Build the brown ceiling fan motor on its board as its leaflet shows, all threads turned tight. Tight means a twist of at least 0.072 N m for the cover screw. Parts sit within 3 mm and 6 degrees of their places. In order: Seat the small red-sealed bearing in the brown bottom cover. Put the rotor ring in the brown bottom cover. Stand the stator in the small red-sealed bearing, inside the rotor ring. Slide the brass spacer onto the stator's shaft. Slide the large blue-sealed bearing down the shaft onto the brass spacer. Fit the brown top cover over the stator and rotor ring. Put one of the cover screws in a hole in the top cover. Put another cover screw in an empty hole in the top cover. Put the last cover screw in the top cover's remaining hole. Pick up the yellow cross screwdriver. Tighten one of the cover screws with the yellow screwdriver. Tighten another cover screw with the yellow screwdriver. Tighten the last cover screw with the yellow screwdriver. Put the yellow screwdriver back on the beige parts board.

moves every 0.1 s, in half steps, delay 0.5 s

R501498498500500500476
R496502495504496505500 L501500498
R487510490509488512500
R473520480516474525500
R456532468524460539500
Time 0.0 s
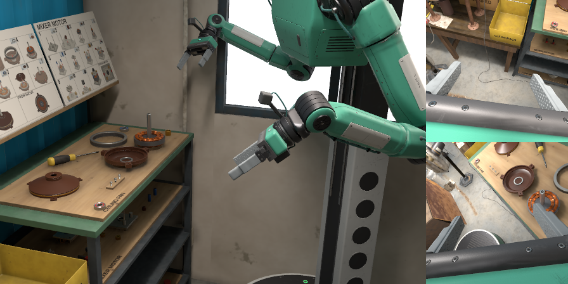C520 R478610734457561434431525568108e586609750 L512621521422563502513513598110e634616556

R441538454533448551500
R431544444539438560500
R427542435544434564500
R426538432544430567500
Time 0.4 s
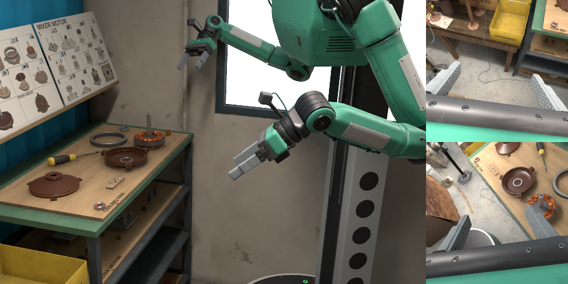C520 R473613731458561433420509559086e583610750 L512621521422563502513513598110e634616556

R428532429544428567500
R431526428543428566500
R432520426544428564500
R433516424544428564500
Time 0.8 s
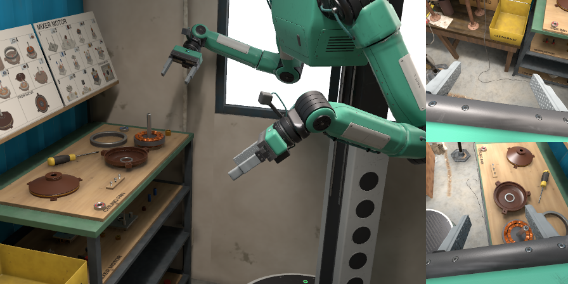C520 R460621721461563433408465521086e571612751 L511621521423563502513513598110e634616556

R436510424542428563500
R437504425542426563500
R439498426543424562500e408486488
R441494427544424560500
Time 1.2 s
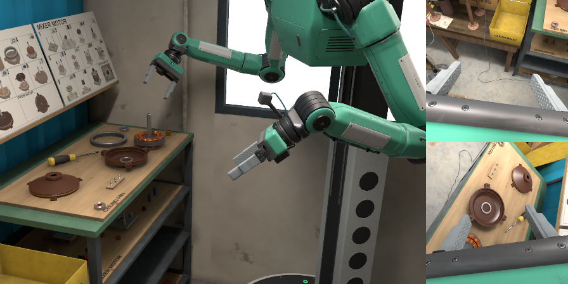C520 R443628703466568435448429453086e553612753 L511621521423563502513513598110e634616556

R444490429544426560500
R443486430545424558500
R447482432544424555500
R447478435545422554500
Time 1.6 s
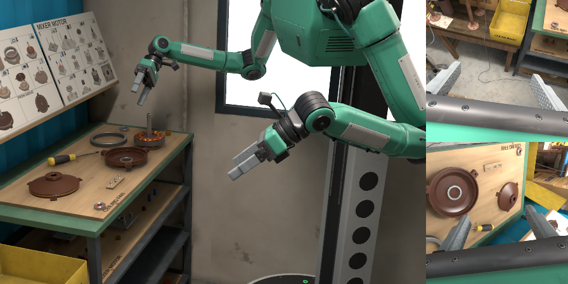C520 R429630687470573439517441421086e534609752 L511621521423563502513513598110e634616556

R450474439547422555500
R451470442548422553500
R452466443550422550500
R451462444553422549500
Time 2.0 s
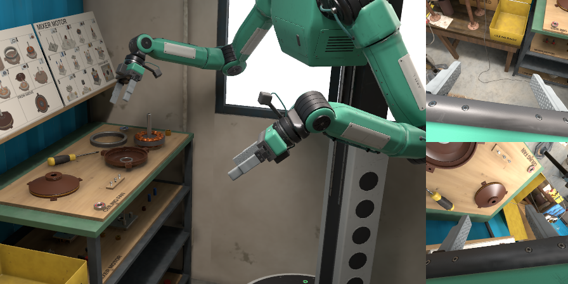C520 R416627672469580448576488436086e514604748 L511621521423563502513513598110e634616556

R451460449554422547500
R454456452555424545500
R456452456557424542500 L503498502
R457448459559424541500
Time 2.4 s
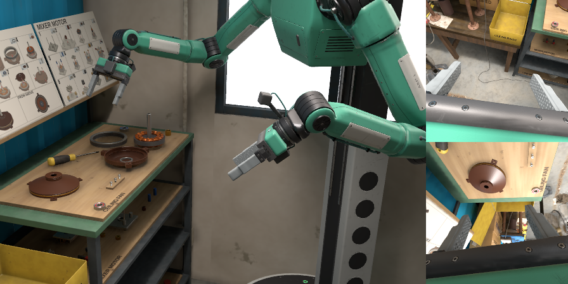C520 R405621659465585460593535494086e496595741 L511621521423563502513513598110e634616556

R456444461563424539500
R456440463566426538500
R458440469563434534500
R466446476556444528500
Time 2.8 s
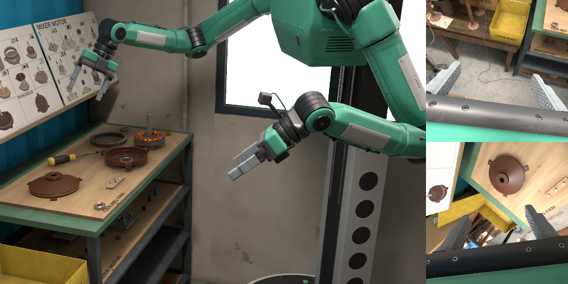C520 R394612649456586474562550560086e481584732 L512621521423563502513513598110e635616556

R475456483544458521500 L502498501
R485470489529472514500
R491482495518484508500
hold
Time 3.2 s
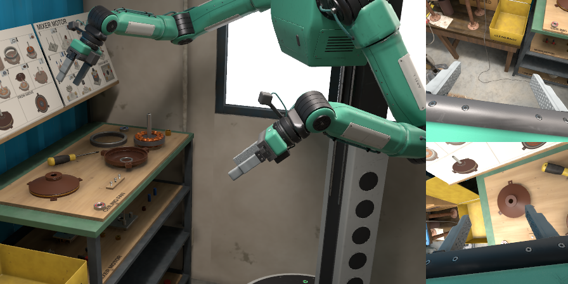C520 R384600642444582489510520598086e470570724 L511621521423563502513513598110e635616556

hold
hold
hold
hold
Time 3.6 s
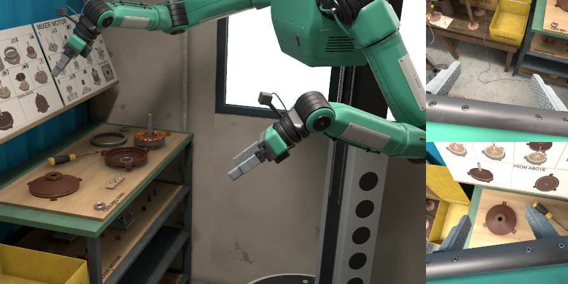C520 R381594639438578494491500600086e466563720 L511621521423563502513513598110e635616556

R506496501
hold
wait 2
B501502497
B503506489
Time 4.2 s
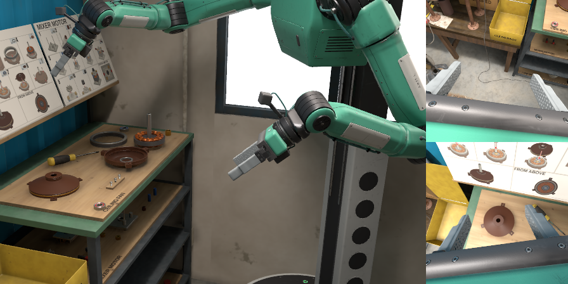C520 R381594639438578494491500600086e466563720 L511621521423563502513513598110e635616556

B507512479
B511518468
B514524458
B517529449
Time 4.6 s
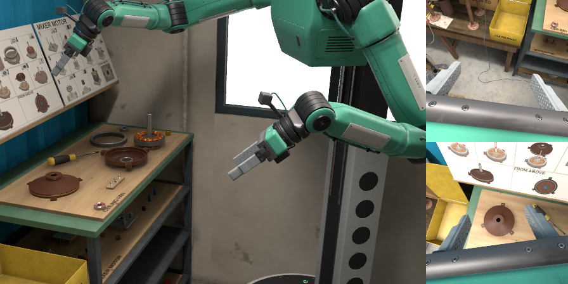C520 R381594639438578494491500600086e466563720 L511621521423563502513513598110e634616556

B520533441
B523537433
B525540428
B527542424
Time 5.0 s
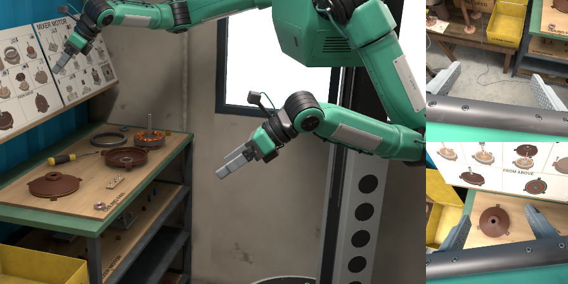C520 R380594651438578500500500600086e471563723 L498621521423563509522513597110e624616544

B528543421
B528543421
B528543421
B527542422
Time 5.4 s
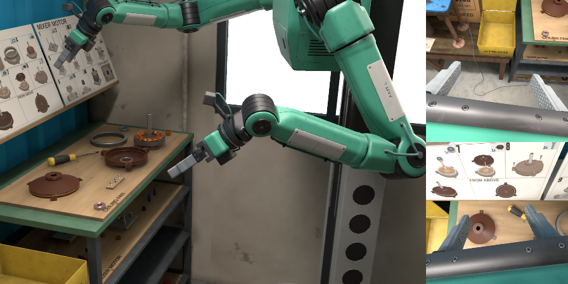C520 R380594674439578512519500598086e483563727 L471621523426563524541513591110e598616522

B526541426
B524538431
B522535436
B519531444
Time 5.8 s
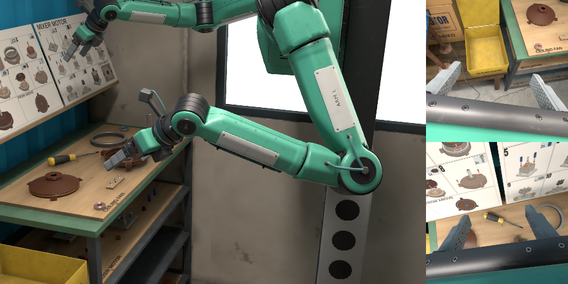C520 R384594698443578524539500592086e499563729 L442621531433563539558513580110e562616502

B516527453
B512521462
B509515472
B506509483
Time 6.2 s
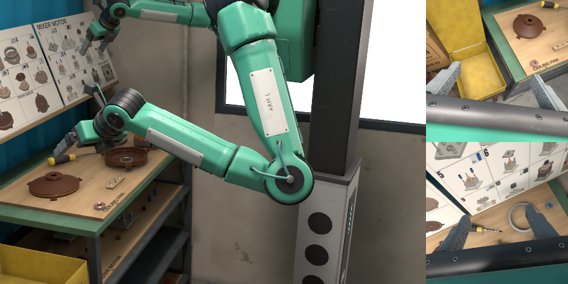C520 R395594724450578537560500580086e513563727 L412621549444563554576513564110e527616493

hold
hold
hold
hold
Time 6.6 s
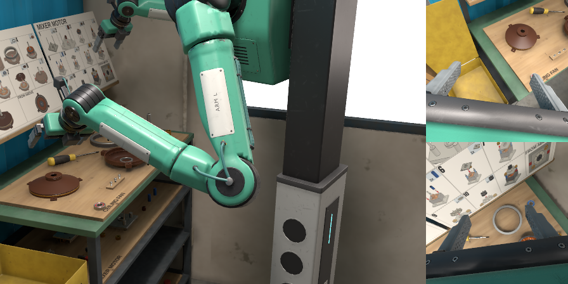C520 R404594736455578543569500572086e520563725 L399621560451563560583513554110e507616490

hold
hold
L502498501
L504496509503502499500
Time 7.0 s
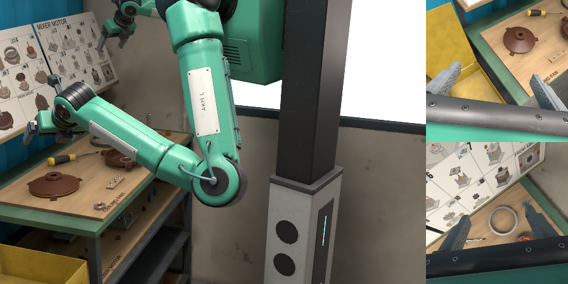C520 R405594737456578543570500572086e521563725 L398621561452563561584513553110e505616490

L504492525504502498500e480506502
L501486542506504497500e467508504
L503480559509506496500e457512507
L506478573510508494500e447512508
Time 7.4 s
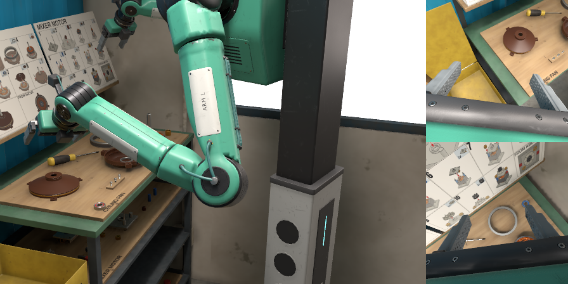C520 R404594737456578543570500572086e521563725 L398621561452563560584513554110e505616491

L511472585511510493500e436512511
L518466593511512493500e426512513
L525464600510512490500e418510515
L533462602509514489500e409504517
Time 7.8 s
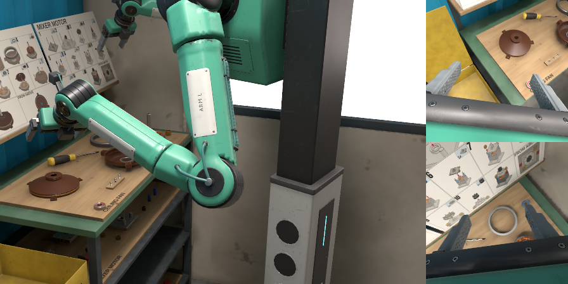C520 R405594737456578543570500572086e521563725 L398618570455561565585508551110e499617491

L541462602507514488500e402498517
L547464599505514487500e397494519
L555466592503514488500e391488520
L560472581498514487500e388478518
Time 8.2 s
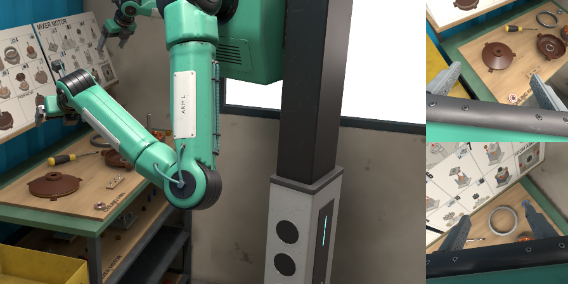C520 R404594737456578543570500572086e521563725 L401613587463559572589500546110e484620494

L562482568495512488500e389470517
L561490554491508488500e392460516
L559500538488504489500e393450514
L552508523484502491500e396444512
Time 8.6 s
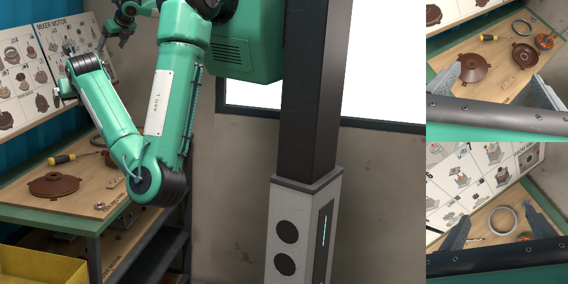C520 R405594737456578543570500572086e521563725 L410606609476559577593490537110e463618498

L544518507482498492500e402440510
L534524494481492493500e409432505
L523530481480488495500e420428502
L513532470480486495500e428426497
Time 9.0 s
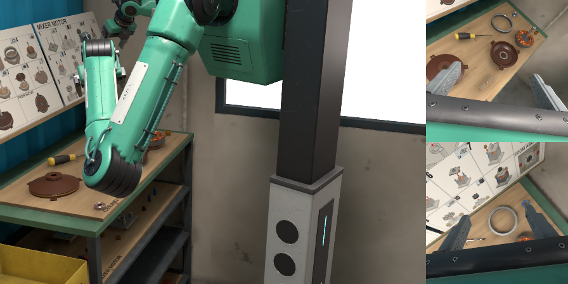C520 R404594737456578543570500572086e521563725 L424603624487565575594483531110e440611501

L502534460480482498500e436428495
L495534453480480498500e447430492
L488530449482478499500e455432490
L483526446484478500500e463434488
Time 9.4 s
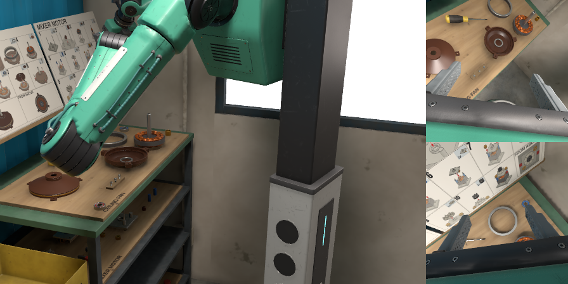C520 R404594737456578543570500572086e521563725 L430607624487575565591483537110e422597502

L481524445486478501500e470440487
L478522446487478502500e477446487
L479518449489478503500e482452487
L482512455492480502500e485458489
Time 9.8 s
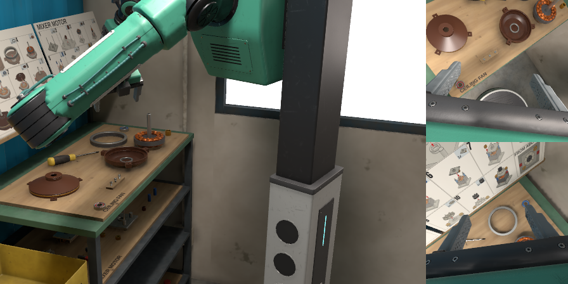C520 R404594737456578543570500572086e521563725 L430615616480583552585488552110e410582500

L485508461494482503500e489466491
L488506468496486502500e493474492
L491504476496490502500e495482493
L495502485497494501500e497488498
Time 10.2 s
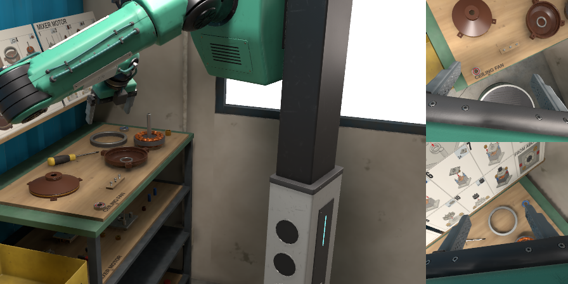C520 R404594737456578543570500572086e521563725 L425620604472588539575495566110e405570496

L500500493
L502500497
hold
hold
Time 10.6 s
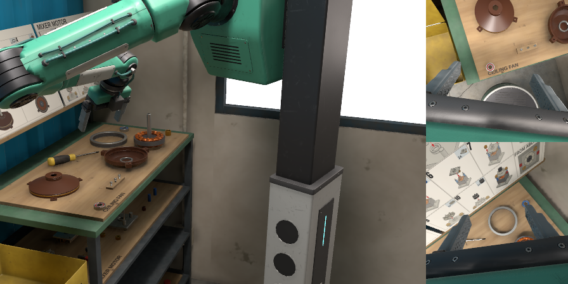C520 R405594737456578543570500572086e521563725 L421623596466588532566499575110e404564494

hold
hold
hold
L504496500
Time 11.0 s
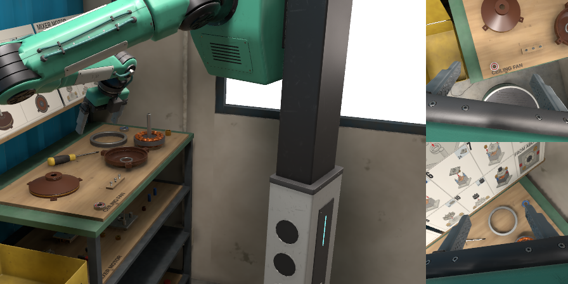C520 R404594737456578543570500572086e521563725 L421623595465589530565500576110e404563493

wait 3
R504508498
R504522498
R501542494500498500500
R498558492
R494576490500498500500
R492586486499496502500
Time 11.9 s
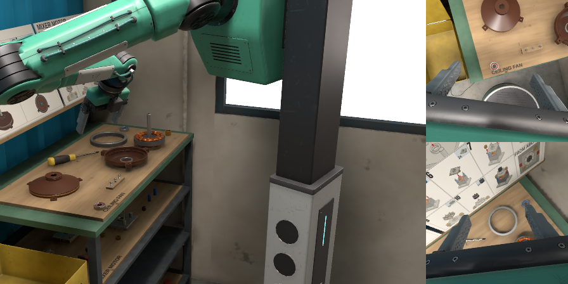C520 R405594737456578543570500572086e521563725 L421623595465589530565500576110e403563494

R494580487
R496566491
R497546494500498500500
R499530495
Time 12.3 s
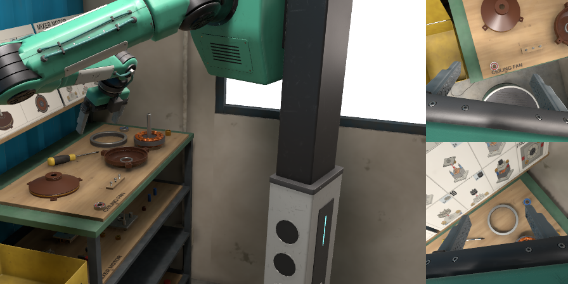C520 R404604736455579543569500572086e521568723 L421623595465589530565500576110e403563494

R502512497
hold
hold
hold
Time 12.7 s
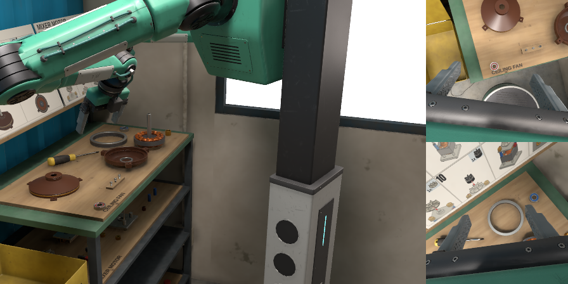C520 R402621734454579542568500573086e520574719 L421623595465589530565500576110e403563494

R502498501
R503498502
hold
hold
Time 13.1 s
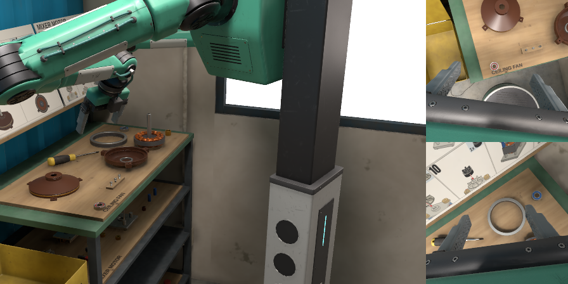C520 R402624733454579542567500574086e520575719 L421623595465589530565500576110e403563494

hold
R502500501 L503500499
R502508501e495512497 L503508499e497512505
R503520499e497524498 L503520499e497524505
R503530499e497534498 L502530501e497534505
R502538501e495540497 L502538501e498542503
R503548499e496548495 L503550499e501550503
R503554499e496550495 L503556499e501552503
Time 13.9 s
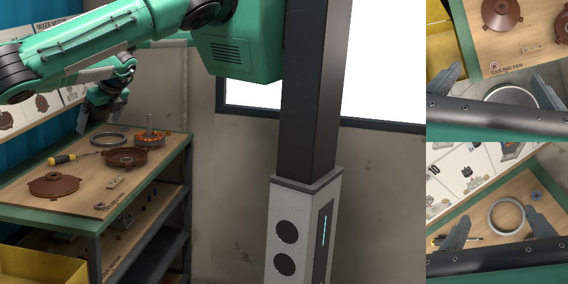C520 R402625734454579542567500574086e520576719 L421624595465589530565500576110e403564494

R503548499e496546495 L503548499e500548504
R503546499e495546497 L503546499e500546504
R503542499e495544497 L503542499e498546503
R503542499e497544498 L503542499e498546503
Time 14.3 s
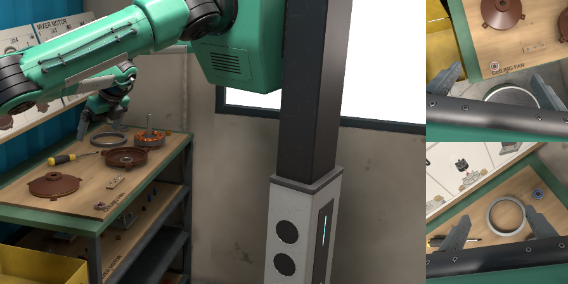C520 R402632734454579542567500574086e520585719 L421631595465589530565500576110e403572494

R503544499e497546498 L503544499e500548504
R503544499e495546497 L503544499e500546504
R503542499e495544497 L503542499e498544503
R503540499e497544498 L503542499e498544503
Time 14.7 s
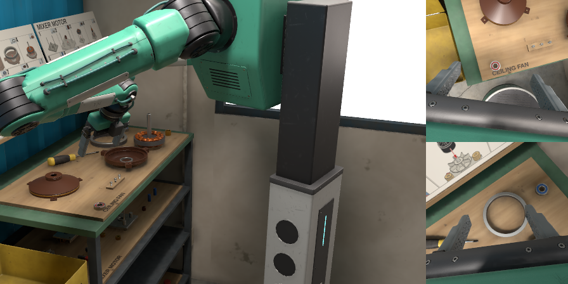C520 R402645734454579542567500574086e520595718 L421643595465589530565500576110e403582494

R503542499e497546498 L503542499e499546502
R503542499e497546498 L503544499e501548503
R503544499e495546497 L503544499e501546503
R503540499e495542497 L502540501e498544503
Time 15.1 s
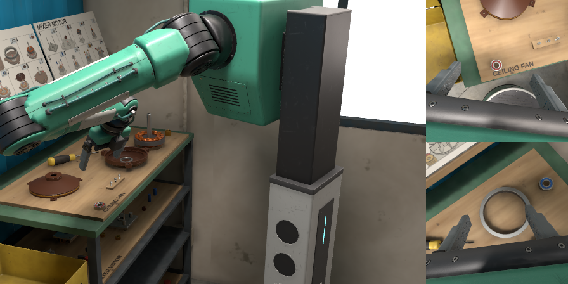C520 R402655734454579542567500574086e520605718 L421653595465589530565500576110e403592494

R503542499e495544497 L502542501e498544503
R502538501e497542498 L503538499e498542503
R503532499e496540500 L503532499e498540503
R503518499e496530500 L501520498e496530502
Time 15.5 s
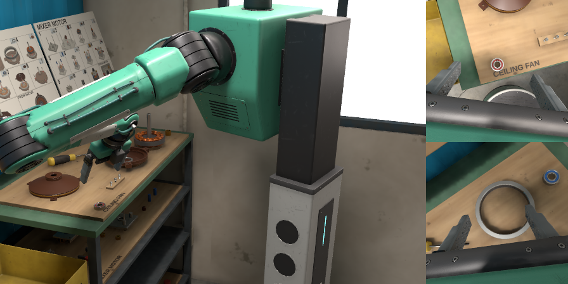C520 R402663734454579542567500574086e520614718 L421662595465589530565500576110e404602494

R503508499 L501508498
hold
hold
hold
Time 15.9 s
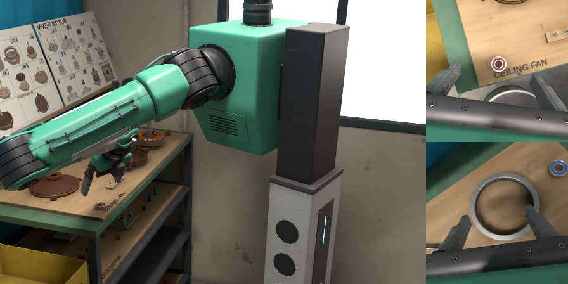C520 R402673734454579542567500574086e520623719 L421671595465589530565500576110e403611494

R500500500 L502500501
L502500501500500500460
L502500501500500500460
L503500499499500502460
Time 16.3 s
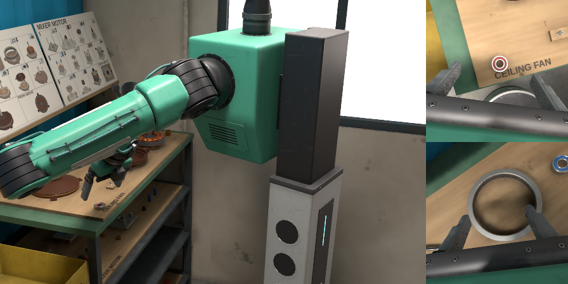C520 R402674734454579542567500574086e520625719 L421672595465589530565500576110e403613494

L503498499499500502478
hold
hold
hold
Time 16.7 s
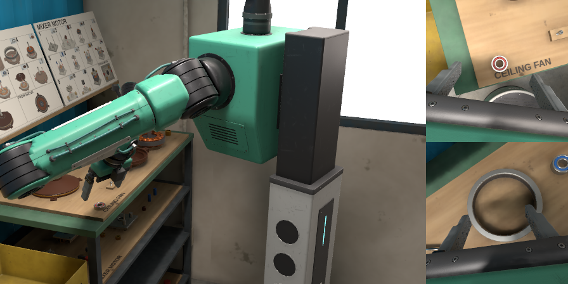C520 R402674734454579542567500574086e520625719 L421673595465589530565500576087e403613494

L501504503
L500512504
L497522510
L495530513
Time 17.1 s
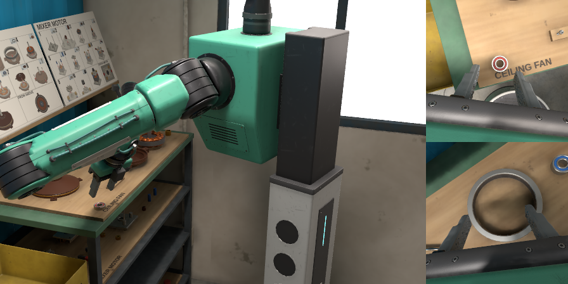C520 R402674734454579542567500574086e520625719 L421673595465589530565500576054e403613494

L494538515
L491542516
R503498499 L491536516
L492528509
L494518506
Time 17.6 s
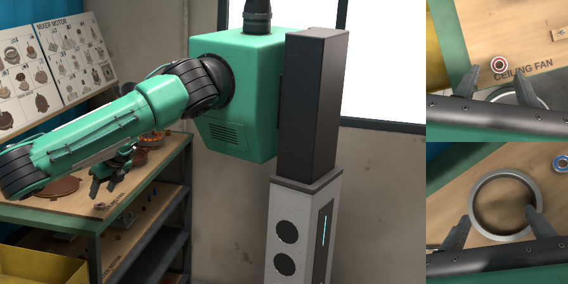C520 R402674734454579542567500574086e520625719 L420676596465589530565500576054e403615496

L498508503
L499502502
hold
hold
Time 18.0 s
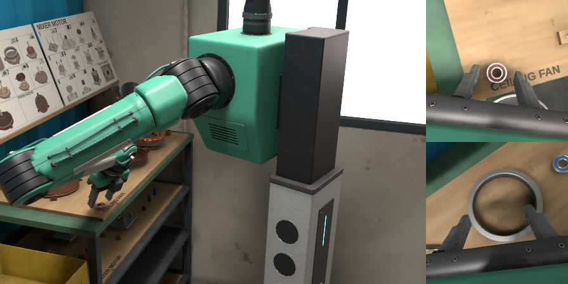C520 R402674734454579542567500574086e520625719 L418685600465589530565500576054e404619498

L503498499500498500460
L503498499500498500460
L503498499500500500460
L503498499500500500490
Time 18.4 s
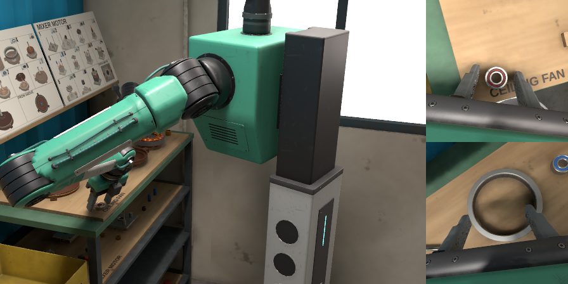C520 R402674734454579542567500574086e520625719 L417687600465589530565500576054e404620499

L503498499499500502490
L502498501499500502490
L502498501500500500500
hold
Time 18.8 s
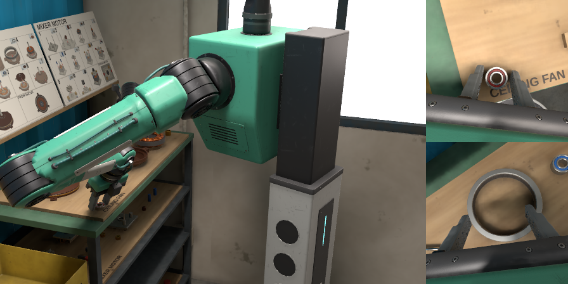C520 R402674734454579542567500574086e520625719 L417687600465589529564500577034e404620499

L501498498
hold
hold
L502492501
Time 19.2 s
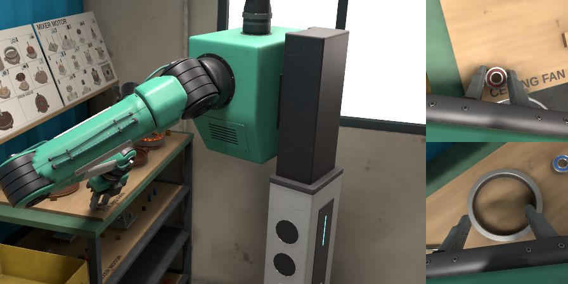C520 R402674734454579542567500574086e520625719 L417687601464589529564501577034e404620499

L502484504
L503476515500502500500
L504472533500506500500e484496532
L506472557500510500500e479504557
L506472577500512500500e478512578
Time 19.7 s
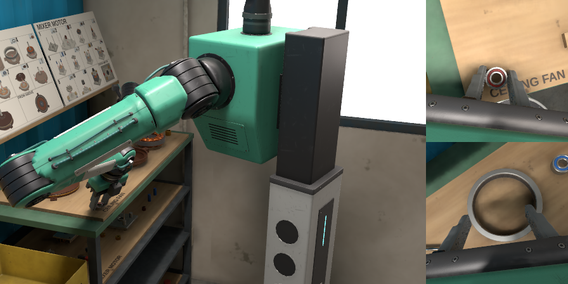C520 R402674734454579542567500574086e520625719 L417686600464589529564501577034e404620499

L508478599500514500500e479518596
L509482612500516500500e482518607
L510486619500518500500e485514614
L509486621500518500500
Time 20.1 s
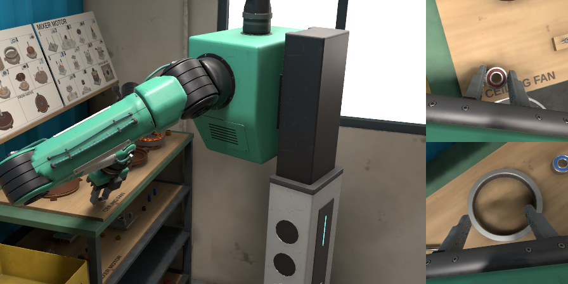C520 R402674734454579542567500574086e520625719 L418681607466589531567500574034e401620506

L510488619500518500500
L511490617501518498500
L510492619503518499500
L509492621502518501500e512492604
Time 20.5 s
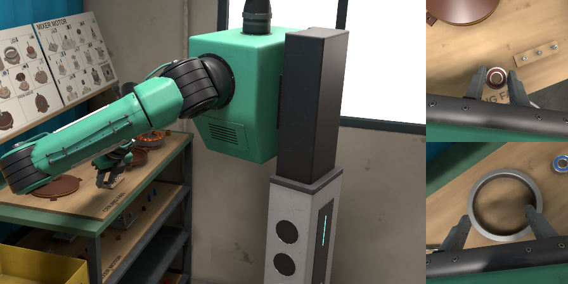C520 R402674734454579542567500574086e520625719 L419678631470589534576501565034e397623528

L509492616502518501500
L509492612502518501500
L508494599502516501500
L505494584502514501500
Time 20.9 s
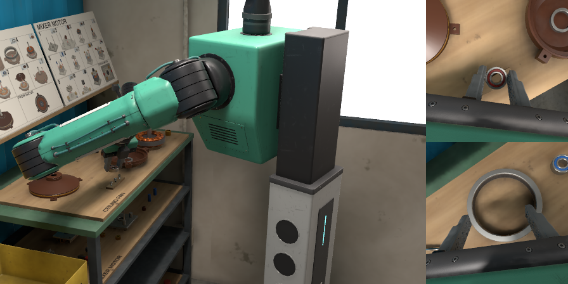C520 R402674734454579542567500574086e520625719 L421676653475589537583501556034e397625551

L504494558502510501500
L502494536502506501500
L503496515
L501498503
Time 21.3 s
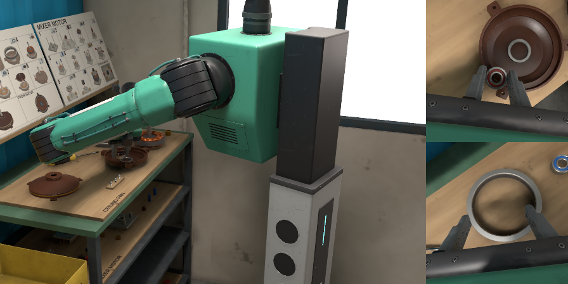C520 R402674734454579542567500574086e520625719 L423675679479589540590501544034e402622571

hold
hold
hold
hold
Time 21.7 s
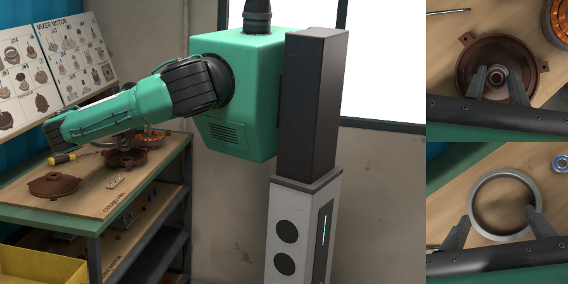C520 R402674734454579541567500574086e520625719 L423674691481589542592501539034e404621579

L500498496
L499498495
hold
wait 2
L504500498
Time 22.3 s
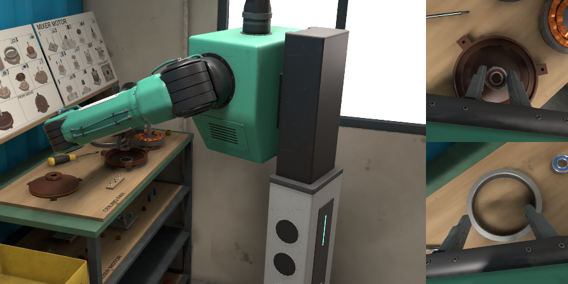C520 R402674734454579542567500574086e520625719 L423674690481589542592501539034e404622579

L506502497
L506508497
L506514497
L505524499
L504530498
L502532497501500498500
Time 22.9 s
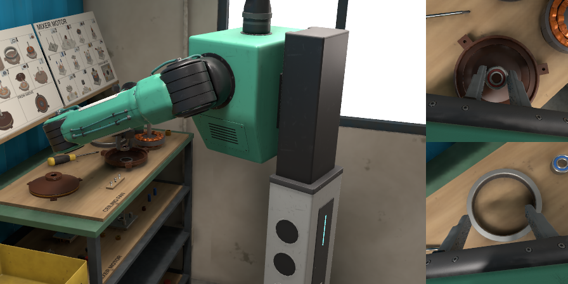C520 R402674734454579542567500574086e520625719 L423675690481589542592501539034e404622578

L502528497
L501522498
L501514498
L499510497
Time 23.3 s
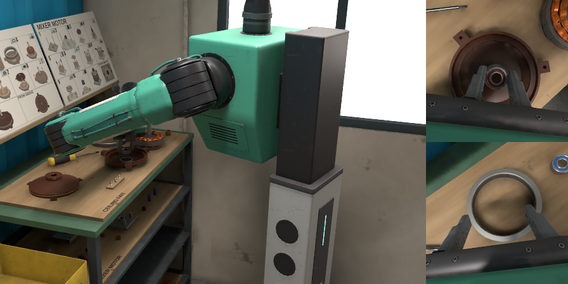C520 R402674734454579542567500574086e520625719 L424679690481589542592501539034e406624578

L500512496
hold
hold
hold
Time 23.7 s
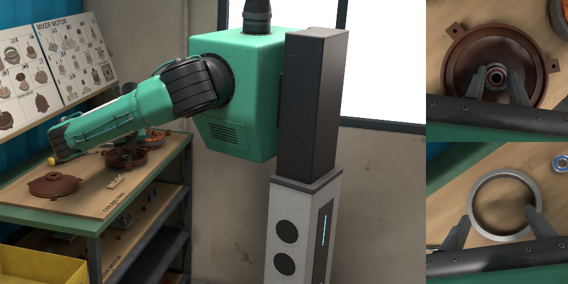C520 R402674734454579542567500574086e520625719 L424684690482589543592500539034e407627578

L500506496
L500500496
hold
L500500496498500499510
hold
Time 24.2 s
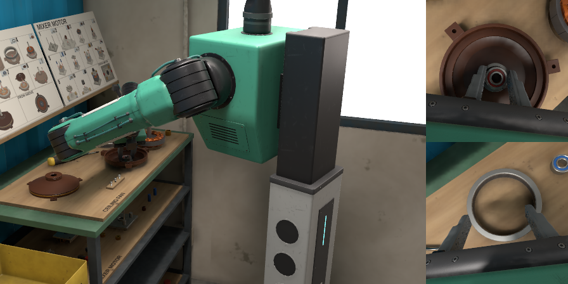C520 R402674734454579542567500574086e520625719 L424684690482588543592500539034e407627578

L499500497
hold
L499498497
L498494499
L498488499
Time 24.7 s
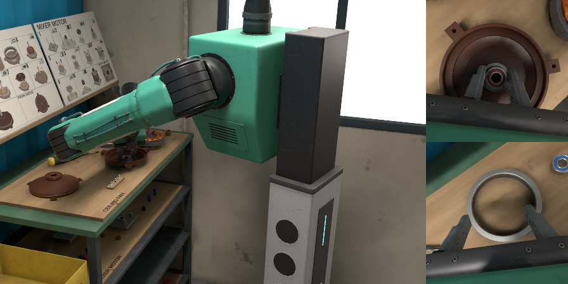C520 R402674734454579542567500574086e520625719 L425684690482589542592500538044e407627578

L498482499
L498482499
L501488498
L501494498
hold
L501498498502500501475
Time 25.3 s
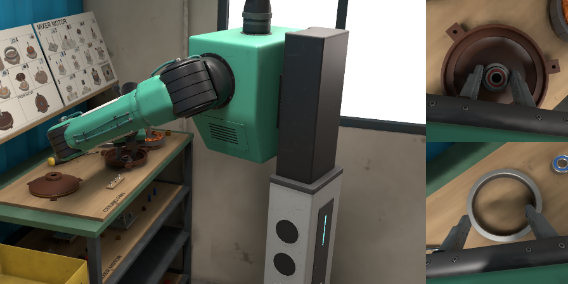C520 R402674734454579541567500574086e520625719 L424682690482589542592500539044e406626578

hold
hold
hold
hold
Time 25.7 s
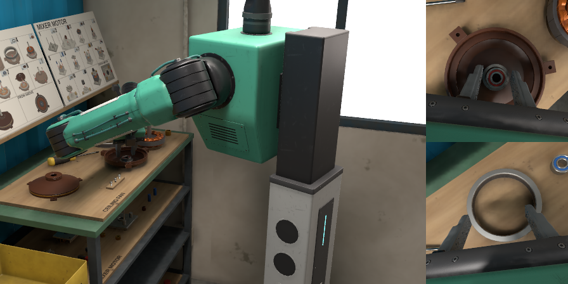C520 R402674734454579542567500574086e520625719 L424681690482589542592500539044e406625578

L501502498
L501506498
L501510498
L501516498
L501526498
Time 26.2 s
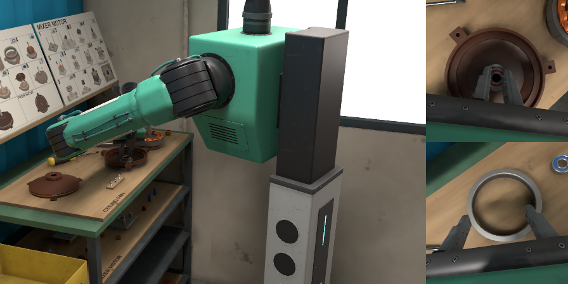C520 R402674734454579542567500574086e520625719 L424681690482589543592500539019e406625578

L501534498
L503540499
L501538498496500500500
L501542498
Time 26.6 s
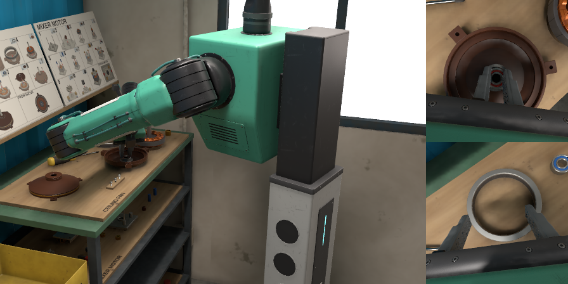C520 R402674734454578542567500574086e520625719 L424682690482588543592500539018e406626578

L501544498e508510507
hold
hold
hold
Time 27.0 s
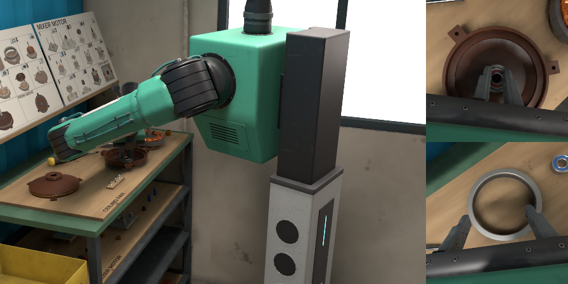C520 R402673733454578542567500574086e520625719 L424683690481588544592500539018e407627578

R499506506 L501540498
R497512512500502500500 L501532498
R493522519 L503514495
R490526522500502500500 L504494489
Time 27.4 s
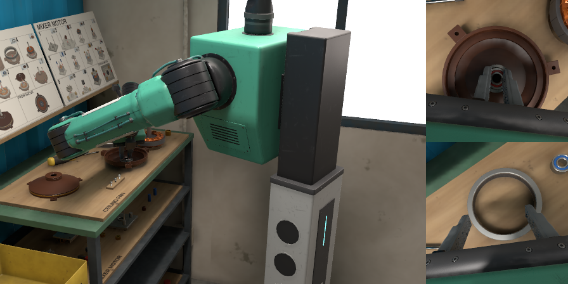C520 R402674733454578542567500574086e520625718 L424683690481588544592500539018e406626578

R490528522 L506468478498500499500
R491526520502502501500 L502442464
R491522516 L487438446502496501500
R491520508 L473452431502494501540
R493512505 L452470419503492502540
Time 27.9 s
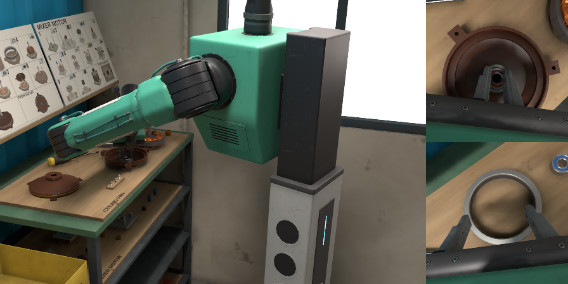C520 R400679738455579542568500573086e518626717 L424683690482589542592500539019e406626578

R496506502 L436480410503490502540e468482408
R500502500 L428486405503488502530e473482399
R501502498500500500524 L426490404503488502500e479482396
L424492403503488502500
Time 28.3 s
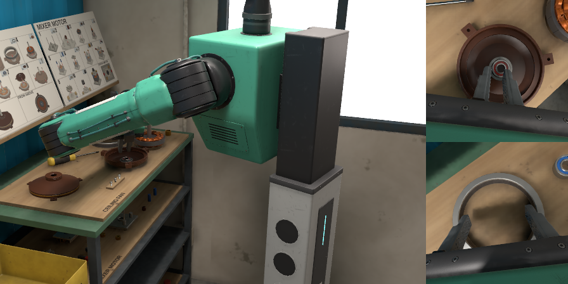C520 R398684741455578543569500573086e515627715 L421672679481588543591500541022e400622568

R501500498 L422492402503488502500
R503500499 L424492403504490505500
R503502499 L427492407504490505500
L435490416503490502500e506474413
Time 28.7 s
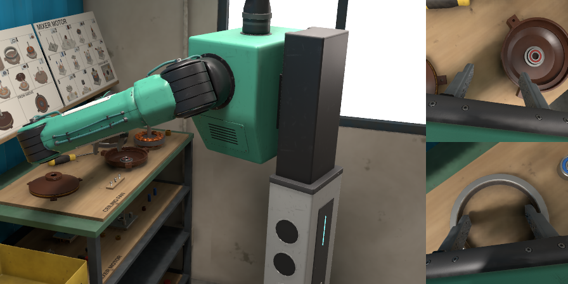C520 R397686742455578543569500573094e514628714 L406669660476587544588500548074e394618546

L447492432502490501500e506474434
L462496450502492501500
L477498468
L490498485
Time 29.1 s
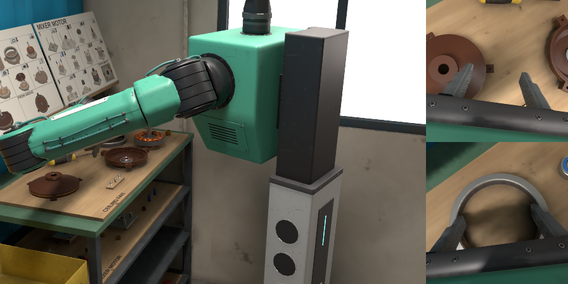C520 R397686742455578543569500573104e514628714 L389667639470584544583501555074e394614522

L498498496
hold
hold
hold
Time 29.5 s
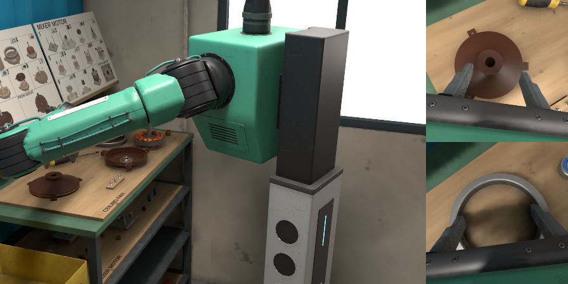C520 R397686742455578543569500573104e514628714 L380666627467584544580500560074e395610511

hold
L503498502
hold
L503498502
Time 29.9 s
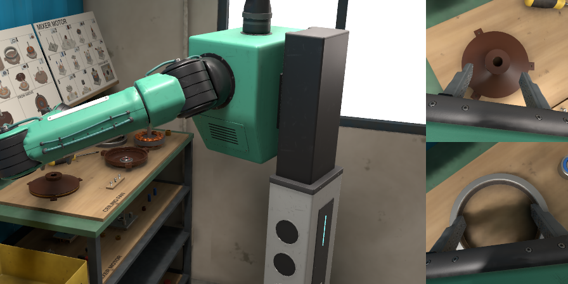C520 R397686742455578543569500573104e514628714 L380666627467584544580500560074e395609510

hold
hold
hold
hold
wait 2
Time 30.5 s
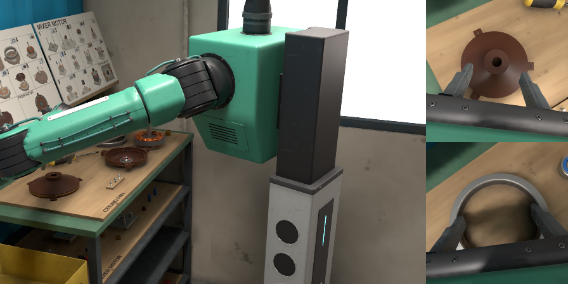C520 R397686742455578543569500573104e514628714 L380666627467584544580500560074e395610510

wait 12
R503494499
R504484498
R508464486
R515444474
R525436457
R532438440
R540446422
R546460411
R551476407
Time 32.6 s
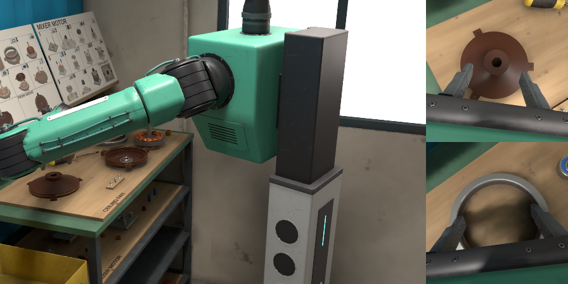C520 R398682740455579543569500572104e516626716 L380666628467584544580500560074e395610510

R552488401
R553500399
R552508401
R546514411
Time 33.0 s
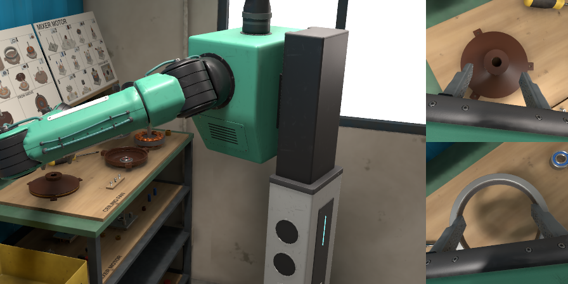C520 R405671726455578543569500572104e523626720 L380666627467584544580500560074e395610510

R540516426
R528512447
R519508467
R512504484
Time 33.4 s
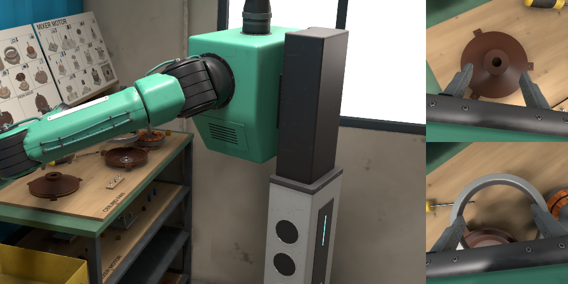C520 R417670703455578543569500572104e527631719 L380666627467584544580500560074e395610510

hold
hold
hold
hold
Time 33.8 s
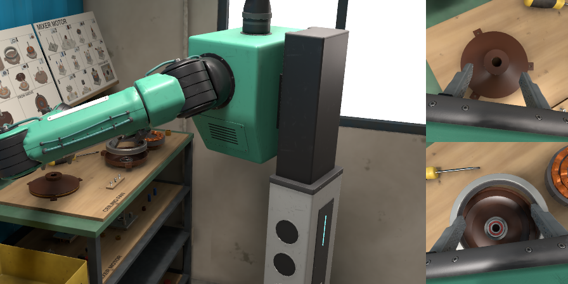C520 R423674692455578543569500572104e528635716 L380666627467584544580500560074e395610510

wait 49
R499498497
R496504495
R496508495
R498510496
R499512497
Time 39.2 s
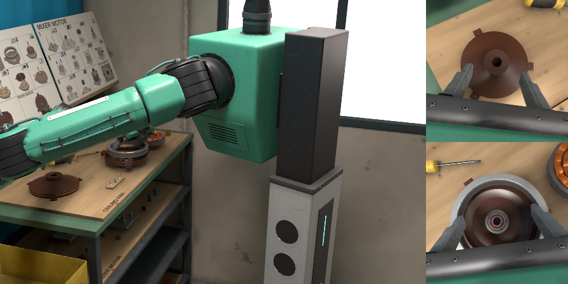C520 R424675691455578543569500573104e528635716 L380666627467584544580500560074e395610510

R501512498
R503512499
R504512500
R503506499
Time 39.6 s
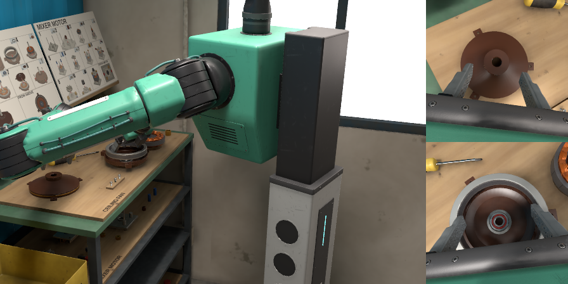C520 R422677690455578543569500573104e527636715 L380666627467584544580500560074e395610510

hold
hold
hold
hold
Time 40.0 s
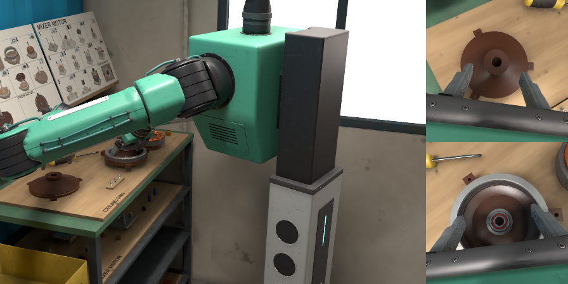C520 R422680690455578543569500573104e527637714 L380666627467584544580500560074e395610510

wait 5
R503500499500500500490
R503500499500500500490
R503498499502500501490
R502496501502500501494
hold
hold
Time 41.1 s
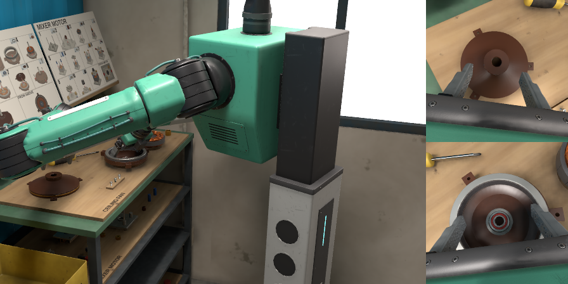C520 R422681690455578543569500573100e527637714 L380666627467584544580500560074e395610511

hold
R503498499
hold
hold
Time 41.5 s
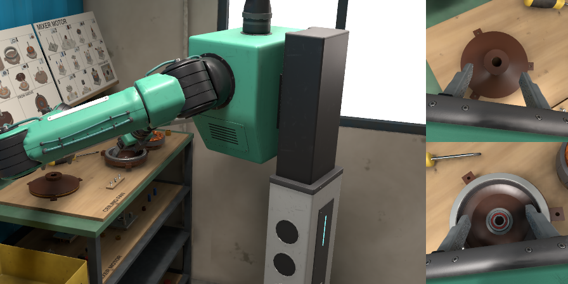C520 R422681690455578543569500573088e527638714 L380666627467584544580500560074e395610510

hold
R507490495
R515478490
R524462491
R531450495498498499500
R538444515498494499500
R542444543498490499460
R543448573497486498460
R542454596498482496460
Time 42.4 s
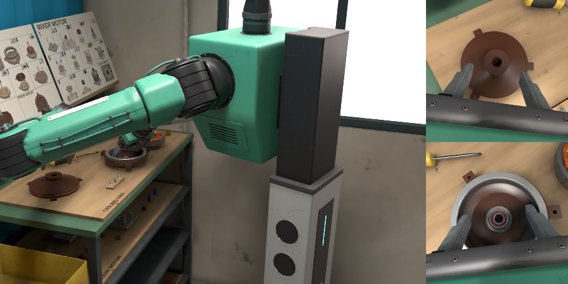C520 R424678688455578543569500573088e528637715 L380666627467584544580500560074e395610510

R542456607498482496500
R541456609497482498500
R537460600497484498500
R532466585498486499500
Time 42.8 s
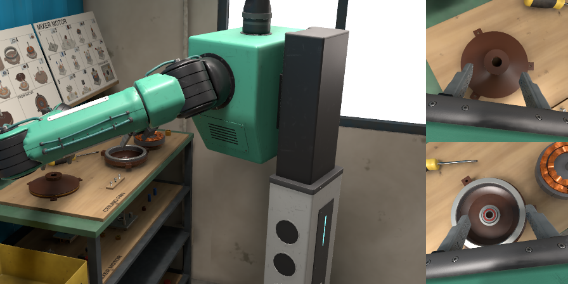C520 R432666694453579540565500576071e538629724 L380666627467584544580500560074e395610510

R522476561499488497500
R515484539
R507492516500498500500
hold
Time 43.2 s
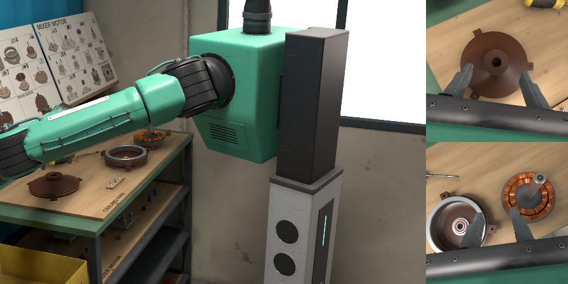C520 R441657717450581532554500584042e557616733 L380666627467584544580500560074e395610510

R501498498
hold
hold
hold
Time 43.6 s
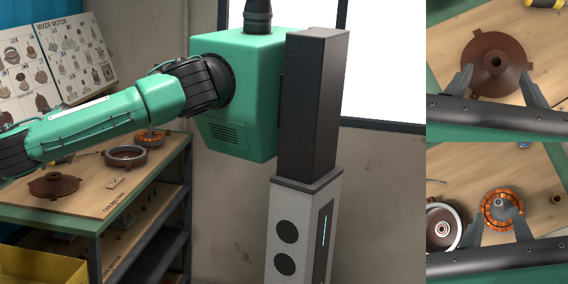C520 R445653729449582527548500588042e564611734 L380666627467584544580500560074e395610510

hold
R500500496
hold
R501498498
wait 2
R497506501
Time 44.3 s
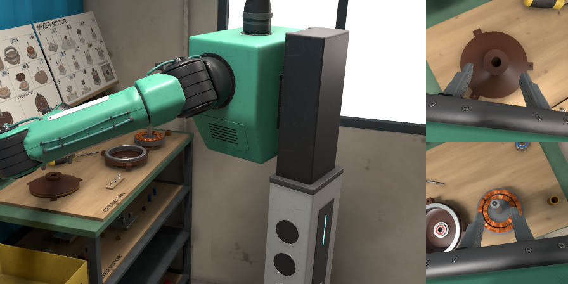C520 R445653729449582527548500588042e564611734 L380666628467584544580500560074e395610511

R491516504
R484528507
R481536510
R481536510
R483530509
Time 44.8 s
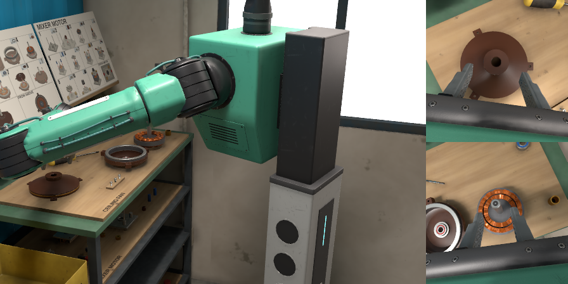C520 R444654729449582527548500588042e563612734 L380666627467584544580500560074e395610511

R490520506
R495510501
R497504501
R500500500
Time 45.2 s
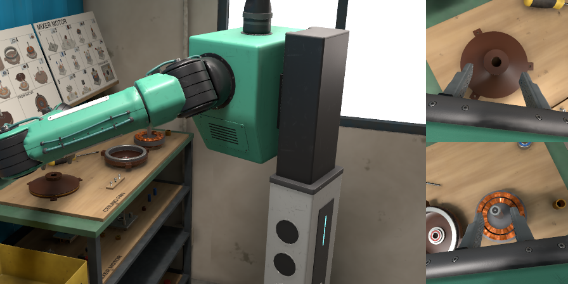C520 R440661731449582527548500588042e560615733 L380666627467584544580500560074e395610511

hold
R503498499500500500460
R503498499500500500460
R501498498500500500470
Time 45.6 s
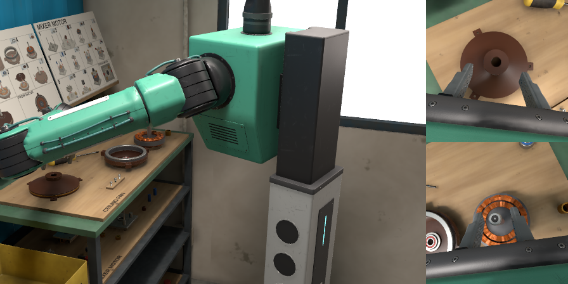C520 R438664732449582527548500588042e558616733 L380666627467584544580500560074e395610511

hold
R501498498500500500500
hold
hold
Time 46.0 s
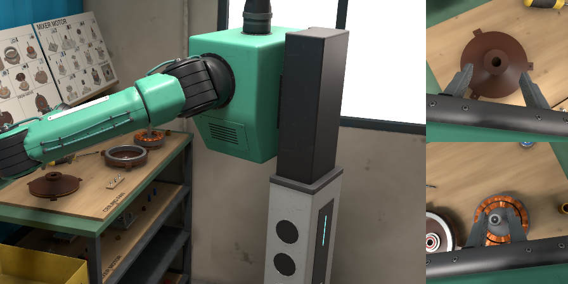C520 R438664732449582527548500588016e558616733 L380666627467584544580500560074e395610510

R501490498
R501480498
R500462496
R497446489
R495438469
R490444450
R479454428
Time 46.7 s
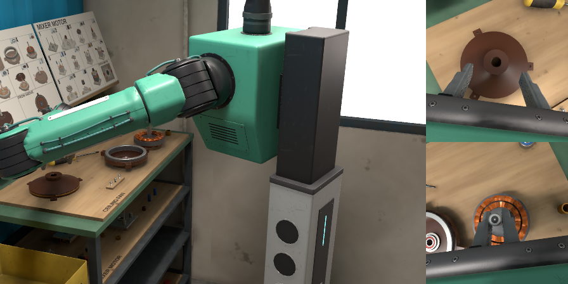C520 R438663732450582527548500588016e558616733 L380666628467584544580500560074e395610511

R471466410
R468476396
R466484395
R464496398
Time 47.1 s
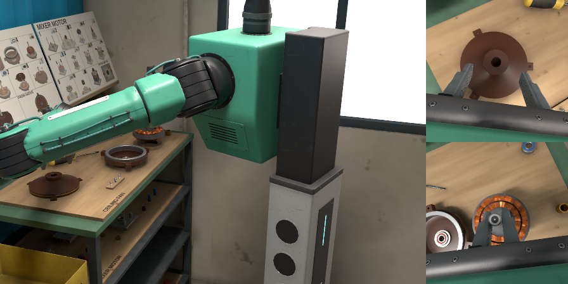C520 R437653727450582527548500588016e555613733 L380666628467584544580500560074e395610510

R464502410
R474508429
R482512451
R493512473
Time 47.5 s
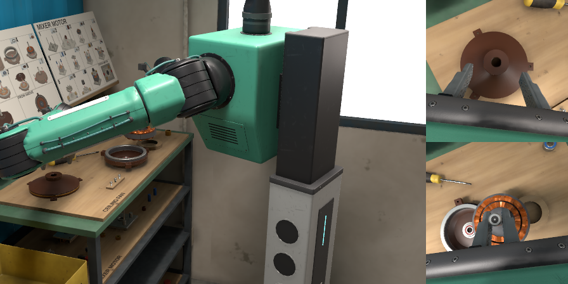C520 R430649706450582528548500588016e541616730 L380666628467584544580500560074e395610510

R500508488
hold
R503494499
hold
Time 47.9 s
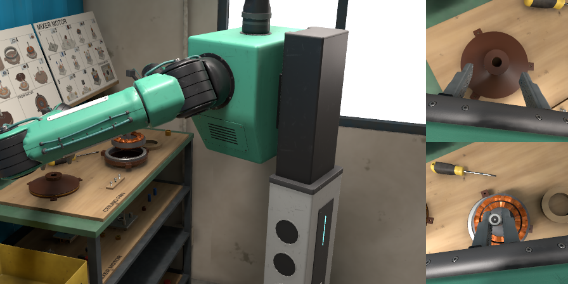C520 R423653690449582527548500588016e529621725 L380666627467584544580500560074e395610510

hold
R504492498
hold
R505492499
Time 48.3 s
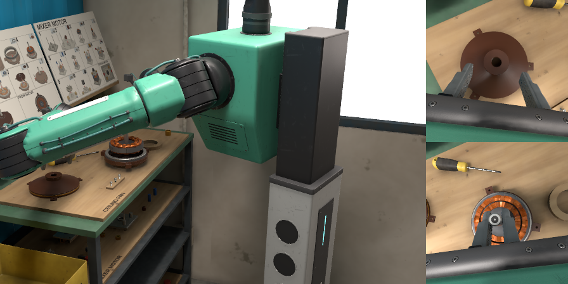C520 R422655690450582527548500588016e528622724 L380666627467584544580500560074e395610510

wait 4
R504496498502500501500
R502500497
R502506497
R501508498
R503512499
R504512498
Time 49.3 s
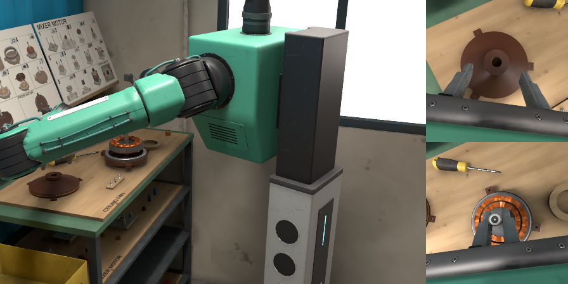C520 R423655690450582528548500588016e528622724 L380666627467584544580500560074e395610510

R505512499
R504510498
R503510499
R503508499
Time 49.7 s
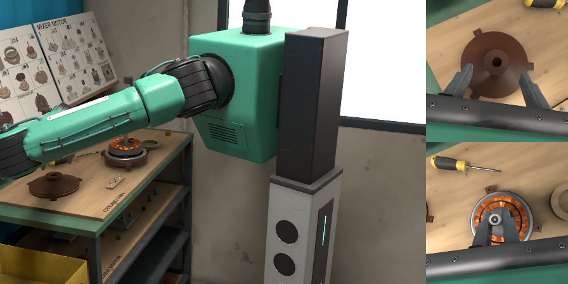C520 R422658689449582528548500588016e528623723 L380666627467584544580500560074e395610510

R504506498
R504500498
R504498498
hold
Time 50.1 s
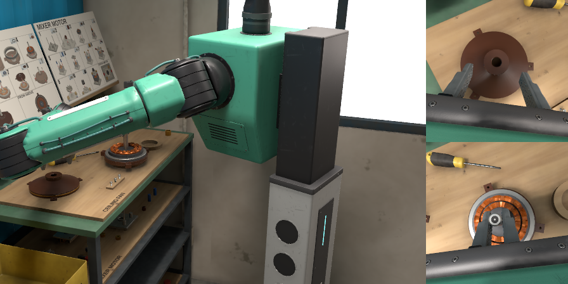C520 R422661689449581528548500588016e529625723 L380666627467584544580500560074e395610510

hold
R503494499500500500500
hold
hold
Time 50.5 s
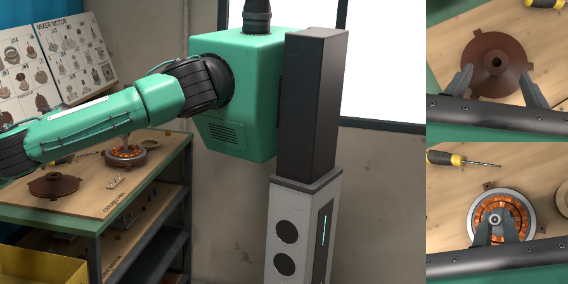C520 R422663689449581528548500588016e529625723 L380666627467584544580500560074e395610510

hold
R504492498
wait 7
R503498499500500500520
hold
hold
hold
hold
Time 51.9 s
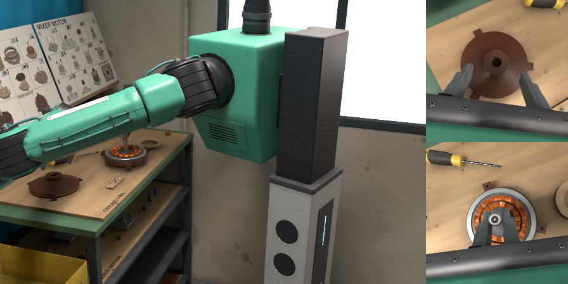C520 R422663689449581528548499588016e529625723 L380666627467584544580500560074e395610510

hold
hold
hold
hold
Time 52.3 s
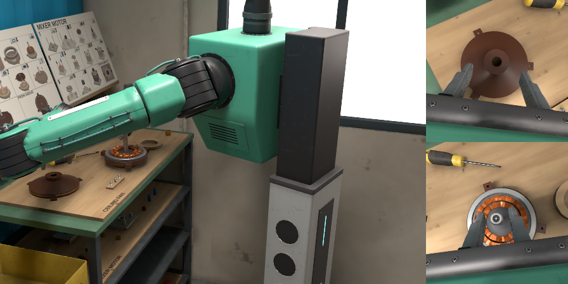C520 R422663689449581528548499588036e529625722 L380666627467584544580500560074e395610510

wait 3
R508494498
R515484495
R522466490
R529448486500502500500
R532436488500504500500
R534434497500506500508
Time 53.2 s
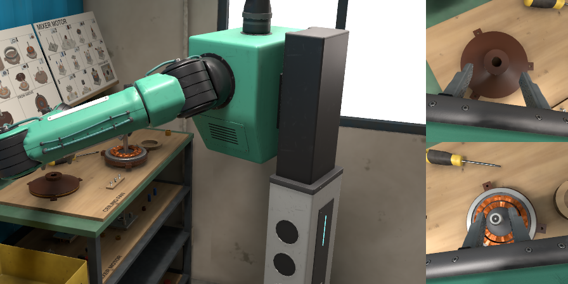C520 R422663689449582528548499588036e529625723 L380666627467584544580500560074e395610510

R535452520500508500500
R534474545500510500500
R536502569500512500500
R539524589500514500500
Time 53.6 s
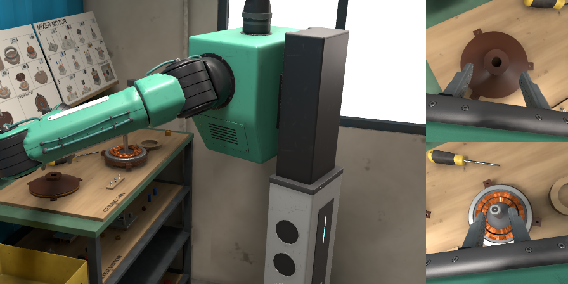C520 R428653687450581529549499587036e530622725 L380666627467584544580500560074e395610510

R541538602499514502500
R541542605499514502500
R541544605500512500500
R540544606500512500500
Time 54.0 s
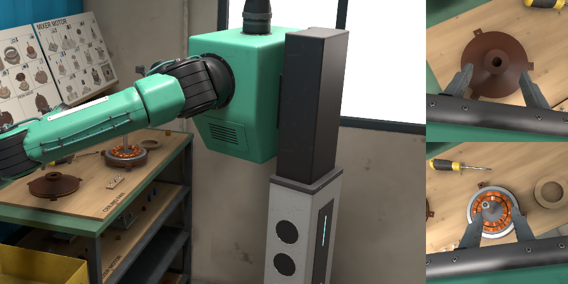C520 R435647695452581533555499583044e538618729 L380666627467584544580500560074e395610510

R540546606502514501500
R540544604502514501500
R540544604500512500500
R539542601500512500500
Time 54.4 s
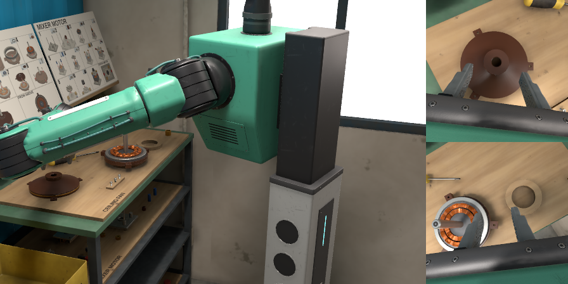C520 R442655715455581536563500578044e555617732 L380666627467584544580500560074e395610510

R536538590502512501500
R530528573502510501500
R523520552
R513512533500504500500
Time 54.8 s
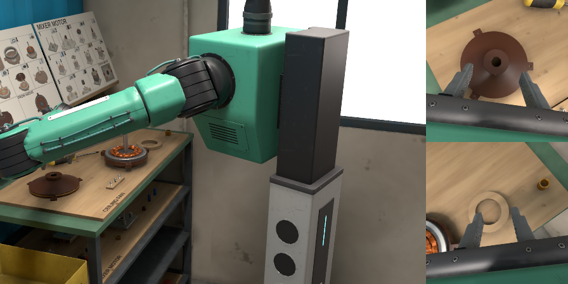C520 R451665738458581541570500572044e566616733 L380666627467584544580500560074e395610510

R507504516
hold
hold
hold
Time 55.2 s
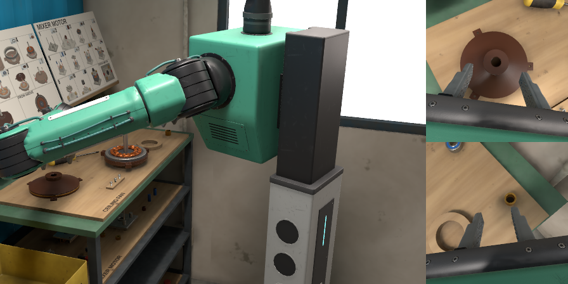C520 R458674758461581544575500566044e572615733 L380666628467584544580500560074e395610511

hold
hold
R500498496
hold
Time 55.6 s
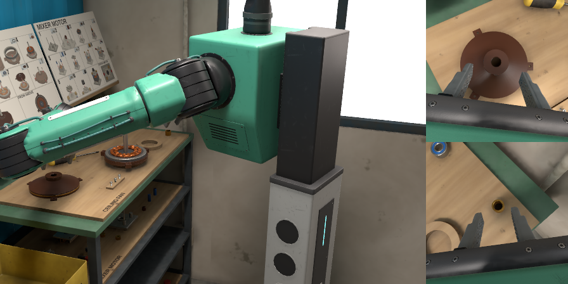C520 R459675760462581544576500565044e572615732 L380666628467584544580500560074e395610511

R499498497
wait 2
R498504503
R495514509
R492524514
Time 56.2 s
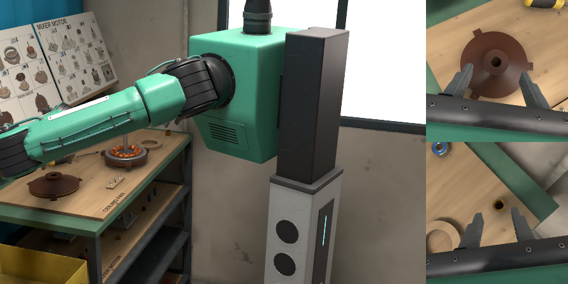C520 R459675759462581544576500565044e572615732 L380666628467584544580500560074e395610511

R490530517
R487532518
R488528516502502501500
R492520509
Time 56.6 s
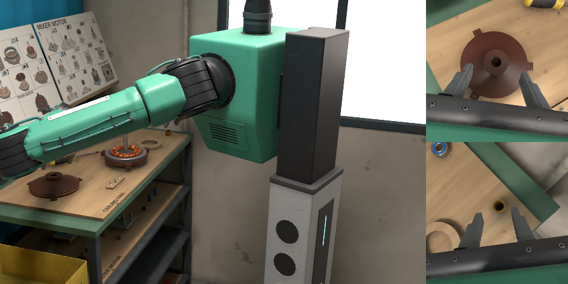C520 R458677761462581544576500565044e571616732 L380666627467584544580500560074e395610511

R498510503
R501502503
L501498498
R501498498
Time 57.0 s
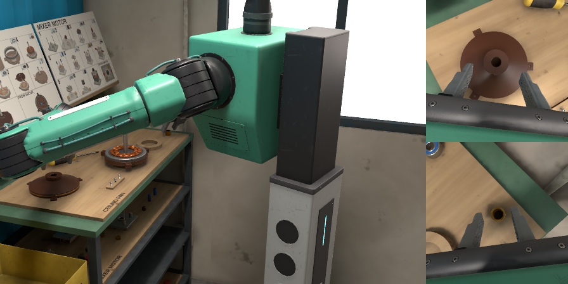C520 R455684765462581545577500564044e567619731 L380666628467584544580500560074e395610511

R501498498500500500460
R501498498500500500460
R501498498500500500461
hold
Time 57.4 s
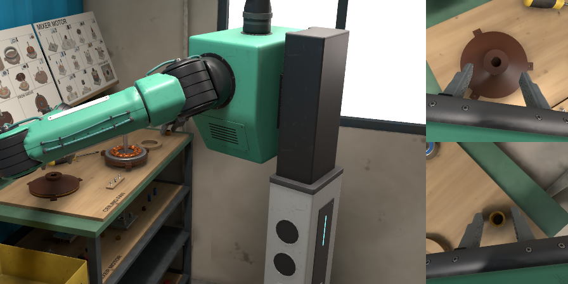C520 R455685765462581545577500564044e566620731 L380666628467584544580500560074e395610511

hold
hold
hold
hold
R501490498
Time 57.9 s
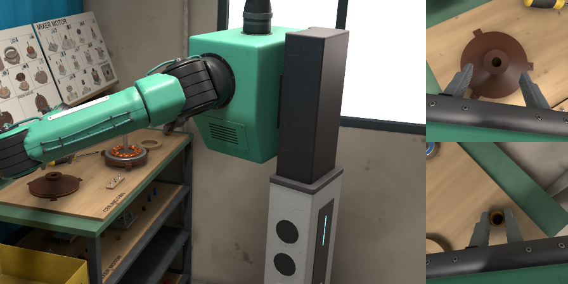C520 R455685765462581545577500564023e566620731 L380666628467584544580500560074e395610510

R500480493500498500500
R496466479500496500500
R490458462500492500500
R481450436500488500500
R474446413498484499500
R467448393498480499500
R464450382500478500500
R465450381500478500500
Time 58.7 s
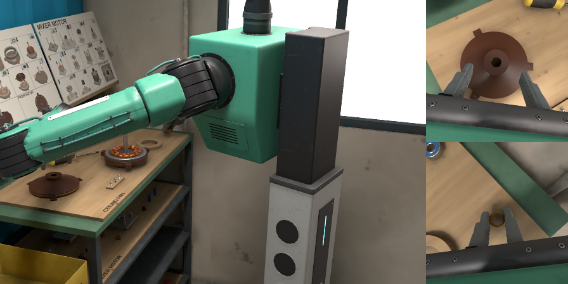C520 R453679761461581544574500567023e567618732 L380666628467584544580500560074e395610511

R465450381500476500500
R463450380500476500500
R463450380499476502500
R465452381500478500500
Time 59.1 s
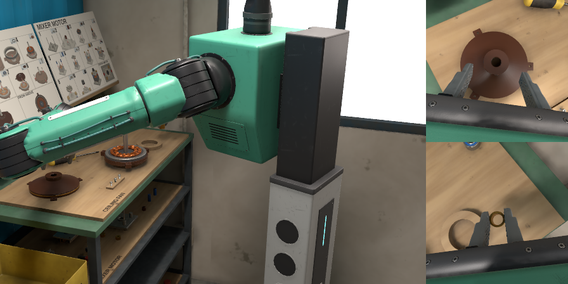C520 R447668740455581538565500576023e563617732 L380666627467584544580500560074e395610511

R466452383500478500500
R469458394500480500500
R474462409499482502500
R482472434499486502500
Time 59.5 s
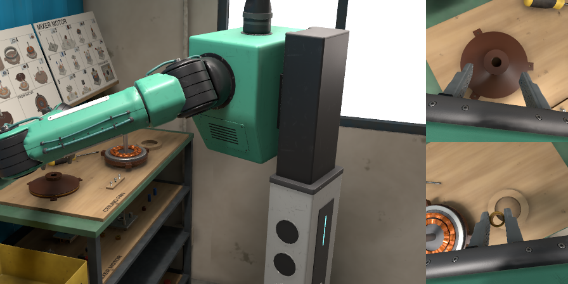C520 R440659717450581531552500585023e553617732 L380666627467584544580500560074e395610511

R489482459500492500500
R495490481500496500500
hold
hold
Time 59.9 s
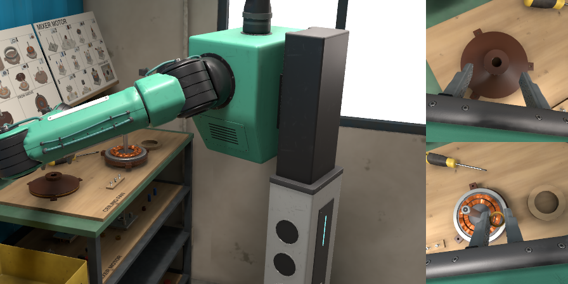C520 R432650693446581523538500592023e539618729 L380666627467584544580500560074e395610511

R504498500
R503498499
R496498502
R487500506
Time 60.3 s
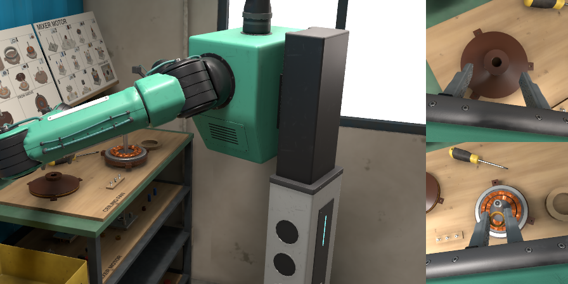C520 R430647686445581519533500594023e535617728 L380666627467584544580500560074e395610511

R481500510
R476502509
R476502509
R482504508500502500500
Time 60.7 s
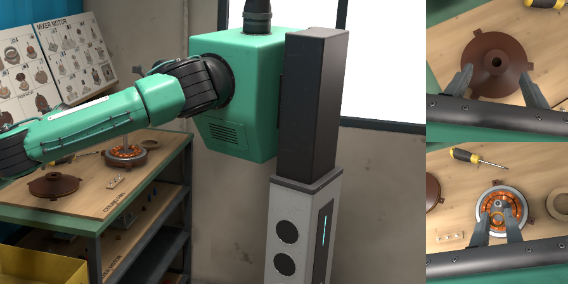C520 R430647686444581519533500594023e535617728 L380666627467584544580500560074e395610510

R490508506
R496512502
R501518498
R503522499
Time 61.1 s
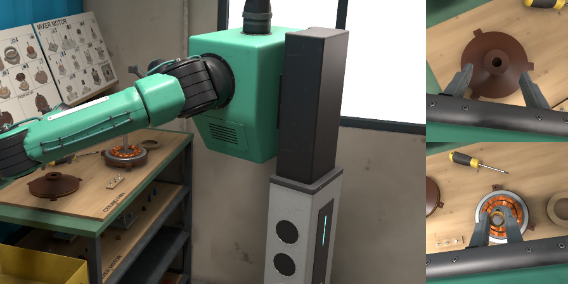C520 R425647688445581519533500594023e532617728 L380666627467584544580500560074e395610510

R503534499
R503544499
R503558499
R503566499
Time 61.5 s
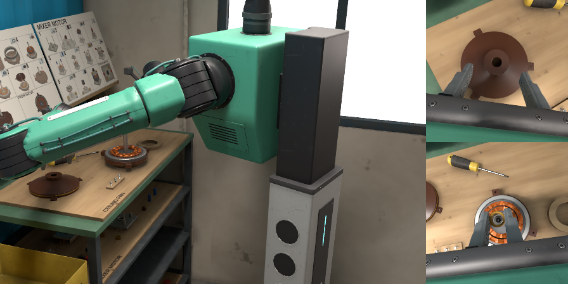C520 R422650689445581520534500594023e531618727 L380666627467584544580500560074e395610510

R503566499
R503558499
R503542499
R503526499
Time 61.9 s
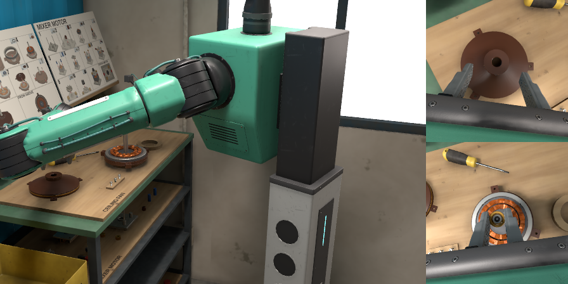C520 R422660689445581520534500594023e533623725 L380666627467584544580500560074e395610510

R503514499
R503508499
hold
hold
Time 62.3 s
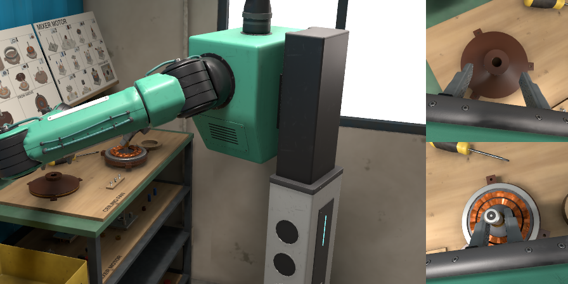C520 R422672689445581520534500594023e534628723 L380666627467584544580500560074e395610510

R503500499
R503498499500500500510
hold
hold
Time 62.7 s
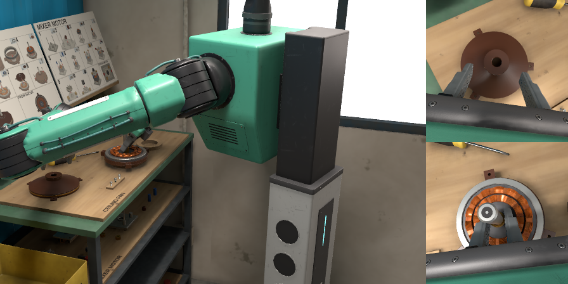C520 R422675689445581520534500594023e534629723 L380666627467584544580500560074e395610510

hold
hold
hold
hold
hold
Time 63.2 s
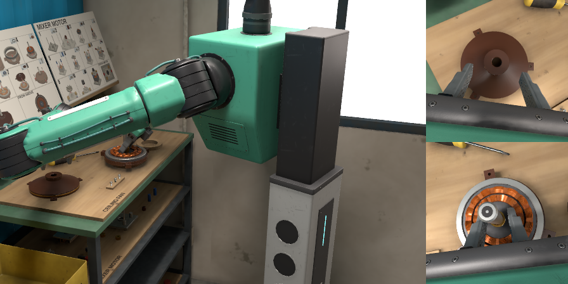C520 R422675689445581520534500594033e535629723 L380666627467584544580500560074e395610511

R503498502
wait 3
R508488498
R516478496
R528466491
R541458489500502500500
R551458495500504500500
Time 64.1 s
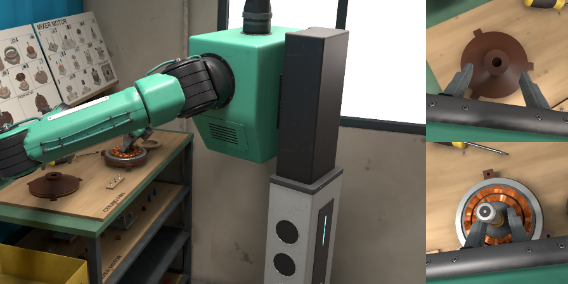C520 R423675689445581520534500594033e535629723 L380666627467584544580500560074e395610510

R554466506500506500527
R544482532500508500500
R529496558500512500500
R506504586499514502500
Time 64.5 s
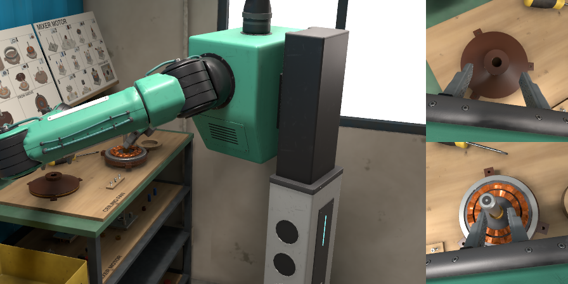C520 R430667687445581521535500594033e538626725 L380666627467584544580500560074e395610510

R486508608501514503500
R477510620502514501500
R475512619502512501500
R472512620502514501500
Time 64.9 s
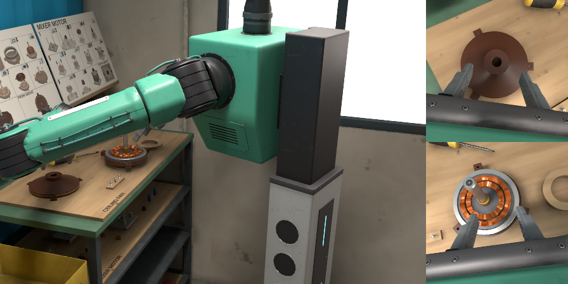C520 R437664696446581524541500591060e547623729 L380666627467584544580500560074e395610510

R469512618502514501500
R464512615502514504500
R460516613502514504500
R455518610501512503500
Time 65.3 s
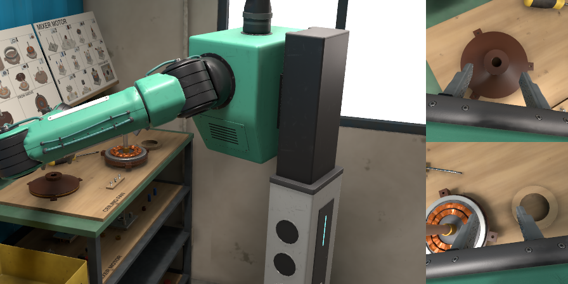C520 R433667719448580529549500587060e550620731 L380666627467584544580500560074e395610511

R450516607501512503500
R455514594503512502500
R462512577503510502500
R472506556503506502500
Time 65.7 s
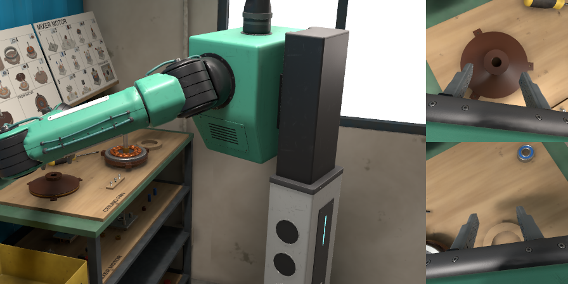C520 R425670744450579535558500581060e545619730 L380666627467584544580500560074e395610511

R484504532502504501500
R494500515
hold
R501498498
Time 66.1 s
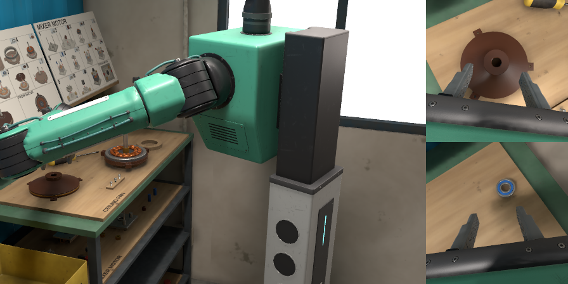C520 R415674767453578540565500576060e533618727 L380666627467584544580500560074e395610510

hold
hold
hold
hold
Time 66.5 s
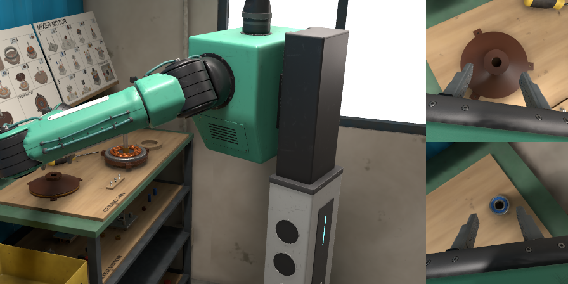C520 R413674770453578541566500575060e529618726 L380666627467584544580500560074e395610510

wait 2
R499506502
R493516508
R488528514
R483534518
R485534519
R487528515
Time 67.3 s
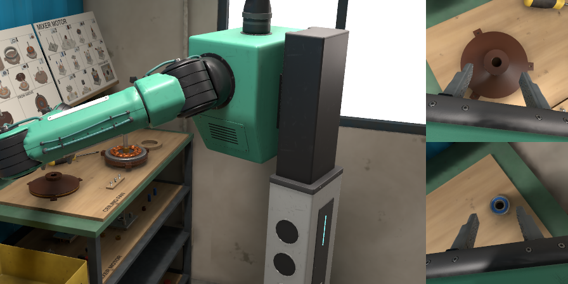C520 R413675770453578541566500575060e529619726 L380666627467584544580500560074e395610510

R490518510
R494508506
hold
R503498499
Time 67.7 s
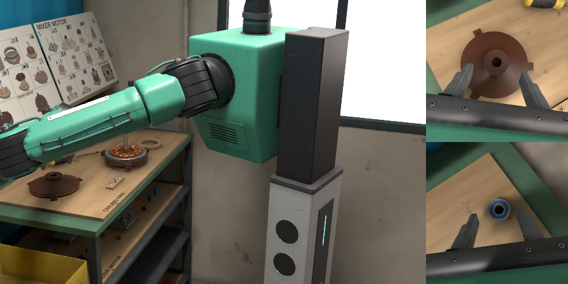C520 R409683774453578541566500575060e522621722 L380666627467584544580500560074e395610510

R503498499500502500460
R503498499500502500460
R501498498500500500460
R503498499500500500490
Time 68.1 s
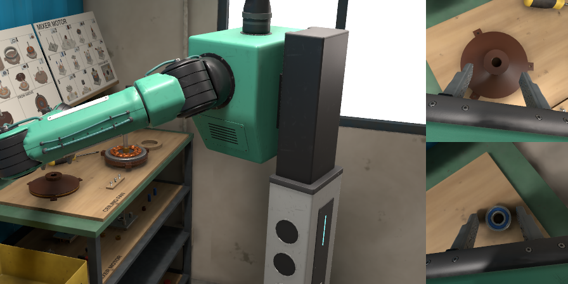C520 R407686776453578541566500575060e518621720 L380666627467584544580500560074e395610510

R503498499500500500490
R503498499500500500490
hold
hold
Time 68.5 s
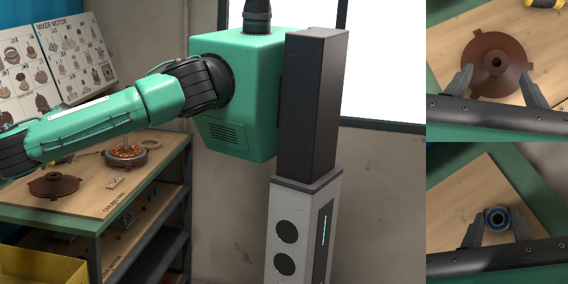C520 R407686776453578542567500575039e518621720 L380666627467584544580500560074e395610510

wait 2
R502490497
R504480493
R507466481501498503500
R512456463502494501500
R520448438500492500500
R525444417498490499500
R530444400498486499500
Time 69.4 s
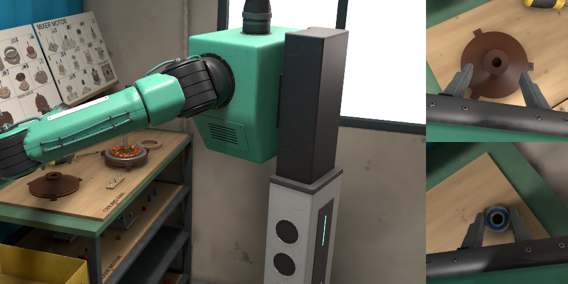C520 R408683775453578542566500575038e519621721 L380666627467584544580500560074e395610510

R532446389500486500500
R533446383500486500500
R533446383498484499500
R533446383498484499500
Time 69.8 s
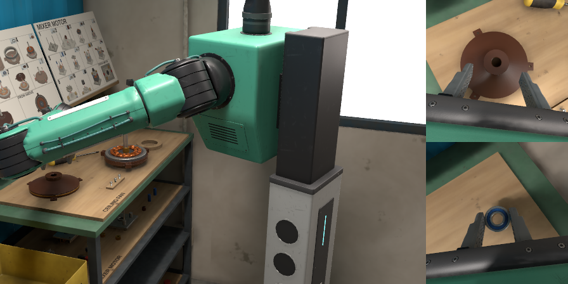C520 R411674764451578539563500578038e530619726 L380666627467584544580500560074e395610510

R534446381498486499500
R534448381498486499500
R533452383498486499500
R534460381500484500500
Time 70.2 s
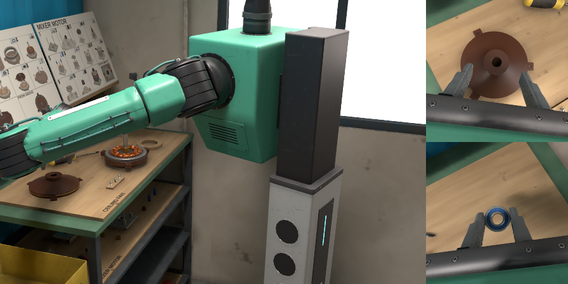C520 R419661737446578533553500585038e540617730 L380666627467584544580500560074e395610510

R534468381500484500500
R530480392500488500500
R524490406500490500500
R519498430500492500500
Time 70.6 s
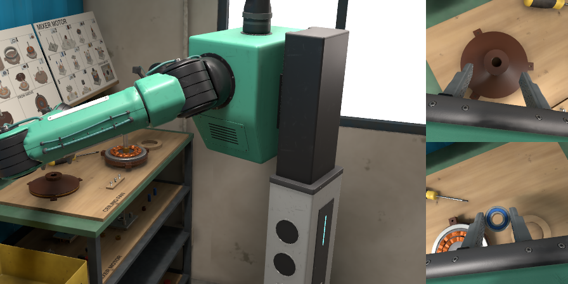C520 R426651711443578527544500590038e543615731 L380666627467584544580500560074e395610510

R513500457500494500500
R509500477
hold
hold
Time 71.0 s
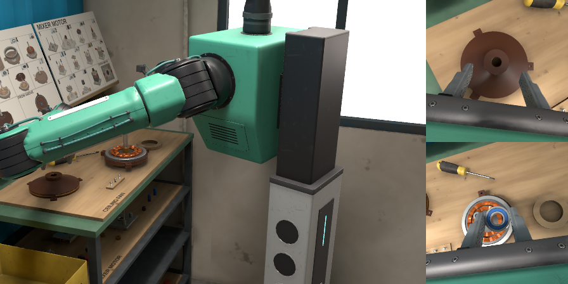C520 R431647692441578523536500593038e540617730 L380666627467584544580500560074e395610511

hold
hold
hold
hold
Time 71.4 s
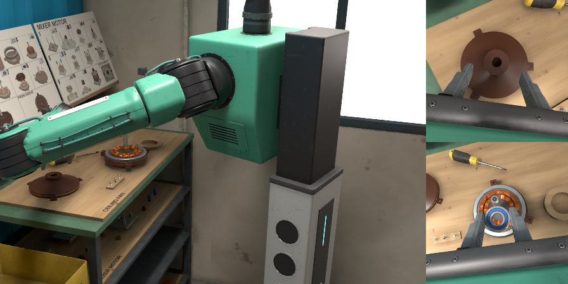C520 R433648686441578522534500594038e539618729 L380666627467584544580500560074e395610511

R502498501
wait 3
R496498500
R489500503
R478500506
R472500509498500499500
R469500510
R470502508
R479504504
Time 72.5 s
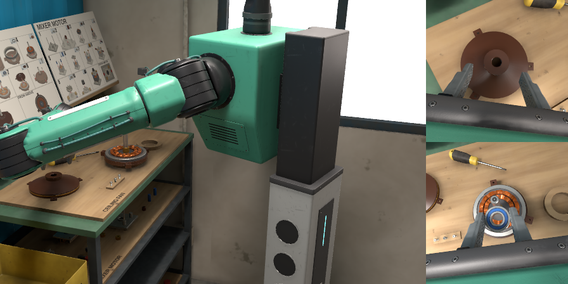C520 R431648686441578522534500594038e538618729 L380666627467584544580500560074e395610510

R489506503
R496510502
R502514501
R503520499
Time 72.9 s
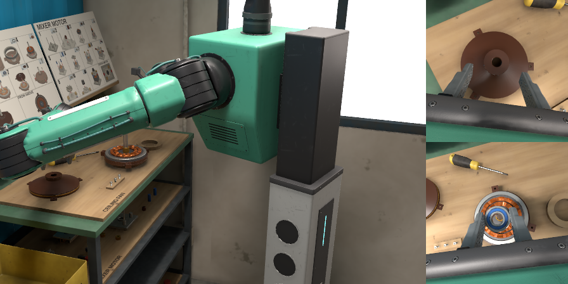C520 R424649688441578521534500594038e533617728 L380666627467584544580500560074e395610511

R503526499
R503534499
R504544500
R503558499
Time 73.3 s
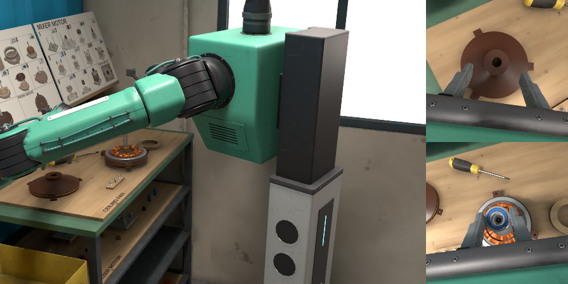C520 R422651689441578521534500594038e533619727 L380666627467584544580500560074e395610510

R503566499498500496490
R503558499498500496490
R504550500500500496490
R504542500
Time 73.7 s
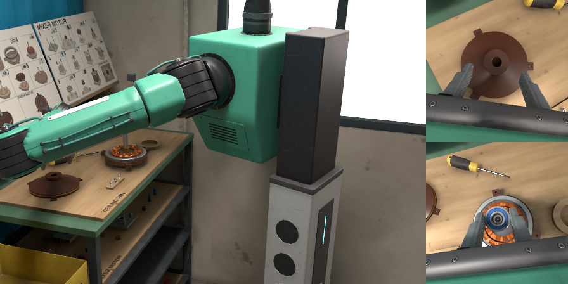C520 R422655689440577521534500594039e534621726 L380666627467584544580500560074e395610511

R504532500
R504526500
hold
hold
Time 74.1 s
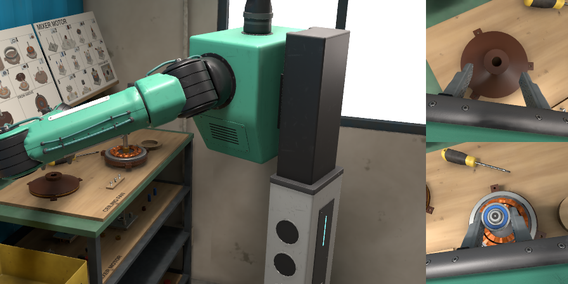C520 R422663689439577521534500594039e535624725 L380666627467584544580500560074e395610511

hold
R503510499
R503500499
R503498499498500496500
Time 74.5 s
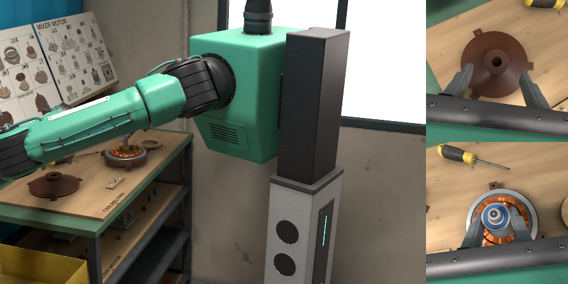C520 R422665689440577522534500594039e535625725 L380666627467584544580500560074e395610511

R503498499498500499511
hold
hold
R503498499
hold
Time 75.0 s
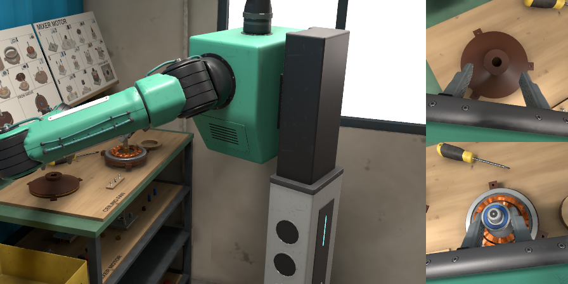C520 R422665689441578521534500594039e535625725 L380666628467584544580500560074e395610511

R502492501e498504496
R500486500
R500482500
R499482502
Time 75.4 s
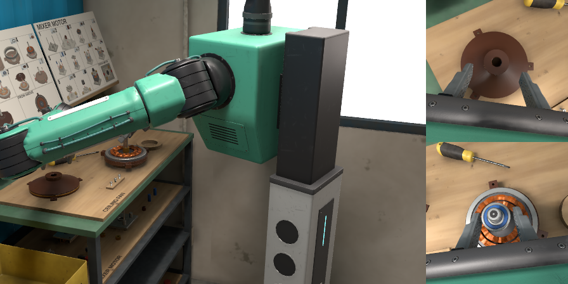C520 R422665689441578521534500594050e535625725 L380666627467584544580500560074e395610510

hold
hold
R503498499500500500473
hold
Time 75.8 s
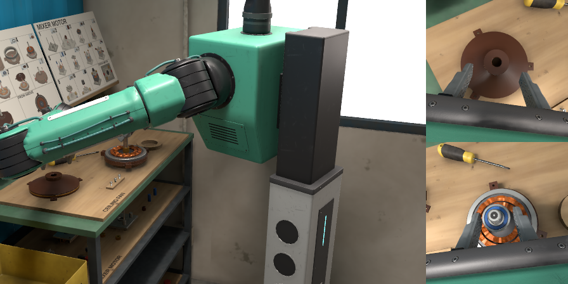C520 R422663689441578521534500594050e535625725 L380666627467584544580500560074e395610510

hold
hold
hold
R503502499
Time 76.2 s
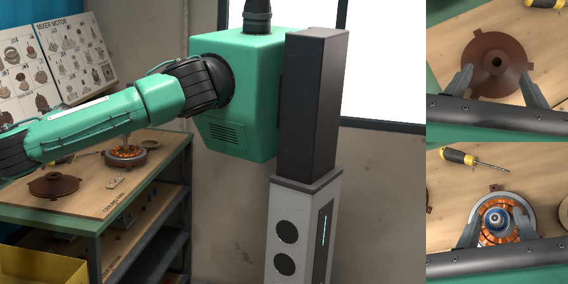C520 R422662689441578521534500594039e534624725 L380666627467584544580500560074e395610510

R503506499
R503514499
R503524499
R503536499
R503548499
R503554499
R503552499
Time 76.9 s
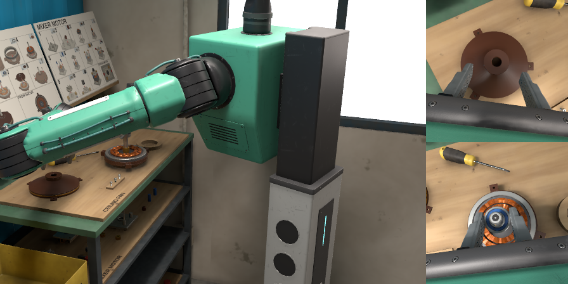C520 R422662689440577521534500594039e534624725 L380666627467584544580500560074e395610511

R503548499
R503542499
R503536499
R503530499
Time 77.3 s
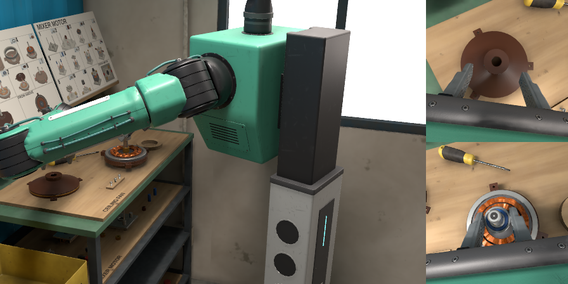C520 R422667689439577521534500594039e535626724 L380666627467584544580500560074e395610511

R503526499
hold
hold
R502524501
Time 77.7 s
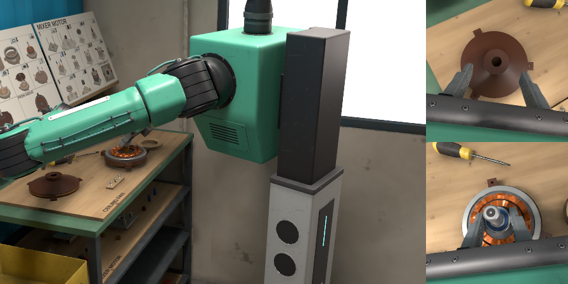C520 R422670689440577521534500594039e536628723 L380666627467584544580500560074e395610511

R502526501
R500526500
R500526500
R500528500
hold
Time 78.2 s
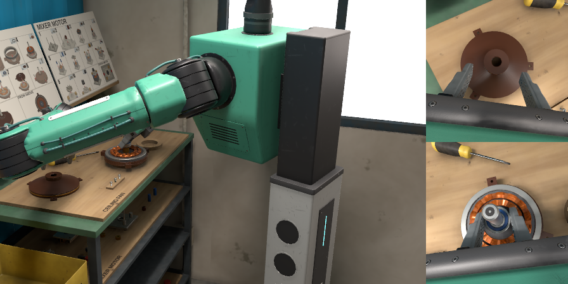C520 R422671689440577521534500594039e536628723 L380666627467584544580500560074e395610511

hold
R500524500
hold
hold
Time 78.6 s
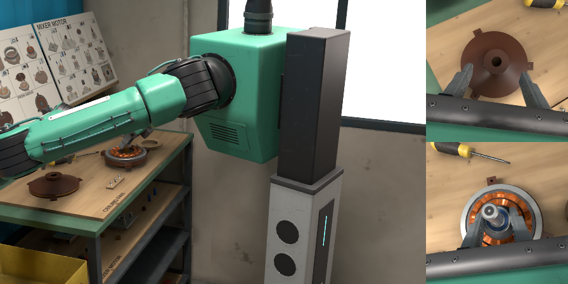C520 R422672689440577521534500594039e536628723 L380666627467584544580500560074e395610511

R500512500
R500502500
R499500502
R500500500500500500511
R500500500500500500500
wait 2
R503496499
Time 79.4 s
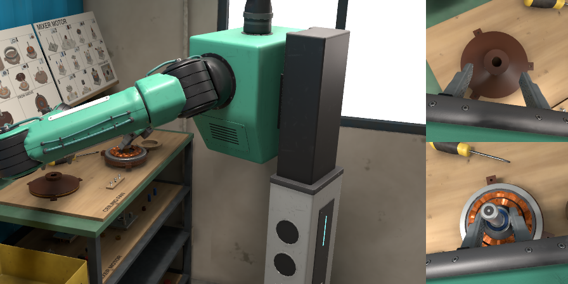C520 R422672689441578521534500594039e535628723 L380666627467584544580500560074e395610511

R503488499
R503480499
R503476499
R502476501
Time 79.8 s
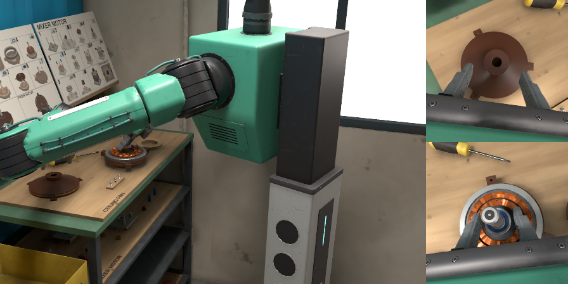C520 R421672689441578521534500594050e535628723 L380666627467584544580500560074e395610510

R502484501
hold
R503498499
R503498499500500500473
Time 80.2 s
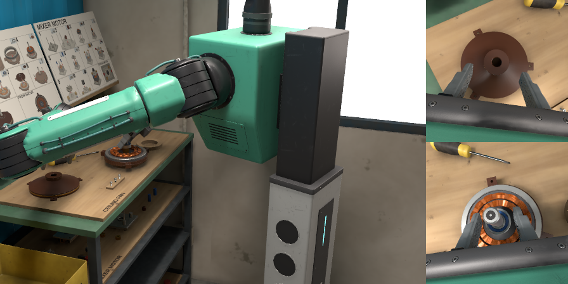C520 R421669689441578521534500594050e535627724 L380666627467584544580500560074e395610510

hold
hold
hold
hold
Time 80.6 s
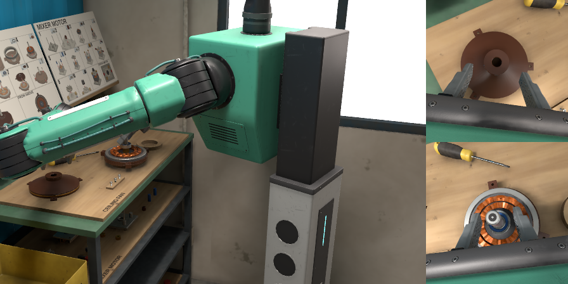C520 R422667689441578521534500594049e534626724 L380666627467584544580500560074e395610510

R503502499
R501504498
R501510498
R503514499
R502518501
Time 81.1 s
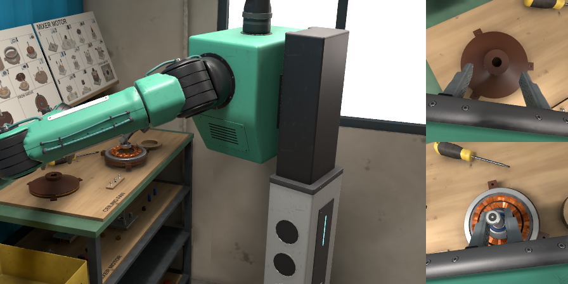C520 R422667689441578521534500594023e534626724 L380666627467584544580500560074e395610510

R502526501
R502534501
R502538501
R502542501
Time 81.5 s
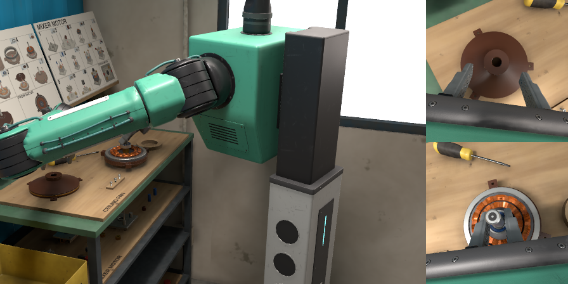C520 R421668689441578521534500594023e535626724 L380666627467584544580500560074e395610511

R502544501
hold
hold
R502538501 L497506505
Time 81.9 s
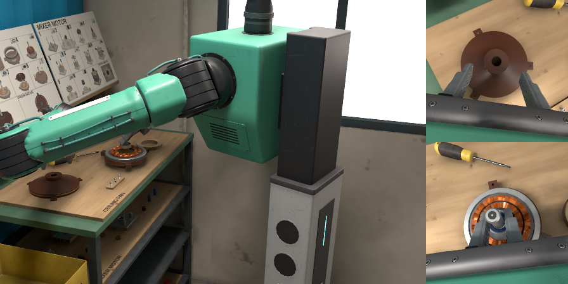C520 R421668689439576521534500594023e535627724 L380666627467584544580500560074e395610511

R504530500 L492514509
R510514499 L489522515
R516496496 L487528518
R531468490495504497500 L489530519
R545438487490510501500 L488530516
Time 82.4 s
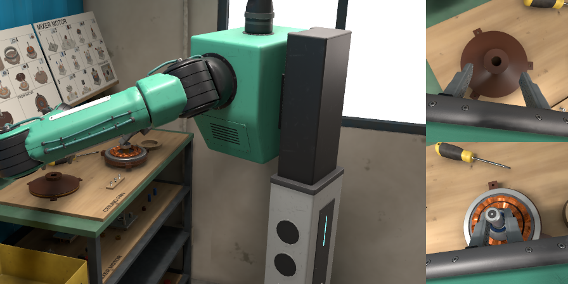C520 R421668689439576522534500594023e535627724 L380666627467584544580500560074e395610511

R554422487481522505500 L492526514
R557422494470536508523 L493522512
R550434513456552512500 L495514509
R543446538445566515500 L498508503
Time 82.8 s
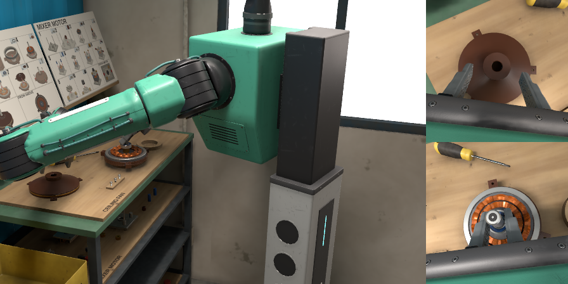C520 R423668688441578521534501594023e536626725 L377672631468584544580500560074e395613515

R528466567438572515500
R517482591436574514500e558520496 L502498501502500501460
R509494609436576514500 L502498501502500501460
R502498617437576512500 L501498498500500500460
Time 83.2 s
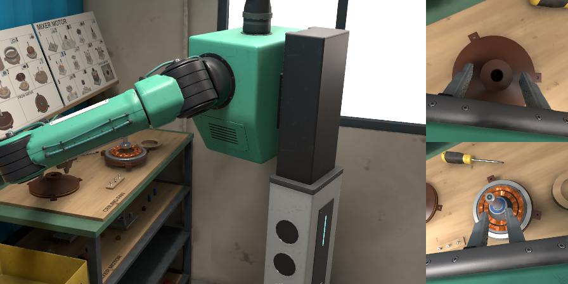C520 R434652687441578519552519584045e544624728 L375678634467584544580500560074e395616518

R494496619437576512500 L501500498500500500460
R486492617438576511500 L501500498500500500490
R478490614438576511500 L501500498500500500490
R472486609439572509500 L501500498500500500490
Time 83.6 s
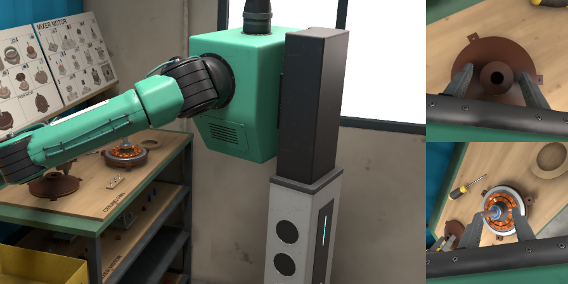C520 R439645706441580514580556521046e556627727 L375678634467583544580500560052e395616518

R472486597446566506500
R475486580456556505500
R481488556470540504500
R488490532482524503500
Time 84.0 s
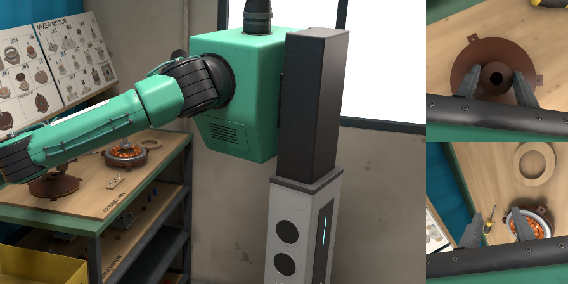C520 R437644728441580510570557458046e558630726 L375678634467583544580500560052e395616518

R495494516490512501500
hold
hold
hold
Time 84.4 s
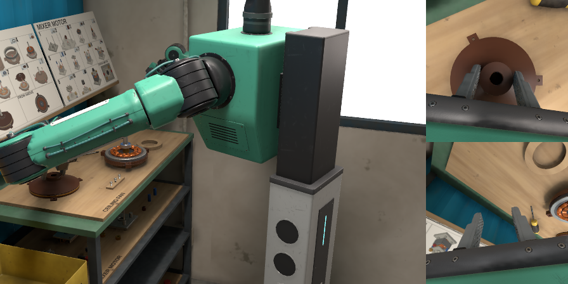C520 R431642749441580506536533412046e549630725 L375678634467583544580500560052e395616517

hold
hold
R499498497
hold
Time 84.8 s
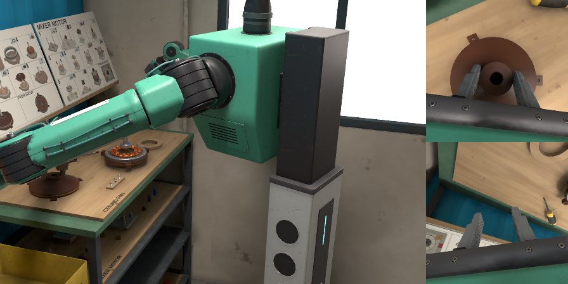C520 R430641752440580505531528409046e548630725 L375678634467583544580500560052e395616517

hold
hold
L502492501
L503484502
L512468507
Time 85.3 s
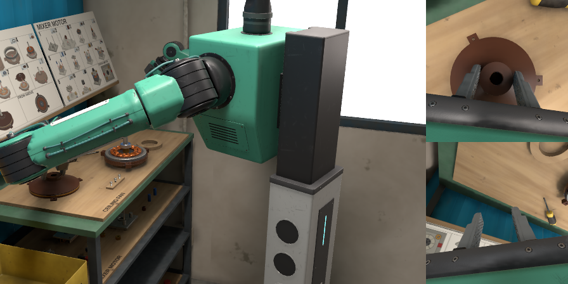C520 R430641751440580505531529409046e547630725 L375678634467583544580500560052e395616517

R504498498 L525456512
L544446521e490486522
L557444529
L571446536
L582446542
L585448544
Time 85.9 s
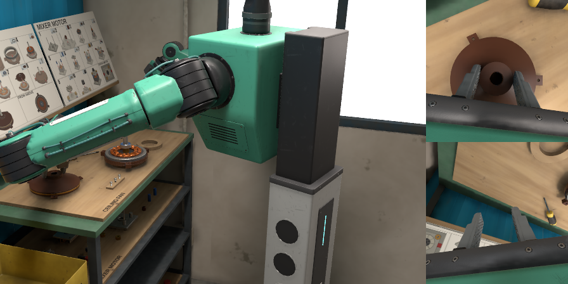C520 R430641751440580505531529409046e547630725 L376675635467584544580500560052e395615518

L587446545e493498572
L586448543e495496576
L583448543e500496581
L585450544e504496585
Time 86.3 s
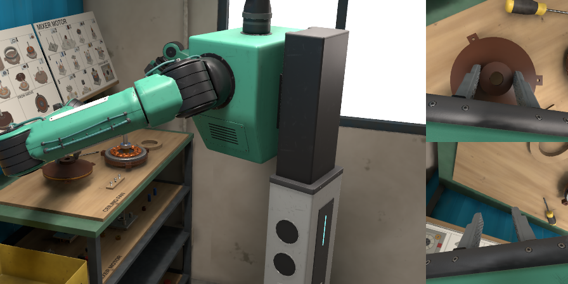C520 R430642751440580505531529409046e548630725 L389664642467584544580500560052e393614527

L583450541
L574454536
L561462531
L544472521
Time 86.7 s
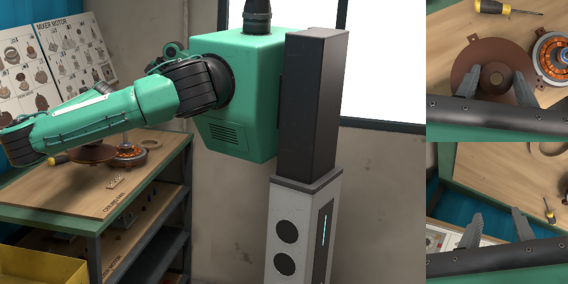C520 R430641751440580505531529409046e547630725 L410652653467584544580500560052e392614543

L528480512
L514488504
hold
hold
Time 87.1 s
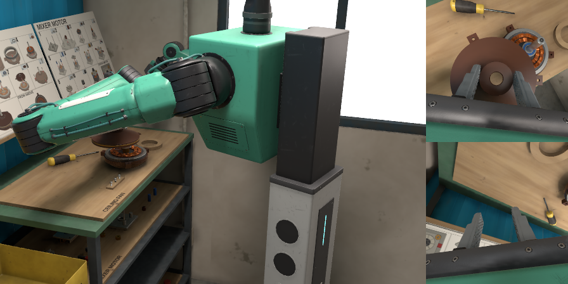C520 R430642751440580505531529409046e548630725 L425643661467583544580500560052e394612560

hold
hold
hold
L499496495
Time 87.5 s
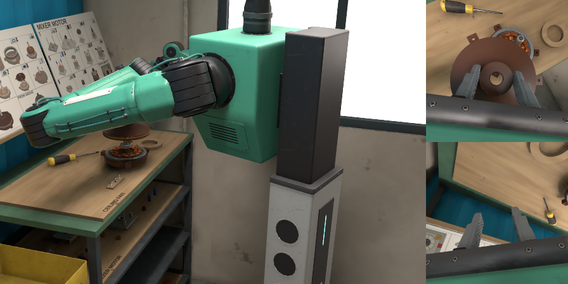C520 R430642751440580505531529409046e548630725 L429641663467583544580500559052e395612564

hold
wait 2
L499496509
L497496521
L492496542
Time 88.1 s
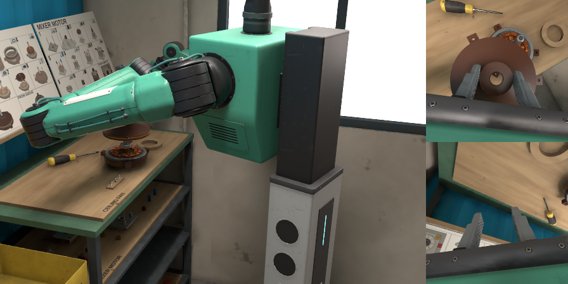C520 R430642751440580505531529409046e548630725 L429641663467583544580500560052e395612563

L489494559
L488494574500502500500
L487498578
L488504569
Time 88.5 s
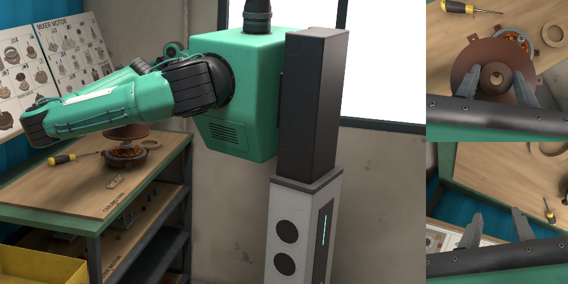C520 R430642751440580505531529409046e548630725 L428641665467584544580500560052e395612565

L491508552
L495518532
L498530515
L501536503
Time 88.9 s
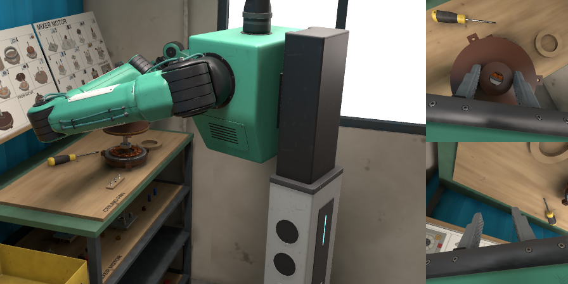C520 R430642752440580505531529409046e548630725 L425641681468584544581500559052e399610576

L500534496
L500526496
L502516497
L502506497
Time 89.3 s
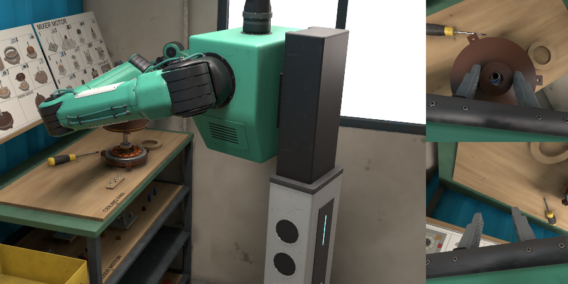C520 R430642752440580505531529409046e548630725 L424644689467584544581500559052e402612582

hold
hold
hold
hold
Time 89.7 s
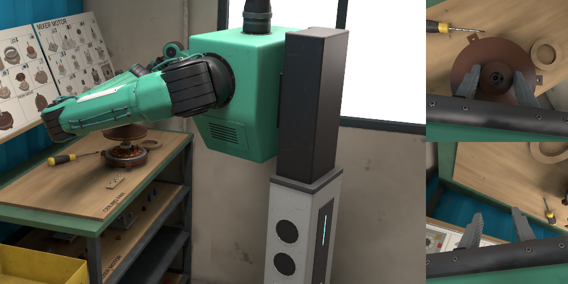C520 R430642751440580505531529409046e548630725 L424652690468584544581500559052e403615581

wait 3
L500496496
L499500497
L499506497503500499500
L499512497
L499522497
L501532498
L502538497e505514499
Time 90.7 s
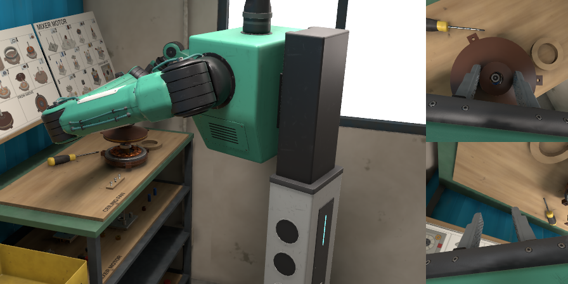C520 R430642751440580505531529409046e548630725 L424653689468584544581500559052e403616581

L502538497e505514499
L500532496e505514499
L502528497
L502522497
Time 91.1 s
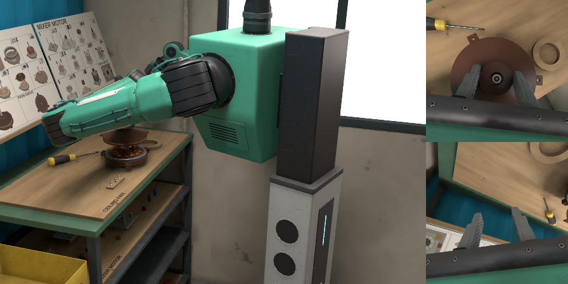C520 R430642751440580505531529409046e548630725 L423657690468583545581499559052e403619580

L502516497
L502510497
L500508496
L500506496
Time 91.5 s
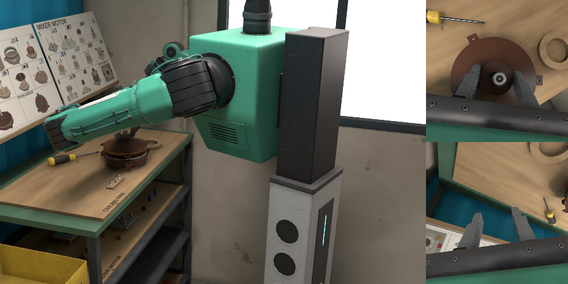C520 R430642751440580505531529409046e548630725 L423667690468583545581499559052e404622579

L500504496
hold
L501504498
hold
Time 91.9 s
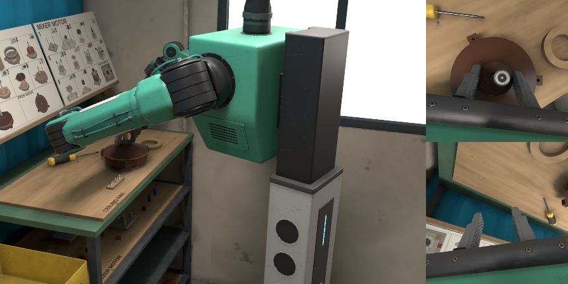C520 R430642751440580505531529409046e548630725 L424670690468583545581499559052e405623579

hold
L499502497
L499502497499498497514
hold
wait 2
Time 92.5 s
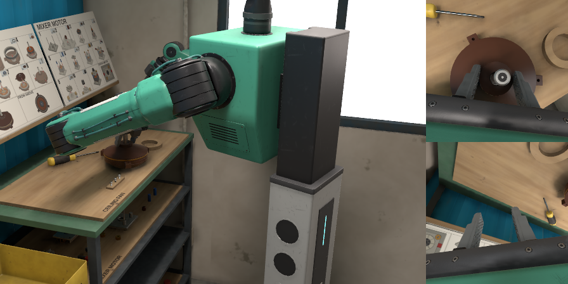C520 R430642751440580505531529409046e547630725 L424670690467583545581500559052e405623579

L502498497
hold
hold
hold
L504488493
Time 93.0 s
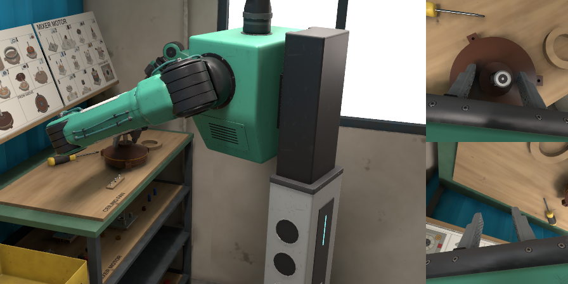C520 R430642751440580505531529409046e547630725 L423671690468584544580499559066e405624579

L509478484
L516462472499498497500
L525452461496496495500
L531446442493490489500
L538448423486484480460
L534460402479476472460
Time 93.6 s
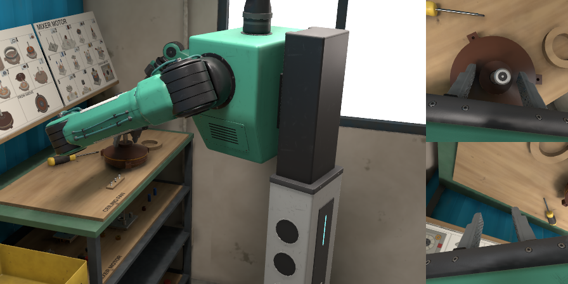C520 R430642752440580505531529409046e547630725 L424669688468584544580499559066e405623578

L524474389473468466460
L510498390470464464474
L493520404469464466500e492516454
L479550428472470472500
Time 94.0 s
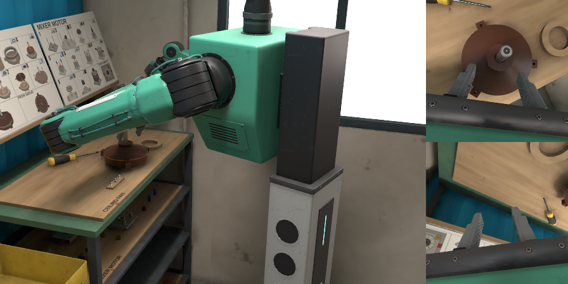C520 R430642751440580505531529409046e548630725 L431658677472589537576496565065e402621575

L469570454477476480500
L467578477485486487500
L471574495492492493500
L477558503497496498500
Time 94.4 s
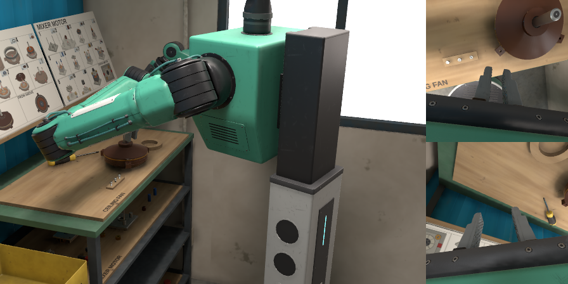C520 R430642751440580505531529409046e547630725 L433657655490599513556495582017e400623565

L485538503
L493516500
hold
L499498497
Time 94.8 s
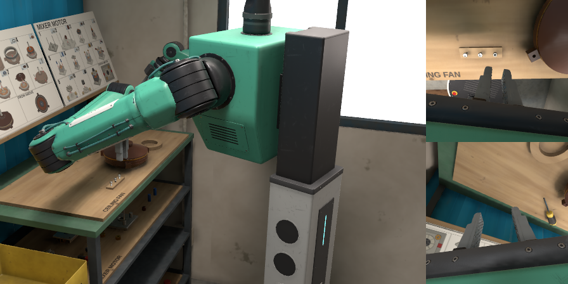C520 R430642751440580505531529409046e547630725 L426673649500600501545500589017e401629560

hold
L501500498
L501504498
L499508497
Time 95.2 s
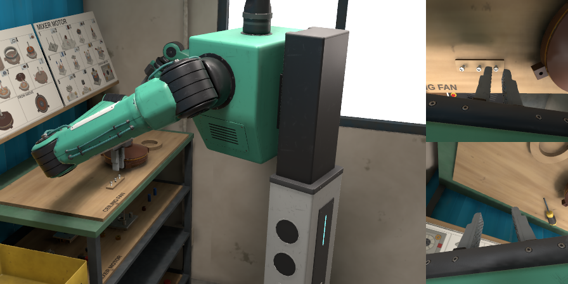C520 R430642751440580505531529409046e547630725 L424678650500600500545500589017e402630560

L498512496
L499516497
L499518497
L499518497
L499512497
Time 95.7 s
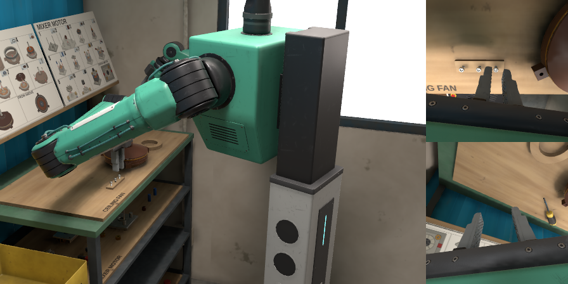C520 R430642751440580505531529409046e547630725 L424680650500600500545500589017e402631559

L501506498
L501502498
hold
L499498497500500500483
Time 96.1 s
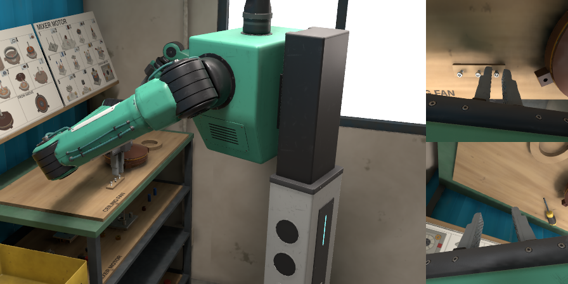C520 R430642751440580505531529409046e547630725 L424684650500600500545500589017e403632559

hold
hold
hold
hold
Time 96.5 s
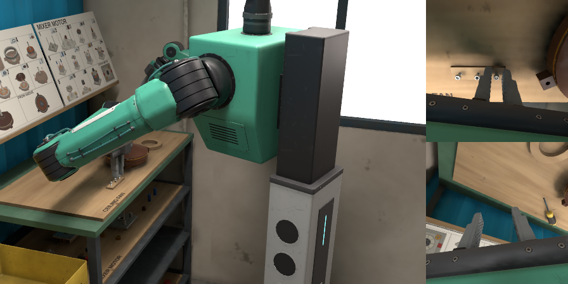C520 R430642751440580505531529409046e547630725 L424685650500600500545500589017e403632559

hold
L501492498
L500484500
L496474507
L491464520
L482454538
L474450557
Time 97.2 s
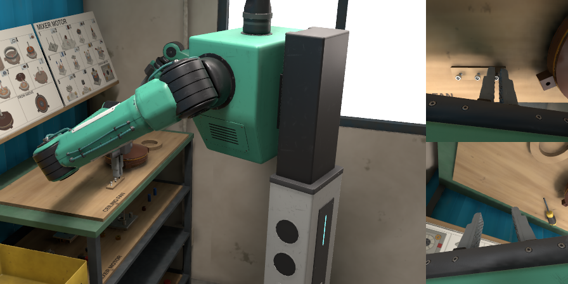C520 R430642751440580505531529409046e547630725 L424684650500600500545500589008e403632559

L463452576
L458458589
L454466600
L454476600503500499500
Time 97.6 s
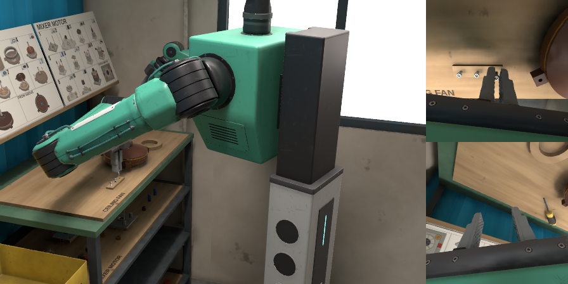C520 R430642751440580505531529409046e547630725 L421677655500600500545500589008e402629563

L455488594
L459498583
L469504561
L479508541
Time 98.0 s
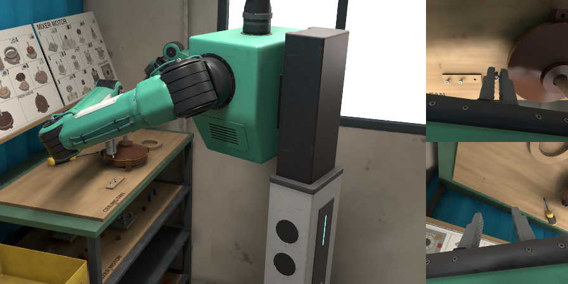C520 R430642751440580505531529409046e547630725 L412668674500600499545501589008e405620581

L488510521
L496510507
hold
hold
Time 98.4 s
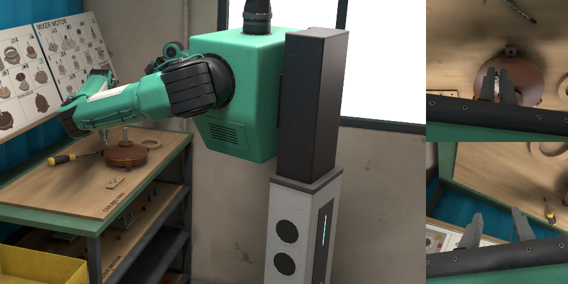C520 R430642752440580505531529409046e547630725 L404667692501600500545500589008e413613598

hold
hold
hold
L500502496
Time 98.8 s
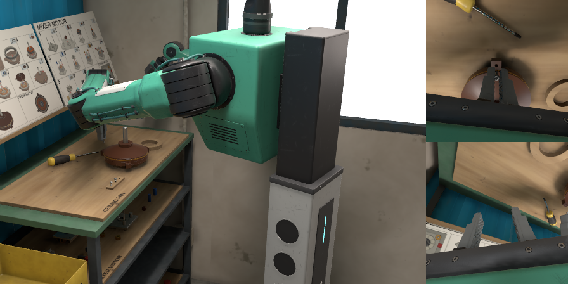C520 R430642751440580505531529409046e547630725 L402669695500600500545499589008e415612602

L500504496
L500506496
L502506497
L502508497
L500508496
L500510496
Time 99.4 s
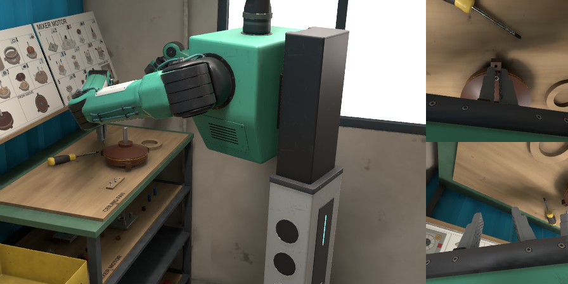C520 R430642751440580505531529409046e548630725 L402670695500600500545499589008e415613602

L500510496
L502508497
L501508498
L501508498
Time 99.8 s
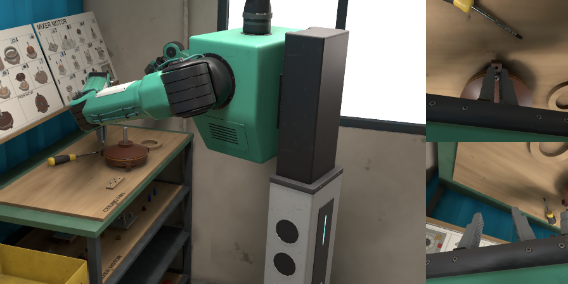C520 R430642751440580505531529409046e548630725 L402672695500600500545499589008e416614602

L500510496
L500510496
L500510496
L502508497
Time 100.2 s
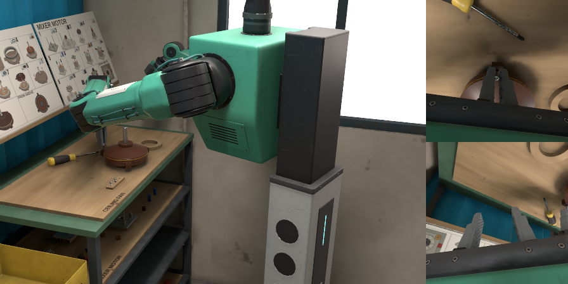C520 R430642751440580505531529409046e548630725 L402674695500600501545499589008e416614602

L502508497
L501506498
L501504498
hold
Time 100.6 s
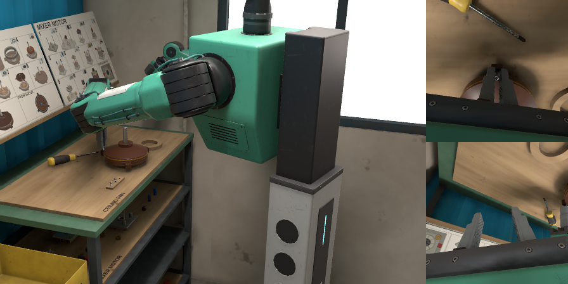C520 R430642751440580505531529409046e548630725 L402677695501600500545499589008e417615602

hold
L501500498
L501498498500500500510
L501498498500500500509
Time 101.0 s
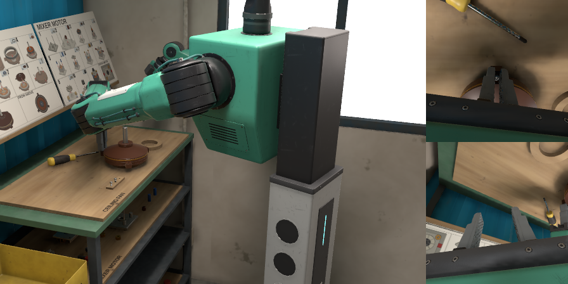C520 R430641751440580505531529409046e547630725 L402679695500600501545499589008e417616602

hold
hold
hold
hold
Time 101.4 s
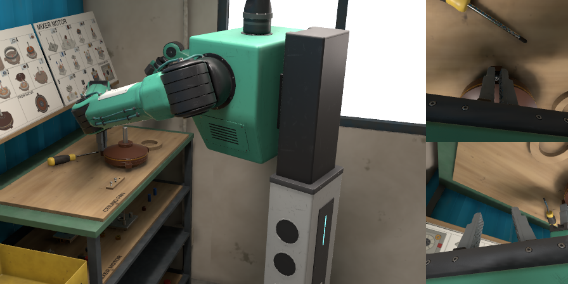C520 R430642751440580505531529409046e547630725 L402679695501600500545500589018e417616602

hold
L502488492
L504476486
L511464469
L519458451500502500500
L529464426500510500500
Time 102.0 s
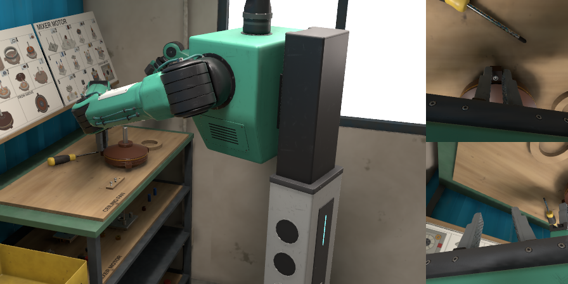C520 R430642751440580505531529409046e548630725 L403679695500600500545500589017e417616602

L536476405500520500500e458526413
L542496391500536500500
L545514385500550500500
L546526384498560499500
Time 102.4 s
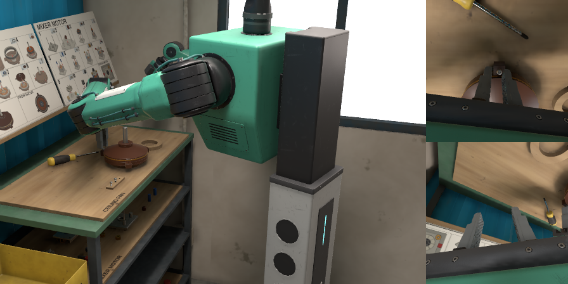C520 R430642752440580505531529409046e547630725 L404673691500600500545500589017e412616595

L545528385498564499500
L540528394498560499500
L533522411498552499500
L526516434498540499500
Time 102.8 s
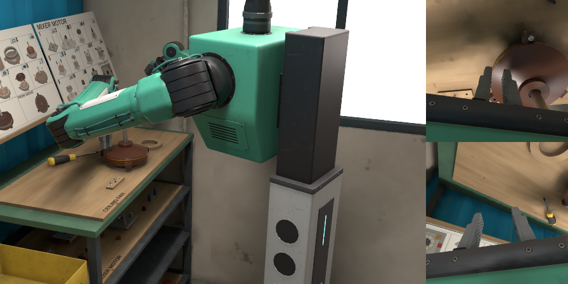C520 R430642751440580505531529409046e548630725 L413671668499600501566500575017e402621574

L517510459498526499500
L509506480
hold
hold
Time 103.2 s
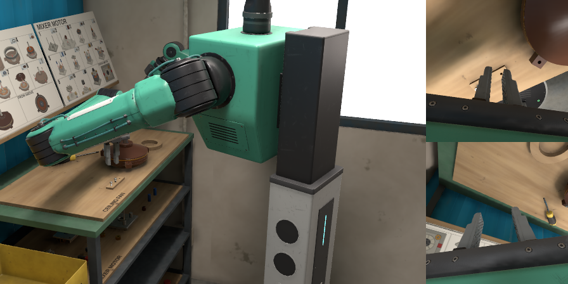C520 R430642751440580505531529409046e548630725 L421677646499600501591500541017e398623555

hold
hold
hold
hold
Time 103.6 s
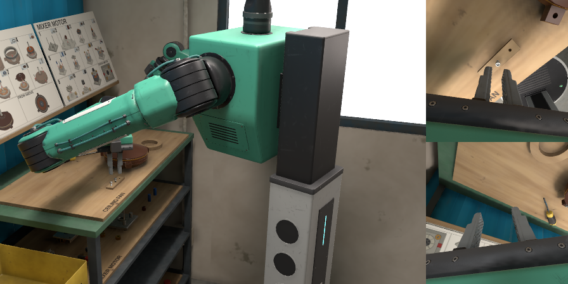C520 R430642751440580505531529409046e548630725 L424678640499600500595500530017e397624551

hold
L501504498
L501508498500502500500
L501514498
L498518499
L498518499
L501516498
L501512498
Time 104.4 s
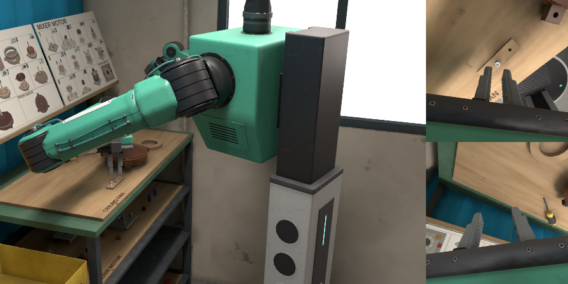C520 R430642751440580505531529409046e548630725 L424679640500600500596500530017e397624551

L501508498
hold
hold
L499498497501500498483
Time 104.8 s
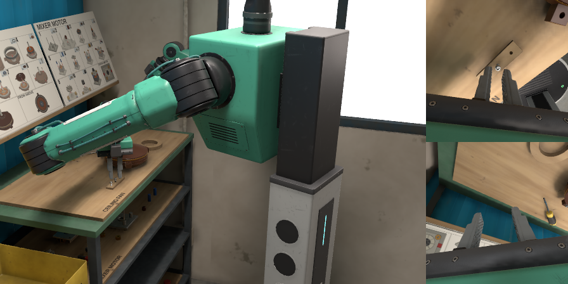C520 R430642751440580505531529409046e548630725 L423683641500600500596500529017e398626551

hold
hold
hold
hold
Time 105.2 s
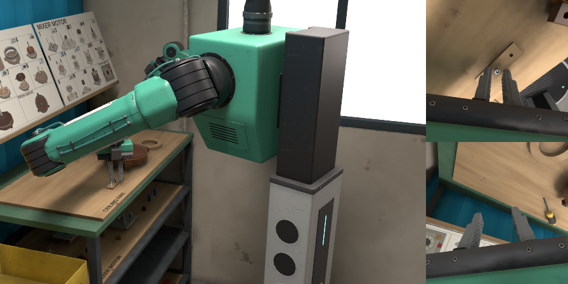C520 R430642751440580505531529409046e548630725 L423685641500600500596500529017e398626551

hold
L501492498
L502484501
L504472509
L508462523502498501500
L515452546502494501500
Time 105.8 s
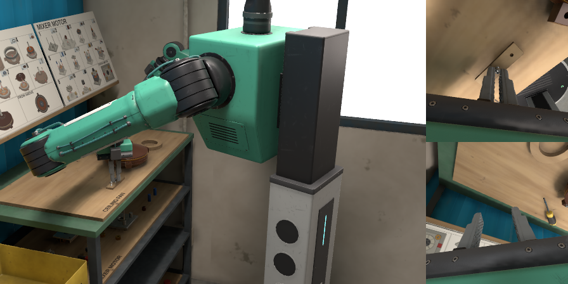C520 R430642751440580505531529409046e548630725 L423685641501600500596499529008e398626550

L520448565500492500500
L523452576499492502500
L525462577499490502500
L520476565500492500500
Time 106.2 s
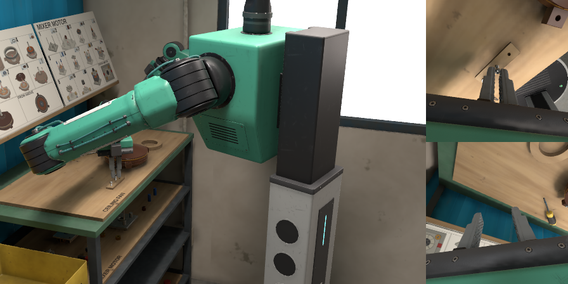C520 R430642751440580505531529409046e548630725 L424678644500600501595500531008e398624553

L513490545502494501500
L508500523
R500496496 L503506506
hold
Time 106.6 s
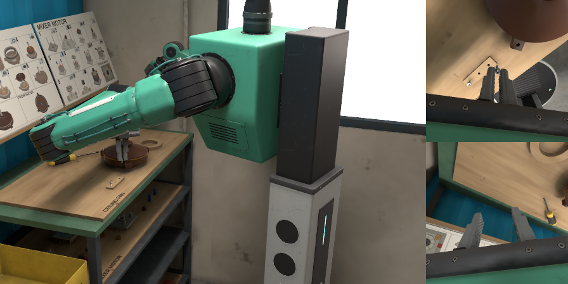C520 R430642752440580505531529409046e548630725 L429670659500600500593500536008e401621570

hold
hold
L499500497
L499502497
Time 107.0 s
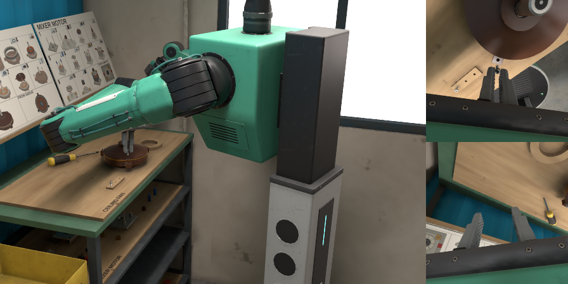C520 R430642751440580505531529409046e548630725 L431669665499600500592501539008e403621576

L499504497
L501506498
L502508497
L502510497
L499510497
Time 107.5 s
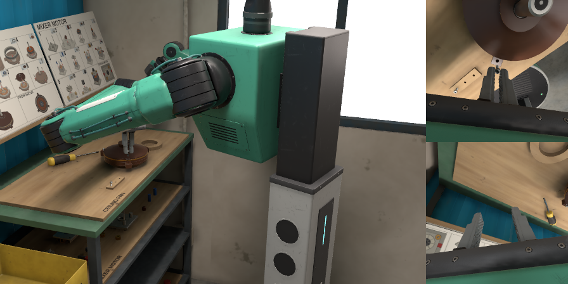C520 R430642751440580505531529409046e548630725 L430670666499600500592501539008e403621576

L499510497
L501508498
L501508498
L502510497
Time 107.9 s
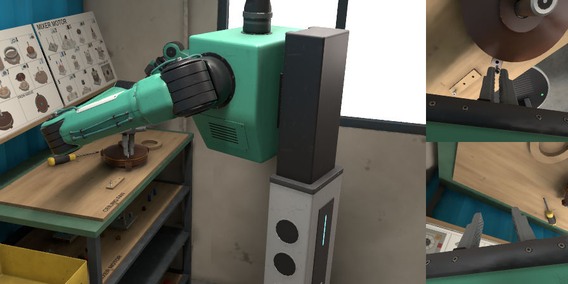C520 R430642751440580505531529409046e548630725 L431672665499600500592501539008e403622576

L500510496
L499510497
L499508497
L501508498
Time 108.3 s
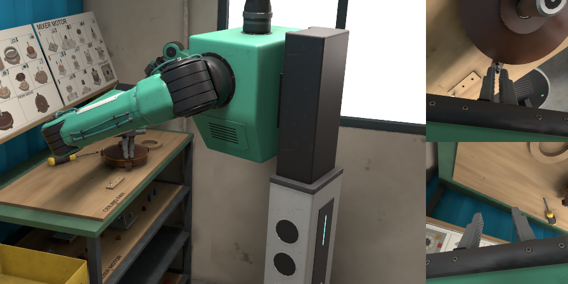C520 R430642751440580505531529409046e548630725 L431674666499600501592501539008e404623576

L499508497
L499508497
L499506497
hold
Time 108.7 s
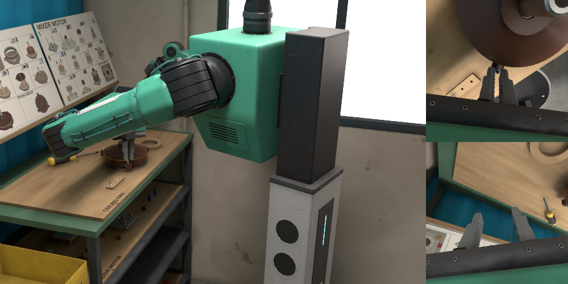C520 R430642751440580505531529409046e548630725 L431677665499600500592501539008e404624576

L499502497
hold
hold
L499500497
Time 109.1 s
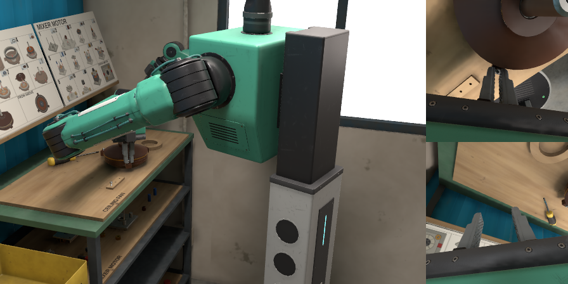C520 R430641751440580505531529409046e548630725 L431679665499600501592500539008e405625575

L499498497500500500510
L499496497500500500509
hold
hold
L502498497
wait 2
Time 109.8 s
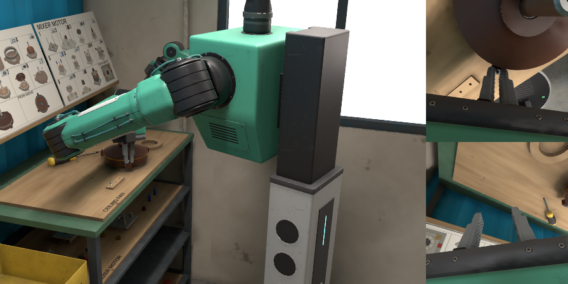C520 R430642751440580505531529409046e547630725 L430679665499600501592500539017e404625575

hold
L500492496500502500500
L498486492500506500500
L495482481500518500500
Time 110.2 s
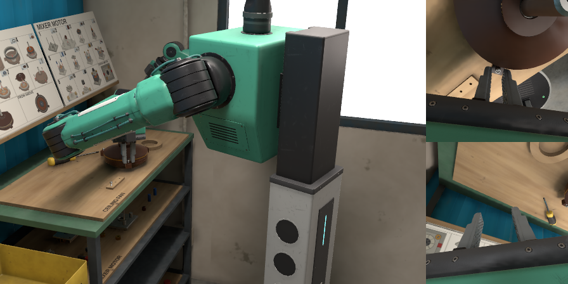C520 R430641751440580505531529409046e548630725 L430679665499600501592500539017e404625575

L492484465500532500500
L486490448500550500500
L482494434498566499500
L478502423498578499500
L476508417499582497500
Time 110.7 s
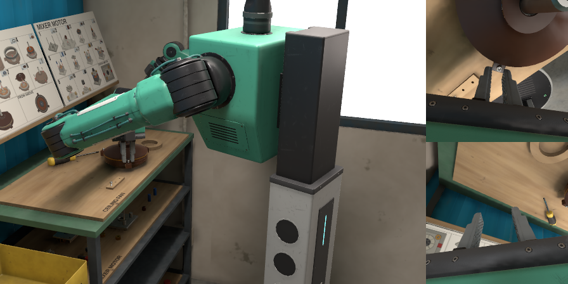C520 R430642751440580505531529409046e548630725 L430676663499600500596501529017e403623574

L479512424499574497500
L483510437500560500500
L488506456500542500500
L493502473500528500500
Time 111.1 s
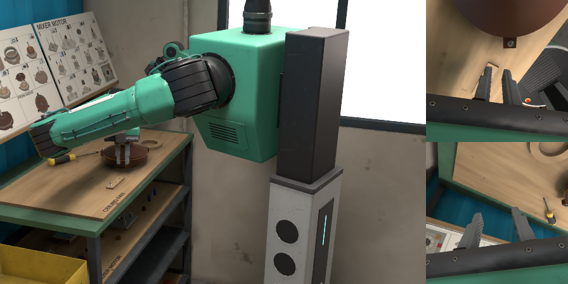C520 R430642751440580505531529409046e548630725 L425676649499600500598501480017e397619562

L498500487498514499500
L500500493
L501498498500500500500
hold
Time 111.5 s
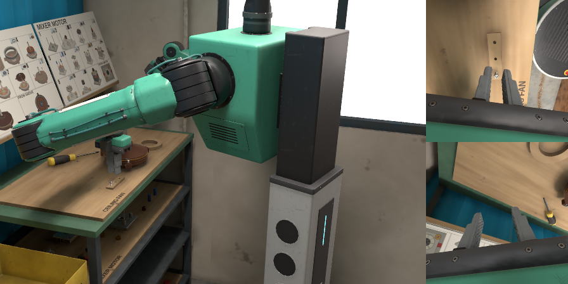C520 R430641751440580505531529409046e548630725 L422678637500600500582500443017e393616549

L501498498
hold
L501502498
L501506498
L501512498
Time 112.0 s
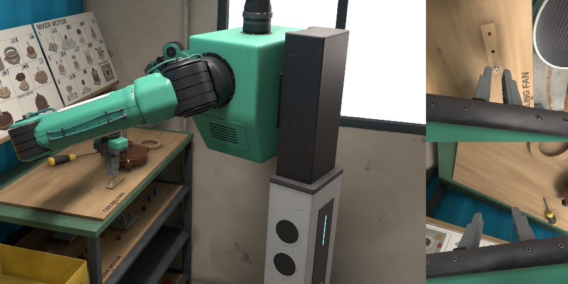C520 R430641751440580505531529409046e548630725 L422678636500600500580500440017e393615547

L501516498
L501518498
L501518498
L501516498
L501510498
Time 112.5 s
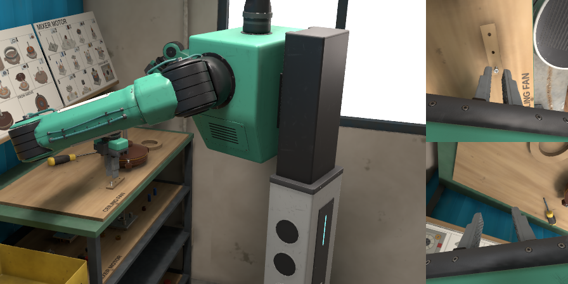C520 R430641751440580505531529409046e548630725 L422680636500600500580500440017e393616547

L499504497
hold
hold
L501498498502500501483
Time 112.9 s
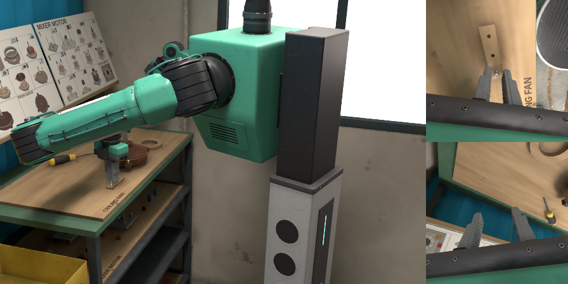C520 R430641751440580505531529409046e548630725 L422684636500600500580499440017e394618548

hold
hold
hold
hold
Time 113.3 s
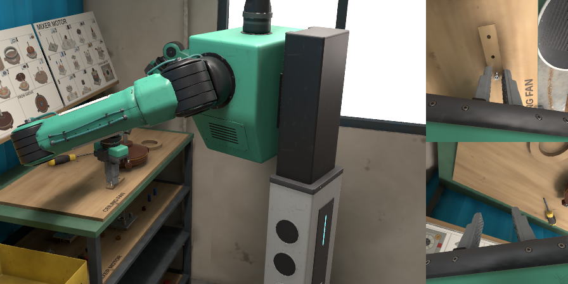C520 R430641751440580505531529409046e548630725 L422684636500600500580500440017e394618547

hold
L501492498
L502484501
L505472512
L510464527
L517456551
L523454576
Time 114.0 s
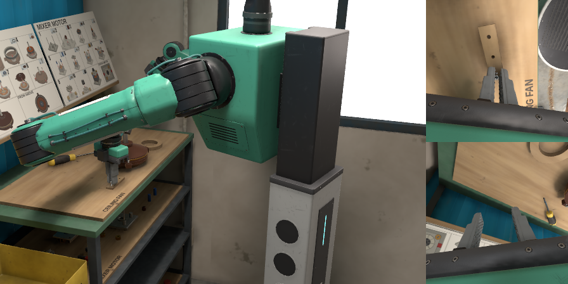C520 R430642751440580505531529409046e548630725 L422684636500600500580500440008e394618547

L529454598
L537458609
L537462616500500500500
L537468616
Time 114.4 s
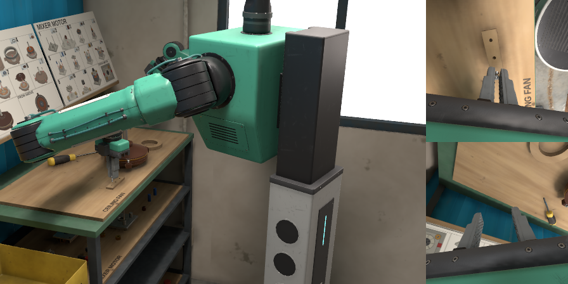C520 R430641751440580505531529409046e548630725 L423678640500600500580500440008e394615554

L536478618
L534488617
L533500611
L530508600502500501500
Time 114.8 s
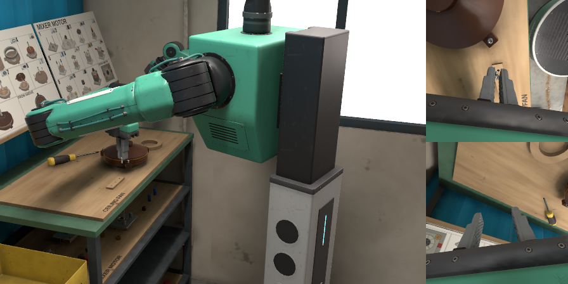C520 R430642751440580505531529409046e548630725 L430669662500600500580500440008e400612577

L522514577
L514516552
L506516526
L501512510
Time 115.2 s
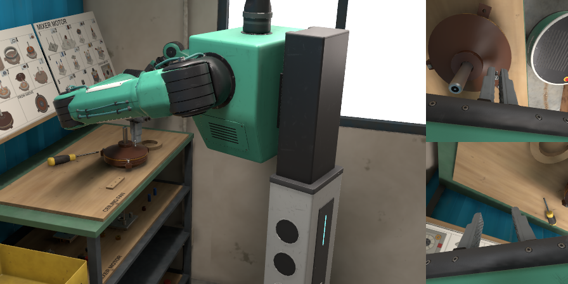C520 R430642751440580505531529409046e548630725 L437665688500600499580499440008e413609601

L500506500
hold
hold
hold
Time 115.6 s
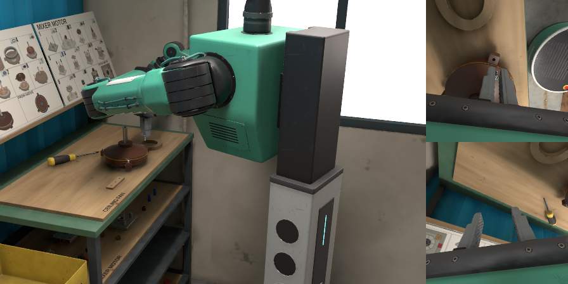C520 R430642751440580505531529409046e547630725 L442669704500600499580499440008e424608612

L499500497
L499502497
L499504497
L498506496
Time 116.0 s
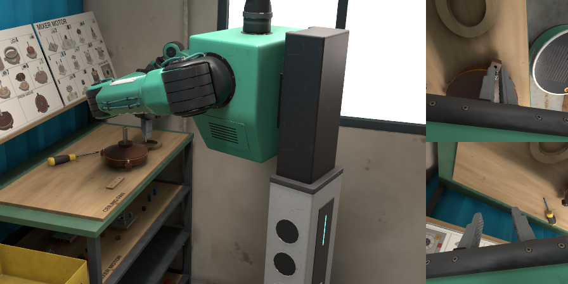C520 R430642751440580505531529409046e547630725 L442670704500600500580500440008e424608612

L498506496
L499508497
L499508497
L500508496
L500508496
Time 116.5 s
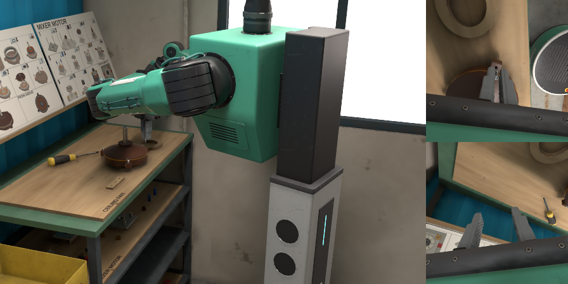C520 R430642751440580505531529409046e548630725 L441672704500600500580500440008e425609612

L501508498
L501508498
L502508497
L500508496
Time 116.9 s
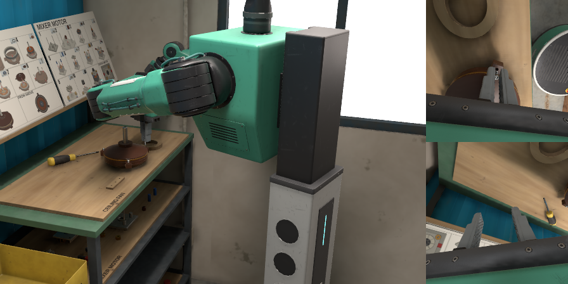C520 R430642751440580505531529409046e547630725 L441674704500600500580500440008e425610612

L499508497
L499508497
L502508497
L502508497
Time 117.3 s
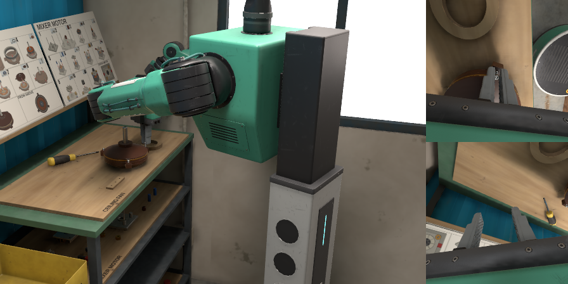C520 R430642751440580505531529409046e547630725 L441676704500600500580500440008e426611612

hold
L500502496
hold
hold
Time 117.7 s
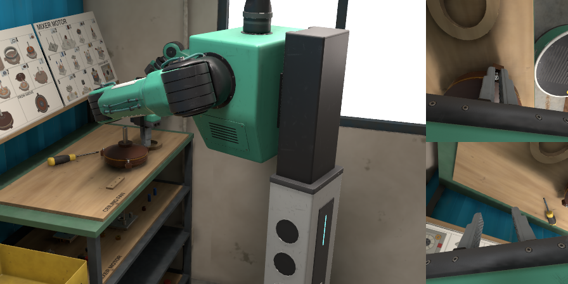C520 R430642751440580505531529409046e547630725 L441678704500600500580500440008e426612612

L502500497
L502496497500500500510
L502496497500500500509
hold
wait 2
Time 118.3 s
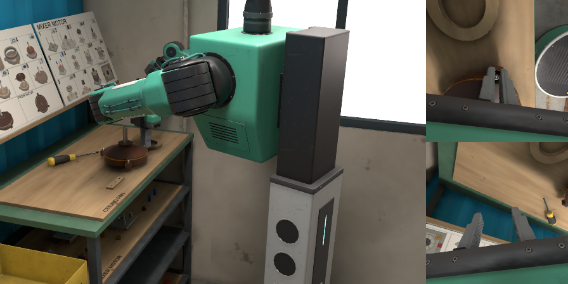C520 R430642751440580505531529409046e547630725 L441679704500600500580500440009e426612612

L499498497
hold
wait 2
R498500492493508500500 L500484496
R494504483482518499500 L499470490
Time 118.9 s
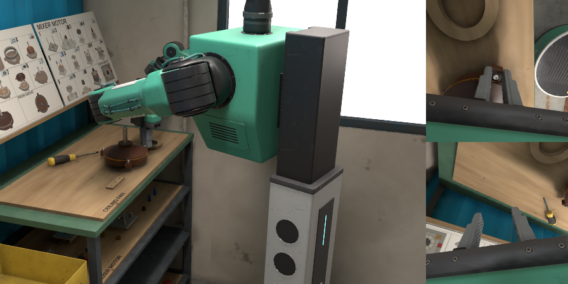C520 R430641751440580505531529409046e547630725 L441678704500600500580500440017e426612612

R487510470468530500500 L495448481e479488488
R484514460454542499500 L489428471500500500540
R478518450442554497500 L486408457500500500540
R475520444432562493500 L482398443501496498535
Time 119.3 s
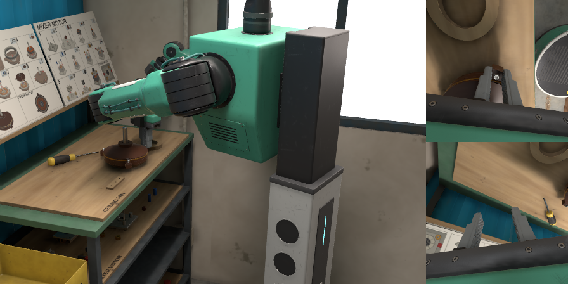C520 R430642751440580505529527408046e547630725 L441678704500600500580500440017e426612612

R473522438429566491500 L479396432505482496500
R473522438428566489500 L476402426508468493500
R473524438428566484500 L474410418514448487500
R474522441428566481500 L472416412520430481500e439514393
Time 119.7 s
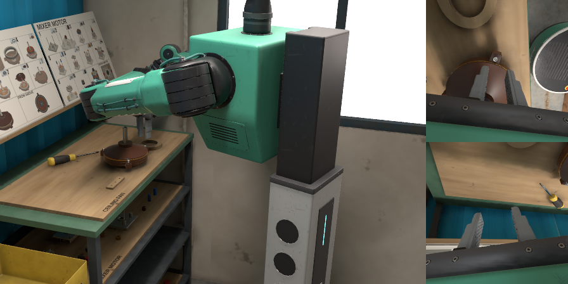C520 R426645744441581496500495400046e542635721 L439663698500600500580500440048e418607607

R471524442428566477500 L471418407522416474500
R467522444428566472500 L471420407523410467500
R464524450430564469500 L470420409522408462500
R461526455431564467500 L471420410518410457500
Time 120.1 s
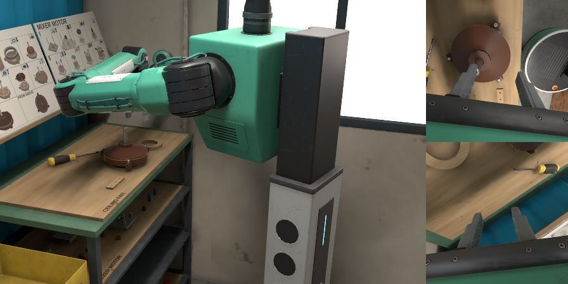C520 R420651730443579479448445435046e533643712 L433640681505599510594499466062e404601591

R458526460431562463500 L471420410516412452500
R455526462433560459500 L471422410514418448500
R451526460441554462500 L474428418511428449500
R446530457448546466500 L479438432511440453500
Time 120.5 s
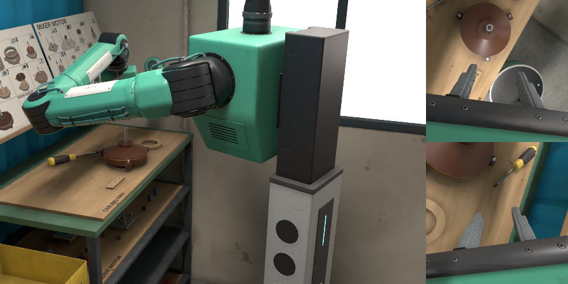C520 R413656720445576466421439492046e523648702 L427625664514594530596480520062e393606564

R436538454462534474500 L486456453508456466500
R431542451473524482500 L490472469504472477500
R435540453487514490500 L496486486
R441534462 L500494496499496497500
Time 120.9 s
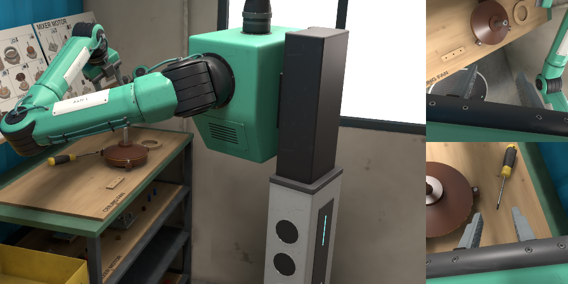C520 R402663710449571452420480556046e511648693 L420607643522582553549444566062e391609539

R458524473
R474516481 L504498500500500500500
R489506491
R499500497500500500500
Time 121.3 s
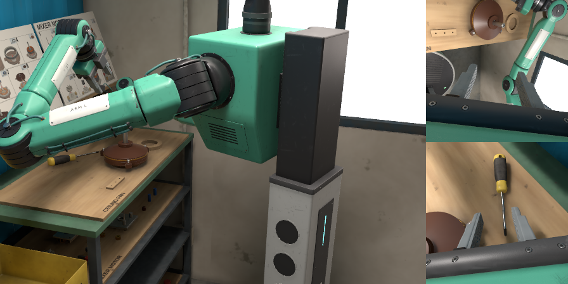C520 R387672700450569448428500569046e499643686 L418602638524577560528436571062e391610528

L503498502
hold
hold
hold
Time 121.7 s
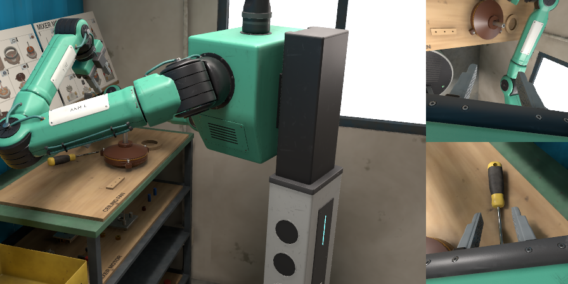C520 R381676696449569448428500569046e493639683 L418602637523577560528436571062e391610528

R504498500 L504498500
R505498503
hold
L503498502
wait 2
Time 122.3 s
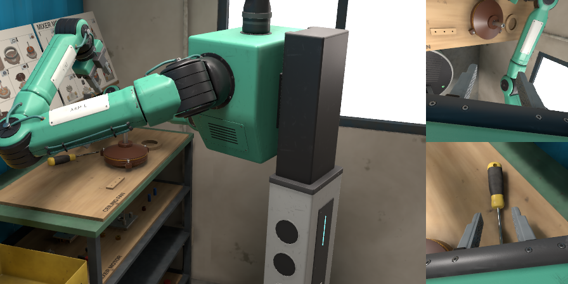C520 R382676697449569448428500569046e493639683 L418602638524577560528436571062e391610528

R497504494499502502500
R492512486499504502500
R486522480500506500500
R481528477500506500500
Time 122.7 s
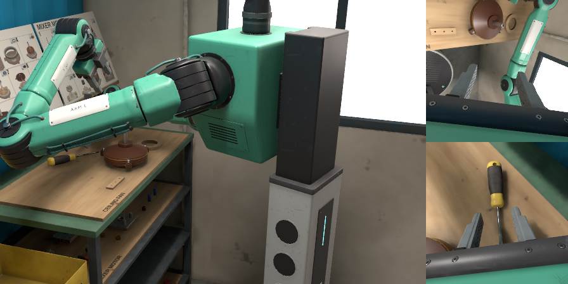C520 R382676697449569448428500569046e493639683 L418602638524577560528436571062e391610528

R479530476499506502500
R480526479
R487518486
R495508493
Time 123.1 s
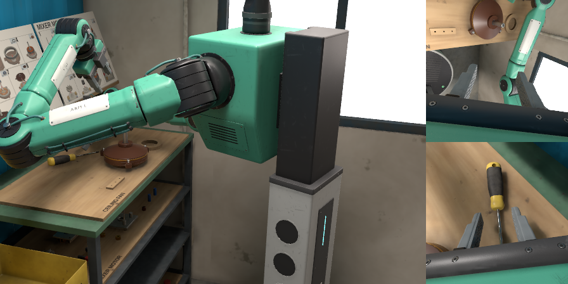C520 R380679695448568449430500571046e493640681 L418602638524577560528436572062e391610528

R501500498
L504498500
R503496499500500500460
R503498499500500500460
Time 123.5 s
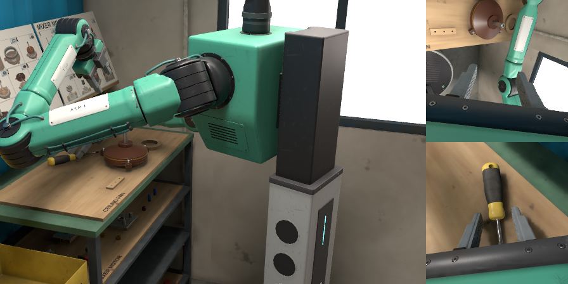C520 R375685690446568450432500573046e489638678 L418602638524577560528436571062e391610528

R503496499500500500460
R504498500500500500473
hold
hold
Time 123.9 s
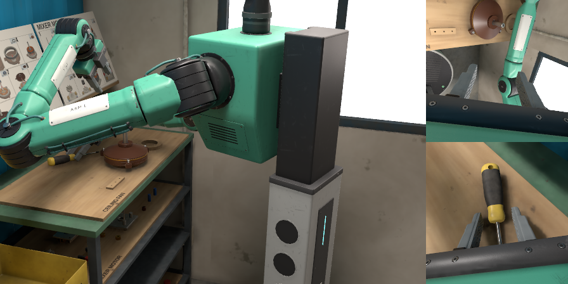C520 R375685690446568450432500573036e489637678 L419602638523577560528436571062e391610528

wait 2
R507490500
R509480501499500502500
R516462496494496506500
R526446487488492509500
R540428475479486513500
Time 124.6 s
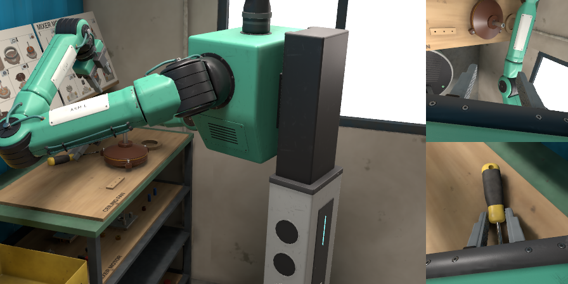C520 R374685690446568450432500573026e489637678 L418602638524577560528436571062e391610528

R552414465470480520500
R562406457463476525500
R567402451459472527500e523530488
R572400447456472528500
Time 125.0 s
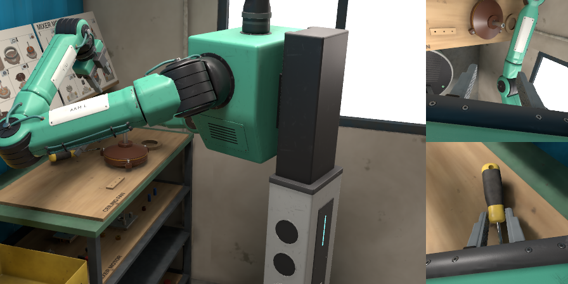C520 R377679689446564446430501571026e492641678 L418602638524577560528436571062e391610528

R575402446456472528500
R578408445459474527500
R579414446465478524500e533536475
R585422445473484519500e555542493
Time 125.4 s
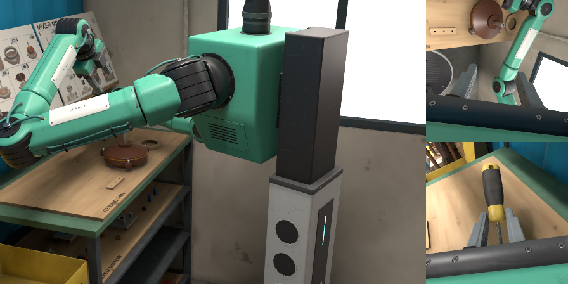C520 R391657679449535421417504556026e499650675 L419602638524577560528436571062e391610528

R587430446480488514500e556542484
R577440450486494508500
R563452458
R546466469497498501500
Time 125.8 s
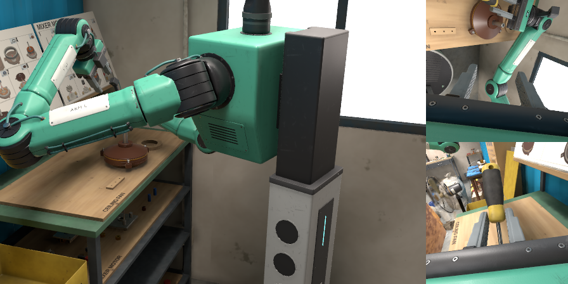C520 R408638667459504409409501541026e505658668 L418602638524577560528436571062e391610528

R530478480
R517490491
hold
hold
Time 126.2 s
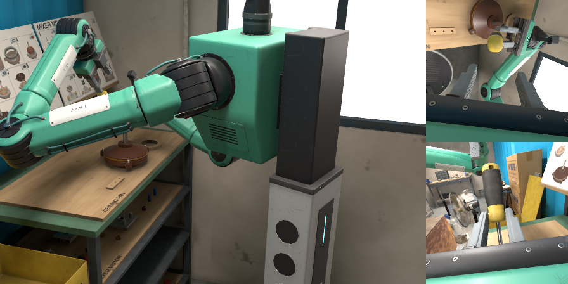C520 R421628658462495408407500538026e515666663 L419602638524577560528436571062e391610528

hold
hold
L506504506
L507514511
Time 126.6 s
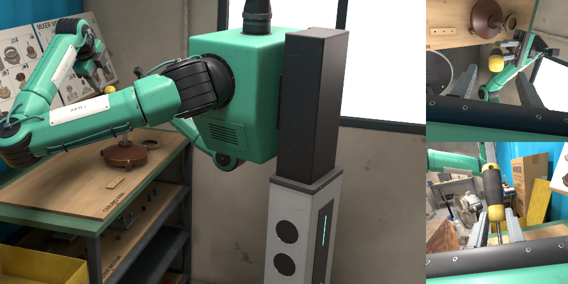C520 R425625656463495407407500537026e517668661 L418602638524577560528436571062e391610528

L511526520498500499500
L516538528497500501488
L520546537
L521552540
L517544535500502500500
L513534526
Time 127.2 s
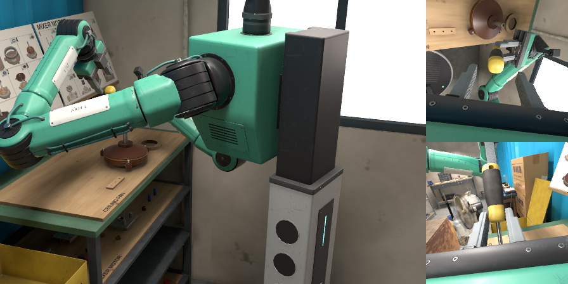C520 R425625655463495407407500537026e517668661 L419605640524577559528436572062e392612530

L509520517
L507510508
hold
hold
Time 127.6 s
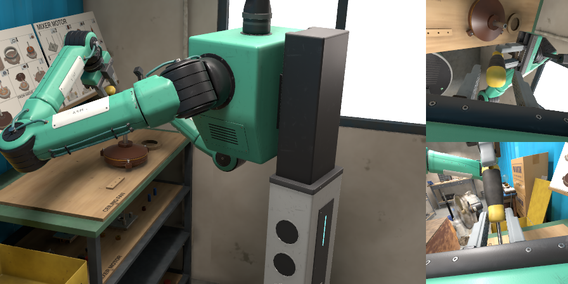C520 R425625656463495407407500537026e517668661 L423616648524578558528437572050e393617536

L503498499500500500460
L503498499500500500460
L503498499500498500460
L503498499500500500470
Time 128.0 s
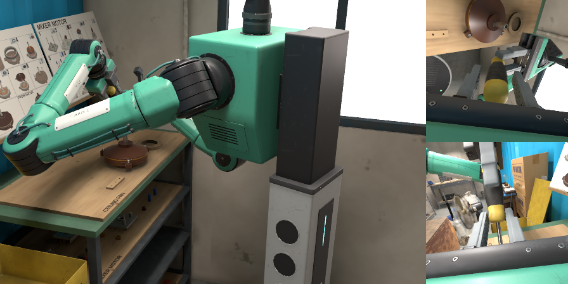C520 R425625656463495407407500537026e517668661 L424619651524578558529437572050e394619538

hold
hold
R502498501500500500522
hold
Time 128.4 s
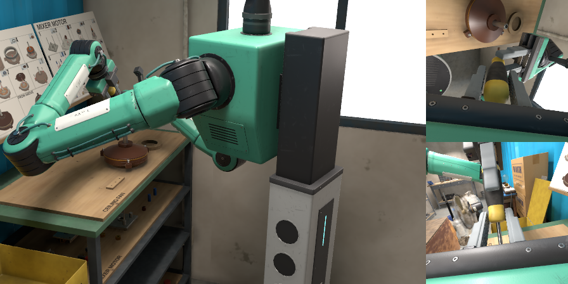C520 R425625656463495407407500537026e517668661 L424619651524577558529437572029e394619538

hold
hold
hold
hold
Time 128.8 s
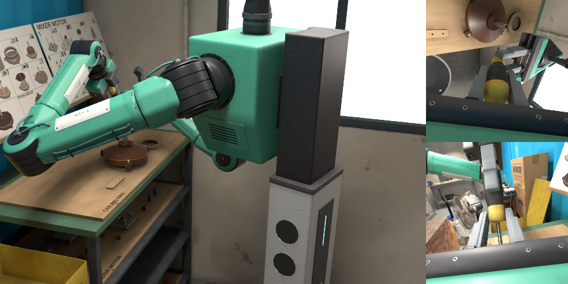C520 R425625656463495407407500537026e517668661 L424619651524577558528437572029e394619537

R508498509
R512498523
R517500542503500499500
R521504563505504496500e525490565 L503498502500498500500
R520508585509510492500e534486582 L505504507492490498500
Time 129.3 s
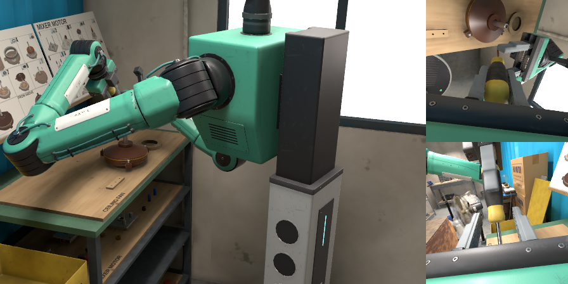C520 R425625656463495407407500537048e517668661 L424619650524578558529437572029e394619538

R519514603516516484497 L508510514482482494500
R512518615523522476500 L510518522470466492500
R507520624529528470500 L513526530459450490500
R502522628532534468500 L516534540449434489500
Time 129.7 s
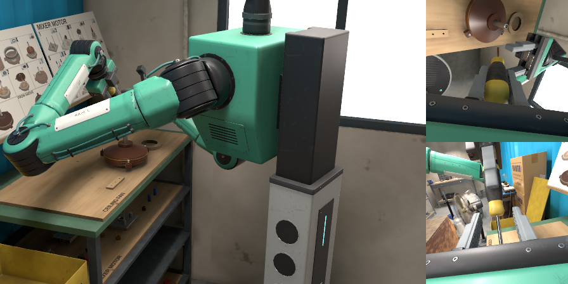C520 R428626667461498408408501539048e520667668 L424619651524578558527437573029e394619538

R501522630532536468500 L519538543443424490500
R502522633532538468500 L522538543445422496500e516454620
R502522633532540468500 L520538537452428500500e511426601
R503520631533542471500 L514532529463440504500e512438576
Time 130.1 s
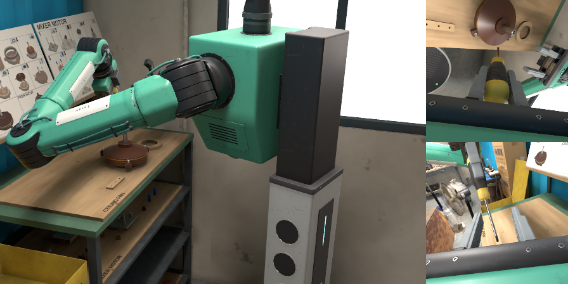C520 R430630688449518416415508553045e527661687 L426623655516587546505453588029e393616550

R505518628532540472500 L508528518475456504500e514460556
R504514613527536477500 L505520507487476502500e508478530
R502512596523532481500 L502512501495490501500e501484510
R503508566517524487500 Le499490502
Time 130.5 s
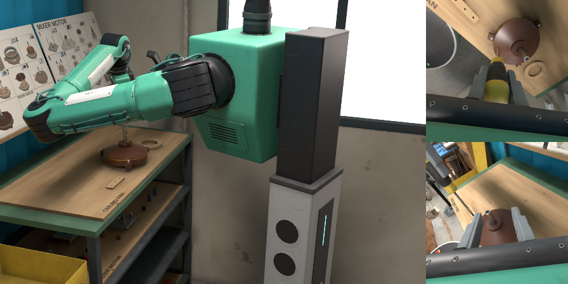C520 R430635718437549440436511576045e532652703 L429632665503599513453490588029e396605574

R502504540512516491500
R501500519507508495500
hold
hold
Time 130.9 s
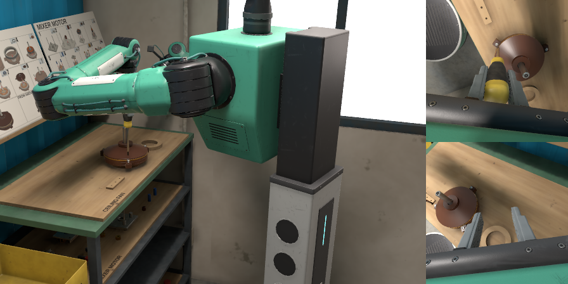C520 R431639745436571472462503593045e535643712 L430638668499600500435500576029e398599582

R500498496
hold
hold
R499498495 L500498496
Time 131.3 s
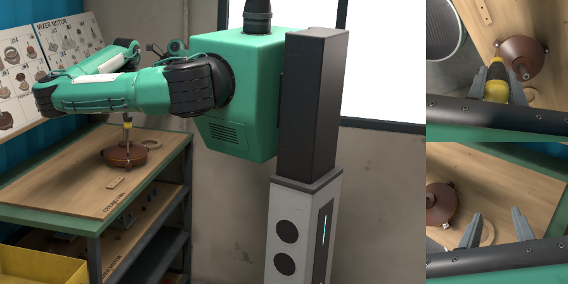C520 R431640749437574478467500594045e535641714 L431638668500600500435500576029e398598582

R497498494 L499498495
hold
R500496496
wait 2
L500504496499500497500
L500510493499500495500
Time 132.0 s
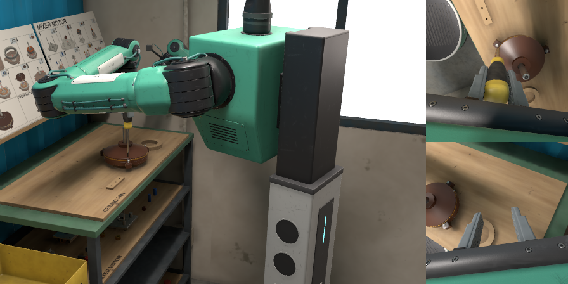C520 R431640749437574478467500594045e535641714 L430638667500600500435500576029e397598581

L500510493
L500508496
L502510497
L501512498500508500500
L499508497500546500500
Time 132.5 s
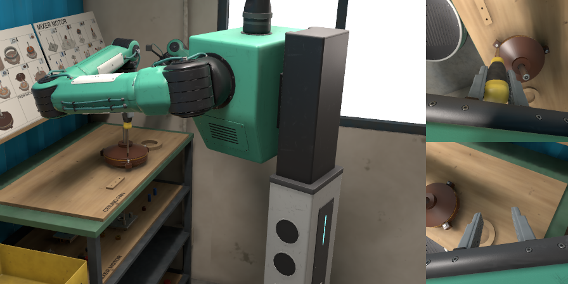C520 R431640749437574478467500594045e535642714 L430639667502600499435502576029e397599581

L500506496501588498500
L500506496501608498500
L501506498500612500500
L501506498500614500500
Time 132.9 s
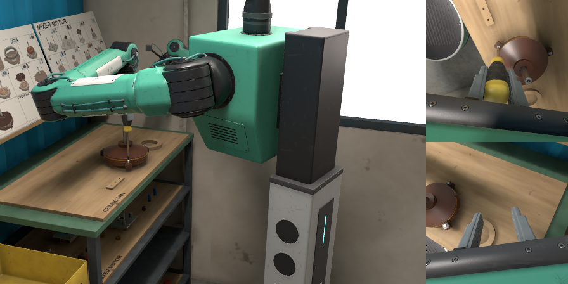C520 R431639749437574478467500594045e535641714 L430641667502600499437502578029e398600581

L499506497500614500500
L499506497501614498500
L499506497500614500500
L499506497500614500500
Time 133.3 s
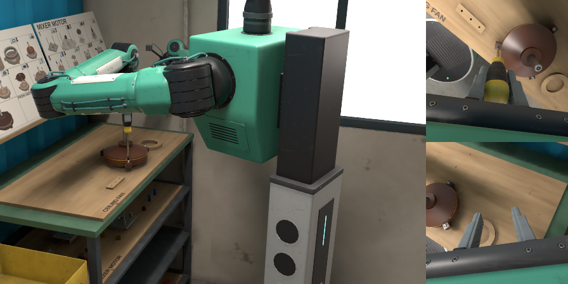C520 R431640749437574478467500594045e535641714 L430641667501600498504502600029e397597581

L499506497500614500500
L499506497502614501500
L499506497502614501500
L499506497500614500500
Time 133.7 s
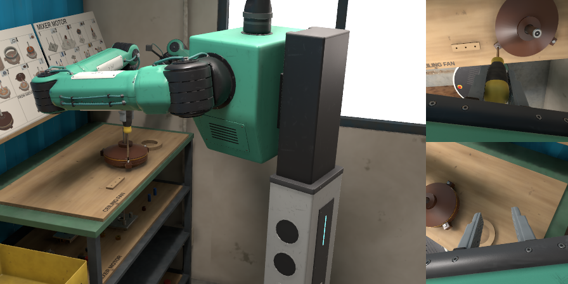C520 R431640749437574478467500594045e535641714 L430641667499600498577502564029e397594581

L501506498500614500500
L501506498502614501500
L501506498503614499500
L501506498501614498500
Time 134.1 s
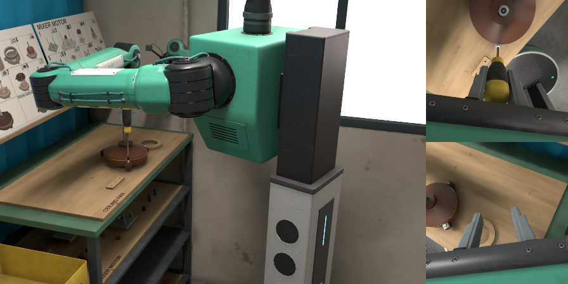C520 R431639749437574478467500594045e535641714 L430641667498600499599502485029e396591581

L501506498501614498500
L501506498501614498500
L501506498501614498500
L501506498503614499500
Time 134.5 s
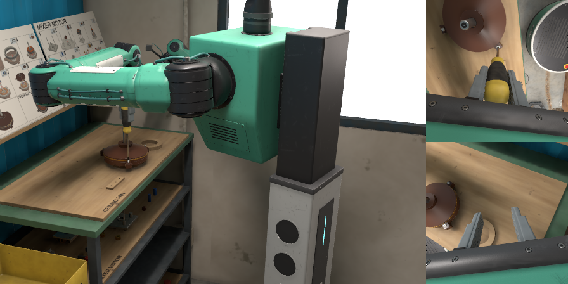C520 R431639749437574478467500594045e535641714 L430641667498600501555502417029e395589580

L504506498503614499500
L503506499501614498500
L503506499501614498500
L502506497501612498500
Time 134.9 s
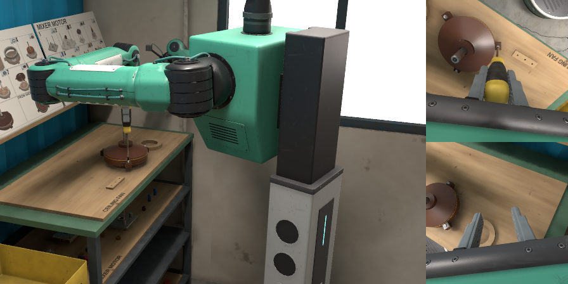C520 R431639749437574478467500594045e535641714 L430641667499600502485501401029e395588579

L502506497503606499500
L502506497501568498500
L502506497501526498500
hold
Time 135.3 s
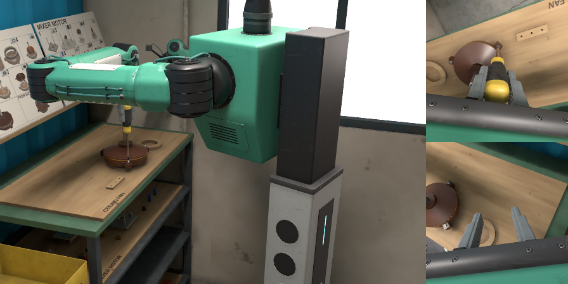C520 R431639749437574478467500594045e535641714 L430641667501600501411502454029e395587579

hold
L501496498500488500500
L501488498500472500500
L501486498501438498500
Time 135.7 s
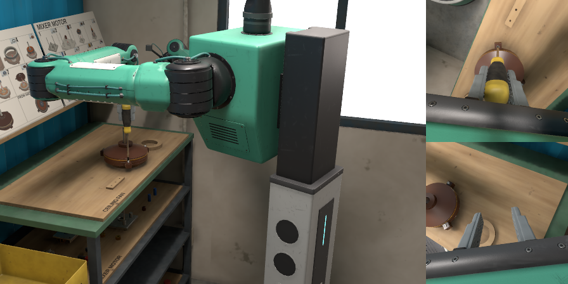C520 R431639749437574478467500594045e535641714 L430641667502600501400502502029e395586579

L502492497500404500500
L502498497500388500500
L501498498500386500500
L499498497500386500500
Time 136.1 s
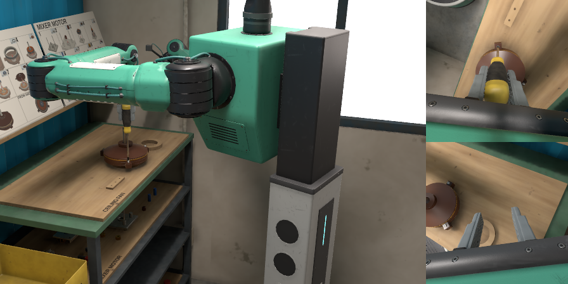C520 R431640749437574478467500594045e535642714 L430641667502600501400502494029e395586579

L499498497500384500500
L499498497500384500500
L499496497500384500500
L499496497500386500500
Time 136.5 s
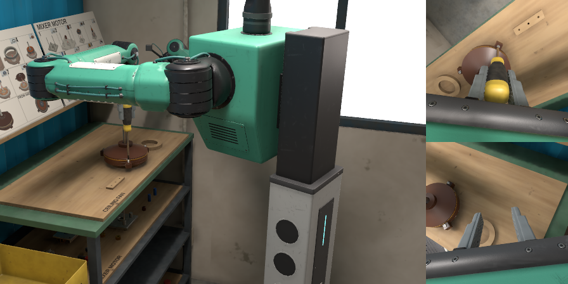C520 R431639749437574478467500594045e535641714 L430640667501600502425502434029e395586579

L502498497500384500500
L502500497500384500500
L500498496500386500500
L500498496500386500500
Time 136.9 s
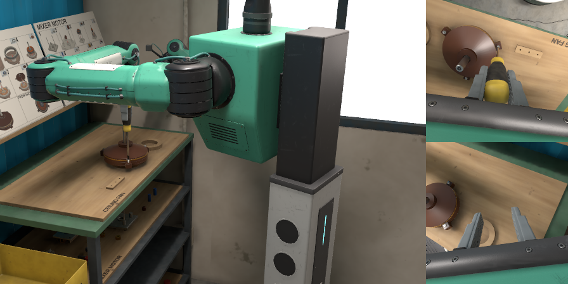C520 R431640749437574478467500594045e535641714 L430640667499600502501502400029e395587580

L500498496499384502500
L502498497499386502500
L501498498502386501500
L501498498500384500500
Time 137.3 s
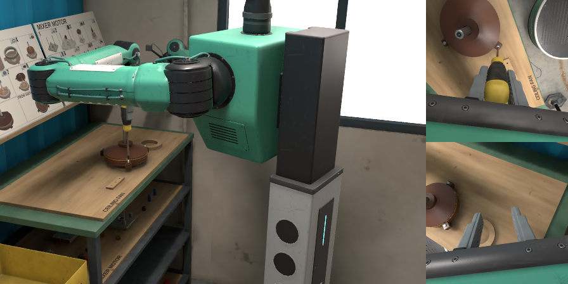C520 R431640749437574478467500594045e535642714 L430640667499600500576501435029e396589580

L500498496500386500500
L502498497500384500500
L502498497500386500500
L502498497500386500500
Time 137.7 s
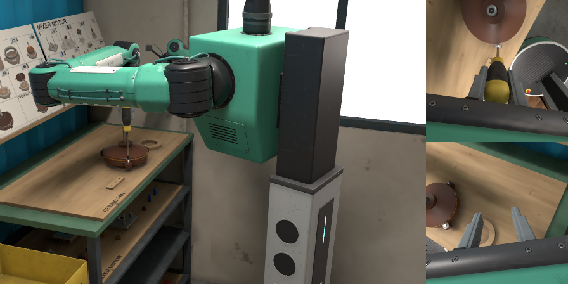C520 R431640749437574478467500594045e535642714 L430640667499600499599502515029e396591581

L502498497500392500500
L501498498500432500500
L499498497
L499498497500496500500
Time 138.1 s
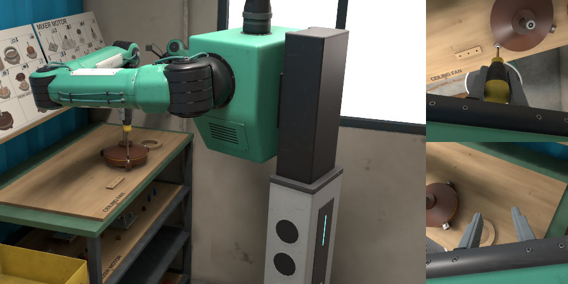C520 R431640749437574478467500594045e535642714 L430640667500600498554501584029e396593581

hold
hold
L502504497
L500512496500508500500
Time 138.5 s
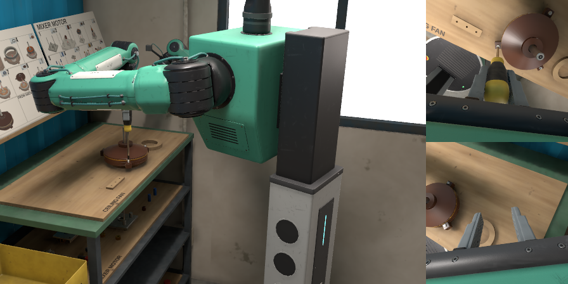C520 R431640749437574478467500594045e535642714 L430640667501600499495502600029e396595581

L499510497500548500500
L499502497500592500500
L501502498500614500500
L501502498500618500500
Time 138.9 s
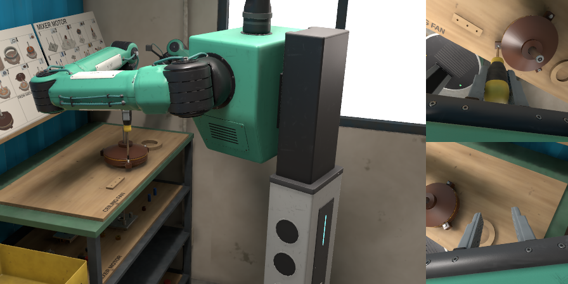C520 R431640749437574478467500594045e535642714 L430640667501600499494502600029e396595581

L501502498500620500500
L501502498500618500500
L502500497500618500500
L502500497501618498500
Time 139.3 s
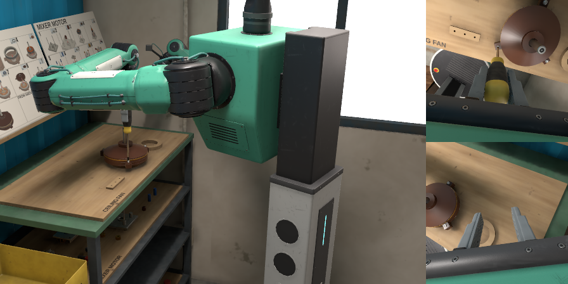C520 R431640749437574478467500594045e535641714 L430641667500600498548502588029e396594581

L501500498501616498500
L501500498501618498500
L504500498501618498500
L504500498501616498500
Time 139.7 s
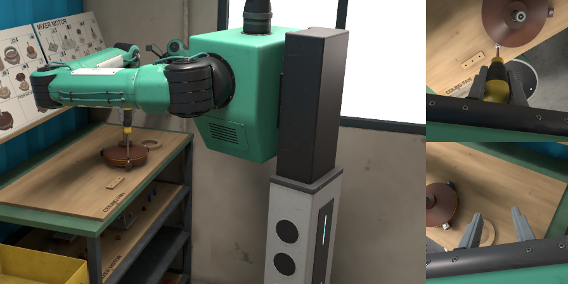C520 R431640749437574478467500594045e535642714 L430642667498600498596502529029e396591581

L504500498501618498500
L502500497501618498500
L502500497501618498500
L502500497501618498500
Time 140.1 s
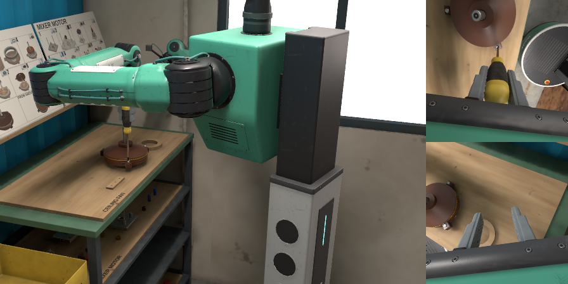C520 R431640749437574478467500594045e535642714 L430642667498600500578502437029e396589581

L502500497499618497500
L502500497499616497500
L502500497499616497500
L502500497499618497500
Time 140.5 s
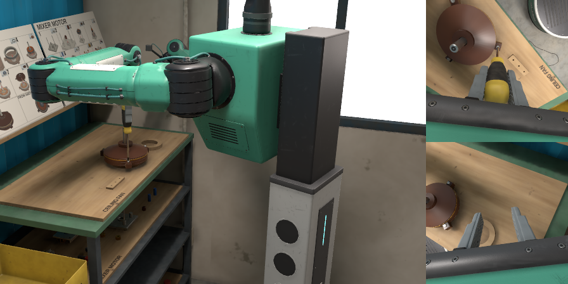C520 R431640749437574478467500594045e535642714 L430642667498600501513502401029e395587580

L502500497499618497500
L502500497499610497500
L502500497499570497500
hold
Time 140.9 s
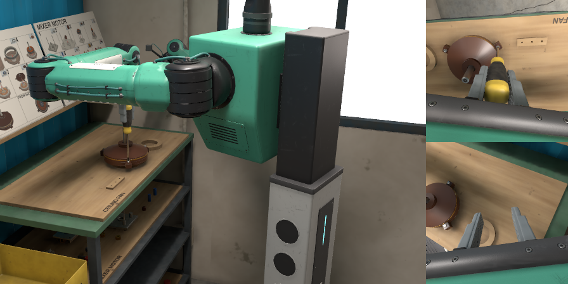C520 R431640749437574478467500594045e535642714 L430642667500600502425501434029e395586579

L502500497500504500500
hold
hold
L501492498498488499500
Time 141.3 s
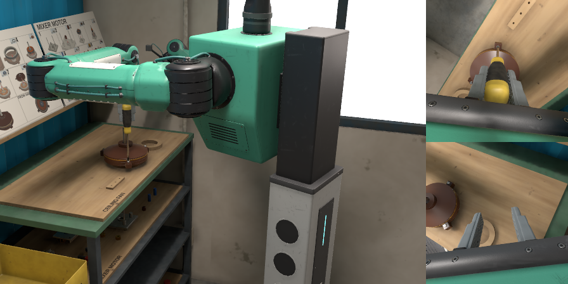C520 R431640749437574478467500594045e535642714 L430642667501600501400501502029e395586579

L501486498498470499500
L501486498498436499500
L501492498500404500500
L499498497500390500500
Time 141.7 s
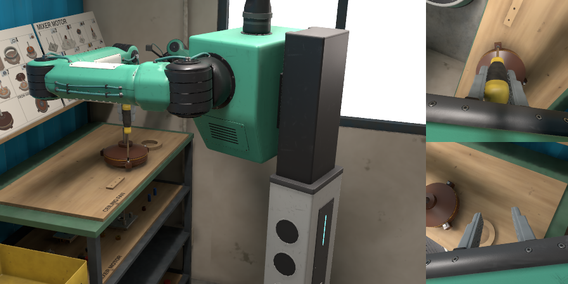C520 R431640749437574478467500594045e535642714 L430642666501600501400501504029e395586579

L499498497500386500500
L499498497500386500500
L502498497502386501500
L502498497502386501500
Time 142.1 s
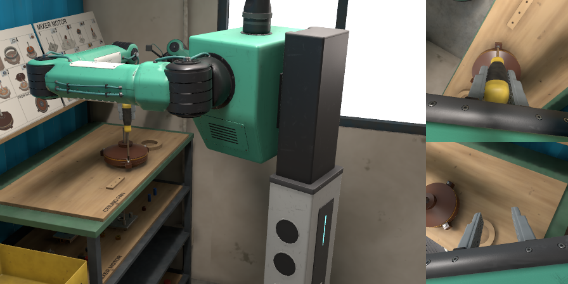C520 R431640749437574478467500594045e535642714 L430640667501600501405501470029e395585580

L499498497500384500500
L499498497500384500500
L499498497500384500500
L500496496500386500500
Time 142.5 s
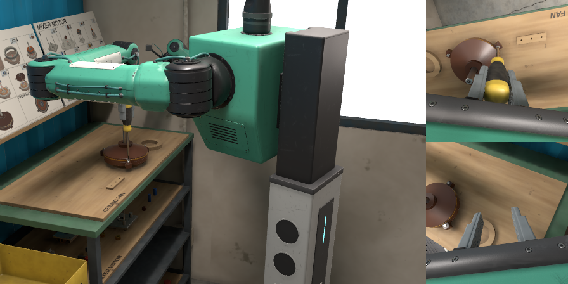C520 R431640749437574478467500594045e535642714 L430640667500600501459501409029e395586580

L500496496500386500500
L502498497502386501500
L502500497502386501500
L502498497500386500500
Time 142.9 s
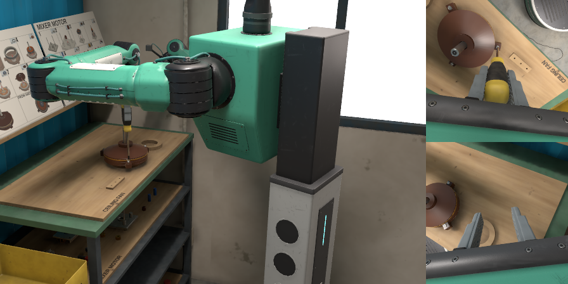C520 R431640749437574478467500594045e535642714 L430640667499600501552501415029e395587580

L499498497500384500500
L499498497499386502500
L502498497500386500500
L502498497500384500500e502506504
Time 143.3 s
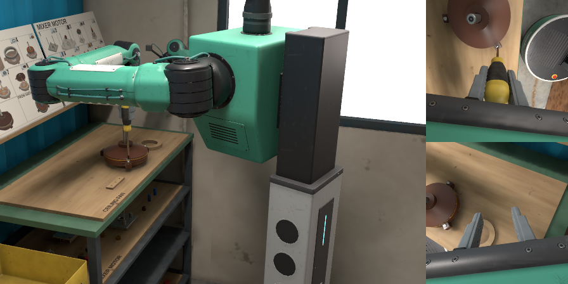C520 R431640749437574478467500594045e535642714 L430640667498600500598502483029e396589580

L500498496500386500500
L501496498500384500500
L502498497500394500500
L502498497500434500500
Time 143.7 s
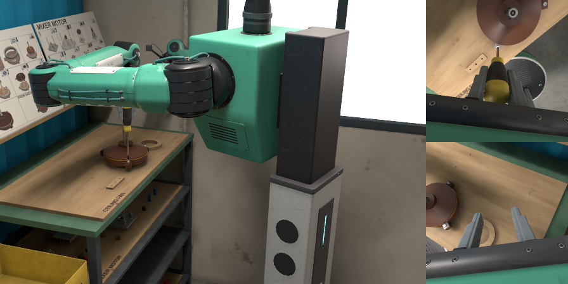C520 R431640749437574478467500594045e535642714 L430640667499600499584502554029e396591581

L499498497500476500500
hold
hold
L503506499
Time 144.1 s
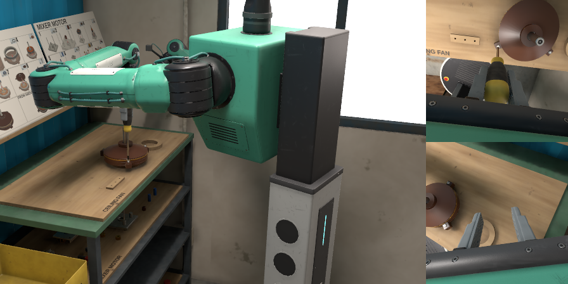C520 R431640749437574478467500594045e535641714 L430640667501600498505502600029e396593581

L503514499500508500500
L501512498500548500500
L502504497500592500500
L500504496500614500500
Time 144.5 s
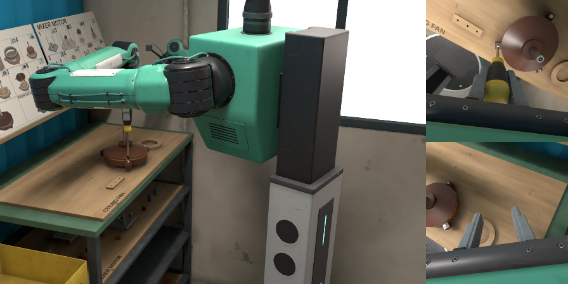C520 R431640749437574478467500594045e535641714 L430640667501600498494502600029e396593581

L500504496500618500500
L499504497500618500500
L499504497500620500500
L499504497500618500500
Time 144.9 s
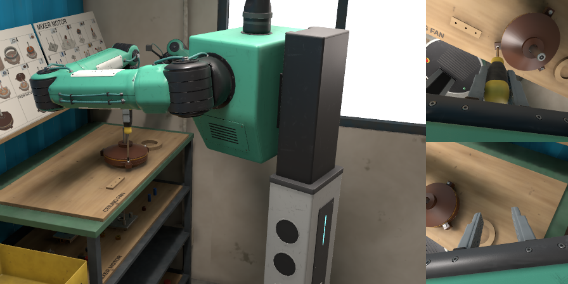C520 R431639749437574478467500594045e535641714 L430642667500600498518502598029e396593581

L500504496501618498500
L499504497501618498500
L499504497500618500500
L501504498500620500500
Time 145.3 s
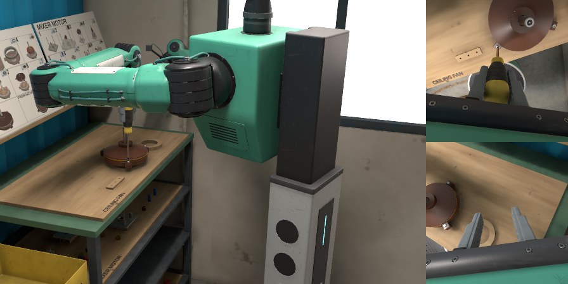C520 R431640749437574478467500594045e535641714 L430642667498600498592502540029e396590581

L499504497500620500500
L499504497501618498500
L499504497501616498500
L501504498501618498500
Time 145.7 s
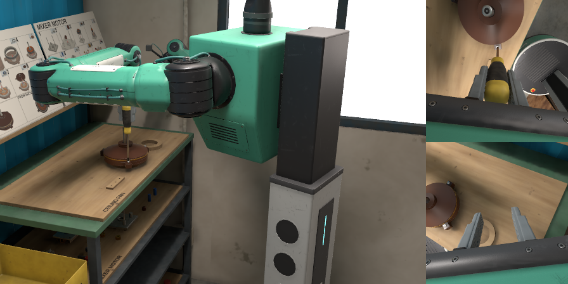C520 R431640749437574478467500594045e535641714 L430642667498600499594502466029e396588581

L501504498500620500500
L501504498500618500500
L501504498501618498500
L499504497501618498500
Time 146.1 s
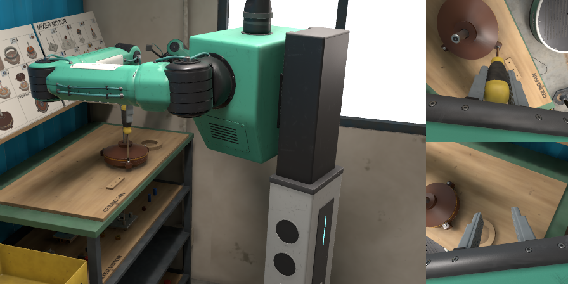C520 R431640749437574478467500594045e535641714 L430642667498600501534502406029e395587580

L501504498501620498500
L501504498500618500500
L501504498500610500500
L502504497500572500500
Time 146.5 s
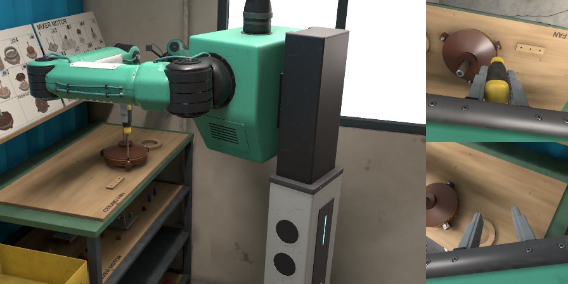C520 R431640749437574478467500594045e535641714 L430642667499600502450501413029e395586579

hold
L500504496501506498500
hold
hold
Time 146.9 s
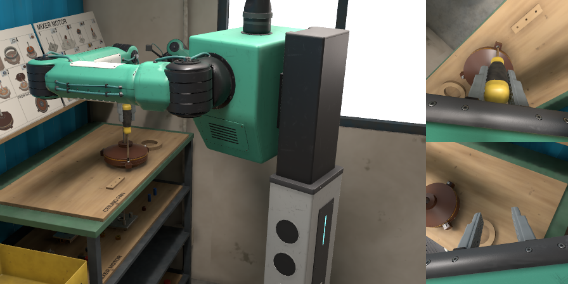C520 R431640749437574478467500594045e535641714 L430642667501600501400501491029e395585580

L502494497500490500500
L502488497500472500500
L502488497500436500500
L502492497502404501500
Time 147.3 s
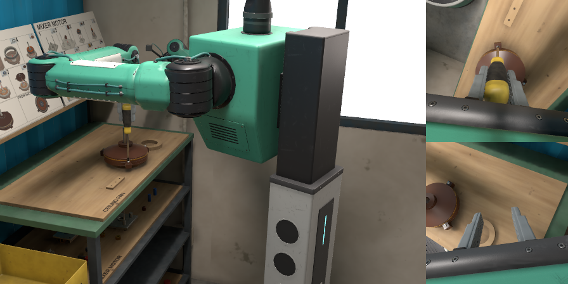C520 R431640749437574478467500594045e535641714 L430642667501600501400501503029e395585580

L499496497502388501500
L499498497500386500500
L499498497500384500500
L501498498500386500500
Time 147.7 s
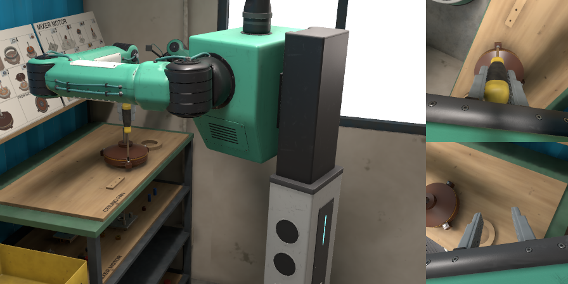C520 R431640749437574478467500594045e535641714 L430641667501600501401501488029e395584580

L502498497502386501500
L500498496502386501500
L500498496500386500500
L499498497500384500500
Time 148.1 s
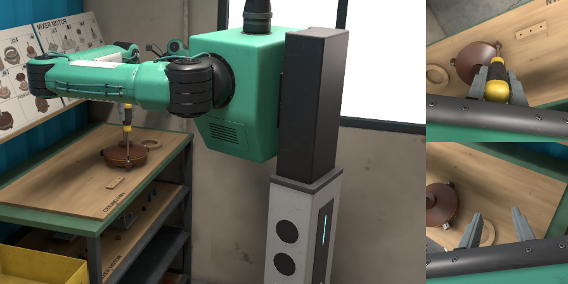C520 R431639749437574478467500594045e535641714 L430640667500600501441501419029e395585580

L499498497502384501500
L500498496502384501500e500500500
L502498497500386500500
L501496498500386500500
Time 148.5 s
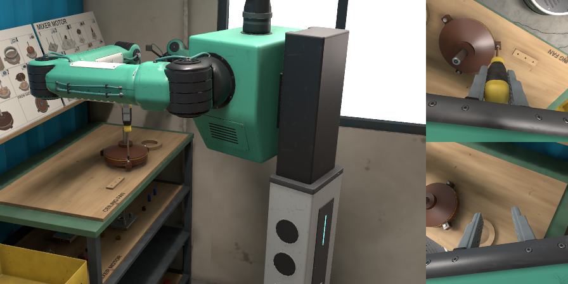C520 R431639749437574478467500594045e535641714 L430640667498600500532501405029e395586580

L502498497500386500500
L502498497502384501500
L502498497502384501500
L499498497500386500500
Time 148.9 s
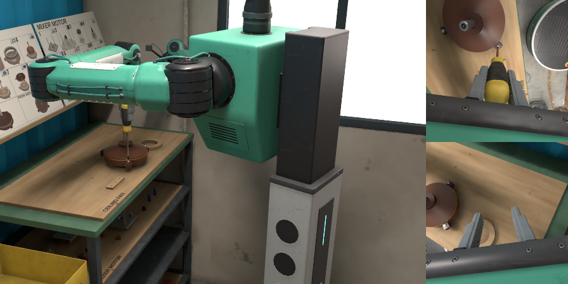C520 R431640749437574478467500594045e535642714 L430640667498600499593501463029e396586581

L499498497500386500500
L502498497500386500500
L502498497500384500500
L502498497500392500500
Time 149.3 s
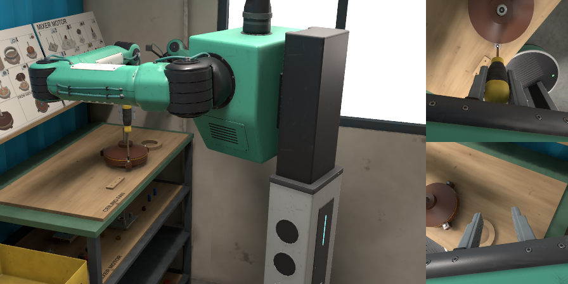C520 R431640749437574478467500594045e535642714 L430640667499600499589502545029e396588581

L501498498500432500500
hold
L501498498500496500500
hold
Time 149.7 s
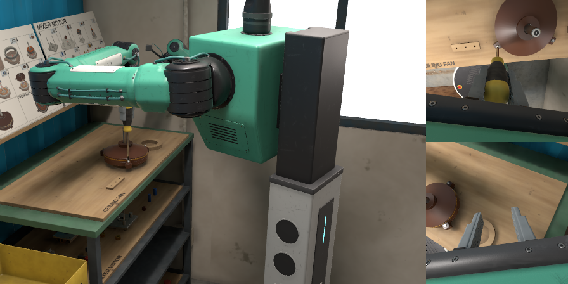C520 R431640749437574478467500594045e535642714 L430640667500600498535501594029e396590581

L500498496
hold
L499506497
L499512497502508501500
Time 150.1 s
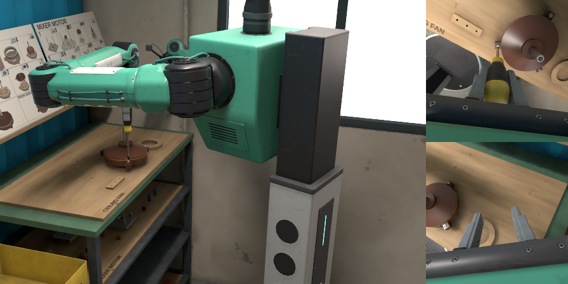C520 R431640749437574478467500594045e535642714 L430640667501600499495502600029e396591581

L500510496502548501500
L500504496500592500500
L499504497500612500500
L501504498499618502500
L502504497499618502500
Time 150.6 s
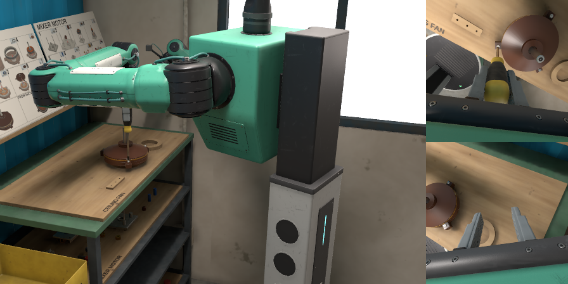C520 R431640749437574478467500594045e535642714 L430642667501600499497501600029e396591580

L500504496500620500500
L498504496500618500500
L499504497500618500500
L499504497500618500500
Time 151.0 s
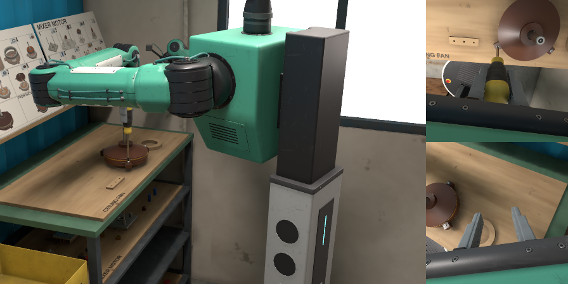C520 R431640749437574478467500594045e535642714 L430642667500600499557501582029e396590581

L500504496500620500500
L500504496500620500500
L500504496500618500500
L499504497500618500500
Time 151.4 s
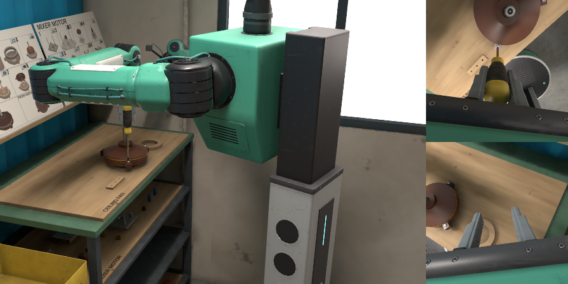C520 R431640749437574478467500594045e535642714 L430642666498600499600502509029e396588581

L499504497500618500500
L499504497500618500500
L499504497500618500500
L499504497500618500500
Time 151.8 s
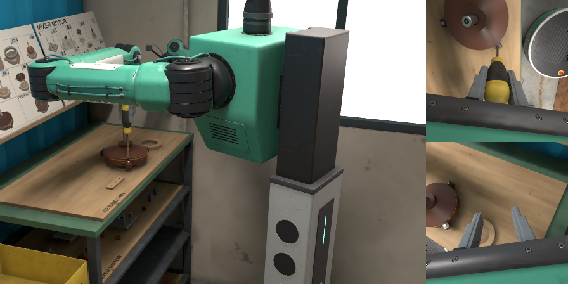C520 R431640749437574478467500594045e535642714 L430642666498600501562502422029e395586580

L499504497500618500500
L501504498500618500500
L501504498500618500500
L501504498500620500500
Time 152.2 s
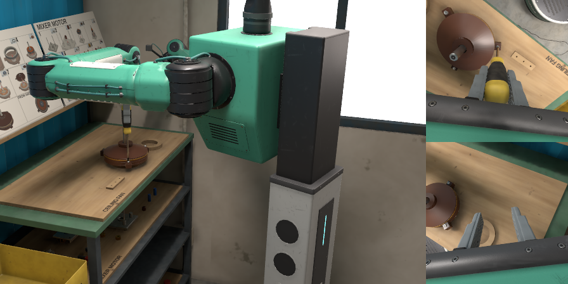C520 R431640749437574478467500594045e535642714 L430642666499600502480502402029e395585579

L501504498500612500500
L502504497500570500500
L500504496500528500500
hold
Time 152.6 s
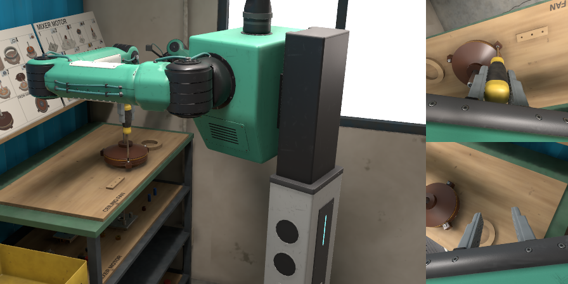C520 R431639749437574478467500594045e535642714 L430642667501600502413501451029e395585579

hold
L502494497500488500500
L502488497499472502500
L502486497500438500500
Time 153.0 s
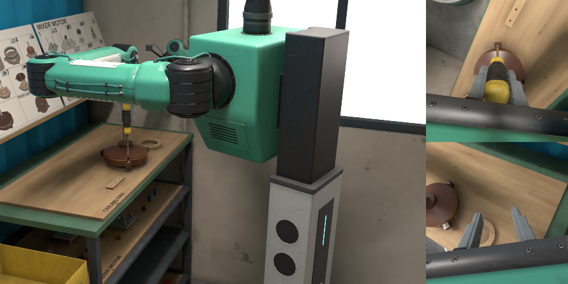C520 R431640749437574478467500594045e535642714 L430642667501600501400501503029e395584579

L502492497500404500500
L499496497500388500500
L499498497500386500500
L499498497502386501500
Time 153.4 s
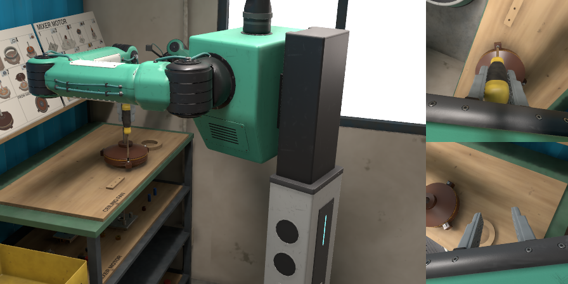C520 R431640749437574478467500594045e535642714 L430641667501600501400501494029e395584579

L499498497502384501500e500498500
L501498498500386500500
L502498497501386498500
L500498496501386498500
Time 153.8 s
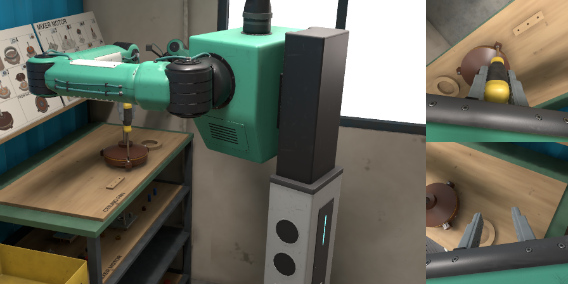C520 R431639749437574478467500594045e535642714 L430640667500600501425501433029e395584579

L500498496500384500500
L499498497500384500500
L501498498502386501500
L502498497502386501500
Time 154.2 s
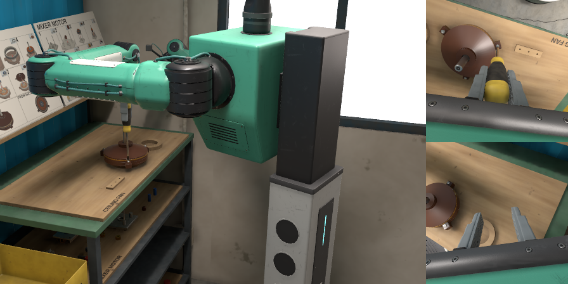C520 R431639749437574478467500594045e535641714 L430641667499600501501501400029e395584580

L502498497500386500500
L500498496500384500500
L500498496500384500500
L502498497500386500500
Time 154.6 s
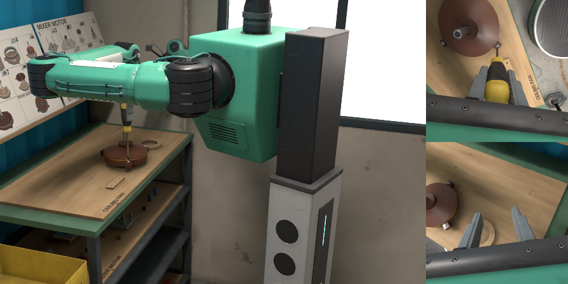C520 R431640749437574478467500594045e535641714 L430641667498600500583501444029e395585580

L501496498500386500500
L501496498500386500500e500500500
L501498498500386500500
L500498496500386500500
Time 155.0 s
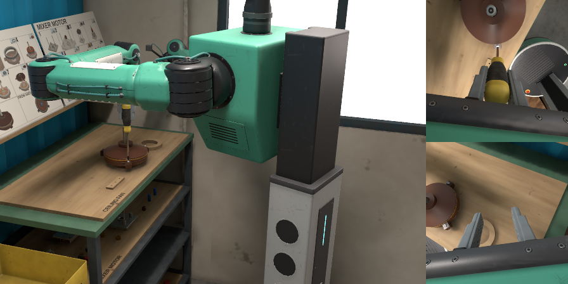C520 R431640749437574478467500594045e535641714 L430641666499600499599501515029e395587580

L502498497500392500500
L501498498500432500500
hold
hold
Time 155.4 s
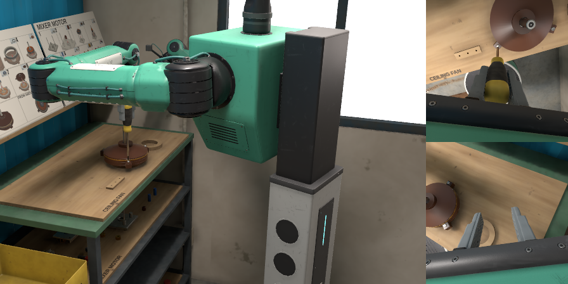C520 R431640749437574478467500594045e535642714 L430640666500600499554501584029e395587580

L500498496
L500500496
L500506496
L501512498502508501500
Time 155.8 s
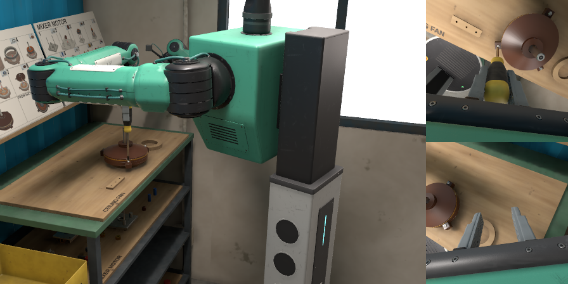C520 R431640749437574478467500594045e535642714 L430640667501600499495501600029e395588580

L501510498502548501500
L501504498500592500500
L499504497500614500500
L500504496500618500500
L500504496500618500500
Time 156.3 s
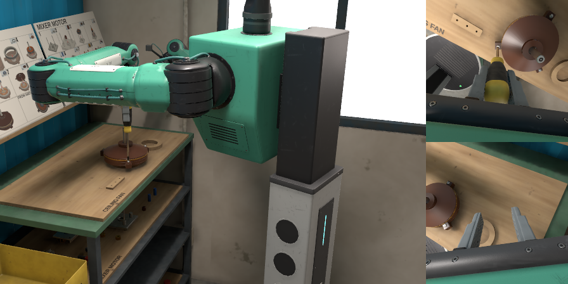C520 R431640749437574478467500594045e535642714 L430642667501600499497501600029e395589580

L500504496499618502500
L499504497499620502500
L499504497500620500500
L499504497500618500500
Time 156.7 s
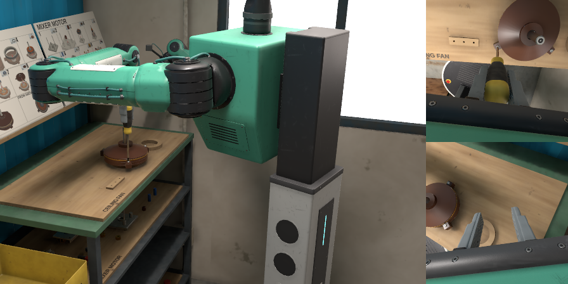C520 R431640749437574478467500594045e535642714 L430642667500600499558501582029e396588580

L499504497500618500500
L499504497500618500500
L499504497502620501500
L499504497502620501500
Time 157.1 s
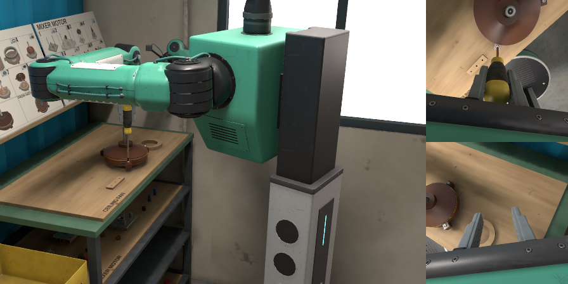C520 R431640749437574478467500594045e535642714 L430642666499600499600502509029e395586580

L499504497502618501500
L501504498500618500500
L501504498499620502500
L501504498500618500500
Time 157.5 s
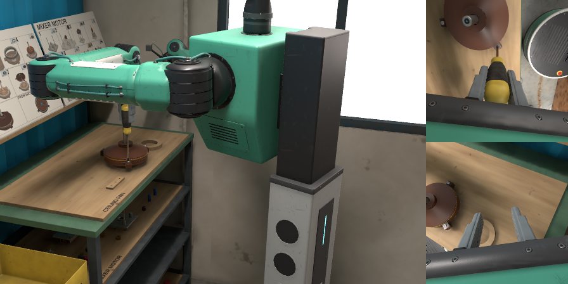C520 R431640749437574478467500594045e535642714 L430642666498600500571501429029e395585580

L499504497500618500500
L499504497500618500500
L501504498500620500500
L501504498500620500500
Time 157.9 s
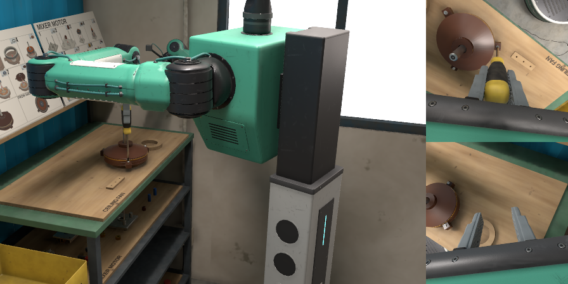C520 R431639749437574478467500594045e535642714 L430642666499600502491501400029e395584579

L501504498500612500500
L501504498500570500500
hold
hold
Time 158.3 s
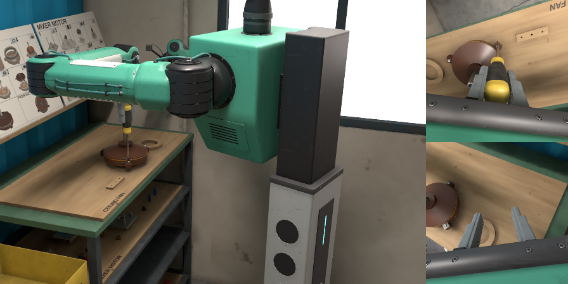C520 R431639749437574478467500594045e535642714 L430642667500600502412501452029e395584579

hold
L500494496502490501500
L502488497502474501500
L501486498502442501500e501490503
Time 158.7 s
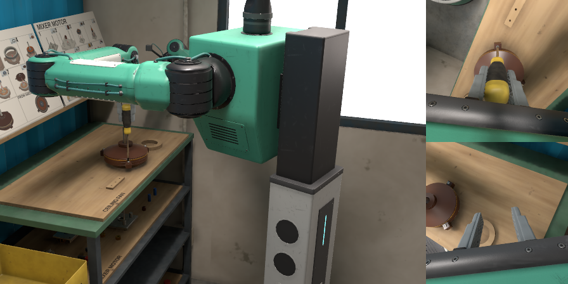C520 R431639749437574478467500594045e535642714 L430642667501600501400501503029e395584580

L501492498500412500500e500492500
L500496496501398498500
L500498496501394498500
L499500497500396500500
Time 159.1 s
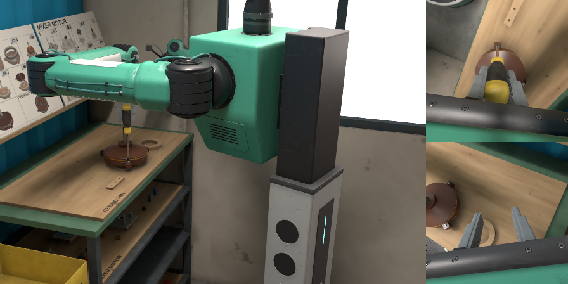C520 R431640749437574478467500594045e535642714 L430642667501600502400501497029e395583579

L501498498500394500500
L501498498500396500500
L500498496502396501500
L500498496502394501500
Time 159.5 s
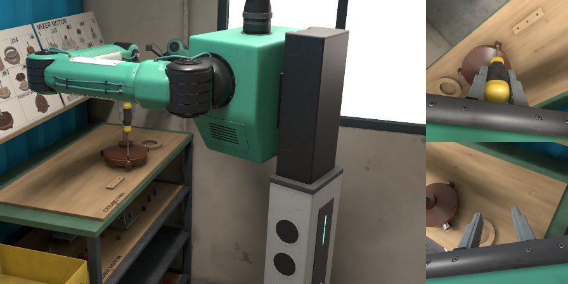C520 R431639749437574478467500594045e535641714 L430641666500600502428501430029e395582579

L500496496501394498500
L499498497501396498500
L499498497500396500500
L502498497500394500500
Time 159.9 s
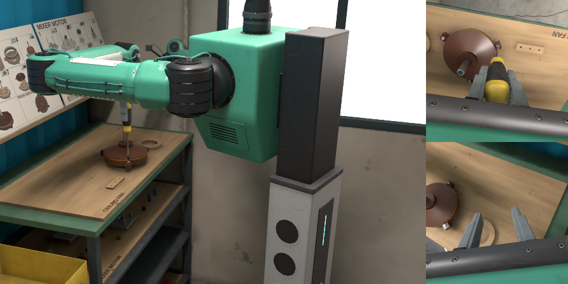C520 R431640749437574478467500594045e535641714 L430641667498600501498501400029e395583580

L502498497502394501500
L502498497502396501500e500500500
L502498497500402500500
L499496497500438500500
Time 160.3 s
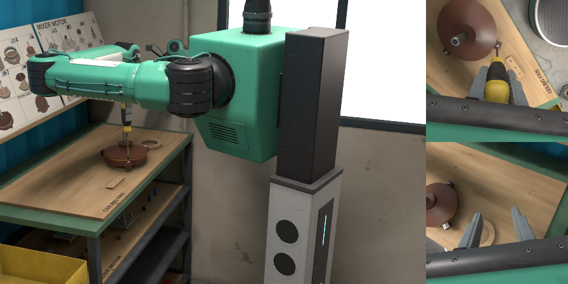C520 R431640749437574478467500594045e535641714 L430641666498600500562501421029e395584580

hold
hold
L502498497
L502500497
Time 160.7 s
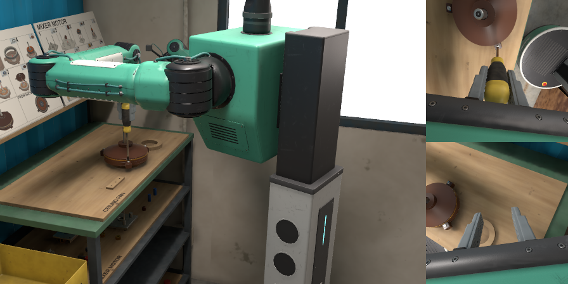C520 R431640749437574478467500594045e535642714 L430641666498600499600502495029e395584581

L504506498
L504512498500504500500
L502510497500532500500
L502504497501560498500
L502504497501564498500
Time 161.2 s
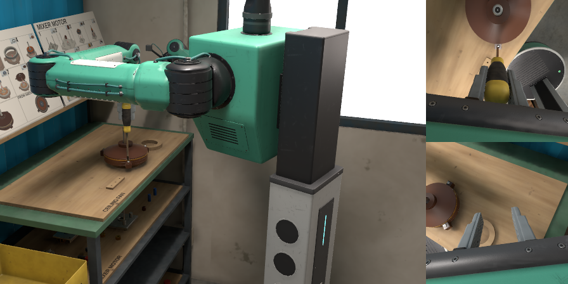C520 R431640749437574478467500594045e535642714 L430641666498600499600502505029e395584581

L502504497501556498500
L502504497501548498500
L502504497501546498500
L502504497501546498500
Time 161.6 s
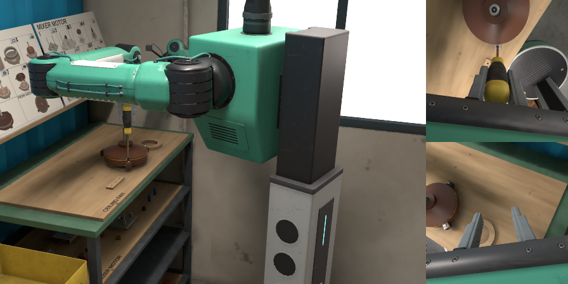C520 R431639749437574478467500594045e535642714 L430642666498600499599502483029e395585581

L502504497501546498500
L501504498499546497500
L501504498499546497500
L502504497501546498500
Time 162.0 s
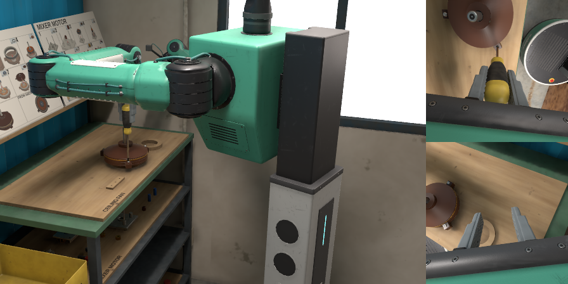C520 R431640749437574478467500594045e535642714 L430642666497600500588502452029e395584580

L502504497501546498500
L500504496501546498500
L500504496499546497500
L502504497499546497500
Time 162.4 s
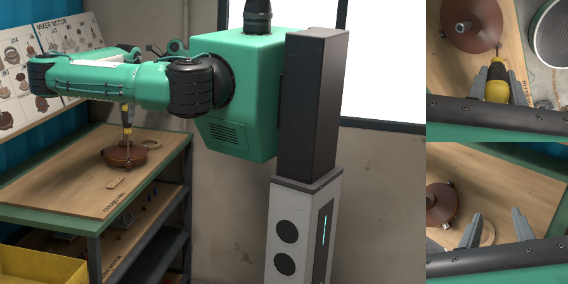C520 R431640749437574478467500594045e535642714 L430642666498600501563502423029e395584580

L502504497500548500500
L502504497501546498500
L500504496499546497500
L502504497499546497500
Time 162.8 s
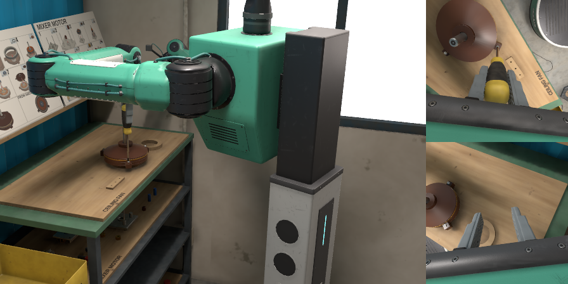C520 R431640749437574478467500594045e535642714 L430642666498600502534502406029e395584579

L502504497498546499500
L502504497498546499500
L502504497498548499500
L502504497501548498500
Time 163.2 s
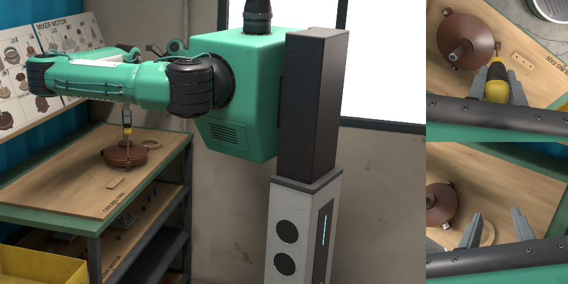C520 R431639749437574478467500594045e535642714 L430642666498600502505503400029e394584579

L500504496501546498500
L502504497499546497500
L502504497498546499500
L502504497498546499500
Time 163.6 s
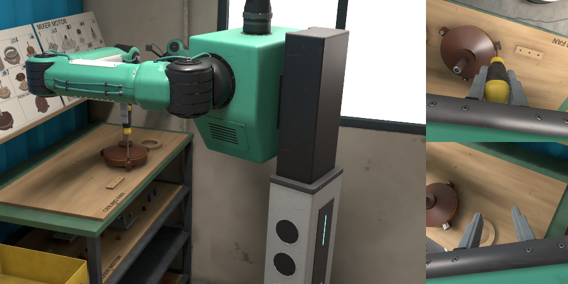C520 R431640749437574478467500594045e535642714 L430642666499600502467502406029e394583579

L502504497498544499500
L502504497498536499500
L502504497500524500500
L500504496499518497500
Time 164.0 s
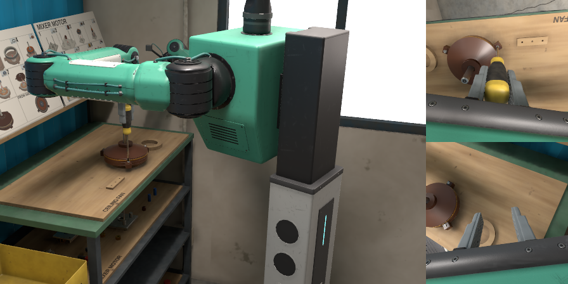C520 R431640749437574478467500594045e535642714 L430642666500600503438502422029e394583578

L500504496499518497500
L502504497498518499500
L499498497500498500500
L499498497
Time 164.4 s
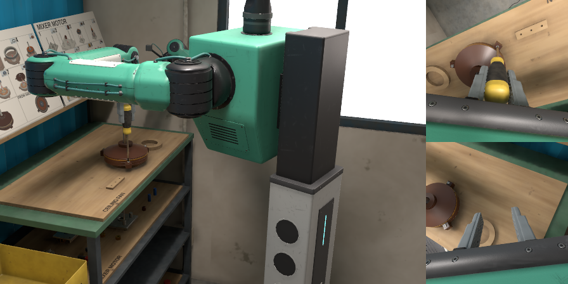C520 R431640749437574478467500594045e535642714 L430642666500600503421502438029e394583578

hold
hold
hold
L501500498500510500500
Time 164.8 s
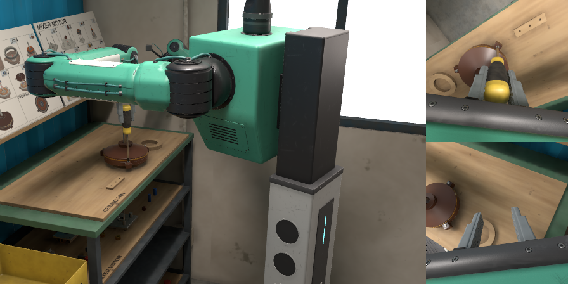C520 R431640749437574478467500594045e535642714 L430642666501600503415502447029e394583578

L500500496502522501500
L500500496502528501500
L499500497500530500500
L503500499499520502500
hold
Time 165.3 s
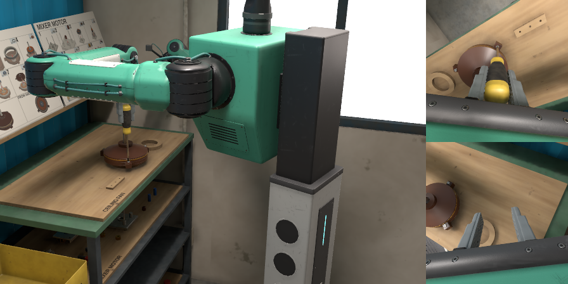C520 R431639749437574478467500594045e535642714 L430642666501600503417502444029e394584578

hold
hold
L498498496501494498500
L498494496501488498500
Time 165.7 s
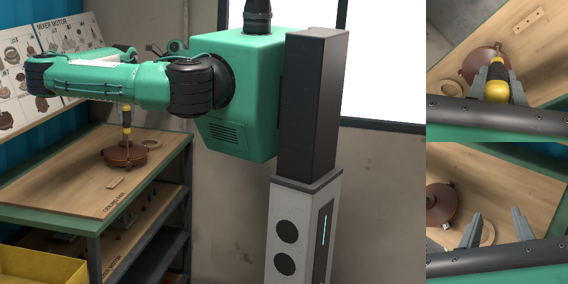C520 R431639749437574478467500594045e535642714 L430642666501600503408502461029e394583578

L501488498500486500500
L502484501500486500500
L504480505500472500500
L507478508500452500500
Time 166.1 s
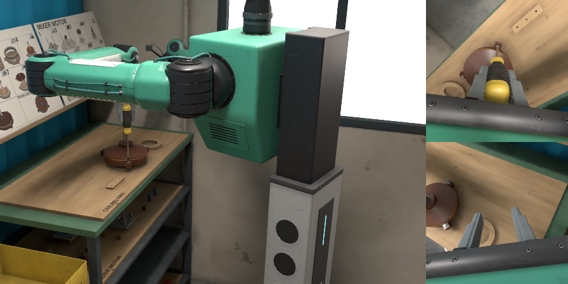C520 R431640749437574478467500594045e535642714 L430642666501600502408501461029e394583578

L507478511501430498500
L506480517499412497500
L508480518499402497500
L509482521499396497500
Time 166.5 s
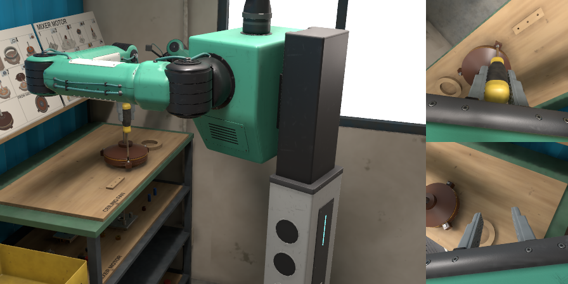C520 R431639749437574478467500594045e535642714 L430640667501600502415502447029e395582579

L508484523499394497500
L509484521499394497500
L509484521499394497500
L509486521499396497500
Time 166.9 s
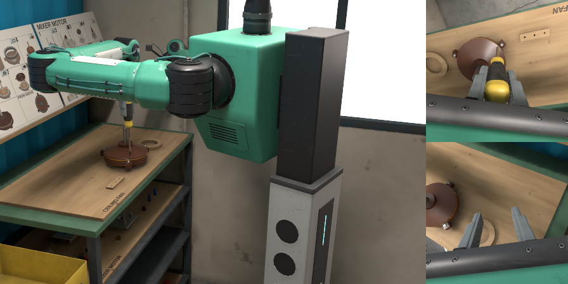C520 R431640749437574478467500594045e535642714 L431636670501600502452502412029e396581583

L510490522498396499500
L509494524498394499500
L510498527498392499500e517494523
L507500525499394497500
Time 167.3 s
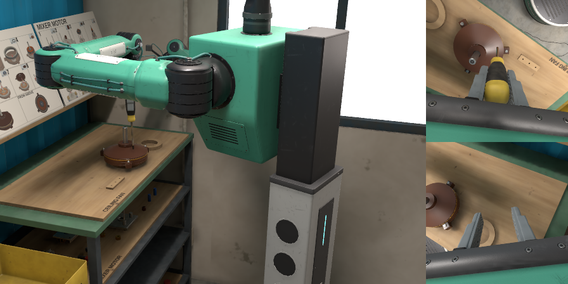C520 R431640749437574478467500594045e535642714 L433633676501600502529502404029e399579588

L508500526498394499500
L509500524498394499500
L510500522500396500500
L510500522500394500500
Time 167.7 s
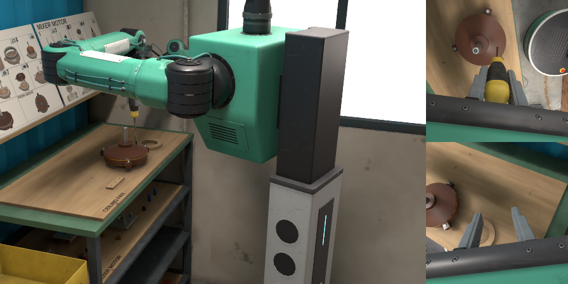C520 R431640749437574478467500594045e535642714 L435632681501600501588500452029e402578593

L508500526498394499500
L508500526498396499500
L508502526498394499500
L508502526498394499500
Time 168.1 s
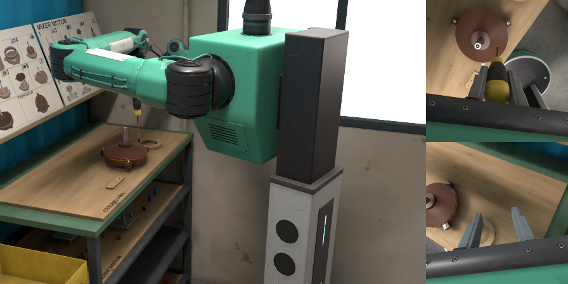C520 R431640749437574478467500594045e535642714 L436632687501600501596499529029e406578599

L507500525498394499500
L509500521500396500500
L510502519500400500500
L510506519500408500500
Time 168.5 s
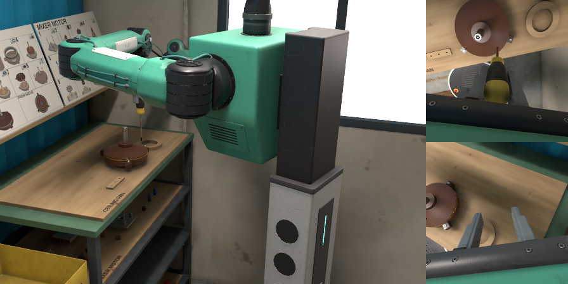C520 R431640749437574478467500594045e535642714 L438633693501600501547499588029e410577604

L504510516498428499500
L503512511498448499500
L502512504500470500500
L503508499502488501500
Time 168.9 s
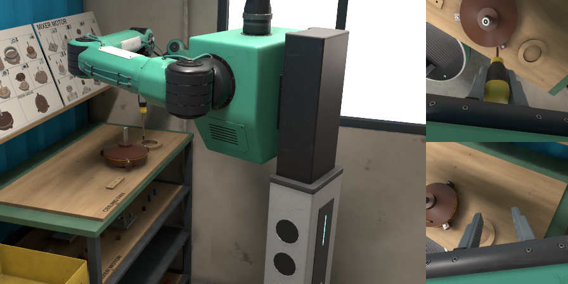C520 R431640749437574478467500594045e534642714 L440634700501600501463500593029e415578609

hold
L500500496
L502498497500500500500
hold
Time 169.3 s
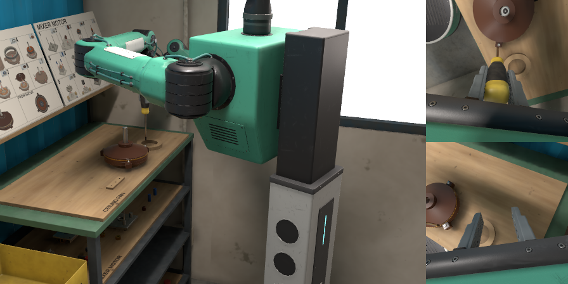C520 R431640749437574478467500594045e534642714 L441636703502600500430501571029e418579612

L500498496
L498504496
L494510499498500499500
L496510500
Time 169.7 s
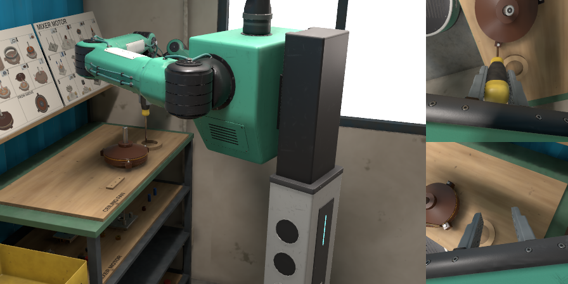C520 R431640749437574478467500594045e534642714 L441638703501600501428500569029e417579612

L499508497
L500510496
L501512494502508501500
L501508498500546500500
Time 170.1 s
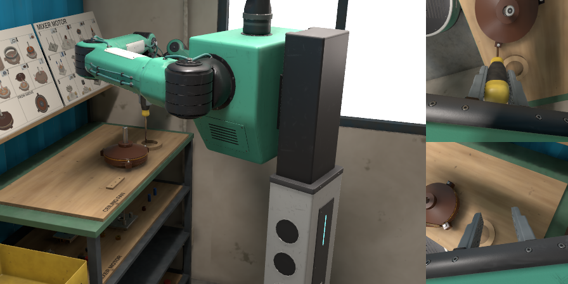C520 R431640749437574478467500594045e534642714 L440639703501600500428501569029e418580612

L500504496501588498500
L499504497501608498500
L502504497500614500500
L501504498500614500500
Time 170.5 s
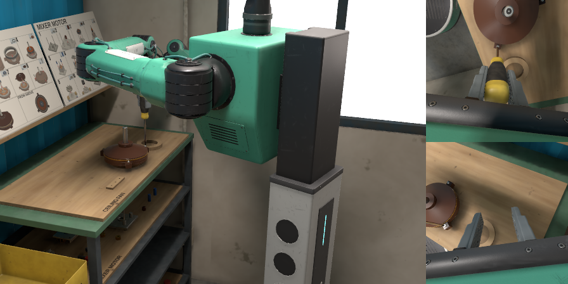C520 R431640749437574478467500594045e534642714 L440641703501600500428501570029e418581612

L502504497500614500500
L498504496501614498500
L499504497501614498500
L498504496501612498500
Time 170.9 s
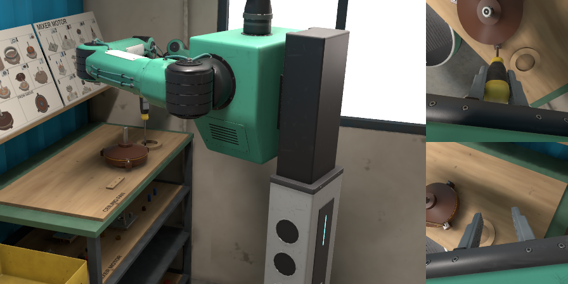C520 R431640749437574478467500594045e534642714 L440641703501600499494501600029e418581612

L503504495502614501500
L503504495502614501500
L501504498500614500500
L497504498499614497500
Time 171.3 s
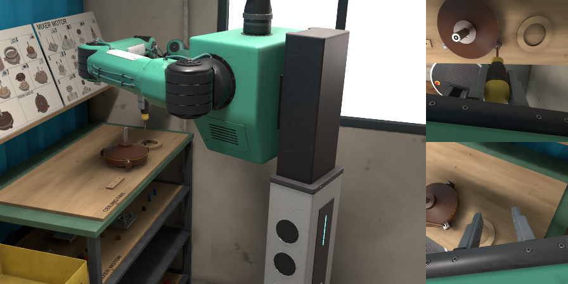C520 R431640749437574478467500594045e534642714 L440641703501600498570501572029e419582613

L498504496501614498500
L499504497501614498500
L501504498500614500500
L501504498500614500500
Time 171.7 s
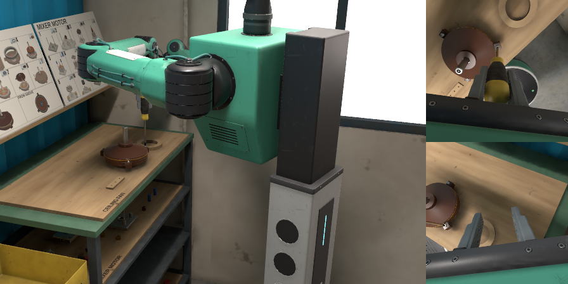C520 R431639749437574478467500594045e534642714 L440641703499600499600501497029e419581613

L499504497501612498500
L499502497501612498500
L500502496503614499500
L504502498502614501500
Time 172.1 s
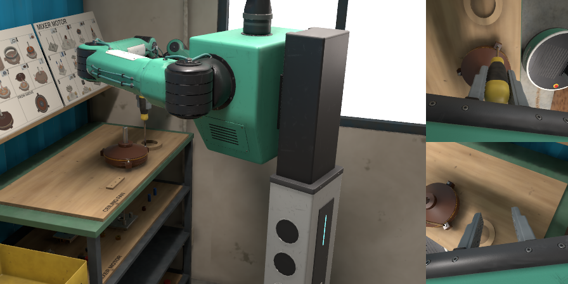C520 R431639749437574478467500594045e534642714 L440641703499600499564500423029e418581613

L503502499500614500500
L503502499500614500500
L499502497501612498500
L501502498501614498500
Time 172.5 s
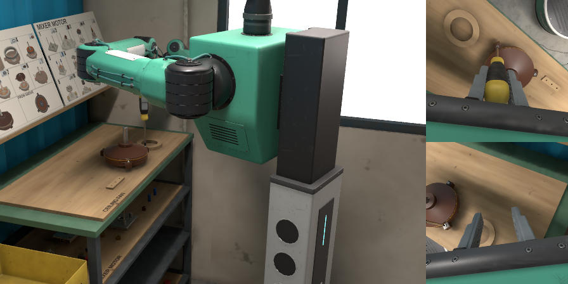C520 R431640749437574478467500594045e534642714 L440642703499600500497500400029e418582612

L499502497501606498500
L505502496502566501500
L503502495502526501500
L502502497
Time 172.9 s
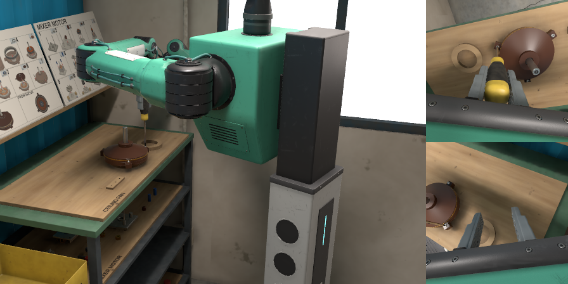C520 R431640749437574478467500594045e534642714 L440642703500600501417500444029e418582612

hold
L499502497501498498500
L499494497501488498500
L501486498500472500500
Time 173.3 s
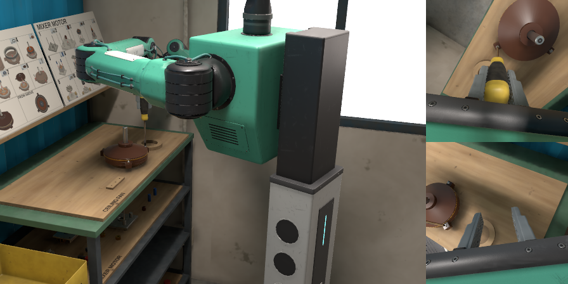C520 R431640749437574478467500594045e534642714 L440642703500600501400500491029e417582612

L501486498500438500500
L502492497500404500500
L500496496500388500500
L499496497500386500500
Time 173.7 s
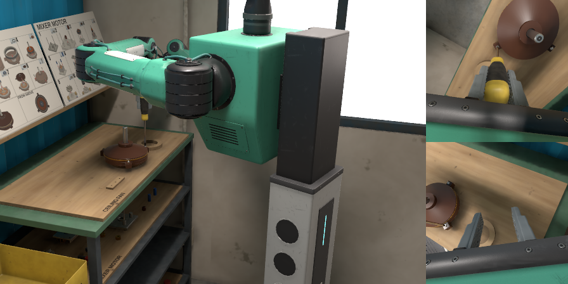C520 R431640749437574478467500594045e534642714 L440642703501600501400501491029e417582611

L499498497500386500500
L500498496500384500500
L500498496500386500500
L500496496500386500500
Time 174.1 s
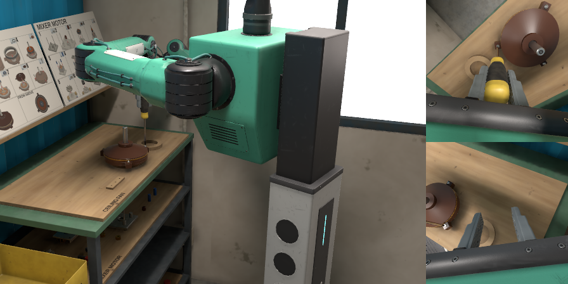C520 R431639749437574478467500594045e534642714 L440640703500600501419501441029e417581612

L502498497500384500500
L503498499499384502500
L503498499499386502500
L500496496500386500500
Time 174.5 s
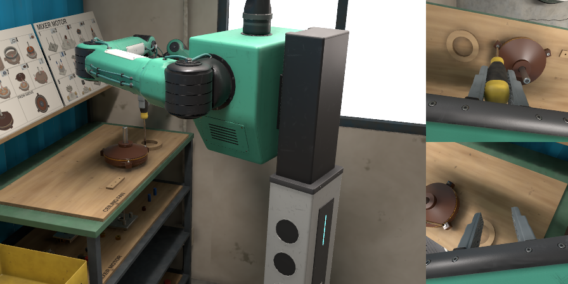C520 R431640749437574478467500594045e534642714 L440640703499600501502501400029e418580612

L499498495500386500500
L499498495500384500500
L500498496500386500500
L501496498499386502500
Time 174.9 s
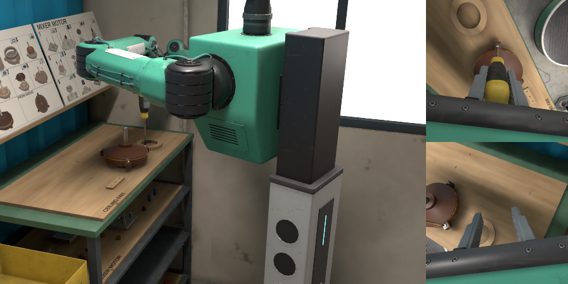C520 R431640749437574478467500594045e534642714 L440640703499600499570500428029e419580613

L501496498499386502500
L500498496500386500500
L500498496500384500500
L500498496500386500500
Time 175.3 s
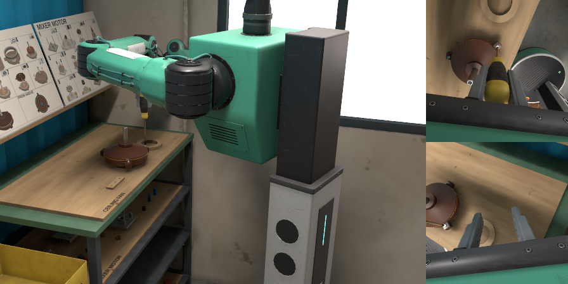C520 R431640749437574478467500594045e534642714 L440640703500600498600500505029e419580613

L504496498499384502500e501508503
L504496498499392502500
L502498497500434500500
L499498497500476500500
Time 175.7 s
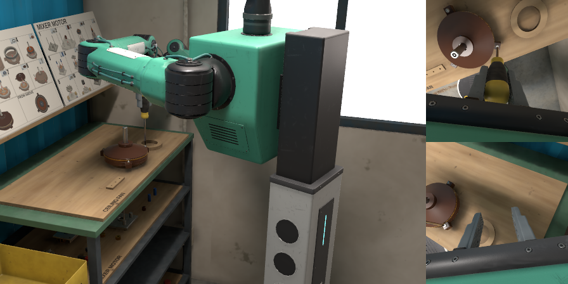C520 R431640749437574478467500594045e534642714 L440640703501600498553501585029e419580613

hold
hold
L502506497
L501516498500508500500
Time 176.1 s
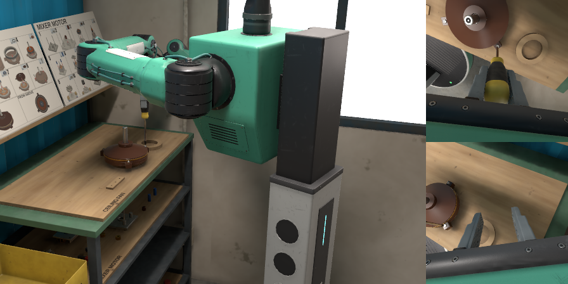C520 R431640749437574478467500594045e534642714 L440640703501600499487501599029e418580612

L501512498500548500500
L503504495502592501500
L500504493503612499500
L498504496501618498500
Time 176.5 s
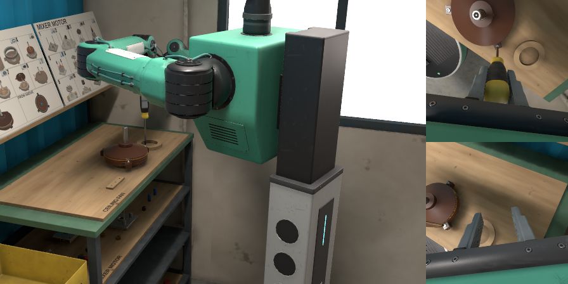C520 R431640749437574478467500594045e534642714 L440640703501600499483501599029e418580613

L499504497500618500500
L502504497502620501500
L502504497502618501500
L501504498500618500500
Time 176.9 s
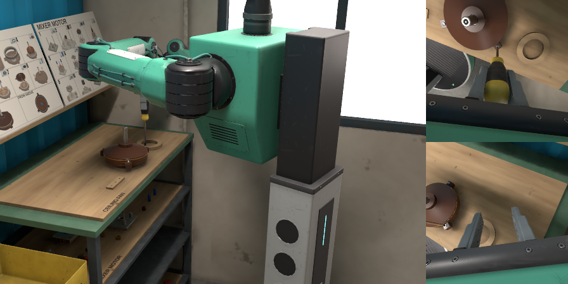C520 R431640749437574478467500594045e534642714 L440642703500600499538501593029e419581613

L501504498500618500500
L499504497501618498500
L500504493503618499500
L499504495503618499500
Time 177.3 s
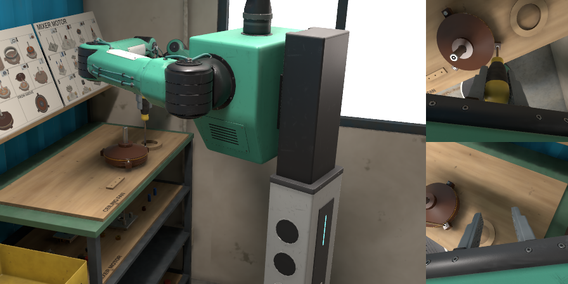C520 R431640749437574478467500594045e534642714 L440642703499600498595502531029e419581613

L501504498500618500500
L501504498500618500500
L501504498500618500500
L499504497501618498500
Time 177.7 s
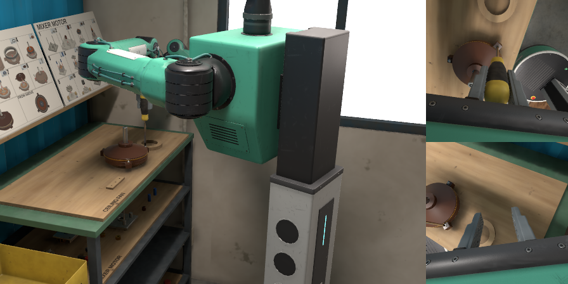C520 R431640749437574478467500594045e534642714 L440642703498600499590502457029e418581612

L499504497501620498500
L501504498500618500500
L501504498500618500500
L501504498500618500500
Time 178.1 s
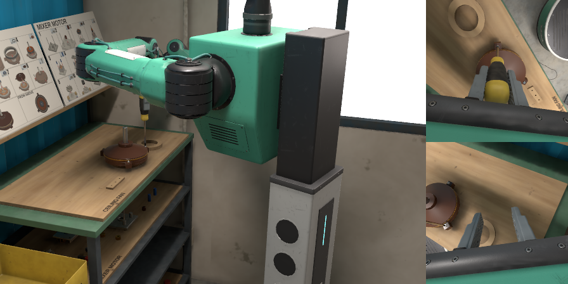C520 R431640749437574478467500594045e534642714 L440642703498600501515502401029e417581612

L499504497501618498500
L501504498500610500500
L501504498500570500500
hold
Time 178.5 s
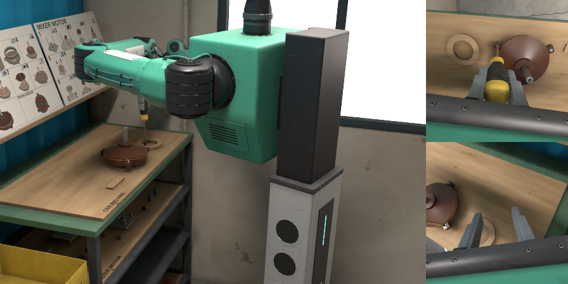C520 R431639749437574478467500594045e534642714 L440642703500600502434501425029e417581611

hold
hold
L503496495502490501500
L503488495502474501500
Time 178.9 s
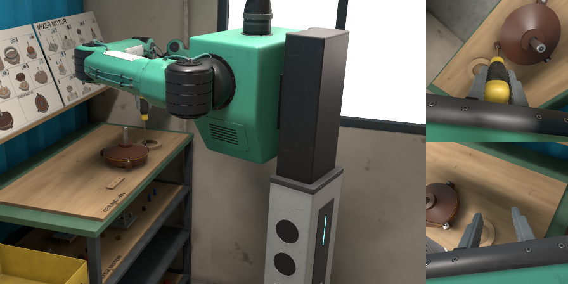C520 R431639749437574478467500594045e534642714 L440642703501600501401501488029e417582611

L502486497500438500500
L501490498498404499500
L502496497500388500500
L499498497500386500500
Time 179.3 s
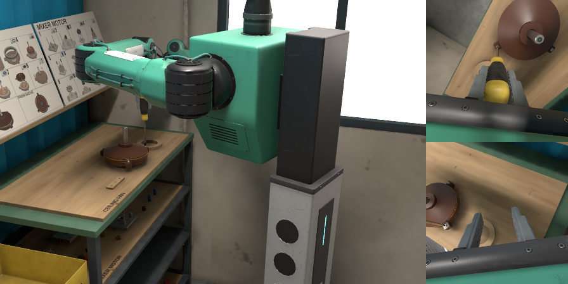C520 R431640749437574478467500594045e534642714 L440642703501600502401501487029e417582611

L499498497500386500500
L501496498500386500500
L502496497500386500500
L500498496500384500500
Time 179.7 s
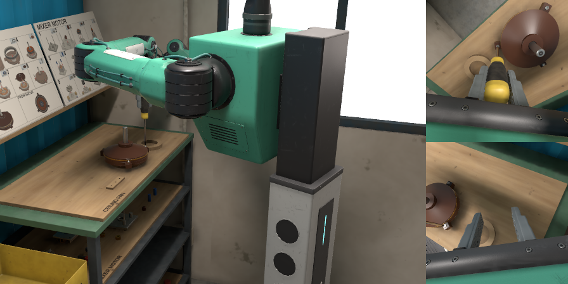C520 R431639749437574478467500594045e534642714 L440640703500600502427501431029e417580611

L501498494502384501500
L502498497502386501500
L498498496501386498500
L499498495501384498500
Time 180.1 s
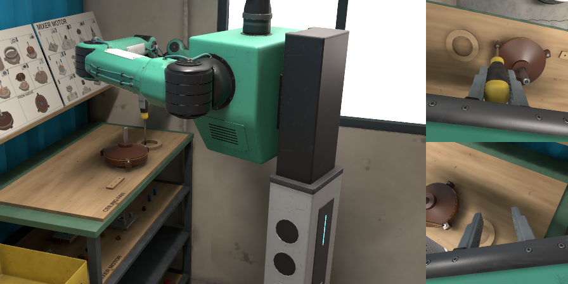C520 R431640749437574478467500594045e534642714 L440640703499600501493501400029e418580612

L502498497500384500500
L502496497500386500500
L502496497500386500500
L500498496500384500500
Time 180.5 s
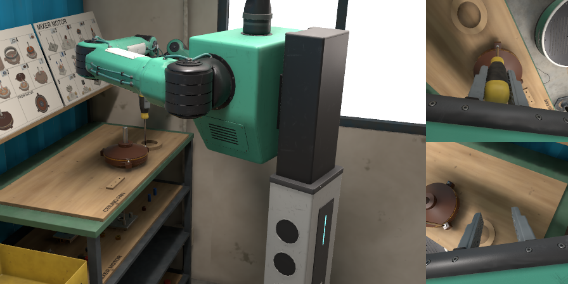C520 R431640749437574478467500594045e534642714 L440640703499600500577501437029e418580612

L502498497500386500500
L501496498500386500500
L501496498500386500500
L501498498500384500500
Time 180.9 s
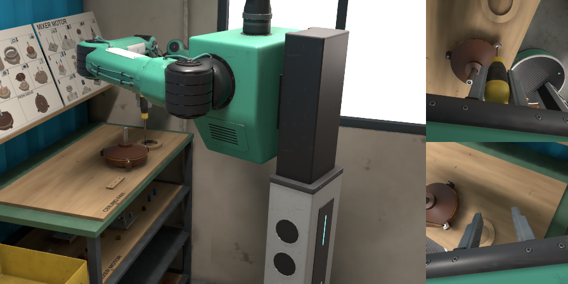C520 R431640749437574478467500594045e534642714 L440640703499600499600501507029e418579612

L500498496500386500500
L500496496500394500500
L502496497500432500500
L501498498500474500500
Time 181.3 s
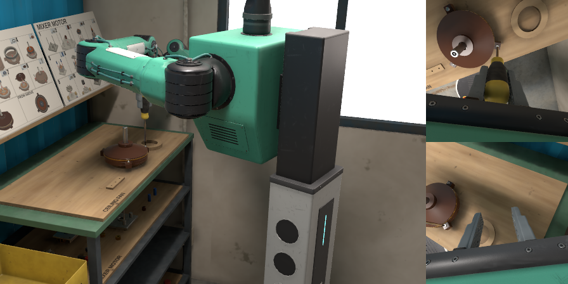C520 R431640749437574478467500594045e534642714 L440640703500600499560501580029e418579612

L501498498
hold
L500498496
L500506496
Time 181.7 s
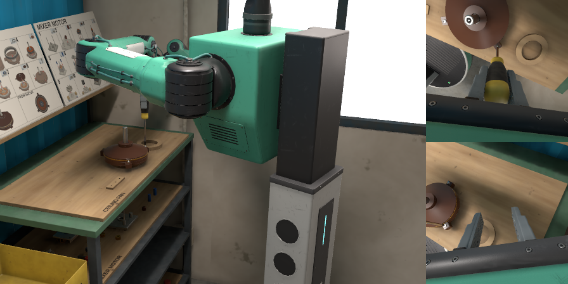C520 R431640749437574478467500594045e534642714 L440640703501600500486501599029e418579612

L502512497500508500500
L502508497500548500500
L502502497500592500500
L499504495501614498500
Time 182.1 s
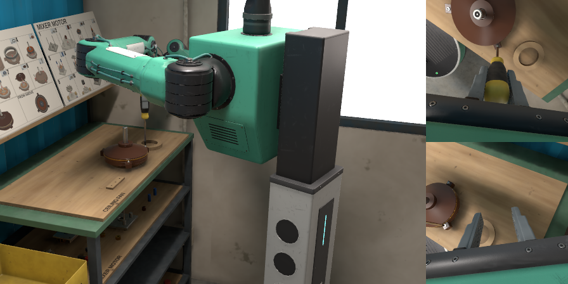C520 R431640749437574478467500594045e534642714 L440641703501600500481501598029e418579612

L498502496501618498500
L498504496501618498500
L502504497502618501500
L502502497502620501500
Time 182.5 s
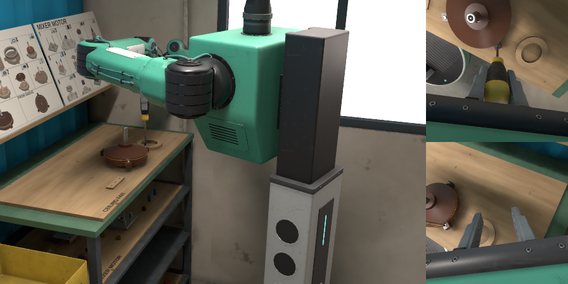C520 R431639749437574478467500594045e534642714 L441642703500600499516501599029e418580612

L499502495503618499500
L499504497501620498500
L501504498500620500500
L502502497502618501500
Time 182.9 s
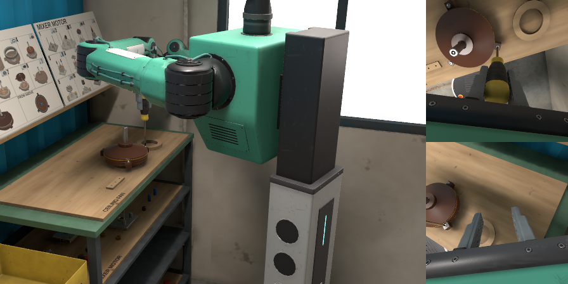C520 R431640749437574478467500594045e534642714 L440642703500600499585501552029e418580612

L498502499501618498500
L499504497501618498500
L504504498502618501500
L504502498502618501500
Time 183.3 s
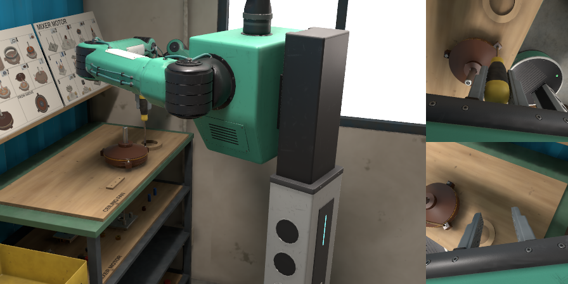C520 R431640749437574478467500594045e534642714 L440642703499600499595501468029e418580612

L503502499500620500500
L501504498501620498500
L501504498501620498500
L501504498501618498500
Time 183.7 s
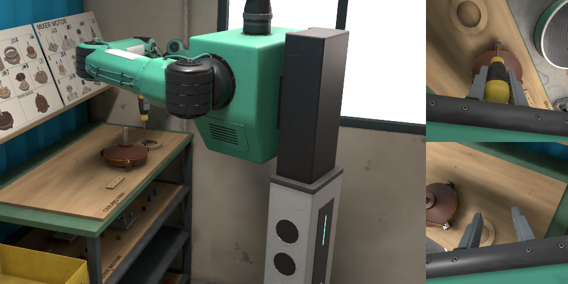C520 R431639749437574478467500594045e534642714 L440642703499600501526501404029e417581612

L504504498500618500500
L505504496502618501500
L504504498500610500500
L500502496501570498500
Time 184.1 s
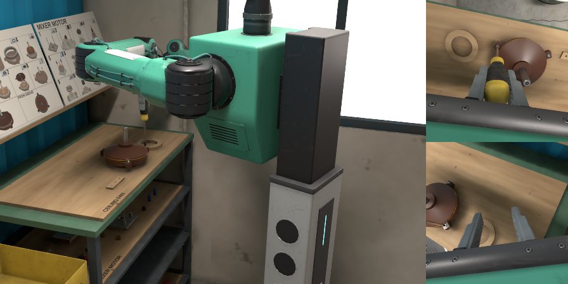C520 R431639749437574478467500594045e534642714 L440642703500600501442501418029e417581611

hold
hold
hold
L502494497500490500500
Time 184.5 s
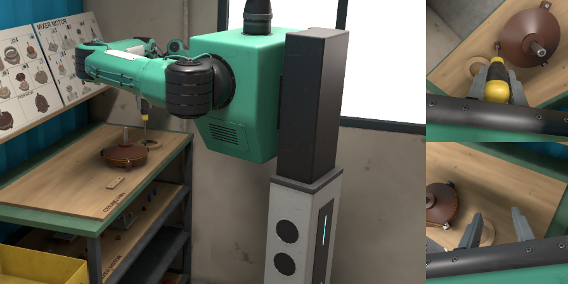C520 R431640749437574478467500594045e534642714 L440642703501600501401501485029e417581612

L504486498500472500500
L501486498498438499500
L502492497500404500500
L500498496500390500500
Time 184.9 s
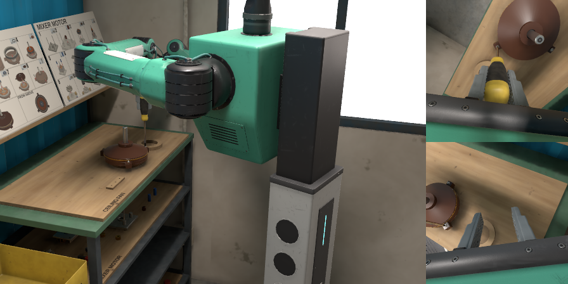C520 R431640749437574478467500594045e534642714 L440642703501600502401501490029e417582611

L499498495501386498500
L499498495501386498500
L500496496500386500500
L502496497500386500500
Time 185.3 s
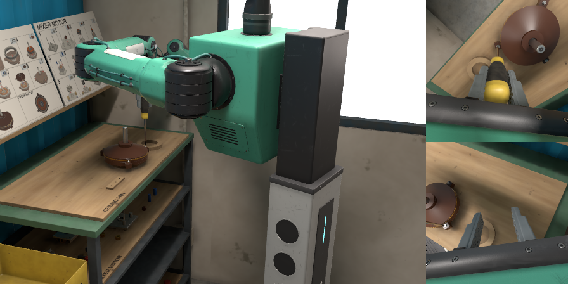C520 R431640749437574478467500594045e534642714 L440640703500600502414501448029e417580611

L502498497500386500500
L502498497500386500500
L499498497500384500500
L501498498500384500500
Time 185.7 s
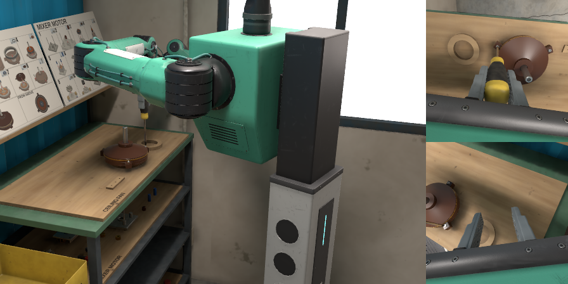C520 R431640749437574478467500594045e534642714 L440640703499600501493501400029e417580611

L502498497500386500500
L502496497500384500500
L499496495501386498500
L499496495501386498500
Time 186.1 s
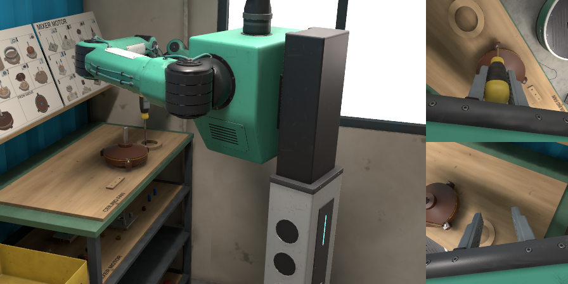C520 R431640749437574478467500594045e534642714 L440640703499600500571501429029e418579612

L502498497500384500500
L501498498498386499500
L502498497500386500500
L500496496500384500500
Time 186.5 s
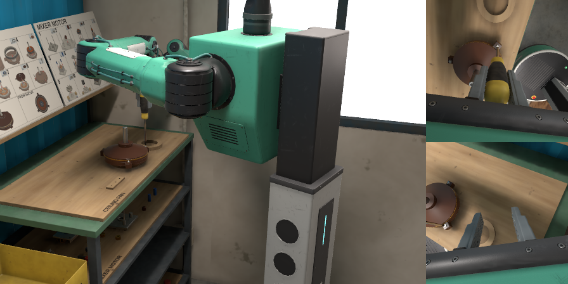C520 R431640749437574478467500594045e534642714 L440640703500600499600500507029e418579612

L502496497500384500500
L500496500498386499500
L500498500498394499500
L500498496500432500500
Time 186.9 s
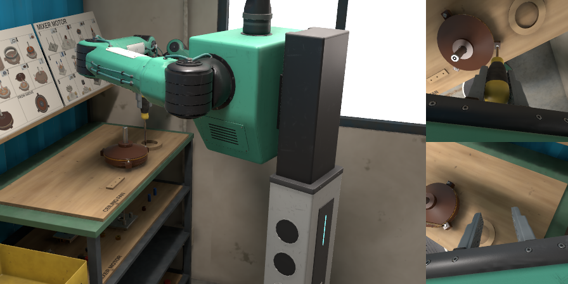C520 R431640749437574478467500594045e534642714 L440641703501600499560500580029e418579612

L501498494502476501500
hold
L501498498500500500500
hold
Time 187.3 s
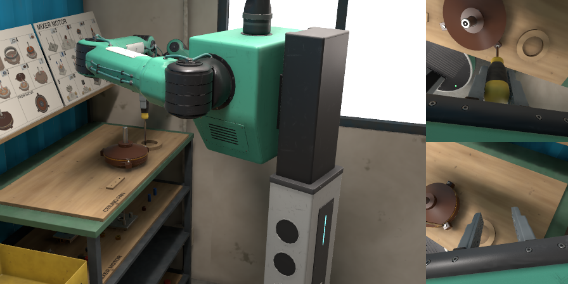C520 R431640749437574478467500594045e534642714 L440640703502600499492501600029e418578612

hold
L500506496
L500514496500508500500
L501510498500548500500
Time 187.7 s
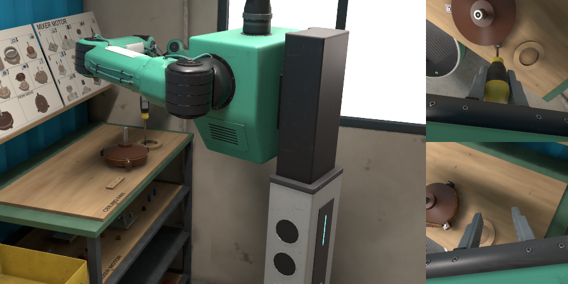C520 R431640749437574478467500594045e534642714 L440640703501600500481500598029e418578612

L501504498500592500500
L501504498500614500500
L499504497501618498500
L499504497501618498500
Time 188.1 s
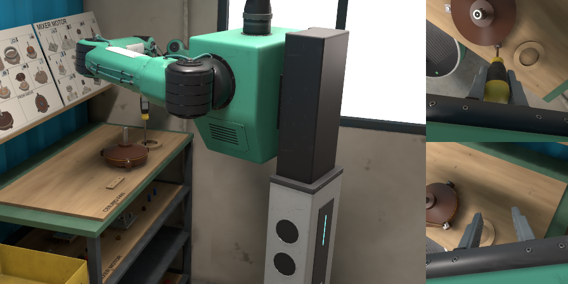C520 R431639749437574478467500594045e534642714 L440642703501600500488501599029e418579612

L499504497501618498500
L500504496503618499500
L500504496503618499500
L499504497501620498500
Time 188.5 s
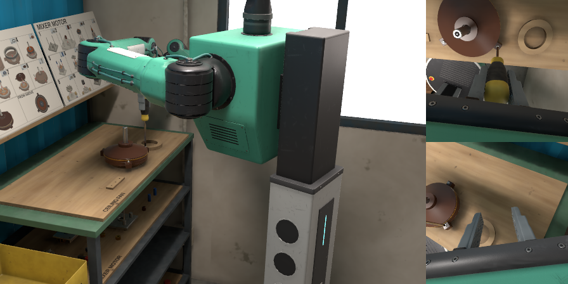C520 R431640749437574478467500594045e534642714 L440642703500600498564501577029e419580613

L499504497501618498500
L503504499500618500500
L503504499500620500500
L502504497501620498500
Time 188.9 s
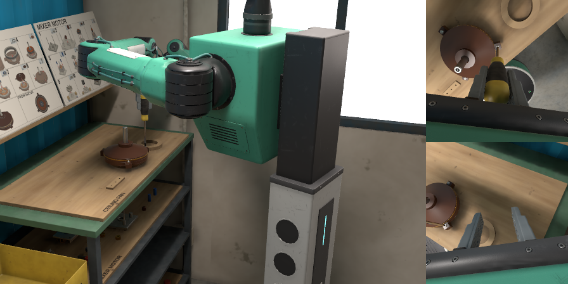C520 R431640749437574478467500594045e534642714 L440642703499600499599501511029e419580613

L502504497501618498500
L500504496501618498500
L501504498499618497500
L499504497499618497500
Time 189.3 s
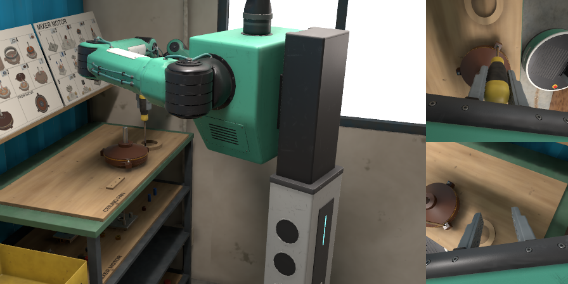C520 R431640749437574478467500594045e534642714 L440642703498600499564501423029e419580613

L504504498500620500500
L504504498500618500500
L504504498500618500500
L500504496501618498500
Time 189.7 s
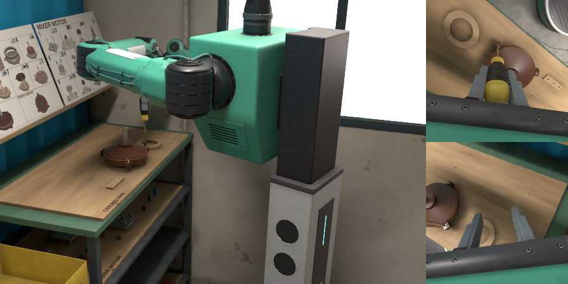C520 R431640749437574478467500594045e534642714 L440642703499600501483500402029e418581612

L500504496501610498500
L502504497500572500500
hold
hold
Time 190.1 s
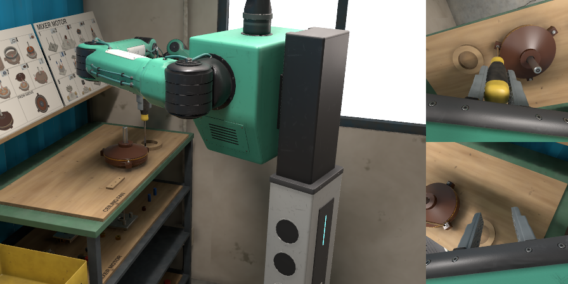C520 R431639749437574478467500594045e534642714 L440642703499600501419500441029e418581612

hold
L499494495501490498500
L499486495501472498500
L502486497500438500500
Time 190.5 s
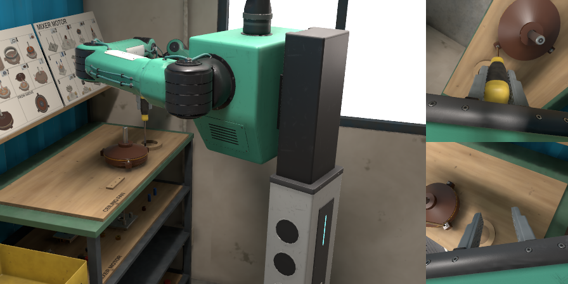C520 R431639749437574478467500594045e534642714 L440642703500600501401500490029e418581612

L502492497500404500500
L502496497500388500500
L499496497500386500500
L499498497500384500500
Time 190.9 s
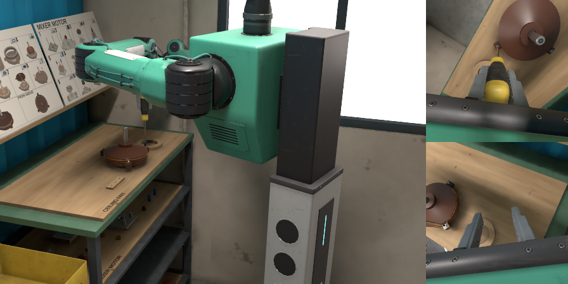C520 R431640749437574478467500594045e534642714 L440641703501600502402501480029e417581611

L499498497500386500500
L500498496500386500500
L500496496500386500500
L499496497500384500500
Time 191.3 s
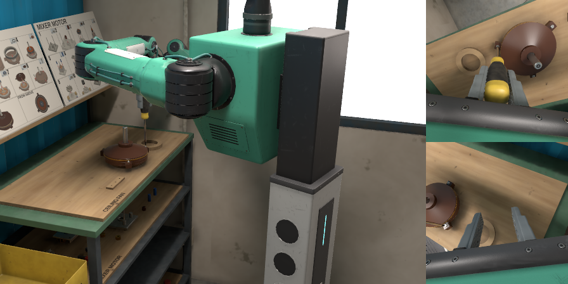C520 R431640749437574478467500594045e535642714 L440640703499600501452501412029e417580612

L501498498500386500500
L503498495502386501500
L501498494502386501500
L499496497500384500500
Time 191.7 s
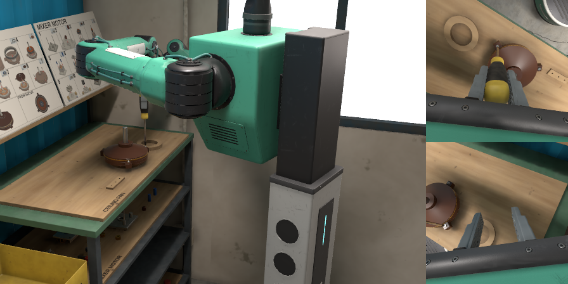C520 R431640749437574478467500594045e534642714 L440640703499600500525500403029e418579612

L502496497500384500500
L500498496500384500500
L499498497500386500500
L499498497500386500500
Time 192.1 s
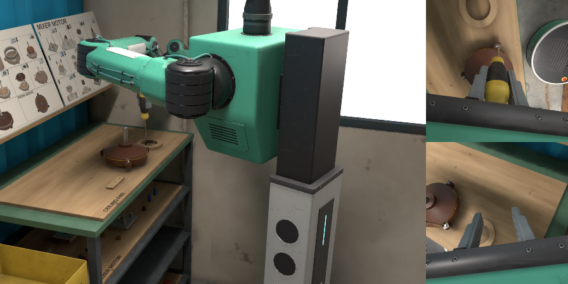C520 R431640749437574478467500594045e534642714 L440641703499600499594501465029e418579612

L502496497500386500500
L500496496500386500500
L500498496500386500500
L500498496500384500500
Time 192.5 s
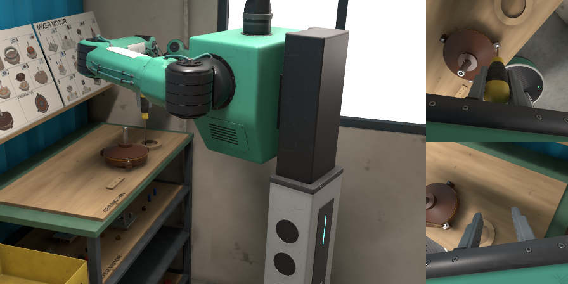C520 R431640749437574478467500594045e534642714 L440641703500600498592501538029e419579613

L502498497500394500500
L502496497500432500500
hold
hold
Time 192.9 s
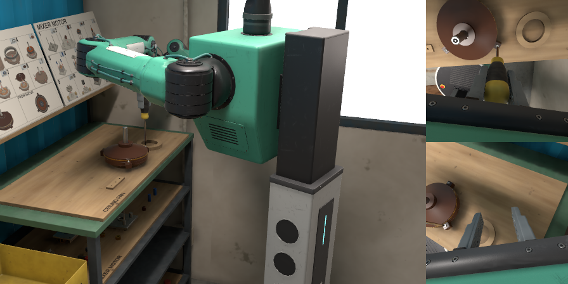C520 R431640749437574478467500594045e534642714 L440640703501600499532500595029e418578612

hold
L504510498500500500500
L504518498500508500500
L501512498500548500500
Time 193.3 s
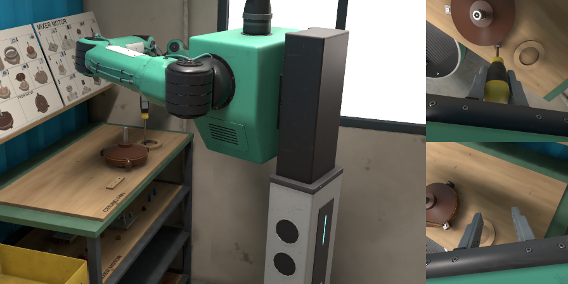C520 R431640749437574478467500594045e534642714 L440640703502600500481500598029e418578612

L499506497500592500500
L498506496501614498500
L497506498501618498500
L498506499501620498500
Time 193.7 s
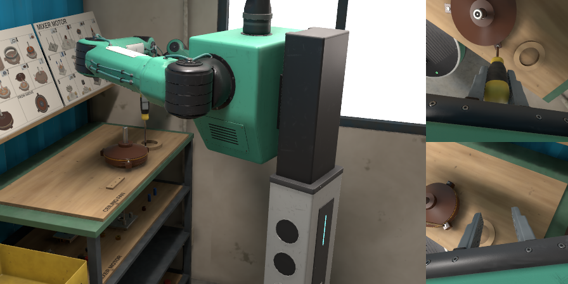C520 R431639749437574478467500594045e534642714 L441642703501600499488501599029e418579612

L499506497503618499500
L501506498503618499500
L500506500501618498500
L502506501501620498500
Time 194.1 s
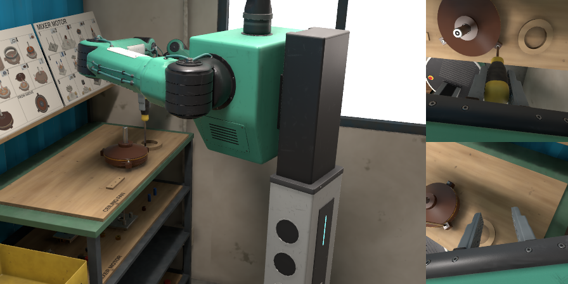C520 R431640749437574478467500594045e534642714 L440642703501600498556501583029e419579613

L500506500502620497500
L501506498502620497500
L501506498502618497500
L501506498502618497500
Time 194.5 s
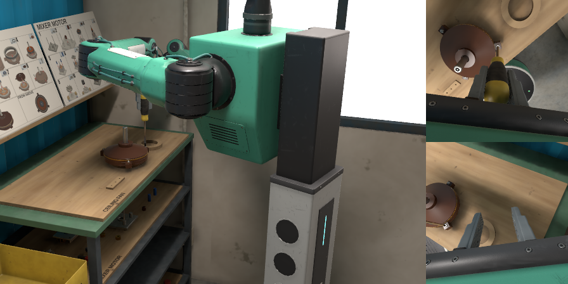C520 R431640749437574478467500594045e534642714 L440642703499600497600501500029e420580614

L502506497502618497500
L505506499501618498500
L504506500499620497500
L504506498499618497500
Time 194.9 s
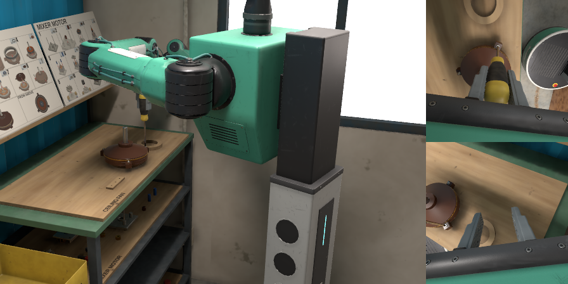C520 R431639749437574478467500594045e534642714 L440642703498600498564500423029e419580613

L502506497500620496500
L500506496500620496500
L503506495499618497500
L502506497499618497500
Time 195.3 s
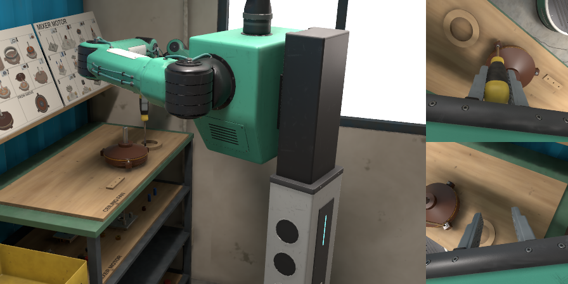C520 R431639749437574478467500594045e534642714 L440642704497600500483499401029e419580613

L500506496499610497500
L500506496499572497500
hold
hold
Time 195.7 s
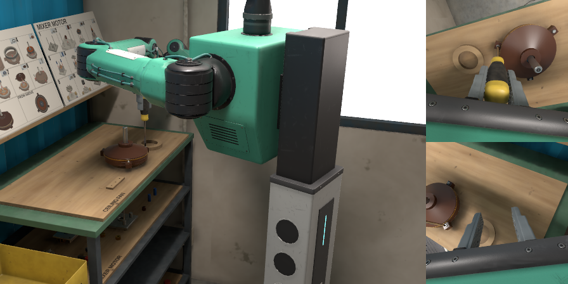C520 R431640749437574478467500594045e534642714 L440642704499600501419500441029e418581612

hold
L503496495500490500500
L503488495500474500500
L503488495500442500500
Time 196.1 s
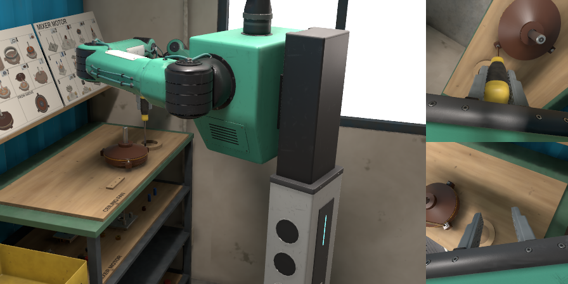C520 R431639749437574478467500594045e534642714 L440642704501600501401501490029e418581612

L500492496500412500500
L499496497500398500500
L499496497500396500500
L499498497500396500500
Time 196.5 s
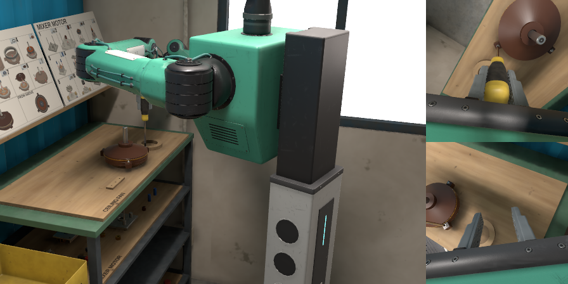C520 R431640749437574478467500594045e534642714 L440642703500600501402500481029e418581612

L498498496500396500500
L498498496500394500500
L500496496500394500500
L501496494502394501500
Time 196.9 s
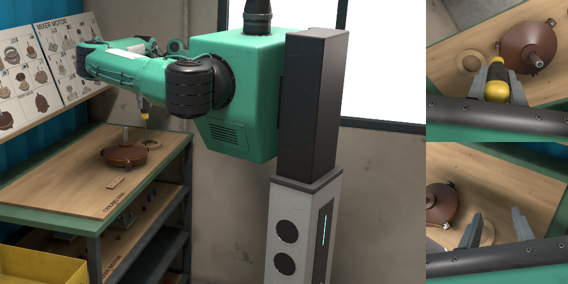C520 R431640749437574478467500594045e534642714 L440641703499600501446500416029e418580612

L503496495501394503500
L500498496500396500500
L502498497500396500500
L499498497500396500500
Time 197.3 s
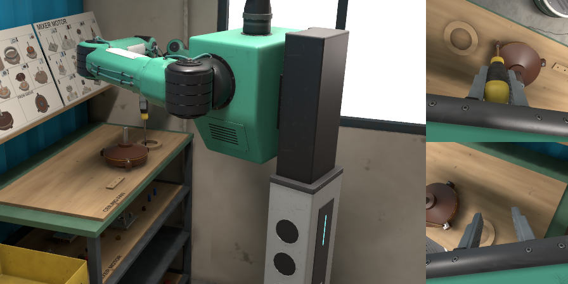C520 R431640749437574478467500594045e534642714 L440641703499600500521500402029e418580612

L499496497500394500500
L499496497500394500500
L501498498499402502500
L504498498499440502500
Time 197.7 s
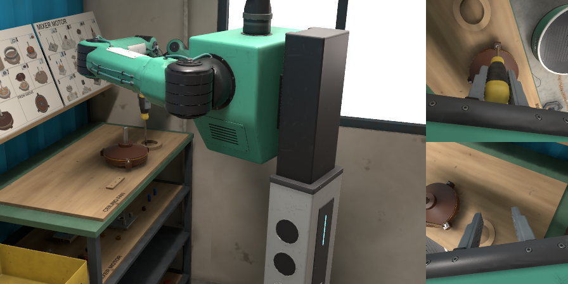C520 R431640749437574478467500594045e534642714 L440641703499600499584500445029e419579613

L502498497500478500500
hold
hold
L499504495
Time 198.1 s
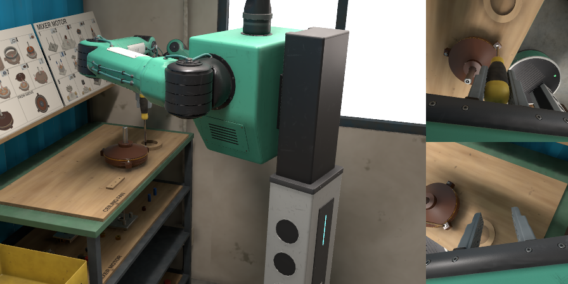C520 R431640749437574478467500594045e534642714 L440641703500600498599501515029e419579613

L501512491502506501500
L500510493502534501500
L499502497500560500500
L498502499498562499500
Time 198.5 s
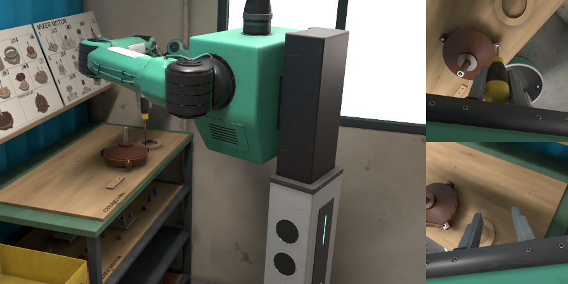C520 R431640749437574478467500594045e534642714 L440641703500600498598500519029e419579613

L500502496500554500500
L502502497500548500500
L500502496500546500500
L502502497500546500500
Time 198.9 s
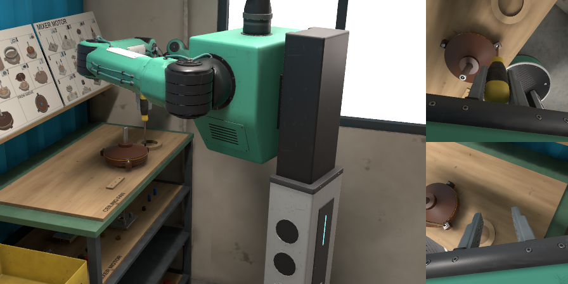C520 R431639749437574478467500594045e534642714 L440642703499600498599501490029e419580613

L502502497500548500500
L502502497500546500500
L501502498498546499500
L501502498498546499500
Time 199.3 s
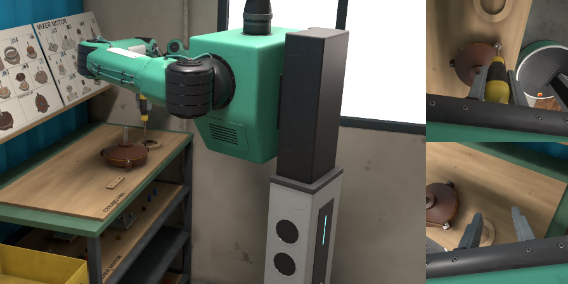C520 R431640749437574478467500594045e534642714 L440642703498600499592501460029e419580613

L502502497500546500500
L499502495501546498500
L500502493501546498500
L503502495500546500500
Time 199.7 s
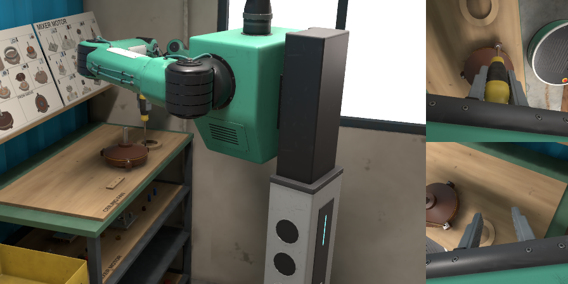C520 R431640749437574478467500594045e534642714 L440642703497600499573501432029e419580613

L505502496499548502500
L501502498498548499500
L502502497498546499500
L502502497498546499500
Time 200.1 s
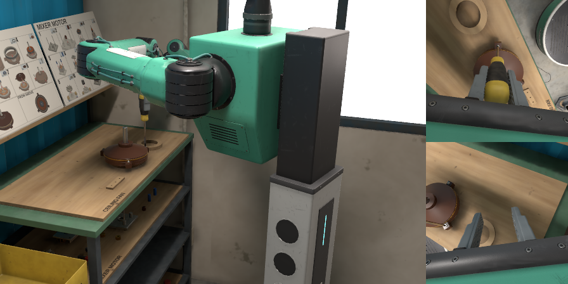C520 R431640749437574478467500594045e534642714 L440642703497600500546502411029e418580612

L502502497498546499500
L502502497498546499500
L501502494500546500500
L501502494500546500500
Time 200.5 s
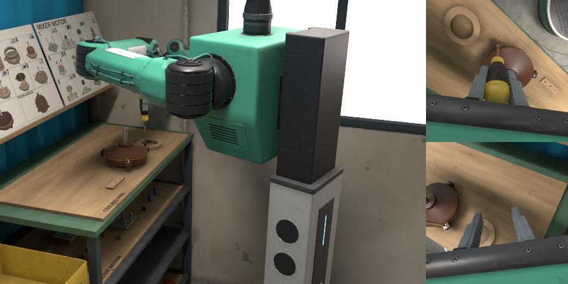C520 R431640749437574478467500594045e534642714 L440642703497600501510502400029e418580612

L500502496498546499500
L500502496498548499500
L500502496498548499500
L500502496498546499500
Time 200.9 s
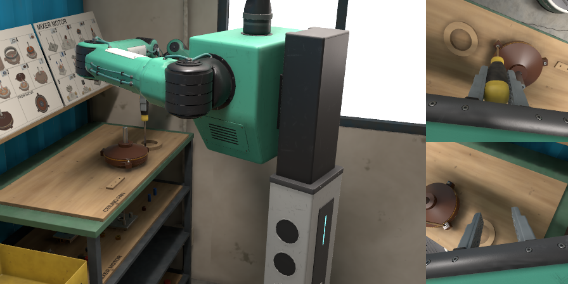C520 R431640749437574478467500594045e534642714 L440642703497600502476502403029e417580611

L500502496498546499500
L504502493499548502500
L504502493499546502500
L500502496498546499500
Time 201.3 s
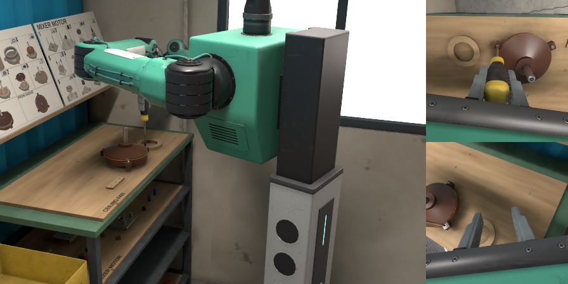C520 R431640749437574478467500594045e534642714 L440642703498600503445501417029e417580611

L499502497497546498500
L499502495498536499500
L499502495498524499500
L501498498500490500500
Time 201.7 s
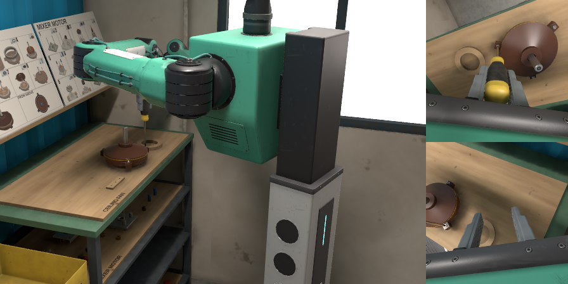C520 R431640749437574478467500594045e534642714 L441642703498600504423501436029e416580610

hold
hold
L500498496
hold
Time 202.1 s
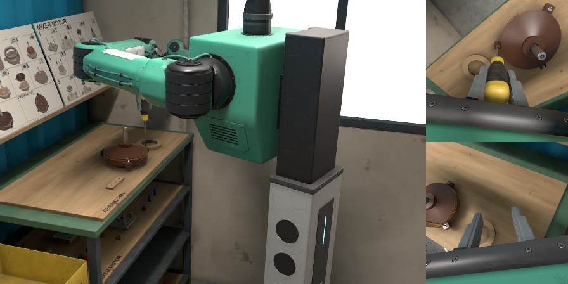C520 R431640749437574478467500594045e534642714 L440642703500600504410501457029e416581610

L499498497500506500500
L499500497500516500500
L501500498500524500500
L505500496501530503500
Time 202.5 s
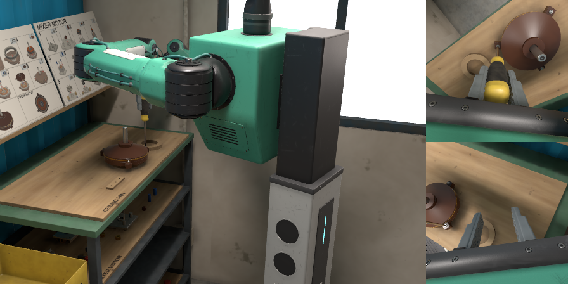C520 R431640749437574478467500594045e534642714 L440642703499600503413501450029e416581611

L505500496501526503500
L502500497
hold
hold
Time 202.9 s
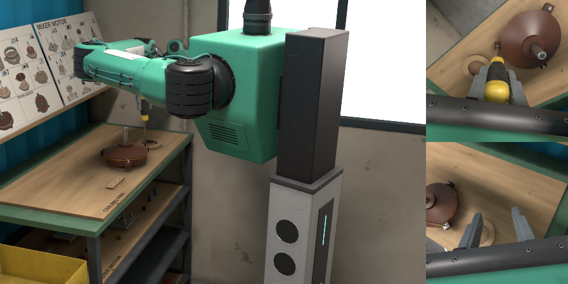C520 R431639749437574478467500594045e534642714 L440642703500600503409501459029e416581611

hold
L501498498500494500500
L501494498500488500500
L498488496501486498500
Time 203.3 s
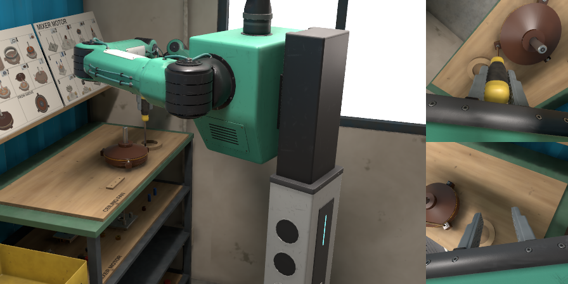C520 R431640749437574478467500594045e534642714 L441642703499600503405500469029e417581611

L496482495501484498500
L496478495500472500500
L493476496500454500500
L489476496501432498500
L482478492502414497500
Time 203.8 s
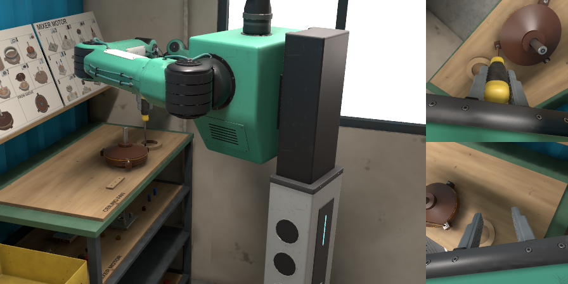C520 R431640749437574478467500594045e534642714 L441642703499600503407500464029e416580611

L479478492500402496500
L479480492500396496500
L479482492500394496500
L482482492501396498500
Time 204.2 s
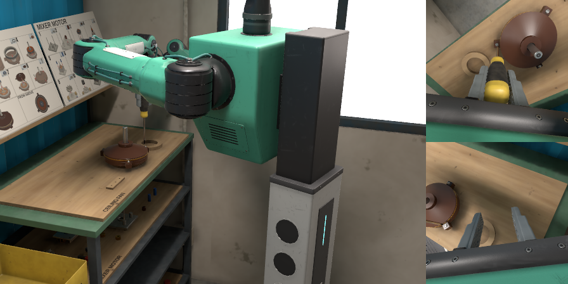C520 R431640749437574478467500594045e534642714 L439637703499600503425501434029e416578610

L479484492499394497500
L477488491500394496500
L474492492500396496500
L474494492499396497500
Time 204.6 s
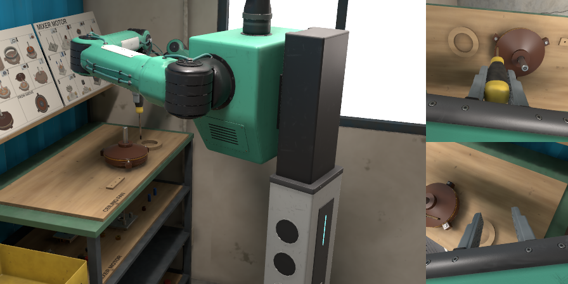C520 R431640749437574478467500594045e534642714 L435634702500600503480503402029e414576608

L475498490499396497500
L475498490499394497500
L473498491499396497500
L476498493498396499500
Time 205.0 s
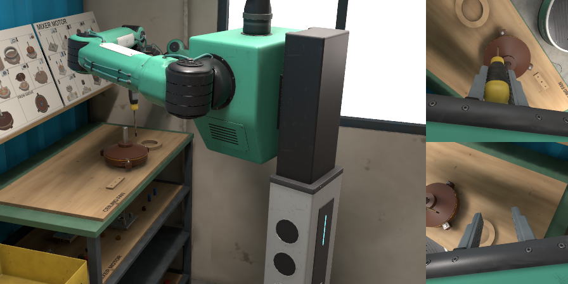C520 R431640749437574478467500594045e535642714 L430631701500600502556502417029e413574607

L477498491498394499500
L475496490499394497500
L473496491499396497500
L474498492498396499500
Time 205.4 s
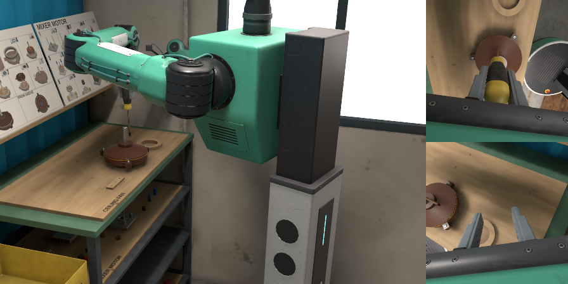C520 R431640749437574478467500594045e535642714 L424631700501600502598499481029e411574605

L475498490498396499500
L474500489499396497500
L474502489499394497500
L477502491498394499500
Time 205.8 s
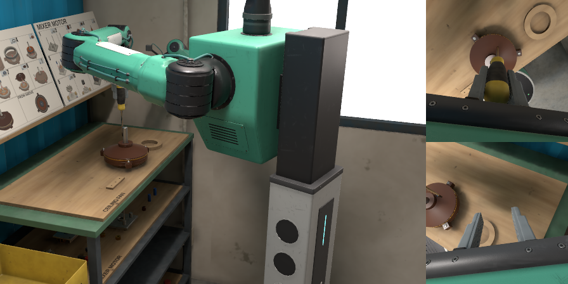C520 R431640749437574478467500594045e535642714 L418631698501600502577498563029e410573604

L477502491498394499500
L479504492498396499500
L474508492498402496500e504500505
L478512490499410497500
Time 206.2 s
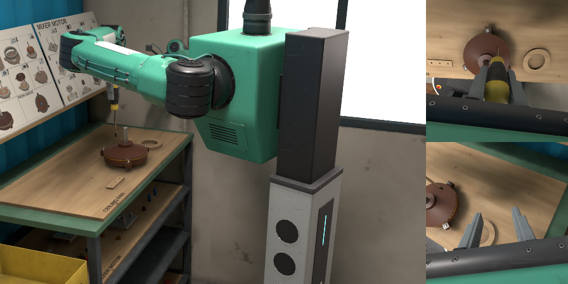C520 R431640749437574478467500594045e535642714 L413632697501600502520498598029e409573602

L485512494498428499500
L490514494498448499500
L496512495500470500500
L498510496500486500500
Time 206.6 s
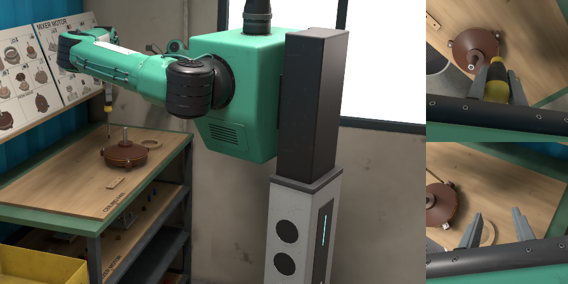C520 R431640749437574478467500594045e535642714 L407634696502600501438500579029e409572602

hold
hold
hold
hold
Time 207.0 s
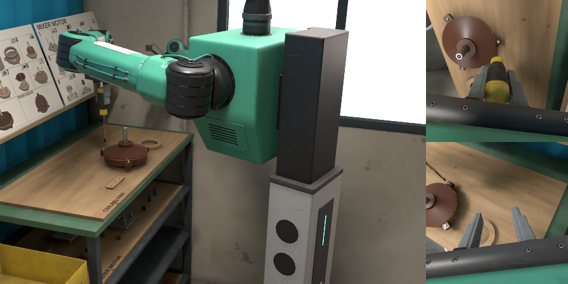C520 R431640749437574478467500594045e535642714 L404637695502600501413501549029e408573601

L500504493
L498510487
L498510487
L500508493
L503510495502500501500
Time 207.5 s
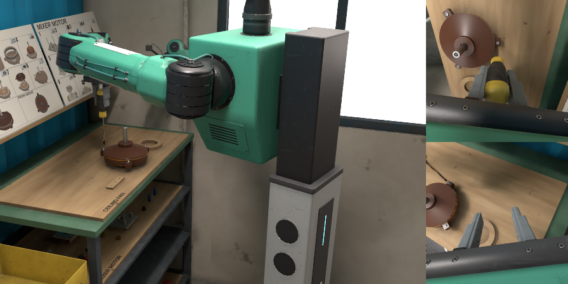C520 R431640749437574478467500594045e535642714 L404638695502600501411501546029e408573602

L503512495502508501500
L500508496500546500500
L501502498500588500500
L501502498500608500500
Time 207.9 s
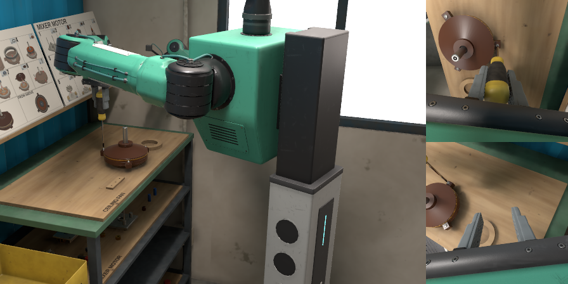C520 R431640749437574478467500594045e535642714 L404640694502600501411501546029e407574600

L499502497500612500500
L500502496500612500500
L501502494502612501500
L501502494502614501500
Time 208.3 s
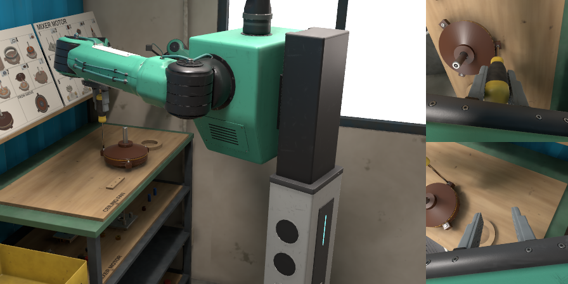C520 R431639749437574478467500594045e535642714 L404642694502600501431501573029e407576600

L499502497500614500500
L498502496500614500500
L498502496500614500500
L499502497500612500500
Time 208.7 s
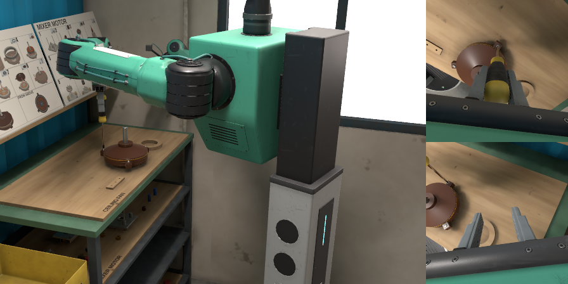C520 R431640749437574478467500594045e534642714 L404642694501600499516501599029e408577601

L499502495502608501500
L500502496502582501500
L498502499500554500500
L498502499500542500500
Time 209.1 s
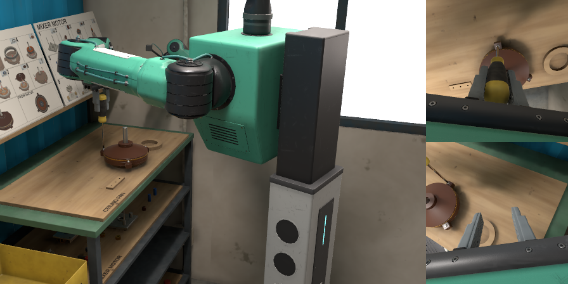C520 R431640749437574478467500594045e534642714 L404642694500600497584501554029e408578602

L499502497502538501500
L499502497502538501500
L499502497502538501500
L499502497502538501500
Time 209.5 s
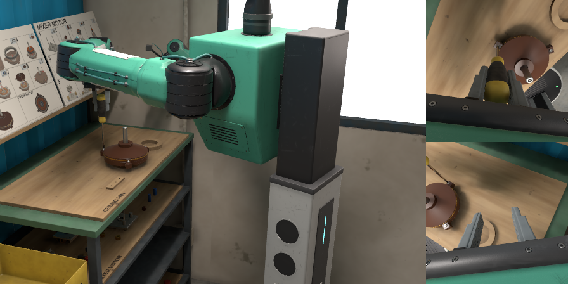C520 R431639749437574478467500594045e534642714 L404642694499600497600501502029e408578602

L499502497502536501500
L499502497502536501500
L499502497502538501500
L499502497502538501500
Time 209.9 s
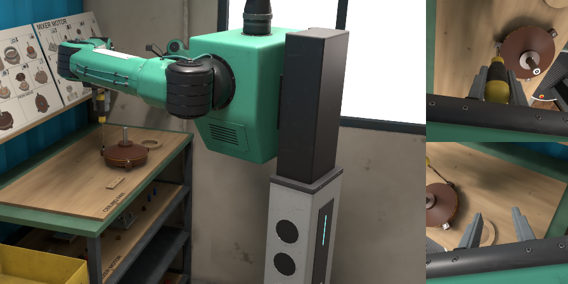C520 R431639749437574478467500594045e534642714 L404642694498600498597501474029e408579601

L499502497502542501500
L499502497502568501500
L498502499500596500500
L498502499500610500500
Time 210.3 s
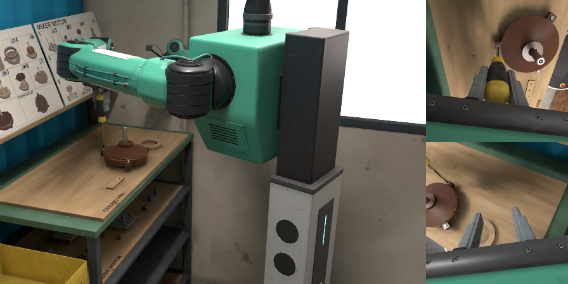C520 R431640749437574478467500594045e534642714 L404642694498600499588501452029e408579601

L499502497502612501500
L501502498502612501500
L501502498502612501500
L500502500500614500500
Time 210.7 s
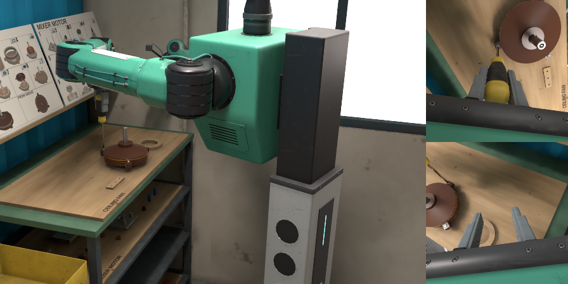C520 R431639749437574478467500594045e534642714 L403642694498600500545501411029e407579600

L500502500500608500500
L502502497502582501500
L502502497502554501500
L500502496503540499500
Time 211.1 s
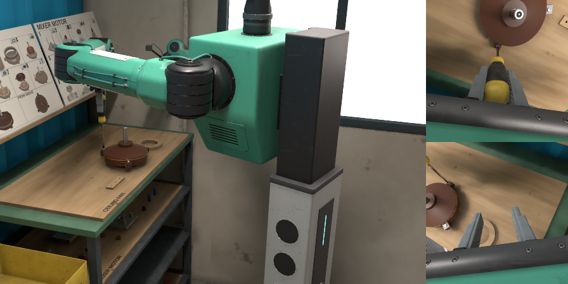C520 R431639749437574478467500594045e534642714 L404642694498600502465501406029e406580599

L501502498500538500500
L501502498500538500500
L501502498500536500500
L500502496503522499500
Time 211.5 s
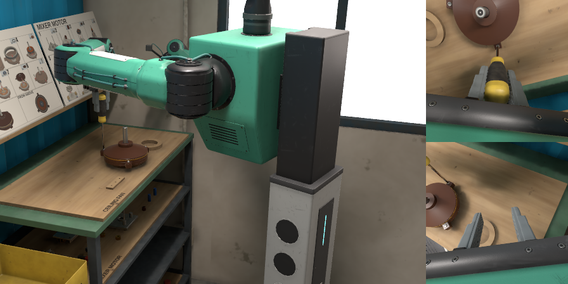C520 R431639749437574478467500594045e535642714 L404642694499600502422501438029e406580599

L500502496503508499500
hold
L501502498500500500500
hold
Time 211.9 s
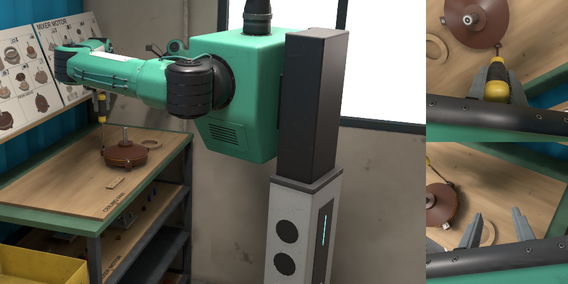C520 R431640749437574478467500594045e535642714 L404642694500600502408501460029e406581599

hold
L501494498500490500500
L501488498500472500500
L502486497502436501500
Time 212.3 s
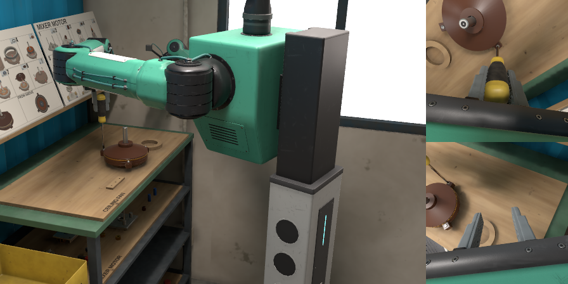C520 R431639749437574478467500594045e535642714 L404642694500600503408501462029e406581599

L500492493503404499500
L498496496501388498500
L498498496501386498500
L501498498500386500500
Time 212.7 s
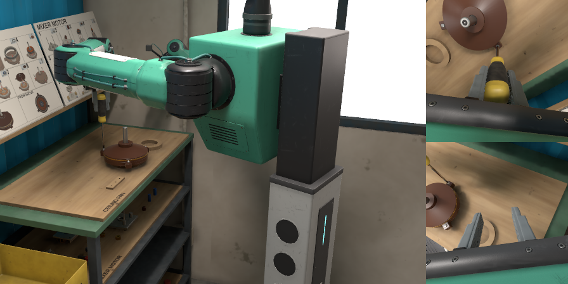C520 R431640749437574478467500594045e535642714 L404641694500600502415501448029e406580599

L502496497500384500500e508490509
L502496497500384500500
L500496496500386500500
L502498497500386500500
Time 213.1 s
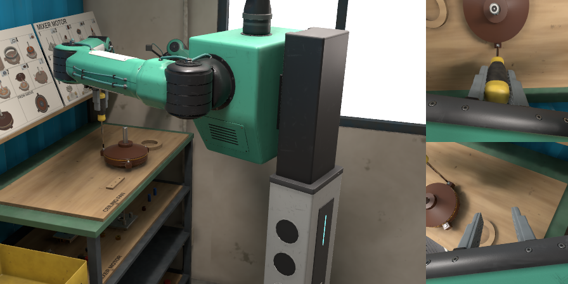C520 R431640749437574478467500594045e535642714 L403640694498600502479502402029e406579599

L499498497500386500500
L500498496500386500500
L504498493502384501500
L503498495502386501500
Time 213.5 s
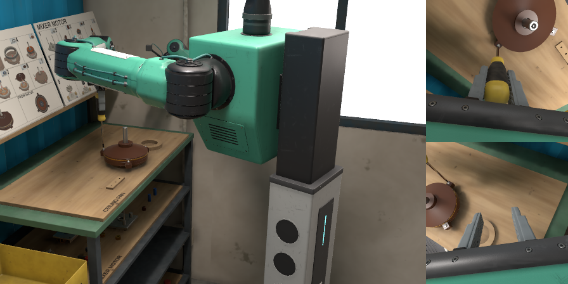C520 R431640749437574478467500594045e535642714 L403640694498600500561501420029e407577600

L501496498500386500500
L502496497500386500500
L502498497500384500500
L499498497500386500500
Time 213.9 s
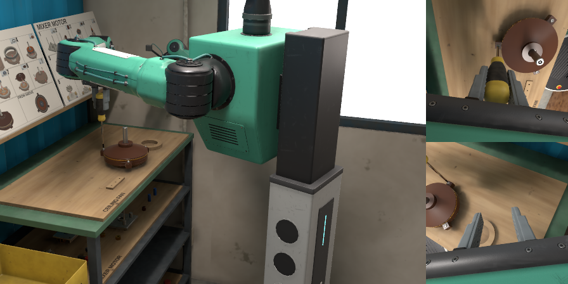C520 R431640749437574478467500594045e535642714 L404640694498600498599502483029e408577601

L501498498500386500500
L501496498500386500500
L502496497500386500500
L501496498500386500500
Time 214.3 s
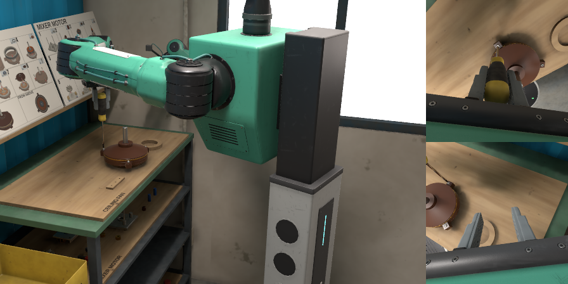C520 R431640749437574478467500594045e535642714 L404640694500600498578501563029e408577601

L503498495502392501500
L501498494502432501500
L500498496500476500500
hold
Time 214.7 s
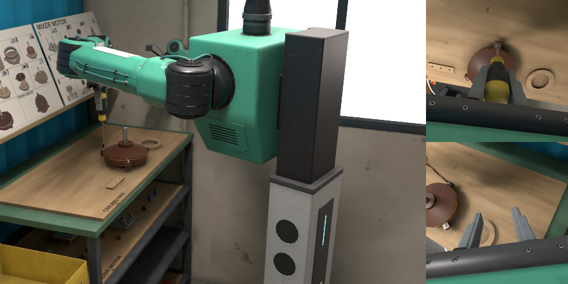C520 R431640749437574478467500594045e535642714 L404640694502600498504501600029e408576601

hold
L501504498
L499512497501508498500
L500510496501548498500
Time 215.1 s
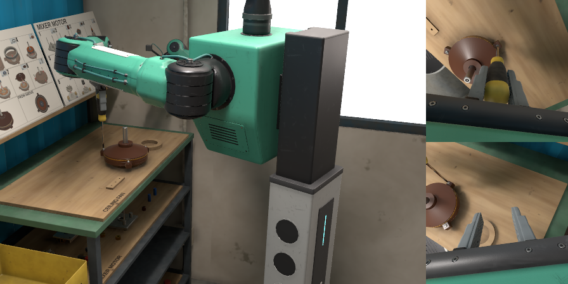C520 R431640749437574478467500594045e535642714 L404640694502600500454501589029e407576600

L503504495502590501500
L503504495502614501500
L501504498500618500500
L501504498500618500500
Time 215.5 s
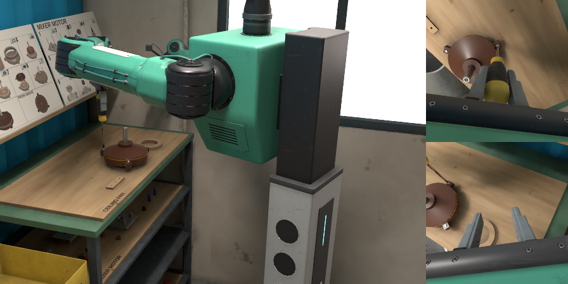C520 R431640749437574478467500594045e535642714 L404642694502600500456501590029e408577601

L500504496503618499500
L500504496503620499500
L500504496503618499500
L498504499501618498500
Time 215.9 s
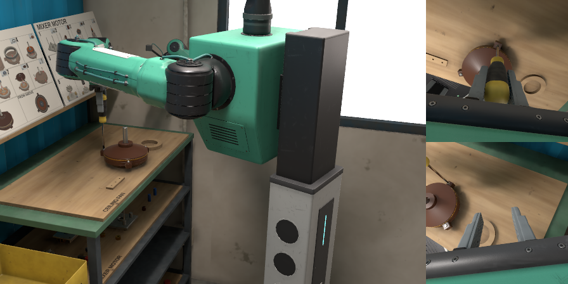C520 R431640749437574478467500594045e535642714 L404642694501600498539501592029e408578601

L498504499501618498500
L499504497503620499500
L501504498503618499500
L502504497503618499500
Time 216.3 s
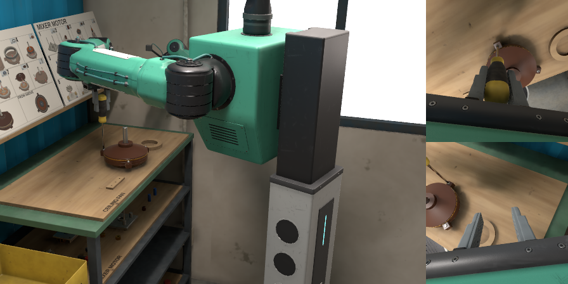C520 R431639749437574478467500594045e534642714 L404642694500600498592501539029e408578601

L502504497503620499500
L503504499501620498500
L501504498501618498500
L503504499501618498500
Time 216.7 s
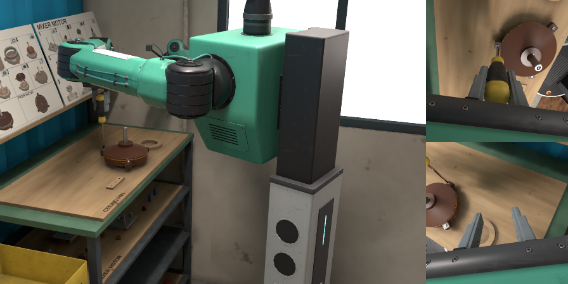C520 R431639749437574478467500594045e534642714 L403642694498600498584501445029e408579601

L503504499501620498500
L503504499501620498500
L504504498501618498500
L504504498501618498500
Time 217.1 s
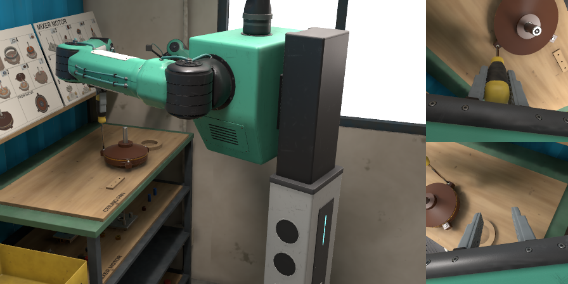C520 R431640749437574478467500594045e534642714 L403642694498600500512501401029e407580600

L502504497501612498500
L501504498499570497500
hold
hold
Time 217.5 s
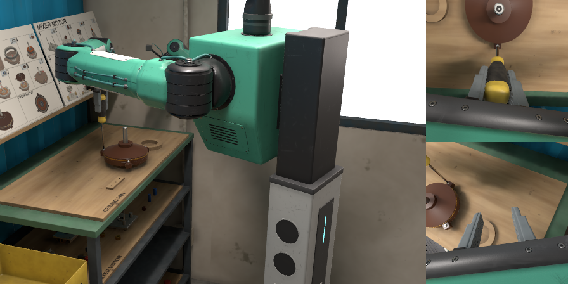C520 R431640749437574478467500594045e534642714 L403642694498600502440500420029e407580599

hold
L502494497501490498500
L500488496501474498500
L502486497500438500500
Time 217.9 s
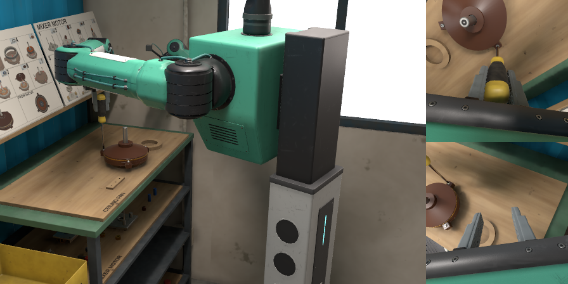C520 R431640749437574478467500594045e535642714 L403642694500600502408501461029e407581600

L501492494500404500500
L501496494500388500500
Re494498499 L500498496500386500500e507492508
L503498499499386502500
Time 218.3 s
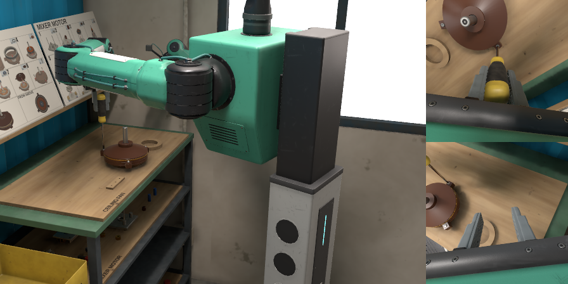C520 R431640749437574478467500594045e535642714 L403641694500600502414501448029e407581599

L503496499499386502500
L502496497500386500500
L500496496500386500500
L500498496500386500500
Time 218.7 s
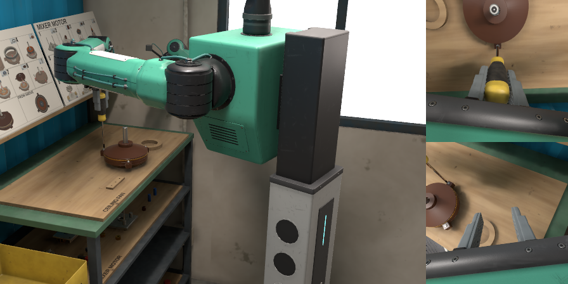C520 R431639749437574478467500594045e534642714 L404641694499600501470501405029e407579600

L500498496500386500500
L500498496500384500500
L500498496500384500500
L501498494500386500500
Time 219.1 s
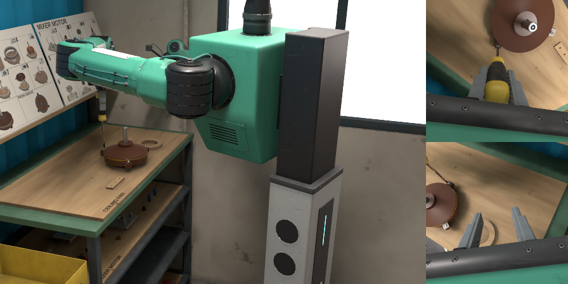C520 R431640749437574478467500594045e534642714 L404640694498600499552500414029e408578601

L501496494500386500500
L504496498499386502500
L504498498499384502500
L502498497500384500500
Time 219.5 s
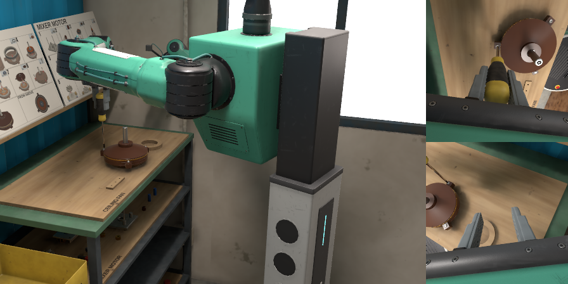C520 R431640749437574478467500594045e534642714 L404640694500600498599500483029e408578601

L500498496500386500500
L500498496500386500500
L501496498500384500500
L501496498500386500500
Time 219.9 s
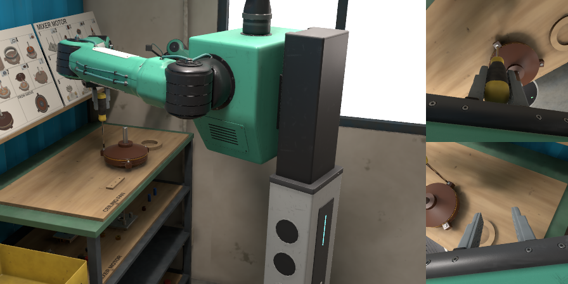C520 R431640749437574478467500594045e534642714 L404640694501600498570501571029e408577601

L502496497500392500500
L502498497500432500500
L501498498500476500500
hold
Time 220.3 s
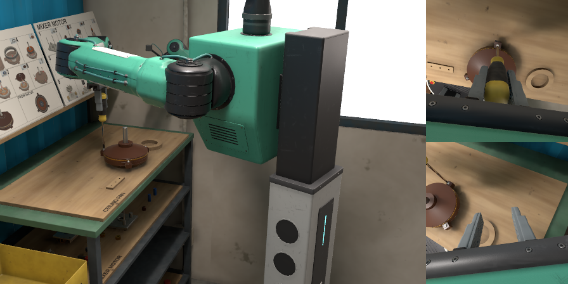C520 R431640749437574478467500594045e534642714 L404640694502600500493500600029e408577601

hold
L500506496
L500512496500508500500
L499510495501548498500
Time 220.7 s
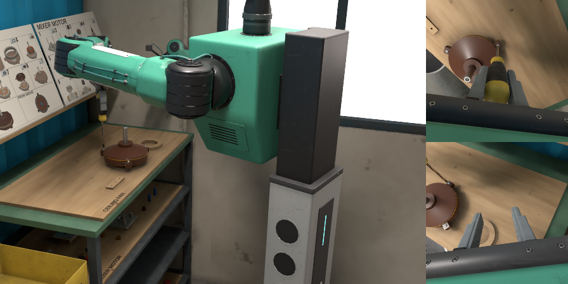C520 R431640749437574478467500594045e534642714 L404640694502600500454501589029e407576600

L499504495501592498500
L502504497500614500500
L500504496500618500500
L500504496500618500500
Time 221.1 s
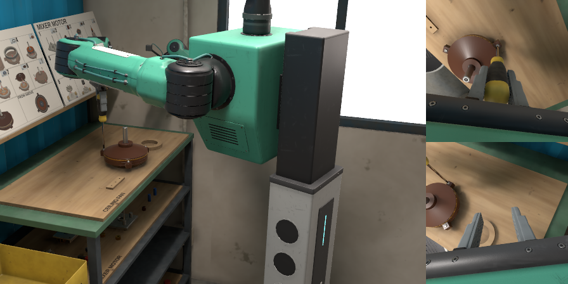C520 R431640749437574478467500594045e534642714 L404642694502600500456501590029e407577600

L498504496501620498500
L500504493503620499500
L499504495503620499500
L499504497500620500500
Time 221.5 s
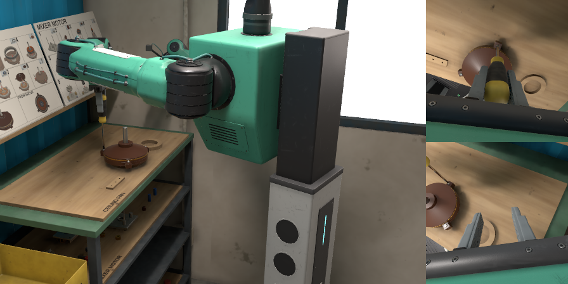C520 R431640749437574478467500594045e534642714 L404642694502600498539501592029e408578601

L498504499500618500500
L500504496502618501500
L499504495503618499500
L498504499501618498500
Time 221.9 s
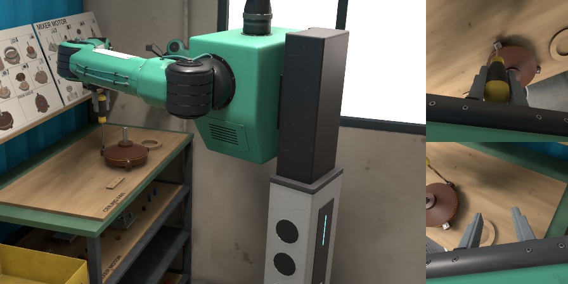C520 R431640749437574478467500594045e534642714 L404642693501600498592500539029e408579601

L500504500500618500500
L501504498502618501500
L500504496503618499500
L498504499501618498500
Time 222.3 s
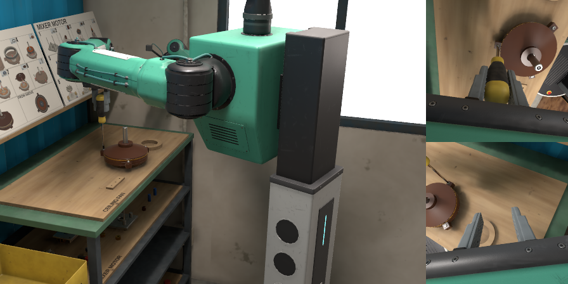C520 R431640749437574478467500594045e534642714 L403642694499600499589501454029e408579601

L503504499500618500500
L504504498502618501500
L504504498502620501500
L501504498501618498500
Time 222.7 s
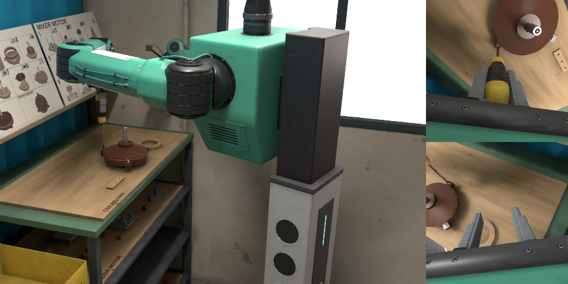C520 R431640749437574478467500594045e534642714 L403642694498600500522501403029e407580600

L501504498501610498500
L504504498500572500500
hold
hold
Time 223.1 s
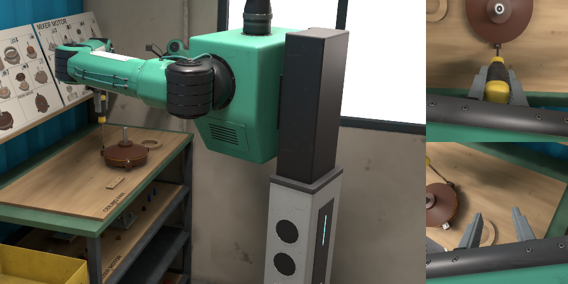C520 R431639749437574478467500594045e534642714 L403642694498600502439501420029e407580599

hold
L500494496501490498500
L499488497501472498500
Re494498499 L499486497501438498500e502488504
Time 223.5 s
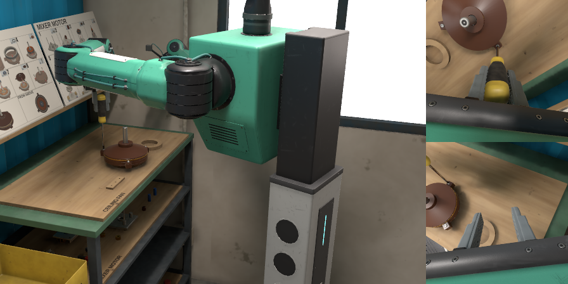C520 R431640749437574478467500594045e534642714 L404642694499600502408500461029e407581600

L500492496500404500500
L499494495500388500500
L500496496500386500500
L500498496500386500500
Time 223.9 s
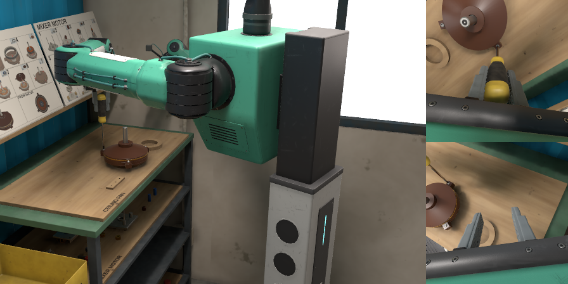C520 R431640749437574478467500594045e534642714 L403641694500600502412501453029e406581599

L501498494500386500500
L500496496500386500500
L502496497500386500500
L502498497500384500500
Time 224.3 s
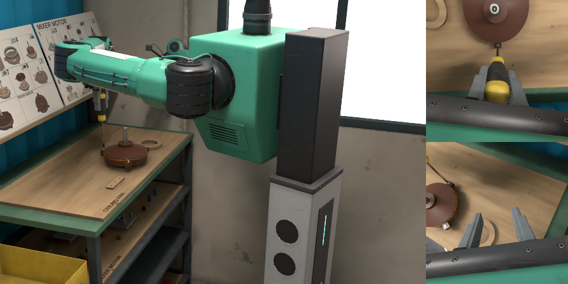C520 R431640749437574478467500594045e534642714 L403640694498600501480501402029e407578600

L500498496500384500500
L500498496500384500500
L504498498499386502500
L505498496499386502500
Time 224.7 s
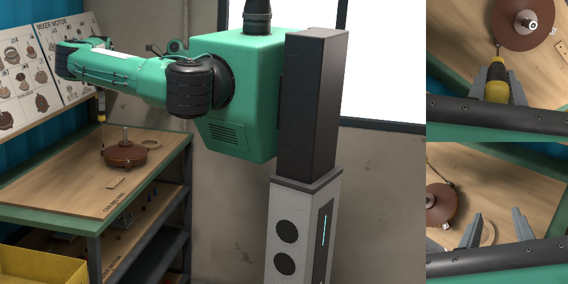C520 R431640749437574478467500594045e534642714 L403640694498600499560501420029e407578600

L503498495500386500500
L500498496500386500500
L500498496500386500500
L502496497500384500500
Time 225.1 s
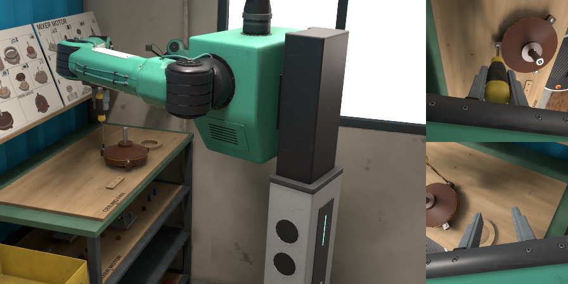C520 R431640749437574478467500594045e534642714 L404640694499600497600501494029e408578601

L501496498500386500500
L501498498500384500500
L502498497500386500500e502494501
L502496497500386500500
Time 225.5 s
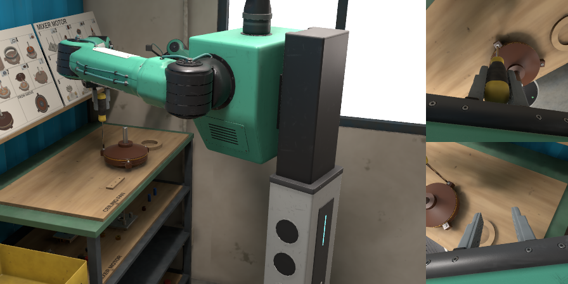C520 R431640749437574478467500594045e534642714 L404641694501600498578501563029e408577601

L500496496500392500500
L501498498500432500500
hold
hold
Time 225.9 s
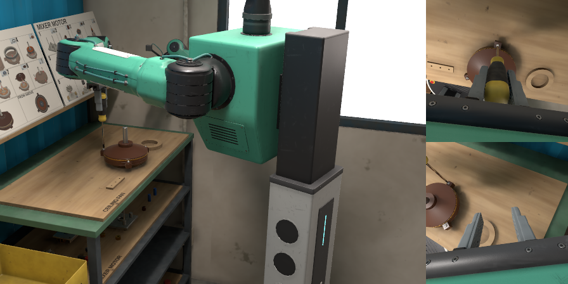C520 R431640749437574478467500594045e534642714 L404641694503600499493501600029e408576601

hold
L500506496
L500512496500508500500
L500510496500548500500
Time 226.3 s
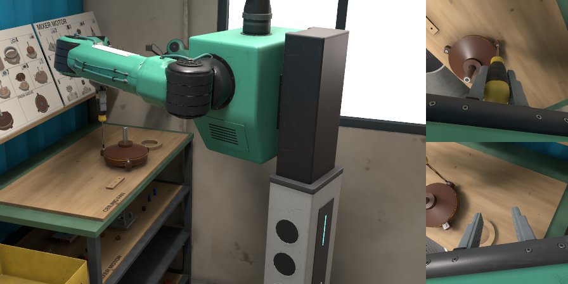C520 R431640749437574478467500594045e534642714 L404641694503600500454501589029e407575600

L500504496500592500500
L500504496500612500500
L500504496500618500500
L500504496500618500500
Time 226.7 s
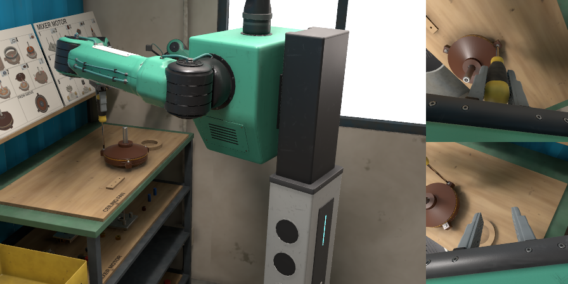C520 R431640749437574478467500594045e534642714 L404642694503600500456501590029e407576600

L500504496500618500500
L499504497500620500500
L501504498500620500500
L498504496501618498500
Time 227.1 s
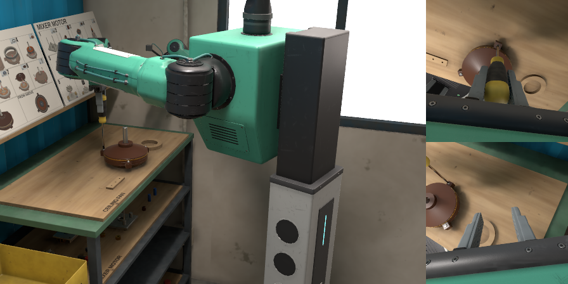C520 R431640749437574478467500594045e534642714 L404642694502600498539501592029e408577601

L498504496501618498500
L499504495503618499500
L502504497502618501500
L501504498500620500500
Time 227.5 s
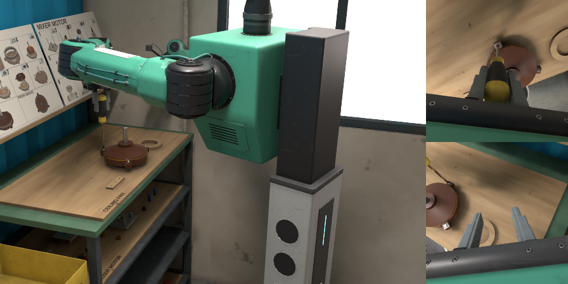C520 R431640749437574478467500594045e534642714 L404642694500600497596501529029e409578602

L501504498500620500500
L499504497501618498500
L499504497501616498500
L499504497501618498500
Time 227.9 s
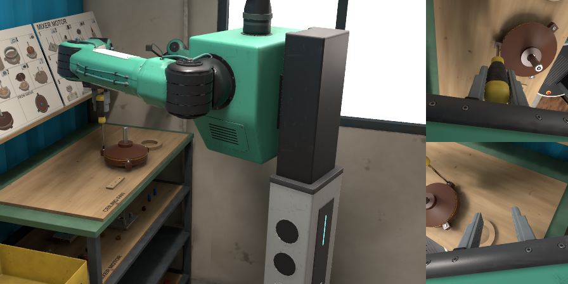C520 R431639749437574478467500594045e534642714 L404642694498600498589501455029e408579601

L503504495502620501500
L503504495502620501500
L502504497500618500500
L500504500498618499500
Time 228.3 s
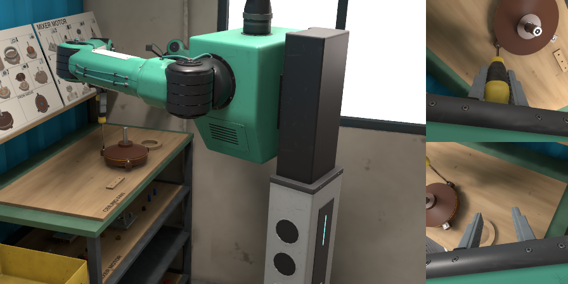C520 R431640749437574478467500594045e534642714 L403642694497600500512501401029e407579600

L500504500498612499500
L502504497500572500500
hold
hold
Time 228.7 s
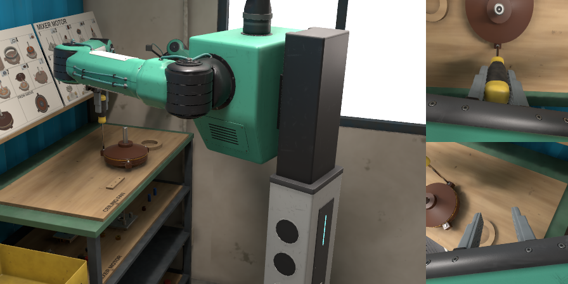C520 R431639749437574478467500594045e534642714 L404642694498600503432501427029e406580599

hold
L502494497500490500500
L502486497500472500500
L502486497500438500500
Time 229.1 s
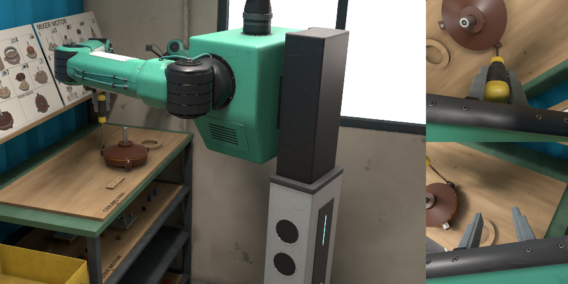C520 R431639749437574478467500594045e534642714 L404642694499600503408501461029e406581599

L500492496500406500500
L499496497500388500500
Re497498501 L499496497500384500500e507492508
L499498497500384500500
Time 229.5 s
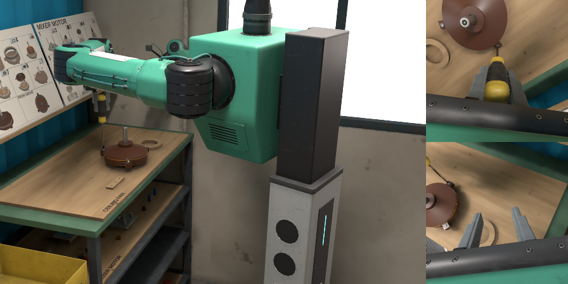C520 R431640749437574478467500594045e534642714 L404641694499600502415501448029e406580599

L499496497500386500500
L502496497500386500500
L502498492502386501500
L502498492502386501500
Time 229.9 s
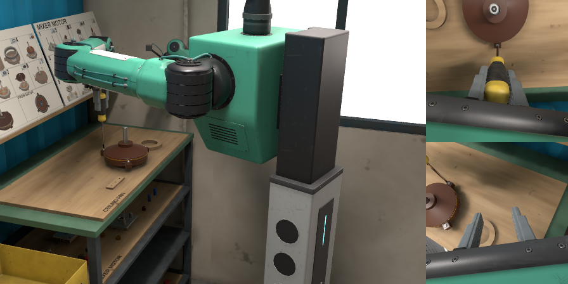C520 R431640749437574478467500594045e534642714 L403641694498600501480500402029e407578600

L500498496500386500500
L501498498500384500500
L500498496500386500500
L500498496500384500500
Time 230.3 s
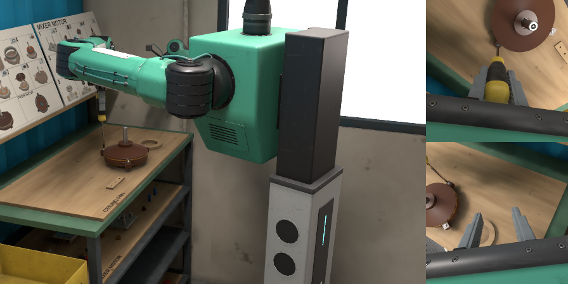C520 R431640749437574478467500594045e534642714 L404640694498600499552501415029e407577601

L500498496500384500500
L502498497500386500500
L502496497500386500500
L502496497500384500500
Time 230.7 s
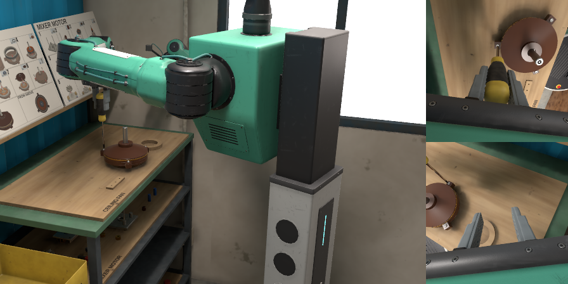C520 R431640749437574478467500594045e534642714 L404641694499600498600501493029e408577601

L502496497500384500500
L502498497500384500500e503494506
L502498497500386500500
L498496499498386499500
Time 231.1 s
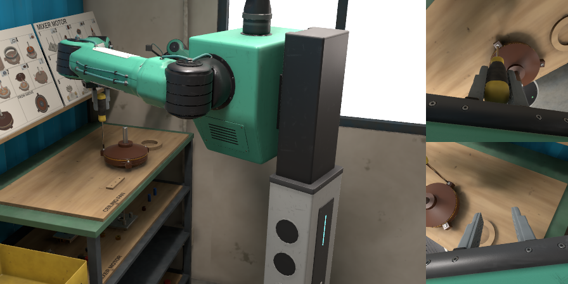C520 R431640749437574478467500594045e534642714 L404641694501600498571500571029e408577601

L501496498500392500500
L502498497500432500500
L500498496500474500500
hold
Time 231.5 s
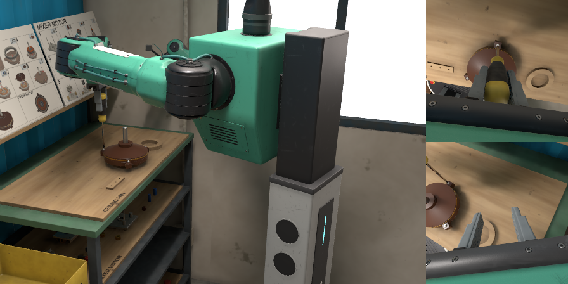C520 R431640749437574478467500594045e534642714 L404641694503600500493501600029e408575601

hold
L504508498
L504516498500510500500
L502512497500550500500
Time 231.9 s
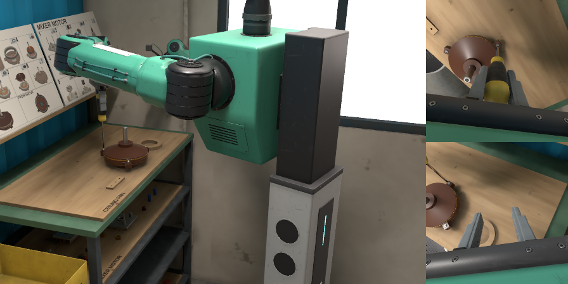C520 R431640749437574478467500594045e534642714 L404641694503600501453501588029e407575600

L502504497500592500500
L500504496500612500500
L500504496500616500500
L499504495501620498500
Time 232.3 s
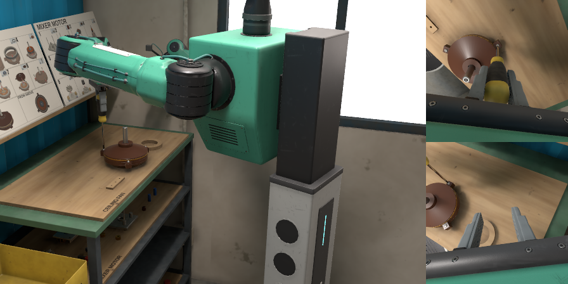C520 R431640749437574478467500594045e534642714 L404642694503600500456501590029e408576601

L500504496500620500500
L500504496500618500500
L501504498500620500500
L501504498500618500500
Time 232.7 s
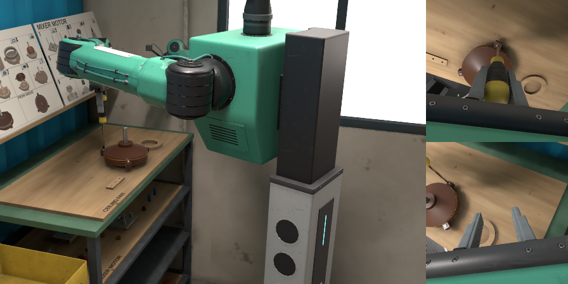C520 R431640749437574478467500594045e534642714 L404642694502600498529501596029e408577602

L498504496501618498500
L499504497501620498500
L499504497501620498500
L501504498500620500500
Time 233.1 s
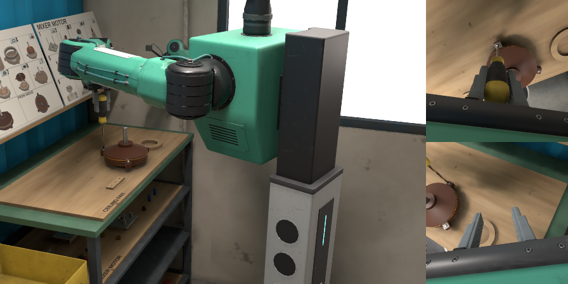C520 R431640749437574478467500594045e534642714 L404642694499600496596502529029e409578602

L499504497501618498500
L499504497501618498500
L499504497501618498500
L503504499500620500500
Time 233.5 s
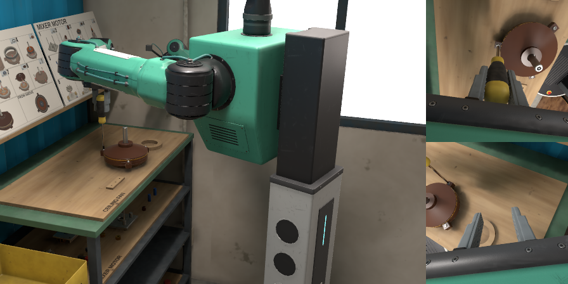C520 R431639749437574478467500594045e534642714 L404642694497600498584501445029e408578602

L503504499500618500500
L504504498500618500500
L500504496501620498500
L499504497499620497500
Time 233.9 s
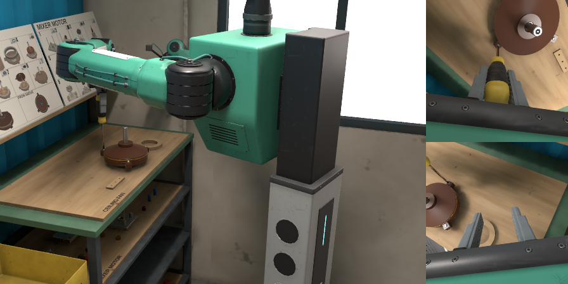C520 R431639749437574478467500594045e534642714 L403642694497600501512501401029e407579600

L503504499498610499500
L502504497500570500500
L502504497500528500500
hold
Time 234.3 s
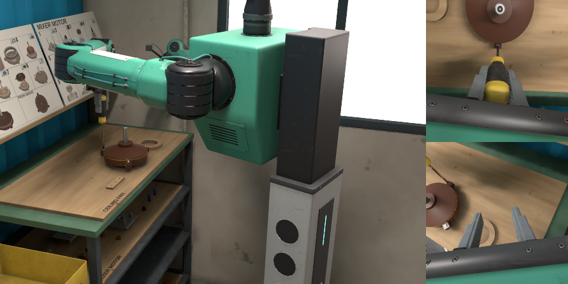C520 R431640749437574478467500594045e534642714 L404642694498600503431501427029e406580599

hold
L500496496501488498500
L500488496501472498500
L502486497500442500500
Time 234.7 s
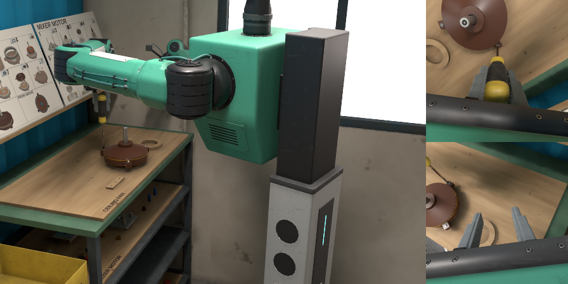C520 R431639749437574478467500594045e534642714 L404642694499600503408500462029e406581599

L500490496500412500500e506488506
L501496494502398501500
L500496496502394501500
L499498497500396500500
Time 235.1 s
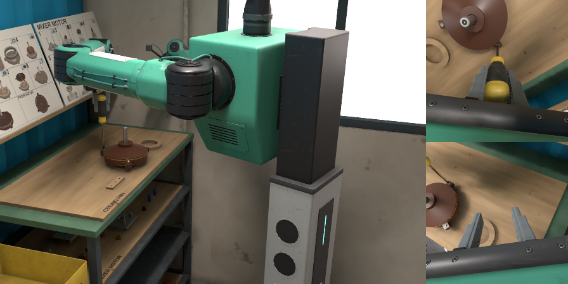C520 R431640749437574478467500594045e534642714 L404642694499600503412501453029e406580599

L499498497500396500500
L501498498500396500500
L502496497500394500500
L500496496500394500500
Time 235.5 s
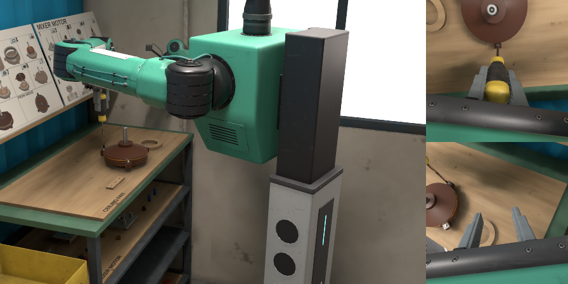C520 R431639749437574478467500594045e534642714 L404641694497600502463501407029e406578599

L501498494502396501500
L501498494502394501500
L499496497500394500500
L501496498500394500500
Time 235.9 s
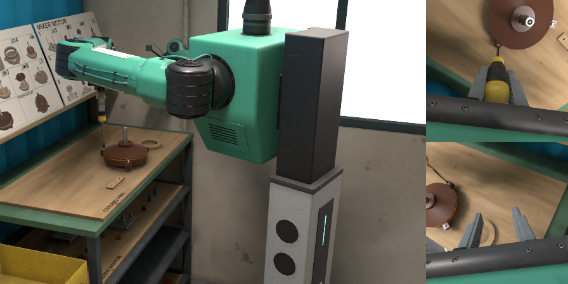C520 R431640749437574478467500594045e534642714 L404641694497600499540500408029e408577601

L502498497500396500500
L504498493502396501500
L500498496500402500500
L499498497500438500500
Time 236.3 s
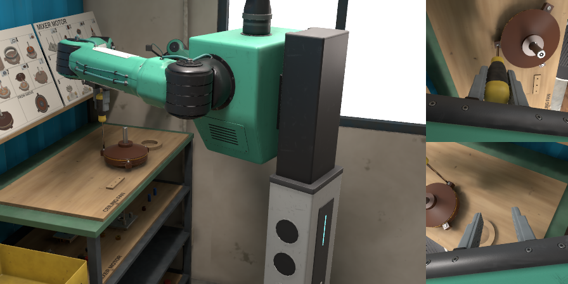C520 R431640749437574478467500594045e534642714 L403641694498600497596501472029e408577602

L501498498500476500500
hold
hold
L501504494
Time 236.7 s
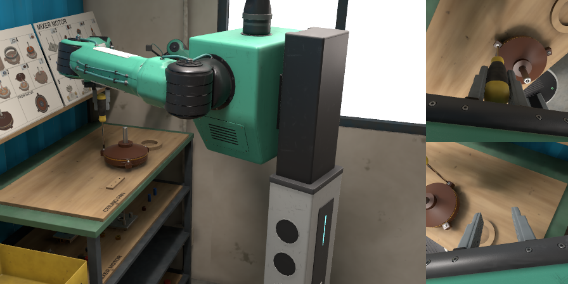C520 R431640749437574478467500594045e534642714 L404641694500600497593501537029e408577602

L503512495500506500500
L503510495500534500500
L502504497500562500500
L502504497500564500500
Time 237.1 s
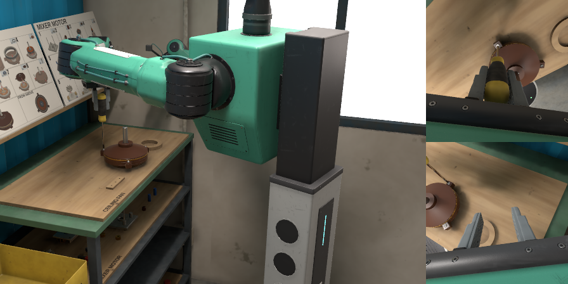C520 R431640749437574478467500594045e534642714 L404641694501600497588501547029e409577602

L503504495500554500500
L501504494501548498500
L499504497499546497500
L501504498498546499500
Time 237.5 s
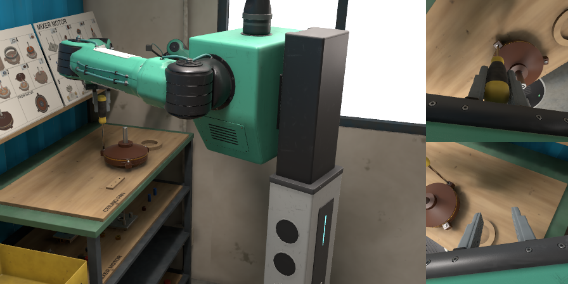C520 R431639749437574478467500594045e534642714 L404642693499600497598502519029e408578602

L503504499498546499500
L501504494501546498500
L501504494501546498500
L499504497499546497500
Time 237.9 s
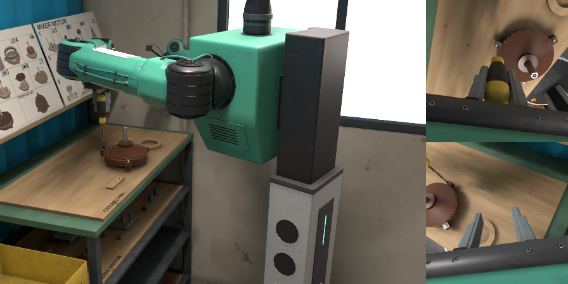C520 R431640749437574478467500594045e534642714 L404642693498600497599502484029e408578601

L504504498498548499500
L504504498498548499500
L502504497499548497500
L502504497499546497500
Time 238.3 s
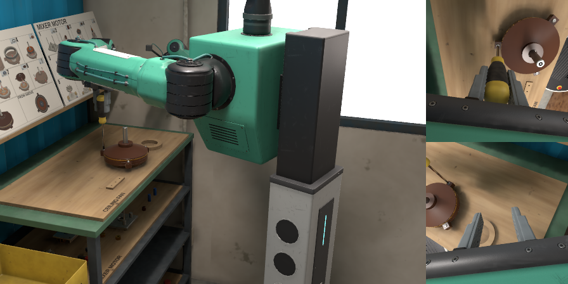C520 R431640749437574478467500594045e534642714 L404642693497600498590502456029e408578601

L502504497499544497500
L502504497499536497500
L501498498500494500500
hold
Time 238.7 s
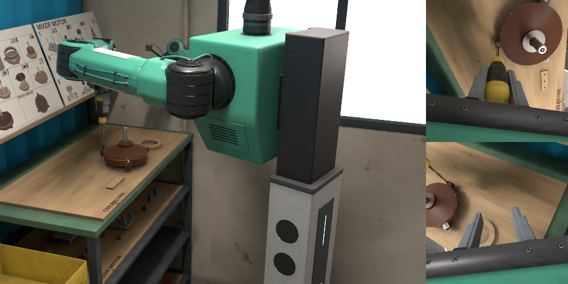C520 R431640749437574478467500594045e534642714 L404642694496600498570502428029e408578601

hold
hold
L500498496
hold
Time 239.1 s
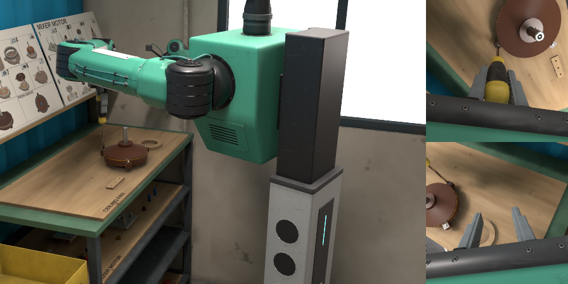C520 R431640749437574478467500594045e534642714 L404642694495600499557502418029e408578601

L501500498500510500500
L500500496500522500500
L500500496500528500500
L500500500498528499500
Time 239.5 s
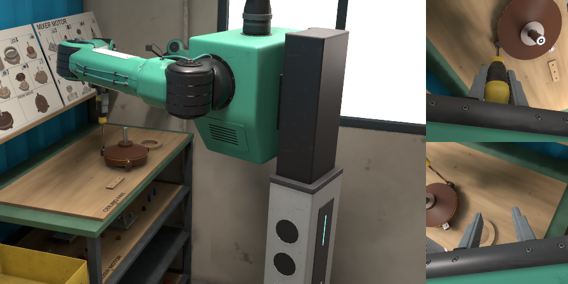C520 R431640749437574478467500594045e534642714 L404642694496600499560502420029e408578601

L500500500498520499500
hold
L500500496
hold
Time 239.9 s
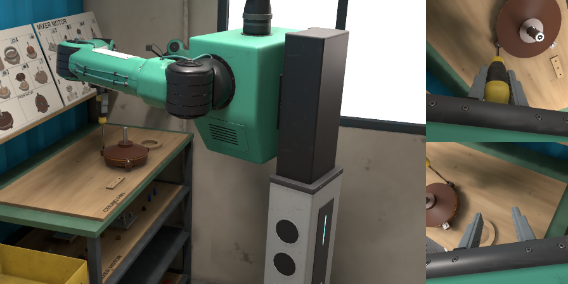C520 R431640749437574478467500594045e534642714 L404642694495600499549502413029e407578601

hold
L501496498500494500500
L500494496500488500500
L503486490502490501500
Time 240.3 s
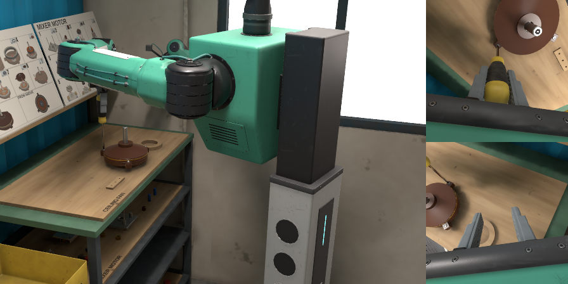C520 R431640749437574478467500594045e534642714 L404642694496600499542500409029e408579601

R501496494500500500505 L506478485
R501494482498496503500 L512470472500498500500
R499494465494490506500 L516462456501494498500
R499490442487482511500 L521456440505482496500
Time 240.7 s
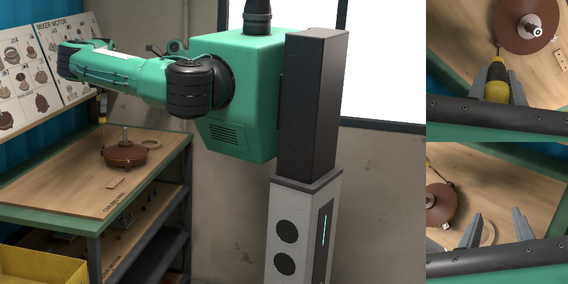C520 R431640749437574478467500594045e534642714 L404642694496600498546501411029e408578601

R499484418482476515500 L527454433508466493500
R498482395477468519500 L530460432516446488500
R498480379473462523500 L528464440521428484500
R498478372471462527500 L521472447521416475500
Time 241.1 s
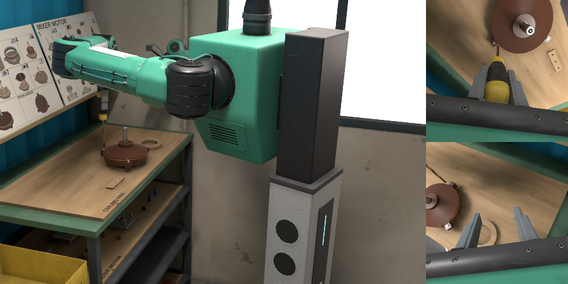C520 R431639745436573474464501593050e534643713 L406637689496600499549501413029e404575595

R499476370470462529500 L523476453521408471500
R500476373469462530500 L523480453520406465500e474508413
R501476374469464530500 L524480454518406462500e478510411
R503476375468466532500 L521482452514408455500
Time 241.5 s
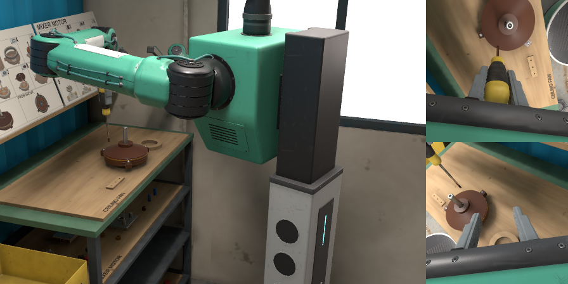C520 R430635721436554445440510580050e533650706 L412628674503599512582505444029e395571578

R504474380470468531500 L524484451514410452500
R504480396472472528500 L523484453509414448500
R505482415477478524500 L524484454509418445500
R504488440484484516500 L521486459507428448500
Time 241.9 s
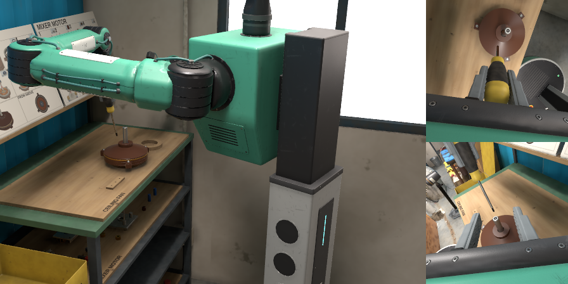C520 R430632697444529422421510561050e528660692 L416624666512595530599487501029e388573558

R504492461490490510500 L518488464505440455500e503510435
R504494481494494506500 L515488478501458466500e502508457
L511492485501474478500e502508476
L507496495500486488500
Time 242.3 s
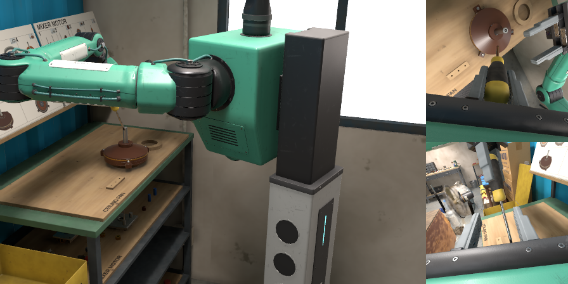C520 R430627675458501409409502542050e524666677 L421621656521585548568451555029e386578539

hold
hold
R503498499
hold
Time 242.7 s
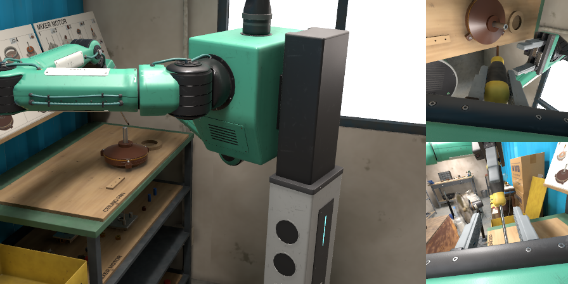C520 R431626669463495407407500537050e522667673 L424619650525577558532437571029e387580528

hold
R503498502
L503498502
R503500502
hold
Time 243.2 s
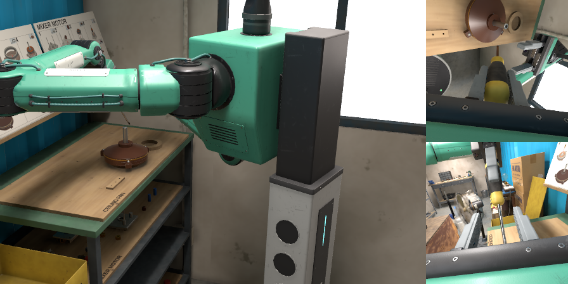C520 R431626669463495407407500537050e522667673 L424619650525577558529437572029e387580528

hold
hold
R500496493
R496496486
R492496474
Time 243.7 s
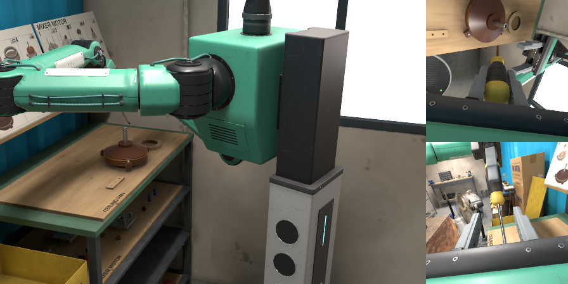C520 R431626670463495407407500537050e523667673 L424619650525577558529437572029e387580528

R488496465
R486494457499500502500
R484494456
R485496461
R490496469e486502480
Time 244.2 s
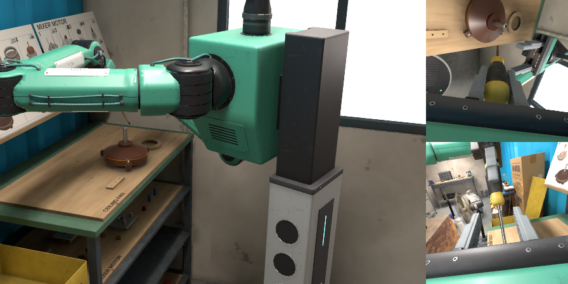C520 R430626667463495407407500537050e522667672 L424619650525577558529437572029e387580528

R495496481
R499496490
hold
hold
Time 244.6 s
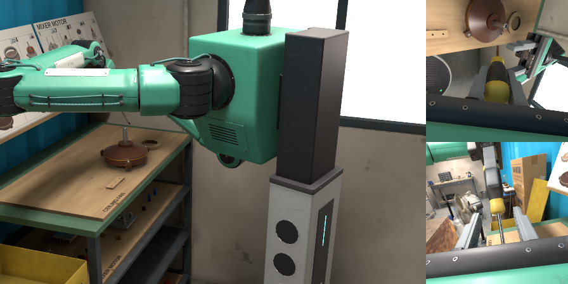C520 R426625659463494407407499537050e520668667 L424619650525577558529437572029e387580528

R504498500500500500460
R503498499500500500460
R502498501500500500460
R503498499500500500473
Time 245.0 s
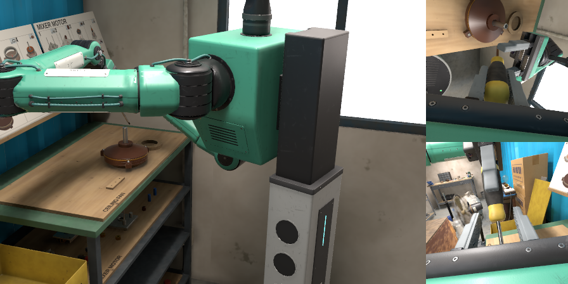C520 R425625655463494407407500537050e519668665 L424619650525577558529437572029e387580528

hold
hold
L503498499502500501527
hold
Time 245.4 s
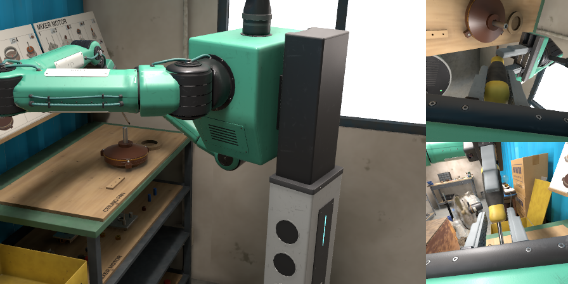C520 R425625655463494407407500537026e519668665 L424619650525577558529437572029e387580528

hold
hold
hold
hold
R493506508 L501490494
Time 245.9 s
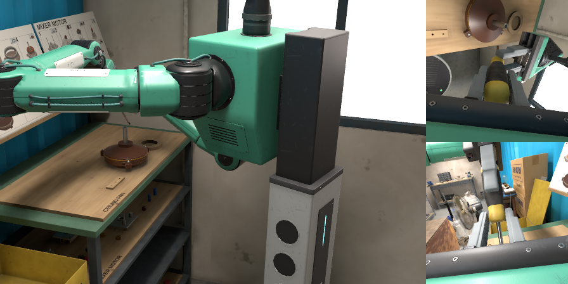C520 R425625655463494407407500537026e519668665 L424619650525577559529436571052e387580528

R482516515 L497480485
R467528525 L492466474
R451540534503500499500 L489454466
R435552545507504495500 L487448462
R424564551516510488500 L486450464
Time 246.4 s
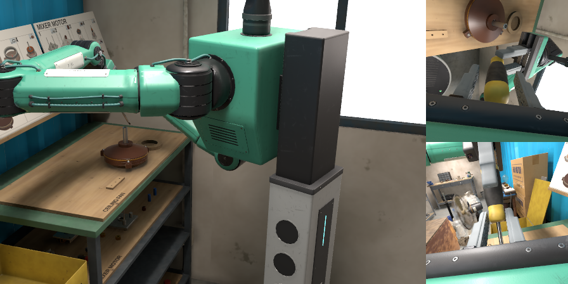C520 R424626656463494407407500537026e519668665 L424618650525577559529436571056e387580527

R422572555526514483500 L491462472
R421578556534518478500 L497474482
R423584557541524473500 L501486491
R426588557545528470500
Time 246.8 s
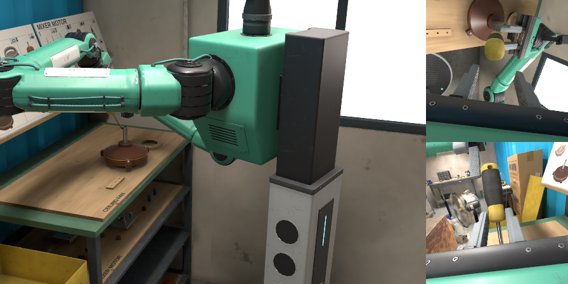C520 R411636665462498408408501538026e513663671 L420608642525577559529436571056e388577520

R429588556547528471500
R431588555547528471500
R440584548540526475500
R451578541533522480500
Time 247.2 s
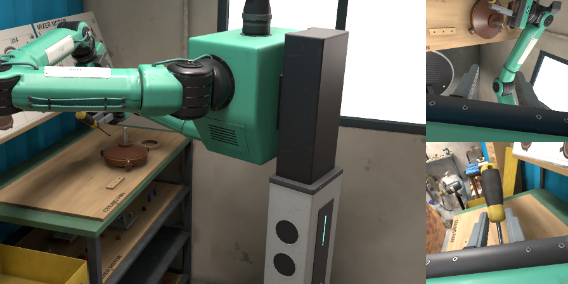C520 R396652675453524415413505549026e505653681 L419604639525577559529436571056e389576515

R464566526524516486500
R476552514516510493500
R486538504508506498500
R497526498
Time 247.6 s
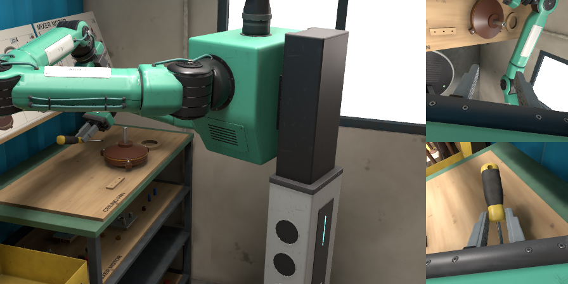C520 R381671686448558438425504566026e496642685 L419604638525577559529436571056e389576515

R501514498
R504506498
hold
hold
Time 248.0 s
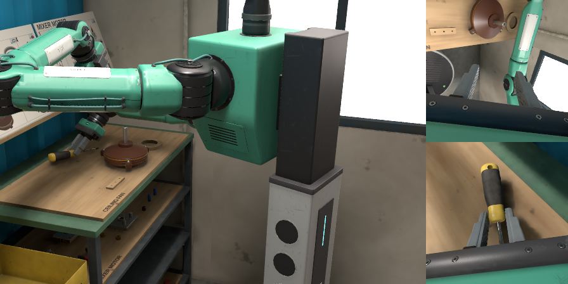C520 R375683690448569449431500572026e490637683 L419604638525577559529436571056e389576515

hold
hold
R503500499501500498522
R503498499
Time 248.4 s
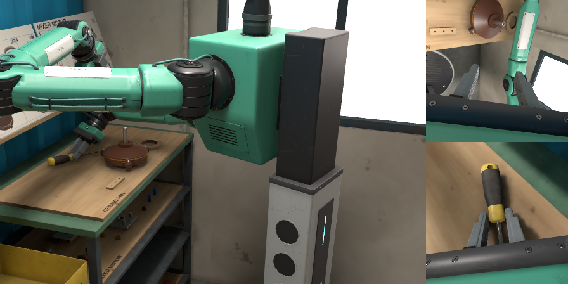C520 R374685690447568450431500572026e490636682 L419604638525577559529436571056e389576515

R503496499500500500500
hold
R508490502
R514486508
R522476515
R526468522
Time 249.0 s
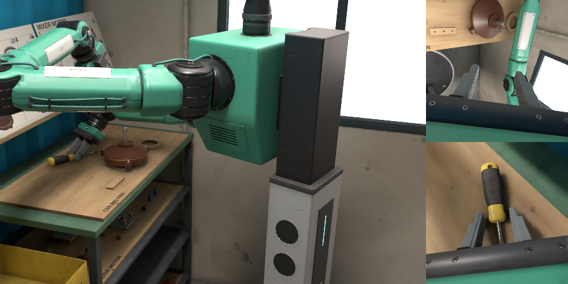C520 R374685690448569450431500572048e489636682 L419604639525577559529436571056e389576515

R536456530
R542448536500500500522
R542448536
R536456530
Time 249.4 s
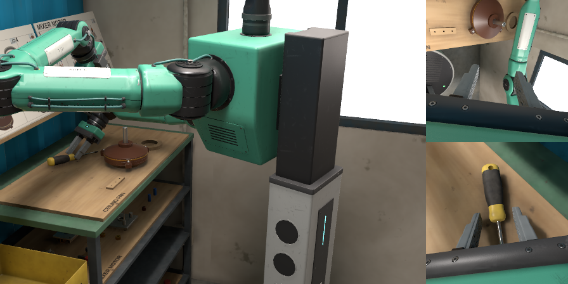C520 R376683691448569450431500572048e492638684 L419604638525577559529436571056e389576515

R526466522
R517476514
R509488508
R505494503
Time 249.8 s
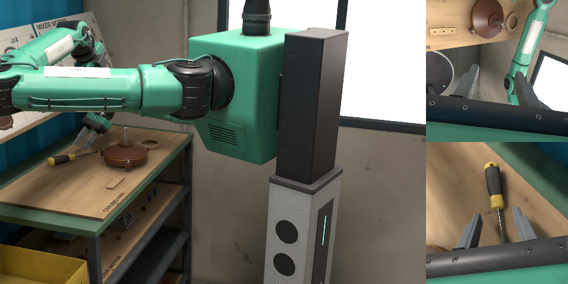C520 R384673699447569451431500573070e499641689 L419604639525577559529436571056e389576515

hold
hold
hold
hold
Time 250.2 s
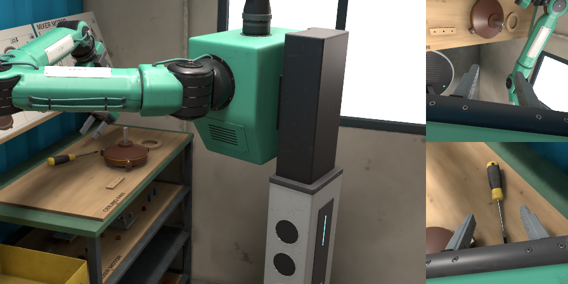C520 R387668702447569450431500573070e502642692 L419604638525577559529436571056e389576515

hold
hold
hold
hold
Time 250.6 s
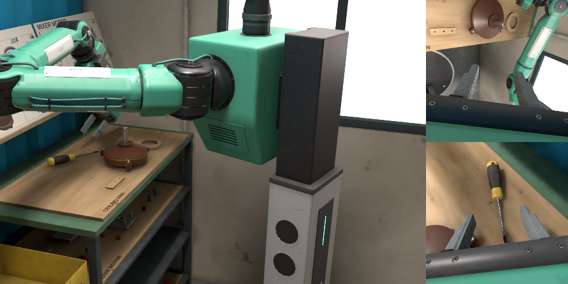C520 R388668703447569450431500573070e502642692 L419604639525577559529436571056e389576515

hold
hold
hold
hold
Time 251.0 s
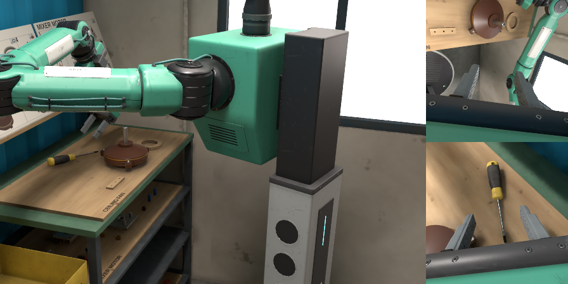C520 R388668702447569450431500573070e502642692 L419604639525577559529436571056e389576515

done
